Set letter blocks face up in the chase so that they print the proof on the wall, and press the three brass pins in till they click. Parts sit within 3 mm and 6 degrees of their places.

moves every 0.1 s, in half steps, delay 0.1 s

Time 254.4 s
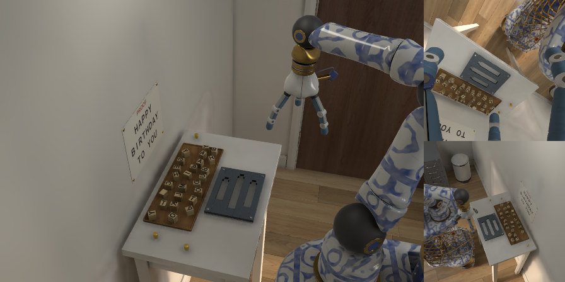C540 R551674481500600500483500402142t500418647i571541647m429541647e607616422

hold
B500498500
B498492500
B496484500
B495477500
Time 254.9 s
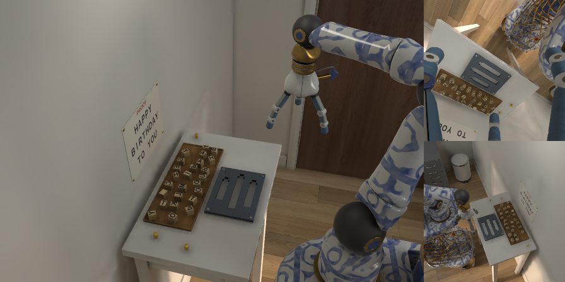C540 R552674483501600500483501402142t500418647i571541647m429541647e608616424

B494470500
B492463500
B491459500
B490456500
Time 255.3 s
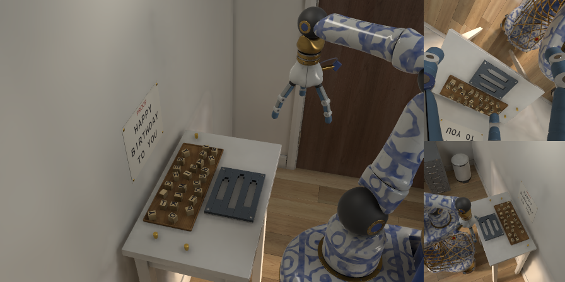C540 R557674496500600500483500402142t500418647i571541647m429541647e613616435

B489454499
B489453499
B490455500
B491458500
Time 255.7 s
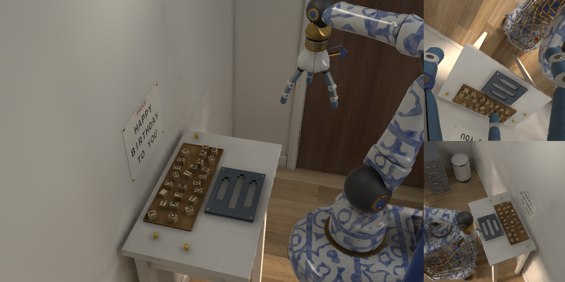C540 R565674514500600500482500402142t500418647i571541647m429541647e620616453

B492462500
B493467500
B494474500
B496482500
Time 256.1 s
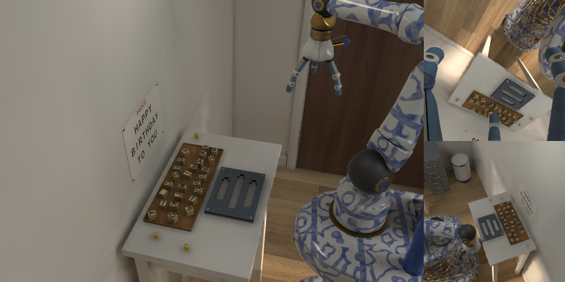C540 R571674528500600500482500402142t500418647i571541647m429541647e627616468

B498490500
hold
hold
hold
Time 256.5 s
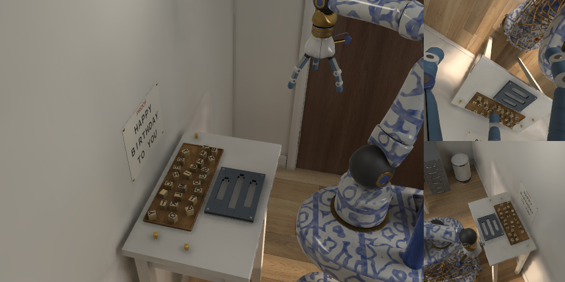C540 R572674532500600500482500402142t500418647i571541647m429541647e629616473

hold
hold
R500510500e500510500
R500526500e500528500
R500542500e500542500
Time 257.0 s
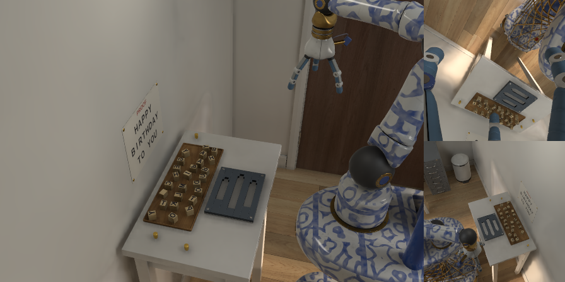C540 R573675532500600500482500402142t500418647i571541647m429541647e629616473

R500550500e500546500
R500548500e500544500
R500538500e500542500
R500522500e500530500
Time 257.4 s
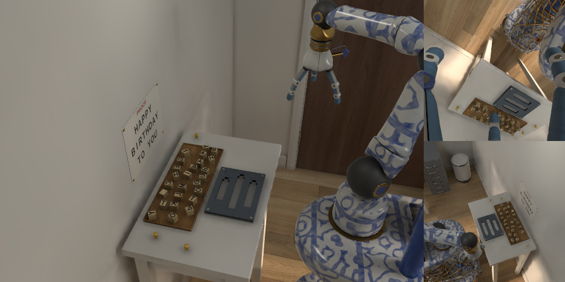C540 R573685532500600500482500402142t500418647i571541647m429541647e629625473

hold
hold
hold
hold
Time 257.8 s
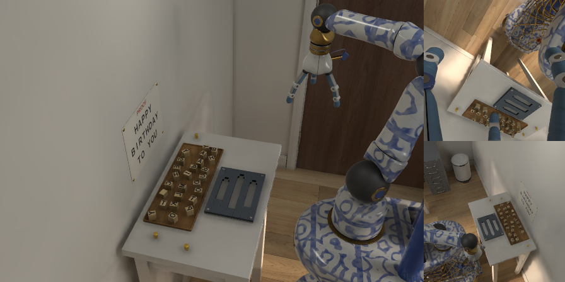C540 R573687532500600500482500402142t500418647i571541647m429541647e629629473

R498500500
R493494495500502500500
R481490489500504498500
R467488479501508496500
R450492468501510496500
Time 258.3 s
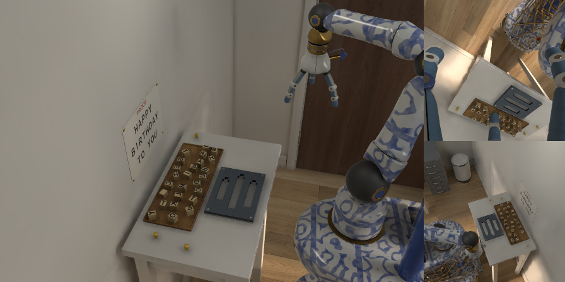C540 R570686530501600500480501402142t500418647i571541647m429541647e627628472

R432494455503516494500
R415496445501520492500
R402498437501522492500
R398500436501522492500
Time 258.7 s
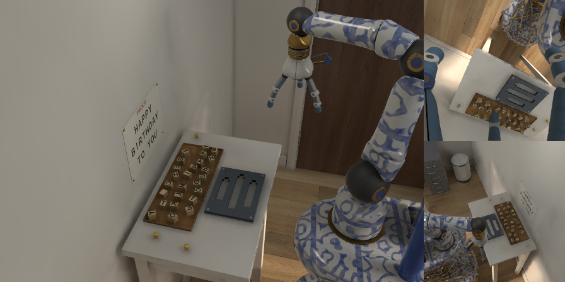C540 R555684520507600501469503405142t500418647i571541647m429541647e616624468

R397500434501522492500
R397502434499522492500
R397504434499524492500
R397506434499524492500
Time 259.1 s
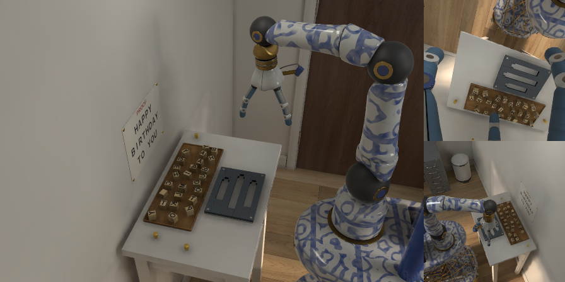C540 R534685507514599501454507411142t500418647i571541647m429541647e594621460

R397508434499522494500
R399508434499522494500
R404510439499522494500
R410510442497522493500
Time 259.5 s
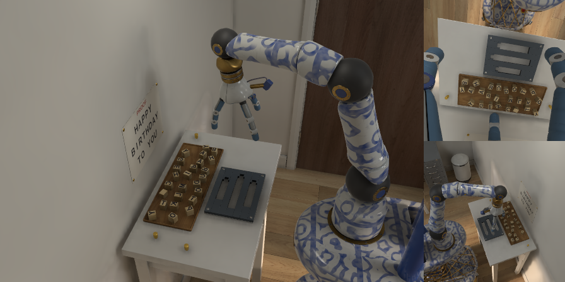C540 R513687493520598498440511420142t500418647i571541647m429541647e570625449

R422512452497518495500
R439512463499514496500
R461514476498508498500
R476512484498506500500e475516492
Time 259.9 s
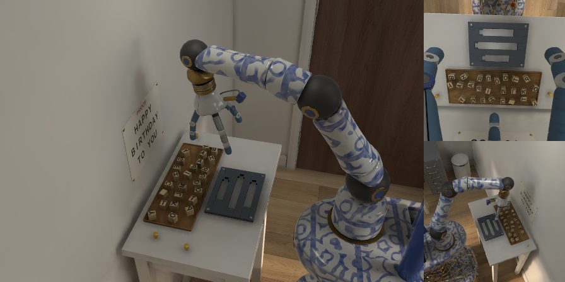C540 R498690483524597495432513428142t500418647i571541647m429541647e554632445

R489508492
hold
hold
hold
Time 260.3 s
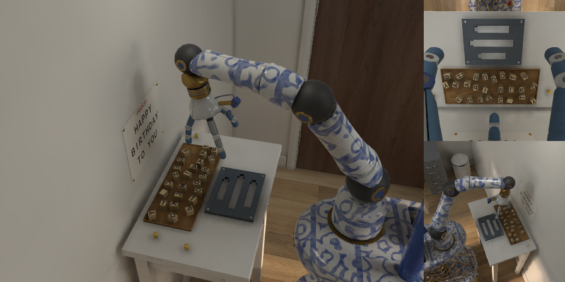C540 R496691482524597494430512429142t500418647i571541647m429541647e551635444

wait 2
R500500502t500505500i495497500m505497500
R500502502500502502500t500511500i491495500m509495500
R498504502501506504500t500511500i490494500m510494500
R499508504501510504500t500509500i491495500m509495500
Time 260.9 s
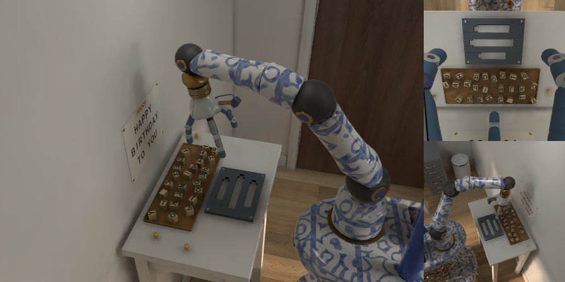C540 R496691482523597493430512430135t500424647i565538647m435538647e551634444

R497512506503514507500t500507500i491495500m509495500
R497514506503516509500t500505500i491495500m509495500
R495516505504520511500t500505500i491495500m509495500
R495520507504522511500t500506500i491495500m509495500
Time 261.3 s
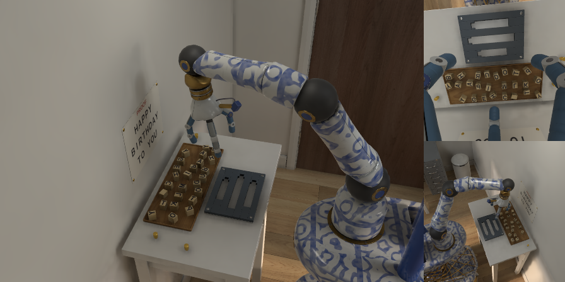C540 R495694483518598493423510436110t500435647i554531647m446531647e552633444

R495524509506526513500t500508500i491495500m509495500
R494526511508528515500t500508500i490494500m510494500
R494526511510532516500t500508500i490494500m510494500
R495526509510532514500t500508500i490494500m510494500e517494482
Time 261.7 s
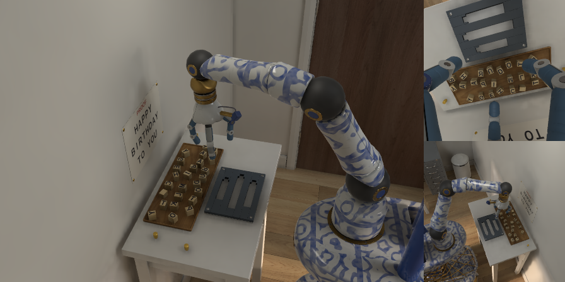C540 R494699485508600495412505452087t500444647i543525647m457525647e556632442

R495528509510532514500t500508500i489494500m511494500e513498480
R493530509512532514500t500509500i489494500m511494500
R493530509512532512500t500512499i489493499m511493499
R493528509514532512500t500512499i495497499m505497499
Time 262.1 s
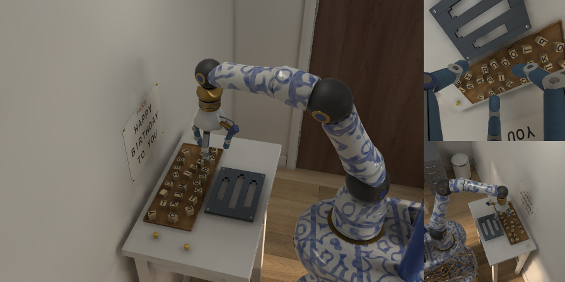C540 R492705487498600502403498474061t500454647i530518647m470518647e559631439

R493528509514532512500t500512500i495497500m505497500
R495528507515532510500t500512500i496498500m504498500
R493530507515532508500t500502500i496498499m504498499
R493530507517532509500t500513495i481489491m519489491
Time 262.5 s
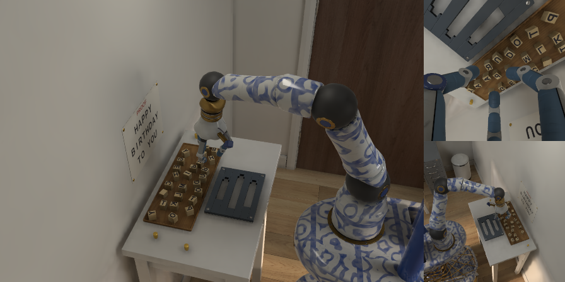C540 R490711489492599513400492497039t500470647i523513647m477513647e559632434

R493530507517532509500t500504500i499500500m501500500e481526453
R491528505517532507500t500508498i493496497m507496497
R491530505518532505500t500498502i509505504m491505504
R491530505518532505500
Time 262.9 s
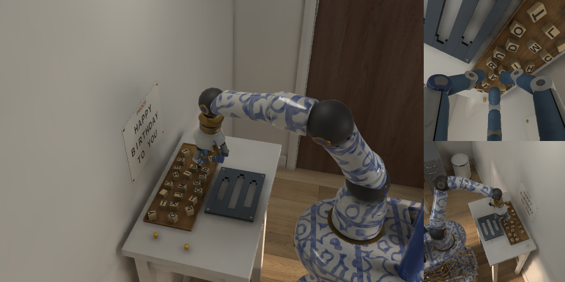C540 R489717491491596527403486519022t500478645i515509644m485509644e555637425

R491530507518532505500t500497502
R491528505516530502500
R491526505514528500500
R491524503514524500500
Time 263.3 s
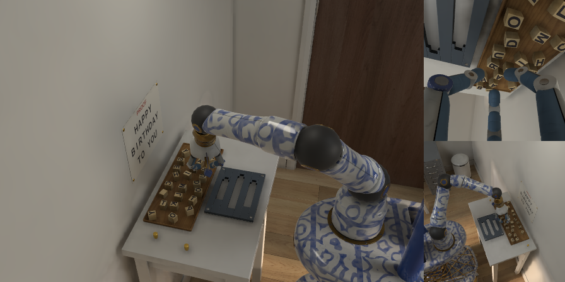C540 R487723493497592540410480538032t500476647i521512646m479512646e549646416

R493520503512520500500
R495516503510518500500
R495512503508514501500
R496512501506510501500
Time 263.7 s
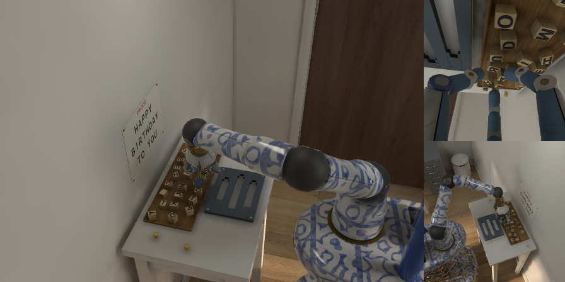C540 R486728494504588548417476550033t500475647i521512647m479512647e543655411

R498508502504508499500
hold
hold
hold
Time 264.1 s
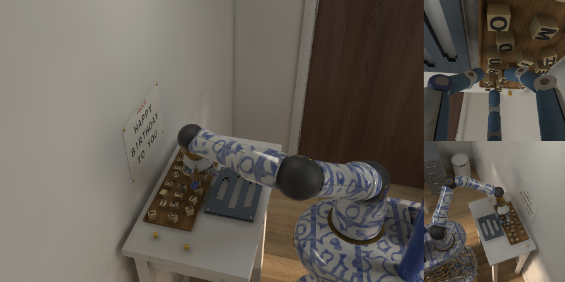C540 R485729494507586550420475554033t500475647i521512647m479512647e540659410

hold
R500500500
R500506500500498500500
R500518502500494502500
R499526504500494502500
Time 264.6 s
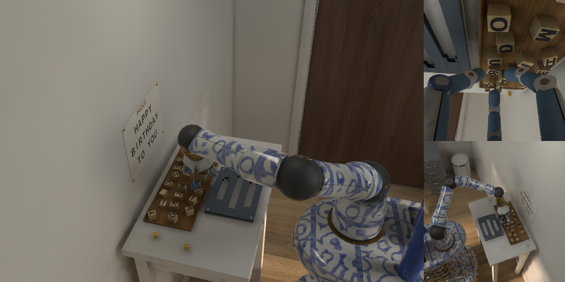C540 R485730494506586550419475554033t500475647i521512647m479512647e540659410

R500528502e493514495
R500526500e493514495
R500518500e494510497
R500510500e498504500
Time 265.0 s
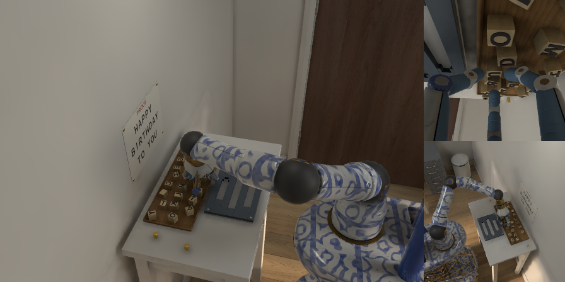C540 R485736495505586550418474552033t500475647i521512647m479512647e539661409

R500504500
hold
hold
Rt500505500i496498500m504498500
hold
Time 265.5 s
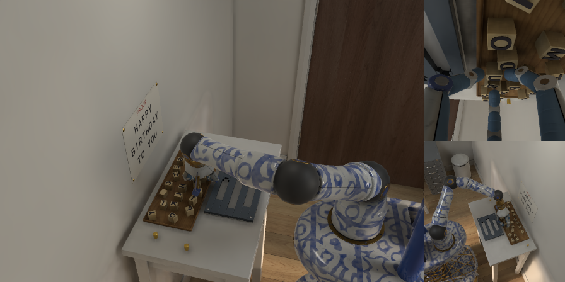C540 R485737495505586550418474552033t500476647i521512647m479512647e539661409

Rt500505500i496497500m504498500
Rt500502499i497498499m503498499
Rt500505498i494496497m506497497
Ri493496496m506497497
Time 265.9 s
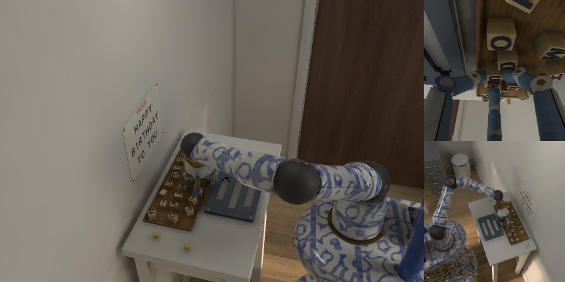C540 R485737495505586550418474552024t500480647i518511647m484510646e539661409

Rt500506498i494495497m505497498
hold
Ri496494498
hold
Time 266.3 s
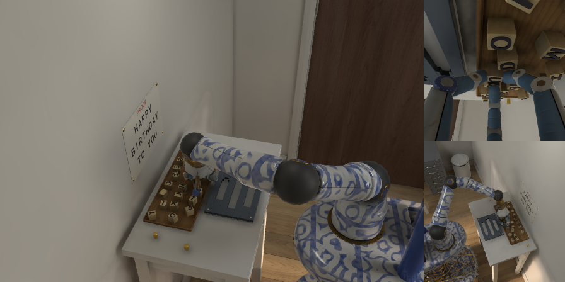C540 R485737495505586550418474552018t500482646i516511646m489506644e539661409

hold
R500486500
R500474500
R502462500
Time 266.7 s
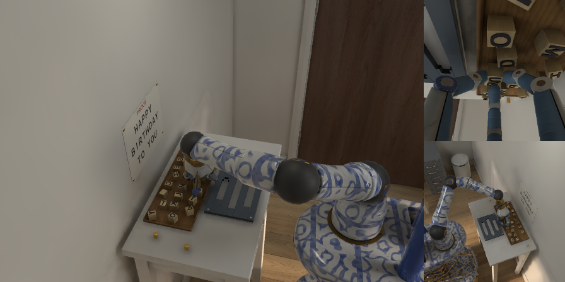C540 R485735495505586550418474552017t500482646i516511646m489506643e539661409

R504458499
R514460490502502502500i496493498
R530470478501504504500
R555478458503506507500
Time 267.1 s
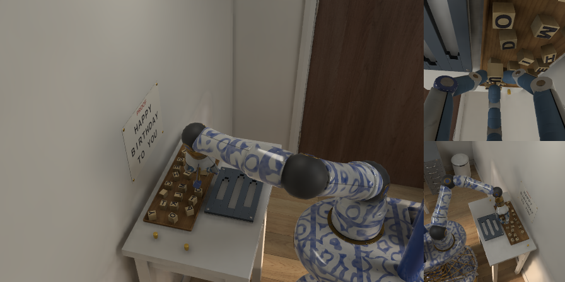C540 R487727493504586551419473552017t500481646i516511646m489506643e543657409

R578486439503508509500e583486434
R590496429504510511500e598496424
R592504427504510511500e606506427
R594510427504510511500e611516432
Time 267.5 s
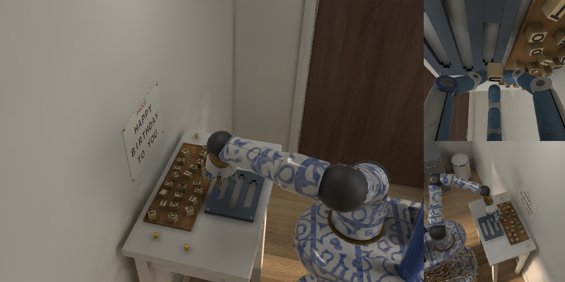C540 R503725481500585553424465555018t500481646i516511646m489506643e559654397

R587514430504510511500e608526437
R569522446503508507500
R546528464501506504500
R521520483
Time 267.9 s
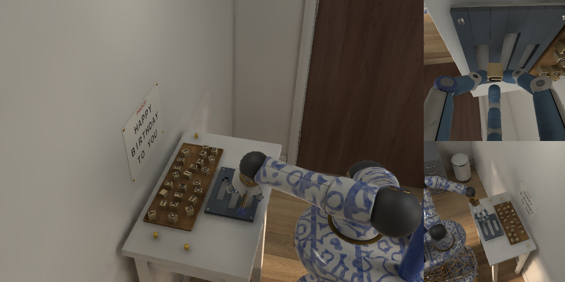C540 R519728468496583555430458558018t500481646i516511646m489506643e581657384

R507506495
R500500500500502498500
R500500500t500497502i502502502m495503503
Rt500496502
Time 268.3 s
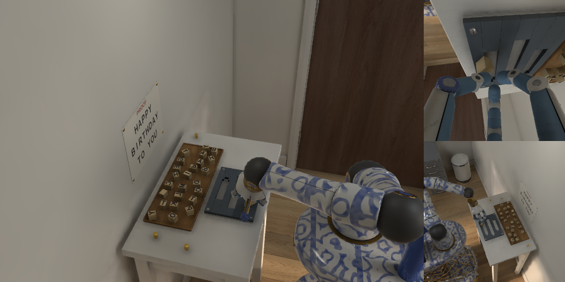C540 R520730467497583556431458559011t500486645i513505644m489506644e584659382

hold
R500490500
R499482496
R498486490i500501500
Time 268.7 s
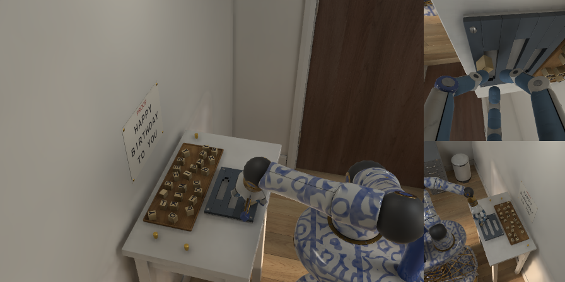C540 R520728467497583556431458559019t500482647i515508647m485509646e584659382

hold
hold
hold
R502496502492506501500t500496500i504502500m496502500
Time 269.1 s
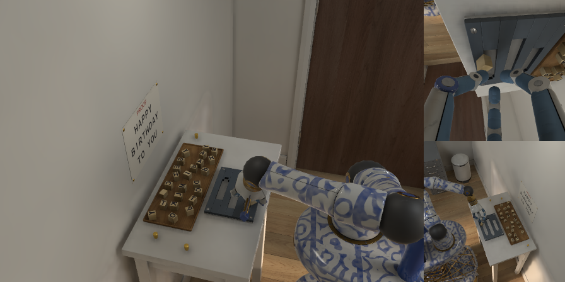C540 R520727466497583556431458559020t500482647i515509647m485509646e585659382

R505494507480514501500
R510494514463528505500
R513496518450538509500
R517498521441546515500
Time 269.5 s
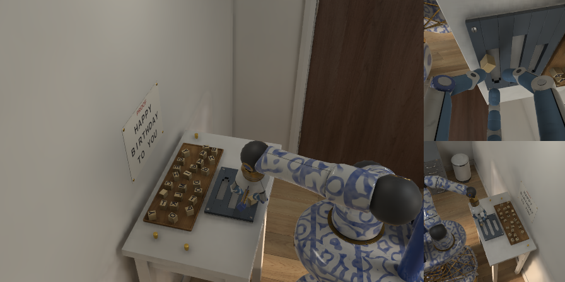C540 R522727467502592539442469575027t500478647i519511647m481511646e581653388

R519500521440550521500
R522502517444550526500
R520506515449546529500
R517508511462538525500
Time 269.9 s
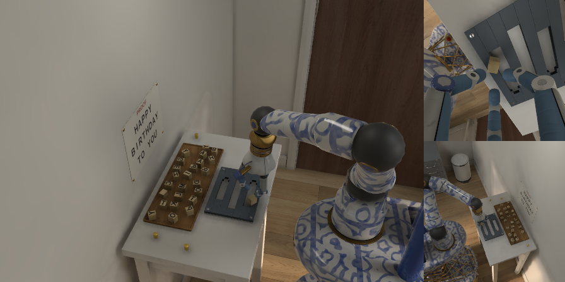C540 R525727469492600500475498597028t500478647i519511647m481511646e576637407

R511508508477526519500
R506504501491512509500
R502502500497504504500
hold
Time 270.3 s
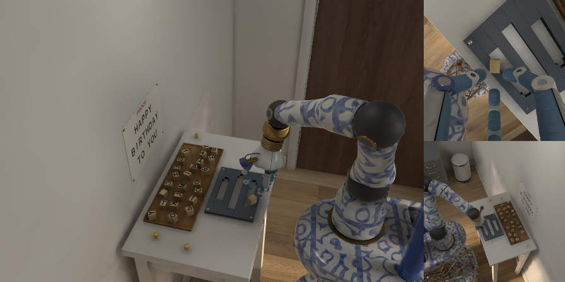C540 R527728470480597487490511599028t500478647i519511647m481511646e578630417

hold
R498510498
R498522498500502500500
R498526498
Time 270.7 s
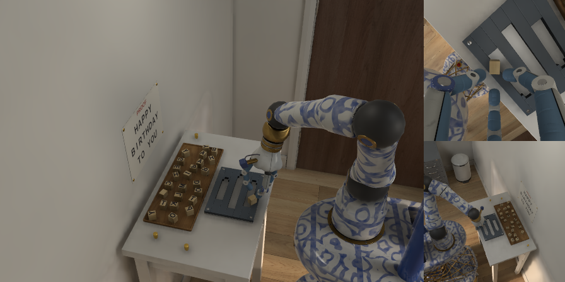C540 R527730470479597487490511599028t500478647i519511647m481511646e578630417

R500522500
R500518500
R500514500
R500510500
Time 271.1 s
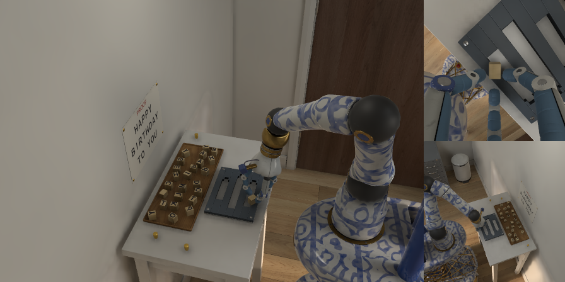C540 R527735470479597487491511599028t500478647i519511647m481511646e576629420

R500506500
hold
hold
Rt500503500i497498500m502499500
Rt500505500i495497500m504498500
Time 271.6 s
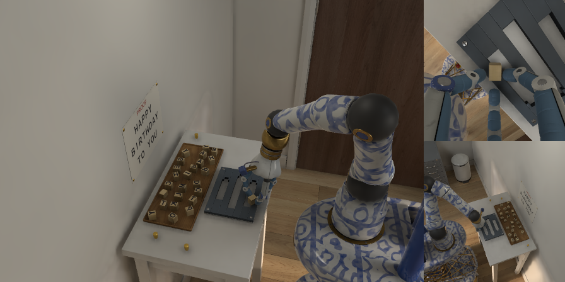C540 R527736470479597487491511599028t500478647i519511647m481511646e576629421

Rt500505500
Rt500504500i496498500m504498500
Rt500502499i497498498m502499499
Rt500505497i493496496m505497497
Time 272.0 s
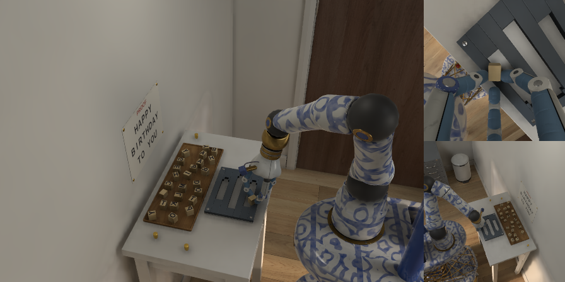C540 R527736470479597487491511599019t500483647i515509647m485509646e576629421

Ri493495496m505497497
Rt500506498
Ri495494497
Ri495493497
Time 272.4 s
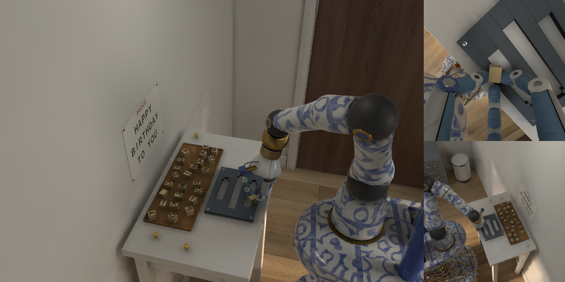C540 R527736470479597487491511599014t500484646i513510646m490506644e576629421

hold
hold
R500490500
R500480500
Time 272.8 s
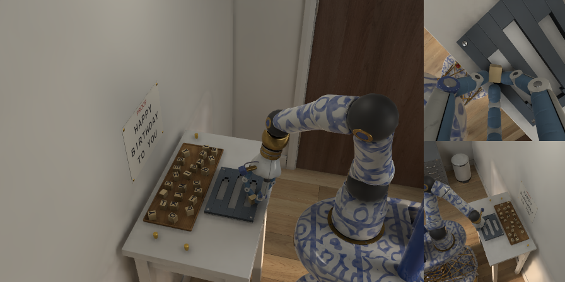C540 R527736470479597487491511599013t500484646i513510646m490506643e576629421

R500472500
R500470498502500498500
R493472491508498489500i496492497
R483478477514492476500
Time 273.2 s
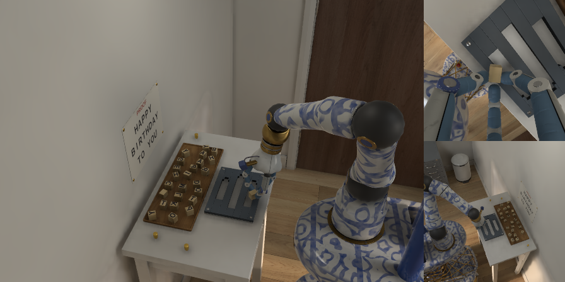C540 R526730469480597489491510599013t500484646i513510646m490506643e577631417

R468484459525486457500
R458488443535480443500e442582416
R452494432544476434500e430602413
R450502428549474432500e431614423
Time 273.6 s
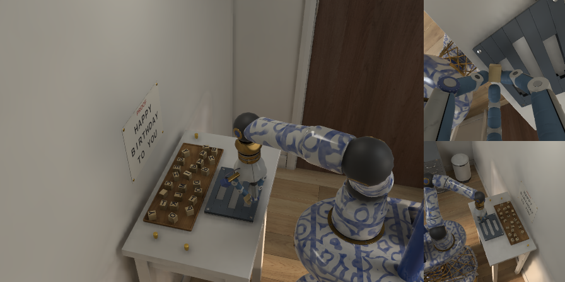C540 R521727461513599508481494598013t500484647i514509646m490506643e570642403

R450510428550474437500e435620436
R456514431547474442500e445618451
R466520446537478455500
R477522464525486471500
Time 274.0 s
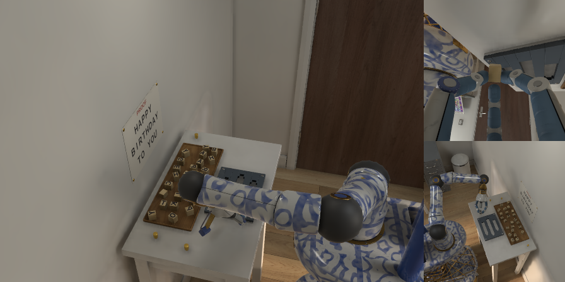C540 R512728447548575546456475586013t500484647i514509646m490506643e557666389

R490514484512492488500
hold
hold
hold
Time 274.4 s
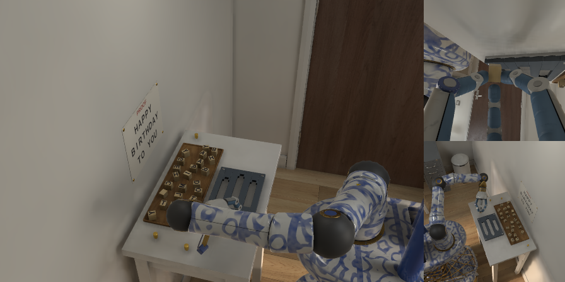C540 R510730444552566555449472582013t500484647i514509646m490506643e554675386

R500508502503502505500
R500518502507502509500
R500526500505500509500
R500528500
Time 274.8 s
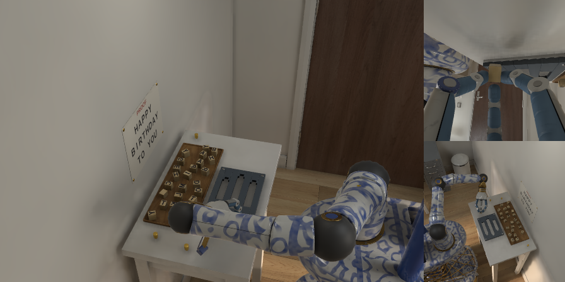C540 R510733444550566556451468581013t500484647i514509646m490506643e555677385

R500522500i496493497
R500514500
R498510498
R495510495
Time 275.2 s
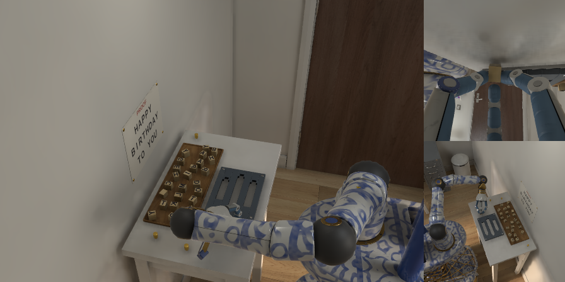C540 R510737444549567556451467581013t500484647i514509646m490506643e555679384

R493510493
R495510493
hold
hold
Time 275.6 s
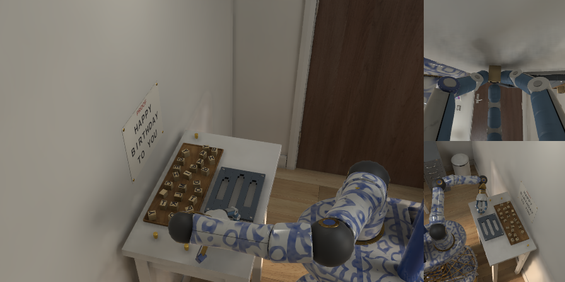C540 R509739443549567556451467581013t500484647i514509646m490506643e554680384

hold
Rt500503499i498496499
Rt500499500i500501500
Ri501501500m499501500
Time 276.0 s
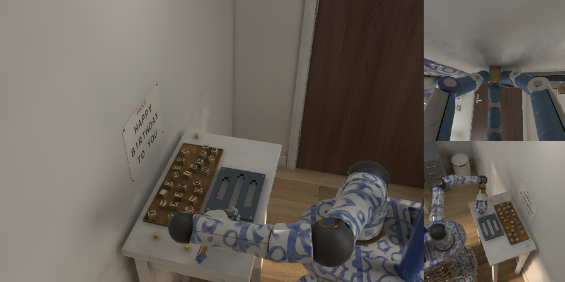C540 R509739443549567556451467581013t500484647i514509646m490506643e554680384

Rt500498500i502501500m498501500
Rt500498500i503500500m497502500
Rt500497500i503501500
Rt500495500i504502500m495503502
Rm494503502
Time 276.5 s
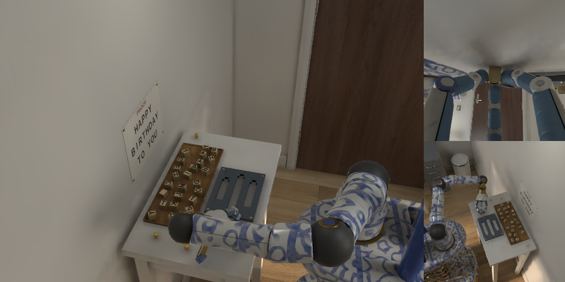C540 R509739443549567556451468581019t500481647i517510646m488507643e554680384

Rm494503502
Ri502500500
Ri501500500m497502501
hold
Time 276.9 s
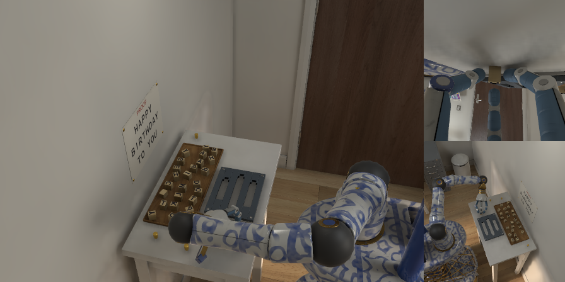C540 R509739443549567556451467581030t500477647i520512646m481511646e554680384

hold
R500486500
R500472500
R500460500
R500458500t500499500i501500500m499501501
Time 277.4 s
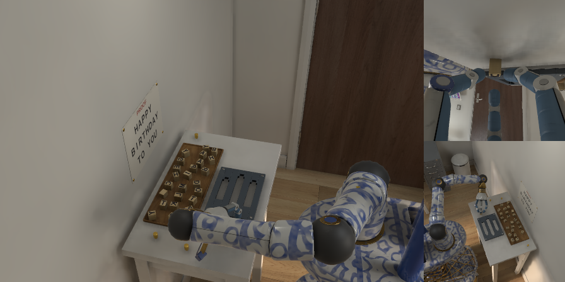C540 R509735443549567556451468581030t500477647i520512646m480512646e554678384

R502468502498494502500e512486498
R502484502495486503500e526484492
R504494501489470508500e548466489
R504494503480456513500
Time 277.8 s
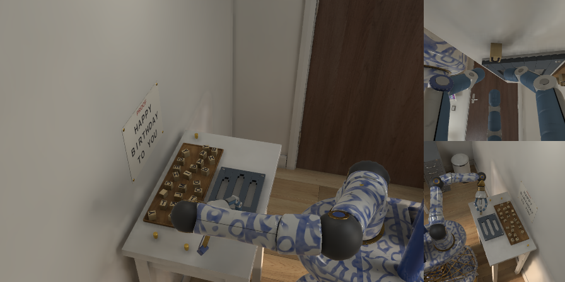C540 R509730443543569558446469578032t500476647i521512647m479512647e557675384

R505494505472442514500
R505496507466434513500
R505498509462428510500e584392549
R503498509459426506500e568386575
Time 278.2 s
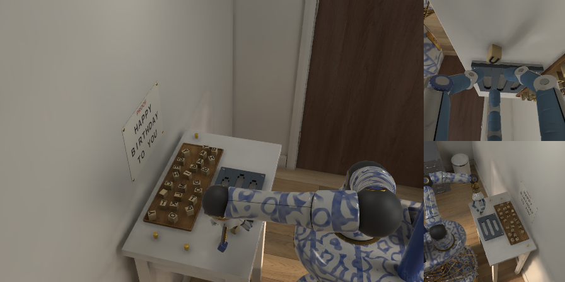C540 R509730444513584552420477556032t500476647i521512647m479512647e573659385

R501498508460424500500
R499500508460426494500
R499502510461426488500
R495504507464428484500
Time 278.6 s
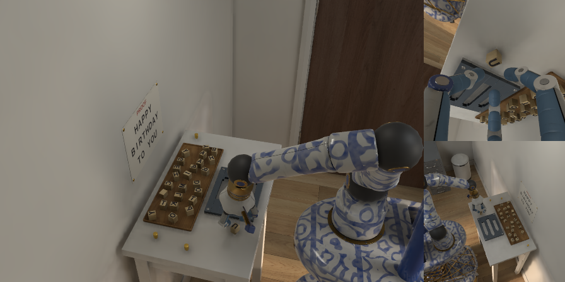C540 R508730445493596526401489512032t500476647i521512647m479512647e583636406

R495504505470436483500
R496502501476448486500
R496502499483462489500
R498504502491476493500
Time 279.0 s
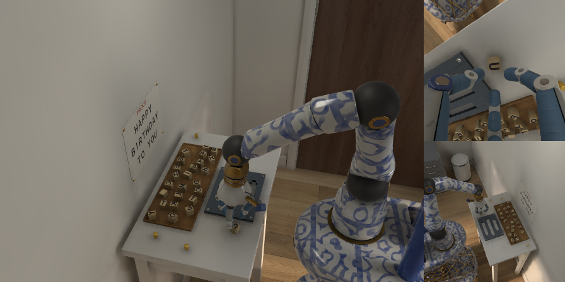C540 R507731445497600503405498470032t500476647i521512647m479512647e578626428

R498504502497490495500
R500502500498498498500
hold
hold
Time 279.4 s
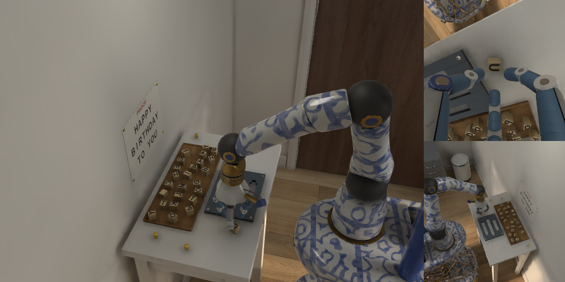C540 R507732445500600500407500463032t500476647i521512647m479512647e575626429

R500512502
R500524502
R500530502
R500528500
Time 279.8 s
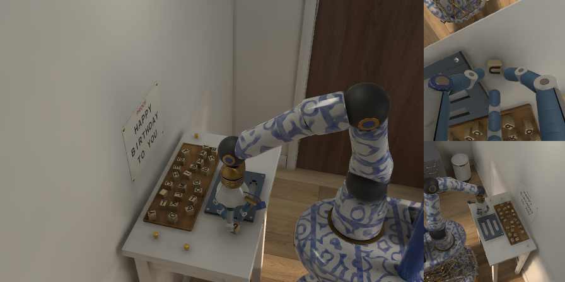C540 R507735445500600500407500463032t500476647i521512647m479512647e574627428

R500520502
R500514500e492506489
hold
hold
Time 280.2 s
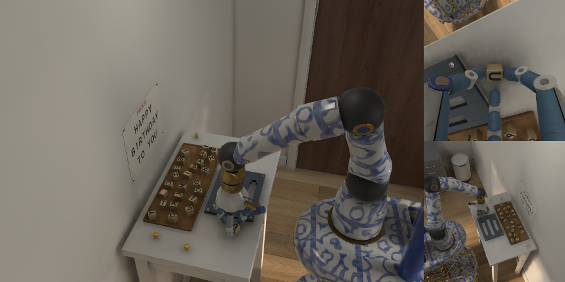C540 R507739445500600500407500463032t500476647i521512647m479512647e571629426

hold
Rt500505500i496498500m505497500
hold
Rt500505500i496498500
Rt500502499i497499499m503498498
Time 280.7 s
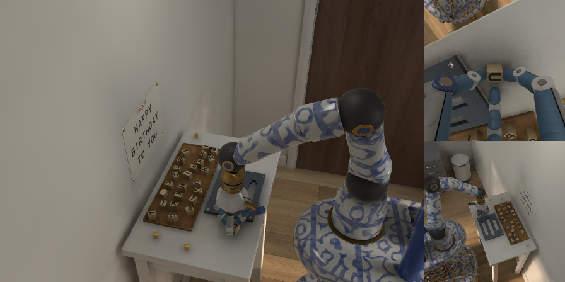C540 R507739445500600500407500464025t500480647i518511647m483510647e571629426

Rt500505498i494496497m506496497
Ri494495497m506496497
Rt500506498i494494497m505497498
hold
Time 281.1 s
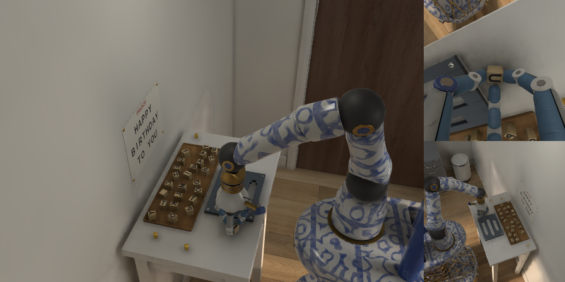C540 R507739445500600500407500464018t500481646i516511646m489507644e571629426

hold
R500486500
R500470500
R502458500
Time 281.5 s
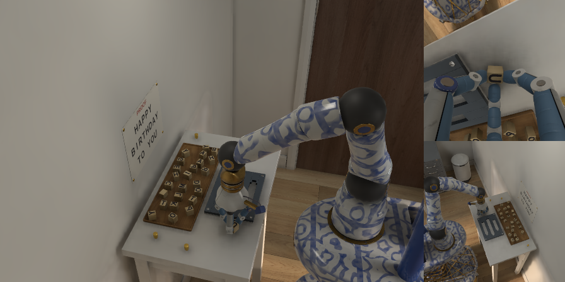C540 R507737445500600500407500463017t500482646i516511646m490506644e571629426

R502454502500504500500
R504460511498514500500
R511472522496526501500
R520484539495548505500e530486529
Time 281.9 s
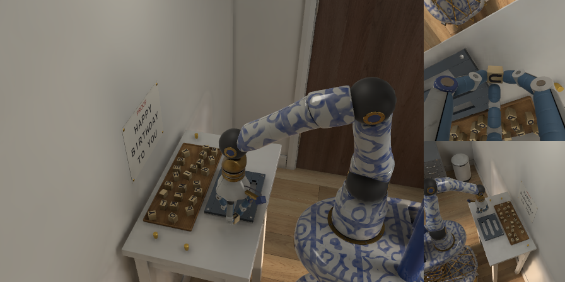C540 R508729447499600499405499470017t500482646i516511646m490506644e577626430

R530490553495568509500i496493497e539486534
R536496558494580511500e546486531
R537502560494584511500e540494500
R538508558499582510500e526506459
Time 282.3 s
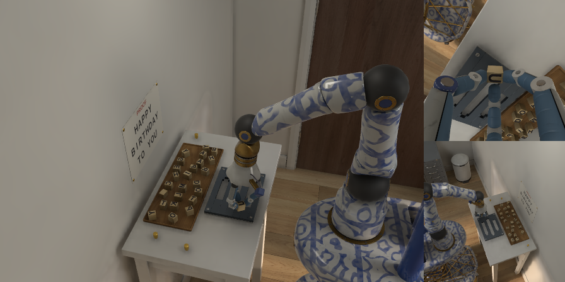C540 R514727457491600497402492519017t500481646i516511646m490506644e585622437

R534510554500578510500
R528514543503560509500
R518518527503540507500
R508514513502520502500
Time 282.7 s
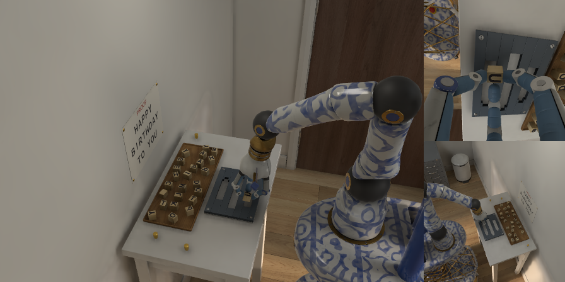C540 R520729467484599503424485563017t500481646i516511646m490506644e588624429

hold
hold
hold
R500506498
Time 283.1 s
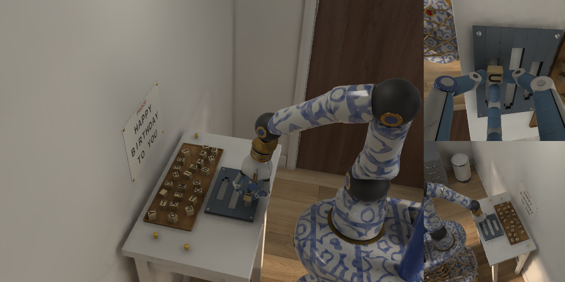C540 R521731469483598505428485567017t500481646i516511646m490506644e588625427

R499514496498502498500
R499516496
R498516498
R500512498i496492498
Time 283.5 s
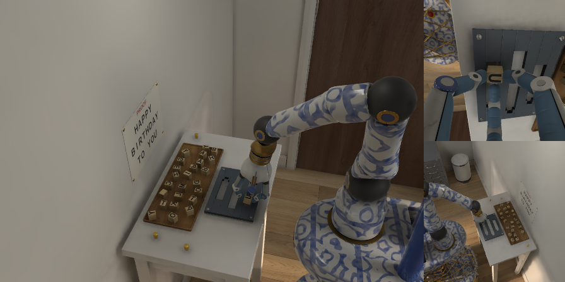C540 R521733468484599504428486568017t500481646i516511646m490506644e586624429

R500510500
R502506498
R504504501
R500502500497500491500
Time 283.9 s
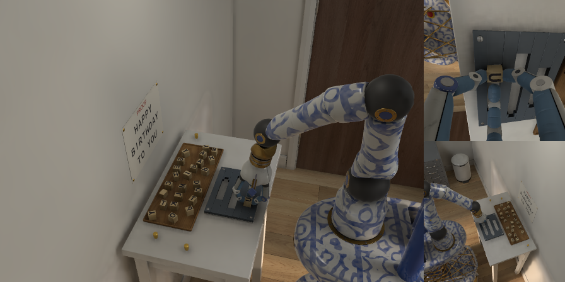C540 R521735468484599504428486568017t500481647i518510647m490506644e585624430

R494506499495500481500
R490506500494500475500
R492504501495500477500
R494502499496500487500
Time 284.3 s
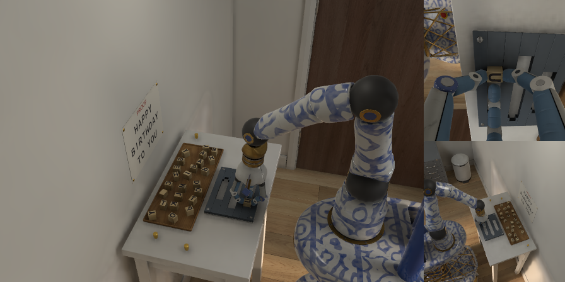C540 R520736468498600501427498568017t500481647i517510647m490506644e578625431

R498502498
hold
hold
Rt500504499i496495498
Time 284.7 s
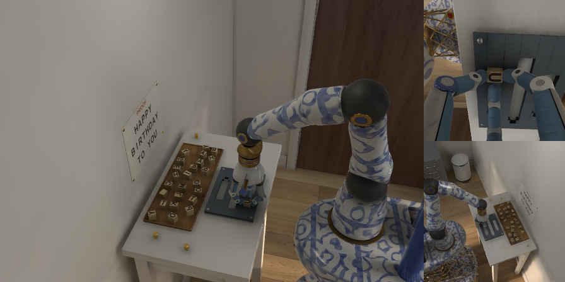C540 R520737467501600499427501568017t500481647i517510647m490506644e574627430

Rt500501499i499498499
Rt500499500i501500500m499500500
Rt500499500i501500500m499501500
Rt500498500i502501500m498501500
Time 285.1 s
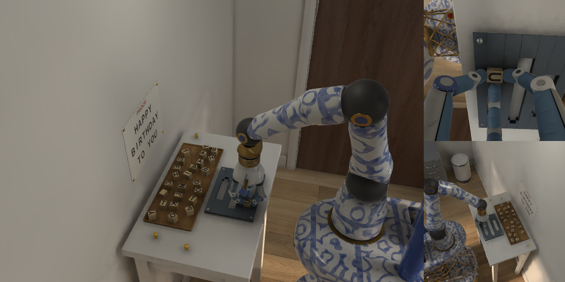C540 R520737467501600499427501568019t500480647i518511647m490506644e574627430

Rt500498500i502501500m497502500
Rt500495500i505502500m493504501
Ri504501500m491505502
Ri502501500m492505503
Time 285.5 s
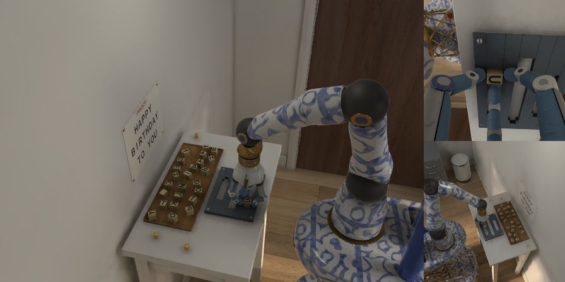C540 R520737467501600499427501568028t500476647i521513647m485509644e574627430

Rm494503502
hold
hold
R500492500500500498500m499501500
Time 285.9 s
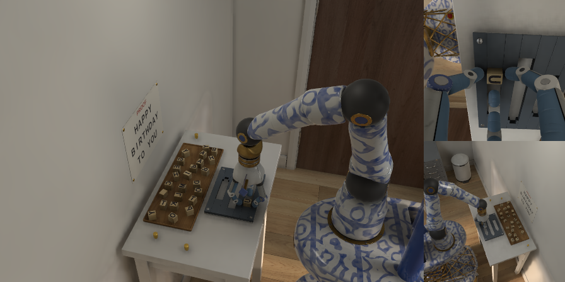C540 R520737467501600499427501568035t500474647i522513647m478512646e574627431

R500484500
R500476500
R498472500t500501499i499499499
R486472496500504500500m501499500
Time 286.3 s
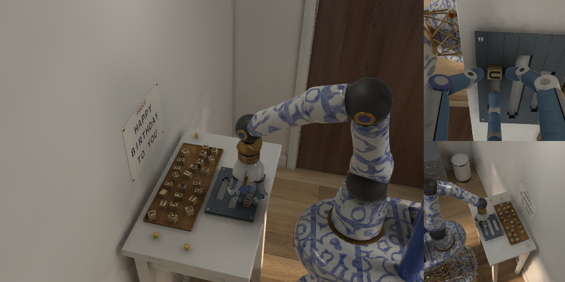C540 R520733467502600500427502568035t500474647i522513647m478513646e575626431

R469474493500508500500t500501500i499499500
R437476487500514500500
R410482480500520500500
R392488476500524502500
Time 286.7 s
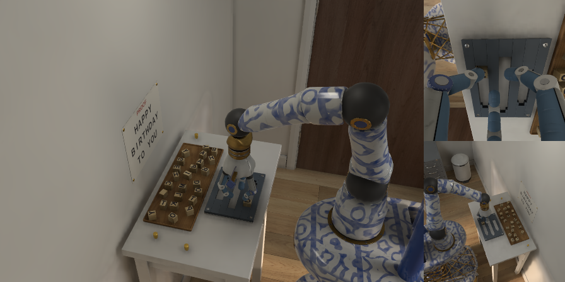C540 R510728465502600500432502573033t500475647i521512647m479512646e573627428

R384492475502526502500
R381496474502526502500e412562469
R381502472500526502500e412566479
R387506473499524504500e419566490
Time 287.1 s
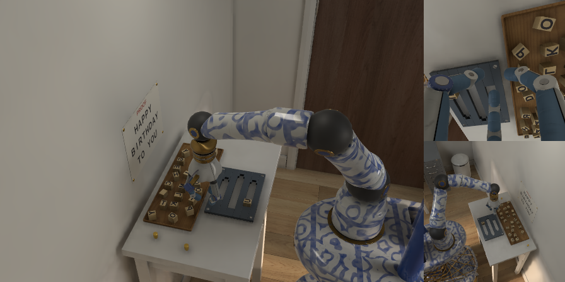C540 R486727460502600501447501585033t500476647i521512647m479512646e555638421

R398510477499522504500
R424518482499516504500
R449522490499512504500
R477514494
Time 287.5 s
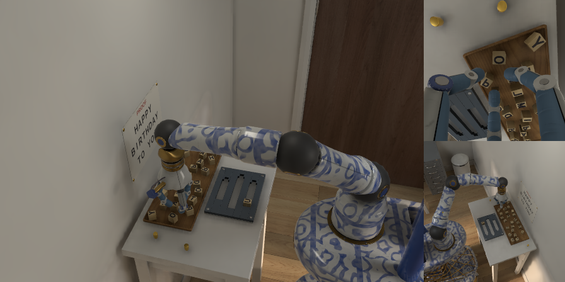C540 R468730456502600500459500591033t500476647i521512647m479512646e540651420

R492504499
hold
hold
R500512500500498500500
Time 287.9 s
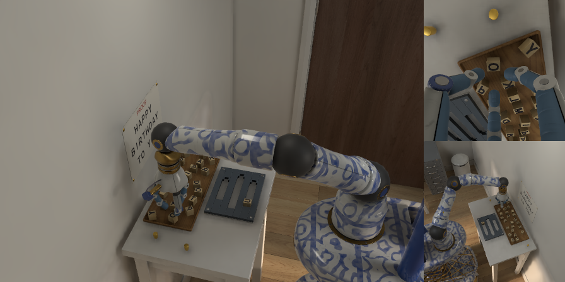C540 R466731455500600500461500592033t500476647i521512647m479512646e538653421

R502522498498496500500
R500528498498496502500
R500528500500498502500
R500522500
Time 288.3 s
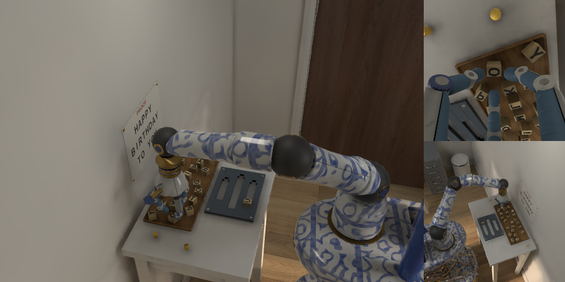C540 R466736455500600499459501591033t500476647i521512647m479512646e537654421

R500514500
hold
hold
hold
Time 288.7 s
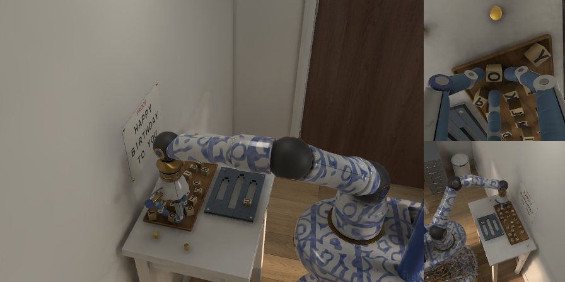C540 R466738455500600500459500591033t500476647i521512647m479512646e537655420

Rt500505500i495497500m504498500
hold
R500500500t500505500i495497500m504498500
Rt500501500i498499499m501500500
Rt500504498i494496497m504498498
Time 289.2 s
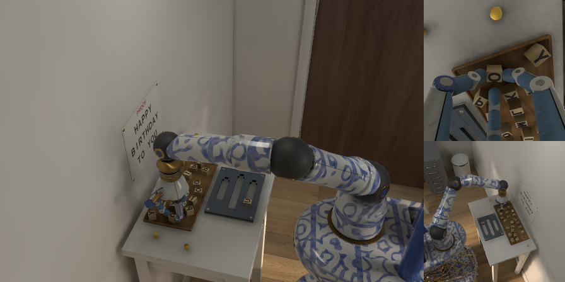C540 R466738455500600500459500591024t500480647i518510647m483510646e537655420

Rt500505497i493495496m505497497
Rt500507497i493495496m506496497
Rt500506498i494494497m504498499
hold
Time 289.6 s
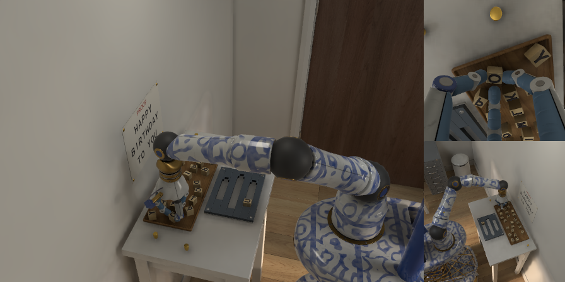C540 R466738455500600500459500591018t500481646i515511646m488507644e537655420

Ri496492497
hold
R500492500
R500480500
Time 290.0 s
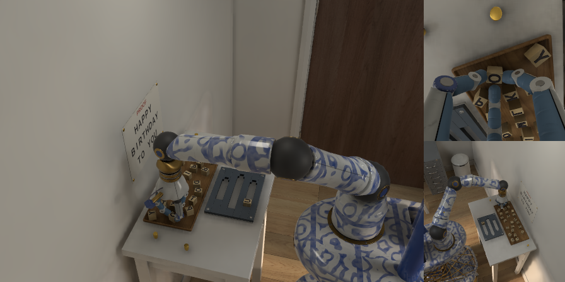C540 R466738455500600500459500591018t500481646i515511646m489507644e537655420

R500468500
R500458500
R508458503500498500500e512486500
R523466508500494500500
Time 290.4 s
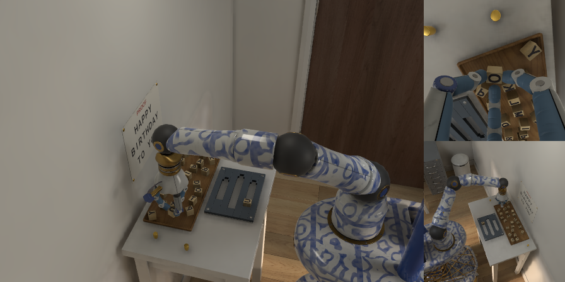C540 R466731455500600500459500591018t500481646i515511646m489507644e538653421

R548474515501490504500
R579480526503482507500
R606486534505476507500
R620492538507474507500i496492498e603426511
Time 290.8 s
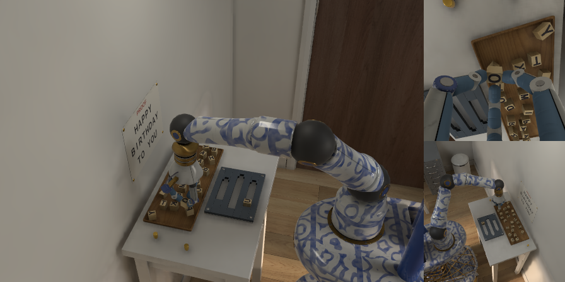C540 R478726459496600501450497587018t500481646i515511646m489507644e547644420

R624498539507472509500e611428527
R626502539505472509500e618432546
R624508539505472509500e618440562
R616516536503474507500e607458556
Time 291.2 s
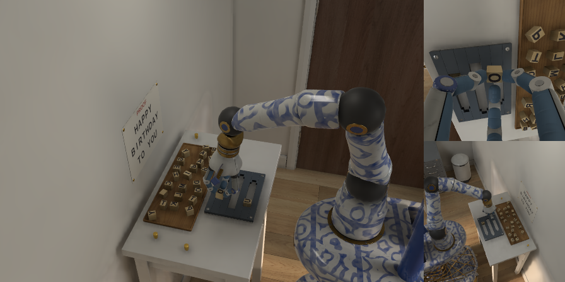C540 R503725467487599503434489575018t500481646i517510647m489507644e571629426

R595522528503478505500e574478531
R568526518502486502500e541492508
R539520510502492500500e516498498
hold
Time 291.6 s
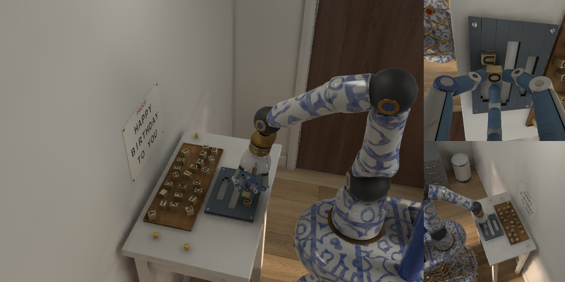C540 R521730472482598502425485565018t500481646i517510647m489507644e588622434

R504500503
hold
hold
R502506502502510502500
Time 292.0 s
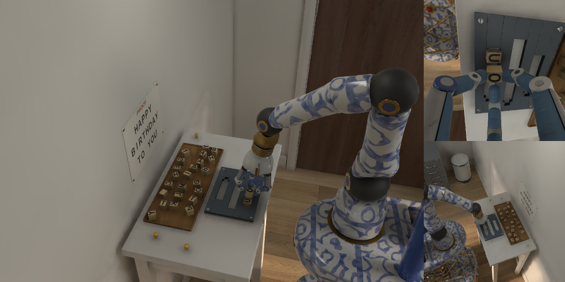C540 R522730473483598502425485564018t500481646i517510647m489507644e588623434

R502514502503518505500
R502518500501514504500
R500516498500506502500
R500512500
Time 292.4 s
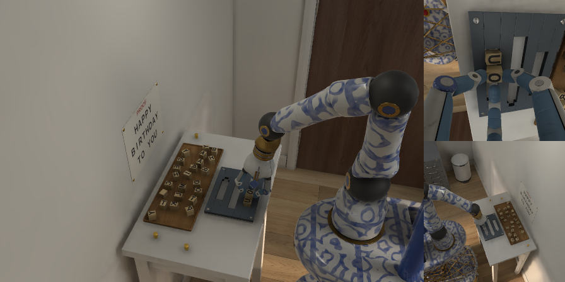C540 R522733473481598505431483570018t500481646i517510647m489507644e588623433

R500510500
R502506500
R504502499
R500504498497500491500
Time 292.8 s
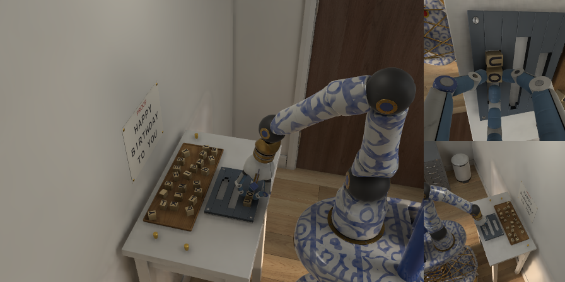C540 R522735473481598505431483571018t500481646i517510647m489507644e587623435

R492506497495500481500
R488506498493500477500
R488504496495500479500
R492504497496500485500
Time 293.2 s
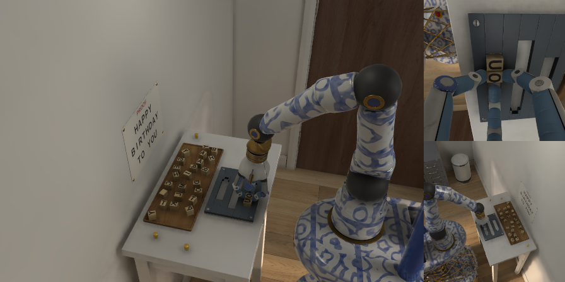C540 R521736472493600502430494571018t500481646i517510647m489507644e582623438

hold
hold
hold
Rt500503499i497496498
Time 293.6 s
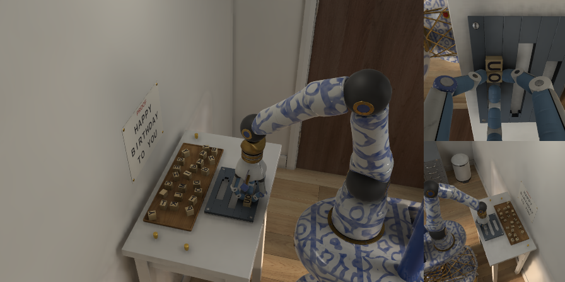C540 R521737472498600500430499571018t500481646i517510647m489507644e576624436

Rt500499500i499500500
Ri501500500m499501500
Rt500499500i502501500m498501500
Rt500498500i502501500m497502500
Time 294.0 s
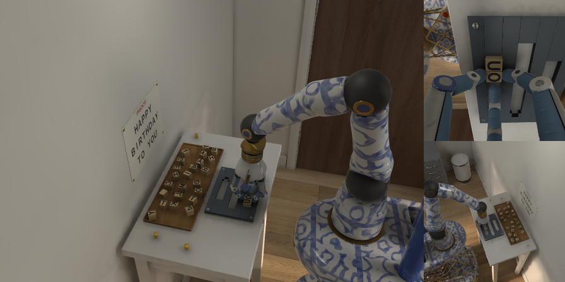C540 R521737472498600500430498571020t500479647i518511648m489507644e576624437

Rt500497500i503501500
Rt500495500i505502500m493504502
Rt500497500i504502499m493504502
Ri502501499m493503502
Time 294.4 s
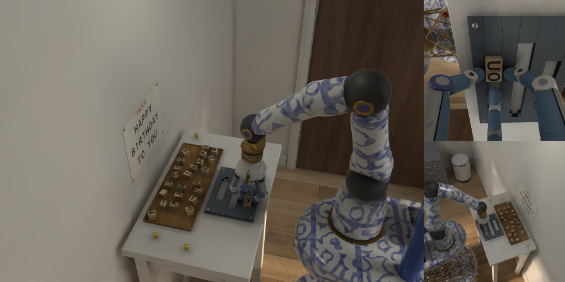C540 R521737472498600500430498571030t500475647i522512647m484510645e576624437

hold
Rm497501501
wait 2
R502492500
R502484500
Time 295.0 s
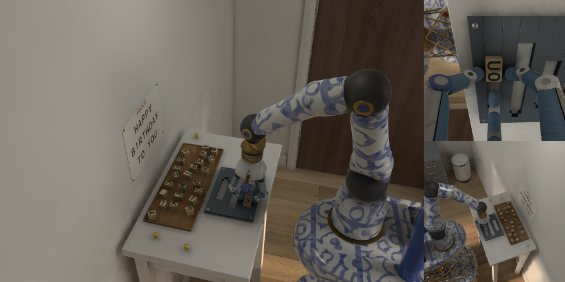C540 R521737472498600500430498571035t500474647i523513646m478512646e576624437

R500476500
R498472502t500501500
R494474511500498500500i499499500m501500500
R486476526500494500500
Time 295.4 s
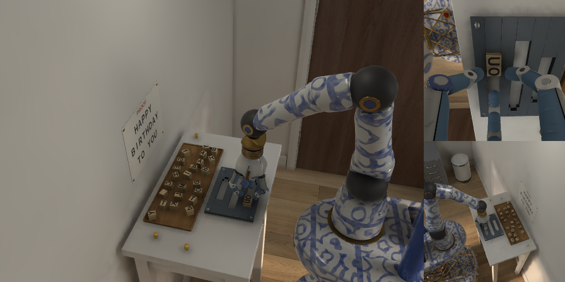C540 R521732472498600500430498571035t500474647i523513646m478512646e580623438

R470478552500490500500
R456482578500486498500
R445488599502482498500
R437490612502478500500
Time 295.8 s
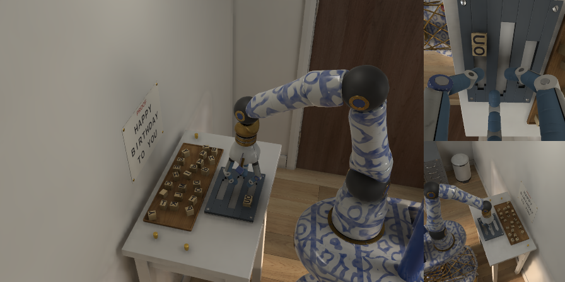C540 R515728482498600500425499566033t500475647i522512646m479512646e573625440

R436492618500478500500
R436496620500478500500
R436502618502478500500e408558561
R436504616502478500500e419564571
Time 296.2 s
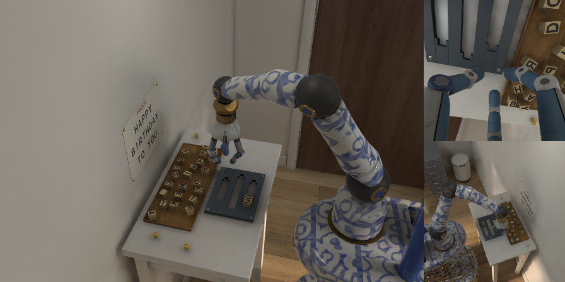C540 R502727505500600499416501554033t500475647i522512646m479512646e551634448

R440508604502480500500e434562575
R450510592502484502500e451556571
R464514567504488503500
R476518541504492503500
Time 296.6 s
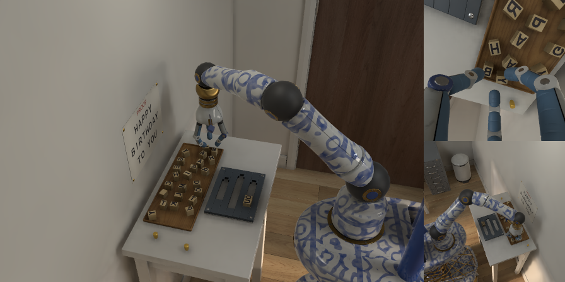C540 R490728527501600499409502541033t500475647i522512646m479512646e536647464

R487510518502496502500
hold
hold
hold
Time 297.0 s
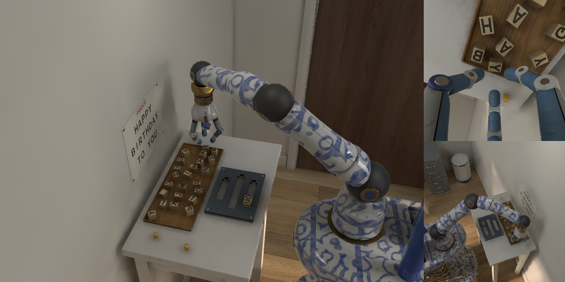C540 R487731533501600499407501538033t500475647i522512646m479512646e533652469

R500500500
R500502500
R500510500
R500520502502502502500
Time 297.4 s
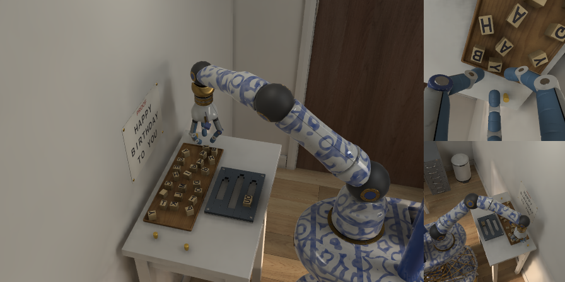C540 R487731533500600499407501538033t500475647i522512646m479512646e533651468

R500528502
R500528500
R500522500
R500514500
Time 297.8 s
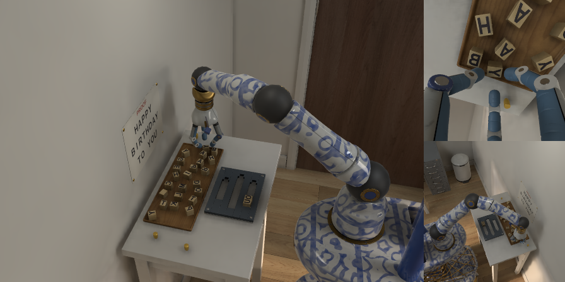C540 R487736533499600500408499538033t500475647i522512646m479512646e533653468

R500506500
hold
Rt500503500i498499500m502499500
Rt500506500i496498500m504498500
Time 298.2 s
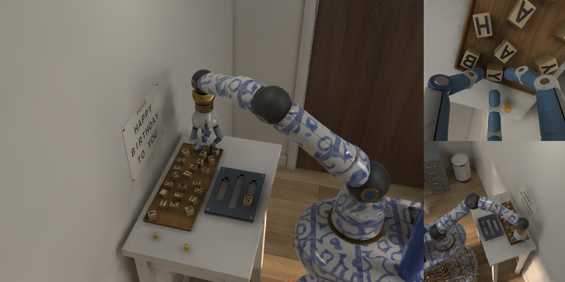C540 R487738533499600500408499539033t500475647i522512646m479512646e532653469

Ri496498500m504498500
Rt500504500i496498500m504497500
Rt500502499i497498499m502498499
Rt500505497i493496496m505497497
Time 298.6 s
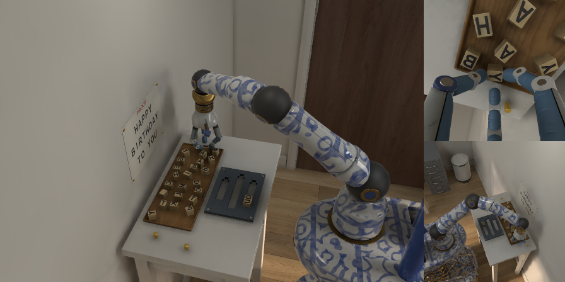C540 R487738533499600500408499539025t500480647i519511647m483510646e532653468

hold
Rt500506498i494495497m505497498
Ri496494498
Ri496493498
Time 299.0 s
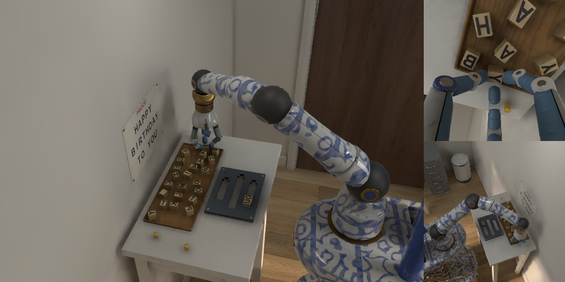C540 R487738533499600500408499539019t500481646i516512646m488507644e532653468

hold
R500498500
R500488500
R502474500
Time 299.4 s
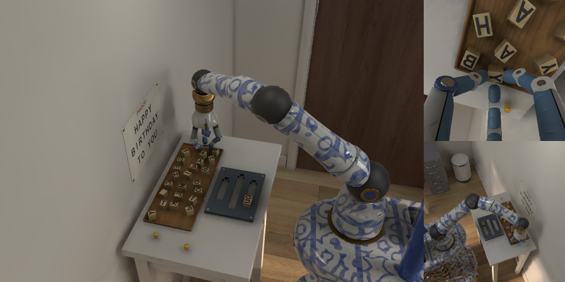C540 R487738533499600500408499539017t500482646i517511646m490506643e532653468

R502462500
R502458498
R508464489
R516472476500502502500
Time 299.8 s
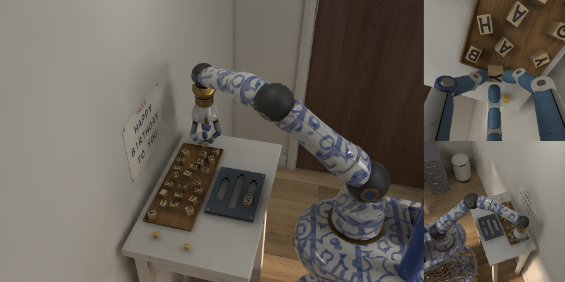C540 R487731533499600500408499539017t500482646i517511646m490506643e534651468

R531480452499506504500
R547484428499510506500e550444439
R560488410499512508500e570434428
R568492399497512510500e589430432
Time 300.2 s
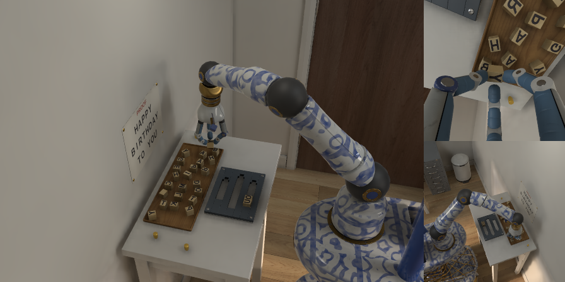C540 R493727524496600501409496542017t500482646i517511646m490506643e541642460

R570498395497512510500
R571500393499514508500i495492497
R571504391499514508500
R573508394497514506500
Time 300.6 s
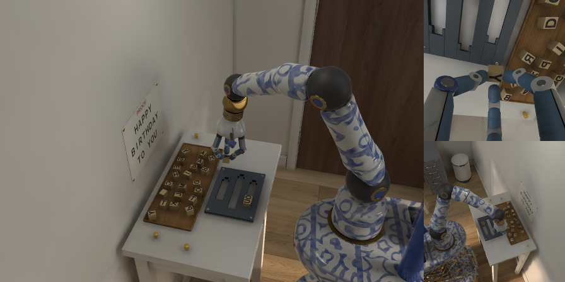C540 R506725502488599501414489550017t500482646i517511646m490506643e563627448

R567516401497512506500e666470596
R555518415497510506500
R537516441499506506500
R524516463500504502500
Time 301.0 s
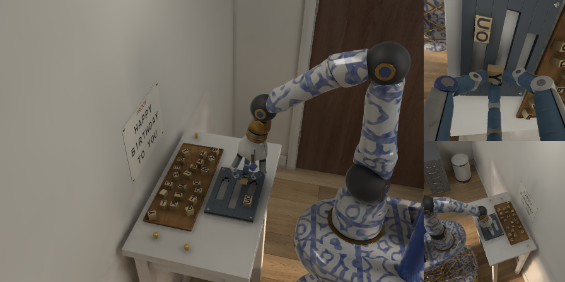C540 R520728482482598502419485557018t500482647i517510646m490506643e596621462

R511512479
hold
hold
hold
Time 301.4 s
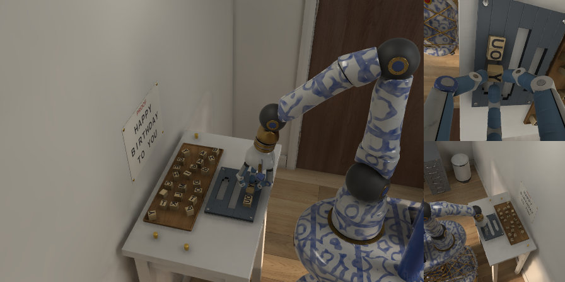C540 R523730477481598502421484559018t500482647i517510646m490506643e600621465

R500506498500510498500
R501514496503518496500
R499518494503514496500
R499516496
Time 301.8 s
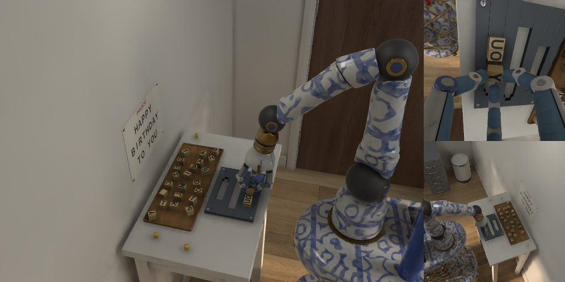C540 R523732477483598504424485563018t500482647i517510646m490506643e598621463

R500512498
R500508500
R502506500
R504504499
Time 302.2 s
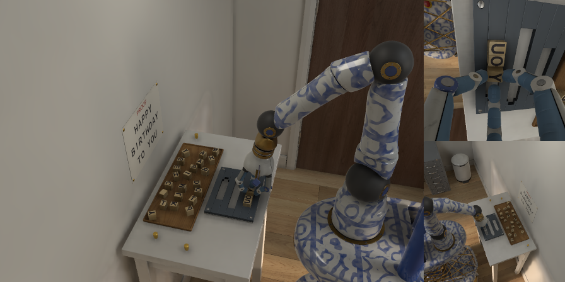C540 R523735476484599505426485565018t500482647i517510646m490506643e594621460

R500504498497502491500
R494506499495502481500
R490508499496500475500
R490506499495498477500
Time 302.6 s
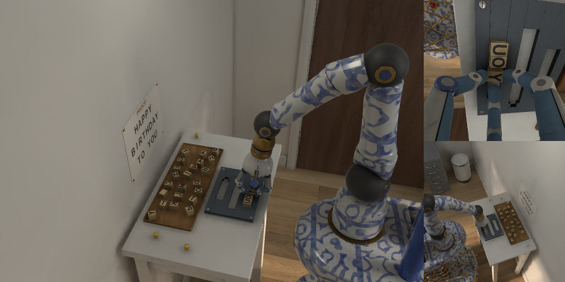C540 R523736476490599503425491566017t500482647i517510646m490506643e589621455

R494504499496498487500
R496502499497500495500
hold
hold
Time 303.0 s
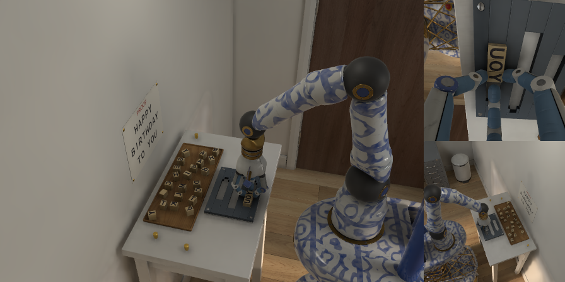C540 R522737476501600500425500566018t500482647i517510646m490506643e578623447

Rt500504498i496494498
Rt500501499i499498499
R500500500t500499500i501500500
Rt500499500i501501500m499501500
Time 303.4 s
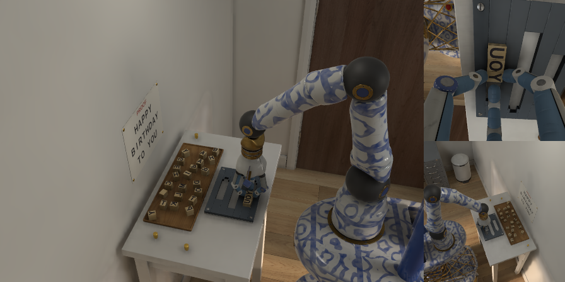C540 R522737476501600500425501566018t500481646i518511646m490506643e578623447

Rt500498500i502501500m498501500
Rt500498500i502501500m497502500
Rt500494500i505502500m493504501
Rt500495500i503501500m492505502
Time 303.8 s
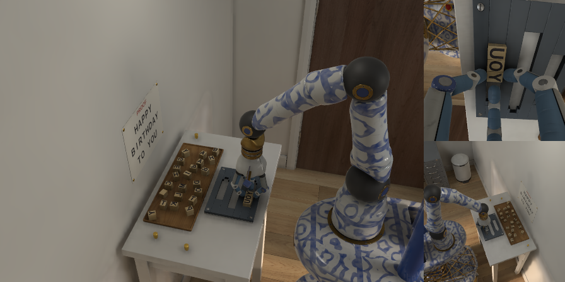C540 R522737476501600500425501566022t500479647i520512647m488507643e578623447

Rm493504503
Rm495503502
Rm497502501
Rm498501501
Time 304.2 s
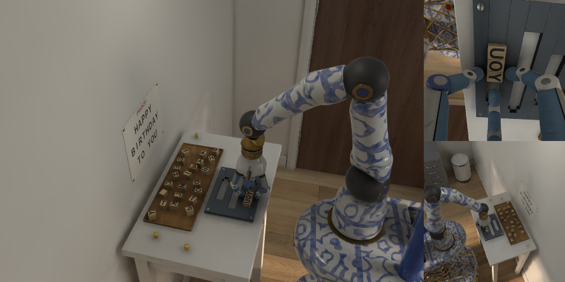C540 R522737476501600500425501566034t500474647i522513647m480512646e578623447

hold
hold
R500492500
R500484500
R500476500
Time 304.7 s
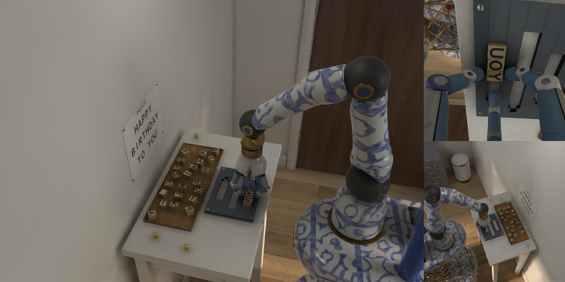C540 R522736476501600500425501566036t500474647i522513647m478513647e578622447

R500474500m501500500
R497476504500506500500t500504499i495497498m505497498
R493480509500512500500t500502500i499499500m501500500
R483484518498524500500t500503499i497498499m504498499
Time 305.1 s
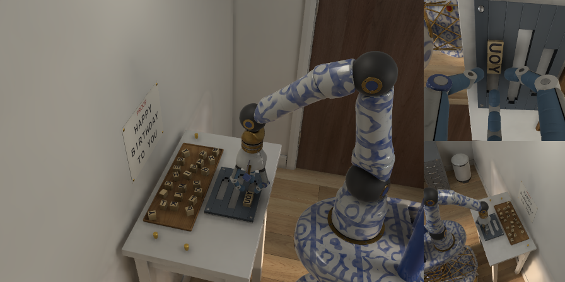C540 R521731476500600500426500568031t500476646i520512646m480511646e583621450

R476488527496536501500t500499501i501501501m498501501e462510472
R466490537496552501500
R459490544495564503500
R452492551495574505500
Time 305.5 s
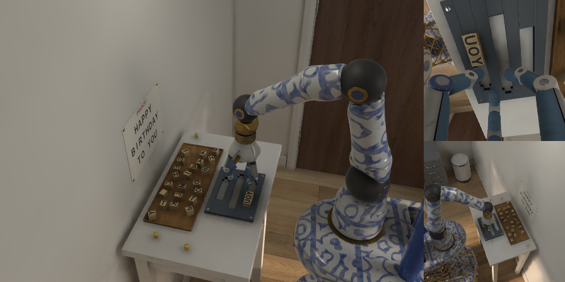C540 R516728482499600498450502587032t500475647i521512646m479512647e576623446

R447494555495580505500
R445494556495584507500
R443496556497584508500
R443496556499584510500
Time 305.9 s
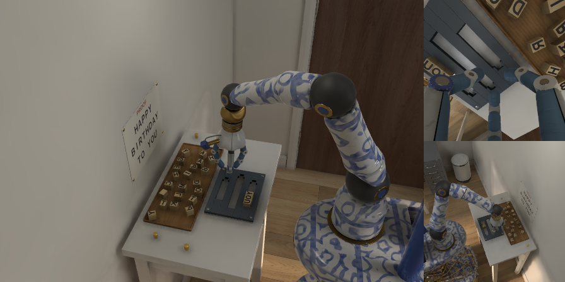C540 R504727494494600496506505600033t500475647i521512647m479512647e561629442

R439498554500584510500
R440500552500584510500e435546490
R438502551501584508500
R435502553503584509500
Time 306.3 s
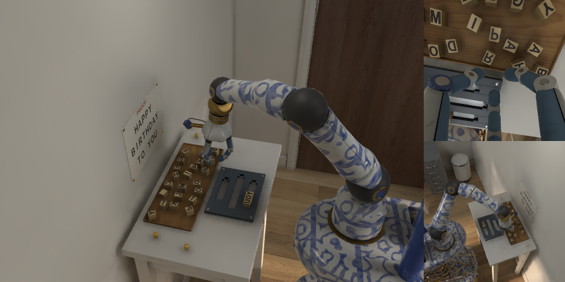C540 R492727505487599501562507578033t500475647i521512647m479512647e547638441

R437502553505584509500
R440504548507578507500
R443508542507570507500
R452508537505558507500
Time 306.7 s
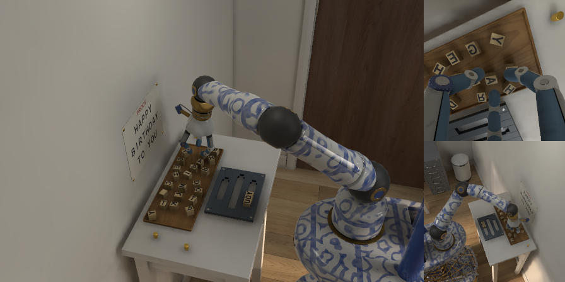C540 R479728516487598512594508532033t500475647i521512647m479512647e533650442

R463510529503546505500
R475510520504532503500
R484512512504518503500
R493508505502508502500
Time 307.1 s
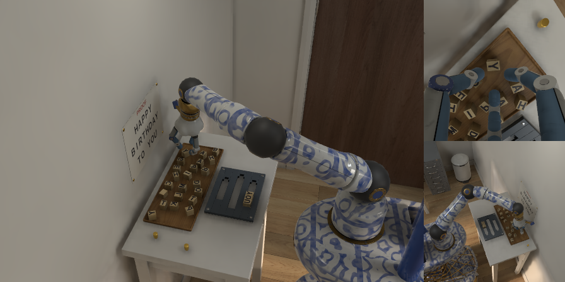C540 R472731522490598518599510502033t500475647i521512647m479512647e526660444

hold
R500500500
hold
R500502500
R498512500
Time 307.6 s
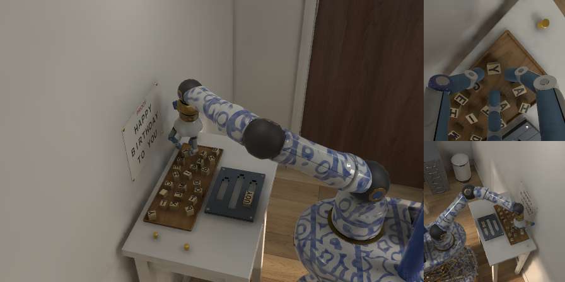C540 R472731522489598519599511501033t500475647i521512647m479512647e525661445

R496524501500500498500
R498528502e488520498
R500528500
R500522500
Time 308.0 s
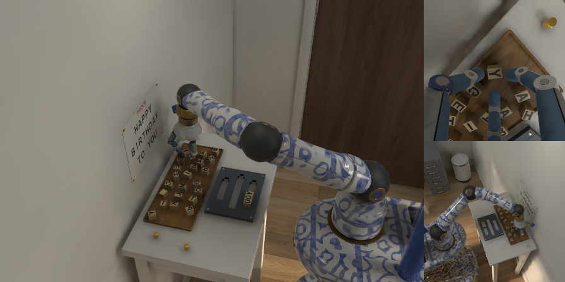C540 R471736522490598519600510500033t500475647i521512647m479512647e524663445

R500514500
R500506500
hold
hold
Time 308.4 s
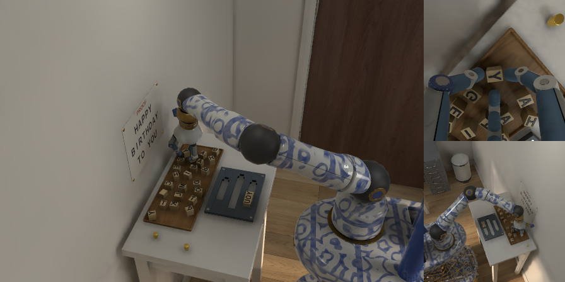C540 R471739522490598519600510501033t500475647i521512647m479512647e523665444

Rt500506500i496497500m505497500
hold
Rt500505500i496497500m505497500
Rt500503498i497498498m503498498
Rt500506496i493496496m506496496
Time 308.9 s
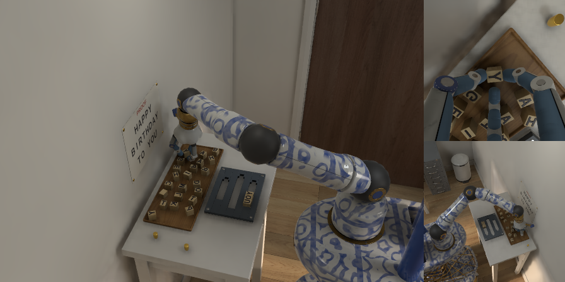C540 R471739522490598519600510501024t500480647i518511647m484509647e523665444

Rt500506497m505497497
Ri495495497m504498498
Ri496493498
hold
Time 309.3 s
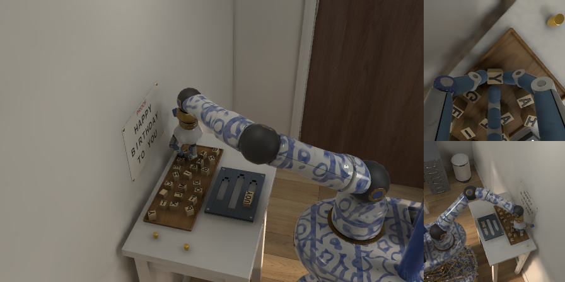C540 R471739522490598519600510501018t500481646i515512645m489506643e523665444

hold
R500486500
R500474500
R500462500
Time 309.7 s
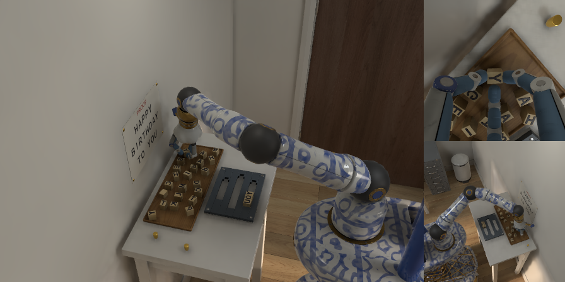C540 R471737522490598519600510501017t500481646i516511646m489506643e523664444

R502458498
R507464495500494500500
R510476487500486502500
R518484476498472502500
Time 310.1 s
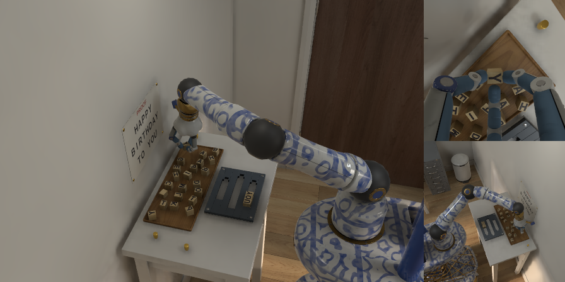C540 R472730522489598519599510504017t500481646i516511646m489506643e525661444

R527486466498458502500i497492497
R539488453497440504500
R549492445495428503500e563432485
R554494437493418503500e569432498
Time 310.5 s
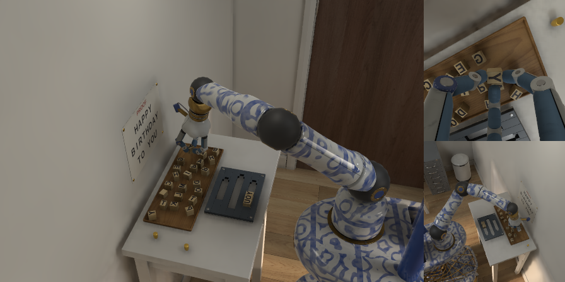C540 R478727513481597512592513537018t500481646i517510646m489506643e533651441

R553494433493414503500e569436510
R553494431492410501500
R551498431492410499500
R549500432492410499500
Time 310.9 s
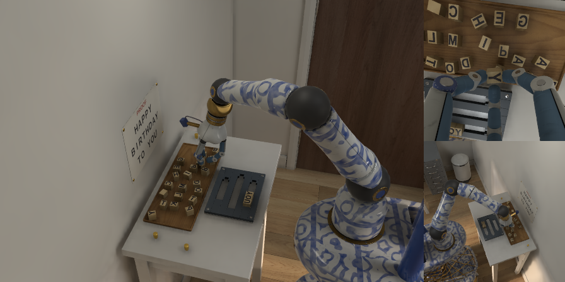C540 R489726499477597494553517583018t500481646i517510646m490506643e548637441

R547502432492410497500
R545502430493410495500
R541504431493412495500e518490505
R541506431493414495500e510496500
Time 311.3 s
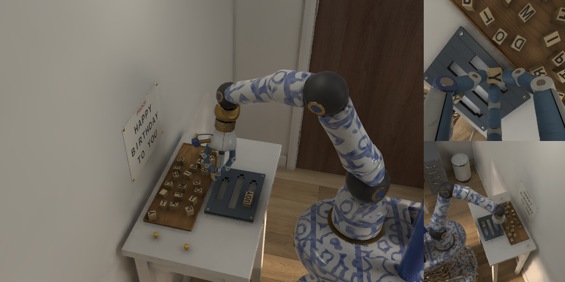C540 R498727483488597478493521597018t500481646i517510646m490506643e557630445

R536508437493420493500
R528510446495432493500
R523512455497446495500
R515514468497464495500
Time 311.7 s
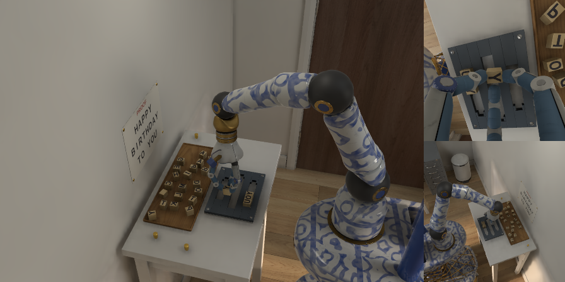C540 R506729471505596472445526579018t500481646i517510646m490506643e560629445

R509514481499480496500
R503510494500490498500
R502504498
hold
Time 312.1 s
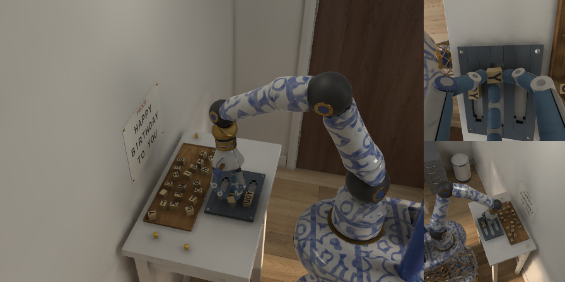C540 R508731467511596473434527570018t500481646i517510646m490506643e559630444

hold
R500508500502506500500
R500516500504510501500
R500520500
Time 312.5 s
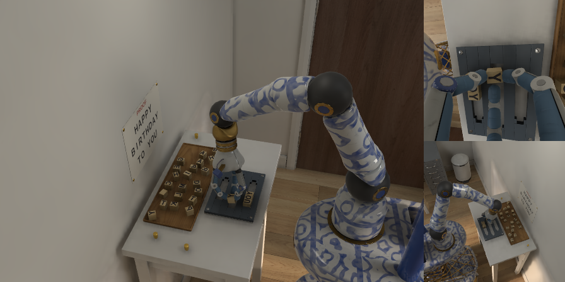C540 R508732467510596473436527572018t500481646i517510646m490506643e559630444

R500518498
R498512498
R498508500
R498504502
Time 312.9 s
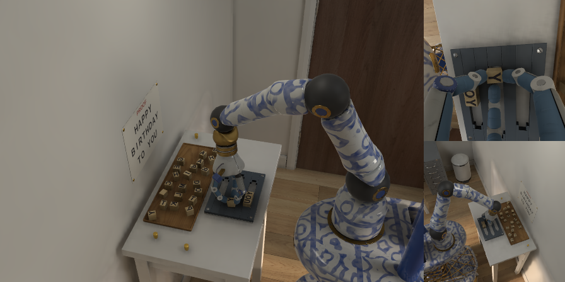C540 R508735467509596474438526574018t500481646i517510646m490506643e558631443

R498504502500500502500
R500504500502500510500
R505506497505500519500
R507508495506500525500
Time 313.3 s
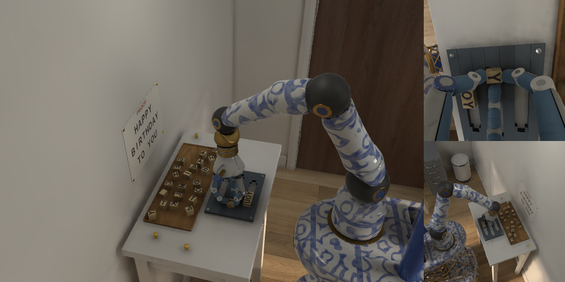C540 R508737467505597475436522574018t500480646i517510646m490506643e558630444

R507508495507500523500t500504499i498496499m498501501
R505504497504500515500
Rt500505498
Ri497495498
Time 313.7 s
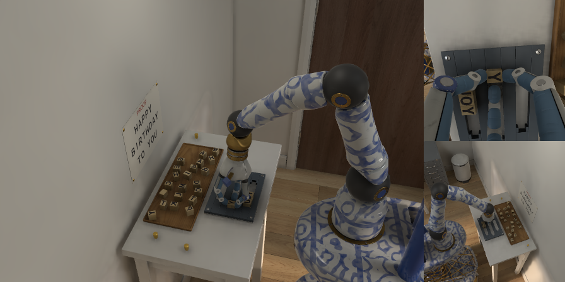C540 R508738466492597478434511575019t500480647i517510646m488507644e567626446

hold
Rt500504499i498496499
Rt500501500i499499500
Rt500499500i501500500
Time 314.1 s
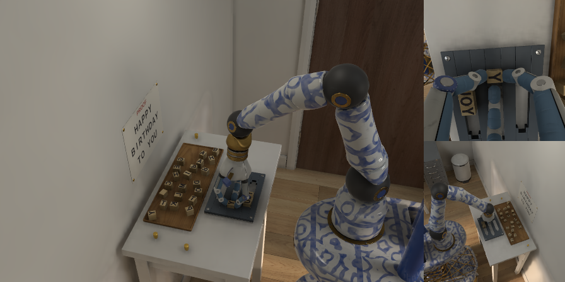C540 R508738466492597478434511575020t500481647i517510646m488507644e567626446

Rt500499500i501500500m499501500
Rt500498500i502500500m498501500
Rt500497500i502501500m497502500
Rt500495500i504502500m494503501
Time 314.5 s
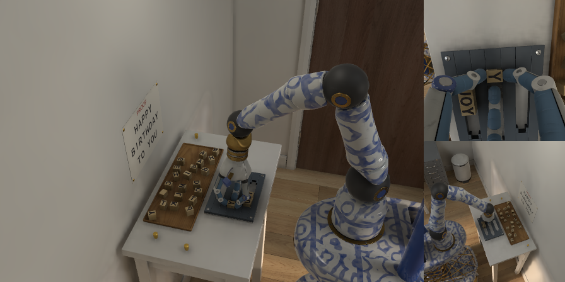C540 R508738466492597478434511574023t500478647i519511647m487508644e567626446

Rm493504502
R500500500i502501500m494503502
hold
Rm497501501
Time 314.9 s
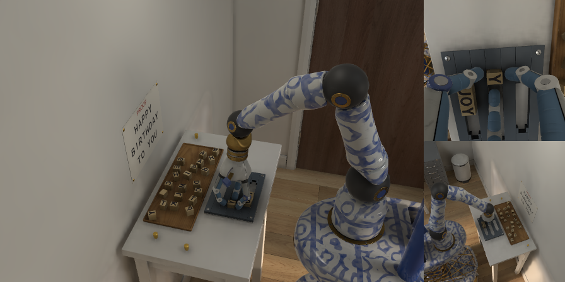C540 R508738466492597478434511574034t500474647i522513647m479512646e567626446

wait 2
R500492500m499501500
R500484500
R500476500
R498472502t500501500
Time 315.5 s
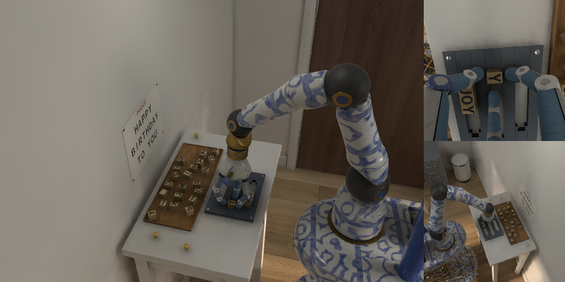C540 R508736466492597478434511574036t500474647i522513647m477513646e569626446

R485470504504492499500i499499500m501499500
R467470507511478496500e479508481
R433476512523460495500t500501500e445524465
R406480518531442497500m501500500e425538458
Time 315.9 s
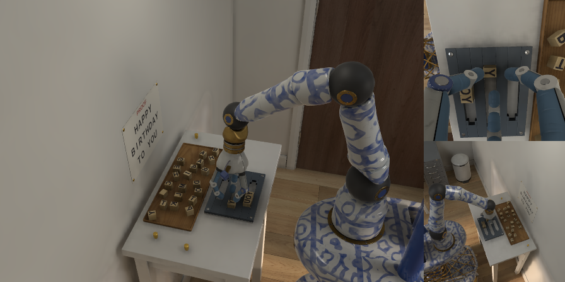C540 R505730467494598481429509570034t500475647i521512647m478512646e569625445

R390484522538430500500
R383488523542424504500
R381494523541422510500
R384500521538422516500
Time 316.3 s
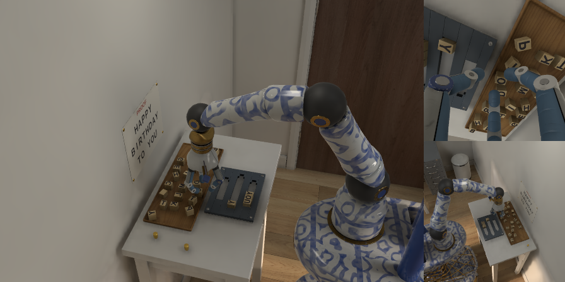C540 R484727472499600505405497531033t500476647i521512647m479512646e554634438

R390504522535424521500
R402508520531430525500
R429514516521448521500
R456518510514468516500
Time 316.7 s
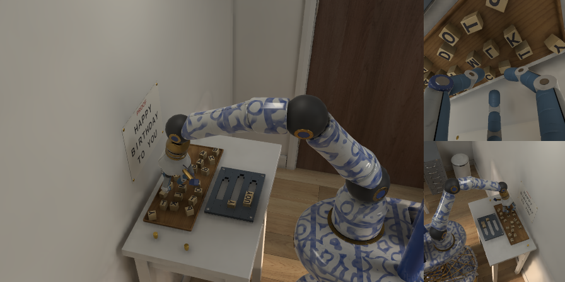C540 R460728477479595524404485475033t500476647i521512647m479512646e546640437

R479514505507484509500
hold
hold
hold
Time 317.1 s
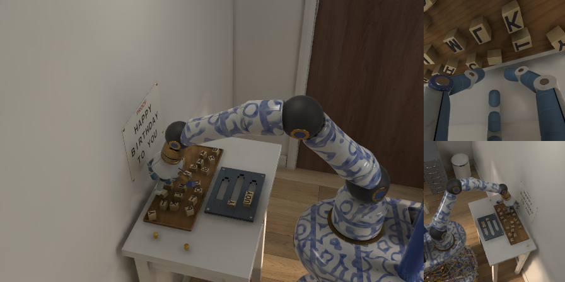C540 R454730479469592525410481460033t500476647i521512647m479512646e544640438

R498512498500500502500
R496526497
R498532500500502502500
R500528500
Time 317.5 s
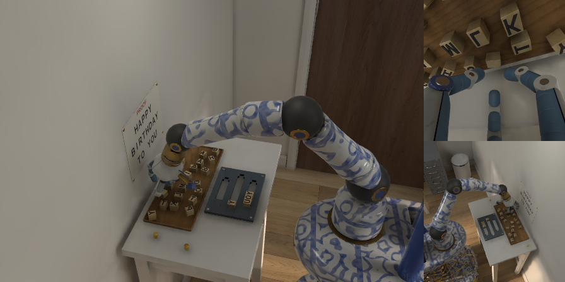C540 R454733478468591525410480460033t500476647i521512647m479512646e543641438

R502520500
R500514500
hold
hold
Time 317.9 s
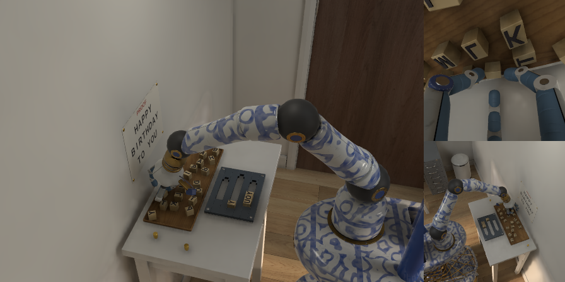C540 R454738478468591525410479461033t500476647i521512647m479512646e542643437

Rt500504500i498499500m502499500
Rt500506500i496498500m504498500
Ri496498500m504498500
Ri496498500m504498500
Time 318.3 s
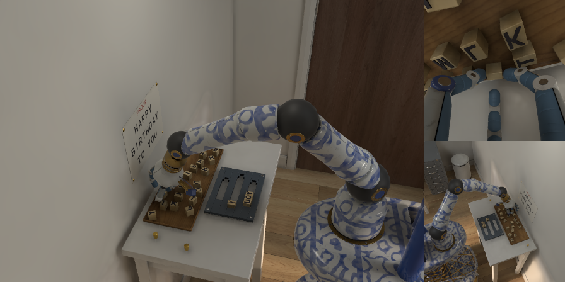C540 R454738478468591525410479461028t500479647i520511647m480512646e542643438

R500500500t500503499i497497499m502498499
Rt500506497i493495496m505497497
Ri494495496
Rt500507497i493494496m505497498
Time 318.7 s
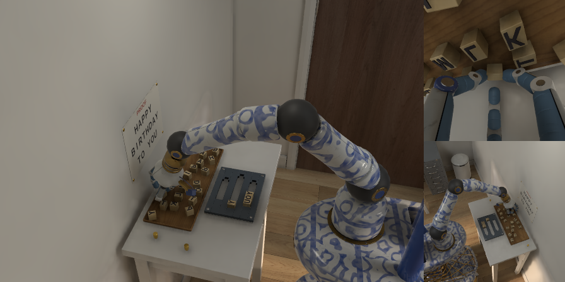C540 R454738478468591525410479461022t500481647i517511647m485509645e542643438

Ri495493497
Rt500506498
hold
R500498500
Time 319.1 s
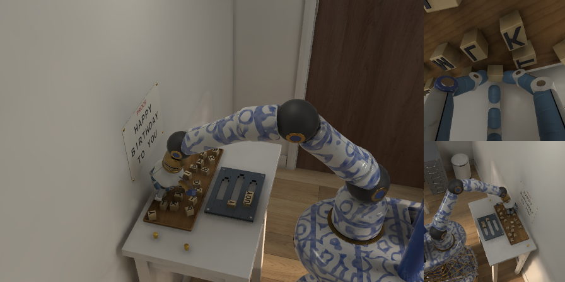C540 R454738478468591525410479461017t500482646i516512646m489506643e542643438

R500486500
R500472500
R502460500i496492497e513488494
R504454501
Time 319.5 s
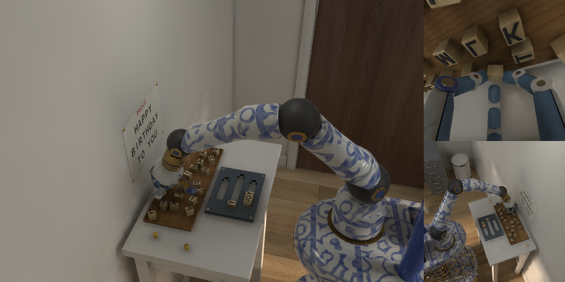C540 R454735478468591525410479461017t500482647i516512646m489506643e543642438

R512460500500506500500
R530472502498514500500
R560482503496530501500
R589486503495544503500
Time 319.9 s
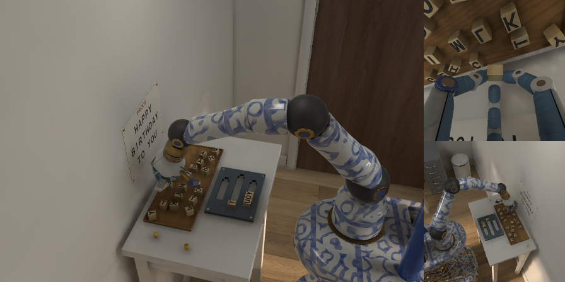C540 R457728478469591526409479465017t500482647i516511646m489506643e547638436

R611492502493554503500
R625496505493562503500
R631500505493566503500e573474469
R633502504493566503500i496492497e573480469
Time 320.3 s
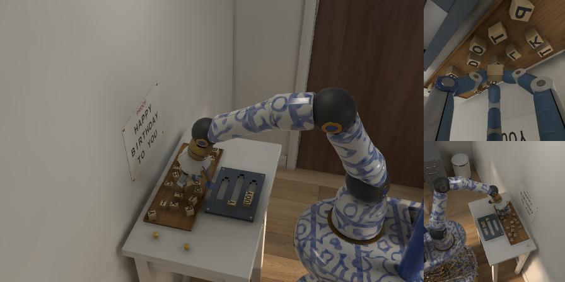C540 R478725479476592532403475501017t500482647i516511646m489506643e561631431

R633506502495566503500
R631510501497566504500
R623514502497562504500
R607514502499552504500
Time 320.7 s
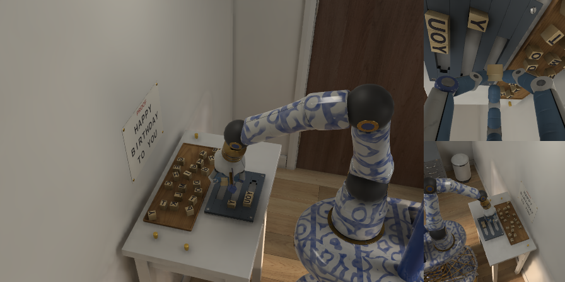C540 R506726480488592537415471545017t500482647i517511646m489506643e577627426

R577518501500538502500
R549518499500526500500
R522514501
hold
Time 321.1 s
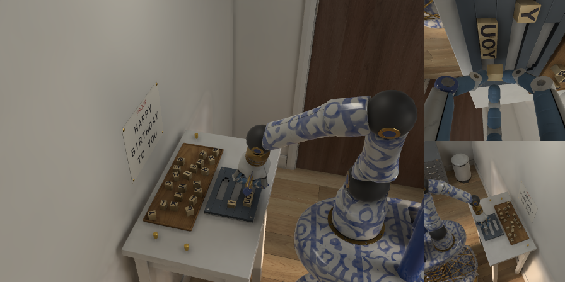C540 R523729480496592538432469567017t500482647i517511646m489506643e584628421

R502500500
hold
hold
R498506498502506500500
R499512496504510501500
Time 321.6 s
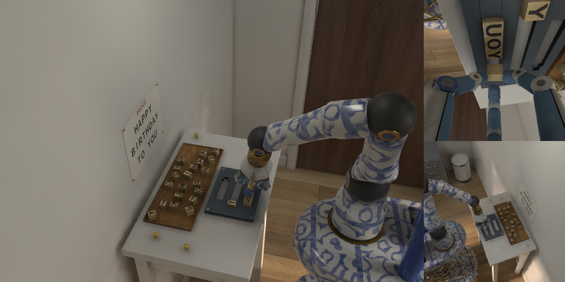C540 R524730480497592538433470568017t500482647i517511646m489506643e584628420

R499516496504506501500
R500516498502502500500
R500514498
R500510500
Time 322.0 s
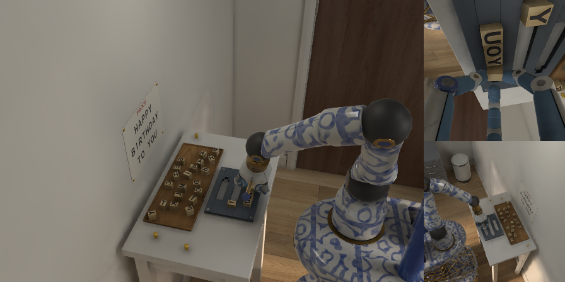C540 R524733479499591541436468570017t500482647i517511646m489506643e581630417

R502504498
R504502499i496492498
R500504498497500491500
R494506499495500481500
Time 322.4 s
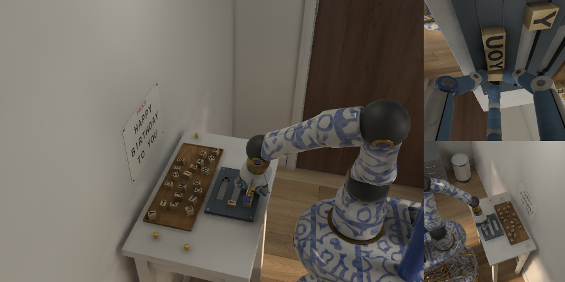C540 R524735479499591541436468570017t500482647i517511646m489506643e580630417

R490504500493500477500t499507497
R490502499493500477500
R494500499494500485500
hold
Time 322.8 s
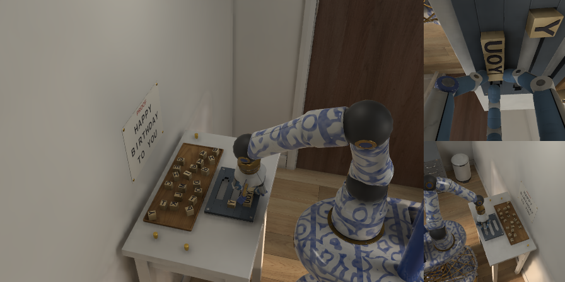C540 R523736479513592537433480571017t500483646i518511647m489506643e571632418

Rt500506498
hold
Rt500504498i496494497m499500500
Rt500502499i498498499m499500500
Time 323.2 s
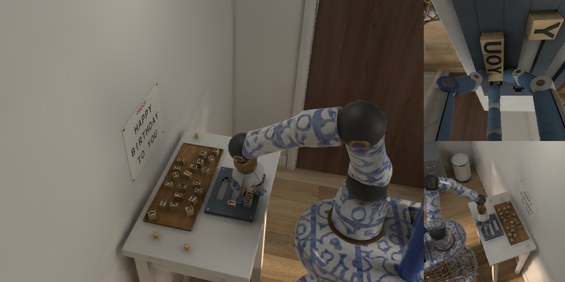C540 R523736479515592536432483572017t500483647i518511647m489506643e570632419

Rt500499500i501500500
Rt500499500i501500500m499501500
Rt500498500i502500500m498501500
Rt500498500i502501500m498502500
Rt500494500i505502500m495503501
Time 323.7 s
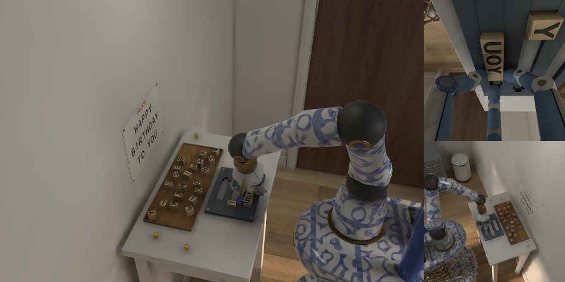C540 R523736479515592536432483572021t500481647i519512647m488506643e570632419

Rt500494500m493504502
Ri502500500m493504503
Rm494503502
Rm496502501
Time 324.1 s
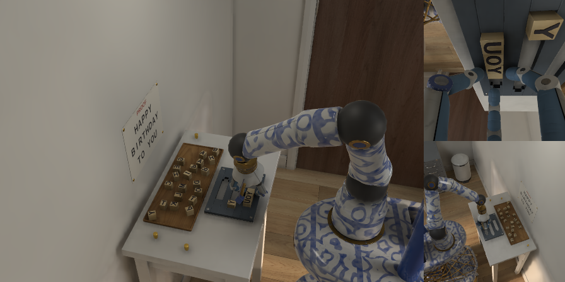C540 R523736479515592536432483572033t500474647i523514647m482510645e570632419

hold
hold
R500492500
R500482500502500500500
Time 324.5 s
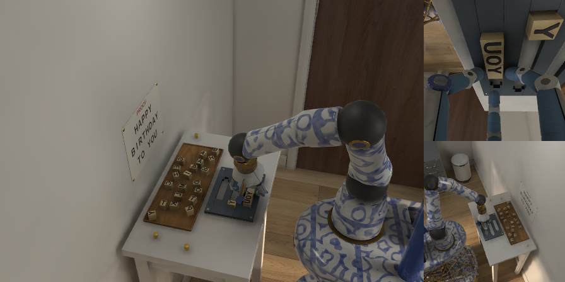C540 R523736479515592536432483572036t500474647i523513647m478512646e570632419

R500476500
R500474502t500501499i498499499
R495474507500508500500t500504499i494497498m504498499
R487478516498518500500t500501500i499499499m501500500
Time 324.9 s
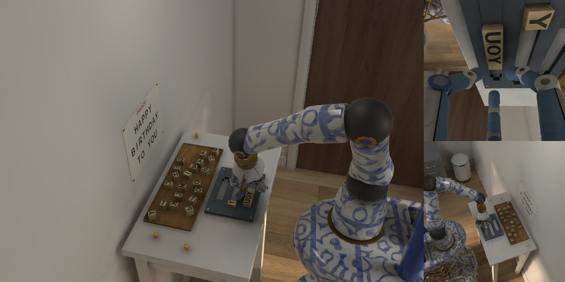C540 R523731479515592536433482572035t500475646i522513647m478512646e573631420

R475482531498536500500t500502500i497498499m503499499
R465484545498552502500t500499501i502501501m499501501
R451486559497568504500
R445488571497578506500t500499500
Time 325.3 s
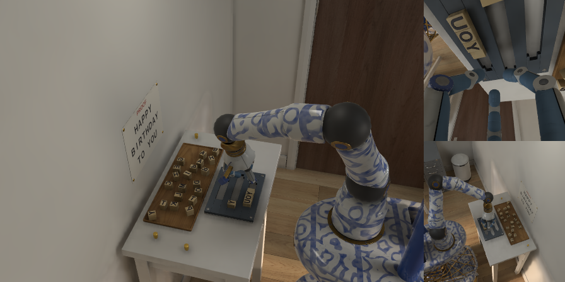C540 R517727486524593529457483589031t500476647i520512646m480512646e563634421

R440494576499586506500
R440496576499588506500e384574570
R438498576499586506500
R438500574499586506500
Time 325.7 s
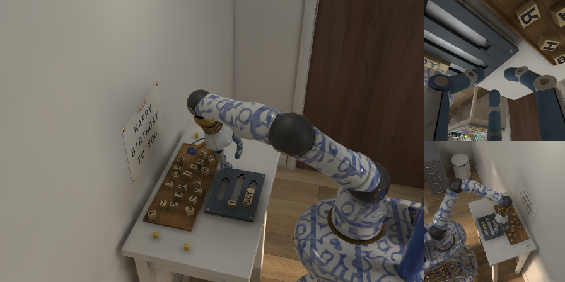C540 R505726501534594510517484597033t500475646i521512647m479512647e539647432

R438502574501588506500
R441506572501584506500
R446508565503574507500
R455510554503562505500
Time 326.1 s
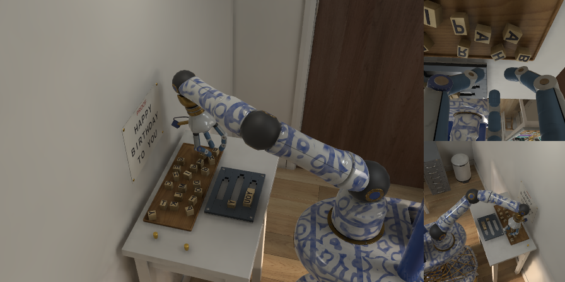C540 R493727515531595490570484570033t500475646i521512647m479512647e524662454

R468514536501546504500
R481516521501528504500
R491510509501514504500
R496504501
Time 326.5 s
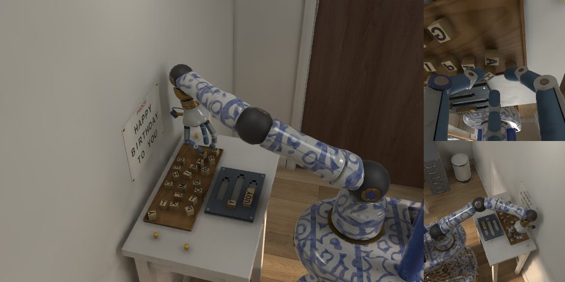C540 R487730522526595483587485547033t500475646i521512647m479512647e522669469

hold
hold
R498500498500482500500
R499504496500470500500
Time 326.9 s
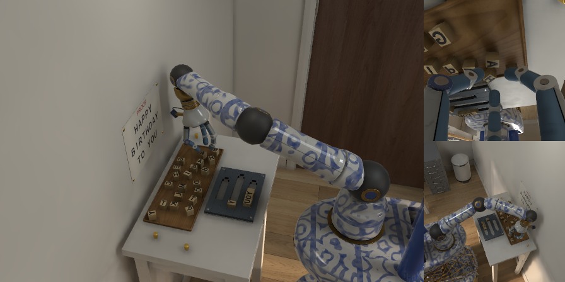C540 R486730522525595484587485547033t500475646i521512647m479512647e522669469

R499512496502476500500e492506483
R500518500
R502520500
R502518500
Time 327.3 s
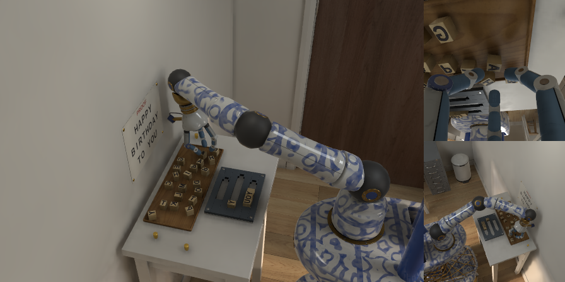C540 R486733521527596488580485558033t500475646i521512647m479512647e521670466

R500516500
R498516500
R500512500
R500508500
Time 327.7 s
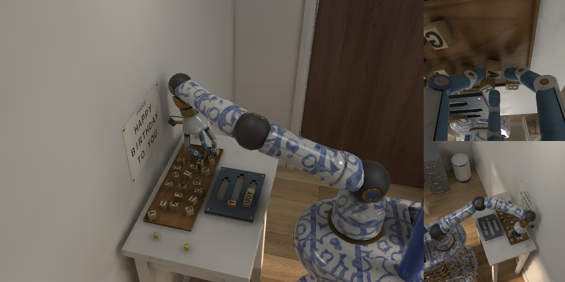C540 R486736522527596488580485558033t500475646i521512647m479512647e521672466

R500504500
hold
Rt500502500i497498500m502498500
Rt500505500i495497500m504497500
hold
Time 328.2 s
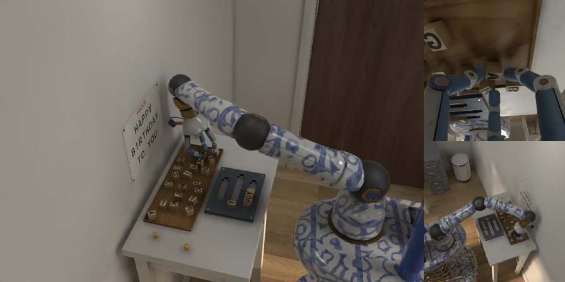C540 R486737521527595488580485558031t500477646i520511647m479512647e520672466

Rt500504500i496498500m505497500
Rt500501500i498499499m502499499
Rt500504498i494496497m506496497
Rt500505498i493494496m507495497
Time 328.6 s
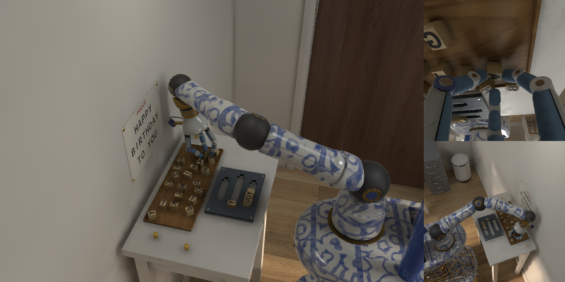C540 R487737522527595488580485558026t500479647i517511647m481512647e520672466

Rt500506498
Rt500506498i494494497m502497500
Ri494493497m498499501
Rm496500502
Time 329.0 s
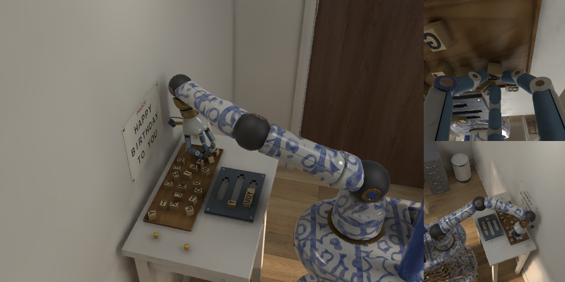C540 R486737522527596488580485558019t500481646i515511646m488508644e520672466

R500500498t500505498i495492497m495500502
R500490498
R500478500
R500466500t500504498i496493497m503499499
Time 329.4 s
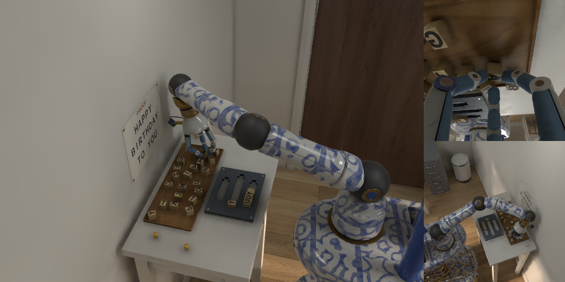C540 R486736521527596488580485558021t500481646i516510646m484508645e521672466

R500460498498498500500t500503498i498495498m502500499
R505464493498492500500
R510474485498482500500t500504498i497495498
R517480466498464502500t500504499
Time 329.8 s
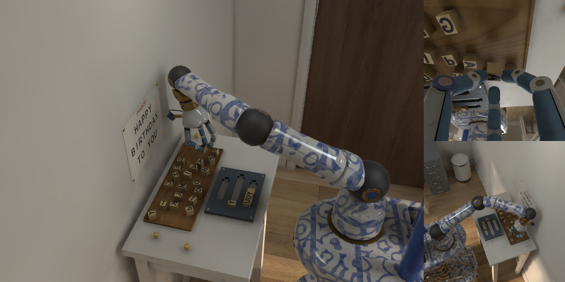C540 R487728521527596488578486561021t500480646i517510646m486508645e522668466

R524484451495446503500e515458427
R530486434493428503500e526450407
R536490424492418501500
R539492417490412499500t500505498i496495498
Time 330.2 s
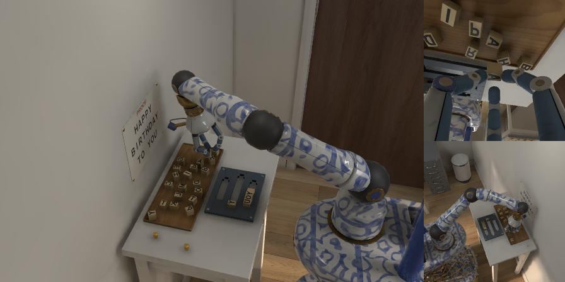C540 R492725510528596496546490588021t500480646i517510646m486508645e525660452

R539496415490408497500i495494498m501500500
R537498415491408495500i494494497m502499499
R535502414491408493500t500506498i494493497e574446436
R533504414493410493500e577452447
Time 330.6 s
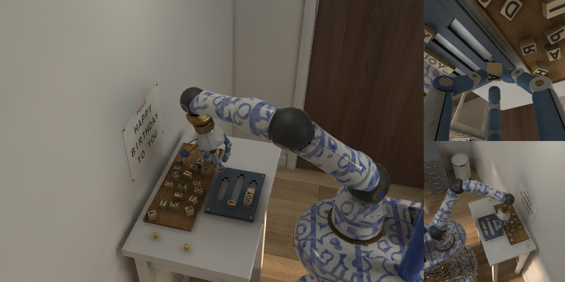C540 R500725493528596508483497598020t500480646i516510647m487508644e538646435

R533508416493412493500e581454460
R530510424495422491500t500505498
R524512437495436491500
R517518454497454493500
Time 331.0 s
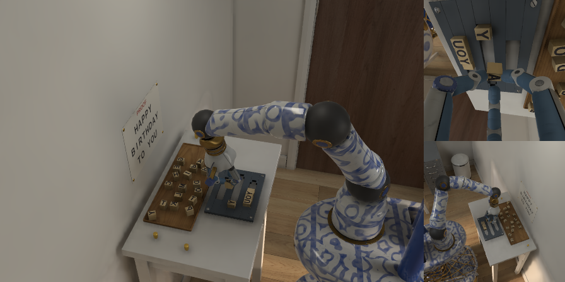C540 R506726476524595520430502571019t500481646i516510647m487507644e555637426

R510518473499472496500
R504512488498488498500t500504498i495494497
Rt500503499i497495498m498501501
hold
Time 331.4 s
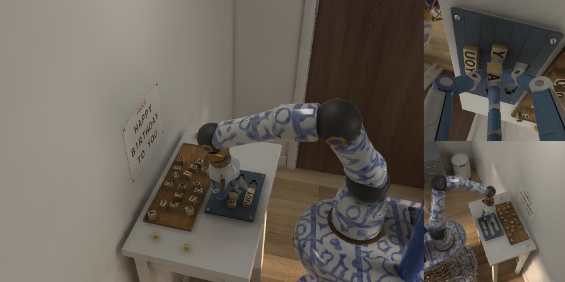C540 R508729471522595523418505557019t500480646i516510647m487507644e560634425

Rt500504498
R500502498
R500508498504504503500
R502512498507508505500
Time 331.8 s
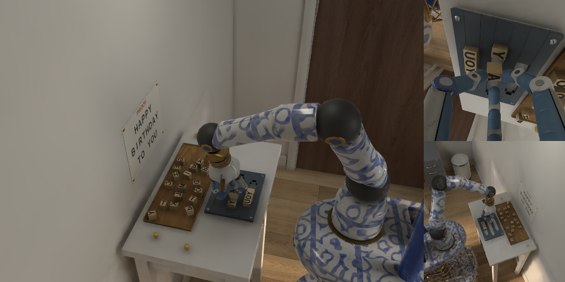C540 R508730471522595523419505558021t500480646i517510647m486508645e560634425

R500516498507506505500
R500516498
R498514498
R498508500
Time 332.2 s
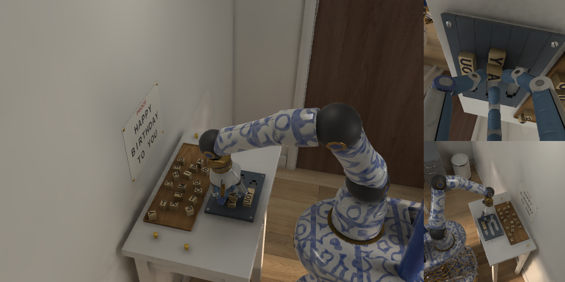C540 R508733471521594526421501561021t500480646i517510647m486508645e560635422

R498504502
R498502502500502502500
R501504496500502510500
R505508493504500517500
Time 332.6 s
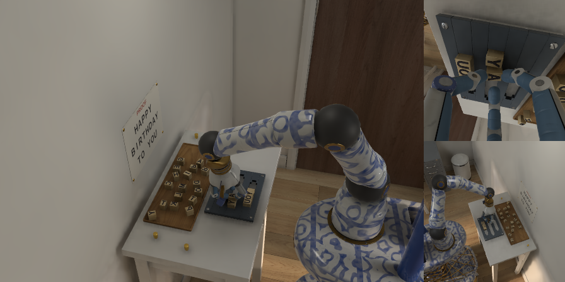C540 R508734471520594526421500561021t500480646i517510647m486508645e559636422

R507508491506498517500
R505506493504500513500
R503504496503500509500
hold
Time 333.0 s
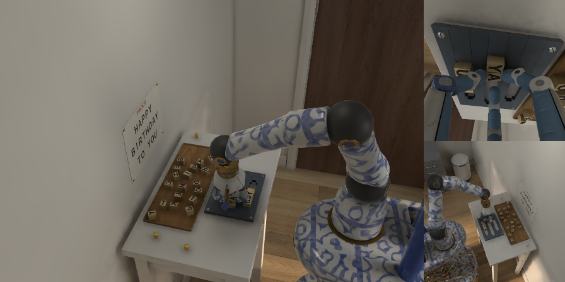C540 R508736470510595529422489561021t500480646i517510647m486508645e565633421

R500500500500500500500
hold
hold
Rt500503499i497496498
Rt500501500i499499500
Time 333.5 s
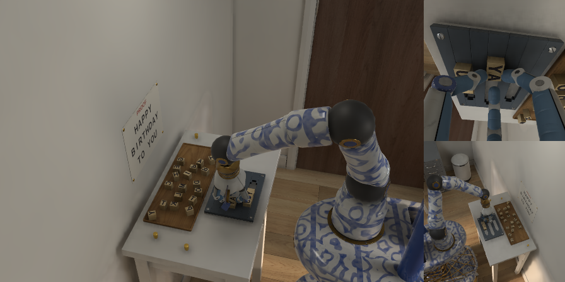C540 R508736470509595529422489561021t500480646i517510647m486508645e565633421

Rt500499500i501500500
Rt500499500i501501500m499501500
Rt500498500i502501500m498501500
Rt500498500i503501500m497502500
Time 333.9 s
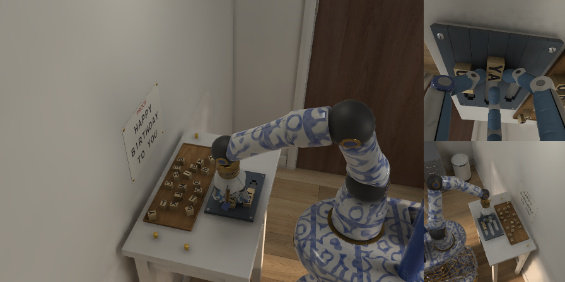C540 R508736470509595529421489561023t500479646i517511647m485508645e565633421

Rt500496500i504501500m496502500
Rt500497500i504502500m496502501
Ri503501500m496502502
Rt500499500m496502502
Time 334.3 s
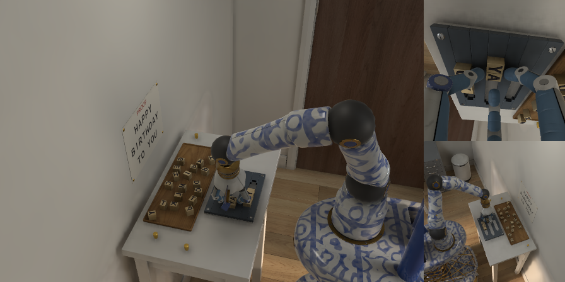C540 R508736469509595529421489561032t500475646i522513647m481511645e565633421

hold
hold
R500492500m499501500
R500484500
R500478500
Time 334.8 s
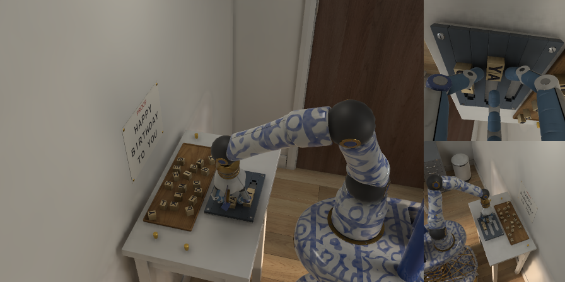C540 R508735469509595529421489561035t500474646i523513647m478512647e566633421

R498476502i499499499
R484472514496500501500t500504499i494497498m505497498
R466472527490498502500t500501500i499499500m501499500
R442478548481498505500t500503499i497498499m503498499e452506537
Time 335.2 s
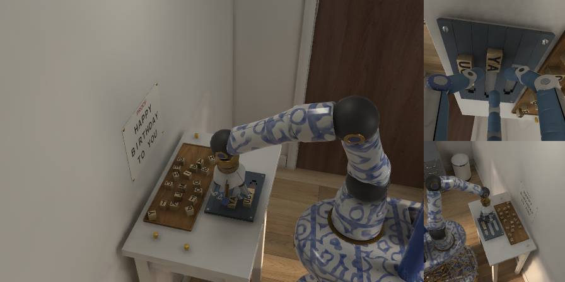C540 R507730470508596528422489561033t500475646i521512646m479512646e567631424

R422486561475498506500t500499501i502501501m499501501e428518548
R413496570473496508500e416528562
R415504568472496510500e417536568
R431514556476496509500
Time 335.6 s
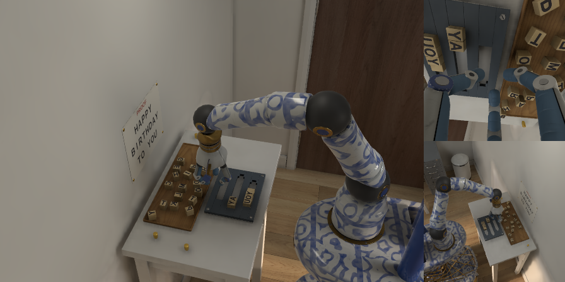C540 R492727481505599512421496561031t500476647i521512646m480512646e554635433

R452520539485496506500
R475516520491498505500
hold
hold
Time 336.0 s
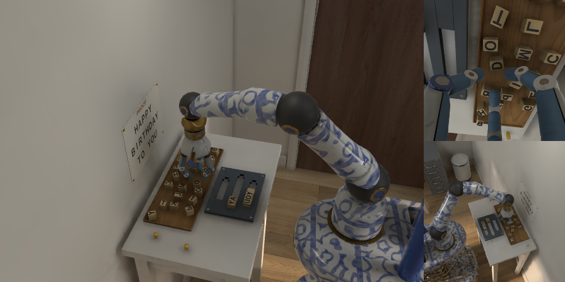C540 R482731490502600500420501559033t500475647i521512647m479512647e542641443

hold
R498512498
R498524498
R498530498
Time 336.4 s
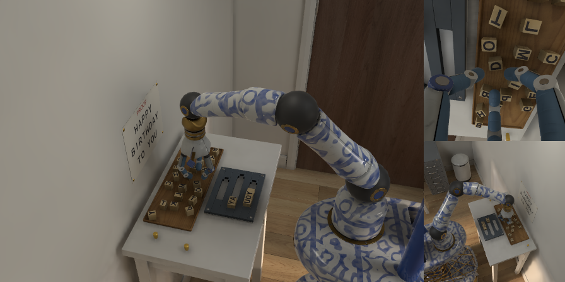C540 R482732490501600500420501560033t500475647i521512647m479512647e542641443

R500528500
R500520500
R500514500
hold
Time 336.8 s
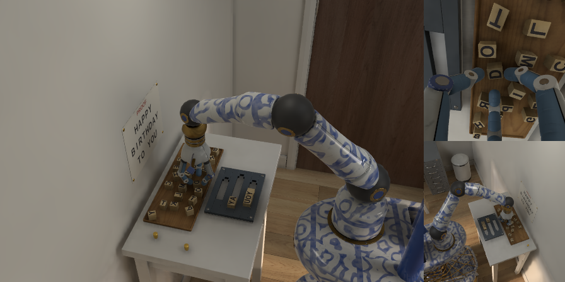C540 R481737489501600500420501560033t500475647i521512647m479512647e540643443

hold
hold
Rt500506500i495497500m504497500
hold
Rt500505500i495497500m504497500
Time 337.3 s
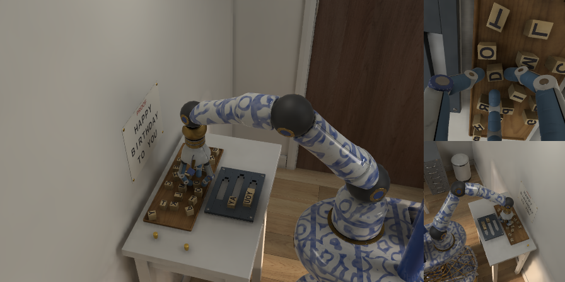C540 R481738489501600500420501560030t500477647i520512647m480512647e540643443

Rt500503498i496498498m503498498
Rt500506497i493495496m506497497
hold
Rt500506498i494494497m504498498
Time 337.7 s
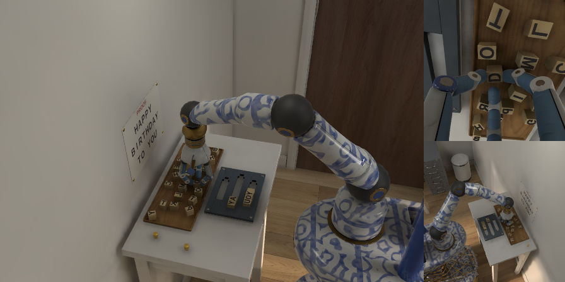C540 R481738489501600500420501560021t500481646i516511646m485508645e540643443

Ri495494497
hold
Ri496493497
hold
R500494500
R500480500
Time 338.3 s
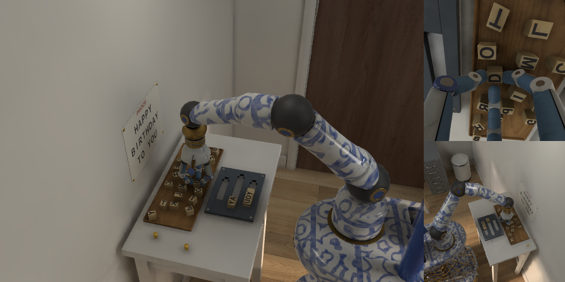C540 R481738489501600500420501560018t500481646i515511646m489506643e540643443

R500468500
R502460500i496492498
R517458492500502498500
R543464480497508493500
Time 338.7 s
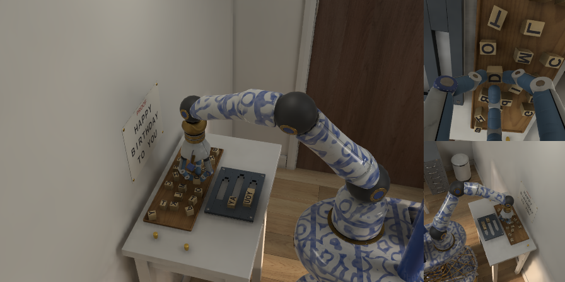C540 R481732489500600500420500560018t500481646i516511646m489506643e542641443

R576476465494512487500
R604492453489514480500e551466481
R608508452489516478500
R593522457491514480500
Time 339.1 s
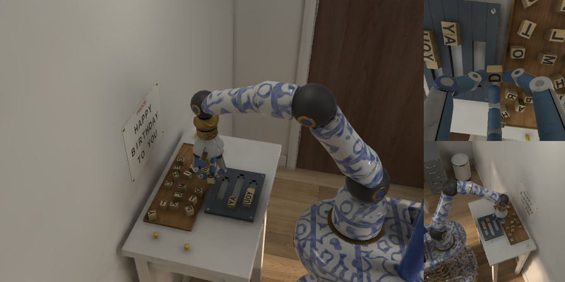C540 R496727483508600495425509565018t500481647i516511647m489506643e552634441

R565524471492510485500
R530514486
R509504497
hold
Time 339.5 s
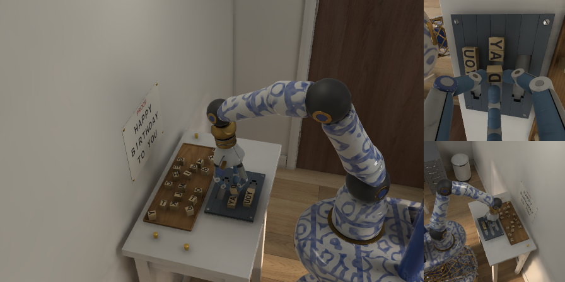C540 R510731476516598490431519570018t500481647i516510647m489506643e557631439

hold
R500508498506502501500i496492497
R500514498510506501500
R501518496
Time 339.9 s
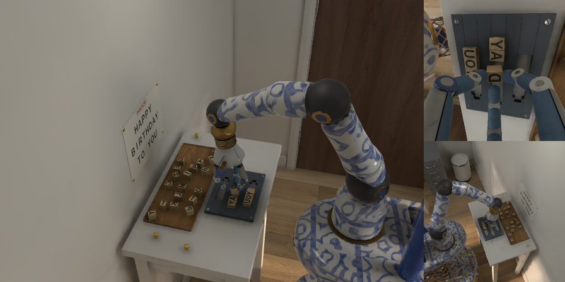C540 R510731476517598491431518570018t500481647i516510647m489506643e557631439

R498516498
R498514498
R498510500
hold
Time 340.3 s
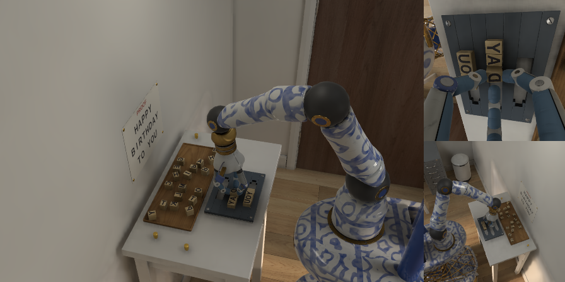C540 R510735476516598493433516572018t500481647i516510647m489506643e556632437

R496502501502500502500
R500504498504500511500
R505506495506500517500
R507506493503500519500
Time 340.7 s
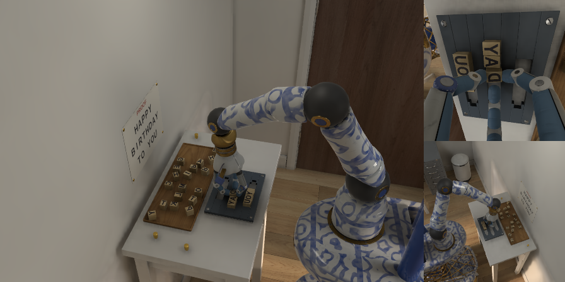C540 R510736476514599495432513572018t500481647i516510647m489506643e557632437

R505506495502500512500
R502504498501500506500
R500502498502500502500
hold
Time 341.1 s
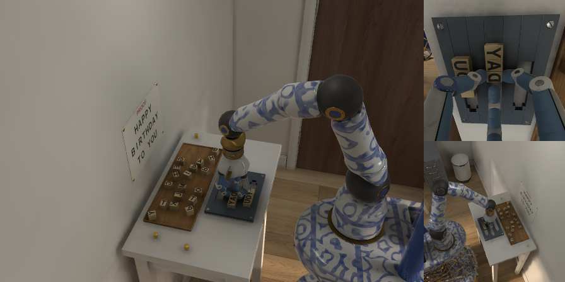C540 R510737475504600497431505573018t500481647i516510647m489506643e563629438

hold
R500500500t500504498i497494497
Rt500502499i499498499
Rt500499500i501500500m499500500
Rt500499500i501500500m499501500
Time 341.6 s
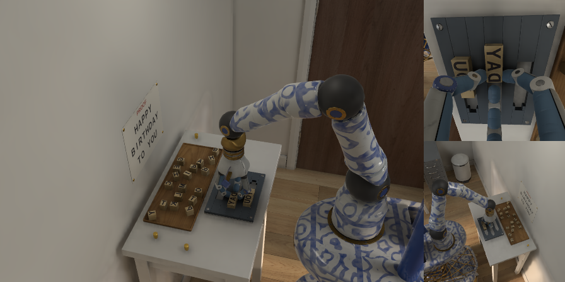C540 R510737475504600497431504573020t500480647i517511647m489506643e564628438

Rt500498500i502501500m498501500
Rt500497500i502501500m497502500
Rt500495500i505502500m494503501
Rm493504502
Rm493504503
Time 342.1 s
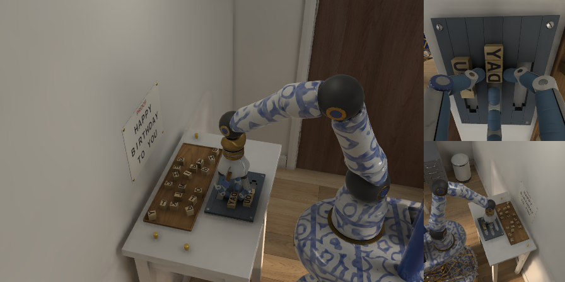C540 R510737474504600497431504573028t500475647i521512647m484509644e564628438

hold
hold
Rm498501501
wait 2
R500492500
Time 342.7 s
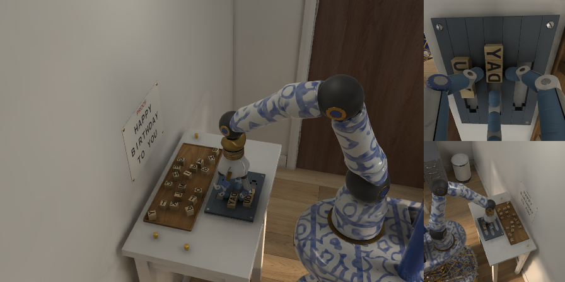C540 R510737474504600497431504573036t500474647i523513647m478513647e564628438

R500482500
R500474500
R496472501t500501500i499499500m501500500
R471470508500496500500t500504498i495497498m505497498
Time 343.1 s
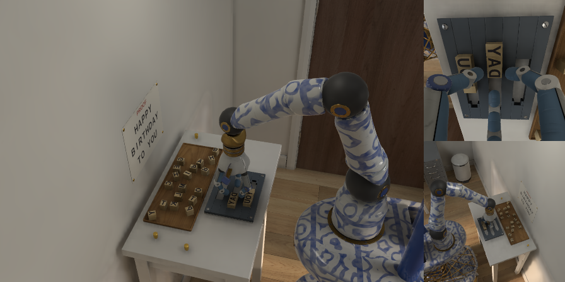C540 R510734474504600497431504573036t500474647i523513647m478513647e566627439

R441470513502492502500t500501500i499499500m501500500e463518488
R410480519504486503500e433534486
R393490522503482505500t500499501e418546494
R399506523501484504500
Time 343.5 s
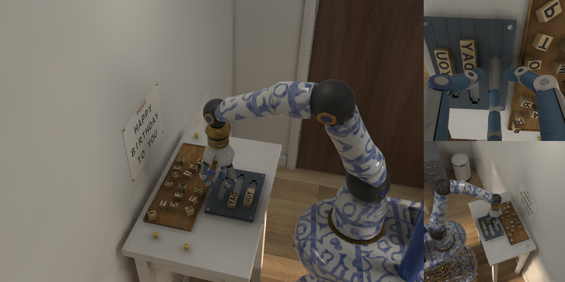C540 R496728478503600499426503567032t500475647i521512646m480512647e559631437

R422516519501488504500
R458512510501492504500
R485506504
R498500502
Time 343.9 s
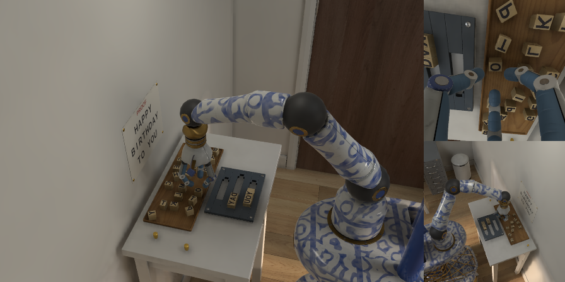C540 R483731481501600500421501561033t500475647i521512647m479512647e546639439

hold
R500502500
R502512500500502500500
R500522500
R500528500500502502500
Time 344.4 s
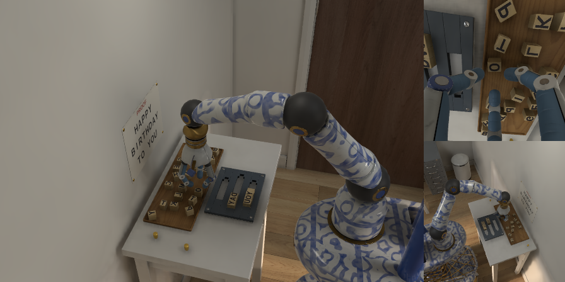C540 R483732481501600500421501562033t500475647i521512647m479512647e546639439

R500528500
R500522500
R500514500
R500506500
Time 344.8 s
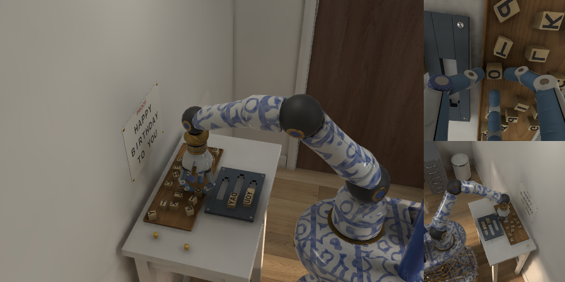C540 R483737481500600500422500562033t500475647i521512647m479512647e544641439

hold
hold
Rt500503500i497499500m502498500
Rt500505500i496498500m504497500
Rt500505500i495497500m504497500
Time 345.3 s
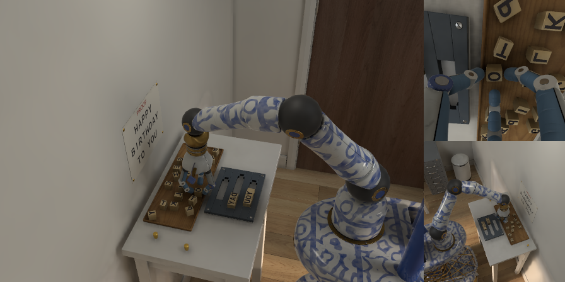C540 R483738481500600500422500562032t500476647i521512647m480512647e544641439

Rt500502499i498498499m502499499
Rt500505498i494496497m506497497
Rt500506498i493496497m506497497
Rm505497498
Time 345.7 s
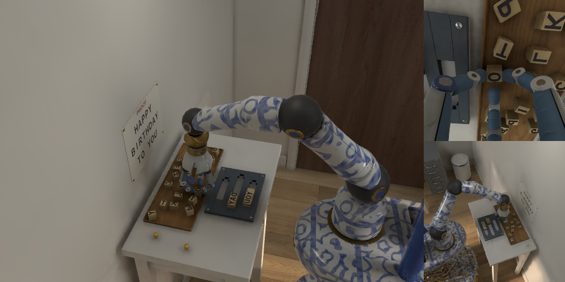C540 R483738481500600500422500562023t500480646i517510646m484509646e544641439

Rt500505498i495495498m503498499
Ri496493498
hold
Ri496493497
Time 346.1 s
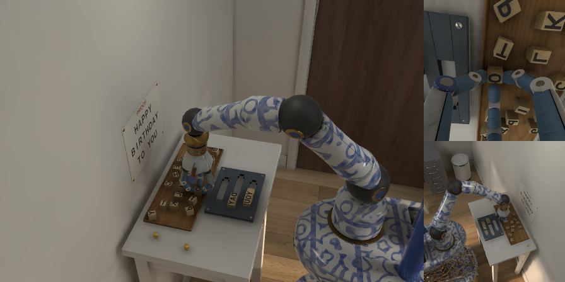C540 R483738481500600500422500562017t500481646i515511646m489506644e544641439

R500498500
R500486500
R500474500
R500462498
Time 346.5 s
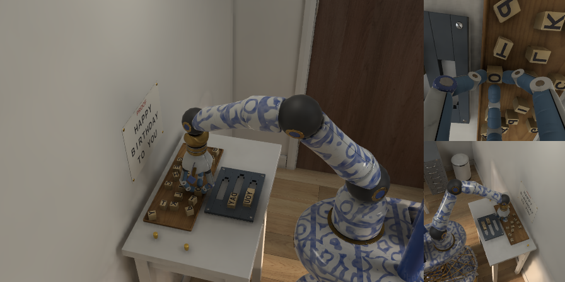C540 R483737481500600500422500562017t500481646i515511646m490506643e544640439

R504458499
R518462503500500502500
R536468505499502504500i497493497
R568476508501504508500e568456502
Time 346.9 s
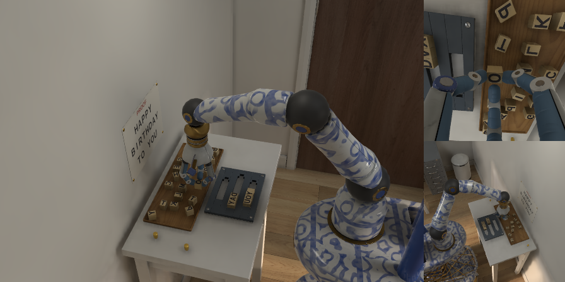C540 R484729481499600500422499562017t500481646i515511646m490506643e548637439

R594484510500504510500
R612492511500504512500
R615500513498504512500
R615508513498504512500
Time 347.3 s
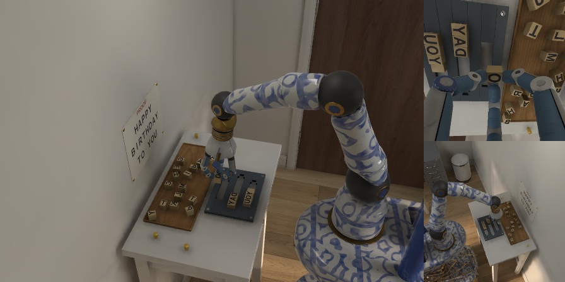C540 R501725483491600500424493564017t500481646i516510646m490506643e567626443

R607518512499504510500
R582526508501504508500
R552526504501502506500e570506561
R524516500e529504525
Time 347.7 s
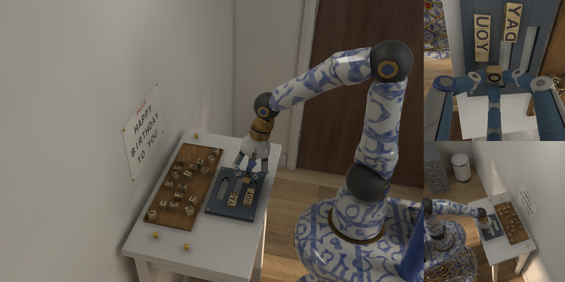C540 R522729485482598500426487566017t500481646i516510646m490506643e597621463

Re507502507
hold
hold
R500506500501506496500
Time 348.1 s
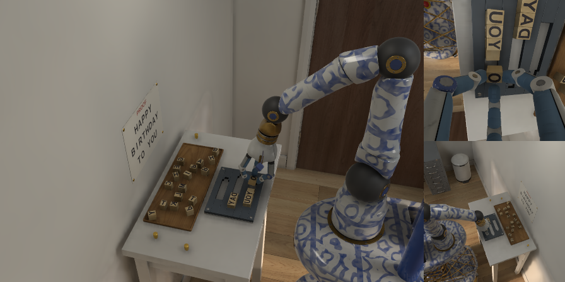C540 R525731485481598500427486567017t500481646i516510646m490506643e601621466

R500514498503510492500
R499518496503508494500
R499516496i497493498
R500514500
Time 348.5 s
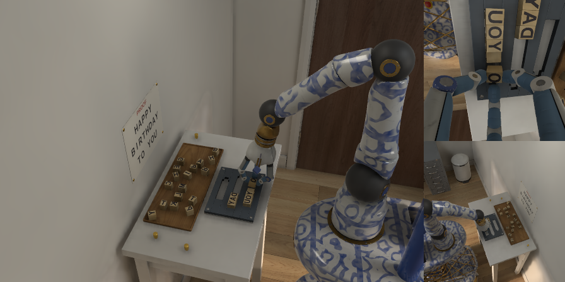C540 R525733485484599502429487570017t500481646i516510646m490506643e596621462

R500510500
R502506498
R504502499498500498500
R500504500498500490500
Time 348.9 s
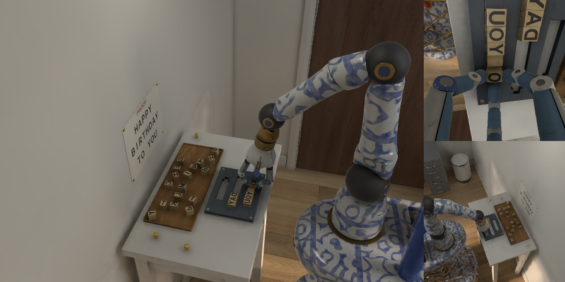C540 R525735484484599502430487570018t500481646i517510646m490506643e593621460

R494506499495500481500
R488506496493500479500
R490506499493500479500
R494504499496500485500
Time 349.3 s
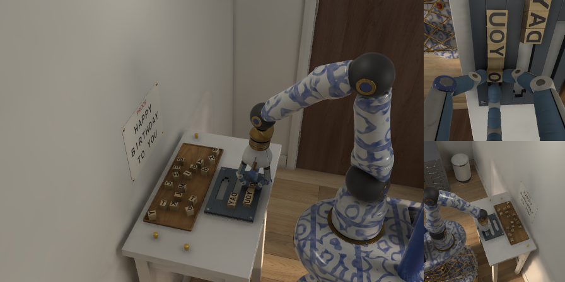C540 R525736484495600499429497571018t500481646i517510646m490506643e579622448

hold
hold
hold
Rt500504498i497495498
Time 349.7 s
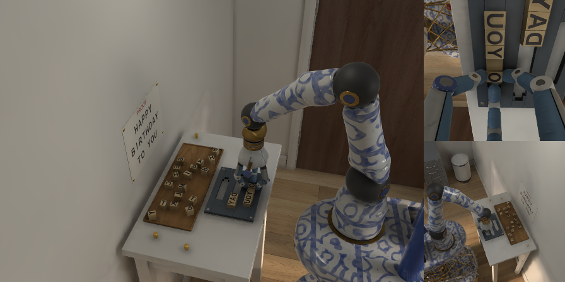C540 R524737484502600497429503571018t500481646i517510646m490506643e572624444

Rt500501499i499498499
Rt500499500i501500500
Rt500499500i501500500m499501500
Rt500498500i502501500m498501500
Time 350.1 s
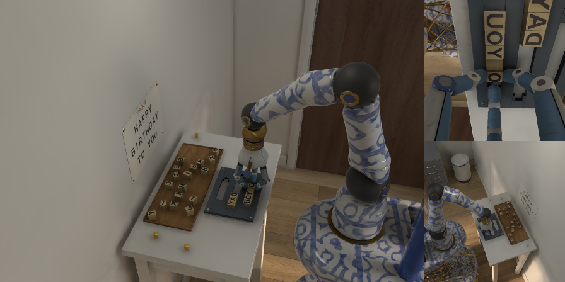C540 R524737484502600497429503571019t500480646i518511646m490506643e573624444

Rt500498500i502501500m497502500
Rt500495500i504502500m493504501
Rt500496500m492505502
Rm493504502
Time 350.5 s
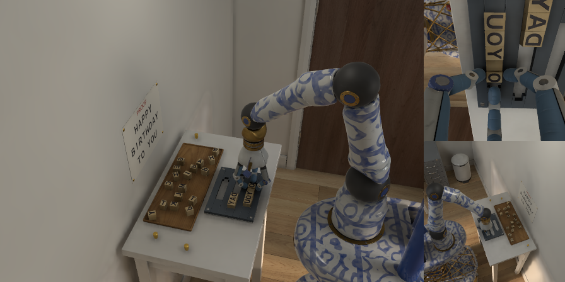C540 R524737484502600497429503571028t500476646i521512646m485509644e573624444

Rm495503502
hold
Rm498501501
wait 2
R500492500
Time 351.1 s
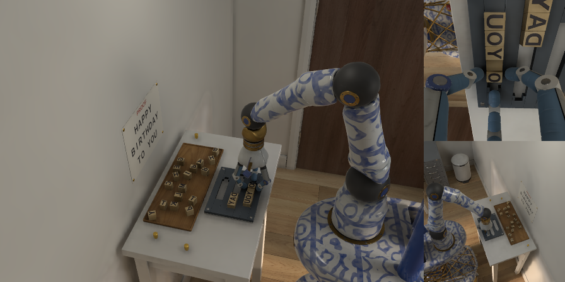C540 R524737484502600497429503571035t500474646i522513647m478513646e573624444

R502482500e514496500
R502474500
R498474500t500501500i499499500m501500500
R492476499500508500500t500503500i496497499m504498499
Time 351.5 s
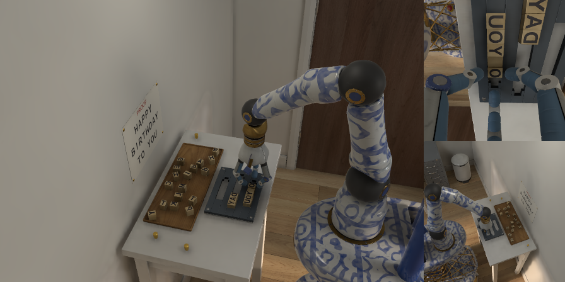C540 R524733484501600497429503571035t500474646i522513647m478513646e575623445

R486478496500518500500t500501500i499499500m501500500
R473480490500534500500t500502499i497498499m503498499
R462484486500552500500t500499500i501501500m498501500
R446488482500568500500
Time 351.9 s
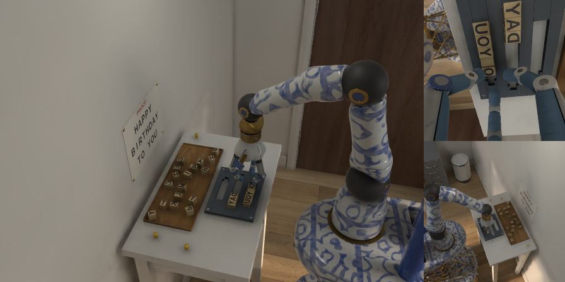C540 R520729482501600497443503582029t500477646i519511646m481511646e577623444

R437490478500578500500t500499501i502501501m498501501
R431492475502584500500e435540434
R429494473502586500500e435546434
R427498473502586500500
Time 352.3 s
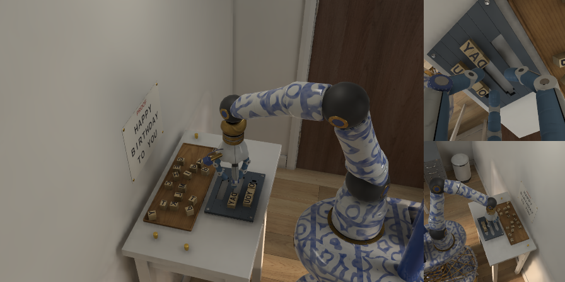C540 R507727478500600499497501600033t500475647i521512647m479513647e565629432

R427500475500588500500
R425502473500588500500
R427504473500584500500
R435508478500574500500
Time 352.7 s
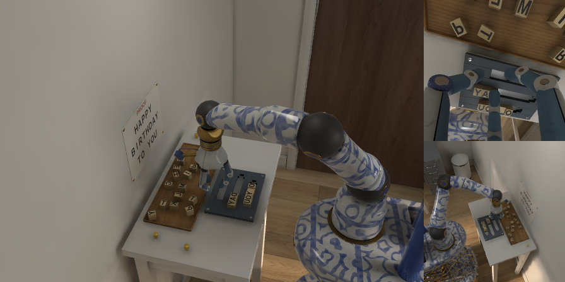C540 R491727472501600500556500583033t500476647i521512647m479513647e551641422

R446512484500562502500
R461514488500544502500e470538485
R477516492500526502500
R488512496500512500500
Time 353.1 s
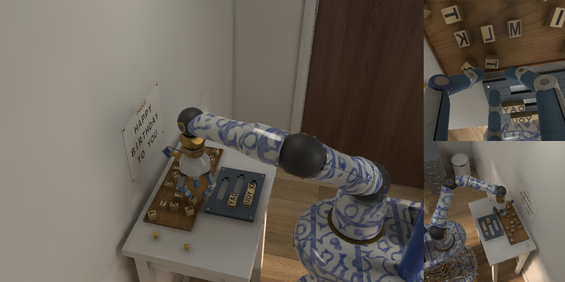C540 R481730469501600500584499554033t500476647i521512647m479513647e542651418

hold
hold
R502498500500500502500
hold
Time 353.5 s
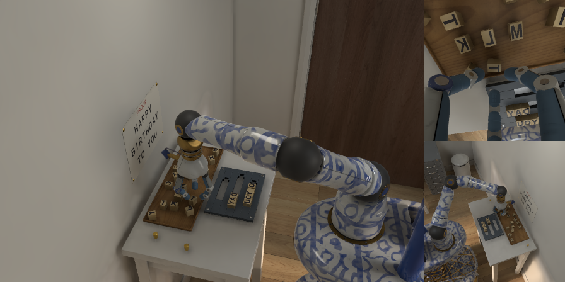C540 R480731469501600500586499552033t500476647i521512647m479513647e541653417

hold
R500512498
R500524498502500500500
R500530498
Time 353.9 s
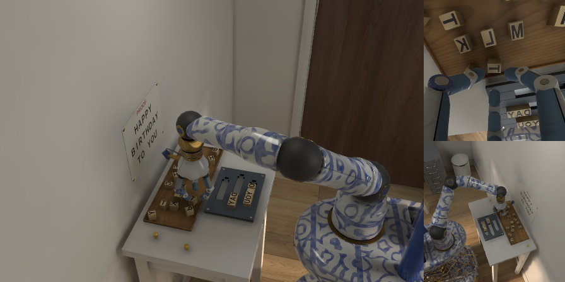C540 R480733468500600500586500551033t500476647i521512647m479513647e541653417

R500528498
R502522500
R500512502
R500506500
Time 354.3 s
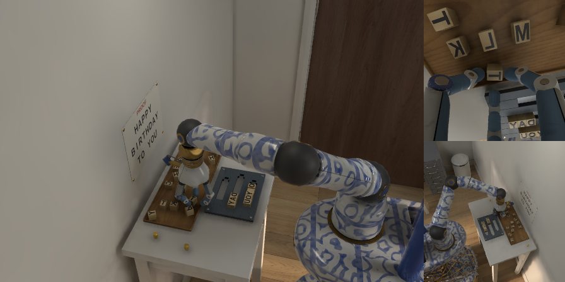C540 R481738468500600501586499551033t500476647i521512647m479513647e540654416

hold
hold
Rt500503500i497498500m503498500
Rt500505500i495497500m504497500
Rt500505500i495497500m505497500
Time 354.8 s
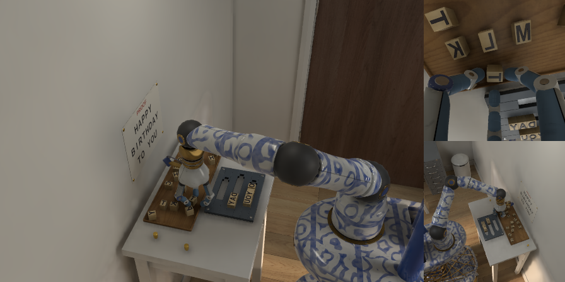C540 R481738468500600501586499551032t500476647i521512647m479512647e539655416

Rt500502499i497498499m503498499
Rt500504498i494496497m506497497
Rt500505498i493496496m506497497
Rt500506498i494495497m505497498
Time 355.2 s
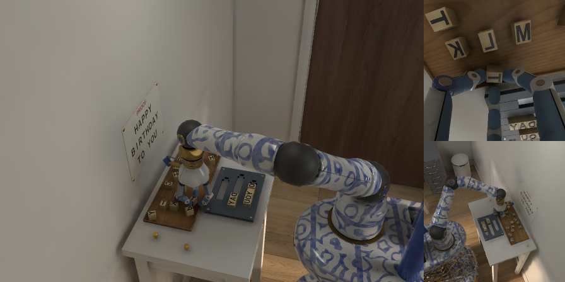C540 R481738468500600501586499551023t500480646i517510647m484509646e540655416

hold
Ri496494498
hold
hold
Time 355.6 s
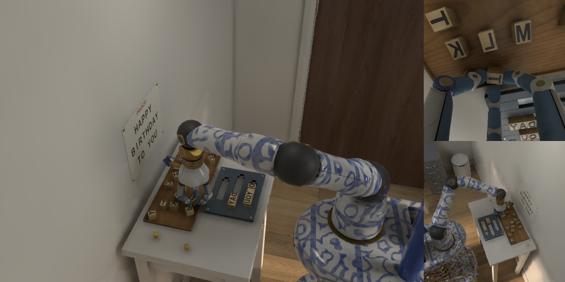C540 R481738468500600501586499551018t500481646i516511646m489506644e540655416

R500486500
R500472500
R500460500i496493497
R502458502500498500500
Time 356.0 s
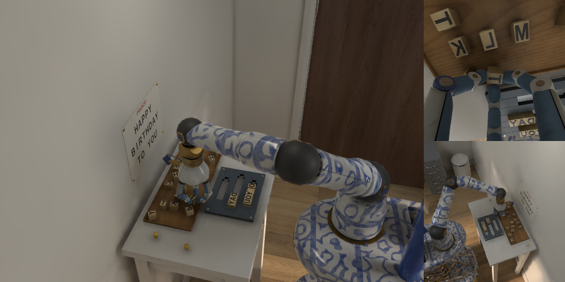C540 R480736468500600501586500551017t500481646i516511646m489506644e540654416

R508464503500492500500
R517474509502482498500
R532482515504464499500
R547486521504446499500e536466505
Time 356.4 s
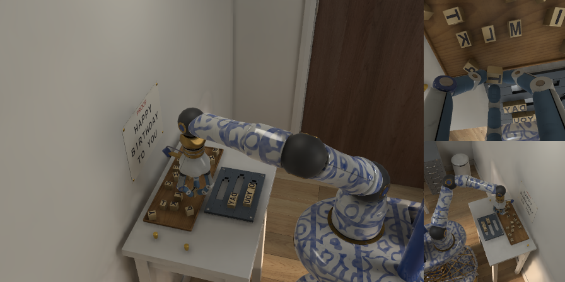C540 R482728469500600501582499557017t500481646i516511646m489506644e543650417

R565488528506430499500e549454509
R574492533508418499500i497493498
R578496536508412499500
R578498536508410501500
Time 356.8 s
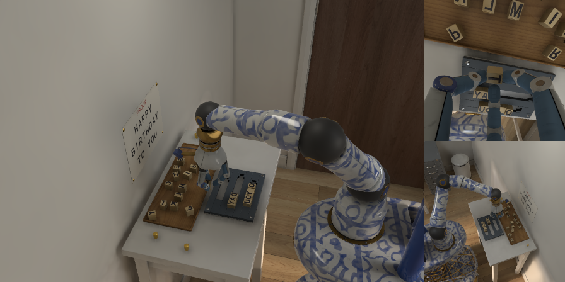C540 R494726474499600505547496588017t500481646i516511646m489506644e554640419

R578500536508408503500
R578502536508410503500
R576506536506410503500e596450589
R572510535505412505500e594462591
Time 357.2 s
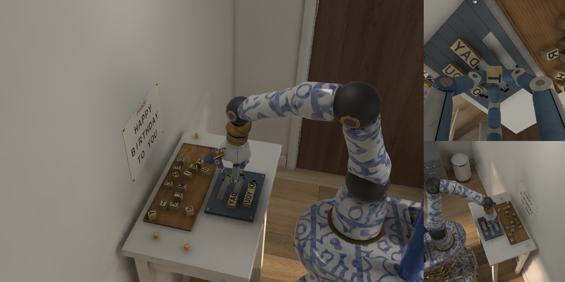C540 R510726482492599507484491598018t500481646i517510647m489506644e572626432

R564514530503422505500e569478565
R553516522502436502500
R536518516502456502500
R523518509502472502500
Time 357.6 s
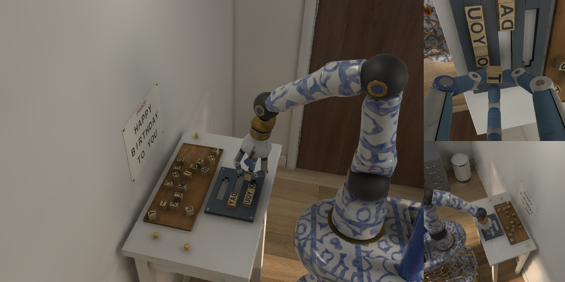C540 R523728488485599503434488574018t500481646i517510647m489506644e587621446

R511512506500486500500
hold
hold
hold
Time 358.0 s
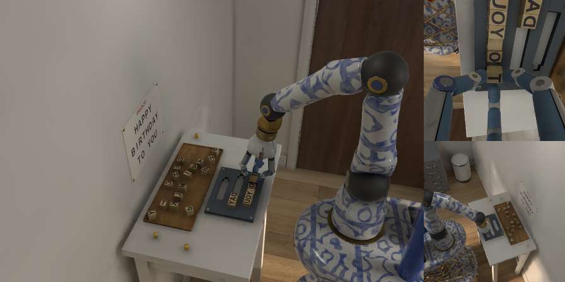C540 R526731489484599501425487565018t500481646i517510647m489506644e588621449

R501506496503506505500
R501512496507510509500
R501514494
R501514496
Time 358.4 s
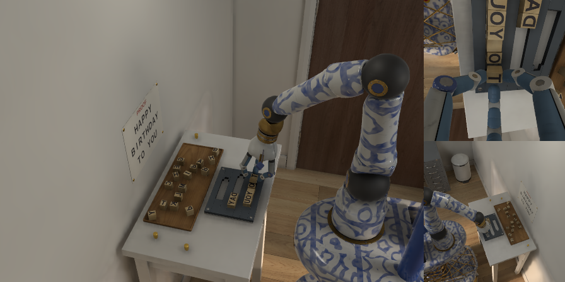C540 R526732489481598504428484567018t500481646i517510647m489506644e588621445

R500512498
R500510498
R502506498
R504504499
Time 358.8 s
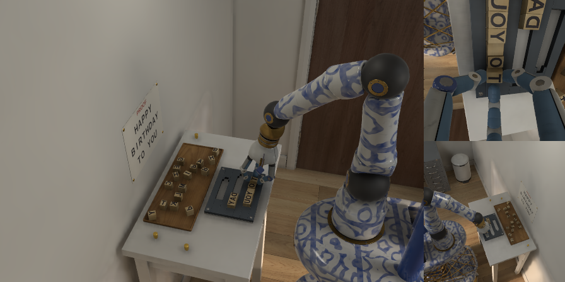C540 R526734488480598505428482568018t500481646i517510647m489506644e588621447

R500506498498500490500
R494506499495500481500e521502618
R491504503493500477500
R491506503495500479500
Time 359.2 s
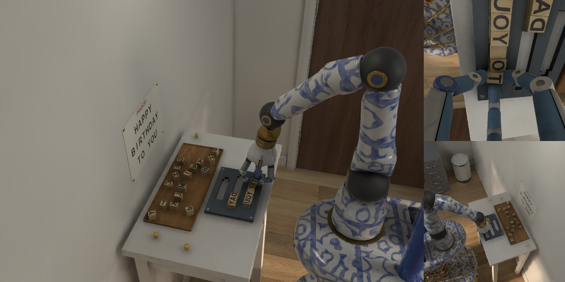C540 R526736488487599502428489568018t500481646i516511647m489506644e589621458

R494506501498502486500
hold
R500500500
hold
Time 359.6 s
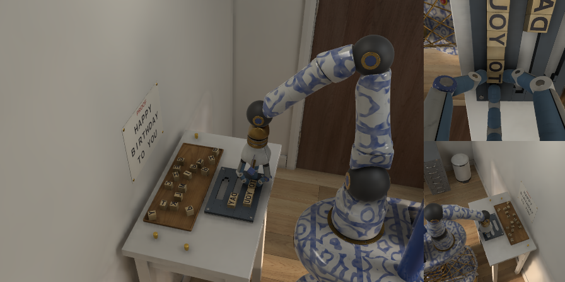C540 R525737488497600500427498569018t500481646i517510647m489506644e589623474

Rt500504499i497494498
Rt500501499i499498499
Rt500499500i500501500
Ri501501500m499501500
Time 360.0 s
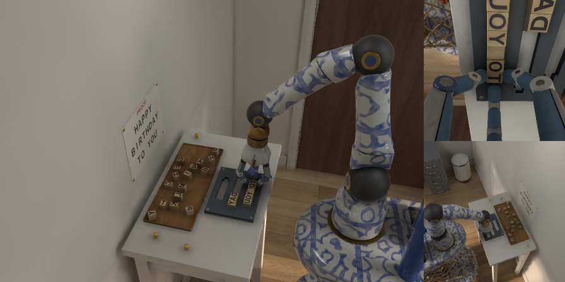C540 R525737488497600500427498569018t500481646i517510647m489506644e589623474

Rt500498500i502501500m498501500
Rt500498500i503501500m497502500
Rt500495500i504502500m493504501
Rt500496500m492505502
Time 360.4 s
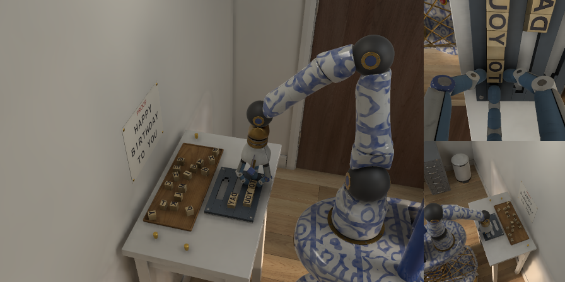C540 R525737488497600500427498569023t500478646i519512647m488507644e589623474

Ri502501500m493504502
Rm495503502
hold
Rm498501501
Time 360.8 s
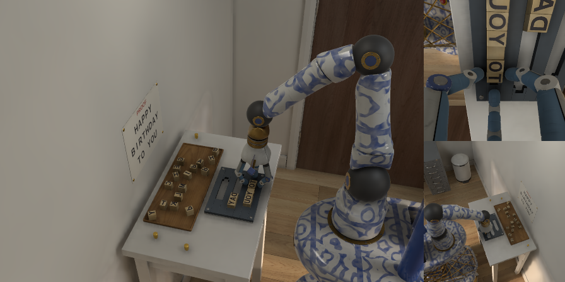C540 R525737488497600500427498569034t500474646i522514647m480512646e589623474

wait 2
R500492500i501499500
R500482500
R500474500
R500472500500498500500i499500500m501500500
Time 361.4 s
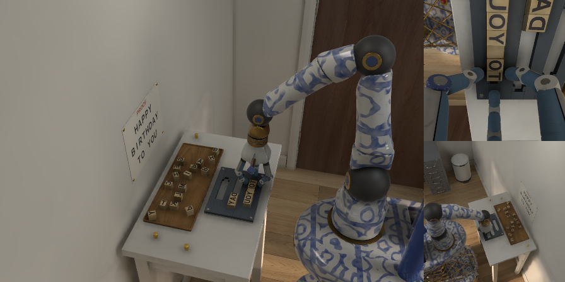C540 R525735488497600500427498569035t500474646i522513647m478513647e590623472

R494474501500494500500t500503499i495497498m505497498
R486480502500486498500t500501500i499500500m501500500
R471484506500472498500
R458488508498458498500m498501501
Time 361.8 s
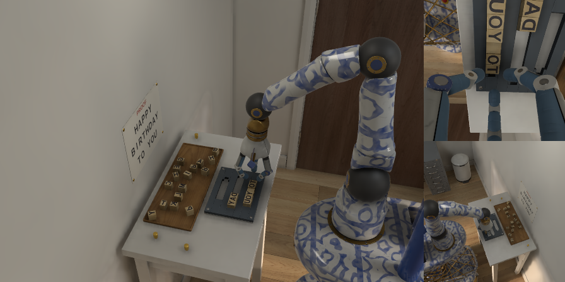C540 R524730488497600500424498565030t500476646i520511646m481511646e591622469

R442490509500444500500
R428490509500430500500
R418492510500420500500
R414494509500416500500e436554575
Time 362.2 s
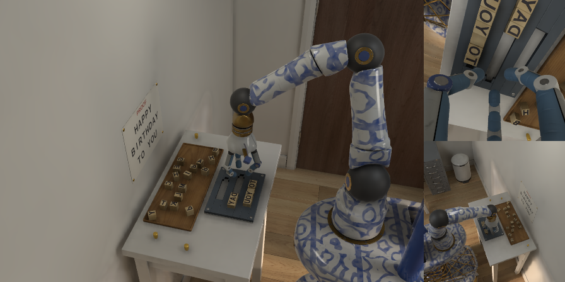C540 R512727490498600499405499531033t500475646i521512647m479512647e586628486

R412496507502416500500
R412496505502414500500
R414500507502414500500
R416500508502414502500
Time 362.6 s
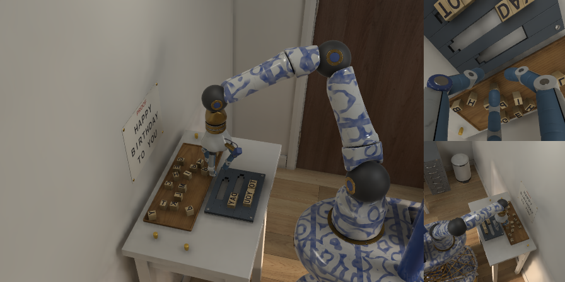C540 R494726491500600498404500471033t500475646i521512647m479512647e572641501

R417502504502416502500
R419502504502416502500
R421504502502418502500
R429506503501424504500
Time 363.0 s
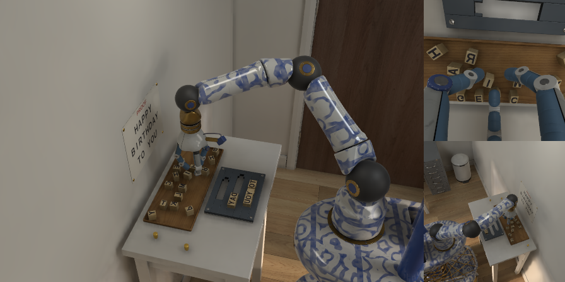C540 R477726493501600499439500421033t500475646i521513647m479512647e556655506

R441508503501436504500
R453510503502450502500
R467512501502464502500
R482512501502478502500
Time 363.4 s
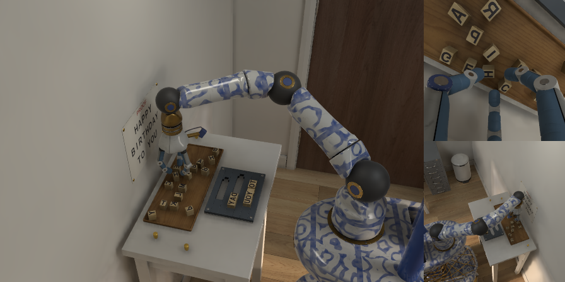C540 R464728494501600499482500402033t500475646i521512647m479512647e544665505

R492506501
R498502500500498502500
hold
hold
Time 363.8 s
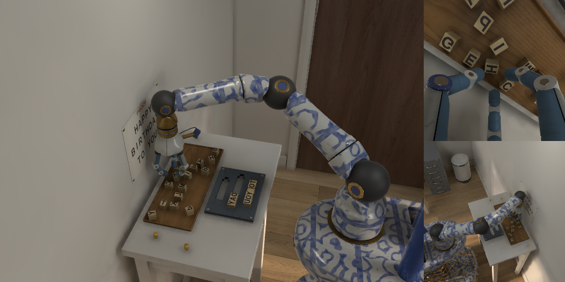C540 R461730494500600500492500400033t500475646i521512647m479512647e542667504

hold
hold
R498508500
R496516499502502500500
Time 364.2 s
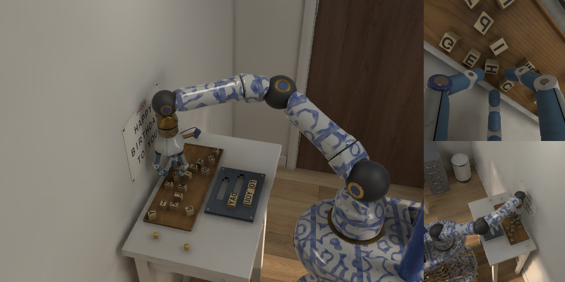C540 R462730494500600500492500400033t500475646i521512647m479512647e542667504

R496520499
R498518498
R500516500
R500514500
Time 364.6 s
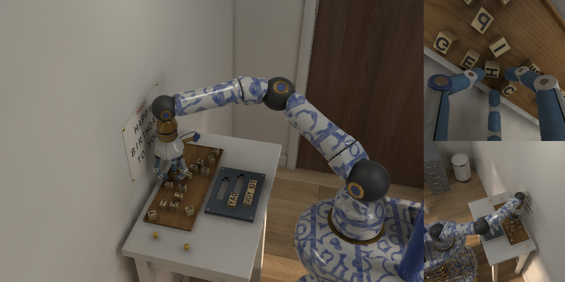C540 R461734494500600501491501400033t500475646i521512647m479512647e541668504

R500510500
R500508500
R500504500
hold
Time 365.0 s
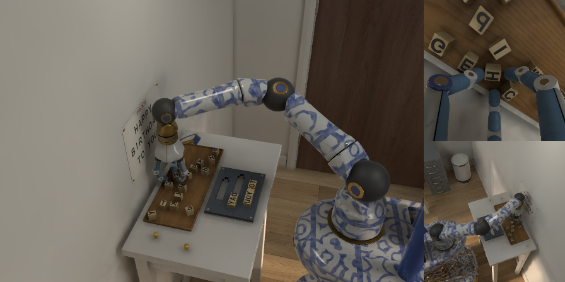C540 R461736494500600501491501400033t500475646i521512647m479512647e541669505

Rt500502500i497498500m502499500
Rt500504500i495497500m504497500
Rt500504500m504497500
Rt500504500i496498500m504498500
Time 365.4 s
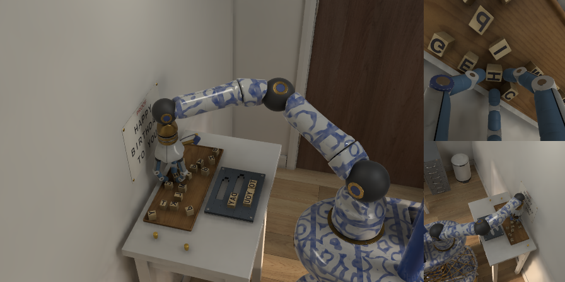C540 R461736494500600501491501400027t500478646i518511647m481511647e541669505

Rt500502499i497498498m503499498
Rt500504498i493495496m506497497
Rt500504498
Rt500505498m504497498
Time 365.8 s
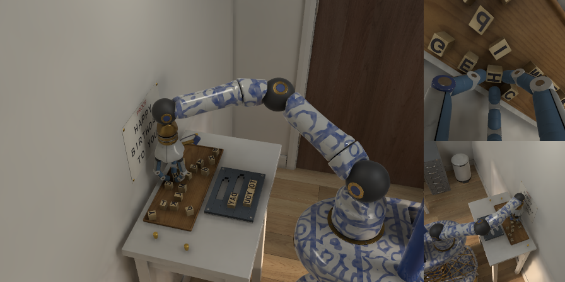C540 R461736494500600501491501400020t500480646i515510646m487508645e541669505

hold
Rt500505498i496494498
hold
R500498500
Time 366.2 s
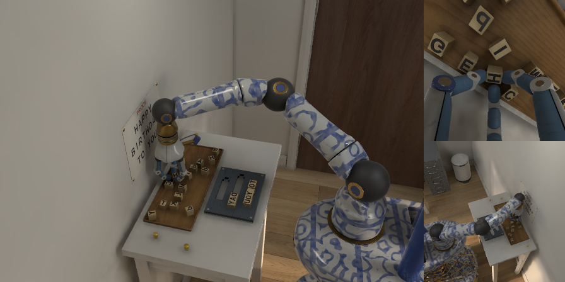C540 R461736494500600501491501400018t500480646i515511646m489506643e541669505

R500488500
R500474500
R500462500
R502458500
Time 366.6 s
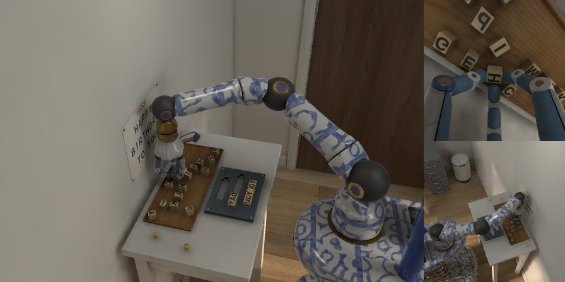C540 R461733494500600501491501400018t500480646i515510646m489506643e541668505

R506464499500508500500
R512476498502518500500i497493497e515474494
R525482494504532501500
R536486489504546499500
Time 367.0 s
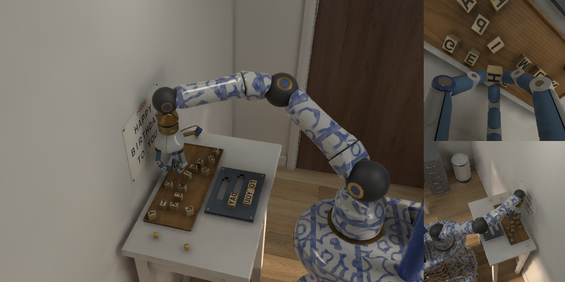C540 R463726493499600502483501402018t500480646i515510646m489506643e543664503

R549488485504564499500
R559492485507578497500
R567494484507586495500
R569496482507590493500
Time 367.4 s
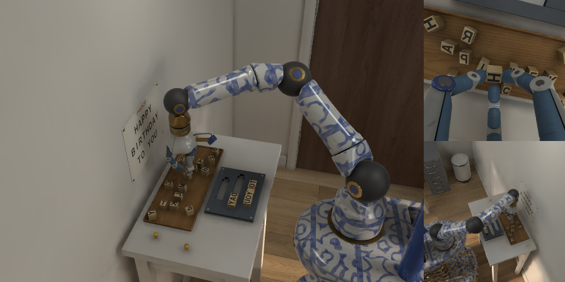C540 R474724490502600506439506421018t500480646i516510646m489506643e551655502

R571498482505590491500
R573500483505590491500e534454473
R574504481503590490500e537456471
R574506481501590490500e536460473
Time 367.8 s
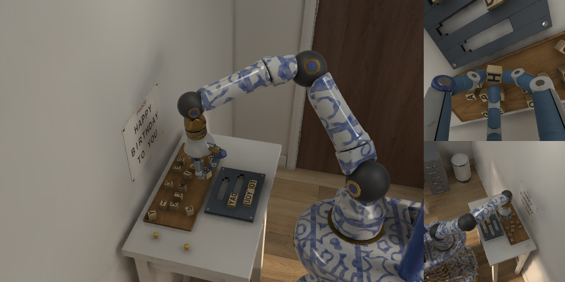C540 R489725487511599506404512475018t500480646i516510646m489506643e559645498

R573508483500590490500e538464477
R571508482498586490500e537468479
R561510483498574490500e533474481
R549512485497558491500
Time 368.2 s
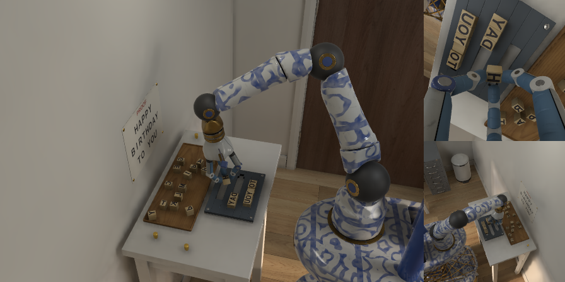C540 R504727482518598497408518536018t500480646i516510646m489506643e567637492

R534516489497540493500
R521516495498524498500
R508510499498512498500
Rt500506498i497493498
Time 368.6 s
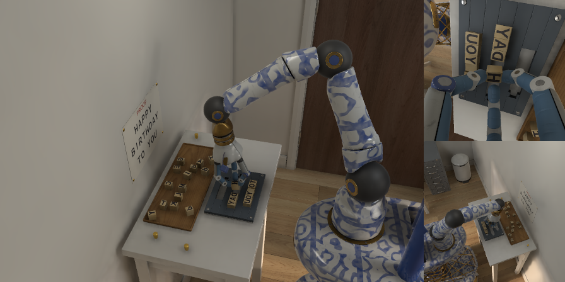C540 R510730480519598491422521558018t500480646i516510646m489506643e571634490

R500500500
hold
R500500498502502500500
R500506498508508503500
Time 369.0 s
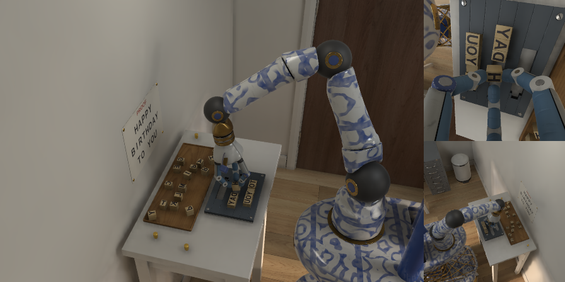C540 R510730480520597490422522559018t500480646i517509646m489506643e571634491

R501514496512514504500
R501516496508510503500
R499516496504504503500
R498512500t500505498i495494497
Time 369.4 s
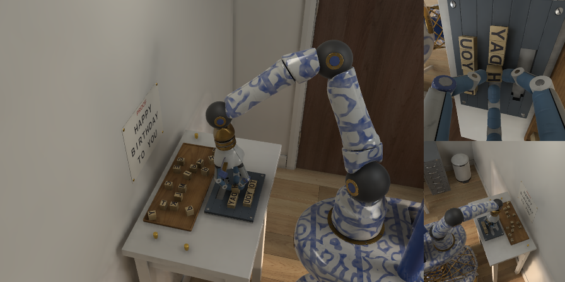C540 R510733480518598494426517565018t500480646i517509647m489506643e571633488

R498510500
hold
R498502500500500502500
R502504498502500510500
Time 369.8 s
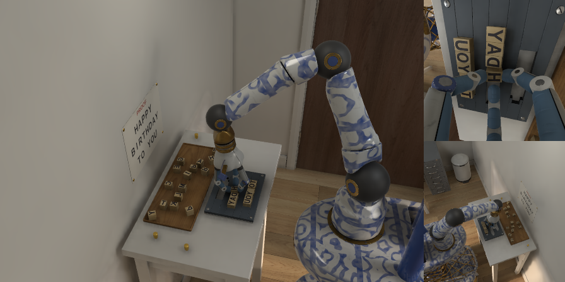C540 R510735479517598495426516566018t500480646i517509647m489506643e570634489

R507506497506500517500
R507506495506500517500
R503506494502500512500
R500504498501500508500
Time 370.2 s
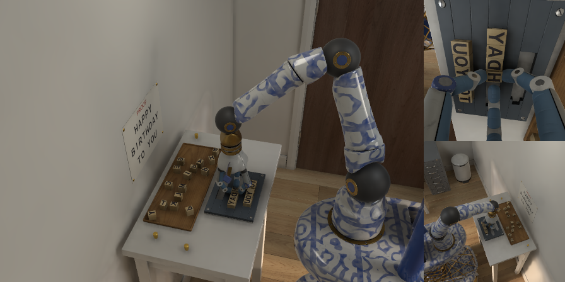C540 R511736479507600498425507566018t500480646i517510646m489506643e574630486

R500500500
hold
hold
Rt500504498i496495498
Rt500501499i499498499
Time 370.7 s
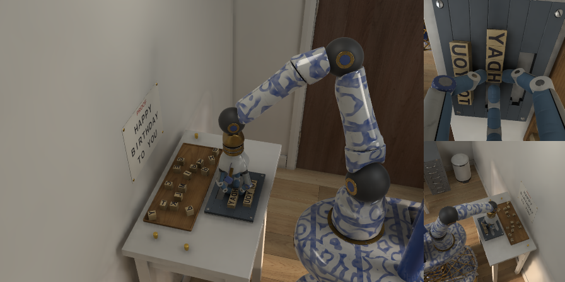C540 R511736479504600498425505566018t500480646i516510646m489506643e576630484

Rt500499500i501500500
Rt500499500i501501500m499501500
Rt500498500i502501500m498501500
Rt500498500i502501500m497502500
Rt500496500i504501500m496502500
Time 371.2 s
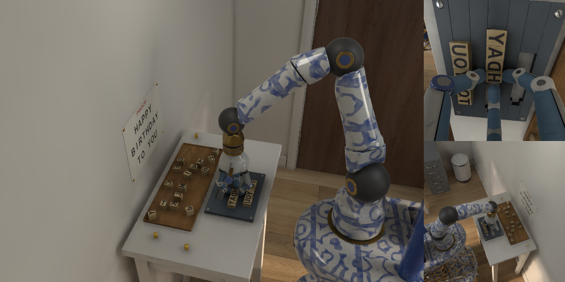C540 R511736479504600498425505566021t500478646i518511647m489506643e576630484

Rt500497500i504502500m494504502
Ri503501500m493504502
Rm494504502
Rt500499501m495503502
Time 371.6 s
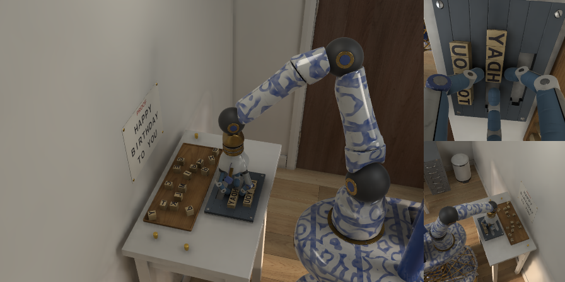C540 R511736479504600498425505566031t500475646i522513647m483510645e576630484

hold
hold
R500492500
R500482500
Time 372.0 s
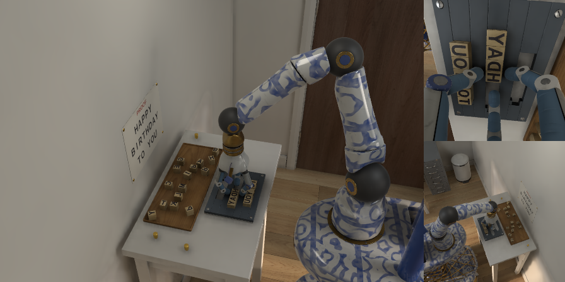C540 R511736479504600498425505566035t500474647i522513647m478512646e576630484

R500476500
R498472500500498500500t500501500
R488472498502492498500t500505498i495497498m504498498
R475474494504480499500t500502500i499500500m501500500e486502496
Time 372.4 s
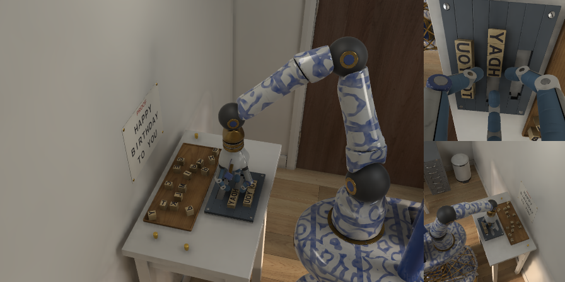C540 R510732479504600498425505565035t500474647i522513647m478513646e578628483

R451480489508462501500
R428484483512444502500
R408486478514430504500t500499500
R398490477515420506500
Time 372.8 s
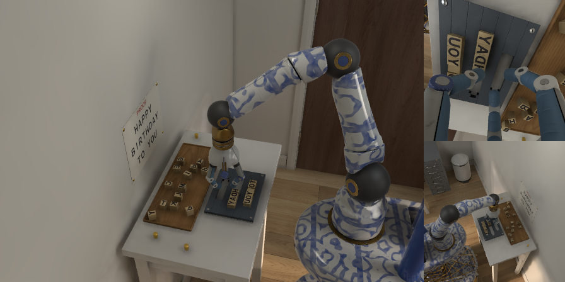C540 R501727477504600504410502544032t500476647i521512646m479512646e572631484

R395492474515416510500e434536508
R395496474514416514500
R395498474512416516500
R399502475509418518500
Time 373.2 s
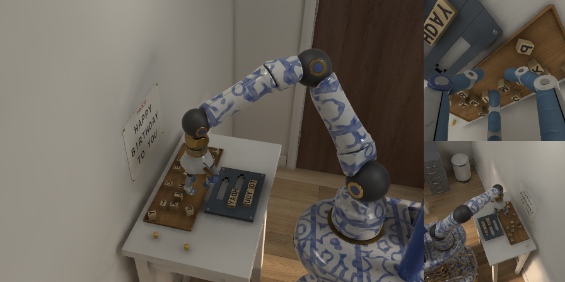C540 R479725472493599514401495487033t500475647i521512646m479512646e557639488

R407506476508424517500
R422510480506434517500
R444514485502452512500
R465518493501468508500
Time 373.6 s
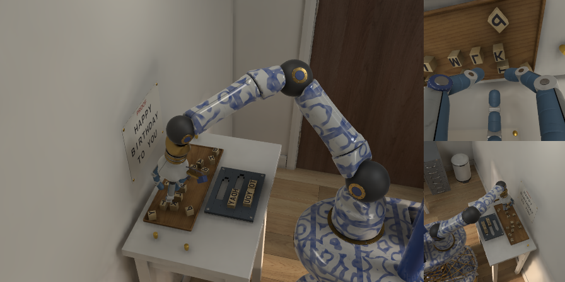C540 R459726467476597511423488438033t500475647i521512646m479512646e548648491

R482512497
R494504499499496504500
hold
hold
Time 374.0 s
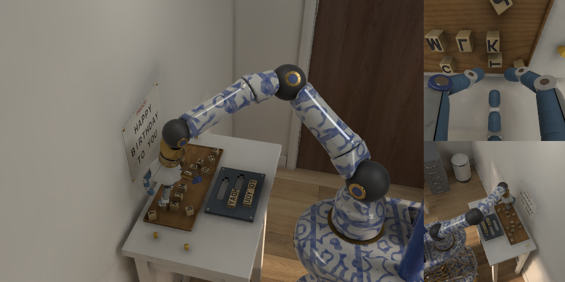C540 R454729466471596507433485427033t500475647i521512646m479512646e545652493

R500510500
R500520498
R500528498
R500528500
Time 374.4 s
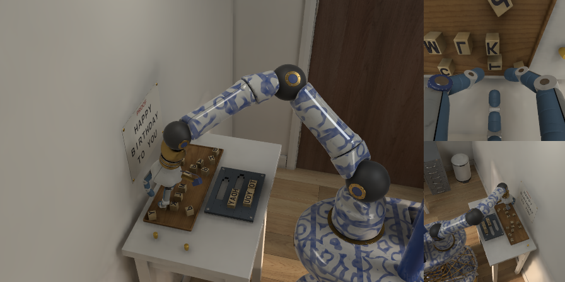C540 R454731466471595507433485428033t500475647i521512646m479512646e545652493

R500522500
R500514500
hold
hold
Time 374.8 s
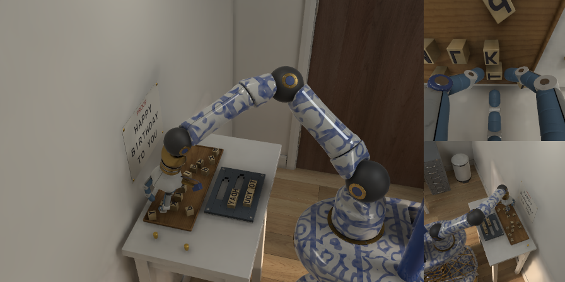C540 R454735466471595507433485428033t500475647i521512646m479512646e544654493

hold
Rt500505500i496497500m504498500
hold
Rt500505500i496497500m504497500
Rt500501499i498499499m501499499
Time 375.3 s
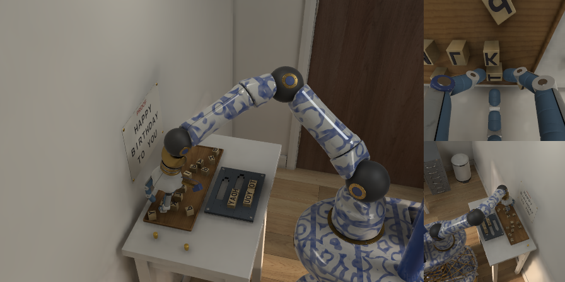C540 R454736466471595507433485428027t500479647i519511647m481511646e544654493

Rt500504498i495497497m504497498
Rt500505497i494496496m505497497
Ri495496497
Ri496495498
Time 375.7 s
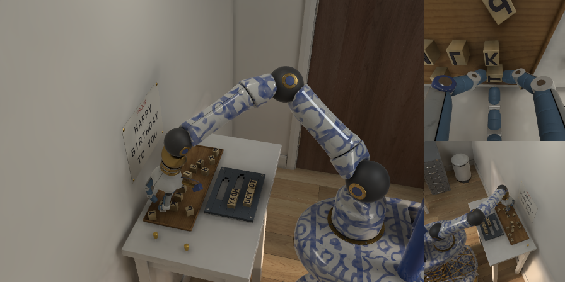C540 R454736466471595507433485428021t500480646i516511645m486508645e544654493

Rt500504499
hold
Ri497494498
R500492500
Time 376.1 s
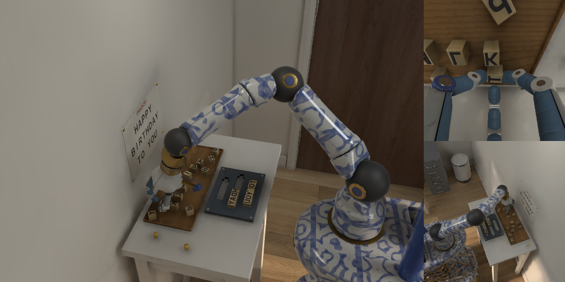C540 R454736466471595507433485428019t500481646i515511645m488507643e544654493

R500482500e507486493
R500468500e509482491
R500460500e511484494
R506460503500496500500e518488503
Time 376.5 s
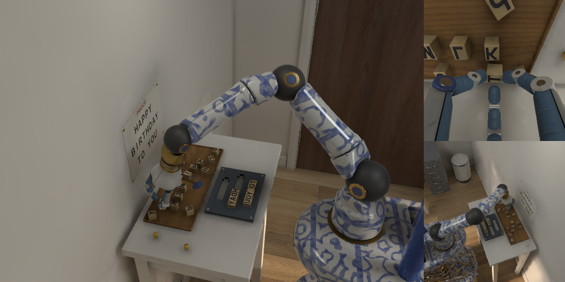C540 R454732465471595507433485428019t500480646i516511645m488507643e545652492

R518468505500486502500
R537476512498470502500
R560484519496450499500
R579488526492434499500t500505498i497494498
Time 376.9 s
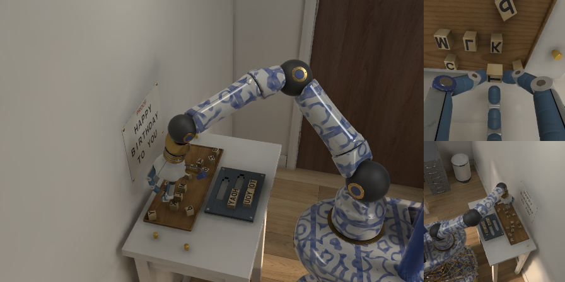C540 R458725466469595504441484421019t500480646i516510645m488507643e551649495

R595492530490420499500
R604496532490412497500
R604500532491410495500
R602504532491410493500
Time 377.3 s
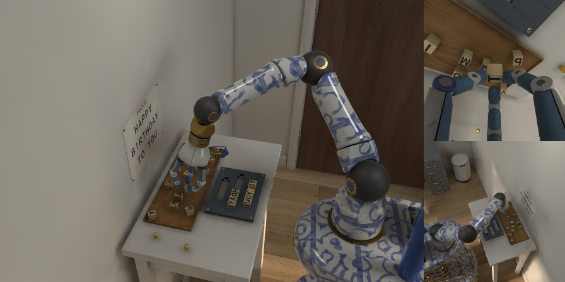C540 R477723472473595484490480403019t500481646i516510646m488507643e568653512

R604508532493410491500
R603512530493414491500
R591514526495422491500
R572518521497438491500e514546526
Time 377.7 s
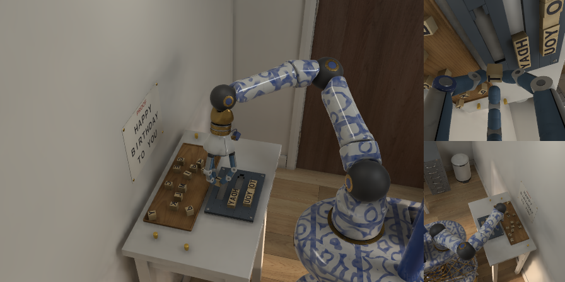C540 R499725478493595469547476415019t500481646i516510646m488507643e580665525

R549522513499458492500
R527520508499476494500
R512510502i498494498
hold
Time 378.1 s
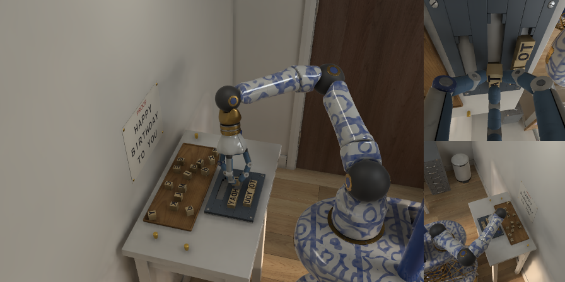C540 R510729481507594468571472435019t500481646i516510646m488507643e582672529

R500500500
hold
R500504498502504500500
R501512496504510501500
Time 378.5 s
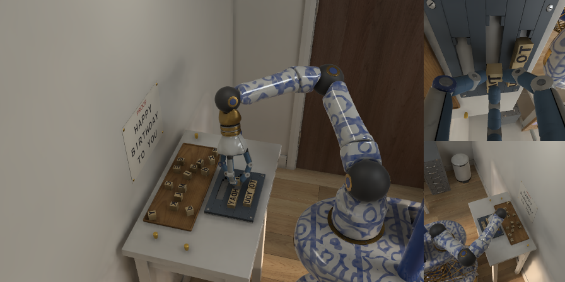C540 R511729481508594468571472436020t500481646i517510646m488507643e582673529

R501516496504512499500
R501518496
R501514496500502500500
R500510498
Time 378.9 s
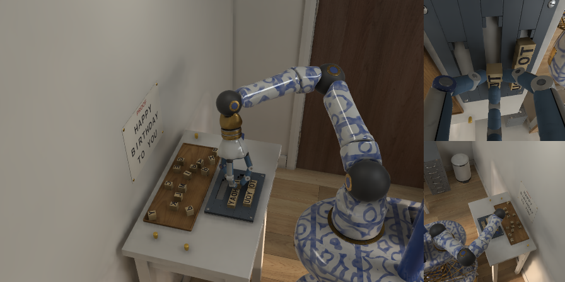C540 R511732480507595469567473431020t500481646i518510646m488507643e582672529

R498506502
R496504501
R498504500501500506500
R505504497504500515500
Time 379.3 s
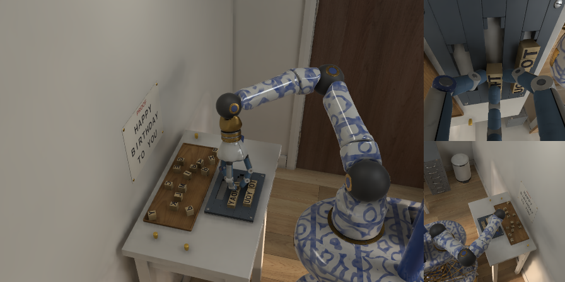C540 R510734480507595469567473431020t500481646i517510646m488507643e582673529

R507502495504500517500
R503502494502500510500
R499502494i495495498
hold
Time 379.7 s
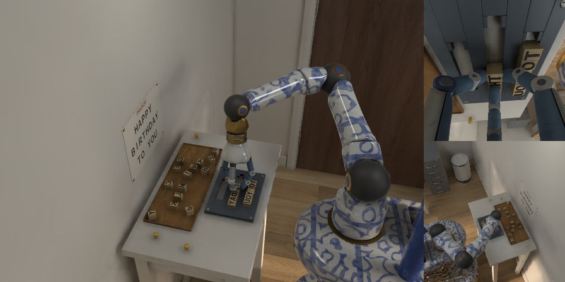C540 R511734479498596471569481431019t500481646i518510646m488507643e587672530

hold
hold
Rt500502499i498497499
Rt500499500i501500500
Rm499501500
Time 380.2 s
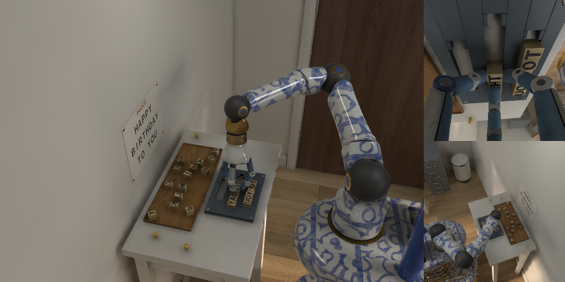C540 R511735479498596471569481431020t500480646i518510646m488507643e586672530

Rt500499500i502501500m498501500
Rt500498500i502501500m497502500
Rt500497500i502501500
Rt500497500i502501500m496502501
Rt500497500i502501500m495503502
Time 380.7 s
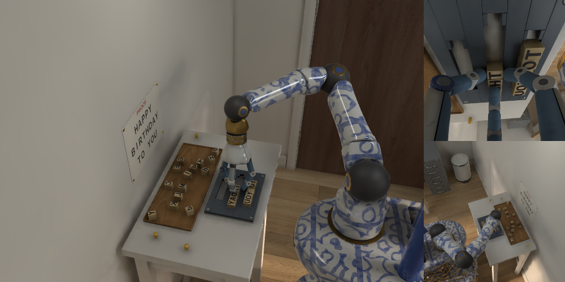C540 R511735479498596471569481431025t500478646i520512646m486508643e586672530

Rm494503502
Rm495503502
hold
Rt500499500m498501501
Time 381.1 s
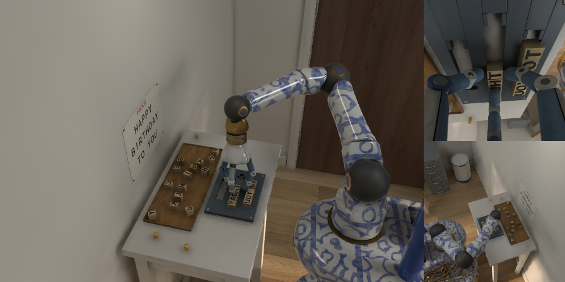C540 R511735479498596471569481431033t500475646i522513646m480512645e586672530

hold
hold
R500492500
R500484500
R500478500
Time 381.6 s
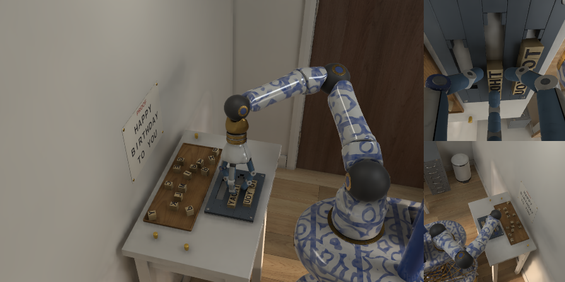C540 R511734479498596471569481431035t500474646i522513646m478513646e586672530

R500476500500502500500t500502500i499500500m501500500
R496478499500506500500t500502499i496498498m503498499
R488480496500514500500t500501500i499500500m501500500
R477484491500526500500t500502499i497498499m502499499
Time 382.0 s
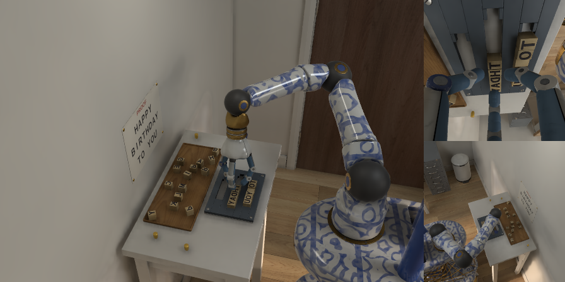C540 R510729479497596472567481428031t500476646i520512646m480512646e587670529

R466488487500540500500t500505499i494496498m506497498
R452490483500556502500t500500501i500499500m500499500
R442490479500570502500i503502501m497501501
R433490476502582502500t500497501m496502502e472440455
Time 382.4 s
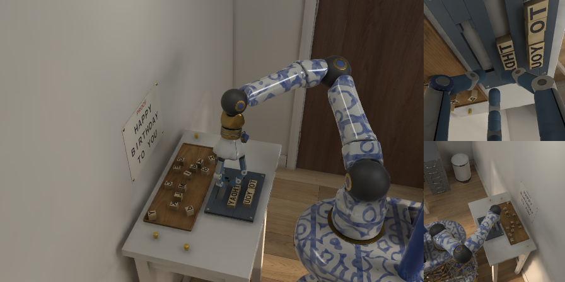C540 R502727476488596474541481411026t500477646i518510645m482510645e585663525

R427492475502590502500i503502501
R423492472501592504500
R423494472503592505500
R425496473504594503500
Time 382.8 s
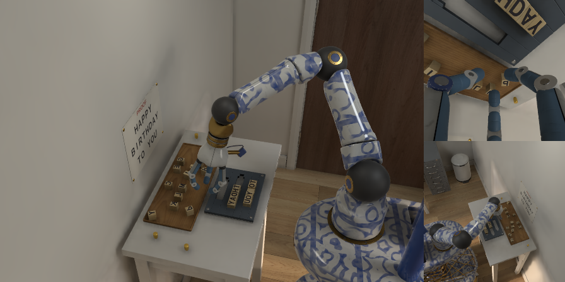C540 R486725471474596487480482404033t500475646i521512646m479512647e576650513

R425496473504594503500
R425496473504594503500
R426498471504594501500
R426500471504594501500e403522429
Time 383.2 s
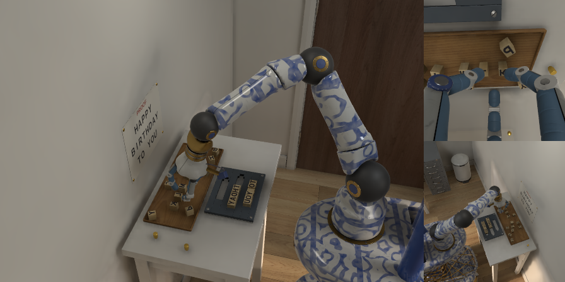C540 R470725466472596508424483437033t500475646i521512646m479512647e561640493

R426504471504592501500e396552450
R431506472504586501500e398574464
R439510475504578501500e406584466
R451512478504566501500e420578464
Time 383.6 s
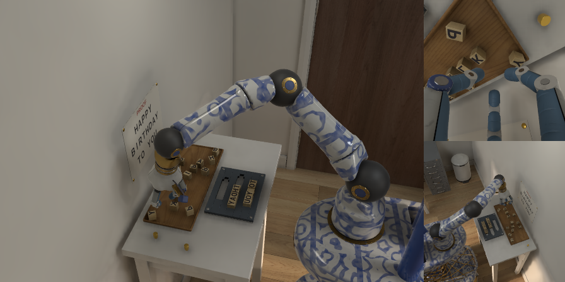C540 R456725460484596523401485494033t500475646i521512646m479512647e540649482

R462514482504550499500e430588479
R476514486502532500500e445588500
R484516496502522500500e462580509
R494512501502512500500e479550507
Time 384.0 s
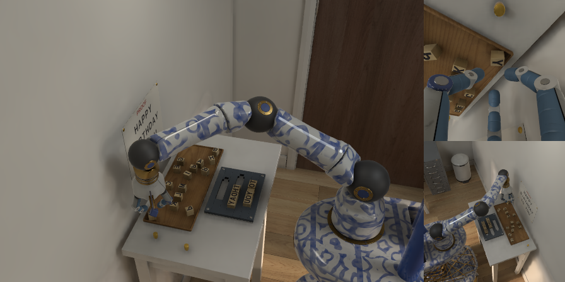C540 R449727457493596528405485526033t500475646i521512646m479512647e526667478

hold
hold
hold
R498510500500498500500
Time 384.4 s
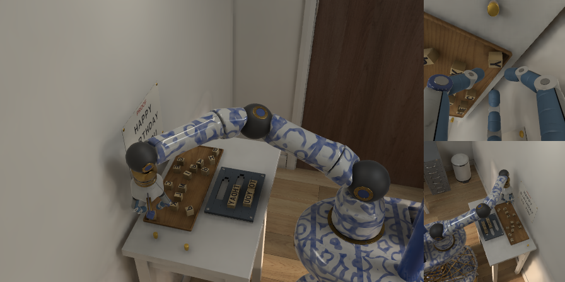C540 R449729457494596529406485529033t500475646i521512646m479512647e523673479

R498520498
R498526498500498502500
R500526500
R502520500
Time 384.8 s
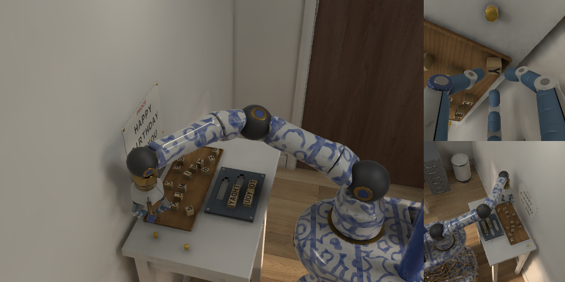C540 R448733457493596529405484528033t500475646i521512646m479512647e523675480

R500514500
hold
R500502500
Rt500503500i498499500m502499500
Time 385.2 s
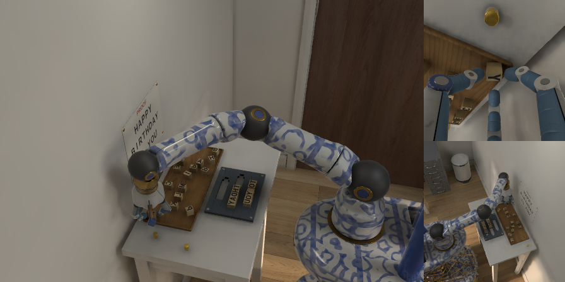C540 R448735457493596529405484528033t500475646i521512646m479512647e523676481

Rt500505500i496498500m504498500
Rm504498500
Rt500504500i496498500m504498500
Rt500502499i498498499m503498499
Rt500505498i494496497m506496497
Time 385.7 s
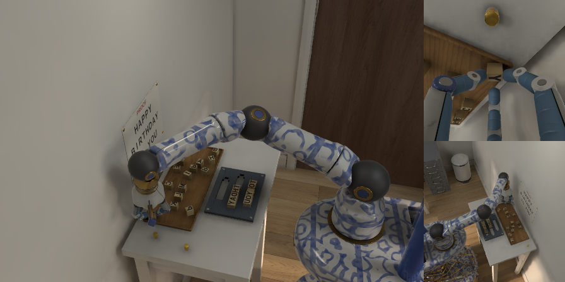C540 R448735457493596529405484528025t500480647i518511647m483510647e523676481

hold
Rt500505498i494495497m505497498
Rt500505498
hold
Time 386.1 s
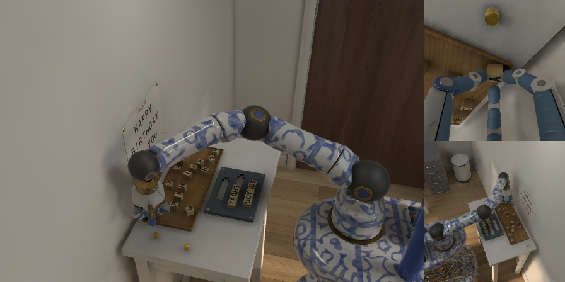C540 R448735457493596529405484528018t500481646i516511646m488506644e523676481

Ri496494498
R500498500
R500488500
R500474500
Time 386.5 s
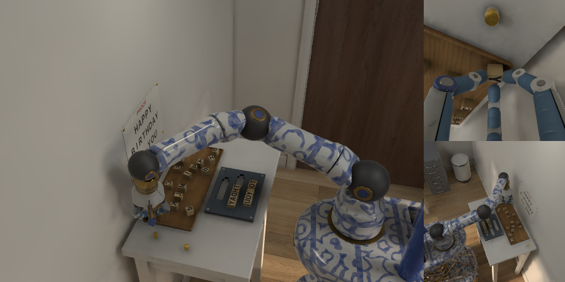C540 R448735457493596529405484528017t500481646i516511646m490506644e523676481

R500462500
R502458502
R513462506500504498500
R529470510501508496500
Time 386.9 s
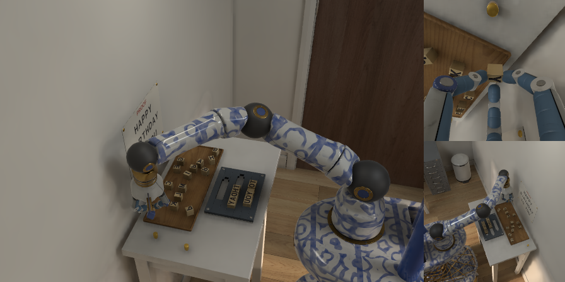C540 R449728457493596529405484528017t500481646i516511646m490506644e524673480

R556478520501514492500
R580484532501520490500
R599490539500526488500i496493497
R607496542500528486500
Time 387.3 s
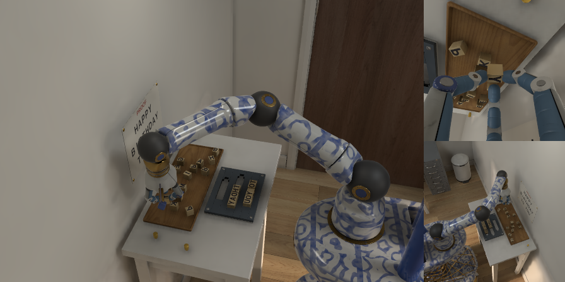C540 R462723462501596530409488539017t500481646i516511646m490506644e529668486

R607500542498528484500
R607506542498530484500e562464548
R603510540498528486500
R596514537498526486500
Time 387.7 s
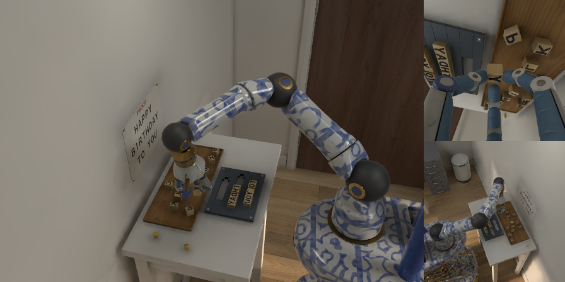C540 R484724471515595528417497556017t500481646i516511646m490506644e541661498

R571520527496520489500
R544524517497512491500
R521516507499506494500
hold
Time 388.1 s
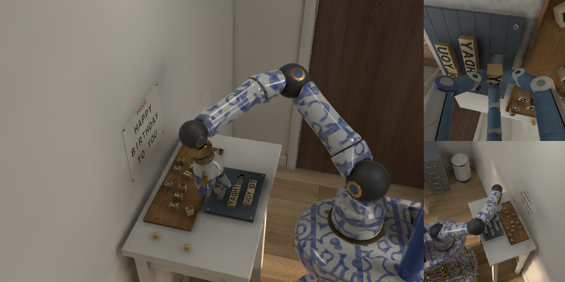C540 R498729475524594524424502565017t500481646i516511646m490506644e550658504

hold
hold
R500508500500502502500
R500516500
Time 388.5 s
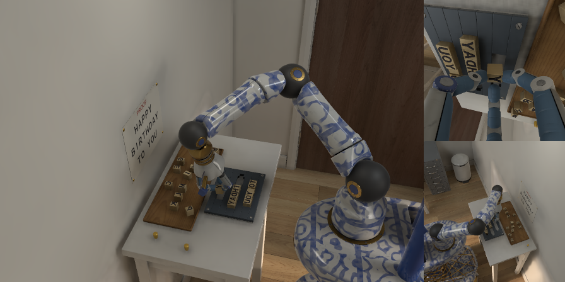C540 R498729475525594524425503566017t500481646i516511646m490506644e550658505

R498518500500502502500i497493498
R498516498
R500512498
R500510500
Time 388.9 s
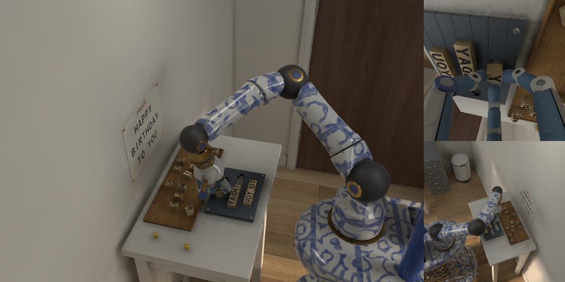C540 R498732475524594523426502567017t500481646i517510646m490506644e549659505

R498506500
R496502499
R500502498503500509500
R507506497505500519500
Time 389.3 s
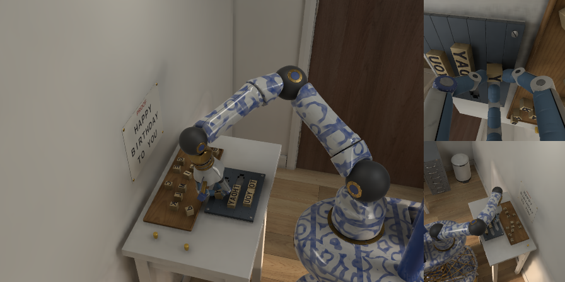C540 R497734475523594523426502567017t500481646i517510646m490506644e549660505

R509506495505500519500
R505504495502500512500
R501502496501500508500
hold
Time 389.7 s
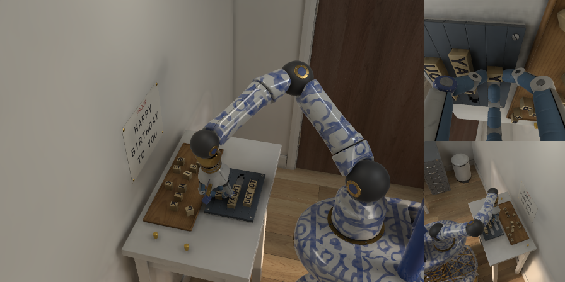C540 R498735474513596527426491567017t500481646i517510646m490506644e553657506

hold
hold
Rt500503499i498497499
Rt500501500i499500500
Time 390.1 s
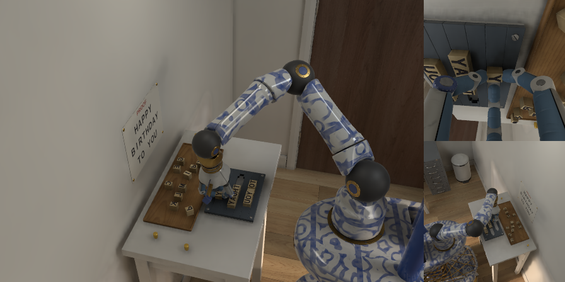C540 R498735474512596527426490567017t500481646i517510646m490506644e554656506

Rt500499500i501500500m499501500
Rt500498500i502500500m498501500
Rt500497499i503500499m497502500
Rt500497500i503501500
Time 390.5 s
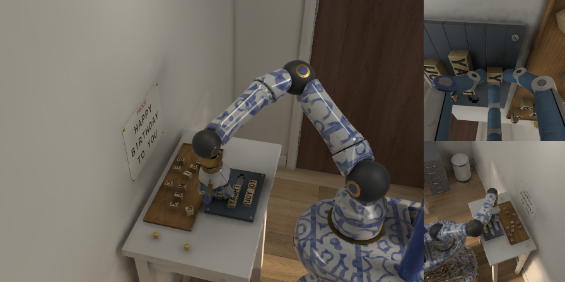C540 R498735474512596526426490567021t500479646i519511647m489506644e554656506

Rt500496500i504502500m492504502
Ri502501500m492505502
Rm493504502
Rt500499500m495503501
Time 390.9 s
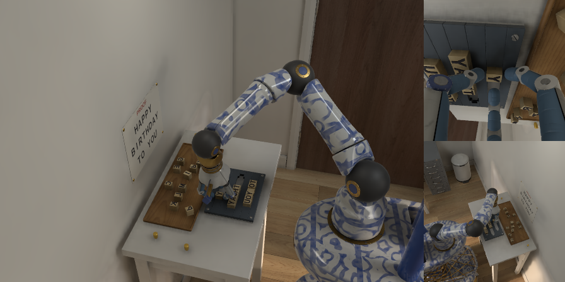C540 R498735474512596526426490567032t500475646i522513646m482511645e554656506

Ri501500500m497502501
hold
hold
R500492500
R500484500
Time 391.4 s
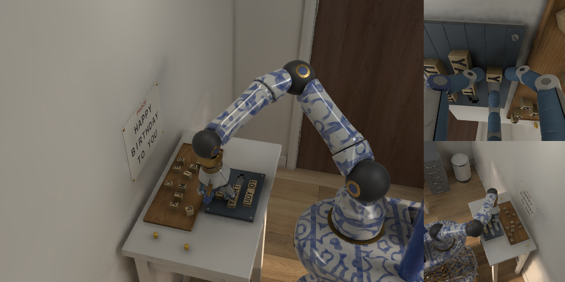C540 R498735474512596526426490567035t500474646i523513646m478513646e554656506

R500476500e504498501
R500474502t500501500i499500500m501500500
R499478504500494500500t500503499i496498499m504498499
R499482504500488500500t500501500i499500500m501499500
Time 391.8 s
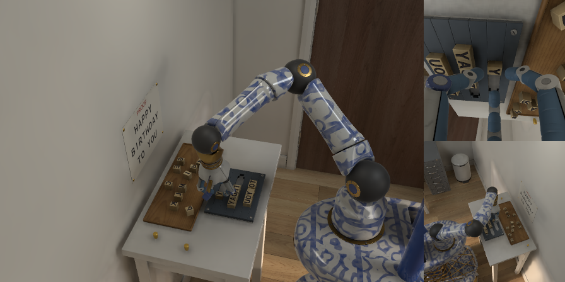C540 R498731474512596526426491567035t500475646i523513646m478513646e555655506

R497486508498476500500t500502500i497498499m503498499
R494488513496464499500t500499501i501500501m499501501
R491490521494450501500m499501501
R489490523494438501500e527518534
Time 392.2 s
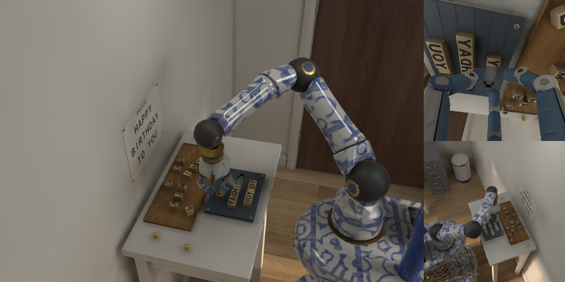C540 R497728476507596527416491554030t500477646i520511646m480511646e557655508

R486490526492426501500e530528543
R485492530492416499500e532536545
R485494532492410499500e532542545
R483496530490410497500e526546542
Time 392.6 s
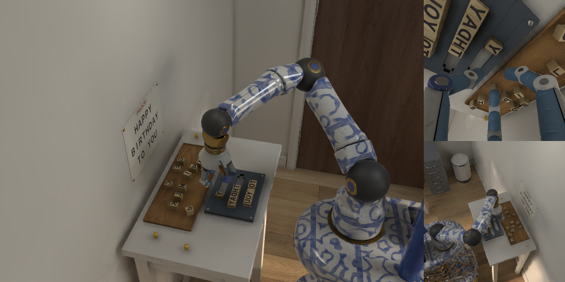C540 R494726481494597522400493506033t500475647i521512647m479512647e563660516

R483496530493410495500e519548537
R484498528493408493500e512542528
R484500528495408493500e512522516
R484500526497410493500e507514509
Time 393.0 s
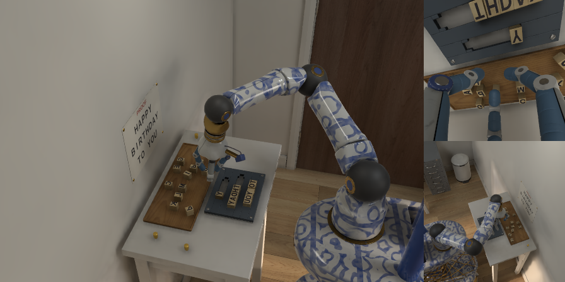C540 R491725487488599509417495444033t500475647i521512647m479512647e568670524

R486502526499410492500e500504502
R486502524499408492500e492504499
R488502525501410492500e489498494
R490504525503412492500e484506496
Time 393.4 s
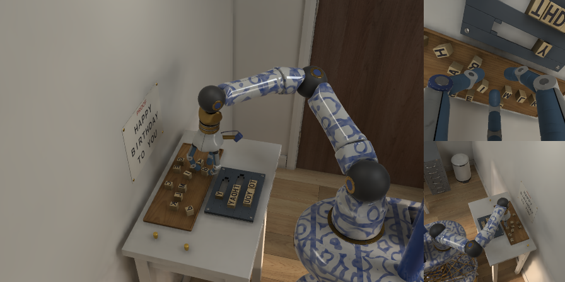C540 R488725492491600500468497405033t500475647i521512647m479512647e568671524

R493506521503420492500e485500494
R493508519503428492500e487494492
R496508516505442497500
R496508512504454499500
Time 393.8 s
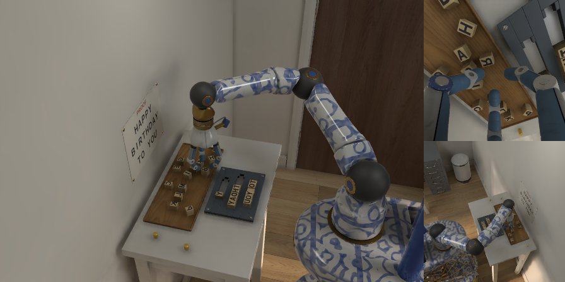C540 R486726497497600498526499403033t500475647i521512647m479512647e565672523

R499510508504468499500
R499512506502482498500e496498497
Re501494496
R500502502500498500500
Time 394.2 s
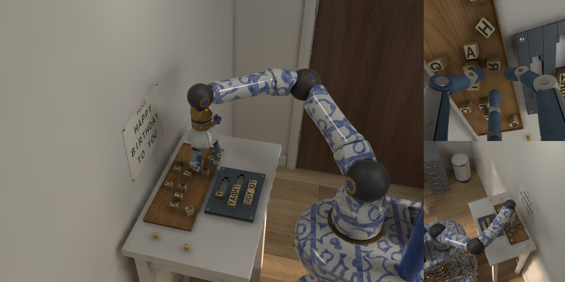C540 R486729499499600500549500413033t500475647i521512647m479512647e564672523

R500500500
hold
R500502500
R500512498502500500500
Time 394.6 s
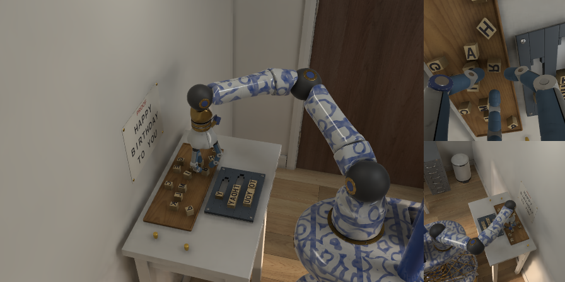C540 R486729499499600500550500413033t500475647i521512647m479512647e564672523

R501522496
R501528496
R500528500
R500522500
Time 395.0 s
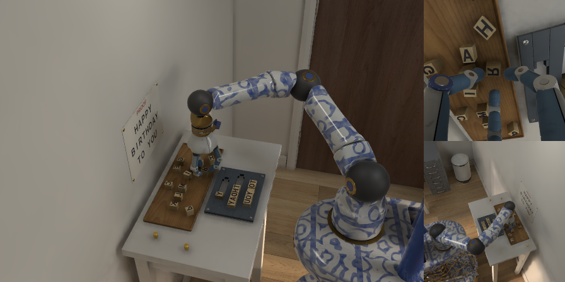C540 R486734499499600501550501413033t500475647i521512647m479512647e564673523

R500514500
hold
hold
R500500500t500503500i497499500m502498500
Rt500505500i495498500m504497500
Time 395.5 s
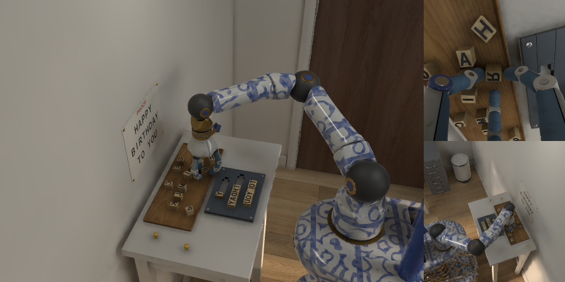C540 R486736499499600501550501413033t500476647i521512647m479512647e563675524

Rt500505500i495497500m505497500
Rt500502499i497498499m503498499
Rt500505498i493496497m506497497
Ri493496496m506497497
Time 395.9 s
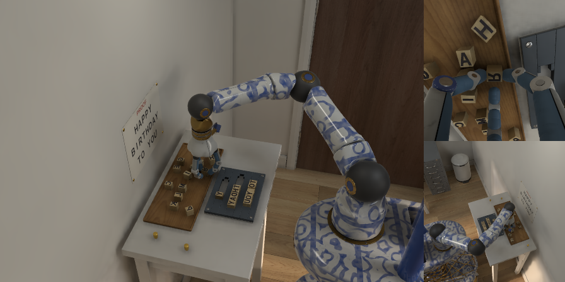C540 R485736499499600501550501413023t500479647i517510647m484509646e563675524

Rt500506498i494495497m505497498
hold
Ri496494498
Ri496493498
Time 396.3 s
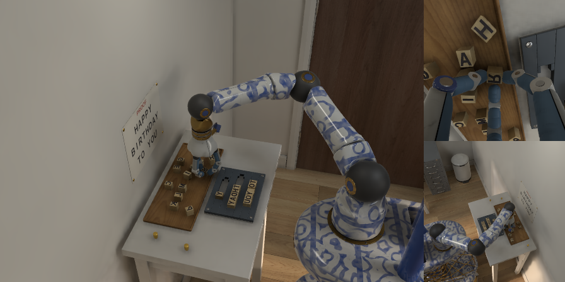C540 R485736499499600501550501413017t500481646i515511646m489506644e563675524

hold
R500498500
R500488500
R500474500
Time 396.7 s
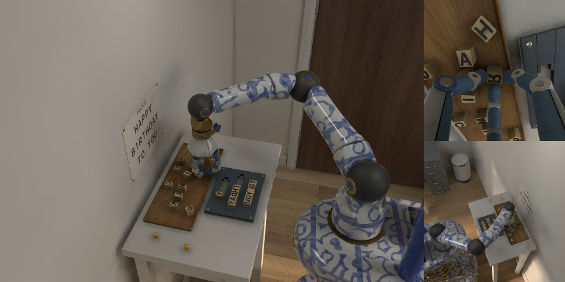C540 R485736499499600501550501413017t500481646i516511647m490506644e563675524

R500462500
R500458498
R502466498500506500500
R504478499500512500500i496492497
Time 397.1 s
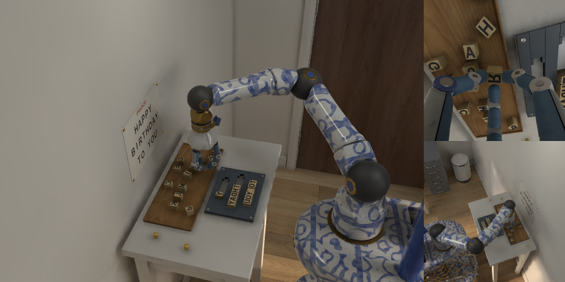C540 R486729499499600501550501413017t500481646i516511647m490506644e564671522

R507486497502524500500
R509488495504536501500
R513490492504550503500e511480496
R515492492504562503500
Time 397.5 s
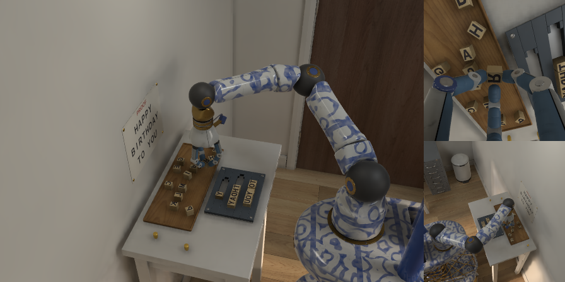C540 R487726498499600503531503405017t500481646i516510647m490506644e565668521

R520494491504574503500
R522494489506584501500
R526496490506588499500
R526496490506590499500
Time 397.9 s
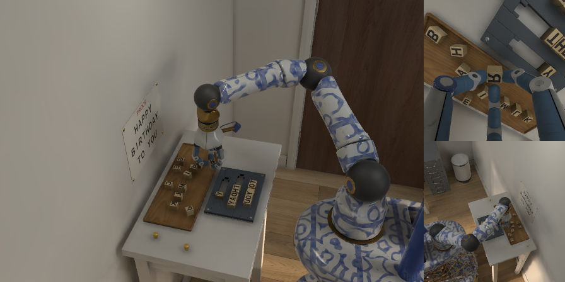C540 R491724496499600507476507403017t500481646i516510647m490506644e568661519

R527498492506590499500e508464477
R529498492507592497500e506468477
R530500490505592495500
R530502490505590495500
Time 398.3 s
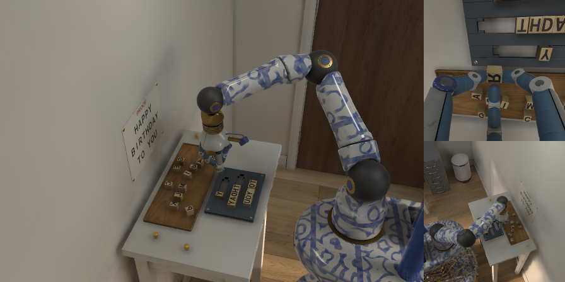C540 R498724494506599510422511438017t500481646i516510647m490506644e570653514

R532502491503590494500
R532504489503590494500
R534506489501590492500
R532506489499586492500
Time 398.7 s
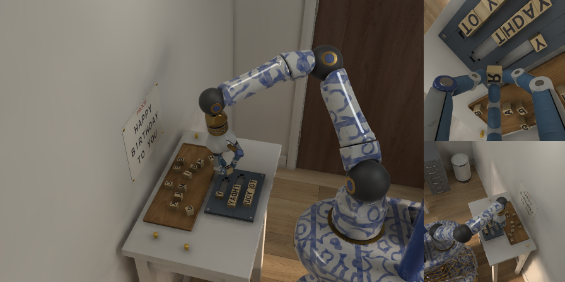C540 R504725492515599505401515498017t500481646i516510647m490506644e572646508

R530506490499580494500
R527508492499570496500
R524510491499558496500
R519510493499544496500
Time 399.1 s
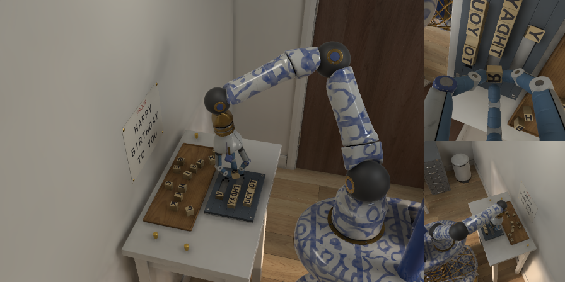C540 R511727489519598495416519551017t500481646i516510647m490506644e575642505

R513512494498530498500
R507512497498518500500
R502510500500508500500
R502504500
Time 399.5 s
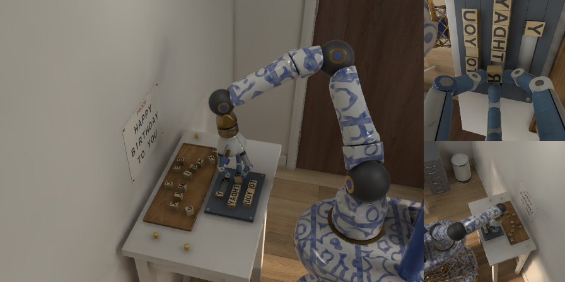C540 R513730488519598490428521566017t500481646i516510647m490506644e577641504

hold
Ri497492497
R498500500
R498506500504502503500
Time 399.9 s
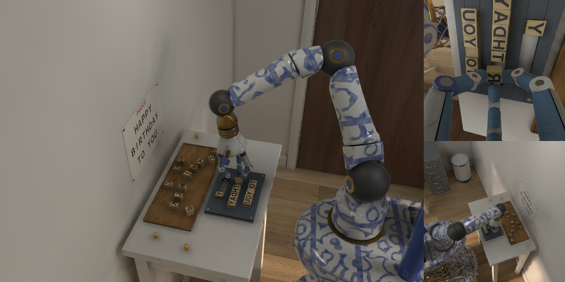C540 R513730488519598490428520566018t500481646i517510647m490506644e577641504

R498512498508504503500
R501516496508504503500
R501516496i494494497
R500512500
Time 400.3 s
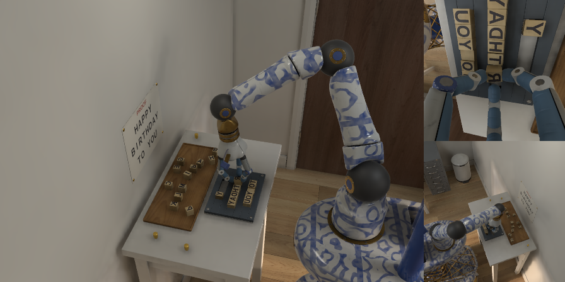C540 R513733488517598494429516569018t500481646i518509647m490506644e577640502

R498510500
R496506501
R496504501500500502500
R500504498502500510500
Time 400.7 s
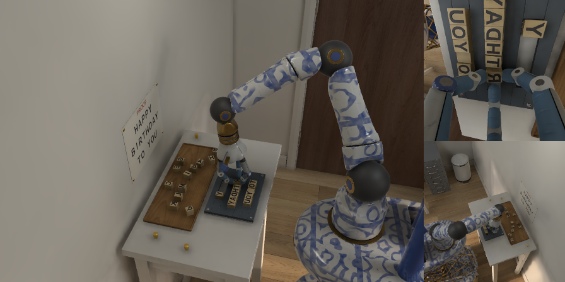C540 R512734488517598494429516569018t500481646i517509647m490506644e576640503

R505506495505500519500
R507506493505500519500
R503506494502500512500t500505498i497494497m499501500
R501504496501500506500
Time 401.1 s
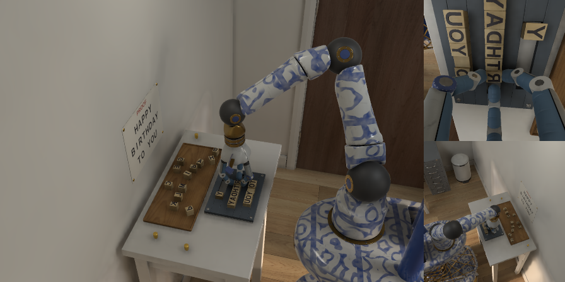C540 R513736487506600497428507569018t500480646i516509647m490506644e580637501

R500500498
Ri497494498
hold
Rt500504498i497495498
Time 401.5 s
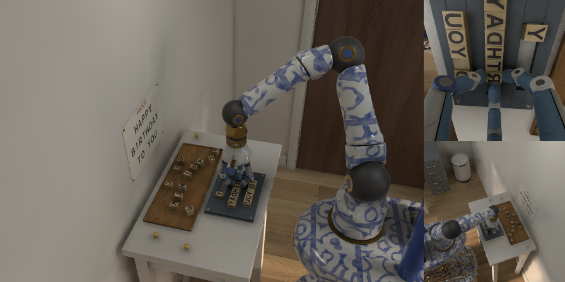C540 R513736487504600497428505569019t500480646i517510646m489507644e582636500

Rt500501499i499498499
Rt500499500i501500500
Rt500499500i501500500m499501500
Rt500498500i502501500m498501500
Rt500497500i502501500m497502500
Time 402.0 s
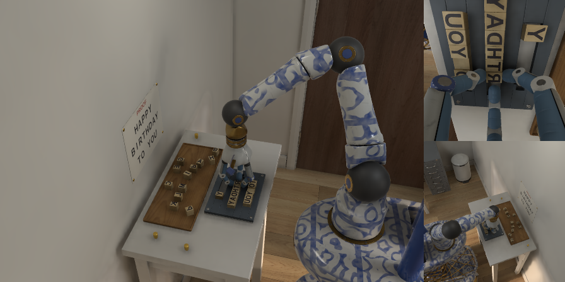C540 R513736487504600497428505569021t500479646i518511647m488507644e582637500

Rt500495500i504502500m494503501
Rt500497500m493504502
Rm493504502
Rm495503502
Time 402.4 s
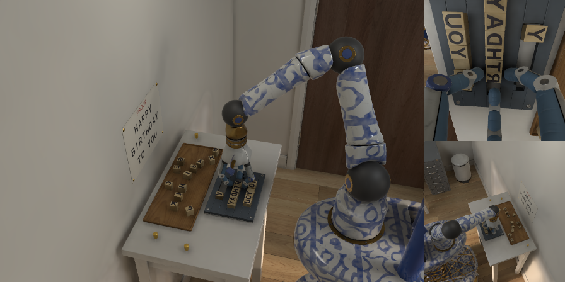C540 R513736487504600497428505569031t500474646i521513647m482510645e582637500

Ri501500500
Rm498501501
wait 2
R500492500
R500484500
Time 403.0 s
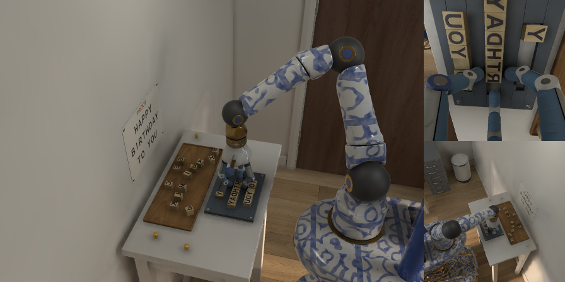C540 R513736487504600497428505569035t500474646i522513647m478513647e582637500

R500476500
R498472498500498500500m501500500
R485470490504492501500t500503499i495497498m505497498
R469470479508486499500t500501500i499500500m501499500
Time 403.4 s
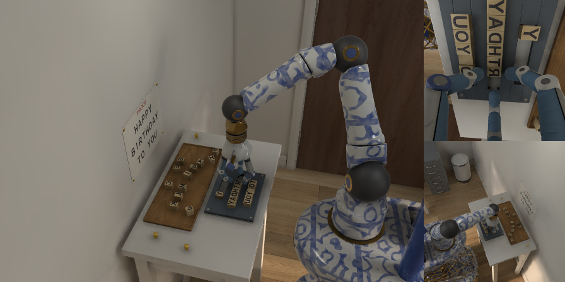C540 R512731486504600497427505568035t500474646i522513646m478513647e583635498

R441474461514472498500t500502500i496498499m503498499
R418480443520460501500t500500501i501501501m498501501
R405488433524454504500
R403492431525454506500
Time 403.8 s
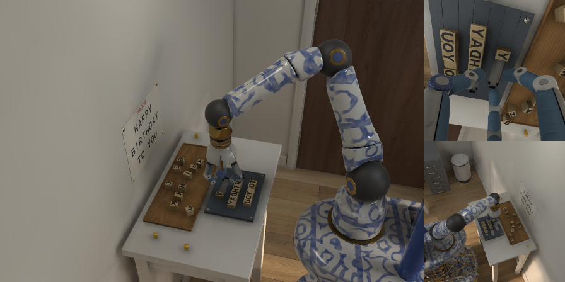C540 R499726478503599510414498550030t500476647i520512646m480512646e573636495

R405500431523454508500
R411506434521456509500
R431516449517466511500
R455520465511476510500
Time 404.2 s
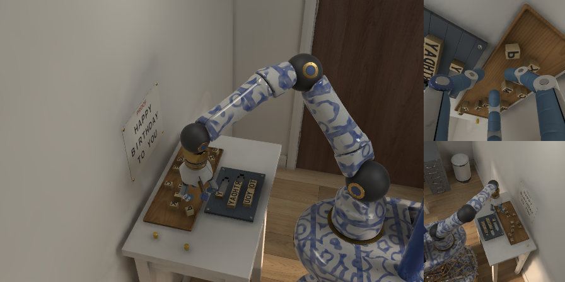C540 R480726464494597525403489520032t500476647i521512647m479512647e553642488

R478516485505488505500
hold
R500502500500498502500
hold
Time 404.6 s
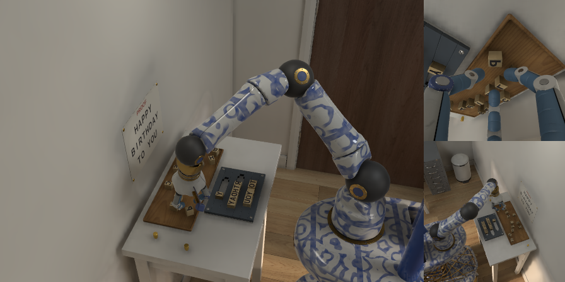C540 R475729461489596527402486512032t500476647i521512647m479512647e548644485

hold
R500510502
R498522500
R498528500502502500500
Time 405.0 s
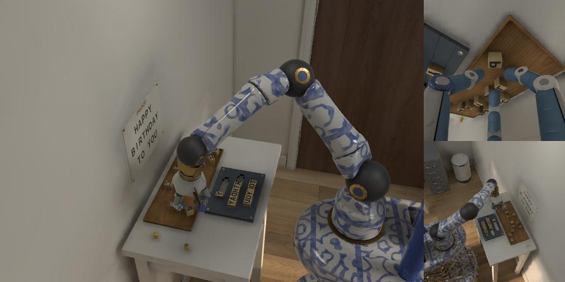C540 R475730461489596527402485512032t500476647i521512647m479512647e548644485

R500528500
R500520500500500502500
R500514500
hold
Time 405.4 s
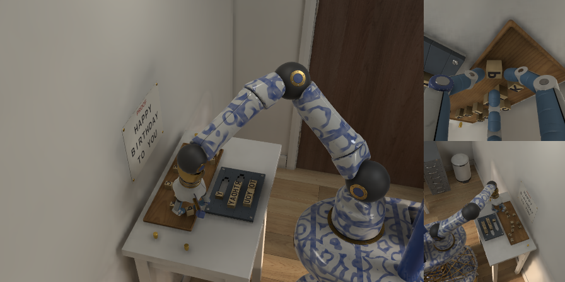C540 R475735461488595528402484512032t500476647i521512647m479512647e546646486

hold
hold
Rt500506500i496497500m504497500
hold
Ri496497500m505497500
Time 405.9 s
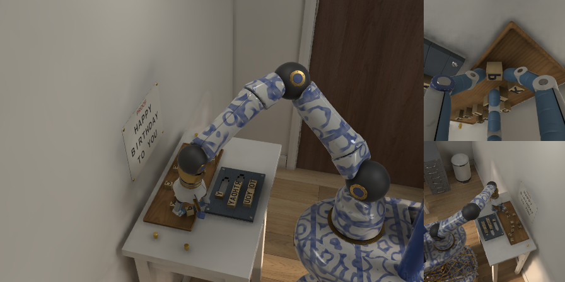C540 R475736461488595528402484512027t500479647i519511647m480511647e546646486

Rt500503498i497498498m503499498
Rt500505497i493496496m506497497
hold
Rt500505498i494494497m504498498
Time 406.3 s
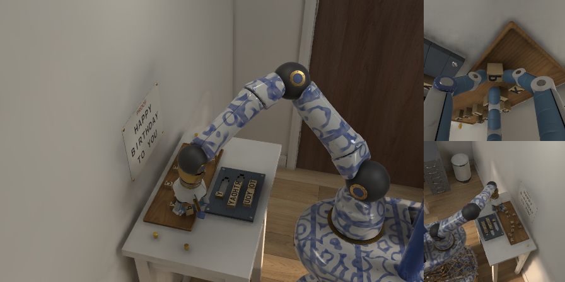C540 R475736461488595528402484512020t500481646i516511646m486508645e546646486

Rm502499499
Ri496493498
hold
hold
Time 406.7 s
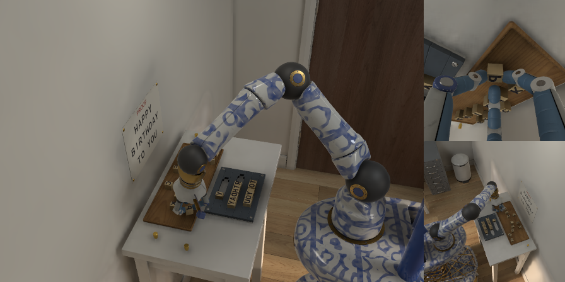C540 R475736461488595528402484512018t500481646i516511646m489507643e546646486

R500488500
R500474500
R500462500
R502458502
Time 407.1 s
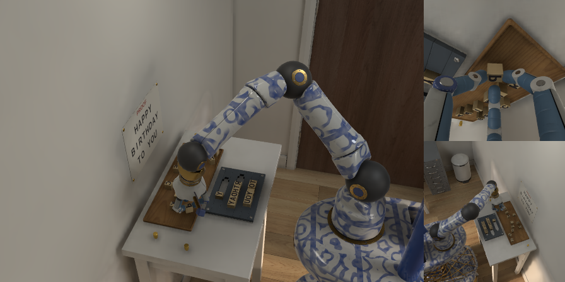C540 R475732461488595527402484512018t500481646i516511646m489507643e547646486

R502466502500494500500
R503478505500486500500
R507486507500474500500
R513486510500462502500
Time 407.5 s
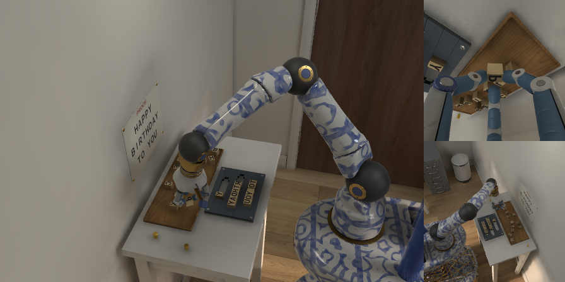C540 R476726462486595526401484505018t500481646i516511646m489507643e550643486

R516488515497446504500
R519492519495434503500
R523494522495422503500t500505498i496492497
R525494522496416501500
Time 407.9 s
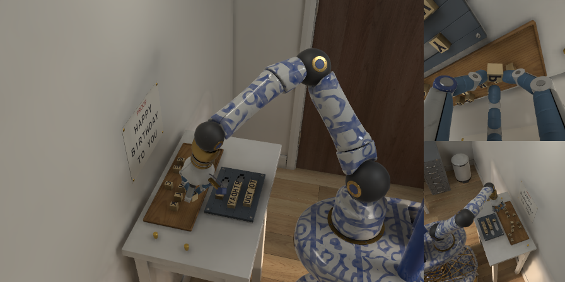C540 R479724465475595517408482466018t500481646i516511646m489507643e560641493

R527496522494412501500
R525498522494410501500
R527500522494410499500e537582592
R527502522494410499500
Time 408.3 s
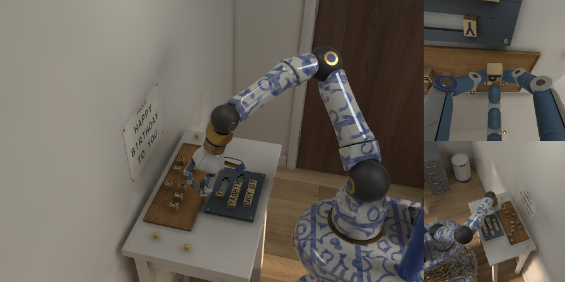C540 R484723469469595495447479418018t500481646i517510646m489507643e572648510

R525504522494410497500
R525504520494410497500
R527508520495410495500
R527510520497412495500e483548520
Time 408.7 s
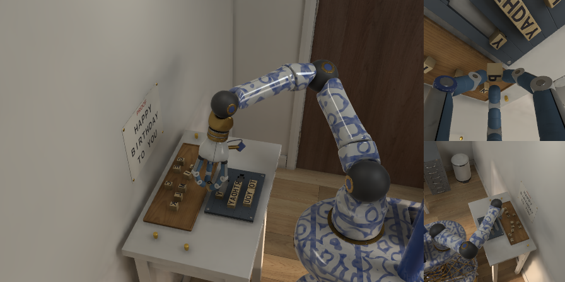C540 R490724472480595475506476403018t500481646i517510646m489507643e575666524

R526510518497416493500e477530507
R524510516499424494500e477506494
R520512513499438496500e479502493
R515510510501452496500
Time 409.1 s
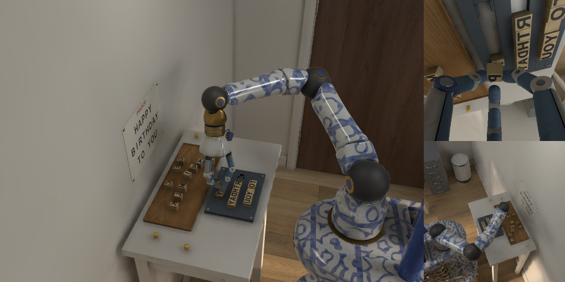C540 R496726476501595467557473422018t500481646i517510646m489507643e572673527

R511514506500468498500
R505514505500480498500e492500497
R504508503502490498500
hold
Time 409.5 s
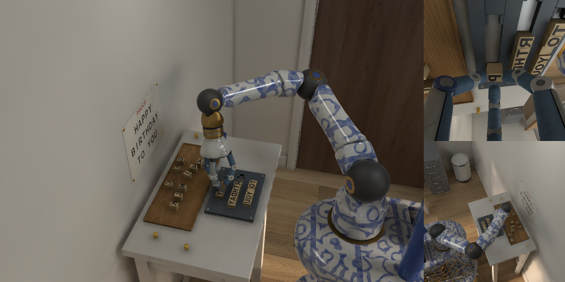C540 R498728478509594468572472436018t500481646i517510646m489507643e569675526

hold
R500500500
R500502498
R501508496500506500500
R501514496500512500500
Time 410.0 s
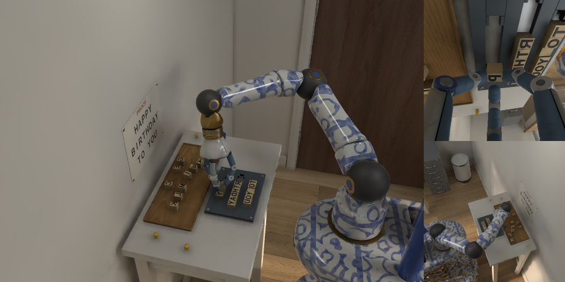C540 R498729477510595469572472436018t500481646i517510646m489507643e568674526

R499518496500512500500
R499516496
R498514498
R500510500e499492496
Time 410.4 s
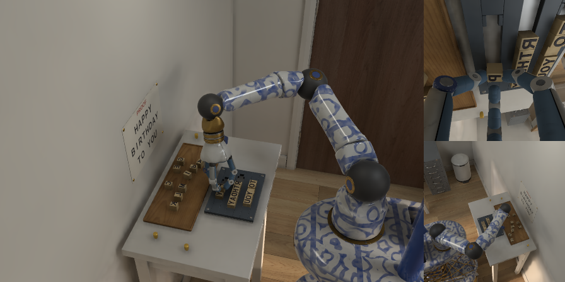C540 R498732476508595469567472432018t500481646i517510646m489507643e569674526

R498506502e499482492
Re501482492
R500502498503500509500
R505502495504500517500
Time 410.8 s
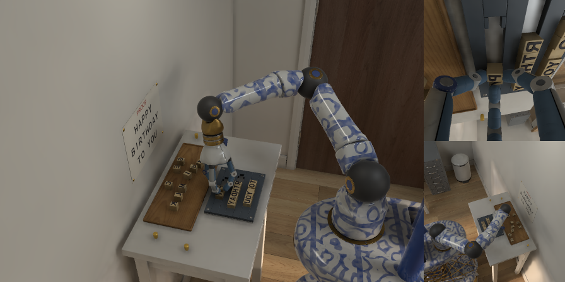C540 R498734477508595469567472432018t500481646i517510646m489507643e569672525

R505502493502500514500
R503502494501500506500
hold
R500500500
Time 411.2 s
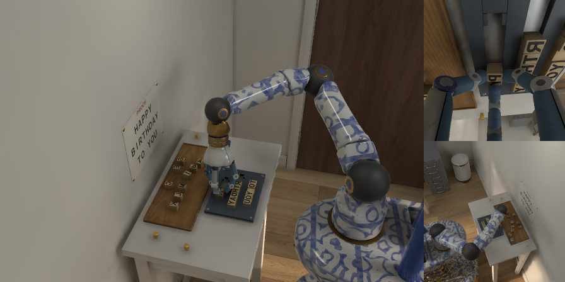C540 R498734475500596470569479431018t500481646i517510646m489507643e573671526

hold
hold
Rt500504499i497495498
Rt500501499i499498499
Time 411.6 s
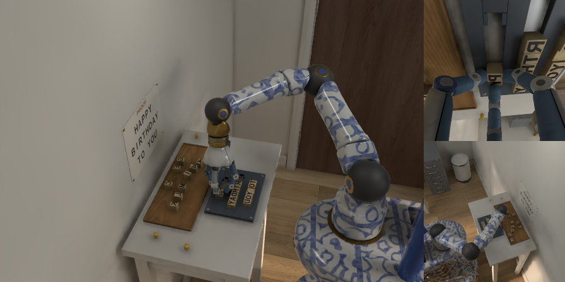C540 R498734475500596471569479431018t500481646i517510646m489507643e573671526

Rt500499500i501500500
Rt500499500i501501500m499501500
Rt500498500i501501500m498501500
Rt500498500i502501500m497502500
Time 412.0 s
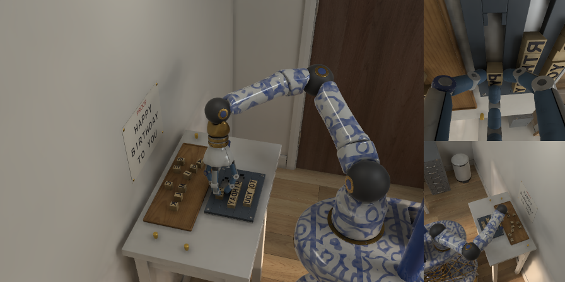C540 R498734475500596470569479431021t500479646i519511647m488507643e573671526

Rt500496500i503502500m496502501
Ri503501500m495503501
Rt500497500m494503502
Rm494503502
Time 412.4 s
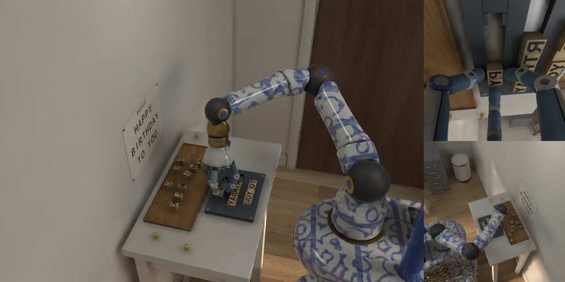C540 R498734475500596471569479431029t500475647i521513647m484510644e573671526

hold
Rm497502501
hold
hold
R500492500
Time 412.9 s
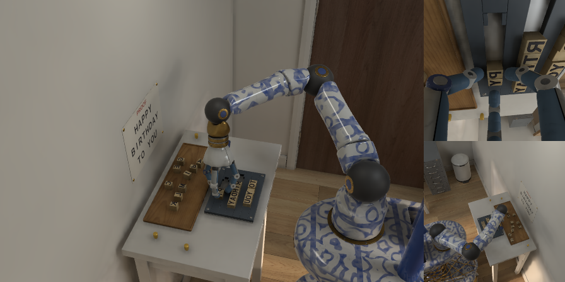C540 R498734475500596471569479431035t500474647i522513647m478513646e573671526

R500486500
R500480500
R498476502
R487472516498502502500t500504499i495497498m504498499
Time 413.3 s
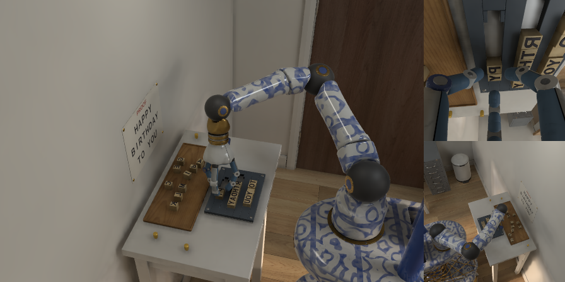C540 R498731475500596471569479431035t500474647i522513647m478513646e573670525

R472472536495504505500t500501500i499500500m501500500
R454476564493508507500t500503499i496498499m503498499
R439482584492512511500t500499501i502501501m499500501
R431492593492512511500
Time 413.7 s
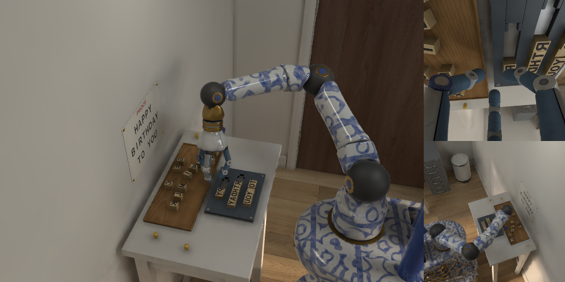C540 R491726485495594467567479429029t500477646i519511646m480512646e573670526

R433502593492512511500i502501501
R446514575495510509500e480520501
R462520553497508508500e488502496
R480514525499504506500
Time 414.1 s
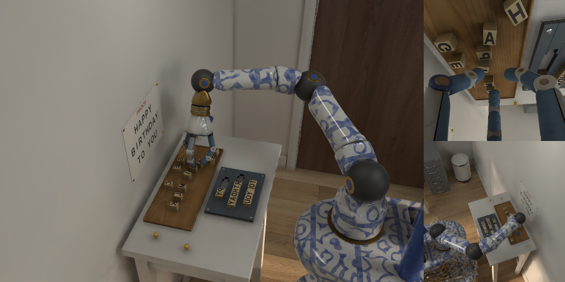C540 R478726502486592462564479426033t500475647i521512647m479512647e569676527

R493506509
hold
hold
R498510500502500500500
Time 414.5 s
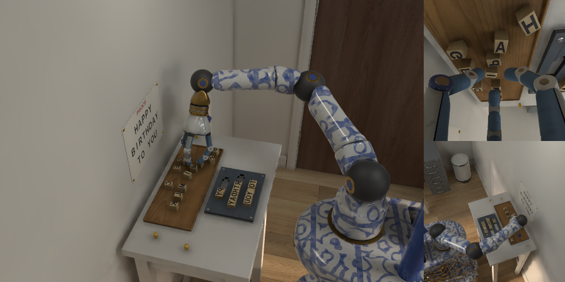C540 R477728504484591462563480425033t500475647i521512647m479512647e568676526

R498522502504498501500
R498530500
R500528500
R500522500
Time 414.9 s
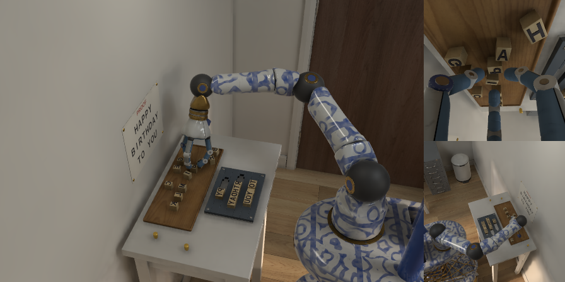C540 R476732504484592463564481425033t500475647i521512647m479512647e568677527

R500514500e500496498
R500506500
hold
hold
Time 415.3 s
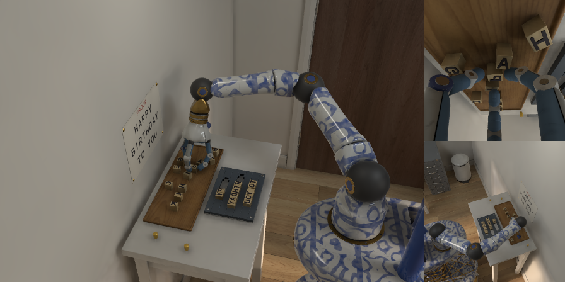C540 R476735504484592464564481425033t500475647i521512647m479512647e568678527

Rt500506500i495497500m505497500
hold
Rt500505500i495497500
Rt500504498i496497498m504498498
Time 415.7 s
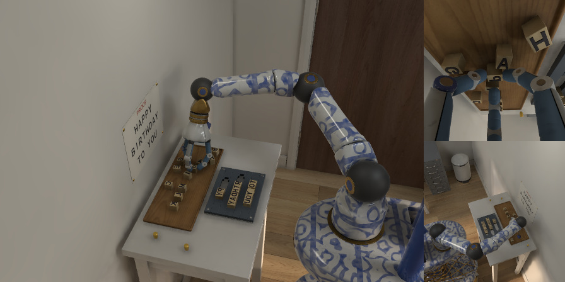C540 R476735504484592464564481425024t500480647i518511647m483510647e568678527

Rt500506497i493495496m506497497
Rt500505497i494495496m504498497
Rt500506498i494494497m505497498
Ri495493497
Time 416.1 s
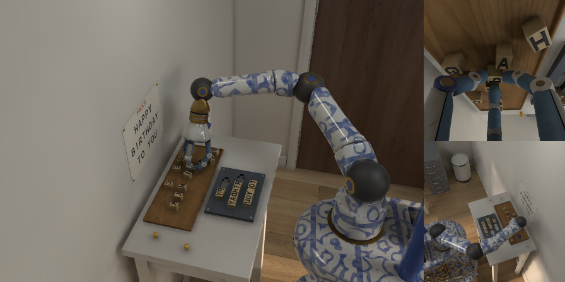C540 R476735504484592464564481425018t500481646i515511646m488507644e568678527

Rm502499500
hold
Ri495492497
R500492500
R500482500
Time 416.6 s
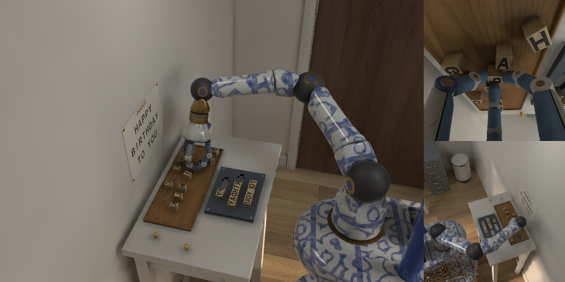C540 R476735504484592464564481425016t500481647i515511646m490506644e568678527

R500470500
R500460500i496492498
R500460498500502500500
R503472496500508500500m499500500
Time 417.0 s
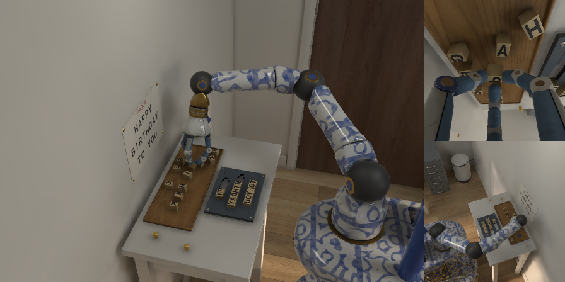C540 R476728504484592464564482425017t500481647i516511647m490506644e568675526

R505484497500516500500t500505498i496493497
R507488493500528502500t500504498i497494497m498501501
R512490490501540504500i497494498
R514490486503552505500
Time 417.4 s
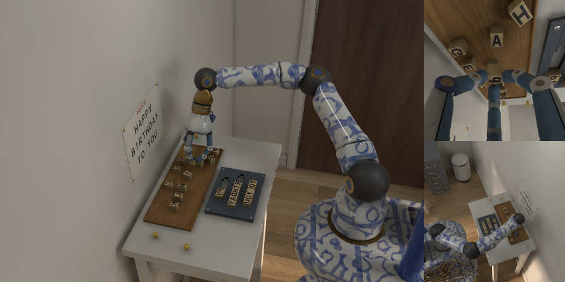C540 R477725503478592467552482416018t500481647i517510647m489506644e571671525

R517490482503566505500t500506498i494493497m501500500
R519492479503576505500i493493496m502499499
R524494477506584503500
R524494477506590499500
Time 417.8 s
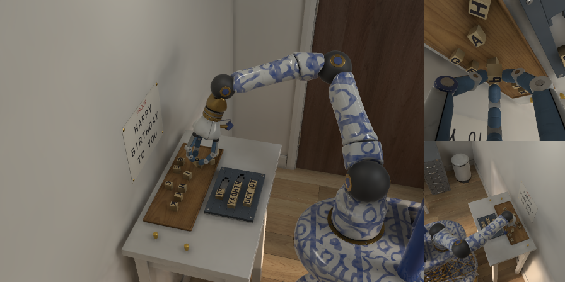C540 R481724500463592485506486401017t500481647i517510647m490506644e583657521

R522496475507592497500i495493497m499500500
R520498475507592495500t500505498i496494497
R522498475509592497500
R522498477510592501500
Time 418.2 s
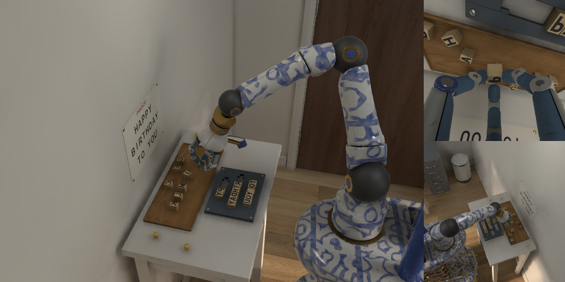C540 R485723495464592514444491417018t500481647i517510647m489506644e583635497

R524498475510592503500t500506498i495493497m501500500
R522500477508592499500
R522504477505592495500i494492497e438516493
R522506477503594492500e428532524
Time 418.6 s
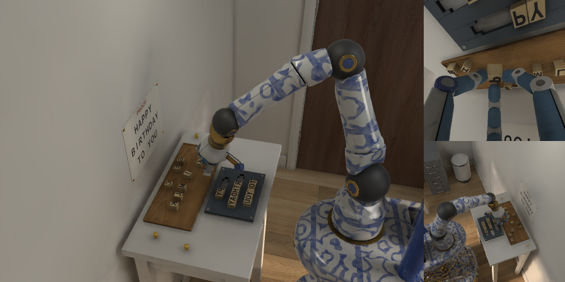C540 R490723491481590538405494469017t500481647i517510646m490506644e574628478

R521508479503592492500t500505498i495493497e425544539
R521508479503590492500t500504498i496494498m498501501e427554542
R521510481501584492500i497495498e436552537
R521512483499574492500t500503498i498496498m497502501e449548533
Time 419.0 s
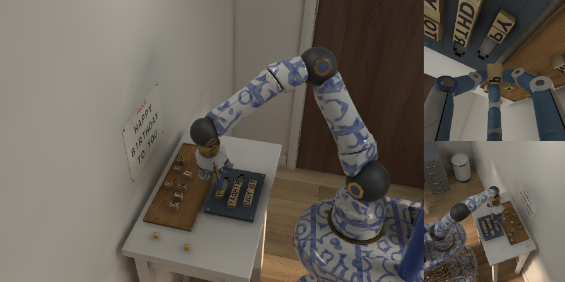C540 R496724487512590542405498532018t500481647i517510647m490506644e561635484

R516512486499560492500i497495498e459542528
R514512490499548494500t500505498i495494497m501499499e471532518
R509512491499536496500t500506498i494493497m503498499
R507514495498522498500i493493497
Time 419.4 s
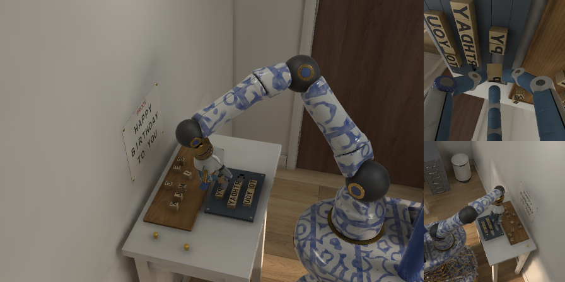C540 R500727484531589532426502567019t500481646i517510647m488507644e552643489

R502512498500512498500m502499499
R502506498
hold
hold
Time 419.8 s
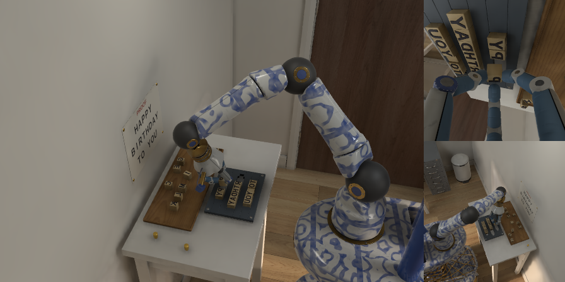C540 R500729483535589530432502573017t500481647i516510647m491505643e550645490

hold
R500506502499496508500i495493497m499501501
R500512502500494512500
R500514500
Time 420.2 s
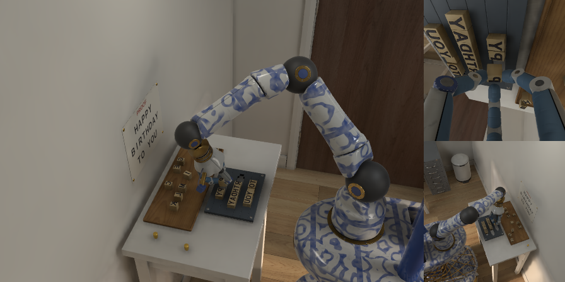C540 R500730483531590530431500572017t500481647i516510647m490506644e551645490

R498514498499498504500t500505498i496493497
R498514498m499500500
R500510500
R498506500
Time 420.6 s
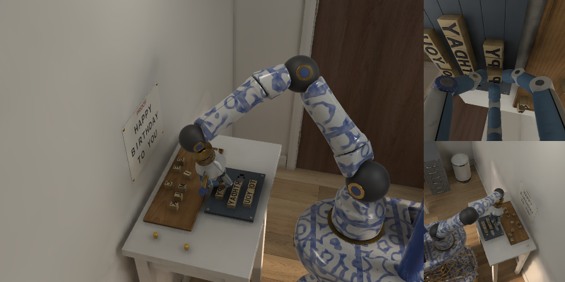C540 R500733483529591530430498571018t500481647i517510647m490506644e552644491

R496502499502500502500i495493497
R502502498502500510500t500506498i494493496m501499499
R507504495504500517500
R507502495504500517500
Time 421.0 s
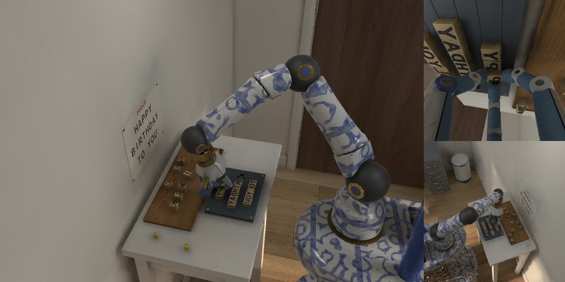C540 R500734483524592531430494571017t500481647i517510647m490506644e553644491

R503502494504500513500
R503500496503500509500
hold
hold
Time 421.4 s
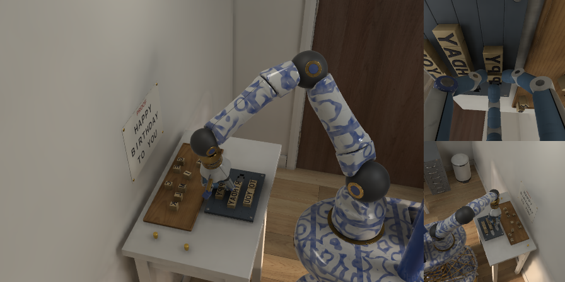C540 R500734482517593534430487571017t500481647i516510646m490505643e557640489

hold
R500500500t500505498i496494498
Rt500502499i499498499
Rt500499500i501500500
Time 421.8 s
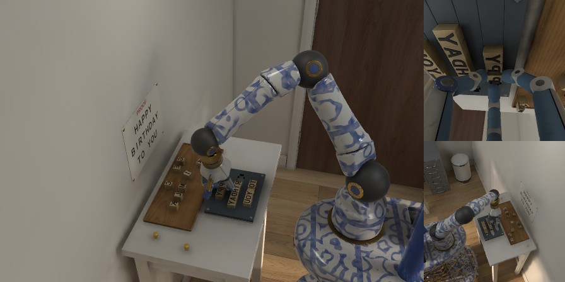C540 R500734482517593534430487571017t500481647i517510647m490505643e557640489

Rt500498500i501500500m499501500
Rt500498500i501501500m498501500
Rt500498500i502501500m497502501
Rt500495500i505503500m493504501
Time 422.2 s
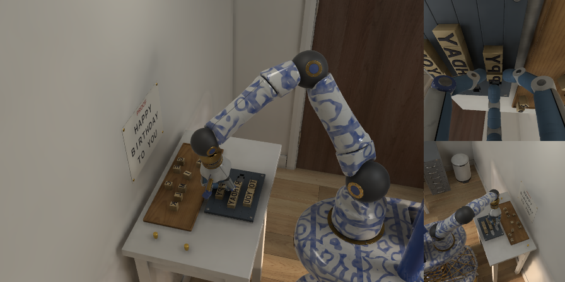C540 R500734482517593534430487571021t500478647i518511647m489506643e557640489

Ri504502500m492505502
Rm492505502
Ri501500500
Rm496502502
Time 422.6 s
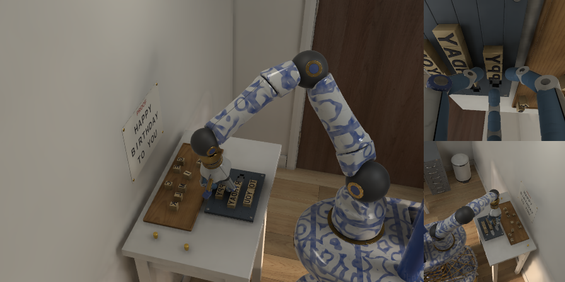C540 R500734482517593534430487571034t500474647i522513647m481511645e557640489

Rm498501501
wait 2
R500494500
R500486500
R500480500
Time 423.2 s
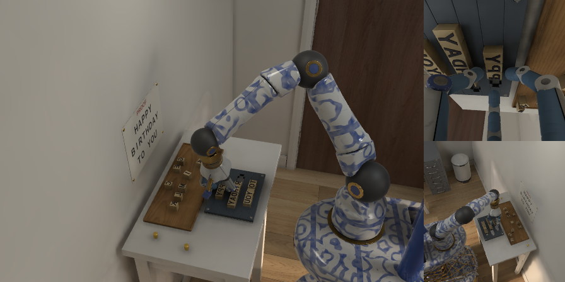C540 R500734482517593534430487571036t500474647i522513647m478512647e557640489

R500478502500502500500t500502500i499499500m501500500
R497478506498508500500
R494478511496516501500
R489482521493532503500
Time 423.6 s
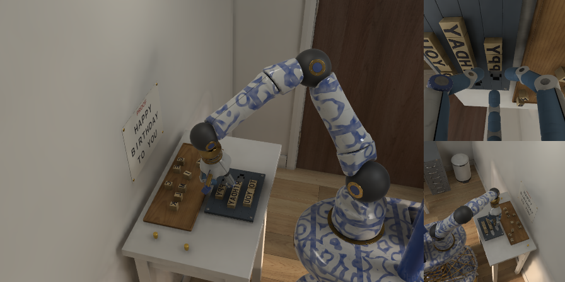C540 R500729482518593533432487572034t500475647i522513647m479512647e559639488

R485484532493548507500
R482488542490564511500
R479490547490576513500
R476494549490580515500
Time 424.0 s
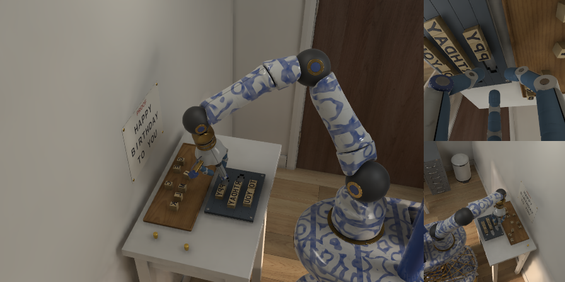C540 R497726488522595521460489591033t500476647i522512647m479512647e559640492

R476496551491582517500e509516534
R476498549495582519500e514512528
R477500547499580520500
R475504545501580518500e515506520
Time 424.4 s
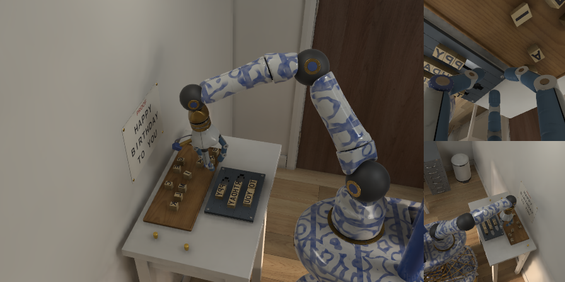C540 R492725498517598503518494598033t500476647i522512647m479512647e560644498

R475506543503578519500e513506520
R478510539506568517500
R481510530506556513500
R485514522505540509500
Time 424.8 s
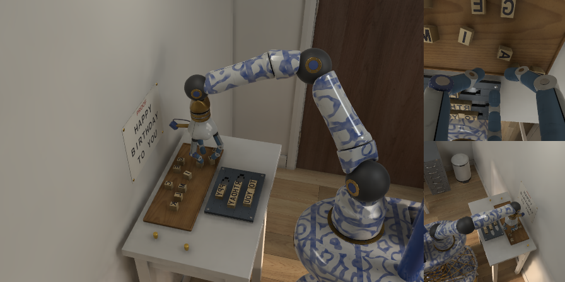C540 R487726507504600498568498574033t500476647i522512647m479512647e563645501

R490516513503524507500
R495512505501512504500
hold
hold
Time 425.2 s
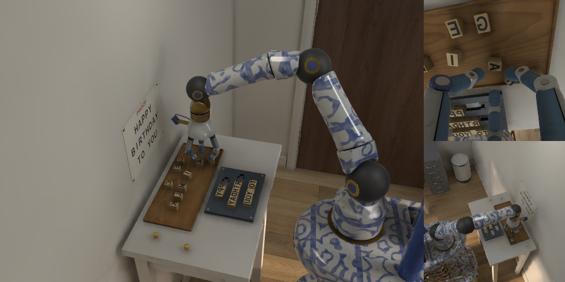C540 R484729510499600500582501558033t500476647i522512647m479512647e562645501

hold
R500510500502500500500
R500522500
R500530498
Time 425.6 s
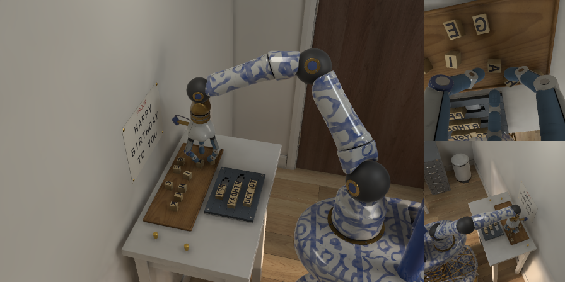C540 R484731510499600501582500557033t500476647i522512647m479512647e562645501

R500528498
R500522500
R500512500
R500506500
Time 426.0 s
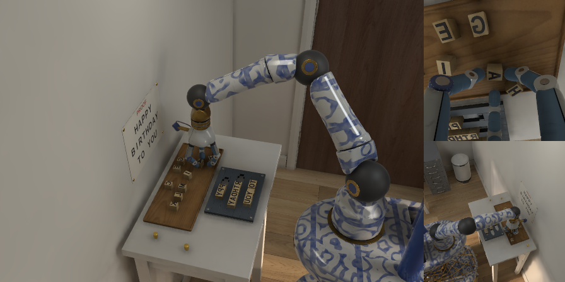C540 R484736510499600500582500557033t500476647i522512647m479512647e561647502

hold
hold
Rt500504500i497498500m502498500
Rt500506500i495497500m504497500
hold
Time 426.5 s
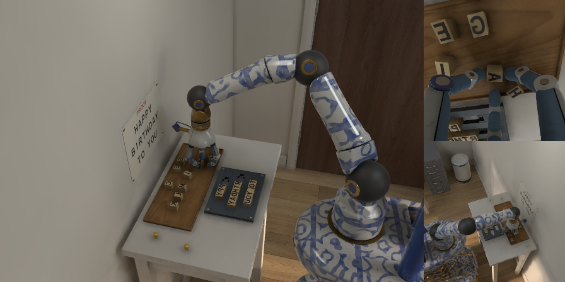C540 R484737510499600501582500557032t500477647i521512647m479512647e561647502

Rt500502499i498499499m501500499
Rt500504498i495497497m504498498
Rt500506497i493495496m506497497
hold
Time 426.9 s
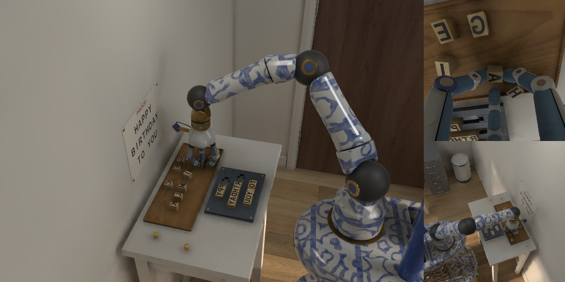C540 R484736510499600501582500557024t500481647i518511646m483510646e561647502

hold
R500486500
R500472500i496494498
R500460500
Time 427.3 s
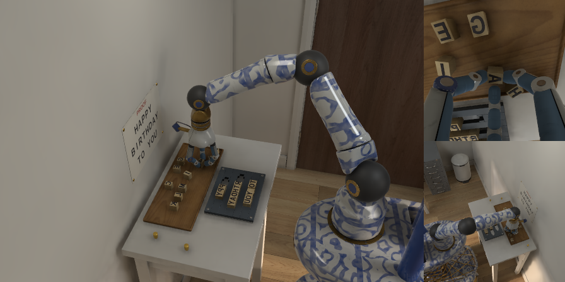C540 R484736510499600501582500557019t500482646i516511646m488507644e561647502

R502458498500498498500
R505464497500492498500
R507472493498482500500
R514482488496466501500
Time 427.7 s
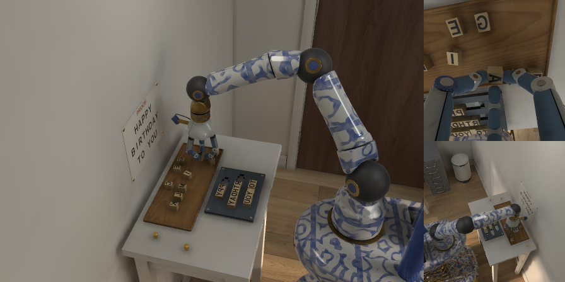C540 R485728510500600501580500559019t500482646i516511646m488507643e563644500

R521488483495450503500
R526490476493434503500i496493497
R531492470492422501500
R531496468490416499500
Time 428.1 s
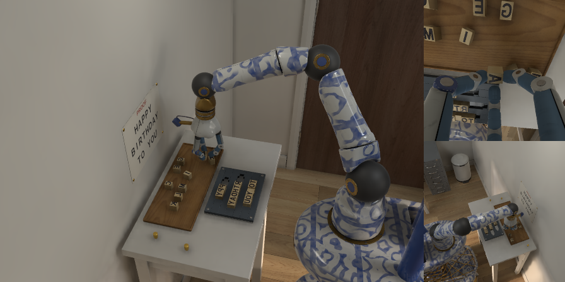C540 R489725506498600498556503583019t500482646i517511646m488507643e568642502

R529498468490414499500
R527502468490414497500
R527504468491414495500
R525508465491416495500
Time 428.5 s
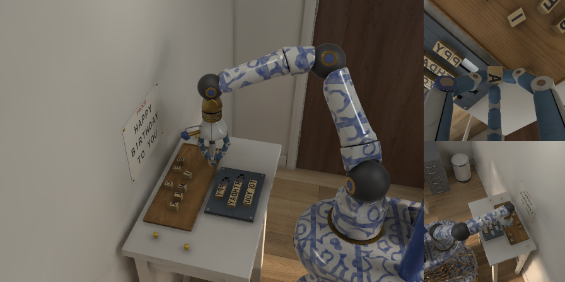C540 R495724499502600492498508600019t500482646i517511646m488507643e573644506

R523510465491418495500
R521512469493428493500
R516514474495440493500
R511518479497456495500
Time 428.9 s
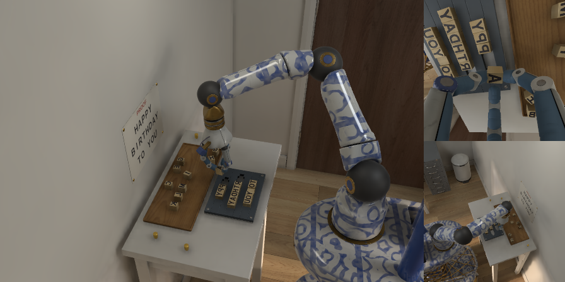C540 R500726492512599491444514582019t500482646i517511646m488507643e572649510

R506518487498474498500
R503512494500488498500
hold
hold
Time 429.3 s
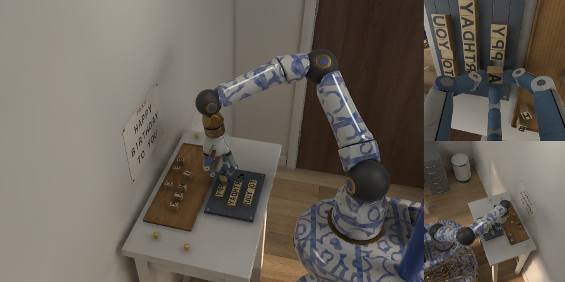C540 R502729489516598493427516567019t500482646i517511646m488507643e570651512

hold
R499506496500504500500
R499514494502506502500i496492497
R499518496
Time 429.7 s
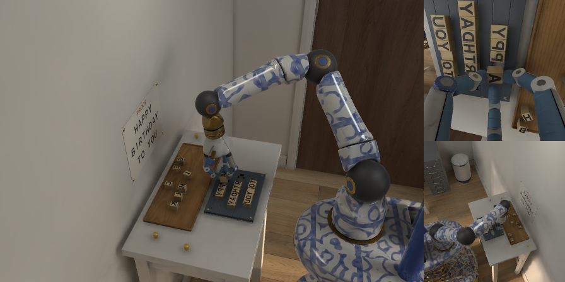C540 R502730489516598493428516568019t500482646i517511646m488507643e569651511

R500516498502502500500
R500514498
R498510500
hold
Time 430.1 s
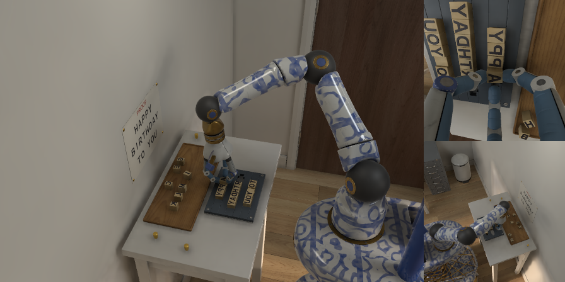C540 R502734488515599494429515569019t500481646i517510646m488507643e568652512

R496502501500500502500
R500504498502500510500
R505506495505500519500
R507506493505500519500i497494498
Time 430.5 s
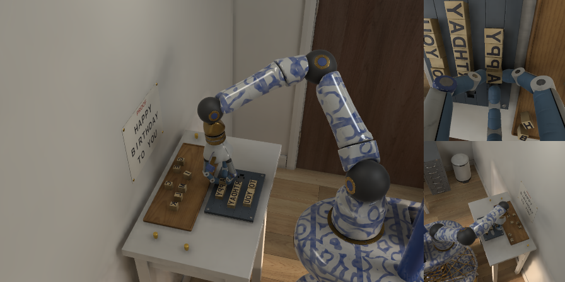C540 R501735488511599495429511569019t500481646i517510646m488507643e569651512

R505506495502500512500
R503504496501500506500
hold
hold
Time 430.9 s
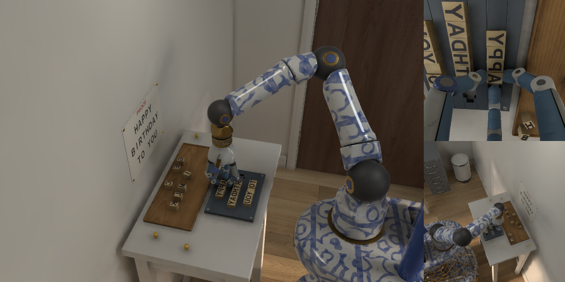C540 R502736487503600497428504569019t500481646i517510646m488507643e574648511

hold
Rt500503499i498496499
Rt500501500i499500500
Rt500499500i501500500m499501500
Rt500498500i502500500m498501500
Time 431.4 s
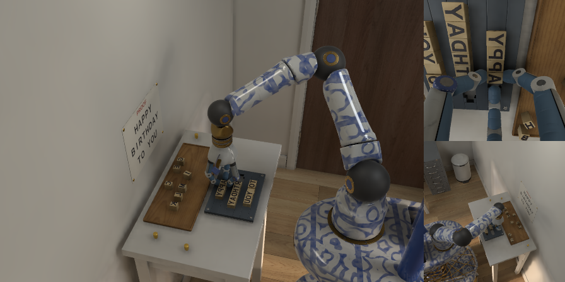C540 R502736487503600497428504569020t500481647i517511646m488507643e575648511

Rt500497499i503500499m497502500
Rt500497500i503501500m497502501
Rt500497500i503502500m497502500
Rt500497500i502501500m495503501
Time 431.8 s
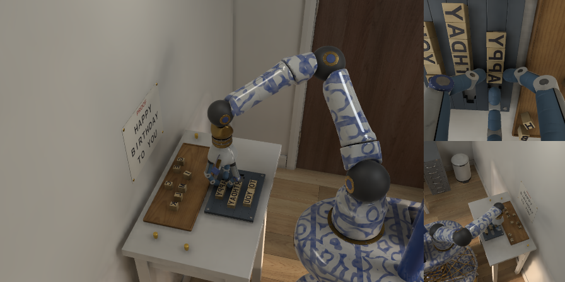C540 R502736487503600497428504569026t500477646i520512646m485509644e574648511

Ri502501500m494503502
hold
Ri501500501m497502502
Rm498501501
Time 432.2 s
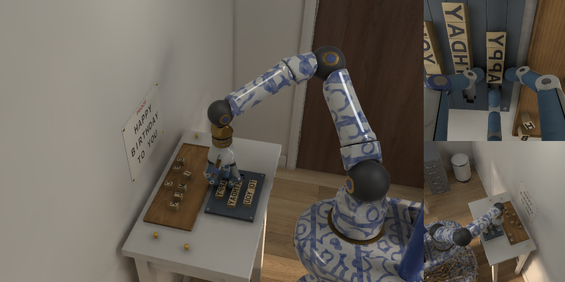C540 R502736487503600497428504569034t500475646i522513646m479512646e574648511

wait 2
R500490500
R500482500
R500476500
R496472501500502500500t500501501i499499500m501499501
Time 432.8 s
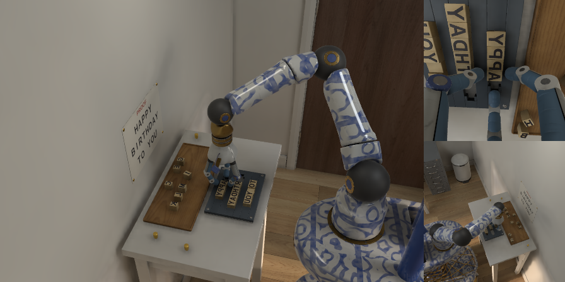C540 R502734487503600497428504569035t500475646i522513647m478513646e575648511

R472468512500510502500t500502499i495497498m504498498
R442470526502518502500t500501500i499499500m501500500
R409480539504528503500
R390490546506534503500
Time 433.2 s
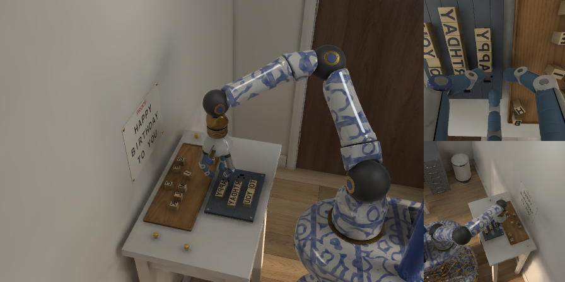C540 R496728490502600497433503574030t500476646i520511646m480512646e572647509

R398506543506532503500i501501500
R420518535506526503500m499500500
R457516518
R483508506
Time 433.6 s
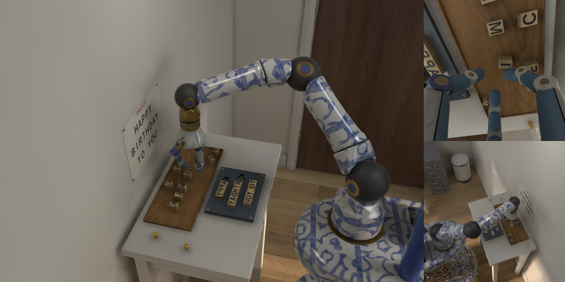C540 R476728498501600499450501587032t500476646i521512647m479512646e556655507

hold
R500500500
R500502500
R500512500500502502500
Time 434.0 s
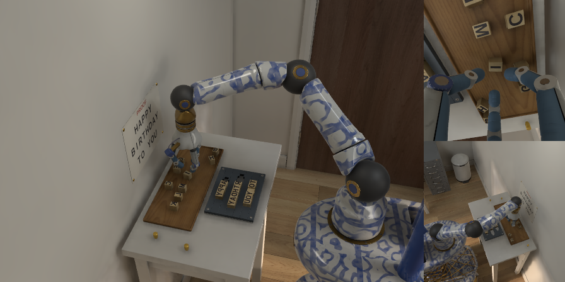C540 R474729499500600500452500588033t500476646i521512646m479512646e555656507

R498522502
R498528502
R498528500502500502500
R500522500
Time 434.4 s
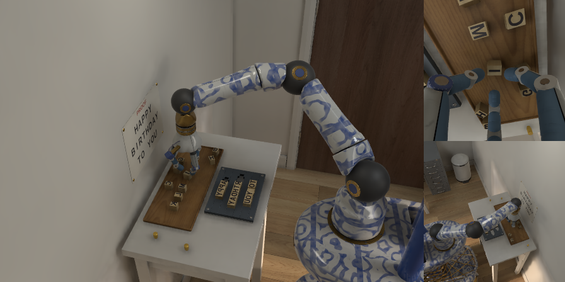C540 R474733499499600500453499588033t500476646i521512646m479512646e554657508

R502512500
R500506500
hold
hold
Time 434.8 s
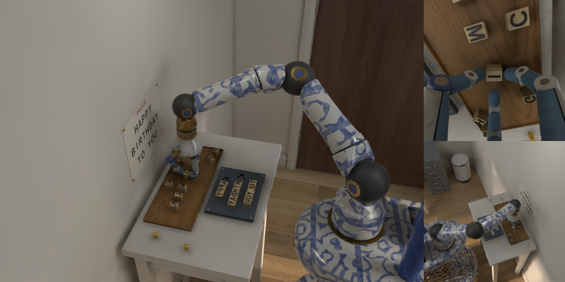C540 R474736499498600501453498588033t500476646i521512646m479512646e554658508

Rt500502500i498499500m502499500
Rt500504500i496498500m504498500
Rt500504500i496498500
Rt500504500i496498500m504498500
Ri497498499m503498499
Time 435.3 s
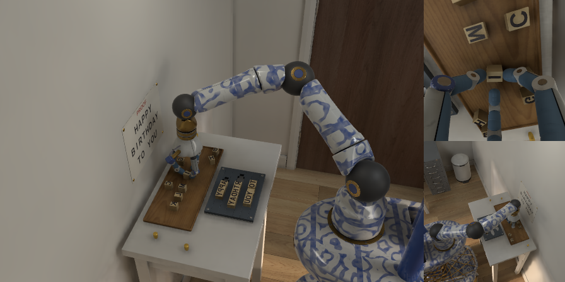C540 R474736499498600501453498588026t500479646i519511647m482511647e554658508

Rt500505498i493496497m506496497
hold
Rt500506498i493494497m505497498
Ri495493497
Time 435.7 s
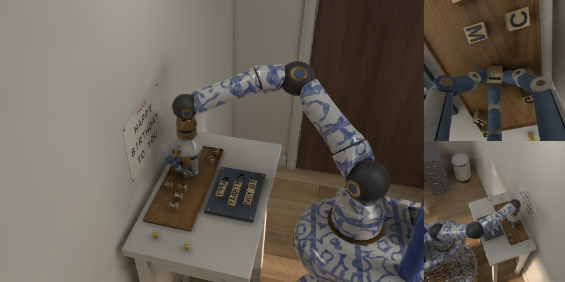C540 R474736499498600501453498588019t500481646i516511646m487507644e554658508

hold
hold
R500486500
R500472500
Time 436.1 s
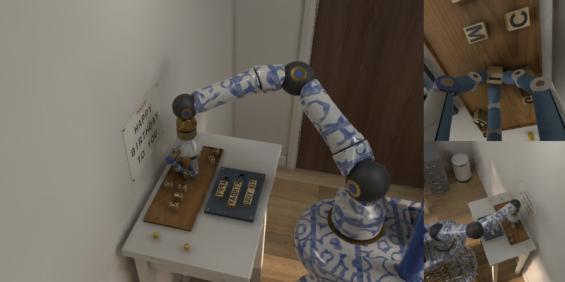C540 R474736499498600501453498588017t500481646i515511646m490506643e554658508

R500460500
R502458500i497492497
R516462498498496498500
R533468495497490495500
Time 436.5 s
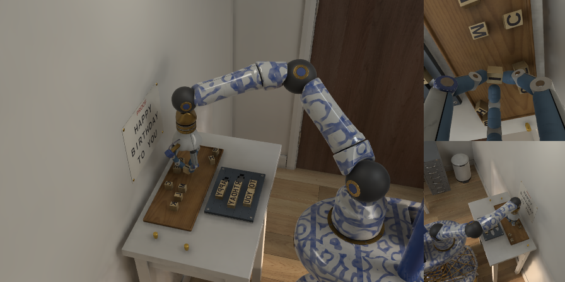C540 R474729499498600501453498588017t500481647i515511646m490506643e555656507

R562476491495484493500
R587484485491478491500
R602492483490474486500
R604500481490472486500
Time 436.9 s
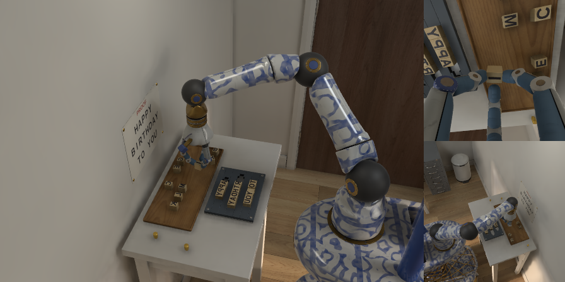C540 R486724497502600498443503582017t500481647i516510646m490506643e565650508

R602510481492472487500
R600516483494474487500e556492515
R577522487494480487500
R550526491495486491500
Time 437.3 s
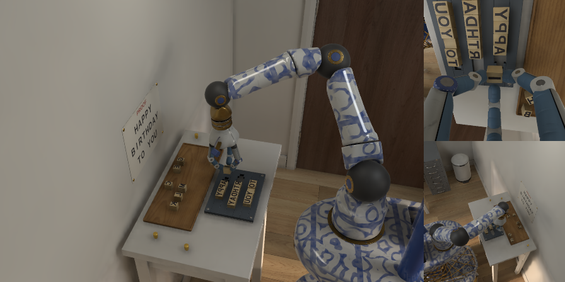C540 R507726493511599495429512569017t500481647i517510646m490506643e578646510

R523518495
R508506499
R502500500498500498500
R500500500
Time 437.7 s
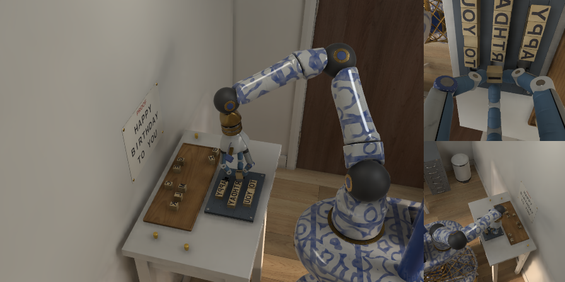C540 R514729492515599493425516565017t500481647i517510646m490506643e582647512

hold
R500502500502502498500
R500508500504506499500
R498516498507510497500
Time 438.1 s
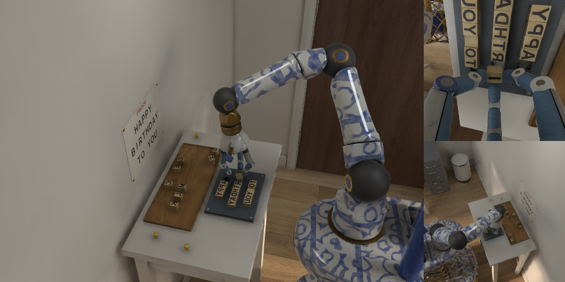C540 R514730492516598493426517565017t500481647i517510646m490506643e581647512

R498518498506508499500
R498516498
R500512498
R498510500
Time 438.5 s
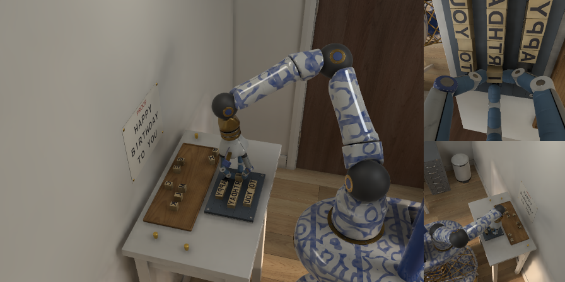C540 R514733492517598496429515569017t500481647i517510646m490506643e579647511

R496506499
R496502499500500502500
R500502498502500510500t500506497i496493498
R505506497506500517500
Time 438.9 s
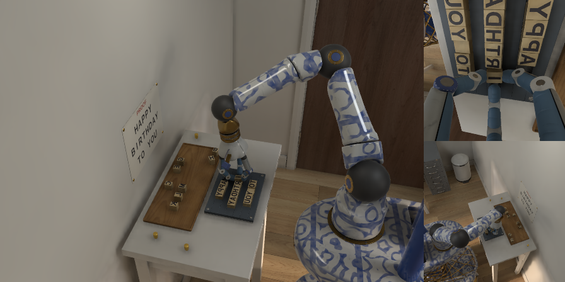C540 R513735492517599496429515569017t500481647i516510646m490506643e578647512

R507506495506500517500
R505502495502500512500t500505498i497494498m499501501
R502500498501500508500
hold
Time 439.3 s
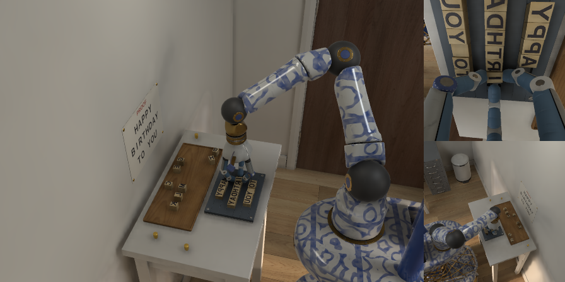C540 R514736491506600499428505569018t500481646i517510647m490506644e584644510

Rt500505498i496494498
hold
Rt500504499i497495498
Rt500501499i499498499
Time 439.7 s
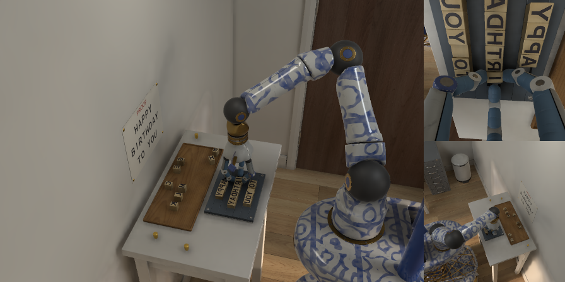C540 R514736491504600499428504569018t500481646i517510647m489507644e585644510

Rt500499500i501500500
Rt500499500i501500500m499501500
Rt500498500i502501500m498501500
Rt500497500i502501500m497502500
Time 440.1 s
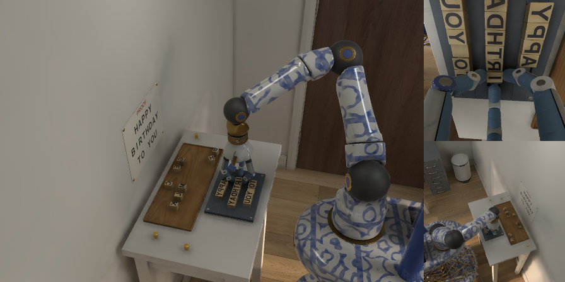C540 R514736491504600499428504569020t500480646i518511647m489507644e585644510

Rt500495500i504502500m493504501
Rm492504502
Rm493504502
hold
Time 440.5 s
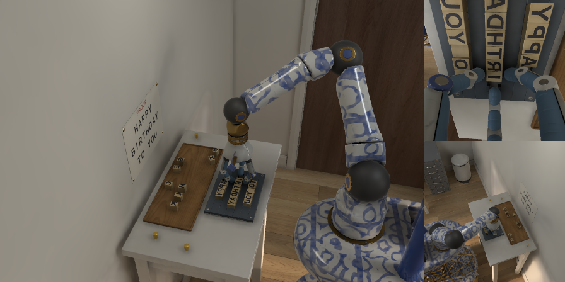C540 R514736491504600499428504569031t500475646i521513647m483510645e585644510

Rm497502500
Rm498501500
hold
hold
R500492500
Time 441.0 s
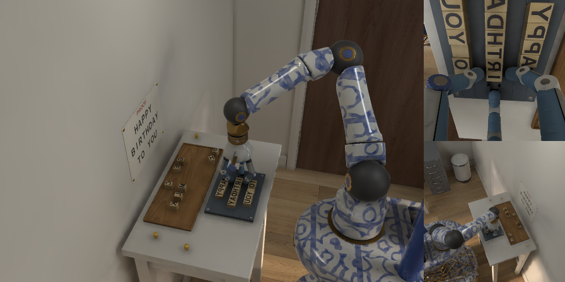C540 R514736491504600499428504569035t500474646i522514647m478513646e585644510

R500484500
R500476500
R498472502500502500500t500501500i499499499m501499500
R493472509500510500500t500503499i495496498m503498499
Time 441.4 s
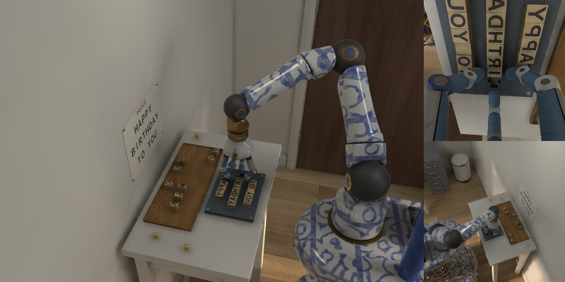C540 R514732491504600499428504569035t500474646i522513647m478513646e586643509

R485472522500524500500t500501500i499499499m501500500
R470476540502546502500t500502499i497498499m502499499
R457482556502564502500t500499501i502501501m499500501
R450488563501574504500e470506498
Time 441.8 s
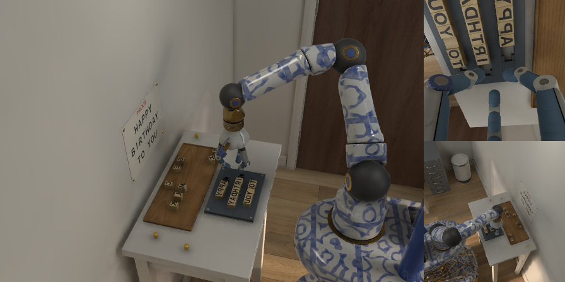C540 R510727497503600499447503585030t500476646i519511646m480512646e586641507

R450494565503578505500e465510501
R450502565506578503500
R451510559506572503500
R461518545504554503500
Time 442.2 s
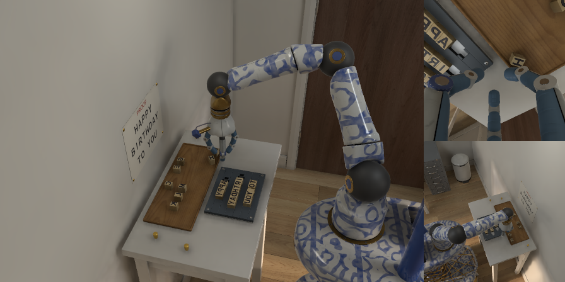C540 R499726510501600499499501600033t500475647i521512647m478512647e578643507

R473522530504536503500
R487516516502520502500
hold
R500500500502500500500
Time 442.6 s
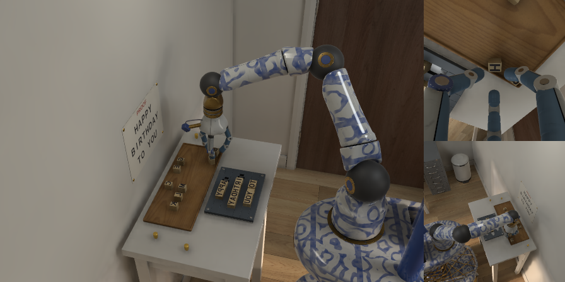C540 R494729516500600500523500597033t500475647i521512647m478512647e573646508

hold
hold
R500510500
R500522500
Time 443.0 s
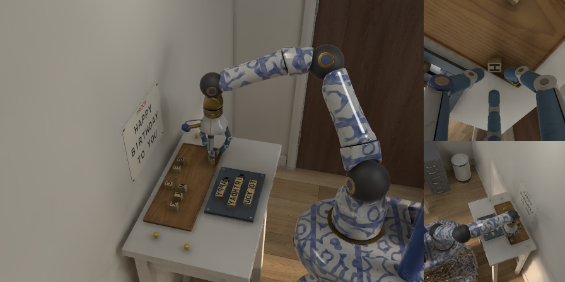C540 R494729516500600501522499598033t500475647i521512647m478512647e572646508

R500530500
R500528498500500502500
R502522498
R500512500
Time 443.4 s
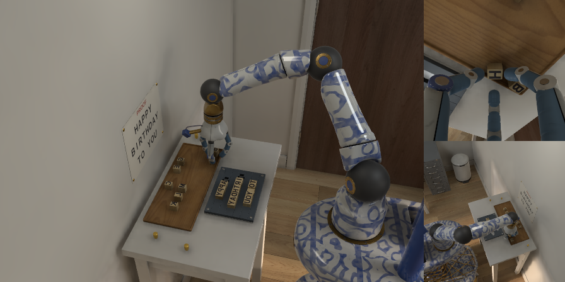C540 R494735516499600500522500598033t500475647i521512647m478512647e572648509

R500506502
R500502500
hold
Rt500504500i497499500m503499500
Rt500506500i495498500m505498500
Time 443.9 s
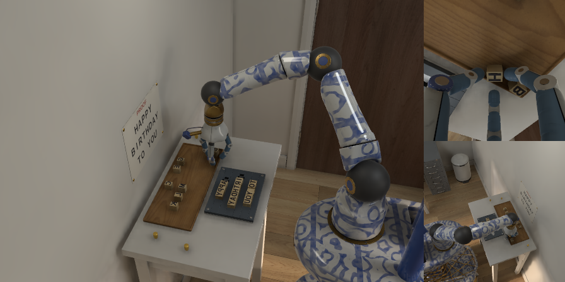C540 R494736516499600501522500598033t500475647i521512647m478512647e572648510

Rt500506500i495497500m505498500
Rt500502499i498499499m502499499
Rt500505497i494496497m505497497
Rt500506497i493495496m506496497
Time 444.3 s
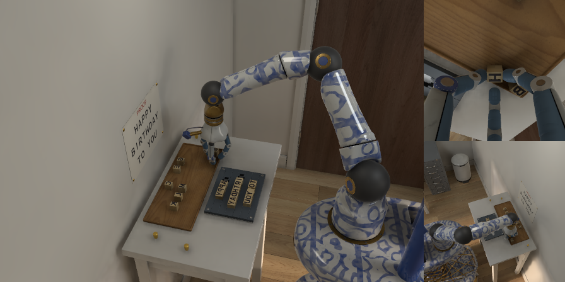C540 R494736516499600501522500598024t500480647i518511647m483510646e572648510

Ri494495497
hold
Ri496494498
hold
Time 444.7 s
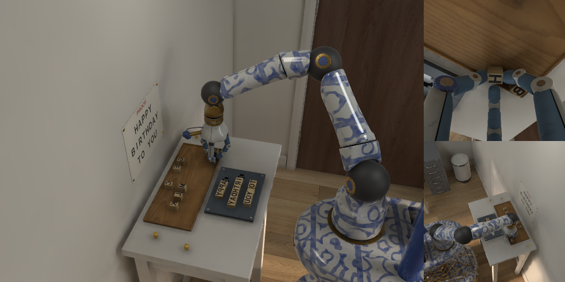C540 R494736516499600501522500598018t500482646i516512646m488507644e572648510

hold
R500486500
R500472500
R500460500
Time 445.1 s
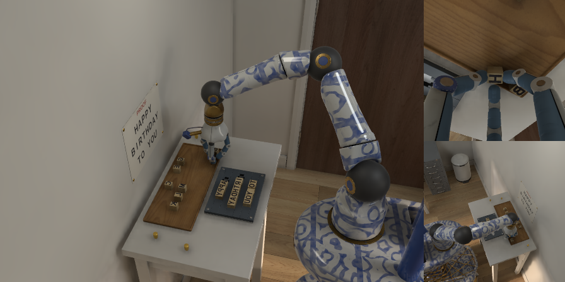C540 R494736516499600500522500598018t500482646i516511646m489506644e572648509

R500458500500498500500
R505464493498488500500
R509472481496474499500i496493497
R515482466492452497500
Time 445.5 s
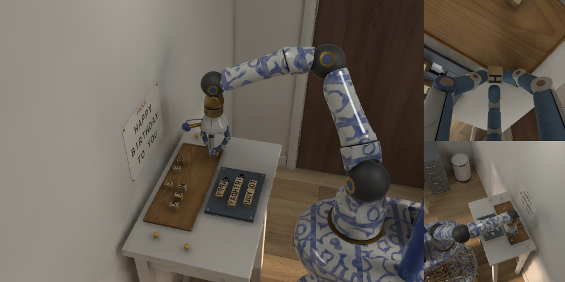C540 R494728515499600500519500598018t500482646i516511646m489506644e574645508

R519490452491434495500
R522496445489424492500
R523502441489420492500
R521508440491420493500
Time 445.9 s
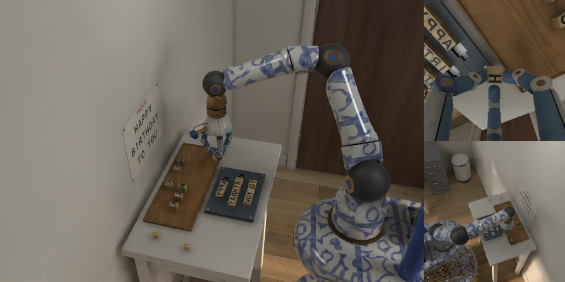C540 R498725506503600495476505597018t500481646i516511646m489506644e576646509

R518512444491426491500
R515518454493444491500
R508522471497462493500
R504516484498482498500
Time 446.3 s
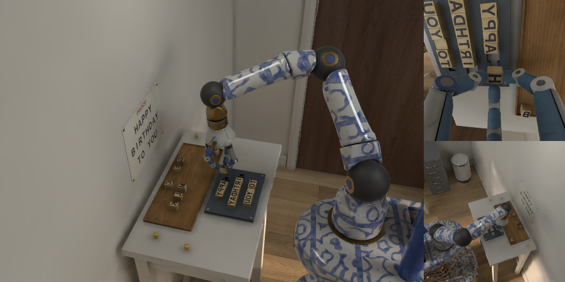C540 R503728495512599494432513572018t500481646i516511646m489506644e574649512

R501506494498494500500
hold
hold
R498506500500504498500
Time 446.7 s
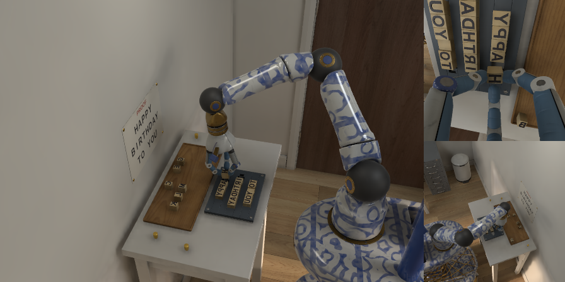C540 R503730493513599494426514566018t500481646i516511646m489506644e573650512

R498512500503508496500
R496516497503506496500
R499516496
R499514496
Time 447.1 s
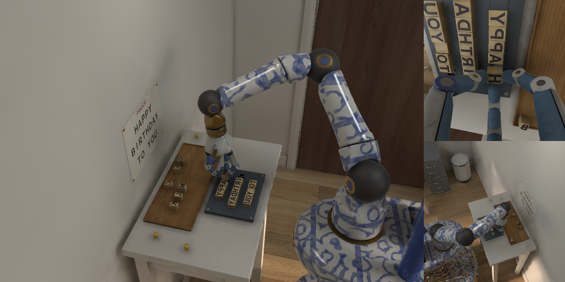C540 R503732492515599494429515569018t500481646i516511646m489506644e571651512

R498510498
R498504500
R498502502502500502500
R502504500502500510500
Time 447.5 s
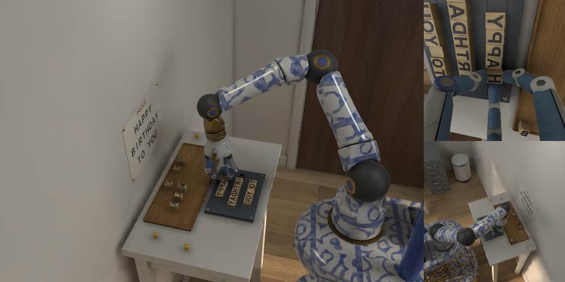C540 R502734492515599494429515569018t500481646i516511646m489506644e570652512

R507506497504500517500
R507508495506500517500
R503506496504500515500i497493498
R502502498
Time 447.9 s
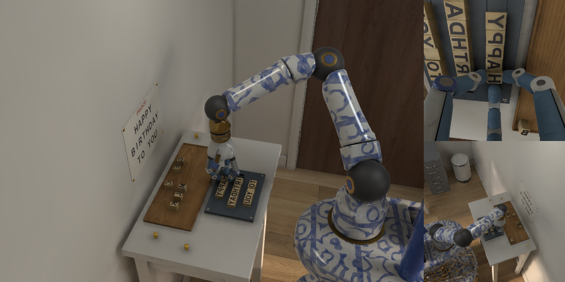C540 R503735492506600497428506569018t500481646i516510646m489506644e574649512

hold
hold
hold
Rt500504499i497494498
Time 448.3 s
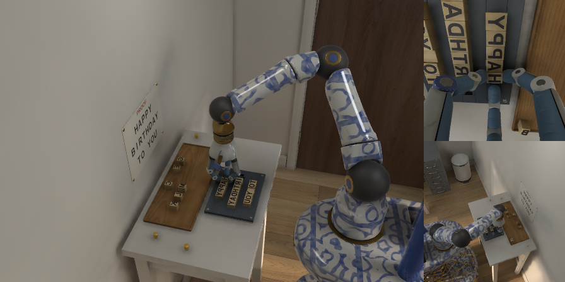C540 R503736491503600498428503569018t500481646i517510646m489506644e576648512

Rt500501499i499498499
Rt500499500i501500500
Ri501501500m499501500
Rt500498500i502501500m498501500
Rt500498500i502501500m497502500
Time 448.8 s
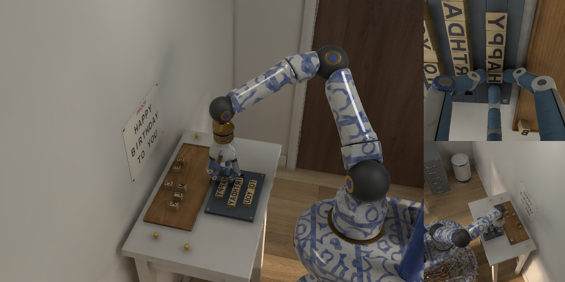C540 R503736491503600498428504569021t500480646i518512646m488507644e576648512

Rt500496500i504502500m496502501
Ri503501500m494504501
Rt500497500m493504502
hold
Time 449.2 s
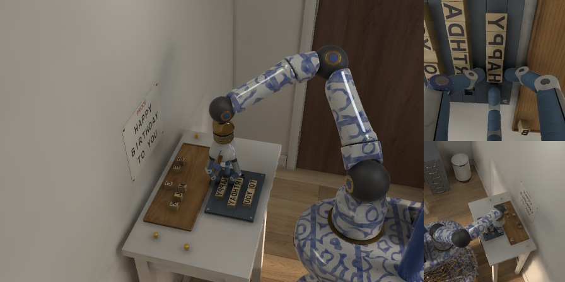C540 R503736491503600498428504569030t500476646i521513646m483510644e576648512

Ri501500500m496502501
Rm497501501
Rm498501501
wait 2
R500492500
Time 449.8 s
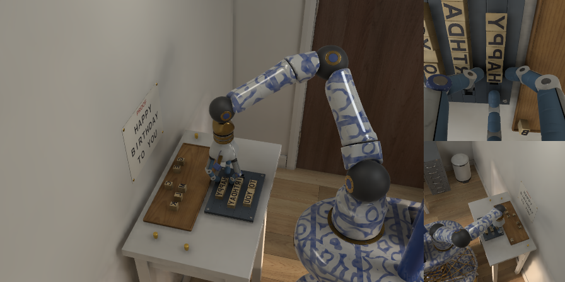C540 R503736491503600498428504569035t500474646i522513646m478513646e576648512

R500484500
R500476500
R500474502500498500500t500501500i499499500m501500500
R499472510500490500500t500503499i496498499m504498499
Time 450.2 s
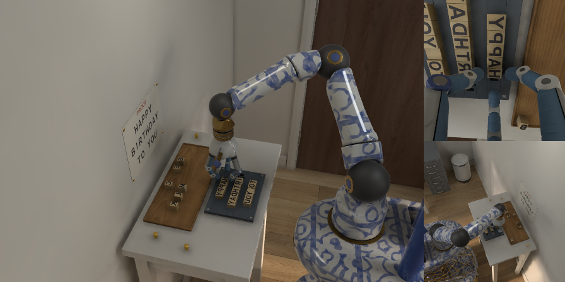C540 R503732491503600498427503569035t500474646i522513646m478513646e577647511

R492474523500476500500t500501500i499499500m501500500
R488478543502454500500t500502499i497499499m503498499
R481482560502432502500t500499501i501501501m499501501
R477486571502418502500
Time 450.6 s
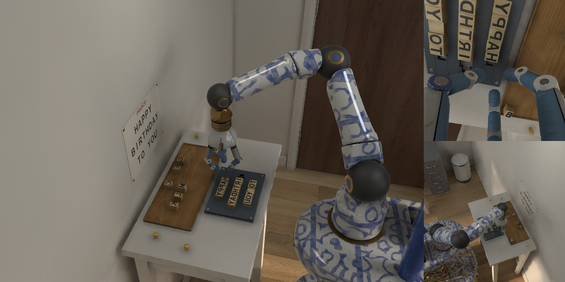C540 R501727498502600499413503549030t500476646i520512646m480511646e578648512

R476492577502412502500e492554539
R476498577502410502500
R476502577502408502500
R477506571502414502500
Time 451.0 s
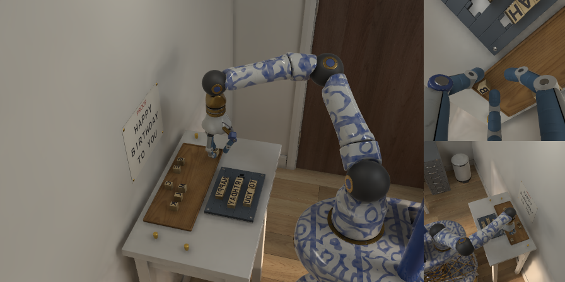C540 R496725514501600500401501488033t500475647i521512647m479512647e577659520

R480510566500422502500
R487516549500442502500
R492520529502462502500
R496514514502482500500
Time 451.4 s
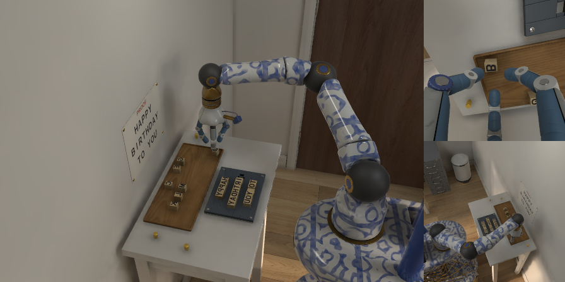C540 R493728526499600499418499442033t500475647i521512647m479512647e575668525

R497506504502494500500
hold
hold
R502512500
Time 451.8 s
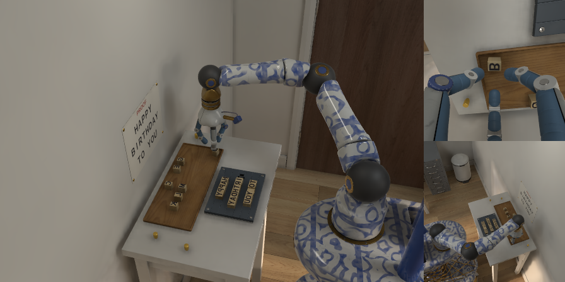C540 R492729527499600500421500438033t500475647i521512647m479512647e574669525

R502524500
R500530498
R500528498
R500520500
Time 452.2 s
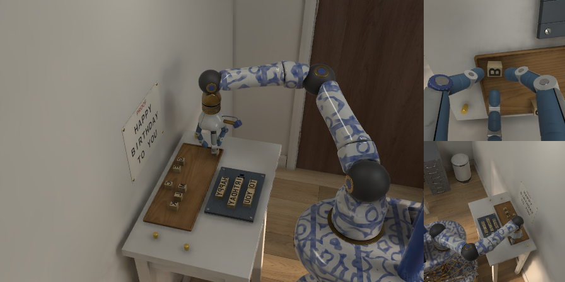C540 R492734527499600500421500438033t500475647i521512647m479512647e574671526

R500512500
R500506500
hold
hold
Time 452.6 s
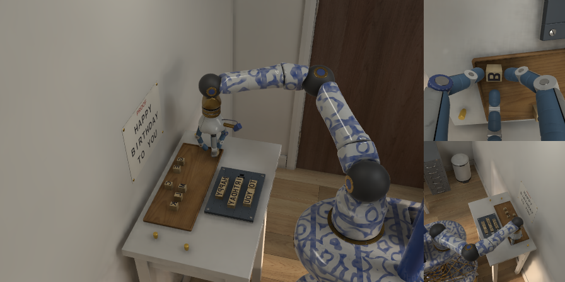C540 R492736527499600500421500438033t500475647i521512647m479512647e574672527

Rt500504500i497498500m503498500
Rt500506500i495497500m505497500
Rt500506500
Rt500503499i496498499m504497499
Rt500505497i493495496m507496496
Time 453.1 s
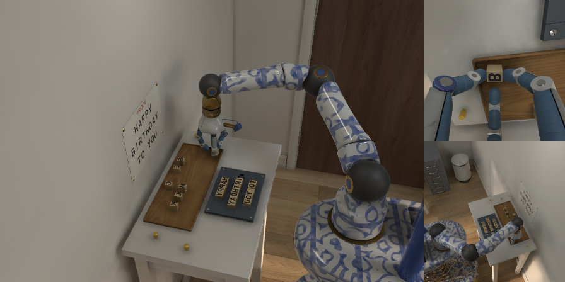C540 R492736527499600500421500438025t500480647i518511647m483510647e574672527

Rt500505497
Rt500506498i493494497m505497498
Ri495494497
hold
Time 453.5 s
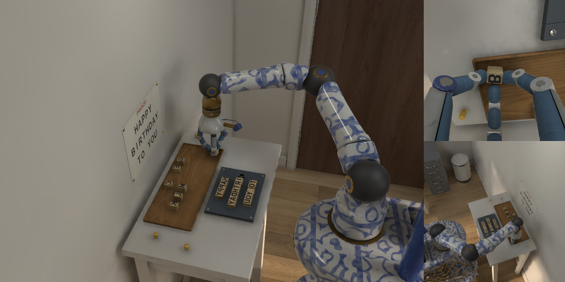C540 R492736527499600500421500438017t500481646i515511646m489506644e574672527

Ri496493498
hold
R500498500
R500486500
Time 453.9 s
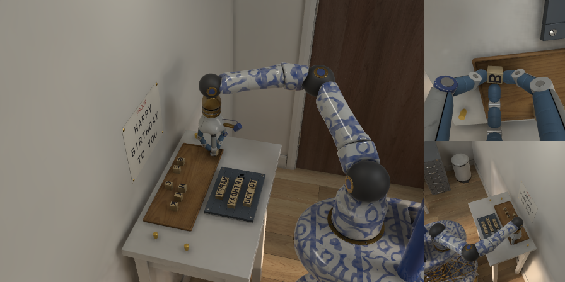C540 R492736527499600500421500438016t500481646i516511647m491505644e574672527

R500474500
R500462500t500505498m499500500
R502458498500502500500i496493497e501488496
R507462491500510500500m499501500
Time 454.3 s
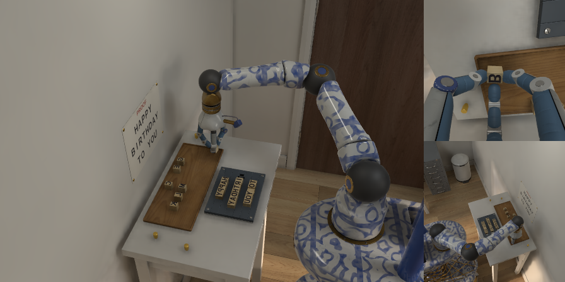C540 R492732527499600501421500438016t500481646i516511647m490505644e574670526

R515472484498524500500
R527478468495546503500
R538484451493566505500i495492497m501499500
R549490441491580507500
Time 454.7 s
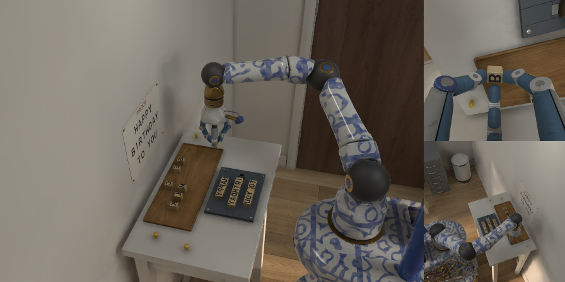C540 R495725523498600500412498453017t500481646i516511647m490506644e578665525

R554496435491586507500
R557500432493586509500e571448472
R557504430495586509500e568444462
R553510431495584509500
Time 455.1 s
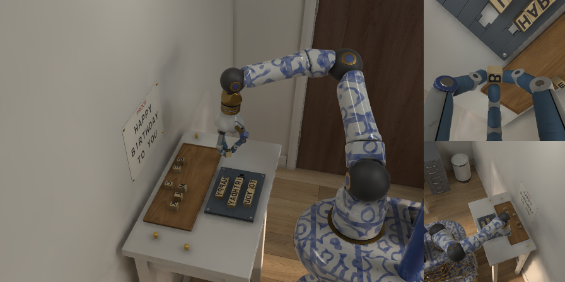C540 R506724510491600498401491511016t500481647i516511647m491505644e592655520

R548516436495576507500i496493497m499501500
R537522453497558506500
R525522469499536504500i497493497
R512514486498518502500i496492497
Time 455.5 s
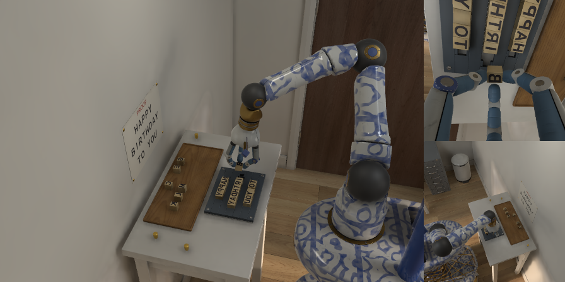C540 R515728498485599503421486559017t500481647i516511647m490506644e601642509

Ri495492497m501500500
hold
hold
R498508500500508502500
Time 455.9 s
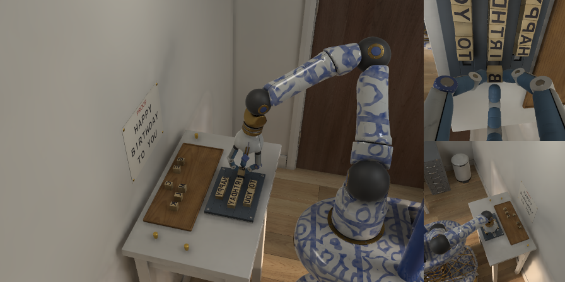C540 R517730496485599504426486566017t500481647i517510647m490506644e602641507

R498516498499516504500e495494493
R499518496502512502500e490496497
R499516494
R499514496500502500500
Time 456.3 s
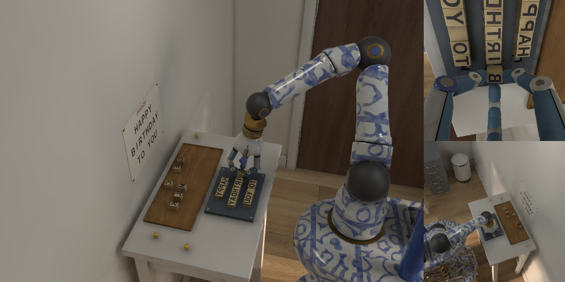C540 R517732495483598505431485571017t500481647i517510647m491506644e601640506

R500510498
R502506498
R504502499
R500504500497500491500
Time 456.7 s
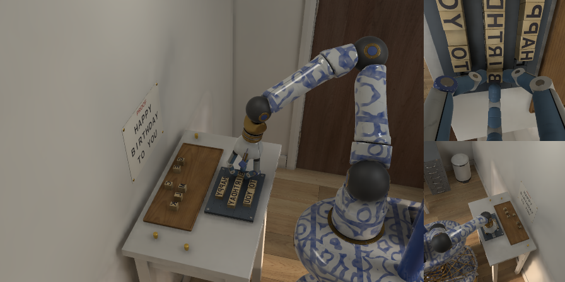C540 R517735495484599505432485571017t500481647i517510647m491506644e600640506

R494506501495500481500
R490508500494500475500
R492504501495500477500
R496502499496500485500
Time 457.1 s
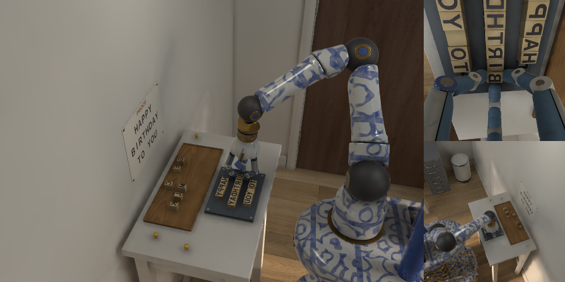C540 R516736495494600502431495572017t500481647i517510647m491506644e593642509

hold
hold
hold
Rt500503499i497496498
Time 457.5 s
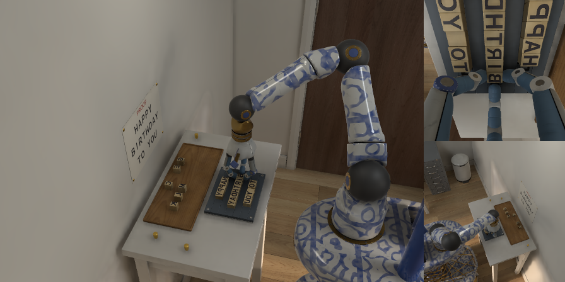C540 R516736495501600500430500572017t500481647i517510647m491506644e589643510

Rt500501500i500500501
Rt500499500i501500500m499501500
Rt500498500i502500500m498501500
Rt500497500i502500499m497502500
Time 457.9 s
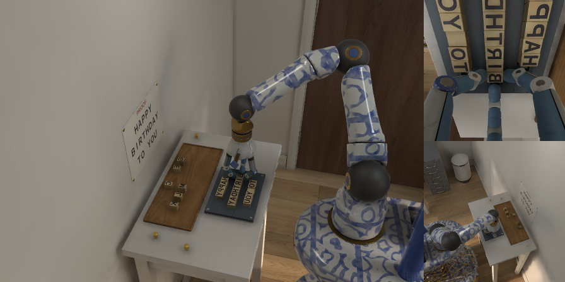C540 R516736495501600500430500572019t500480647i518512647m490506644e589643510

Rt500497499i503501499m497502500
Rt500495500i504502500m492504502
Rm491505502
Rt500498500i502501500m492504502
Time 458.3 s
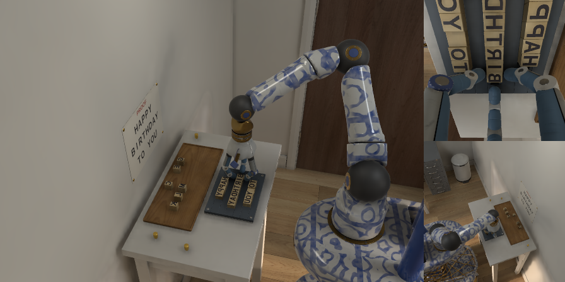C540 R516736495501600500430500572029t500475647i521513647m485509645e589643510

hold
Rm497501501
hold
hold
R500492500
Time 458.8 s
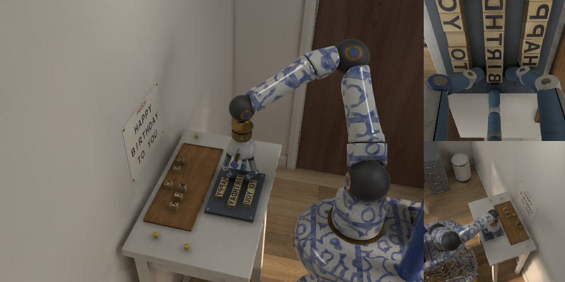C540 R516736495501600500430500572035t500474646i522513647m478513646e589643510

R500482500
R500474500
R498472498t500502500i498498500m502499500
R493474491t500505500i496497500m504498500
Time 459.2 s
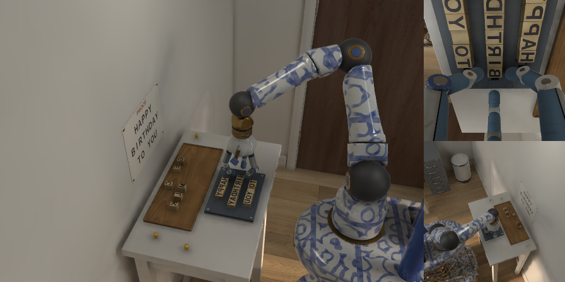C540 R516732495501600500430500572035t500474646i522513647m478513646e590642509

R487478480
R474482456t500502499i497498499m503499499
R461484436t500505498i493496497m507496497e454496485
R448488413t500501500i499499500m501499500
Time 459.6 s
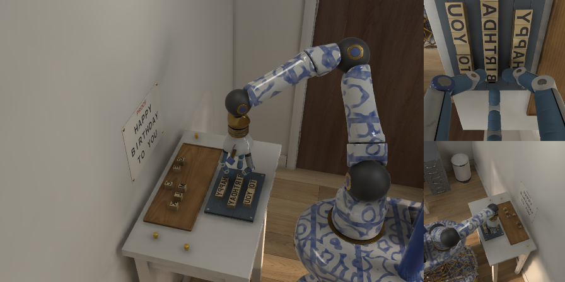C540 R512728488501600501430500572026t500479646i518510646m482511646e588640506

R440492400500498502500t500503500i496498499m503498499
R435494393500498502500t500505498i493496497m506496497
R435496393t500498501i502501501m498501501
R435500391
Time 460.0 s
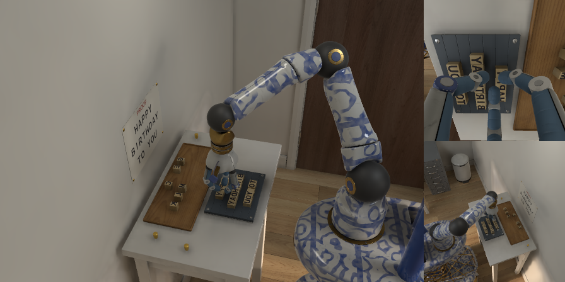C540 R499726467501600501430500571013t500484644i512507644m487507644e572640500

R435504391t500496502m495503503e409522458
R435506393e410530454
R437508395
R445512407
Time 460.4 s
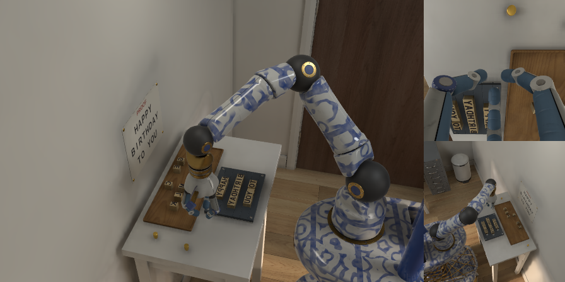C540 R486727445501600500430500571024t500480647i517510646m482510647e553644491

R453514422
R467518449
R480520469
R490514486
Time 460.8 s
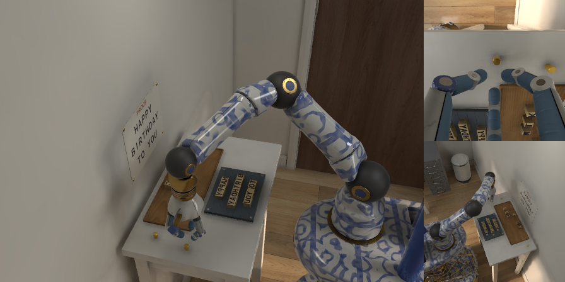C540 R477730431501600500430500571024t500480647i517510646m482510647e539650481

R496504497500498502500
hold
hold
R498512500500500502500
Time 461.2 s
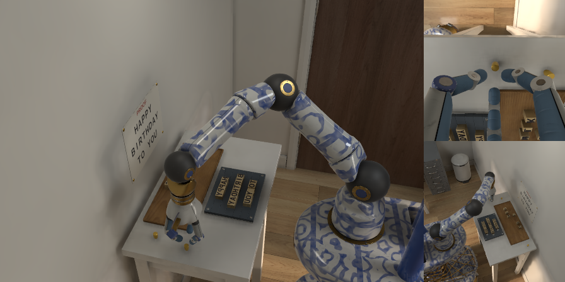C540 R476731430500600500429500571024t500480647i517510646m482510647e538651480

R498524500
R500528500
R502528500
R500522500
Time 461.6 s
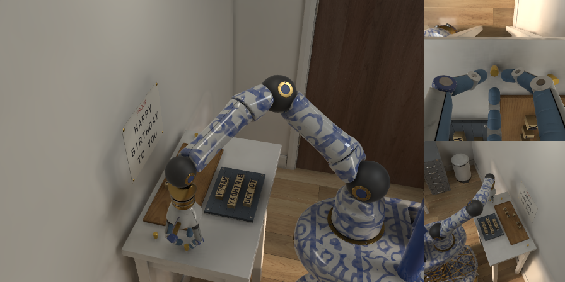C540 R476736430499600500429499571024t500480647i517510646m482510647e537652480

R498514500
hold
hold
Rt500503500i498499500m503499500
Rt500505500i496498500m505498500
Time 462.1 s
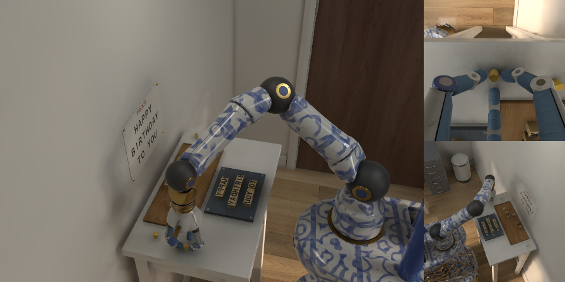C540 R476738430499600500429499571024t500480647i517510646m482510647e536654480

Rt500505500m505497500
Rt500505500i496498500m504497500
Rt500502499i498499499m502499499
Rt500504498i495497497m505497497
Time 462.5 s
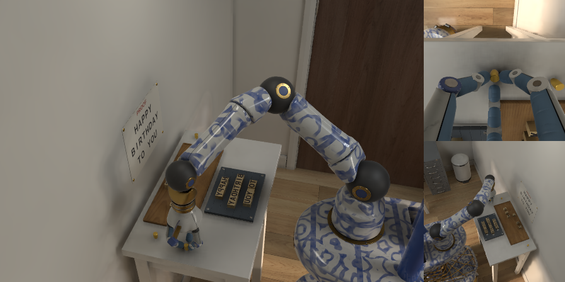C540 R476738430499600500429499571014t500485647i514508647m488507647e536654480

Rt500505497i494496496m506497496
Rm505497497
Ri496495498m503498499
hold
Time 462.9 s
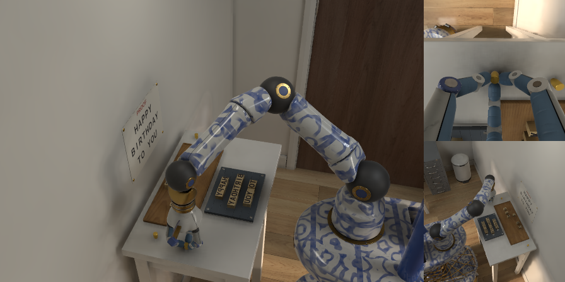C540 R476738430499600500429499571008t500486646i512509645m493504643e536654480

hold
R502486500
R502470500
R500456500
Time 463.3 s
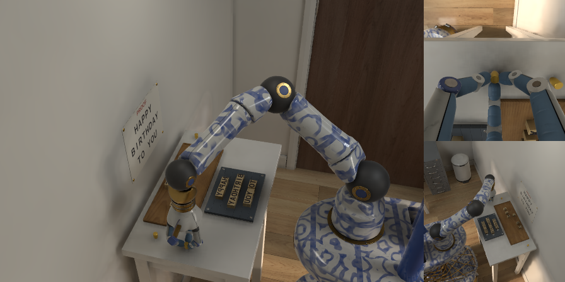C540 R476736430499600500429499571008t500486646i512508646m493504644e536653480

R500452502
R506460511
R515472524i497494498
R527482547498500500500
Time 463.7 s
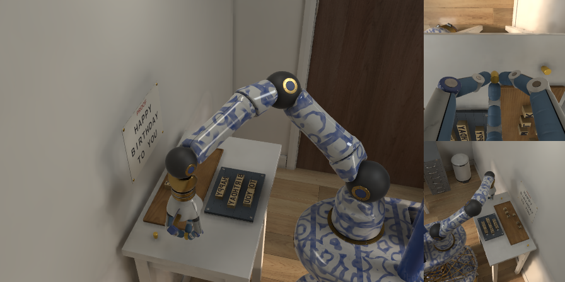C540 R477728431499600500429499571008t500486646i512508646m493504644e539650480

R540488569
R553490591498500500500
R561492606498500500500
R568496613498500500500
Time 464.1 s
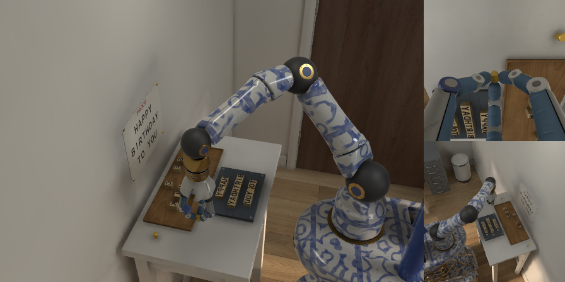C540 R486726446498600499429500571008t500486646i513508646m494504644e551644489

R569498618498500500500
R570500616e597492555
R568504615498500500500
R566508615
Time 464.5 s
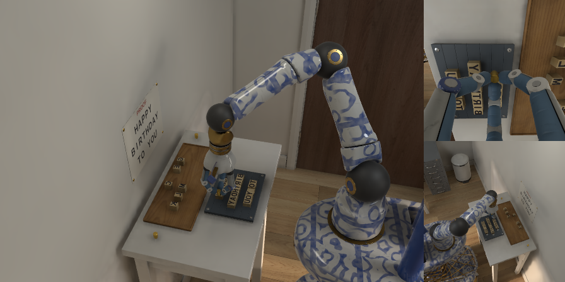C540 R500725470497600497429500571008t500486646i513508646m494504644e572640501

R566510613498500500500
R558512600
R548516584498500498500e558520529
R534518558t500504499i495494497e537518524
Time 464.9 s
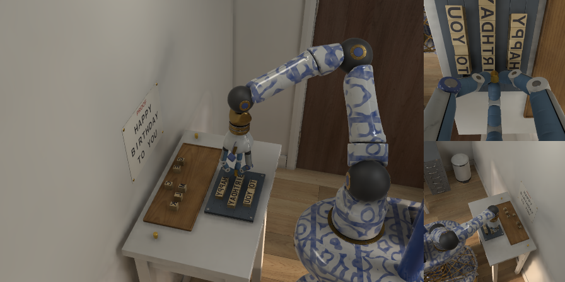C540 R513728492496600496429500571008t500486646i513508646m494504644e591642508

R521518536e520512513
R508512515e507504505
hold
R500500500
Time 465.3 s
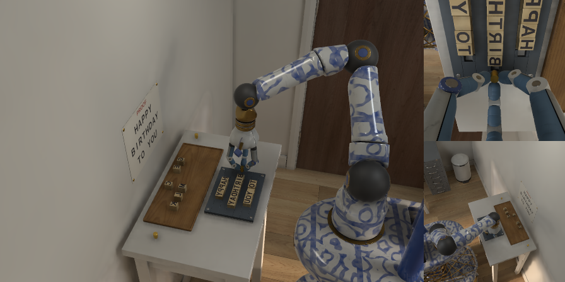C540 R517731499497600495429501571008t500486646i513507646m494504644e596645512

hold
R500500500t500505497i494494496m502499498
R500508502t500508496i491492494m505497497
R500514502500502500500i490491494m505497497
R498516500t500508496
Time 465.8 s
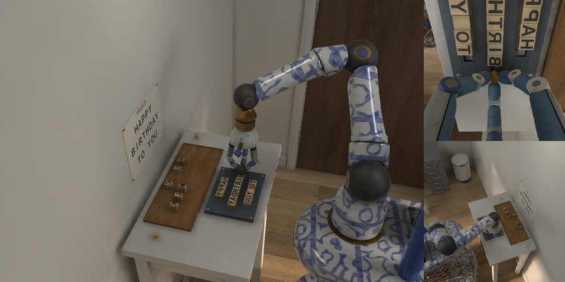C540 R517731499497600495429501571007t500486646i512507646m494503643e596645512

R498514498
R498512498t500506498i494493497m501500500
R500510498
R500506498i494493496
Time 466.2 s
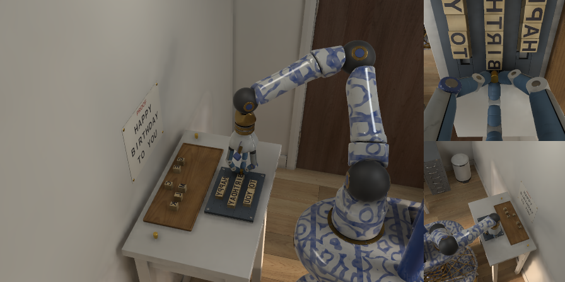C540 R517735499498600495430501571006t500486646i512507646m495503643e594645512

R500506498
R500508500
R500510500
R500510500t500507496i492492495m503498498
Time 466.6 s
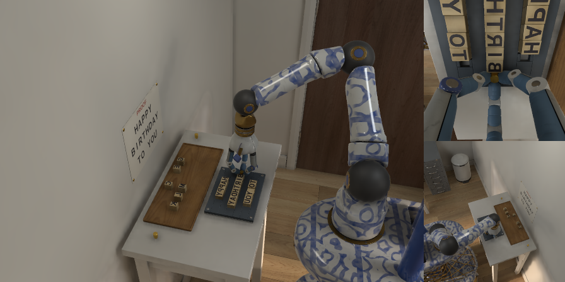C540 R517736498497600495430501571007t500486646i512507646m495503643e594646513

R500510500t500508496i491492494m504497497
Ri491491494
hold
Ri491491495
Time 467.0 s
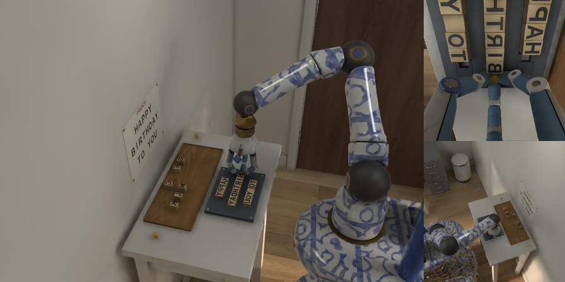C540 R517737498497600495430501571006t500487646i512507645m495503643e594646513

hold
hold
R498502500
R500500500t500506498i494493497m502498499
R500500500t500502499i498498499m501499499
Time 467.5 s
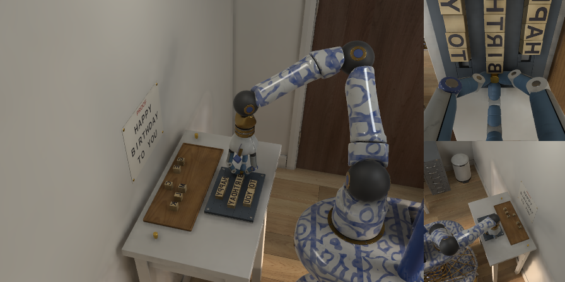C540 R517737498497600495430502571006t500487646i512507645m495503643e594646513

Rt500499500i500500499m499500500
Ri501500500m499501500
Rt500498500i501501500m498501500
Rt500498500i502501500m498501500
Ri502501500m498501500
hold
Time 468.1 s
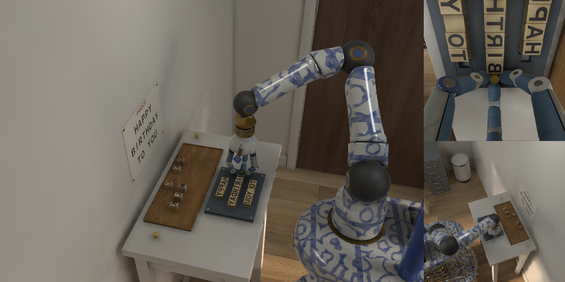C540 R517737498497600495430501571012t500483646i514509646m492504643e594646513

Rt500498500i502501500m494503502
R500498502t500496500i503501501m492505503
R499496504m492505503
R502494502
R500490502m497502501
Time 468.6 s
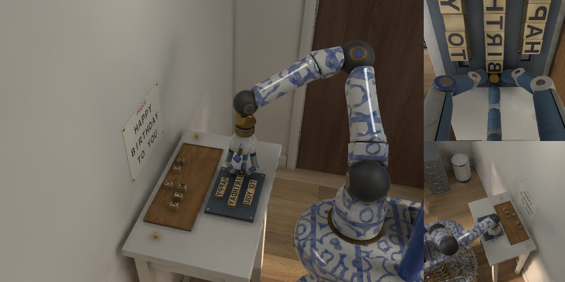C540 R517736499497600495430501571022t500480646i517510646m485509645e594646513

R500486500
R498484498502500498500
R497486491507500497500
R496488487511498496500m499500500
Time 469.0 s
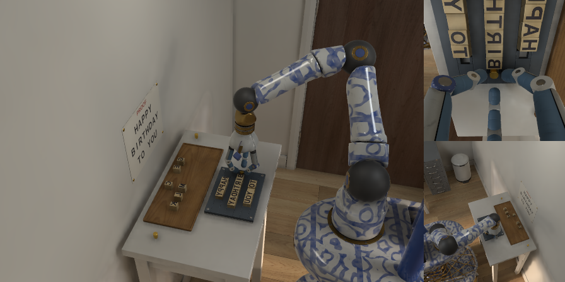C540 R517734499498600496430501571025t500479646i518510647m483510646e594645512

R498492490
hold
hold
hold
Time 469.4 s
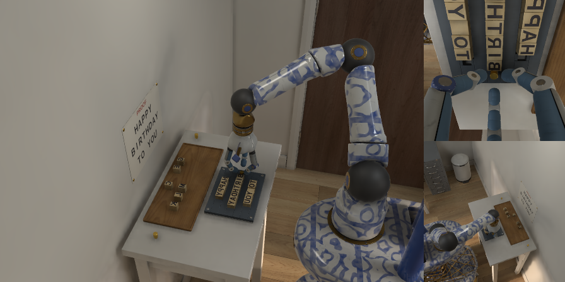C540 R516732497500600501429499571025t500479646i518510647m482510646e592642509

Rt500502500i498499500m502499500
Rt500504500i496498500m504498500
Rt500504500i496497500
Rt500504500i496497500m504498500
Rt500504500i496497500m504498500
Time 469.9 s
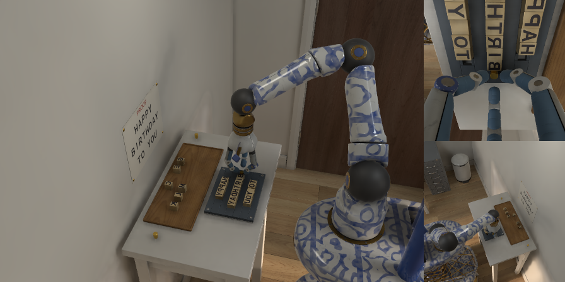C540 R516732497500600501429499571018t500483646i515509647m485509646e592642509

Rt500504500i495498500m504498500
Rt500504500i495498500m504498500
Rt500504500i495497500m504497500
Rt500504500i495497500m504497500
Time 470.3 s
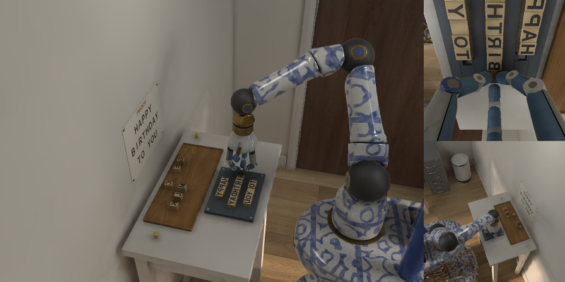C540 R516732497500600501429499571008t500488646i510506647m489506647e592642509

Rt500504500i495497500m504497500
Rt500504500m505498500
Rt500505500m505498500
Rt500504498i493496496m506497497
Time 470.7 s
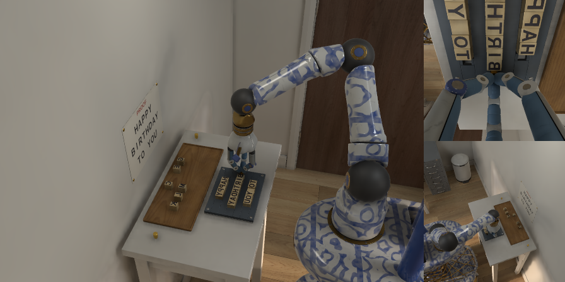C540 R516732497500600501429499571000t500491647i506504648m492504648e592642509

Rt500505498m507496496
hold
Rt500505498
R501500504489502504500
R505502509480502509500
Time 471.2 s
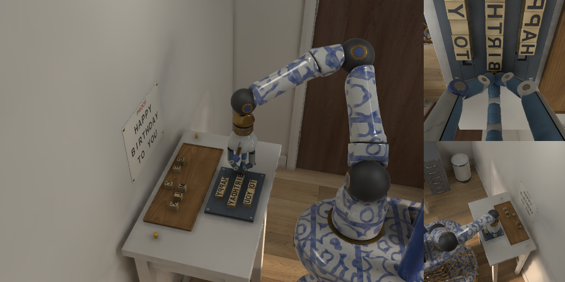C540 R516732497499600500429500571000t500492647i506504648m493504648e592642509

R505504509483500508500
R500508500
R499506496502500498500
R501504496509500497500e489494494
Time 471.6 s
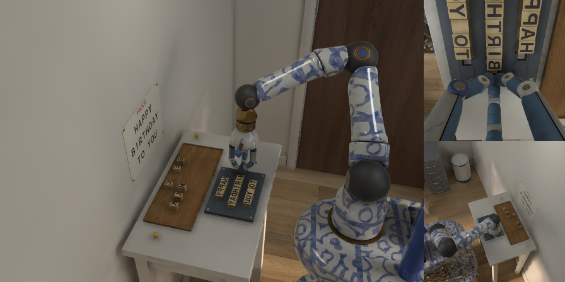C540 R516733498495599491430503571000t500493647i505504648m493504648e597646513

R499504496511500496500
R499504496511500494500m506496496
R499504496511500494500t500504497
R499504496511500496500i495496496
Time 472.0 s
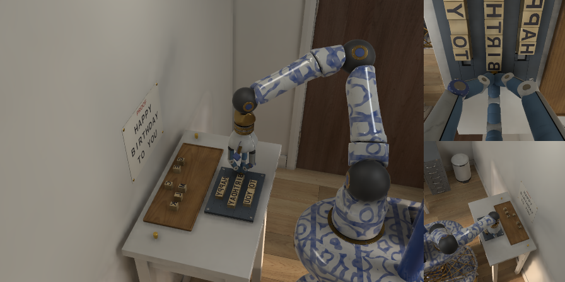C540 R516733497498600498430500571000t500492647i505504647m493503648e594644511

R500508498507500497500i495497497
R500512500i495497497m506497497
R502516502
R501520504t500504498m505497497
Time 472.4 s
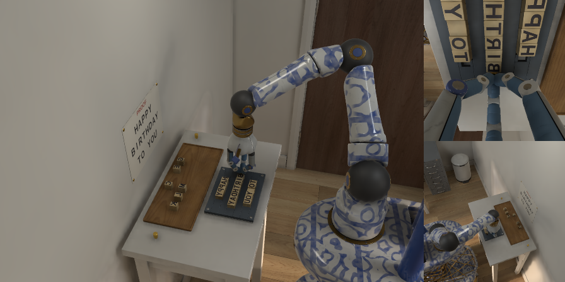C540 R516734497500600501430499571000t500492647i506503647m493503647e591643510

R502514502t500510495i488493493m512493492
Rt500522486i474485479m527485478
Rt500532476i463479462m537479461
R502512502500500498500t500533475i460477459m538479460
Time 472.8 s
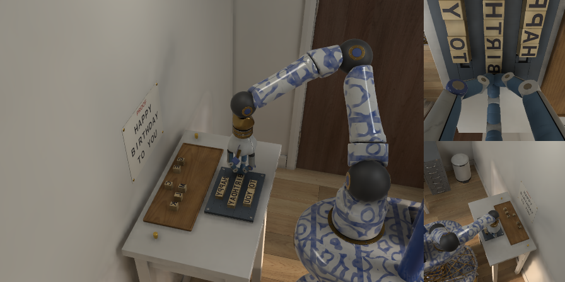C540 R516734497500600501430499571000t500493646i505503646m495502646e591643510

hold
Rt500533475m538480460
hold
hold
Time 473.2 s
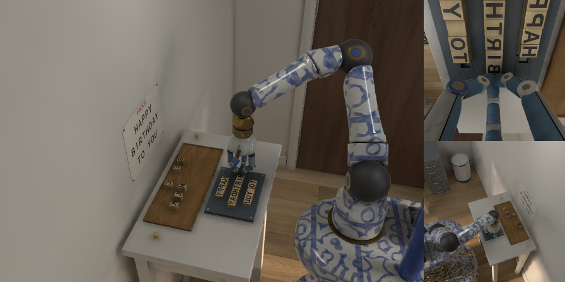C540 R516734497500600501430499571000t500493646i504502646m494501646e591643510

R502502502t500529480i465480468m534482468
R500492500t500526483i468482473m531484473
R500492498t500517489i478487482m522489482
R500494498500500500500t500500497i498499495m504500495
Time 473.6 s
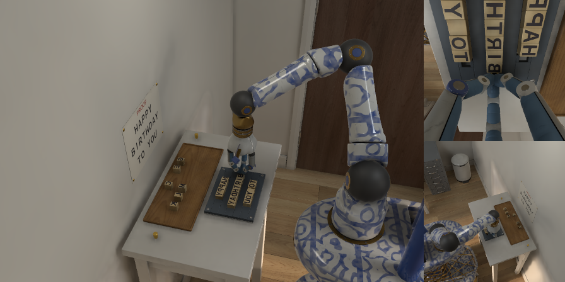C540 R516734497500600501430500571000t500493646i504502647m494502646e591643510

Rt500488500i512507500m490508500
Rt500487501i514508501m488509501
hold
hold
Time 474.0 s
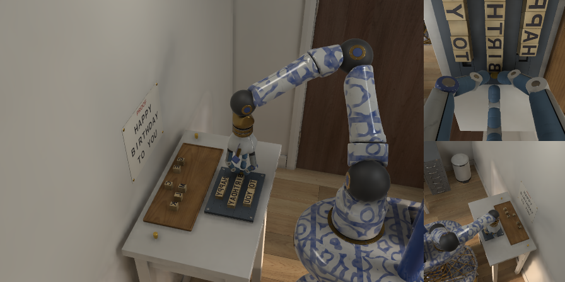C540 R516733497500600501430500571018t500481647i514508646m485509646e591643509

Ri504502501m498501500
R500502502
R501510506i503502500
R502518510
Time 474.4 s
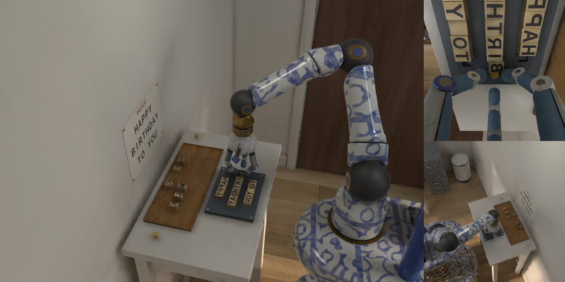C540 R516733497500600501430500571025t500479647i518510646m482510647e591643509

R505522509
R505522507t500504500i501502502m502499500
R505520505t500506500i495500503m504498500
Rt500506500
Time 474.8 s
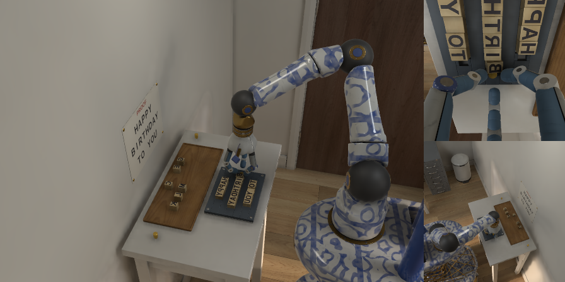C540 R516734498499600500430499571023t500481647i519508643m483510647e592643510

Rt500500499i494500504m504497500
Rt500500499i494499503m504497500
Rt500504498i499503502m501499499
R508522503t500509497i498503500m504498497
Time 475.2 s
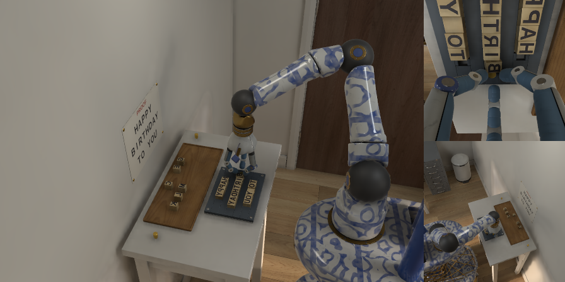C540 R516734498498600500430499571019t500481647i518507644m487507647e592643510

Rt500510497i497502500m505497497
Ri496501501
R506514503
R506512503
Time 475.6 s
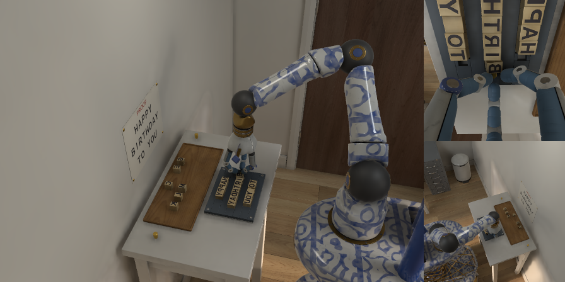C540 R516735498498600500430499571011t500489645i519508642m492504644e592644511

R506510503
R506508503
R506508503
R506508503
Ri495500501
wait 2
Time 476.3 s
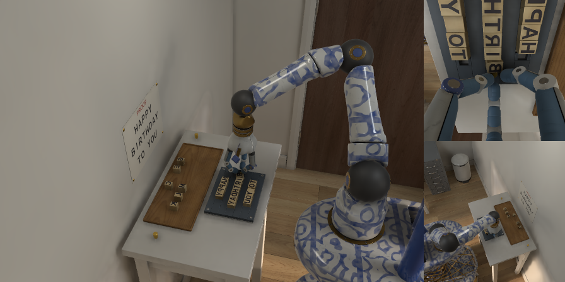C540 R516734498499600500430499571009t500491644i518508643m492504644e592643510

Rt500499500i497501501m499501500
Rt500493502i500502503m494504502
Rt500489502i502502504m490506503
Rt500488503
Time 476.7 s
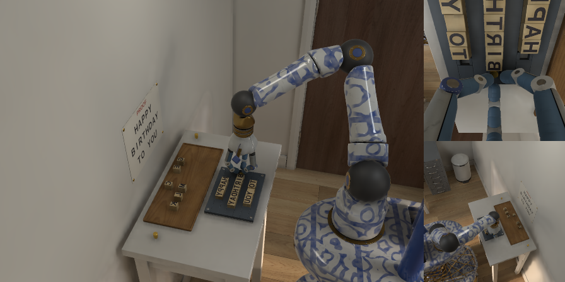C540 R517735499500600500430500571011t500490644i516509645m489506645e592643510

Rt500487503i501501501
Rt500495501m497502501
Rt500499500
Rt500502500
hold
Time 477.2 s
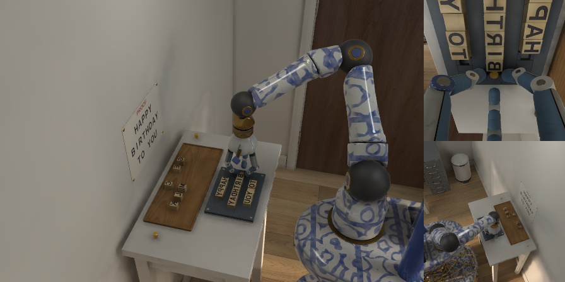C540 R517735499500600501430500571026t500479647i518510647m482511647e591643510

Rt500501500
hold
R500494500
R500488500
R500480500
R500476500
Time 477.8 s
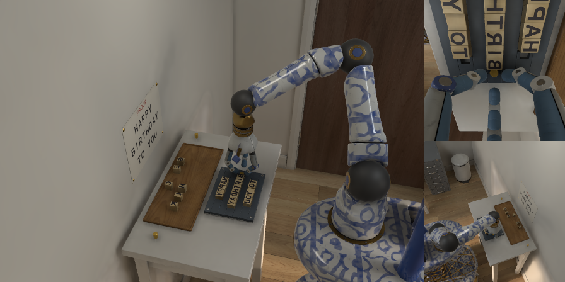C540 R517734499500600501430500571026t500479647i518510647m482511647e592643510

R495476493
R486480486
R470484473
R454486459
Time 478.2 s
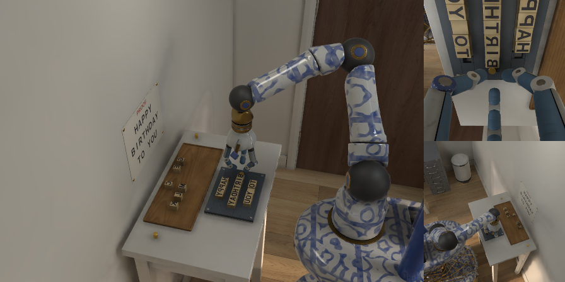C540 R515729497500600501430500571026t500479647i518510647m482511647e592641508

R436488440e433506490
R422490426m501500500e415510487
R411494418e404514480
R408494413
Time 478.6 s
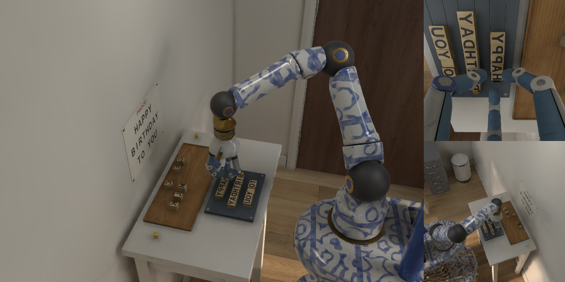C540 R501726484501600501430500571025t500479647i518510647m482511647e578642506

R408498413
R408500411
R408502413
R408504413499500504500
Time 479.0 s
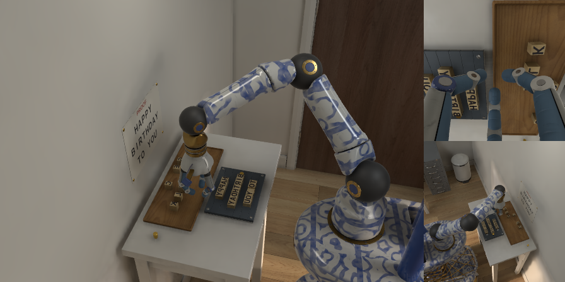C540 R481726465501600501430500571025t500479647i518510647m483511647e556647499

R408506413
R410508416
R422512428
R436514442
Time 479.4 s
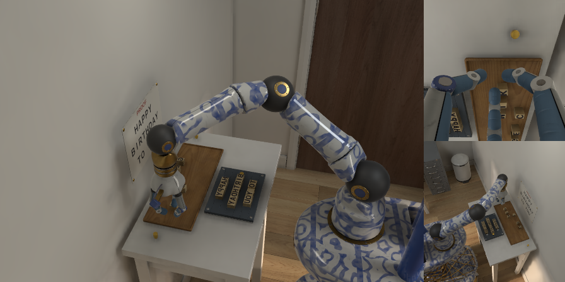C540 R462727448501600500430500571025t500479647i518510647m483511647e537656486

R456516459e459540464
R472518473e469544489
R485514490e483534506
hold
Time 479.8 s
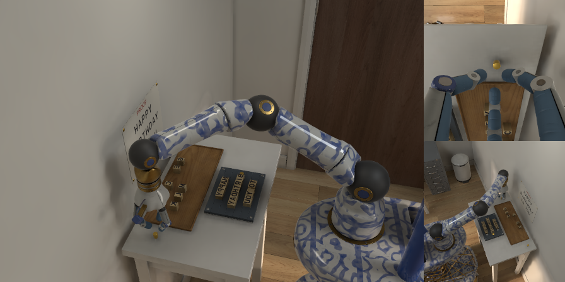C540 R454730440500600500430500571025t500479647i518510647m483511647e527666478

hold
R500500500
hold
R498510500
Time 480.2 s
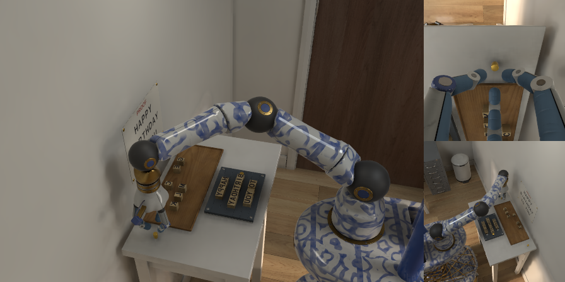C540 R454731440499600500430500571025t500479647i518510647m483511647e526667478

R498522500500498500500
R498528500
R500528500
R500524500
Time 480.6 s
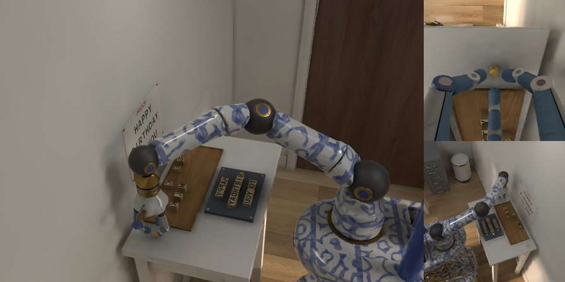C540 R453735440499600500429500571025t500479647i518510647m483511647e525669479

R500516500
hold
R502502500
R500500500t500502500i498499500m502498500
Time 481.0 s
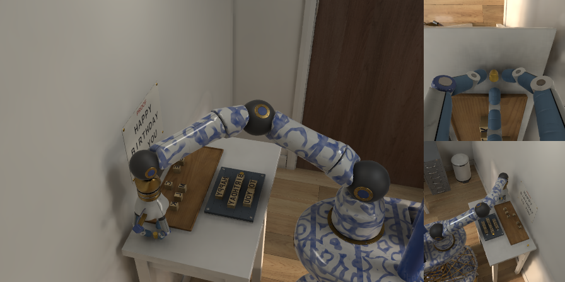C540 R453738440499600500429500571025t500479647i518510647m483511647e525670479

Rt500505500i496497500m504497500
Rt500505500i496497500m505497500
Rt500505500i495497500m505497500
Rt500502499i497498498m503498498
Rt500505497i493496496m507496496
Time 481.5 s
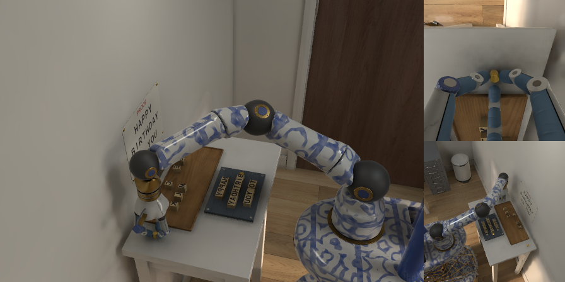C540 R453738440499600500429500571015t500484647i514508647m487507647e525670479

Rt500505497
Rt500505498
Ri496495498
Ri497494498
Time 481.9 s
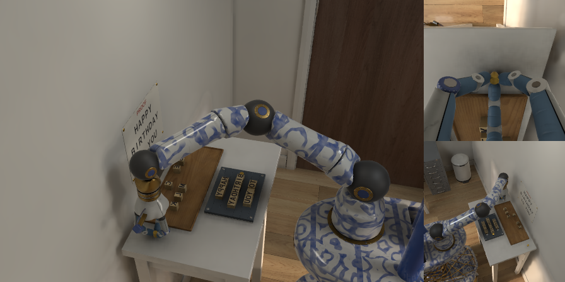C540 R453738440499600500429500571008t500486646i511508645m493504644e525670479

hold
hold
R500488500
R500472500
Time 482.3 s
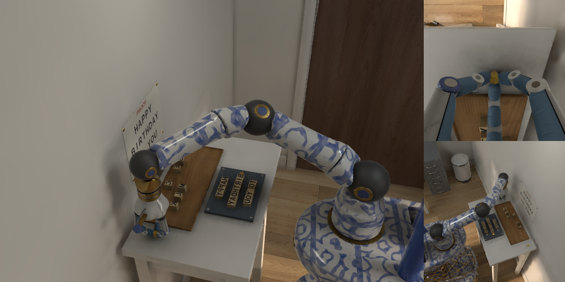C540 R453738440499600500429500571008t500486646i511508646m493504644e525670479

R502458500
R502452500
R507458505
R517470511i498494498
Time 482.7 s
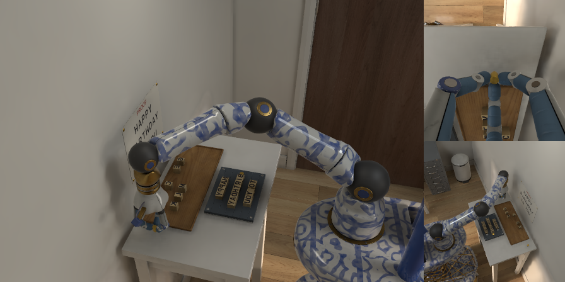C540 R454731440499600500429499571008t500486646i511508646m493504644e526668478

R535482525498500500500
R553486538
R575490556e562466574
R591492566
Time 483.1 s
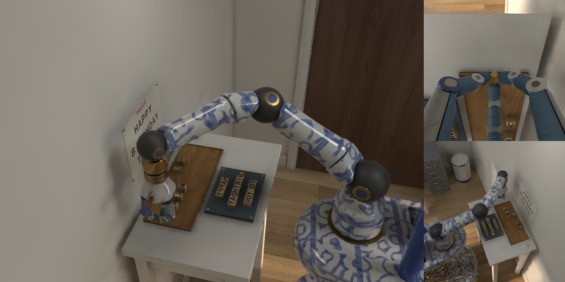C540 R460726445499600499429499571008t500485646i512507646m493504644e532662485

R602494574498500498500
R608494577496500497500
R608496577
R608500577e608476561
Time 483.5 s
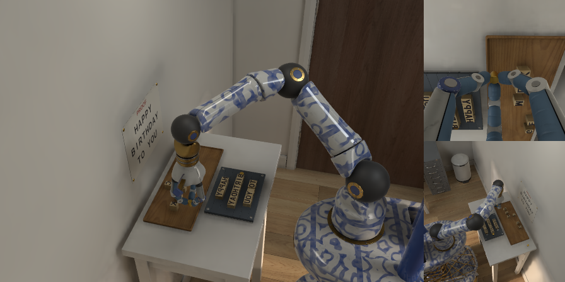C540 R480725459498600499429500570008t500485646i512507646m493504643e551653501

R608504577499502496500e611486555
R607506579e616492548
R606508577497500495500e617498540
R604508574e618504534
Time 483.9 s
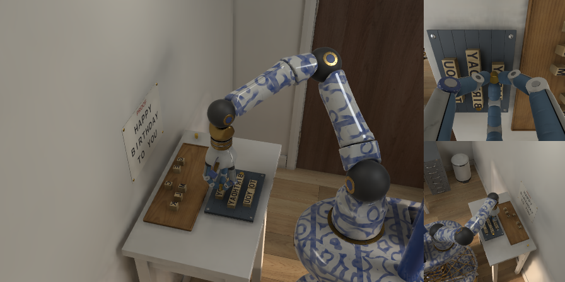C540 R503726475499600498430500571008t500485646i512507646m493504643e575649512

R591510564498500498500e603510526
R573512553e584514517
R551516538
R533518523
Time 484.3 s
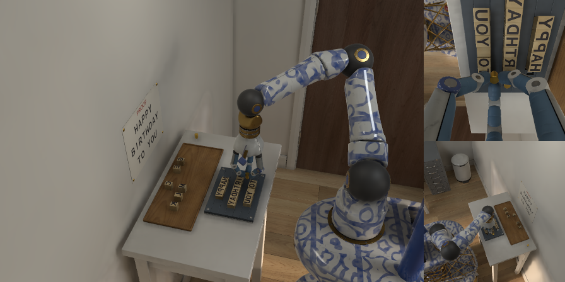C540 R522728488499600497429502571008t500485646i512507646m493504643e597651517

R515512510
R505506505
hold
hold
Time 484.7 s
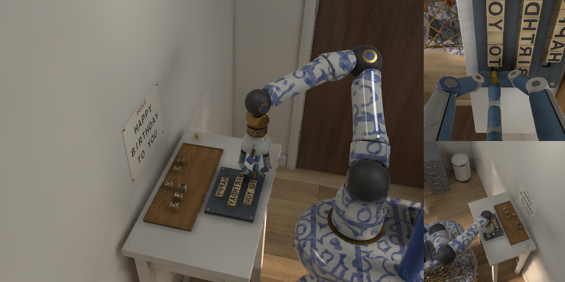C540 R526731491500600497429502571008t500485646i512507646m493504643e602652518

R498508500498500500500
R498516502496500499500t500508497i494492496m504497498
R498518500t500509496i492491495m506497497
R500514498t500509496m506497497
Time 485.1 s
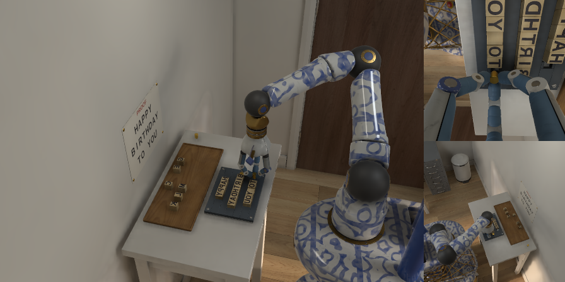C540 R526732491500600496429503571007t500486646i512507646m494504643e602653519

R500512498t500508496i493492496m503498498
R500508500t500506497i495493497m501499500
R498506500
R498506498m501499499
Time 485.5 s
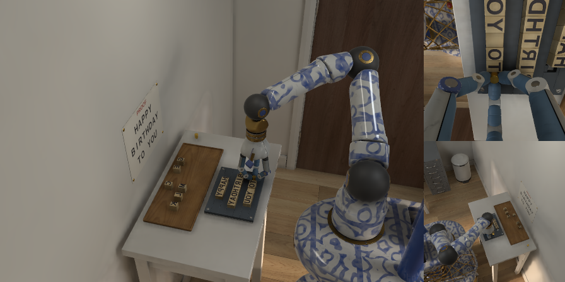C540 R526735491501600495429504571007t500486646i512507646m495504643e601654519

R500506498
R500508498t500507497i494492496m502498498
R500510498i493491496m504497498
Rt500508496i492490495m505497497
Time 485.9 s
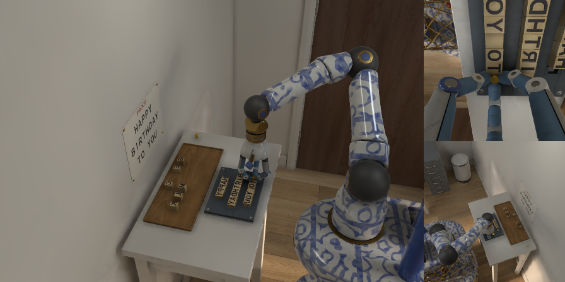C540 R526736491500600495429504571007t500486646i512507646m494504643e600654520

R500508500t500509496i492490494m505496497
hold
Rt500508496
hold
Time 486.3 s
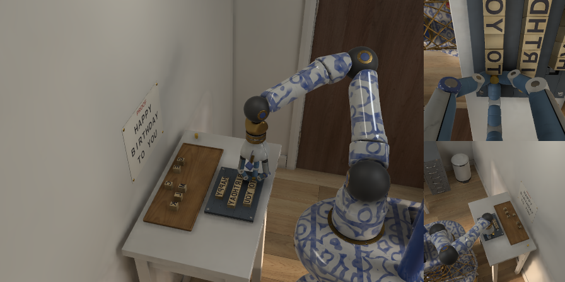C540 R526737491500600495429504571006t500486646i512507646m495503643e600654520

hold
R500502500e501506506
R500500500t500506498i495493497m503498498
R500500500t500502499i498498499m501499499
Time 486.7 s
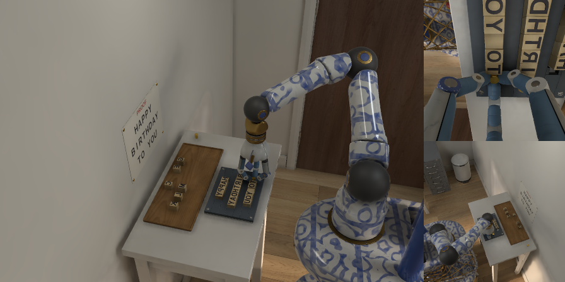C540 R526737491500600495429504571006t500486646i512506646m495503643e600654520

Rt500500499i500501500m499500500
Rt500499500i501501500m499501500
Rt500498500i502500500m498501500
R500500498t500498500i502501500m498501500
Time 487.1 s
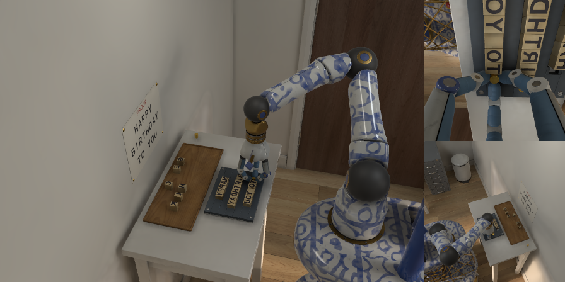C540 R526737491500600495429504571009t500485646i513508646m494504643e600655520

Rt500498500m498501500
Rt500498500
Rt500497500i503501499m498501500
R500498502t500496500i504501499m498501500
R501496504t500496500i502501500
R502492502
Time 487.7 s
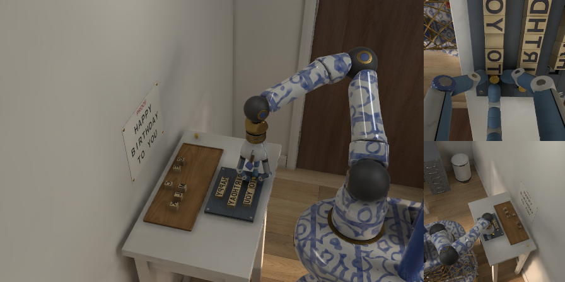C540 R526737491500600495429504571017t500480646i517510645m491505643e600654520

R500490500t500500501m496502501
R500486500i500500501m494503503
R500484500m494504503
R499486494506500501500i501500500m495503502
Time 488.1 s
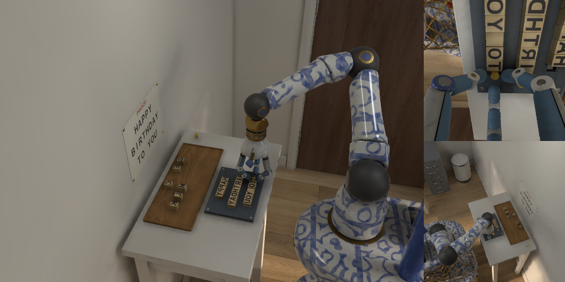C540 R526734491500600495429504571022t500479646i517510646m486508645e601654520

R498488490510502501500i501500500
R500492490508500501500
R501496496504500501500
hold
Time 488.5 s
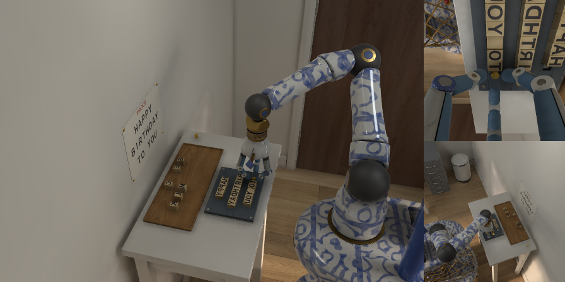C540 R526732490500600500429500571025t500479647i518510646m483510646e601650517

hold
Rt500503500i498499500m502499500
Rt500505500i496498500m503498500
Rt500505500m503498500
Rt500505500i496498500m504498500
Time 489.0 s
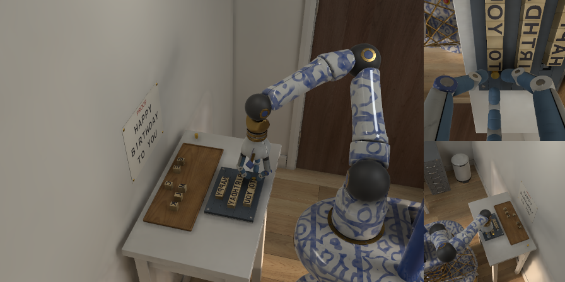C540 R526732490500600501430499571021t500482647i517509646m484509646e600650517

Rt500505500i496498500m504498500
Rt500505500i496498500m504498500
Rt500505500i496498500m504498500
Rt500505500i496498500m504498500
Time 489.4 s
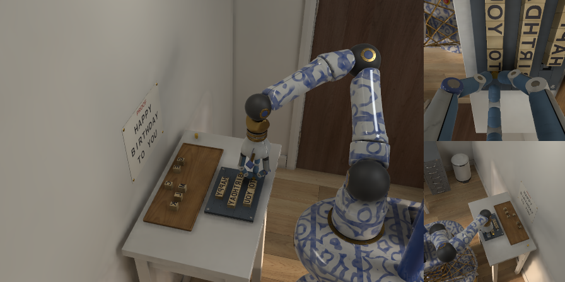C540 R526732490500600501430499571010t500488647i512507647m488507646e600650517

Rt500505500i496498500m504498500
Rt500504500i496497500m504498500
Rt500503500i495497500m504497500
Rt500501499i497498499
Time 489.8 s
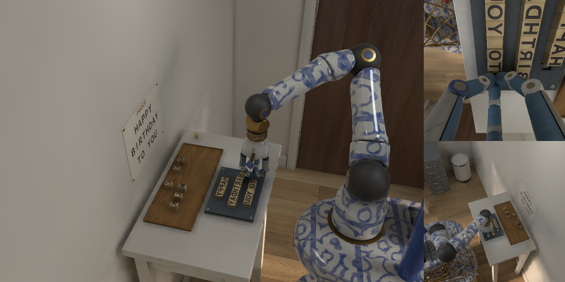C540 R526732490500600501430499571001t500493647i508505647m492505647e600650517

Rt500506498i494496497m505496497
Rt500506497i494496496m506496496
hold
R500500502498500500500m505497497
R499500506486500498500
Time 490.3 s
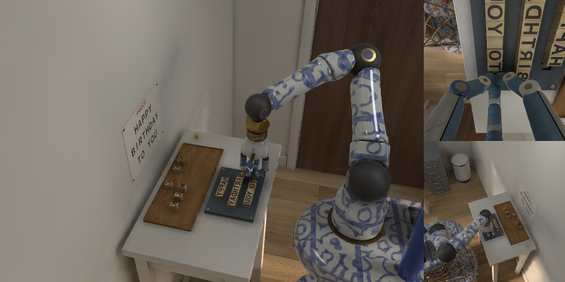C540 R526732490500600501430499571000t500494647i507504647m493504647e600650517

R498502512476500496500
R499506510482500497500
R500508502
R501504496502500500500e496502501
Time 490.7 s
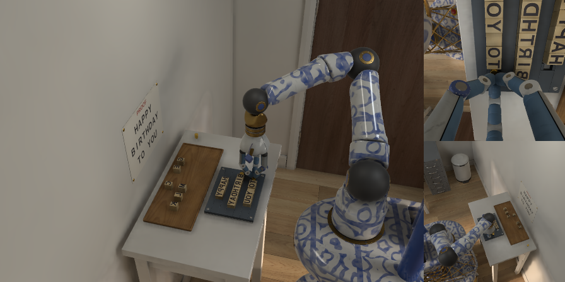C540 R526733492501599489430509571000t500494647i507504647m493505647e602655521

R501502496508500501500t500511495i488493493m512493493e497494495
R501502496512500502500t500523485i474484478m526484478
R501502494514500502500t500532475i463478462m537478462
R499502494514500500500t500532474i463477460m537477460
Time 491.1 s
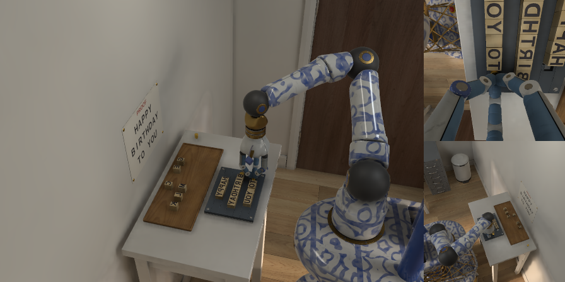C540 R526733491501600493430505571000t500496647i506505647m494505647e601654520

R499502496512500502500
R498506498
R502510502
R500516502
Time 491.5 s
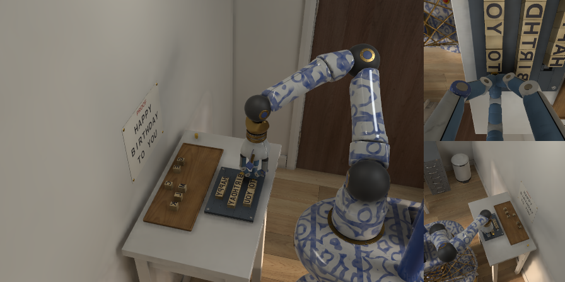C540 R526733490500600501430499571000t500497646i505505646m495505646e600650517

R502518502498500498500
R500514502
hold
hold
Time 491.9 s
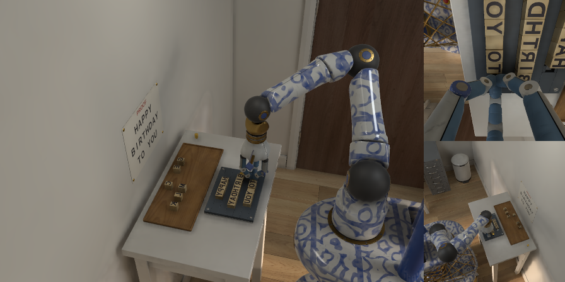C540 R526734490500600500430500571000t500497646i505505646m495505646e599651518

R500512502502500500500
hold
hold
hold
R500500500t500527480i468480469m532480469
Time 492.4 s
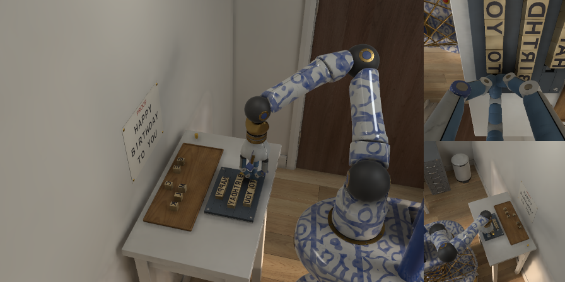C540 R526734490500600500429500571000t500497646i505505646m495505646e600651517

R500492498t500524483i471482474m529481474
R500490498t500515489i479486482m520486482
Rt500497497i498497495m502497495
Rt500485500i511505500m489505500
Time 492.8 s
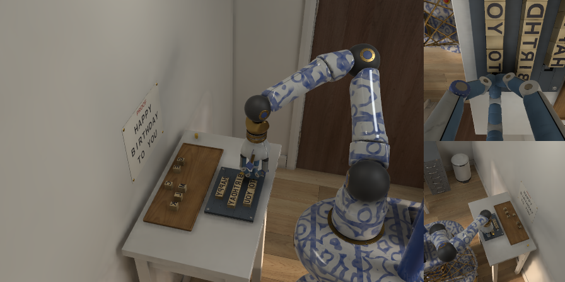C540 R526733490500600501430500571000t500495646i506504646m495504646e600650517

Rt500485501i512507501m488507501
hold
hold
hold
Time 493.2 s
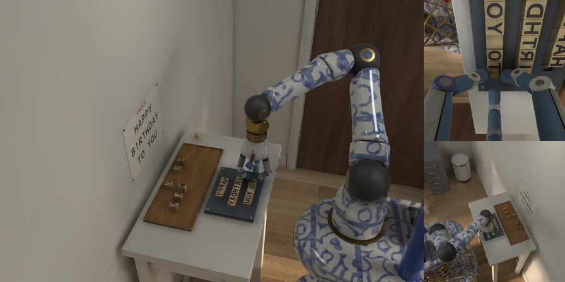C540 R526733490500600501430499571023t500480647i517510646m483510646e600650517

R500502500
R501508506e501510508
R502516510
R503518509
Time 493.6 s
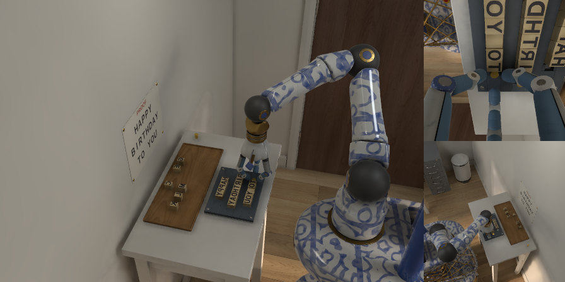C540 R526734491500600501430500571026t500479647i518510647m482511646e600651517

R501514504
hold
hold
Rt500503500i498499500m502499500
Rt500505500i496498500m504498500
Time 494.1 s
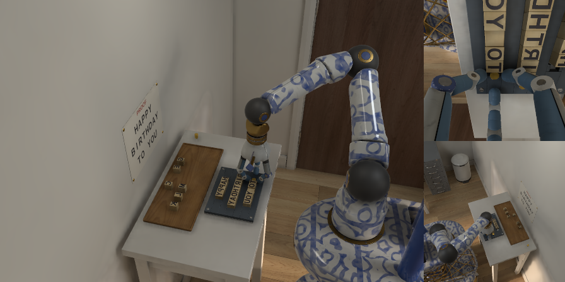C540 R526737492500600501430499571025t500479647i518510646m482511646e600652518

Rt500505500m504498500
Rt500505500i496498500m504497500
Rt500504500i496498500m504497500
Rt500503498i496497498m504497498
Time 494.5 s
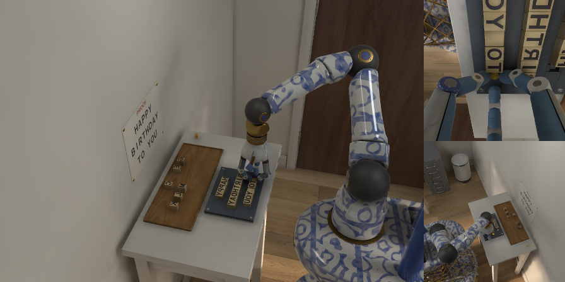C540 R526737492500600501430499571015t500485647i514508647m487508647e600652518

Rt500503498i496497498
R500498500t500504499i496497498m503498499
R500496500t500504499
R500492500
R500492500
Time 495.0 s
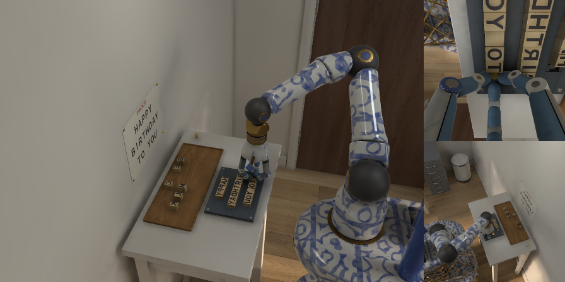C540 R526736492500600501430499571010t500486647i512508646m491505645e600652518

hold
R498498500t500503499i497497499m501500499
hold
R500500500
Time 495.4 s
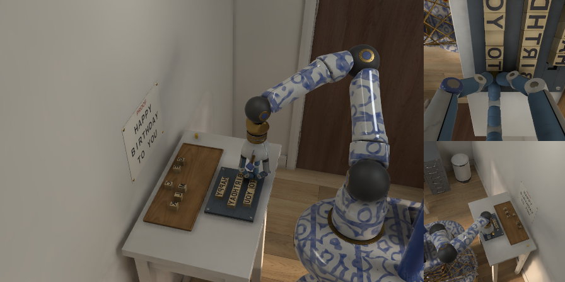C540 R526735492500600501430499571005t500489645i509506645m492505645e600651518

hold
Rt500498500i501500499m497501501
Rt500493501i506502500m493504502
Rt500490501i509504501m490505502
Rt500491501
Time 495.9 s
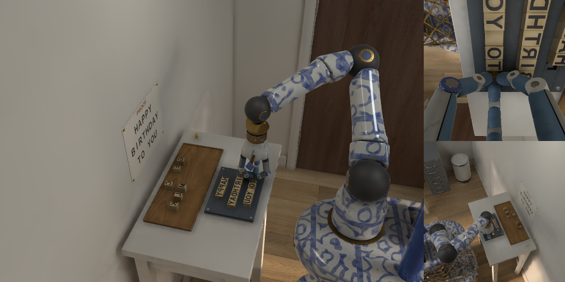C540 R526735492500600501430499571012t500486646i512507645m488507645e600651518

Rm495503501
hold
hold
hold
R500492500
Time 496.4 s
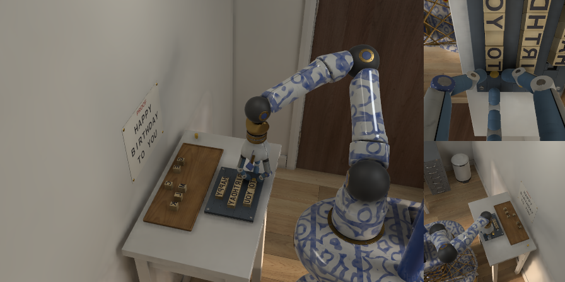C540 R526735492500600501430499571026t500479646i518510647m482510647e600651518

R500486500
R500480500
R500476502i499500500m501500500
R493476509t500501500i500501500
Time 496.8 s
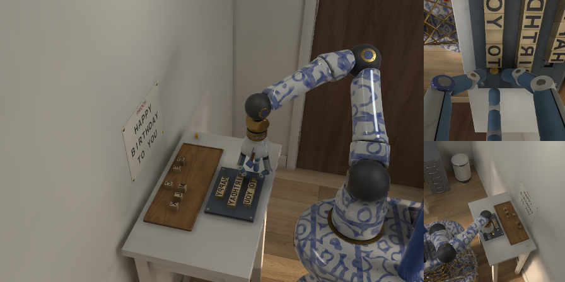C540 R526732492500600501430499571026t500479646i518510647m482510647e601651517

R483478520i500501500e495506505
R468482540i501500500e482512511
R453486560i500499500e472516514
R438490578e457520516
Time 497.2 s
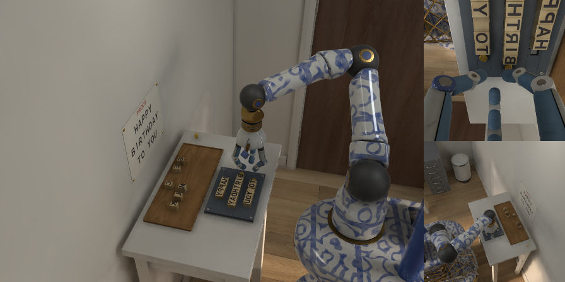C540 R521728498500600500430500571025t500480646i518511647m483510647e600651518

R426492590e447528518
R421494597e438534519
R418496601
R418500601
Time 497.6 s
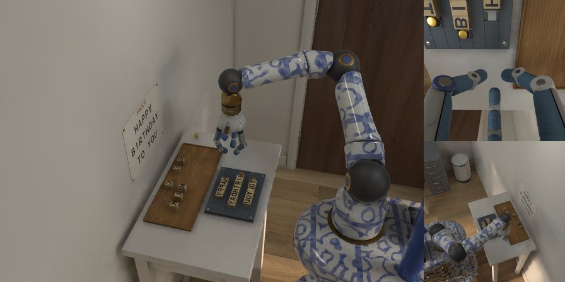C540 R506726517500600500430501571024t500480646i518510647m483510647e589657522

R420504599
R420506599
R421508597
R428512586
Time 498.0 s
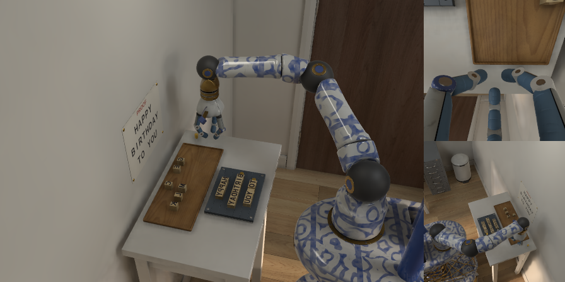C540 R490726538500600499430501571024t500480646i518510647m483510647e572666523

R441514572504500503500
R460518551
R475518531
R488512514
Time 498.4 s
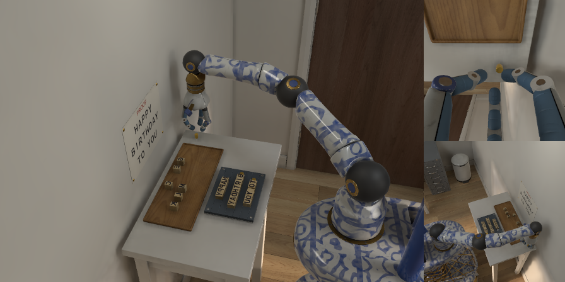C540 R479729551500600499430501571024t500480646i518510647m483510647e554676519

hold
hold
hold
hold
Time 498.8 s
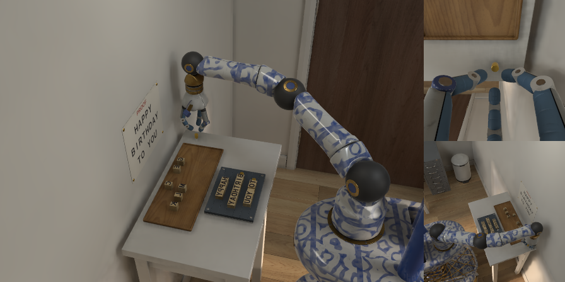C540 R478730552499600500430499571024t500480646i518510647m483510647e552678519

R500512502
R498524502
R498530502
R500528500
R500522500
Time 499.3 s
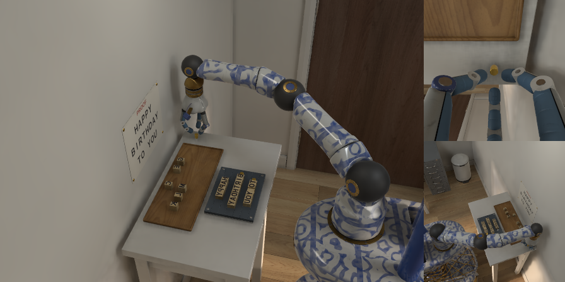C540 R478734552499600500430499571024t500480646i518510647m483510647e552679519

R500514500
R500506500
hold
hold
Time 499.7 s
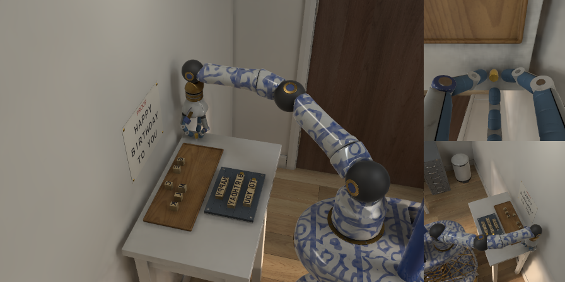C540 R478738552499600500430499571024t500480646i518510647m483510647e553681520

Rt500502500i498499500m502498500
Rt500504500i496498500m504497500
Rt500504500i496498500m504497500
Rt500504500i496498500m505497500
Rt500501500i499500500m501499500
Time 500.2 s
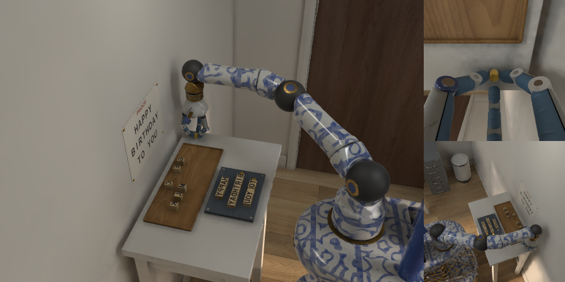C540 R478738552499600500430499571017t500483646i515508647m486508647e553681520

Rt500503498i495497497m505497497
Rt500505498i493496496m506497496
hold
R500500500i496496498
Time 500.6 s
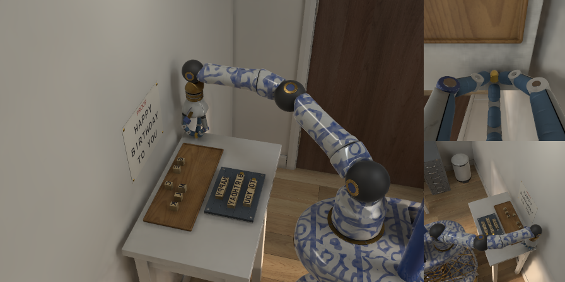C540 R478738552499600500430499571010t500485646i512508645m491505644e553681520

Ri497495498
Rt500504498i497494498m501499500
R500496500
R500484500
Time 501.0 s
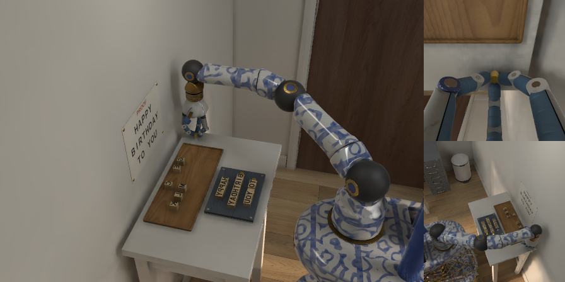C540 R478738552499600500430499571008t500486646i511508645m493504643e553681520

R500470500
R500458498
R503452496
R506460489
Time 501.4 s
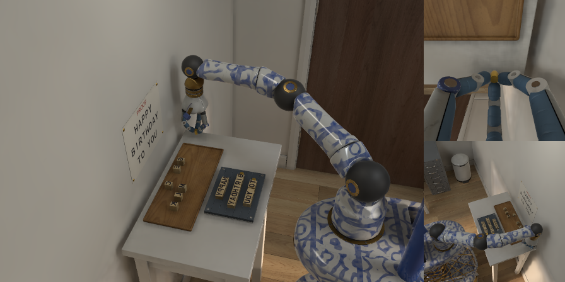C540 R478732552499600500430499571008t500486646i511508646m493504643e552679519

R512470475
R523480453498500500500
R535486430i498494498
R544490410496500501500
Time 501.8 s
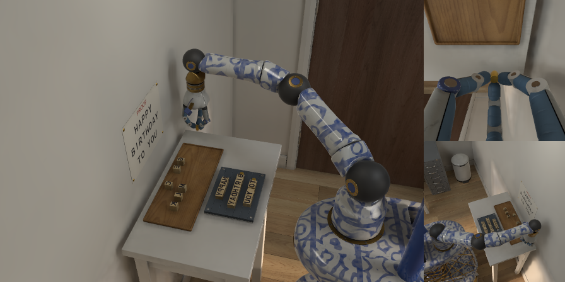C540 R480726547499600501430499571008t500486646i511508646m493504643e557673520

R550494396494500499500
R553496393494500499500e564466508
R551500390494500499500e556472504
R551504392494500499500
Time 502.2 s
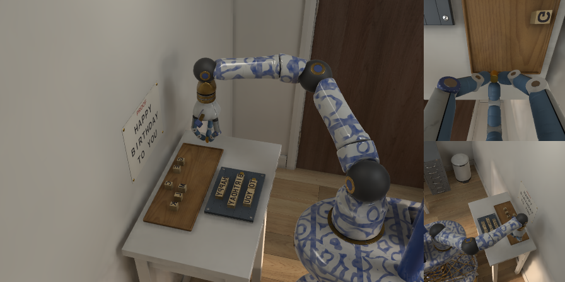C540 R490725527499600499430500571008t500485646i512507646m494504643e572664522

R551508392492500499500
R547510400
R541514413494500499500
R530518438
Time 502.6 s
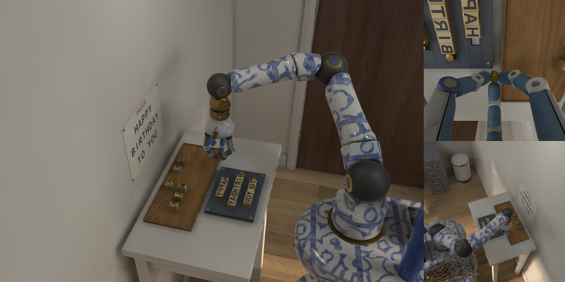C540 R500726505499600497430501571008t500485646i512507646m494504643e581658521

R518520462
R507514483496500499500
hold
hold
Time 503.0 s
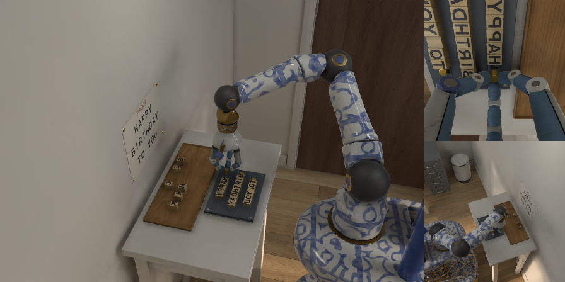C540 R504730496499600495430503571008t500485646i512507646m494504643e583656520

hold
R500506500502500500500t500508497i494492496m504498498e501506504
R500514500504500503500t500509496i492491495m506497497
R500518498
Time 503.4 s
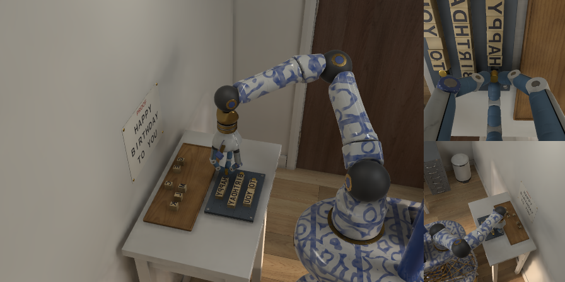C540 R504731495499600495430503571007t500486646i512507646m494503643e583657520

R500514498t500509496i491491495
R500510498t500507497i493492496m502498499
R500508498t500506497i495493497m500499500
R500508498
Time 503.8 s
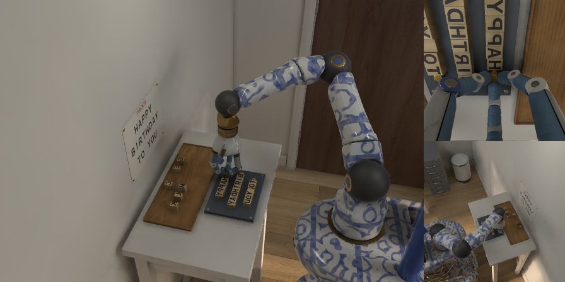C540 R504734495498600496430501571006t500486646i512507646m495503643e582658521

R500510500m501499499
R500510500
R500510500
R500510500t500507497i494491496m503498498
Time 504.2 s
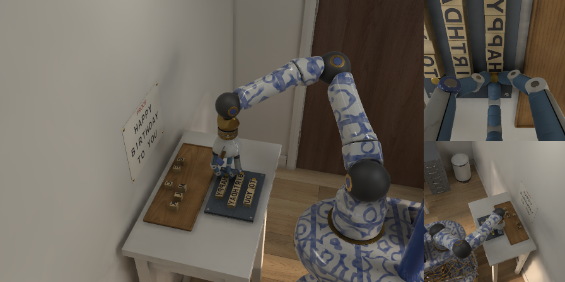C540 R504736495498600496430501571006t500486646i512507646m495503643e582658521

R500510500t500508496i492490495m505497497
Rt500509496i492490494
hold
hold
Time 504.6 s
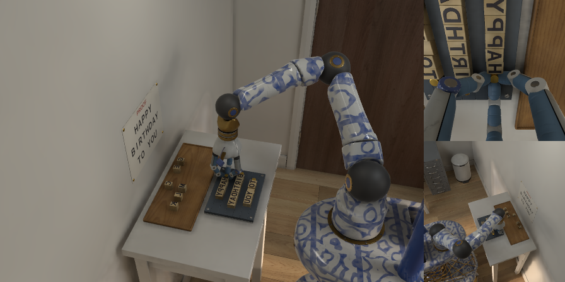C540 R504736495498600496430501571006t500486645i512507646m495503643e582658521

R500502500t500508497i493490495
R500500500t500506497i494493496m503498498
R500500500t500502499i498498499m501499499
Rt500500499i501500500m499500500
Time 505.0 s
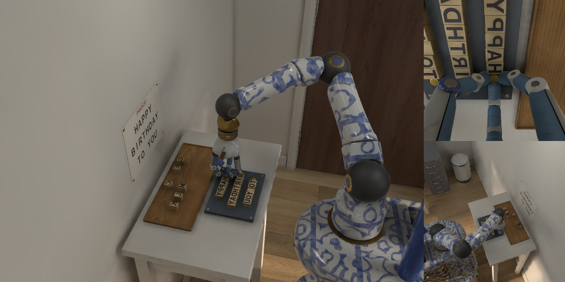C540 R504736495498600496430502571006t500486646i512507646m495503643e582658521

Rt500499500i501500500m499501500
Rt500498500i501500500m498501500
Rt500498500i502501500m498501500
Rt500498500m498501500
hold
Rt500498500i502501500m498501500
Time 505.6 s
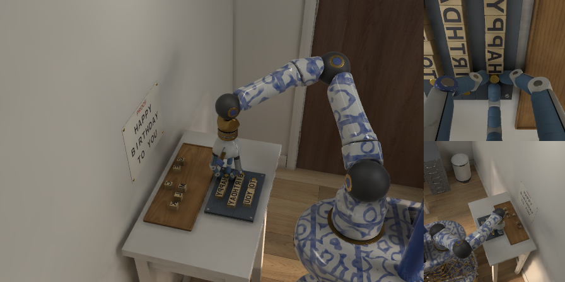C540 R504736495498600496430501571013t500483646i514509646m492504643e582658521

R500498502t500498500i502501500m498501500
R499496504t500499500
R502492502m498501501
R502490500t500499500i502500500m495503502
R500486500t500499501m493504503
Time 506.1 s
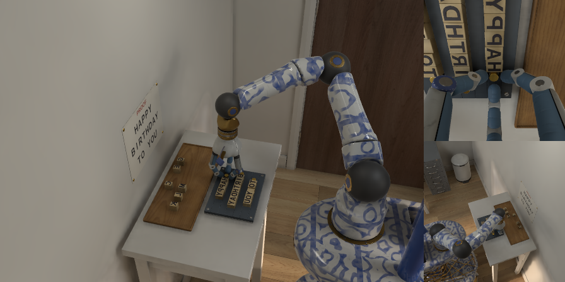C540 R504735495498600496430501571016t500481646i516510646m490505643e582658521

R498484500502500500500
R497486493506500499500t500499501i501501501m496503502
R498490488510500498500t500499500m497502501
R498494490
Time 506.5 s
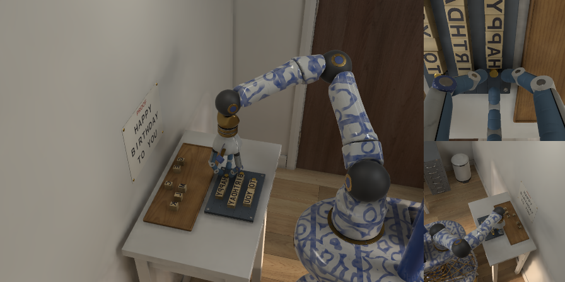C540 R504733495498600498430500571023t500480647i518510646m484509646e582656520

hold
hold
hold
Rt500503500i497498500m502499500
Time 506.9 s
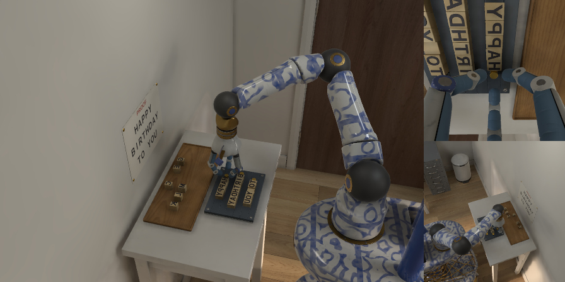C540 R504732494499600501429499571026t500479647i518511647m482511646e581654518

Rt500505500i495497500m504498500
Rt500505500i495497499m504498500
Rt500505500i495497499m504497500
Rt500505500i495497500m504497500
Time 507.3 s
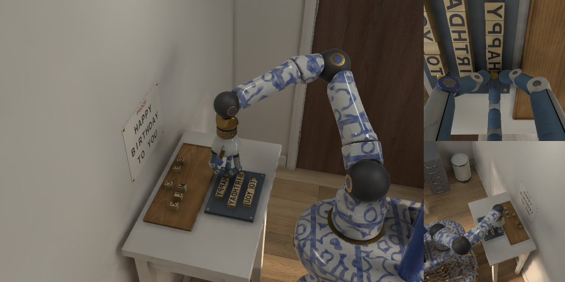C540 R504732494499600501429499571016t500484647i514508647m485509647e581654518

Rt500505500m504497500
Rt500505500i496497500m504498500
Rt500505500i495497500m505498500
Rt500505500i495497500m505498500
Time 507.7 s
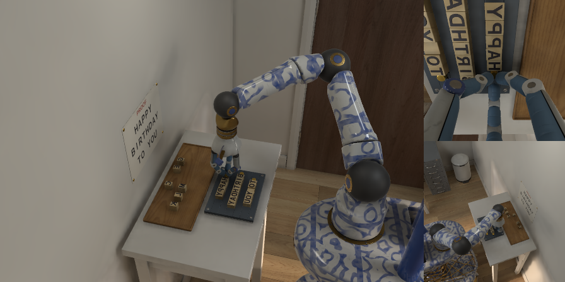C540 R504732494499600501429499571005t500490647i509505647m490506647e581654518

Rt500505500i495498500m505497500
Rt500502500i498499499
Rt500505498i493496496m506496497
Rt500506497i492495496m506496496
hold
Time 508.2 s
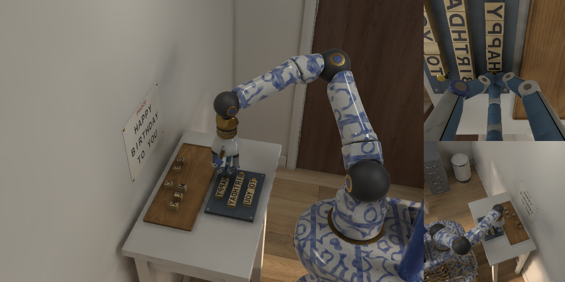C540 R504732494499600501429499571000t500493647i506504648m493504647e581654518

hold
R503502505489500504500
R507502509478500511500e537534534
R505504509482500509500
R500506502
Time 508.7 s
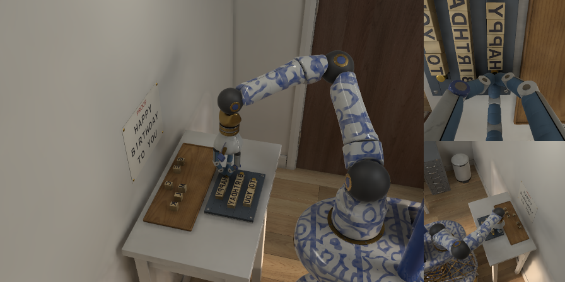C540 R505732495494599492430502571000t500493647i506504648m493504647e585657521

R497506495502500498500t500505497i493496496
R499504496507500497500i494496496
R499504496509500495500t500510494i487492491m513492492
R499502496511500494500t500516491i480487485m520488486
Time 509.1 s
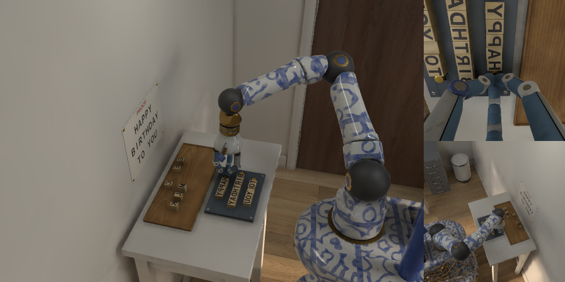C540 R504733495495600494429501571000t500493647i505505647m493504647e585658522

R499502496511500492500i480487486
R499502496511500494500t500517491i480487485m520489486
R498508498t500517490i479486484m521488485
R500512500t500518489i478486483m522488484
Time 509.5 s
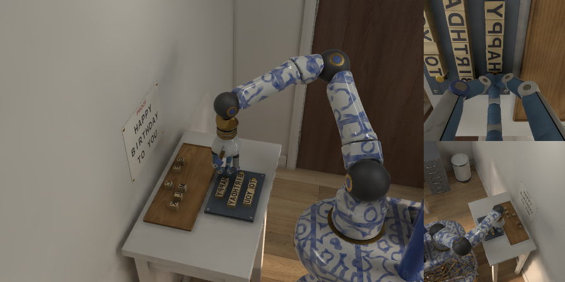C540 R504733494499600501429499571000t500495647i505504647m494504647e581655519

R502516502i477485482m522487483
R503520505t500519488i476485481m523487482
Rt500520487i475484480m524486481
R502514502t500521487i475484479m525486480
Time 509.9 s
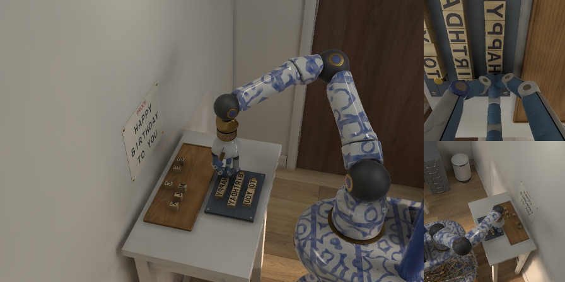C540 R504734494499600501429499571000t500494647i505504647m494503647e580655519

Rt500521486i474483478m526485479
Rt500522485i473483477m527485478
Rt500523485i472482476m527484477
Rt500524484i471482475m528484476
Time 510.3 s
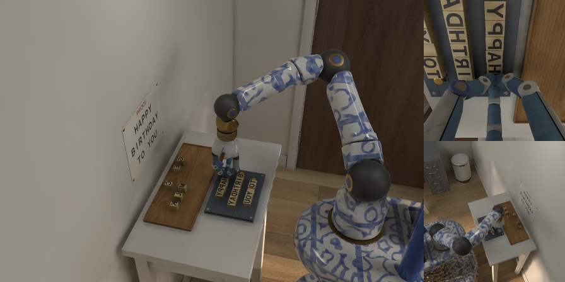C540 R504734494499600501429499571000t500494647i504504647m494503647e580655519

Ri471481474m529484475
R501514504500500498500t500525483i470481473m530483474
Rt500526482i469481472m530483473
Ri468480471m531482472
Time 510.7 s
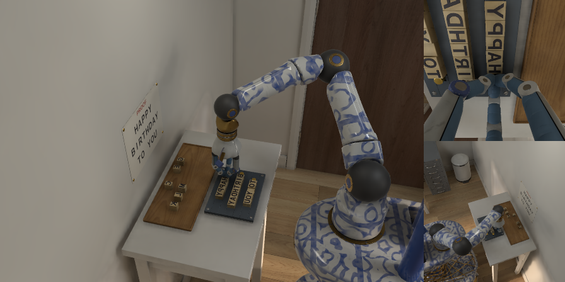C540 R504734494499600500429499571000t500494647i504504647m494503646e580655519

R502512502t500527481i468480470m532482471
R500504502t500525483i470481474m529484475
R500494500t500521486i474483478m525486479
R500492500t500513491i482488486m517490486
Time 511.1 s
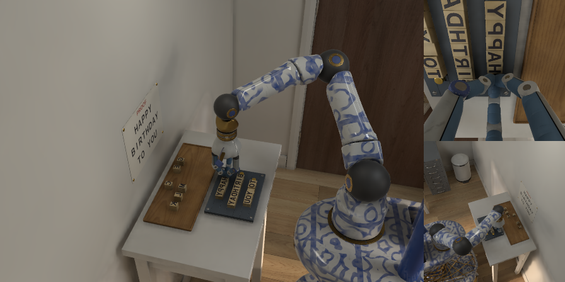C540 R504734494499600500429499571000t500494647i504504647m494503646e580655519

Rt500497497i500499496m501500496
Rt500486500i512506500m489507500
Rt500486501i513507501m489508501
Rm490506502
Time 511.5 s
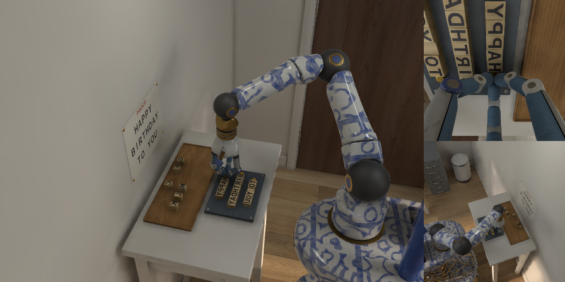C540 R504733494500600501429499571009t500486646i510506645m489506645e580655519

hold
Ri504502500
R500502500i504501500
R501510504i502501500
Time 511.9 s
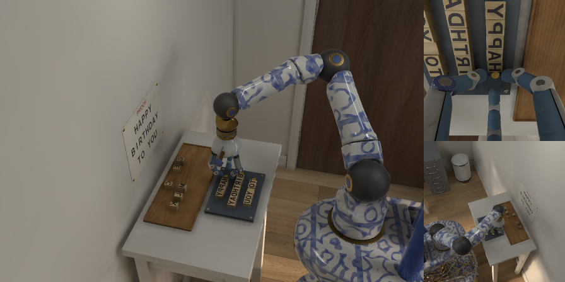C540 R504733494500600501429499571025t500479647i518510646m482510647e580655519

R502516510i500500501
R503516509i499500500
R501514504
hold
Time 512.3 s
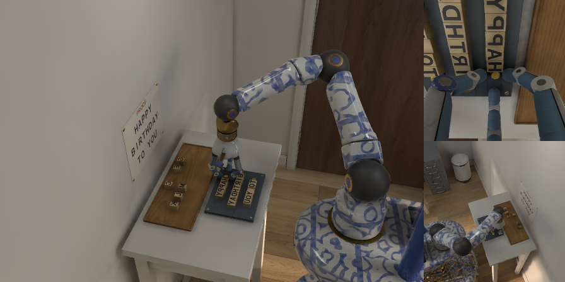C540 R505736495500600501429499571026t500479647i518511647m482510647e580656519

hold
hold
Rt500505500i496497500m505498500
hold
Rt500505500i496497500m505497500
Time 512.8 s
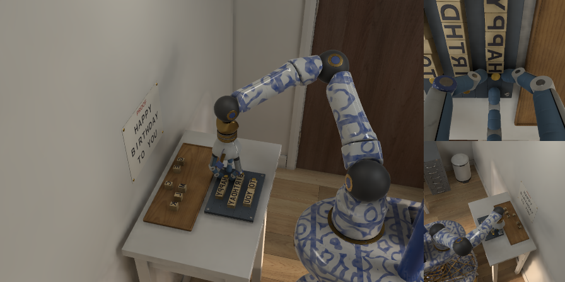C540 R505736495500600501429499571021t500481647i516509647m484509647e580656519

Rt500505500i495497500m504497500
Rt500503499i496498498m503498498
Rt500504497i493496496m505497496
hold
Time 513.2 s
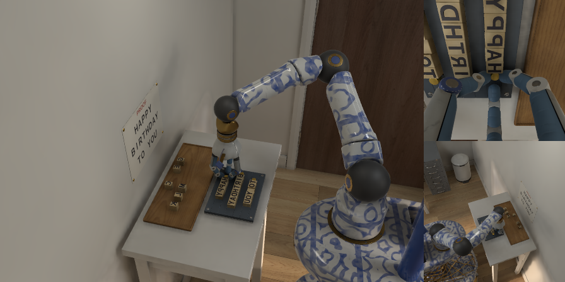C540 R504736495499600501429499571013t500486647i514508647m489506646e580656519

R500498500t500505498i492495497m505497498
R500494500
R502492500
R502492500
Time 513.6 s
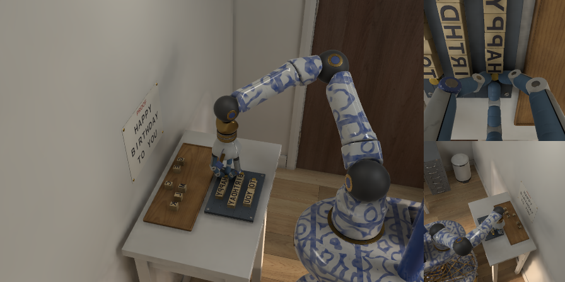C540 R504736495500600501429499571007t500487646i513508647m494503643e580656519

Ri495495497m499501501
Rt500501500i498497499m498502502
R500500500m498501501
Rt500501500i498497498m499500500
Rt500500499i499497499m499500500
Rt500496501i503500500m495503502
Rt500491502i508502501m491505503
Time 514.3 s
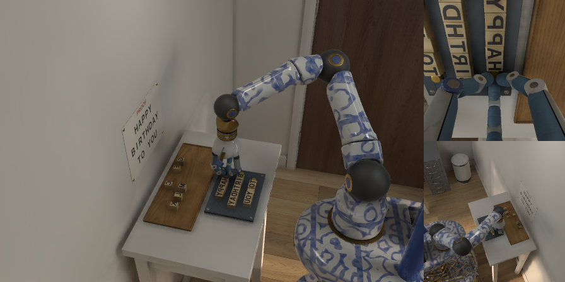C540 R504735495500600501429499571004t500489645i509507645m493504644e581655519

Rt500491502i509503501m490506502
Rt500494501i508504501
Rt500497500i504502501
Ri501501500
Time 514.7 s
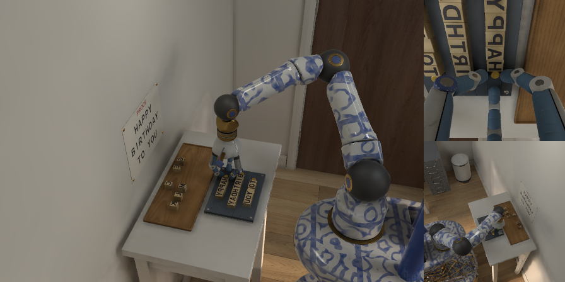C540 R504735495500600501429499571023t500480647i517510646m483510646e581655519

hold
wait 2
R500492500e504504503
R500486500
R500480500
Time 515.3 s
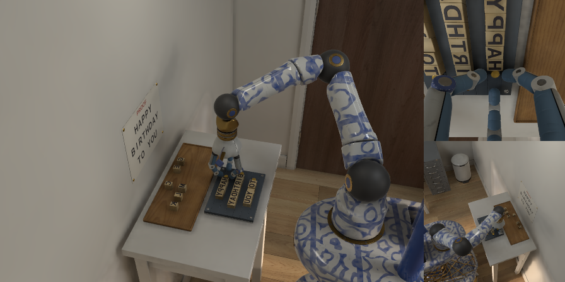C540 R504734495499600501429499571026t500479647i518511646m482511646e581656519

R500476498t500497500i503501500m498501500
R503480496498496500500t500492500i508504500m493504500
R505484495498490502500t500487500i512507500m488507500
R507478491496480501500t500484500i514509500m485509500
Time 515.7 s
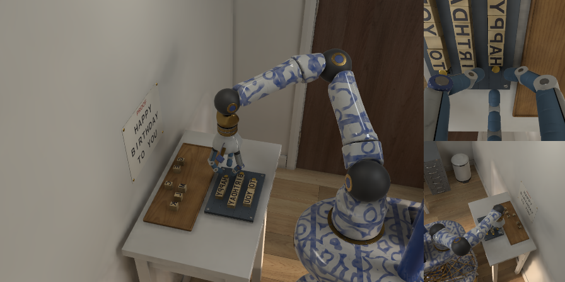C540 R505730495499600500428500569036t500473647i523513646m478513646e582655519

R513470484494472501500t500483500i515509500m484509500
R515460478490462500500t500483500i516509500m484509500
R518454472488456500500t500487500i512507500m488507500e512516514
R518450472488454498500e506518515
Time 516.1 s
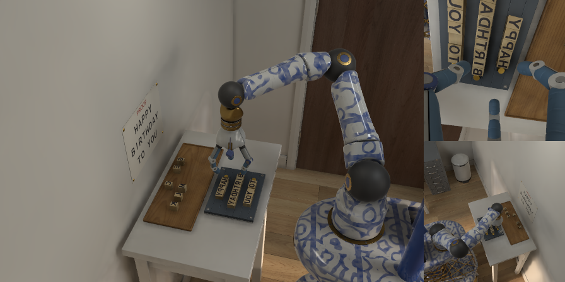C540 R507723491499600495414502551079t500452647i541524647m459524647e585655520

R519452470488452498500
R517450470486452496500
R517450470489452494500
R517452468489452494500e475512502
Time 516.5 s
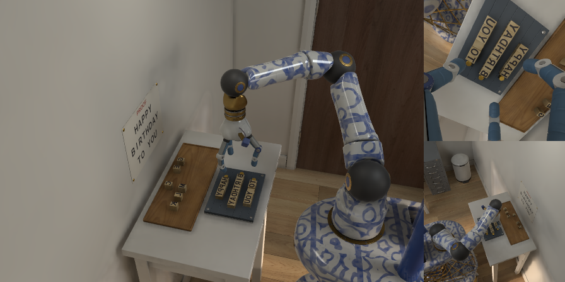C540 R512713485503599487402506519089t500447647i545526647m454526647e586658522

R517454468489454492500e473512502
R516458472491460493500e472508498
R512464475493466493500e475502494
R509476483495476495500e483494491
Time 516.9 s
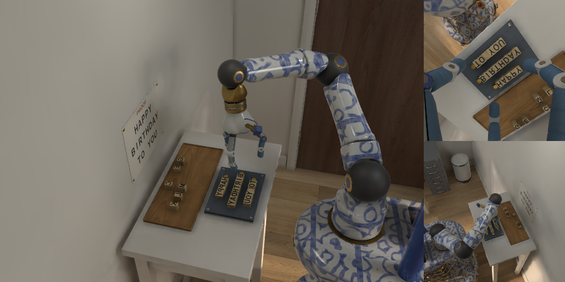C540 R515703478512598483401510487089t500447647i545526647m454526647e581660522

R505486491496486497500e493488491
R503494494498492498500e499490494
hold
hold
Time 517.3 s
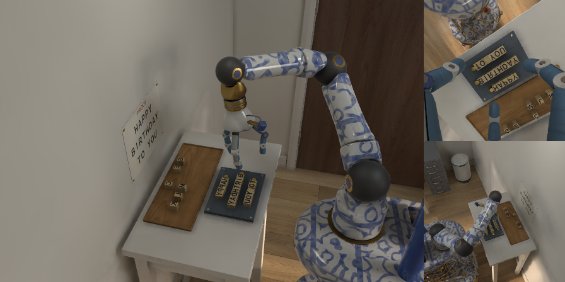C540 R516701476516597482403511477089t500447647i545526647m454526647e579658520

hold
hold
hold
hold
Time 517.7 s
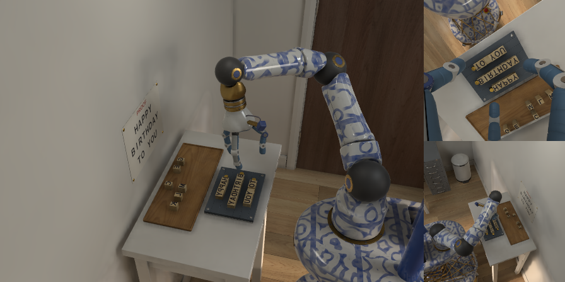C540 R516701476516597482403512477089t500447647i545526647m454526647e579658520

hold
hold
hold
hold
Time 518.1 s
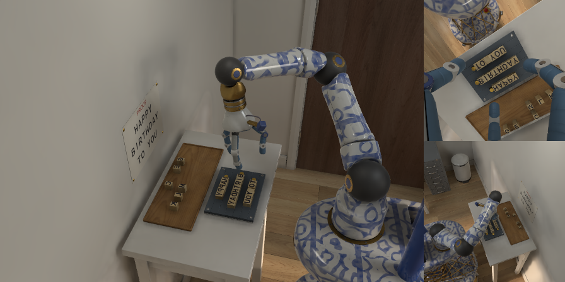C540 R516701477516597482403512477089t500447647i545526647m454526647e579658520

done
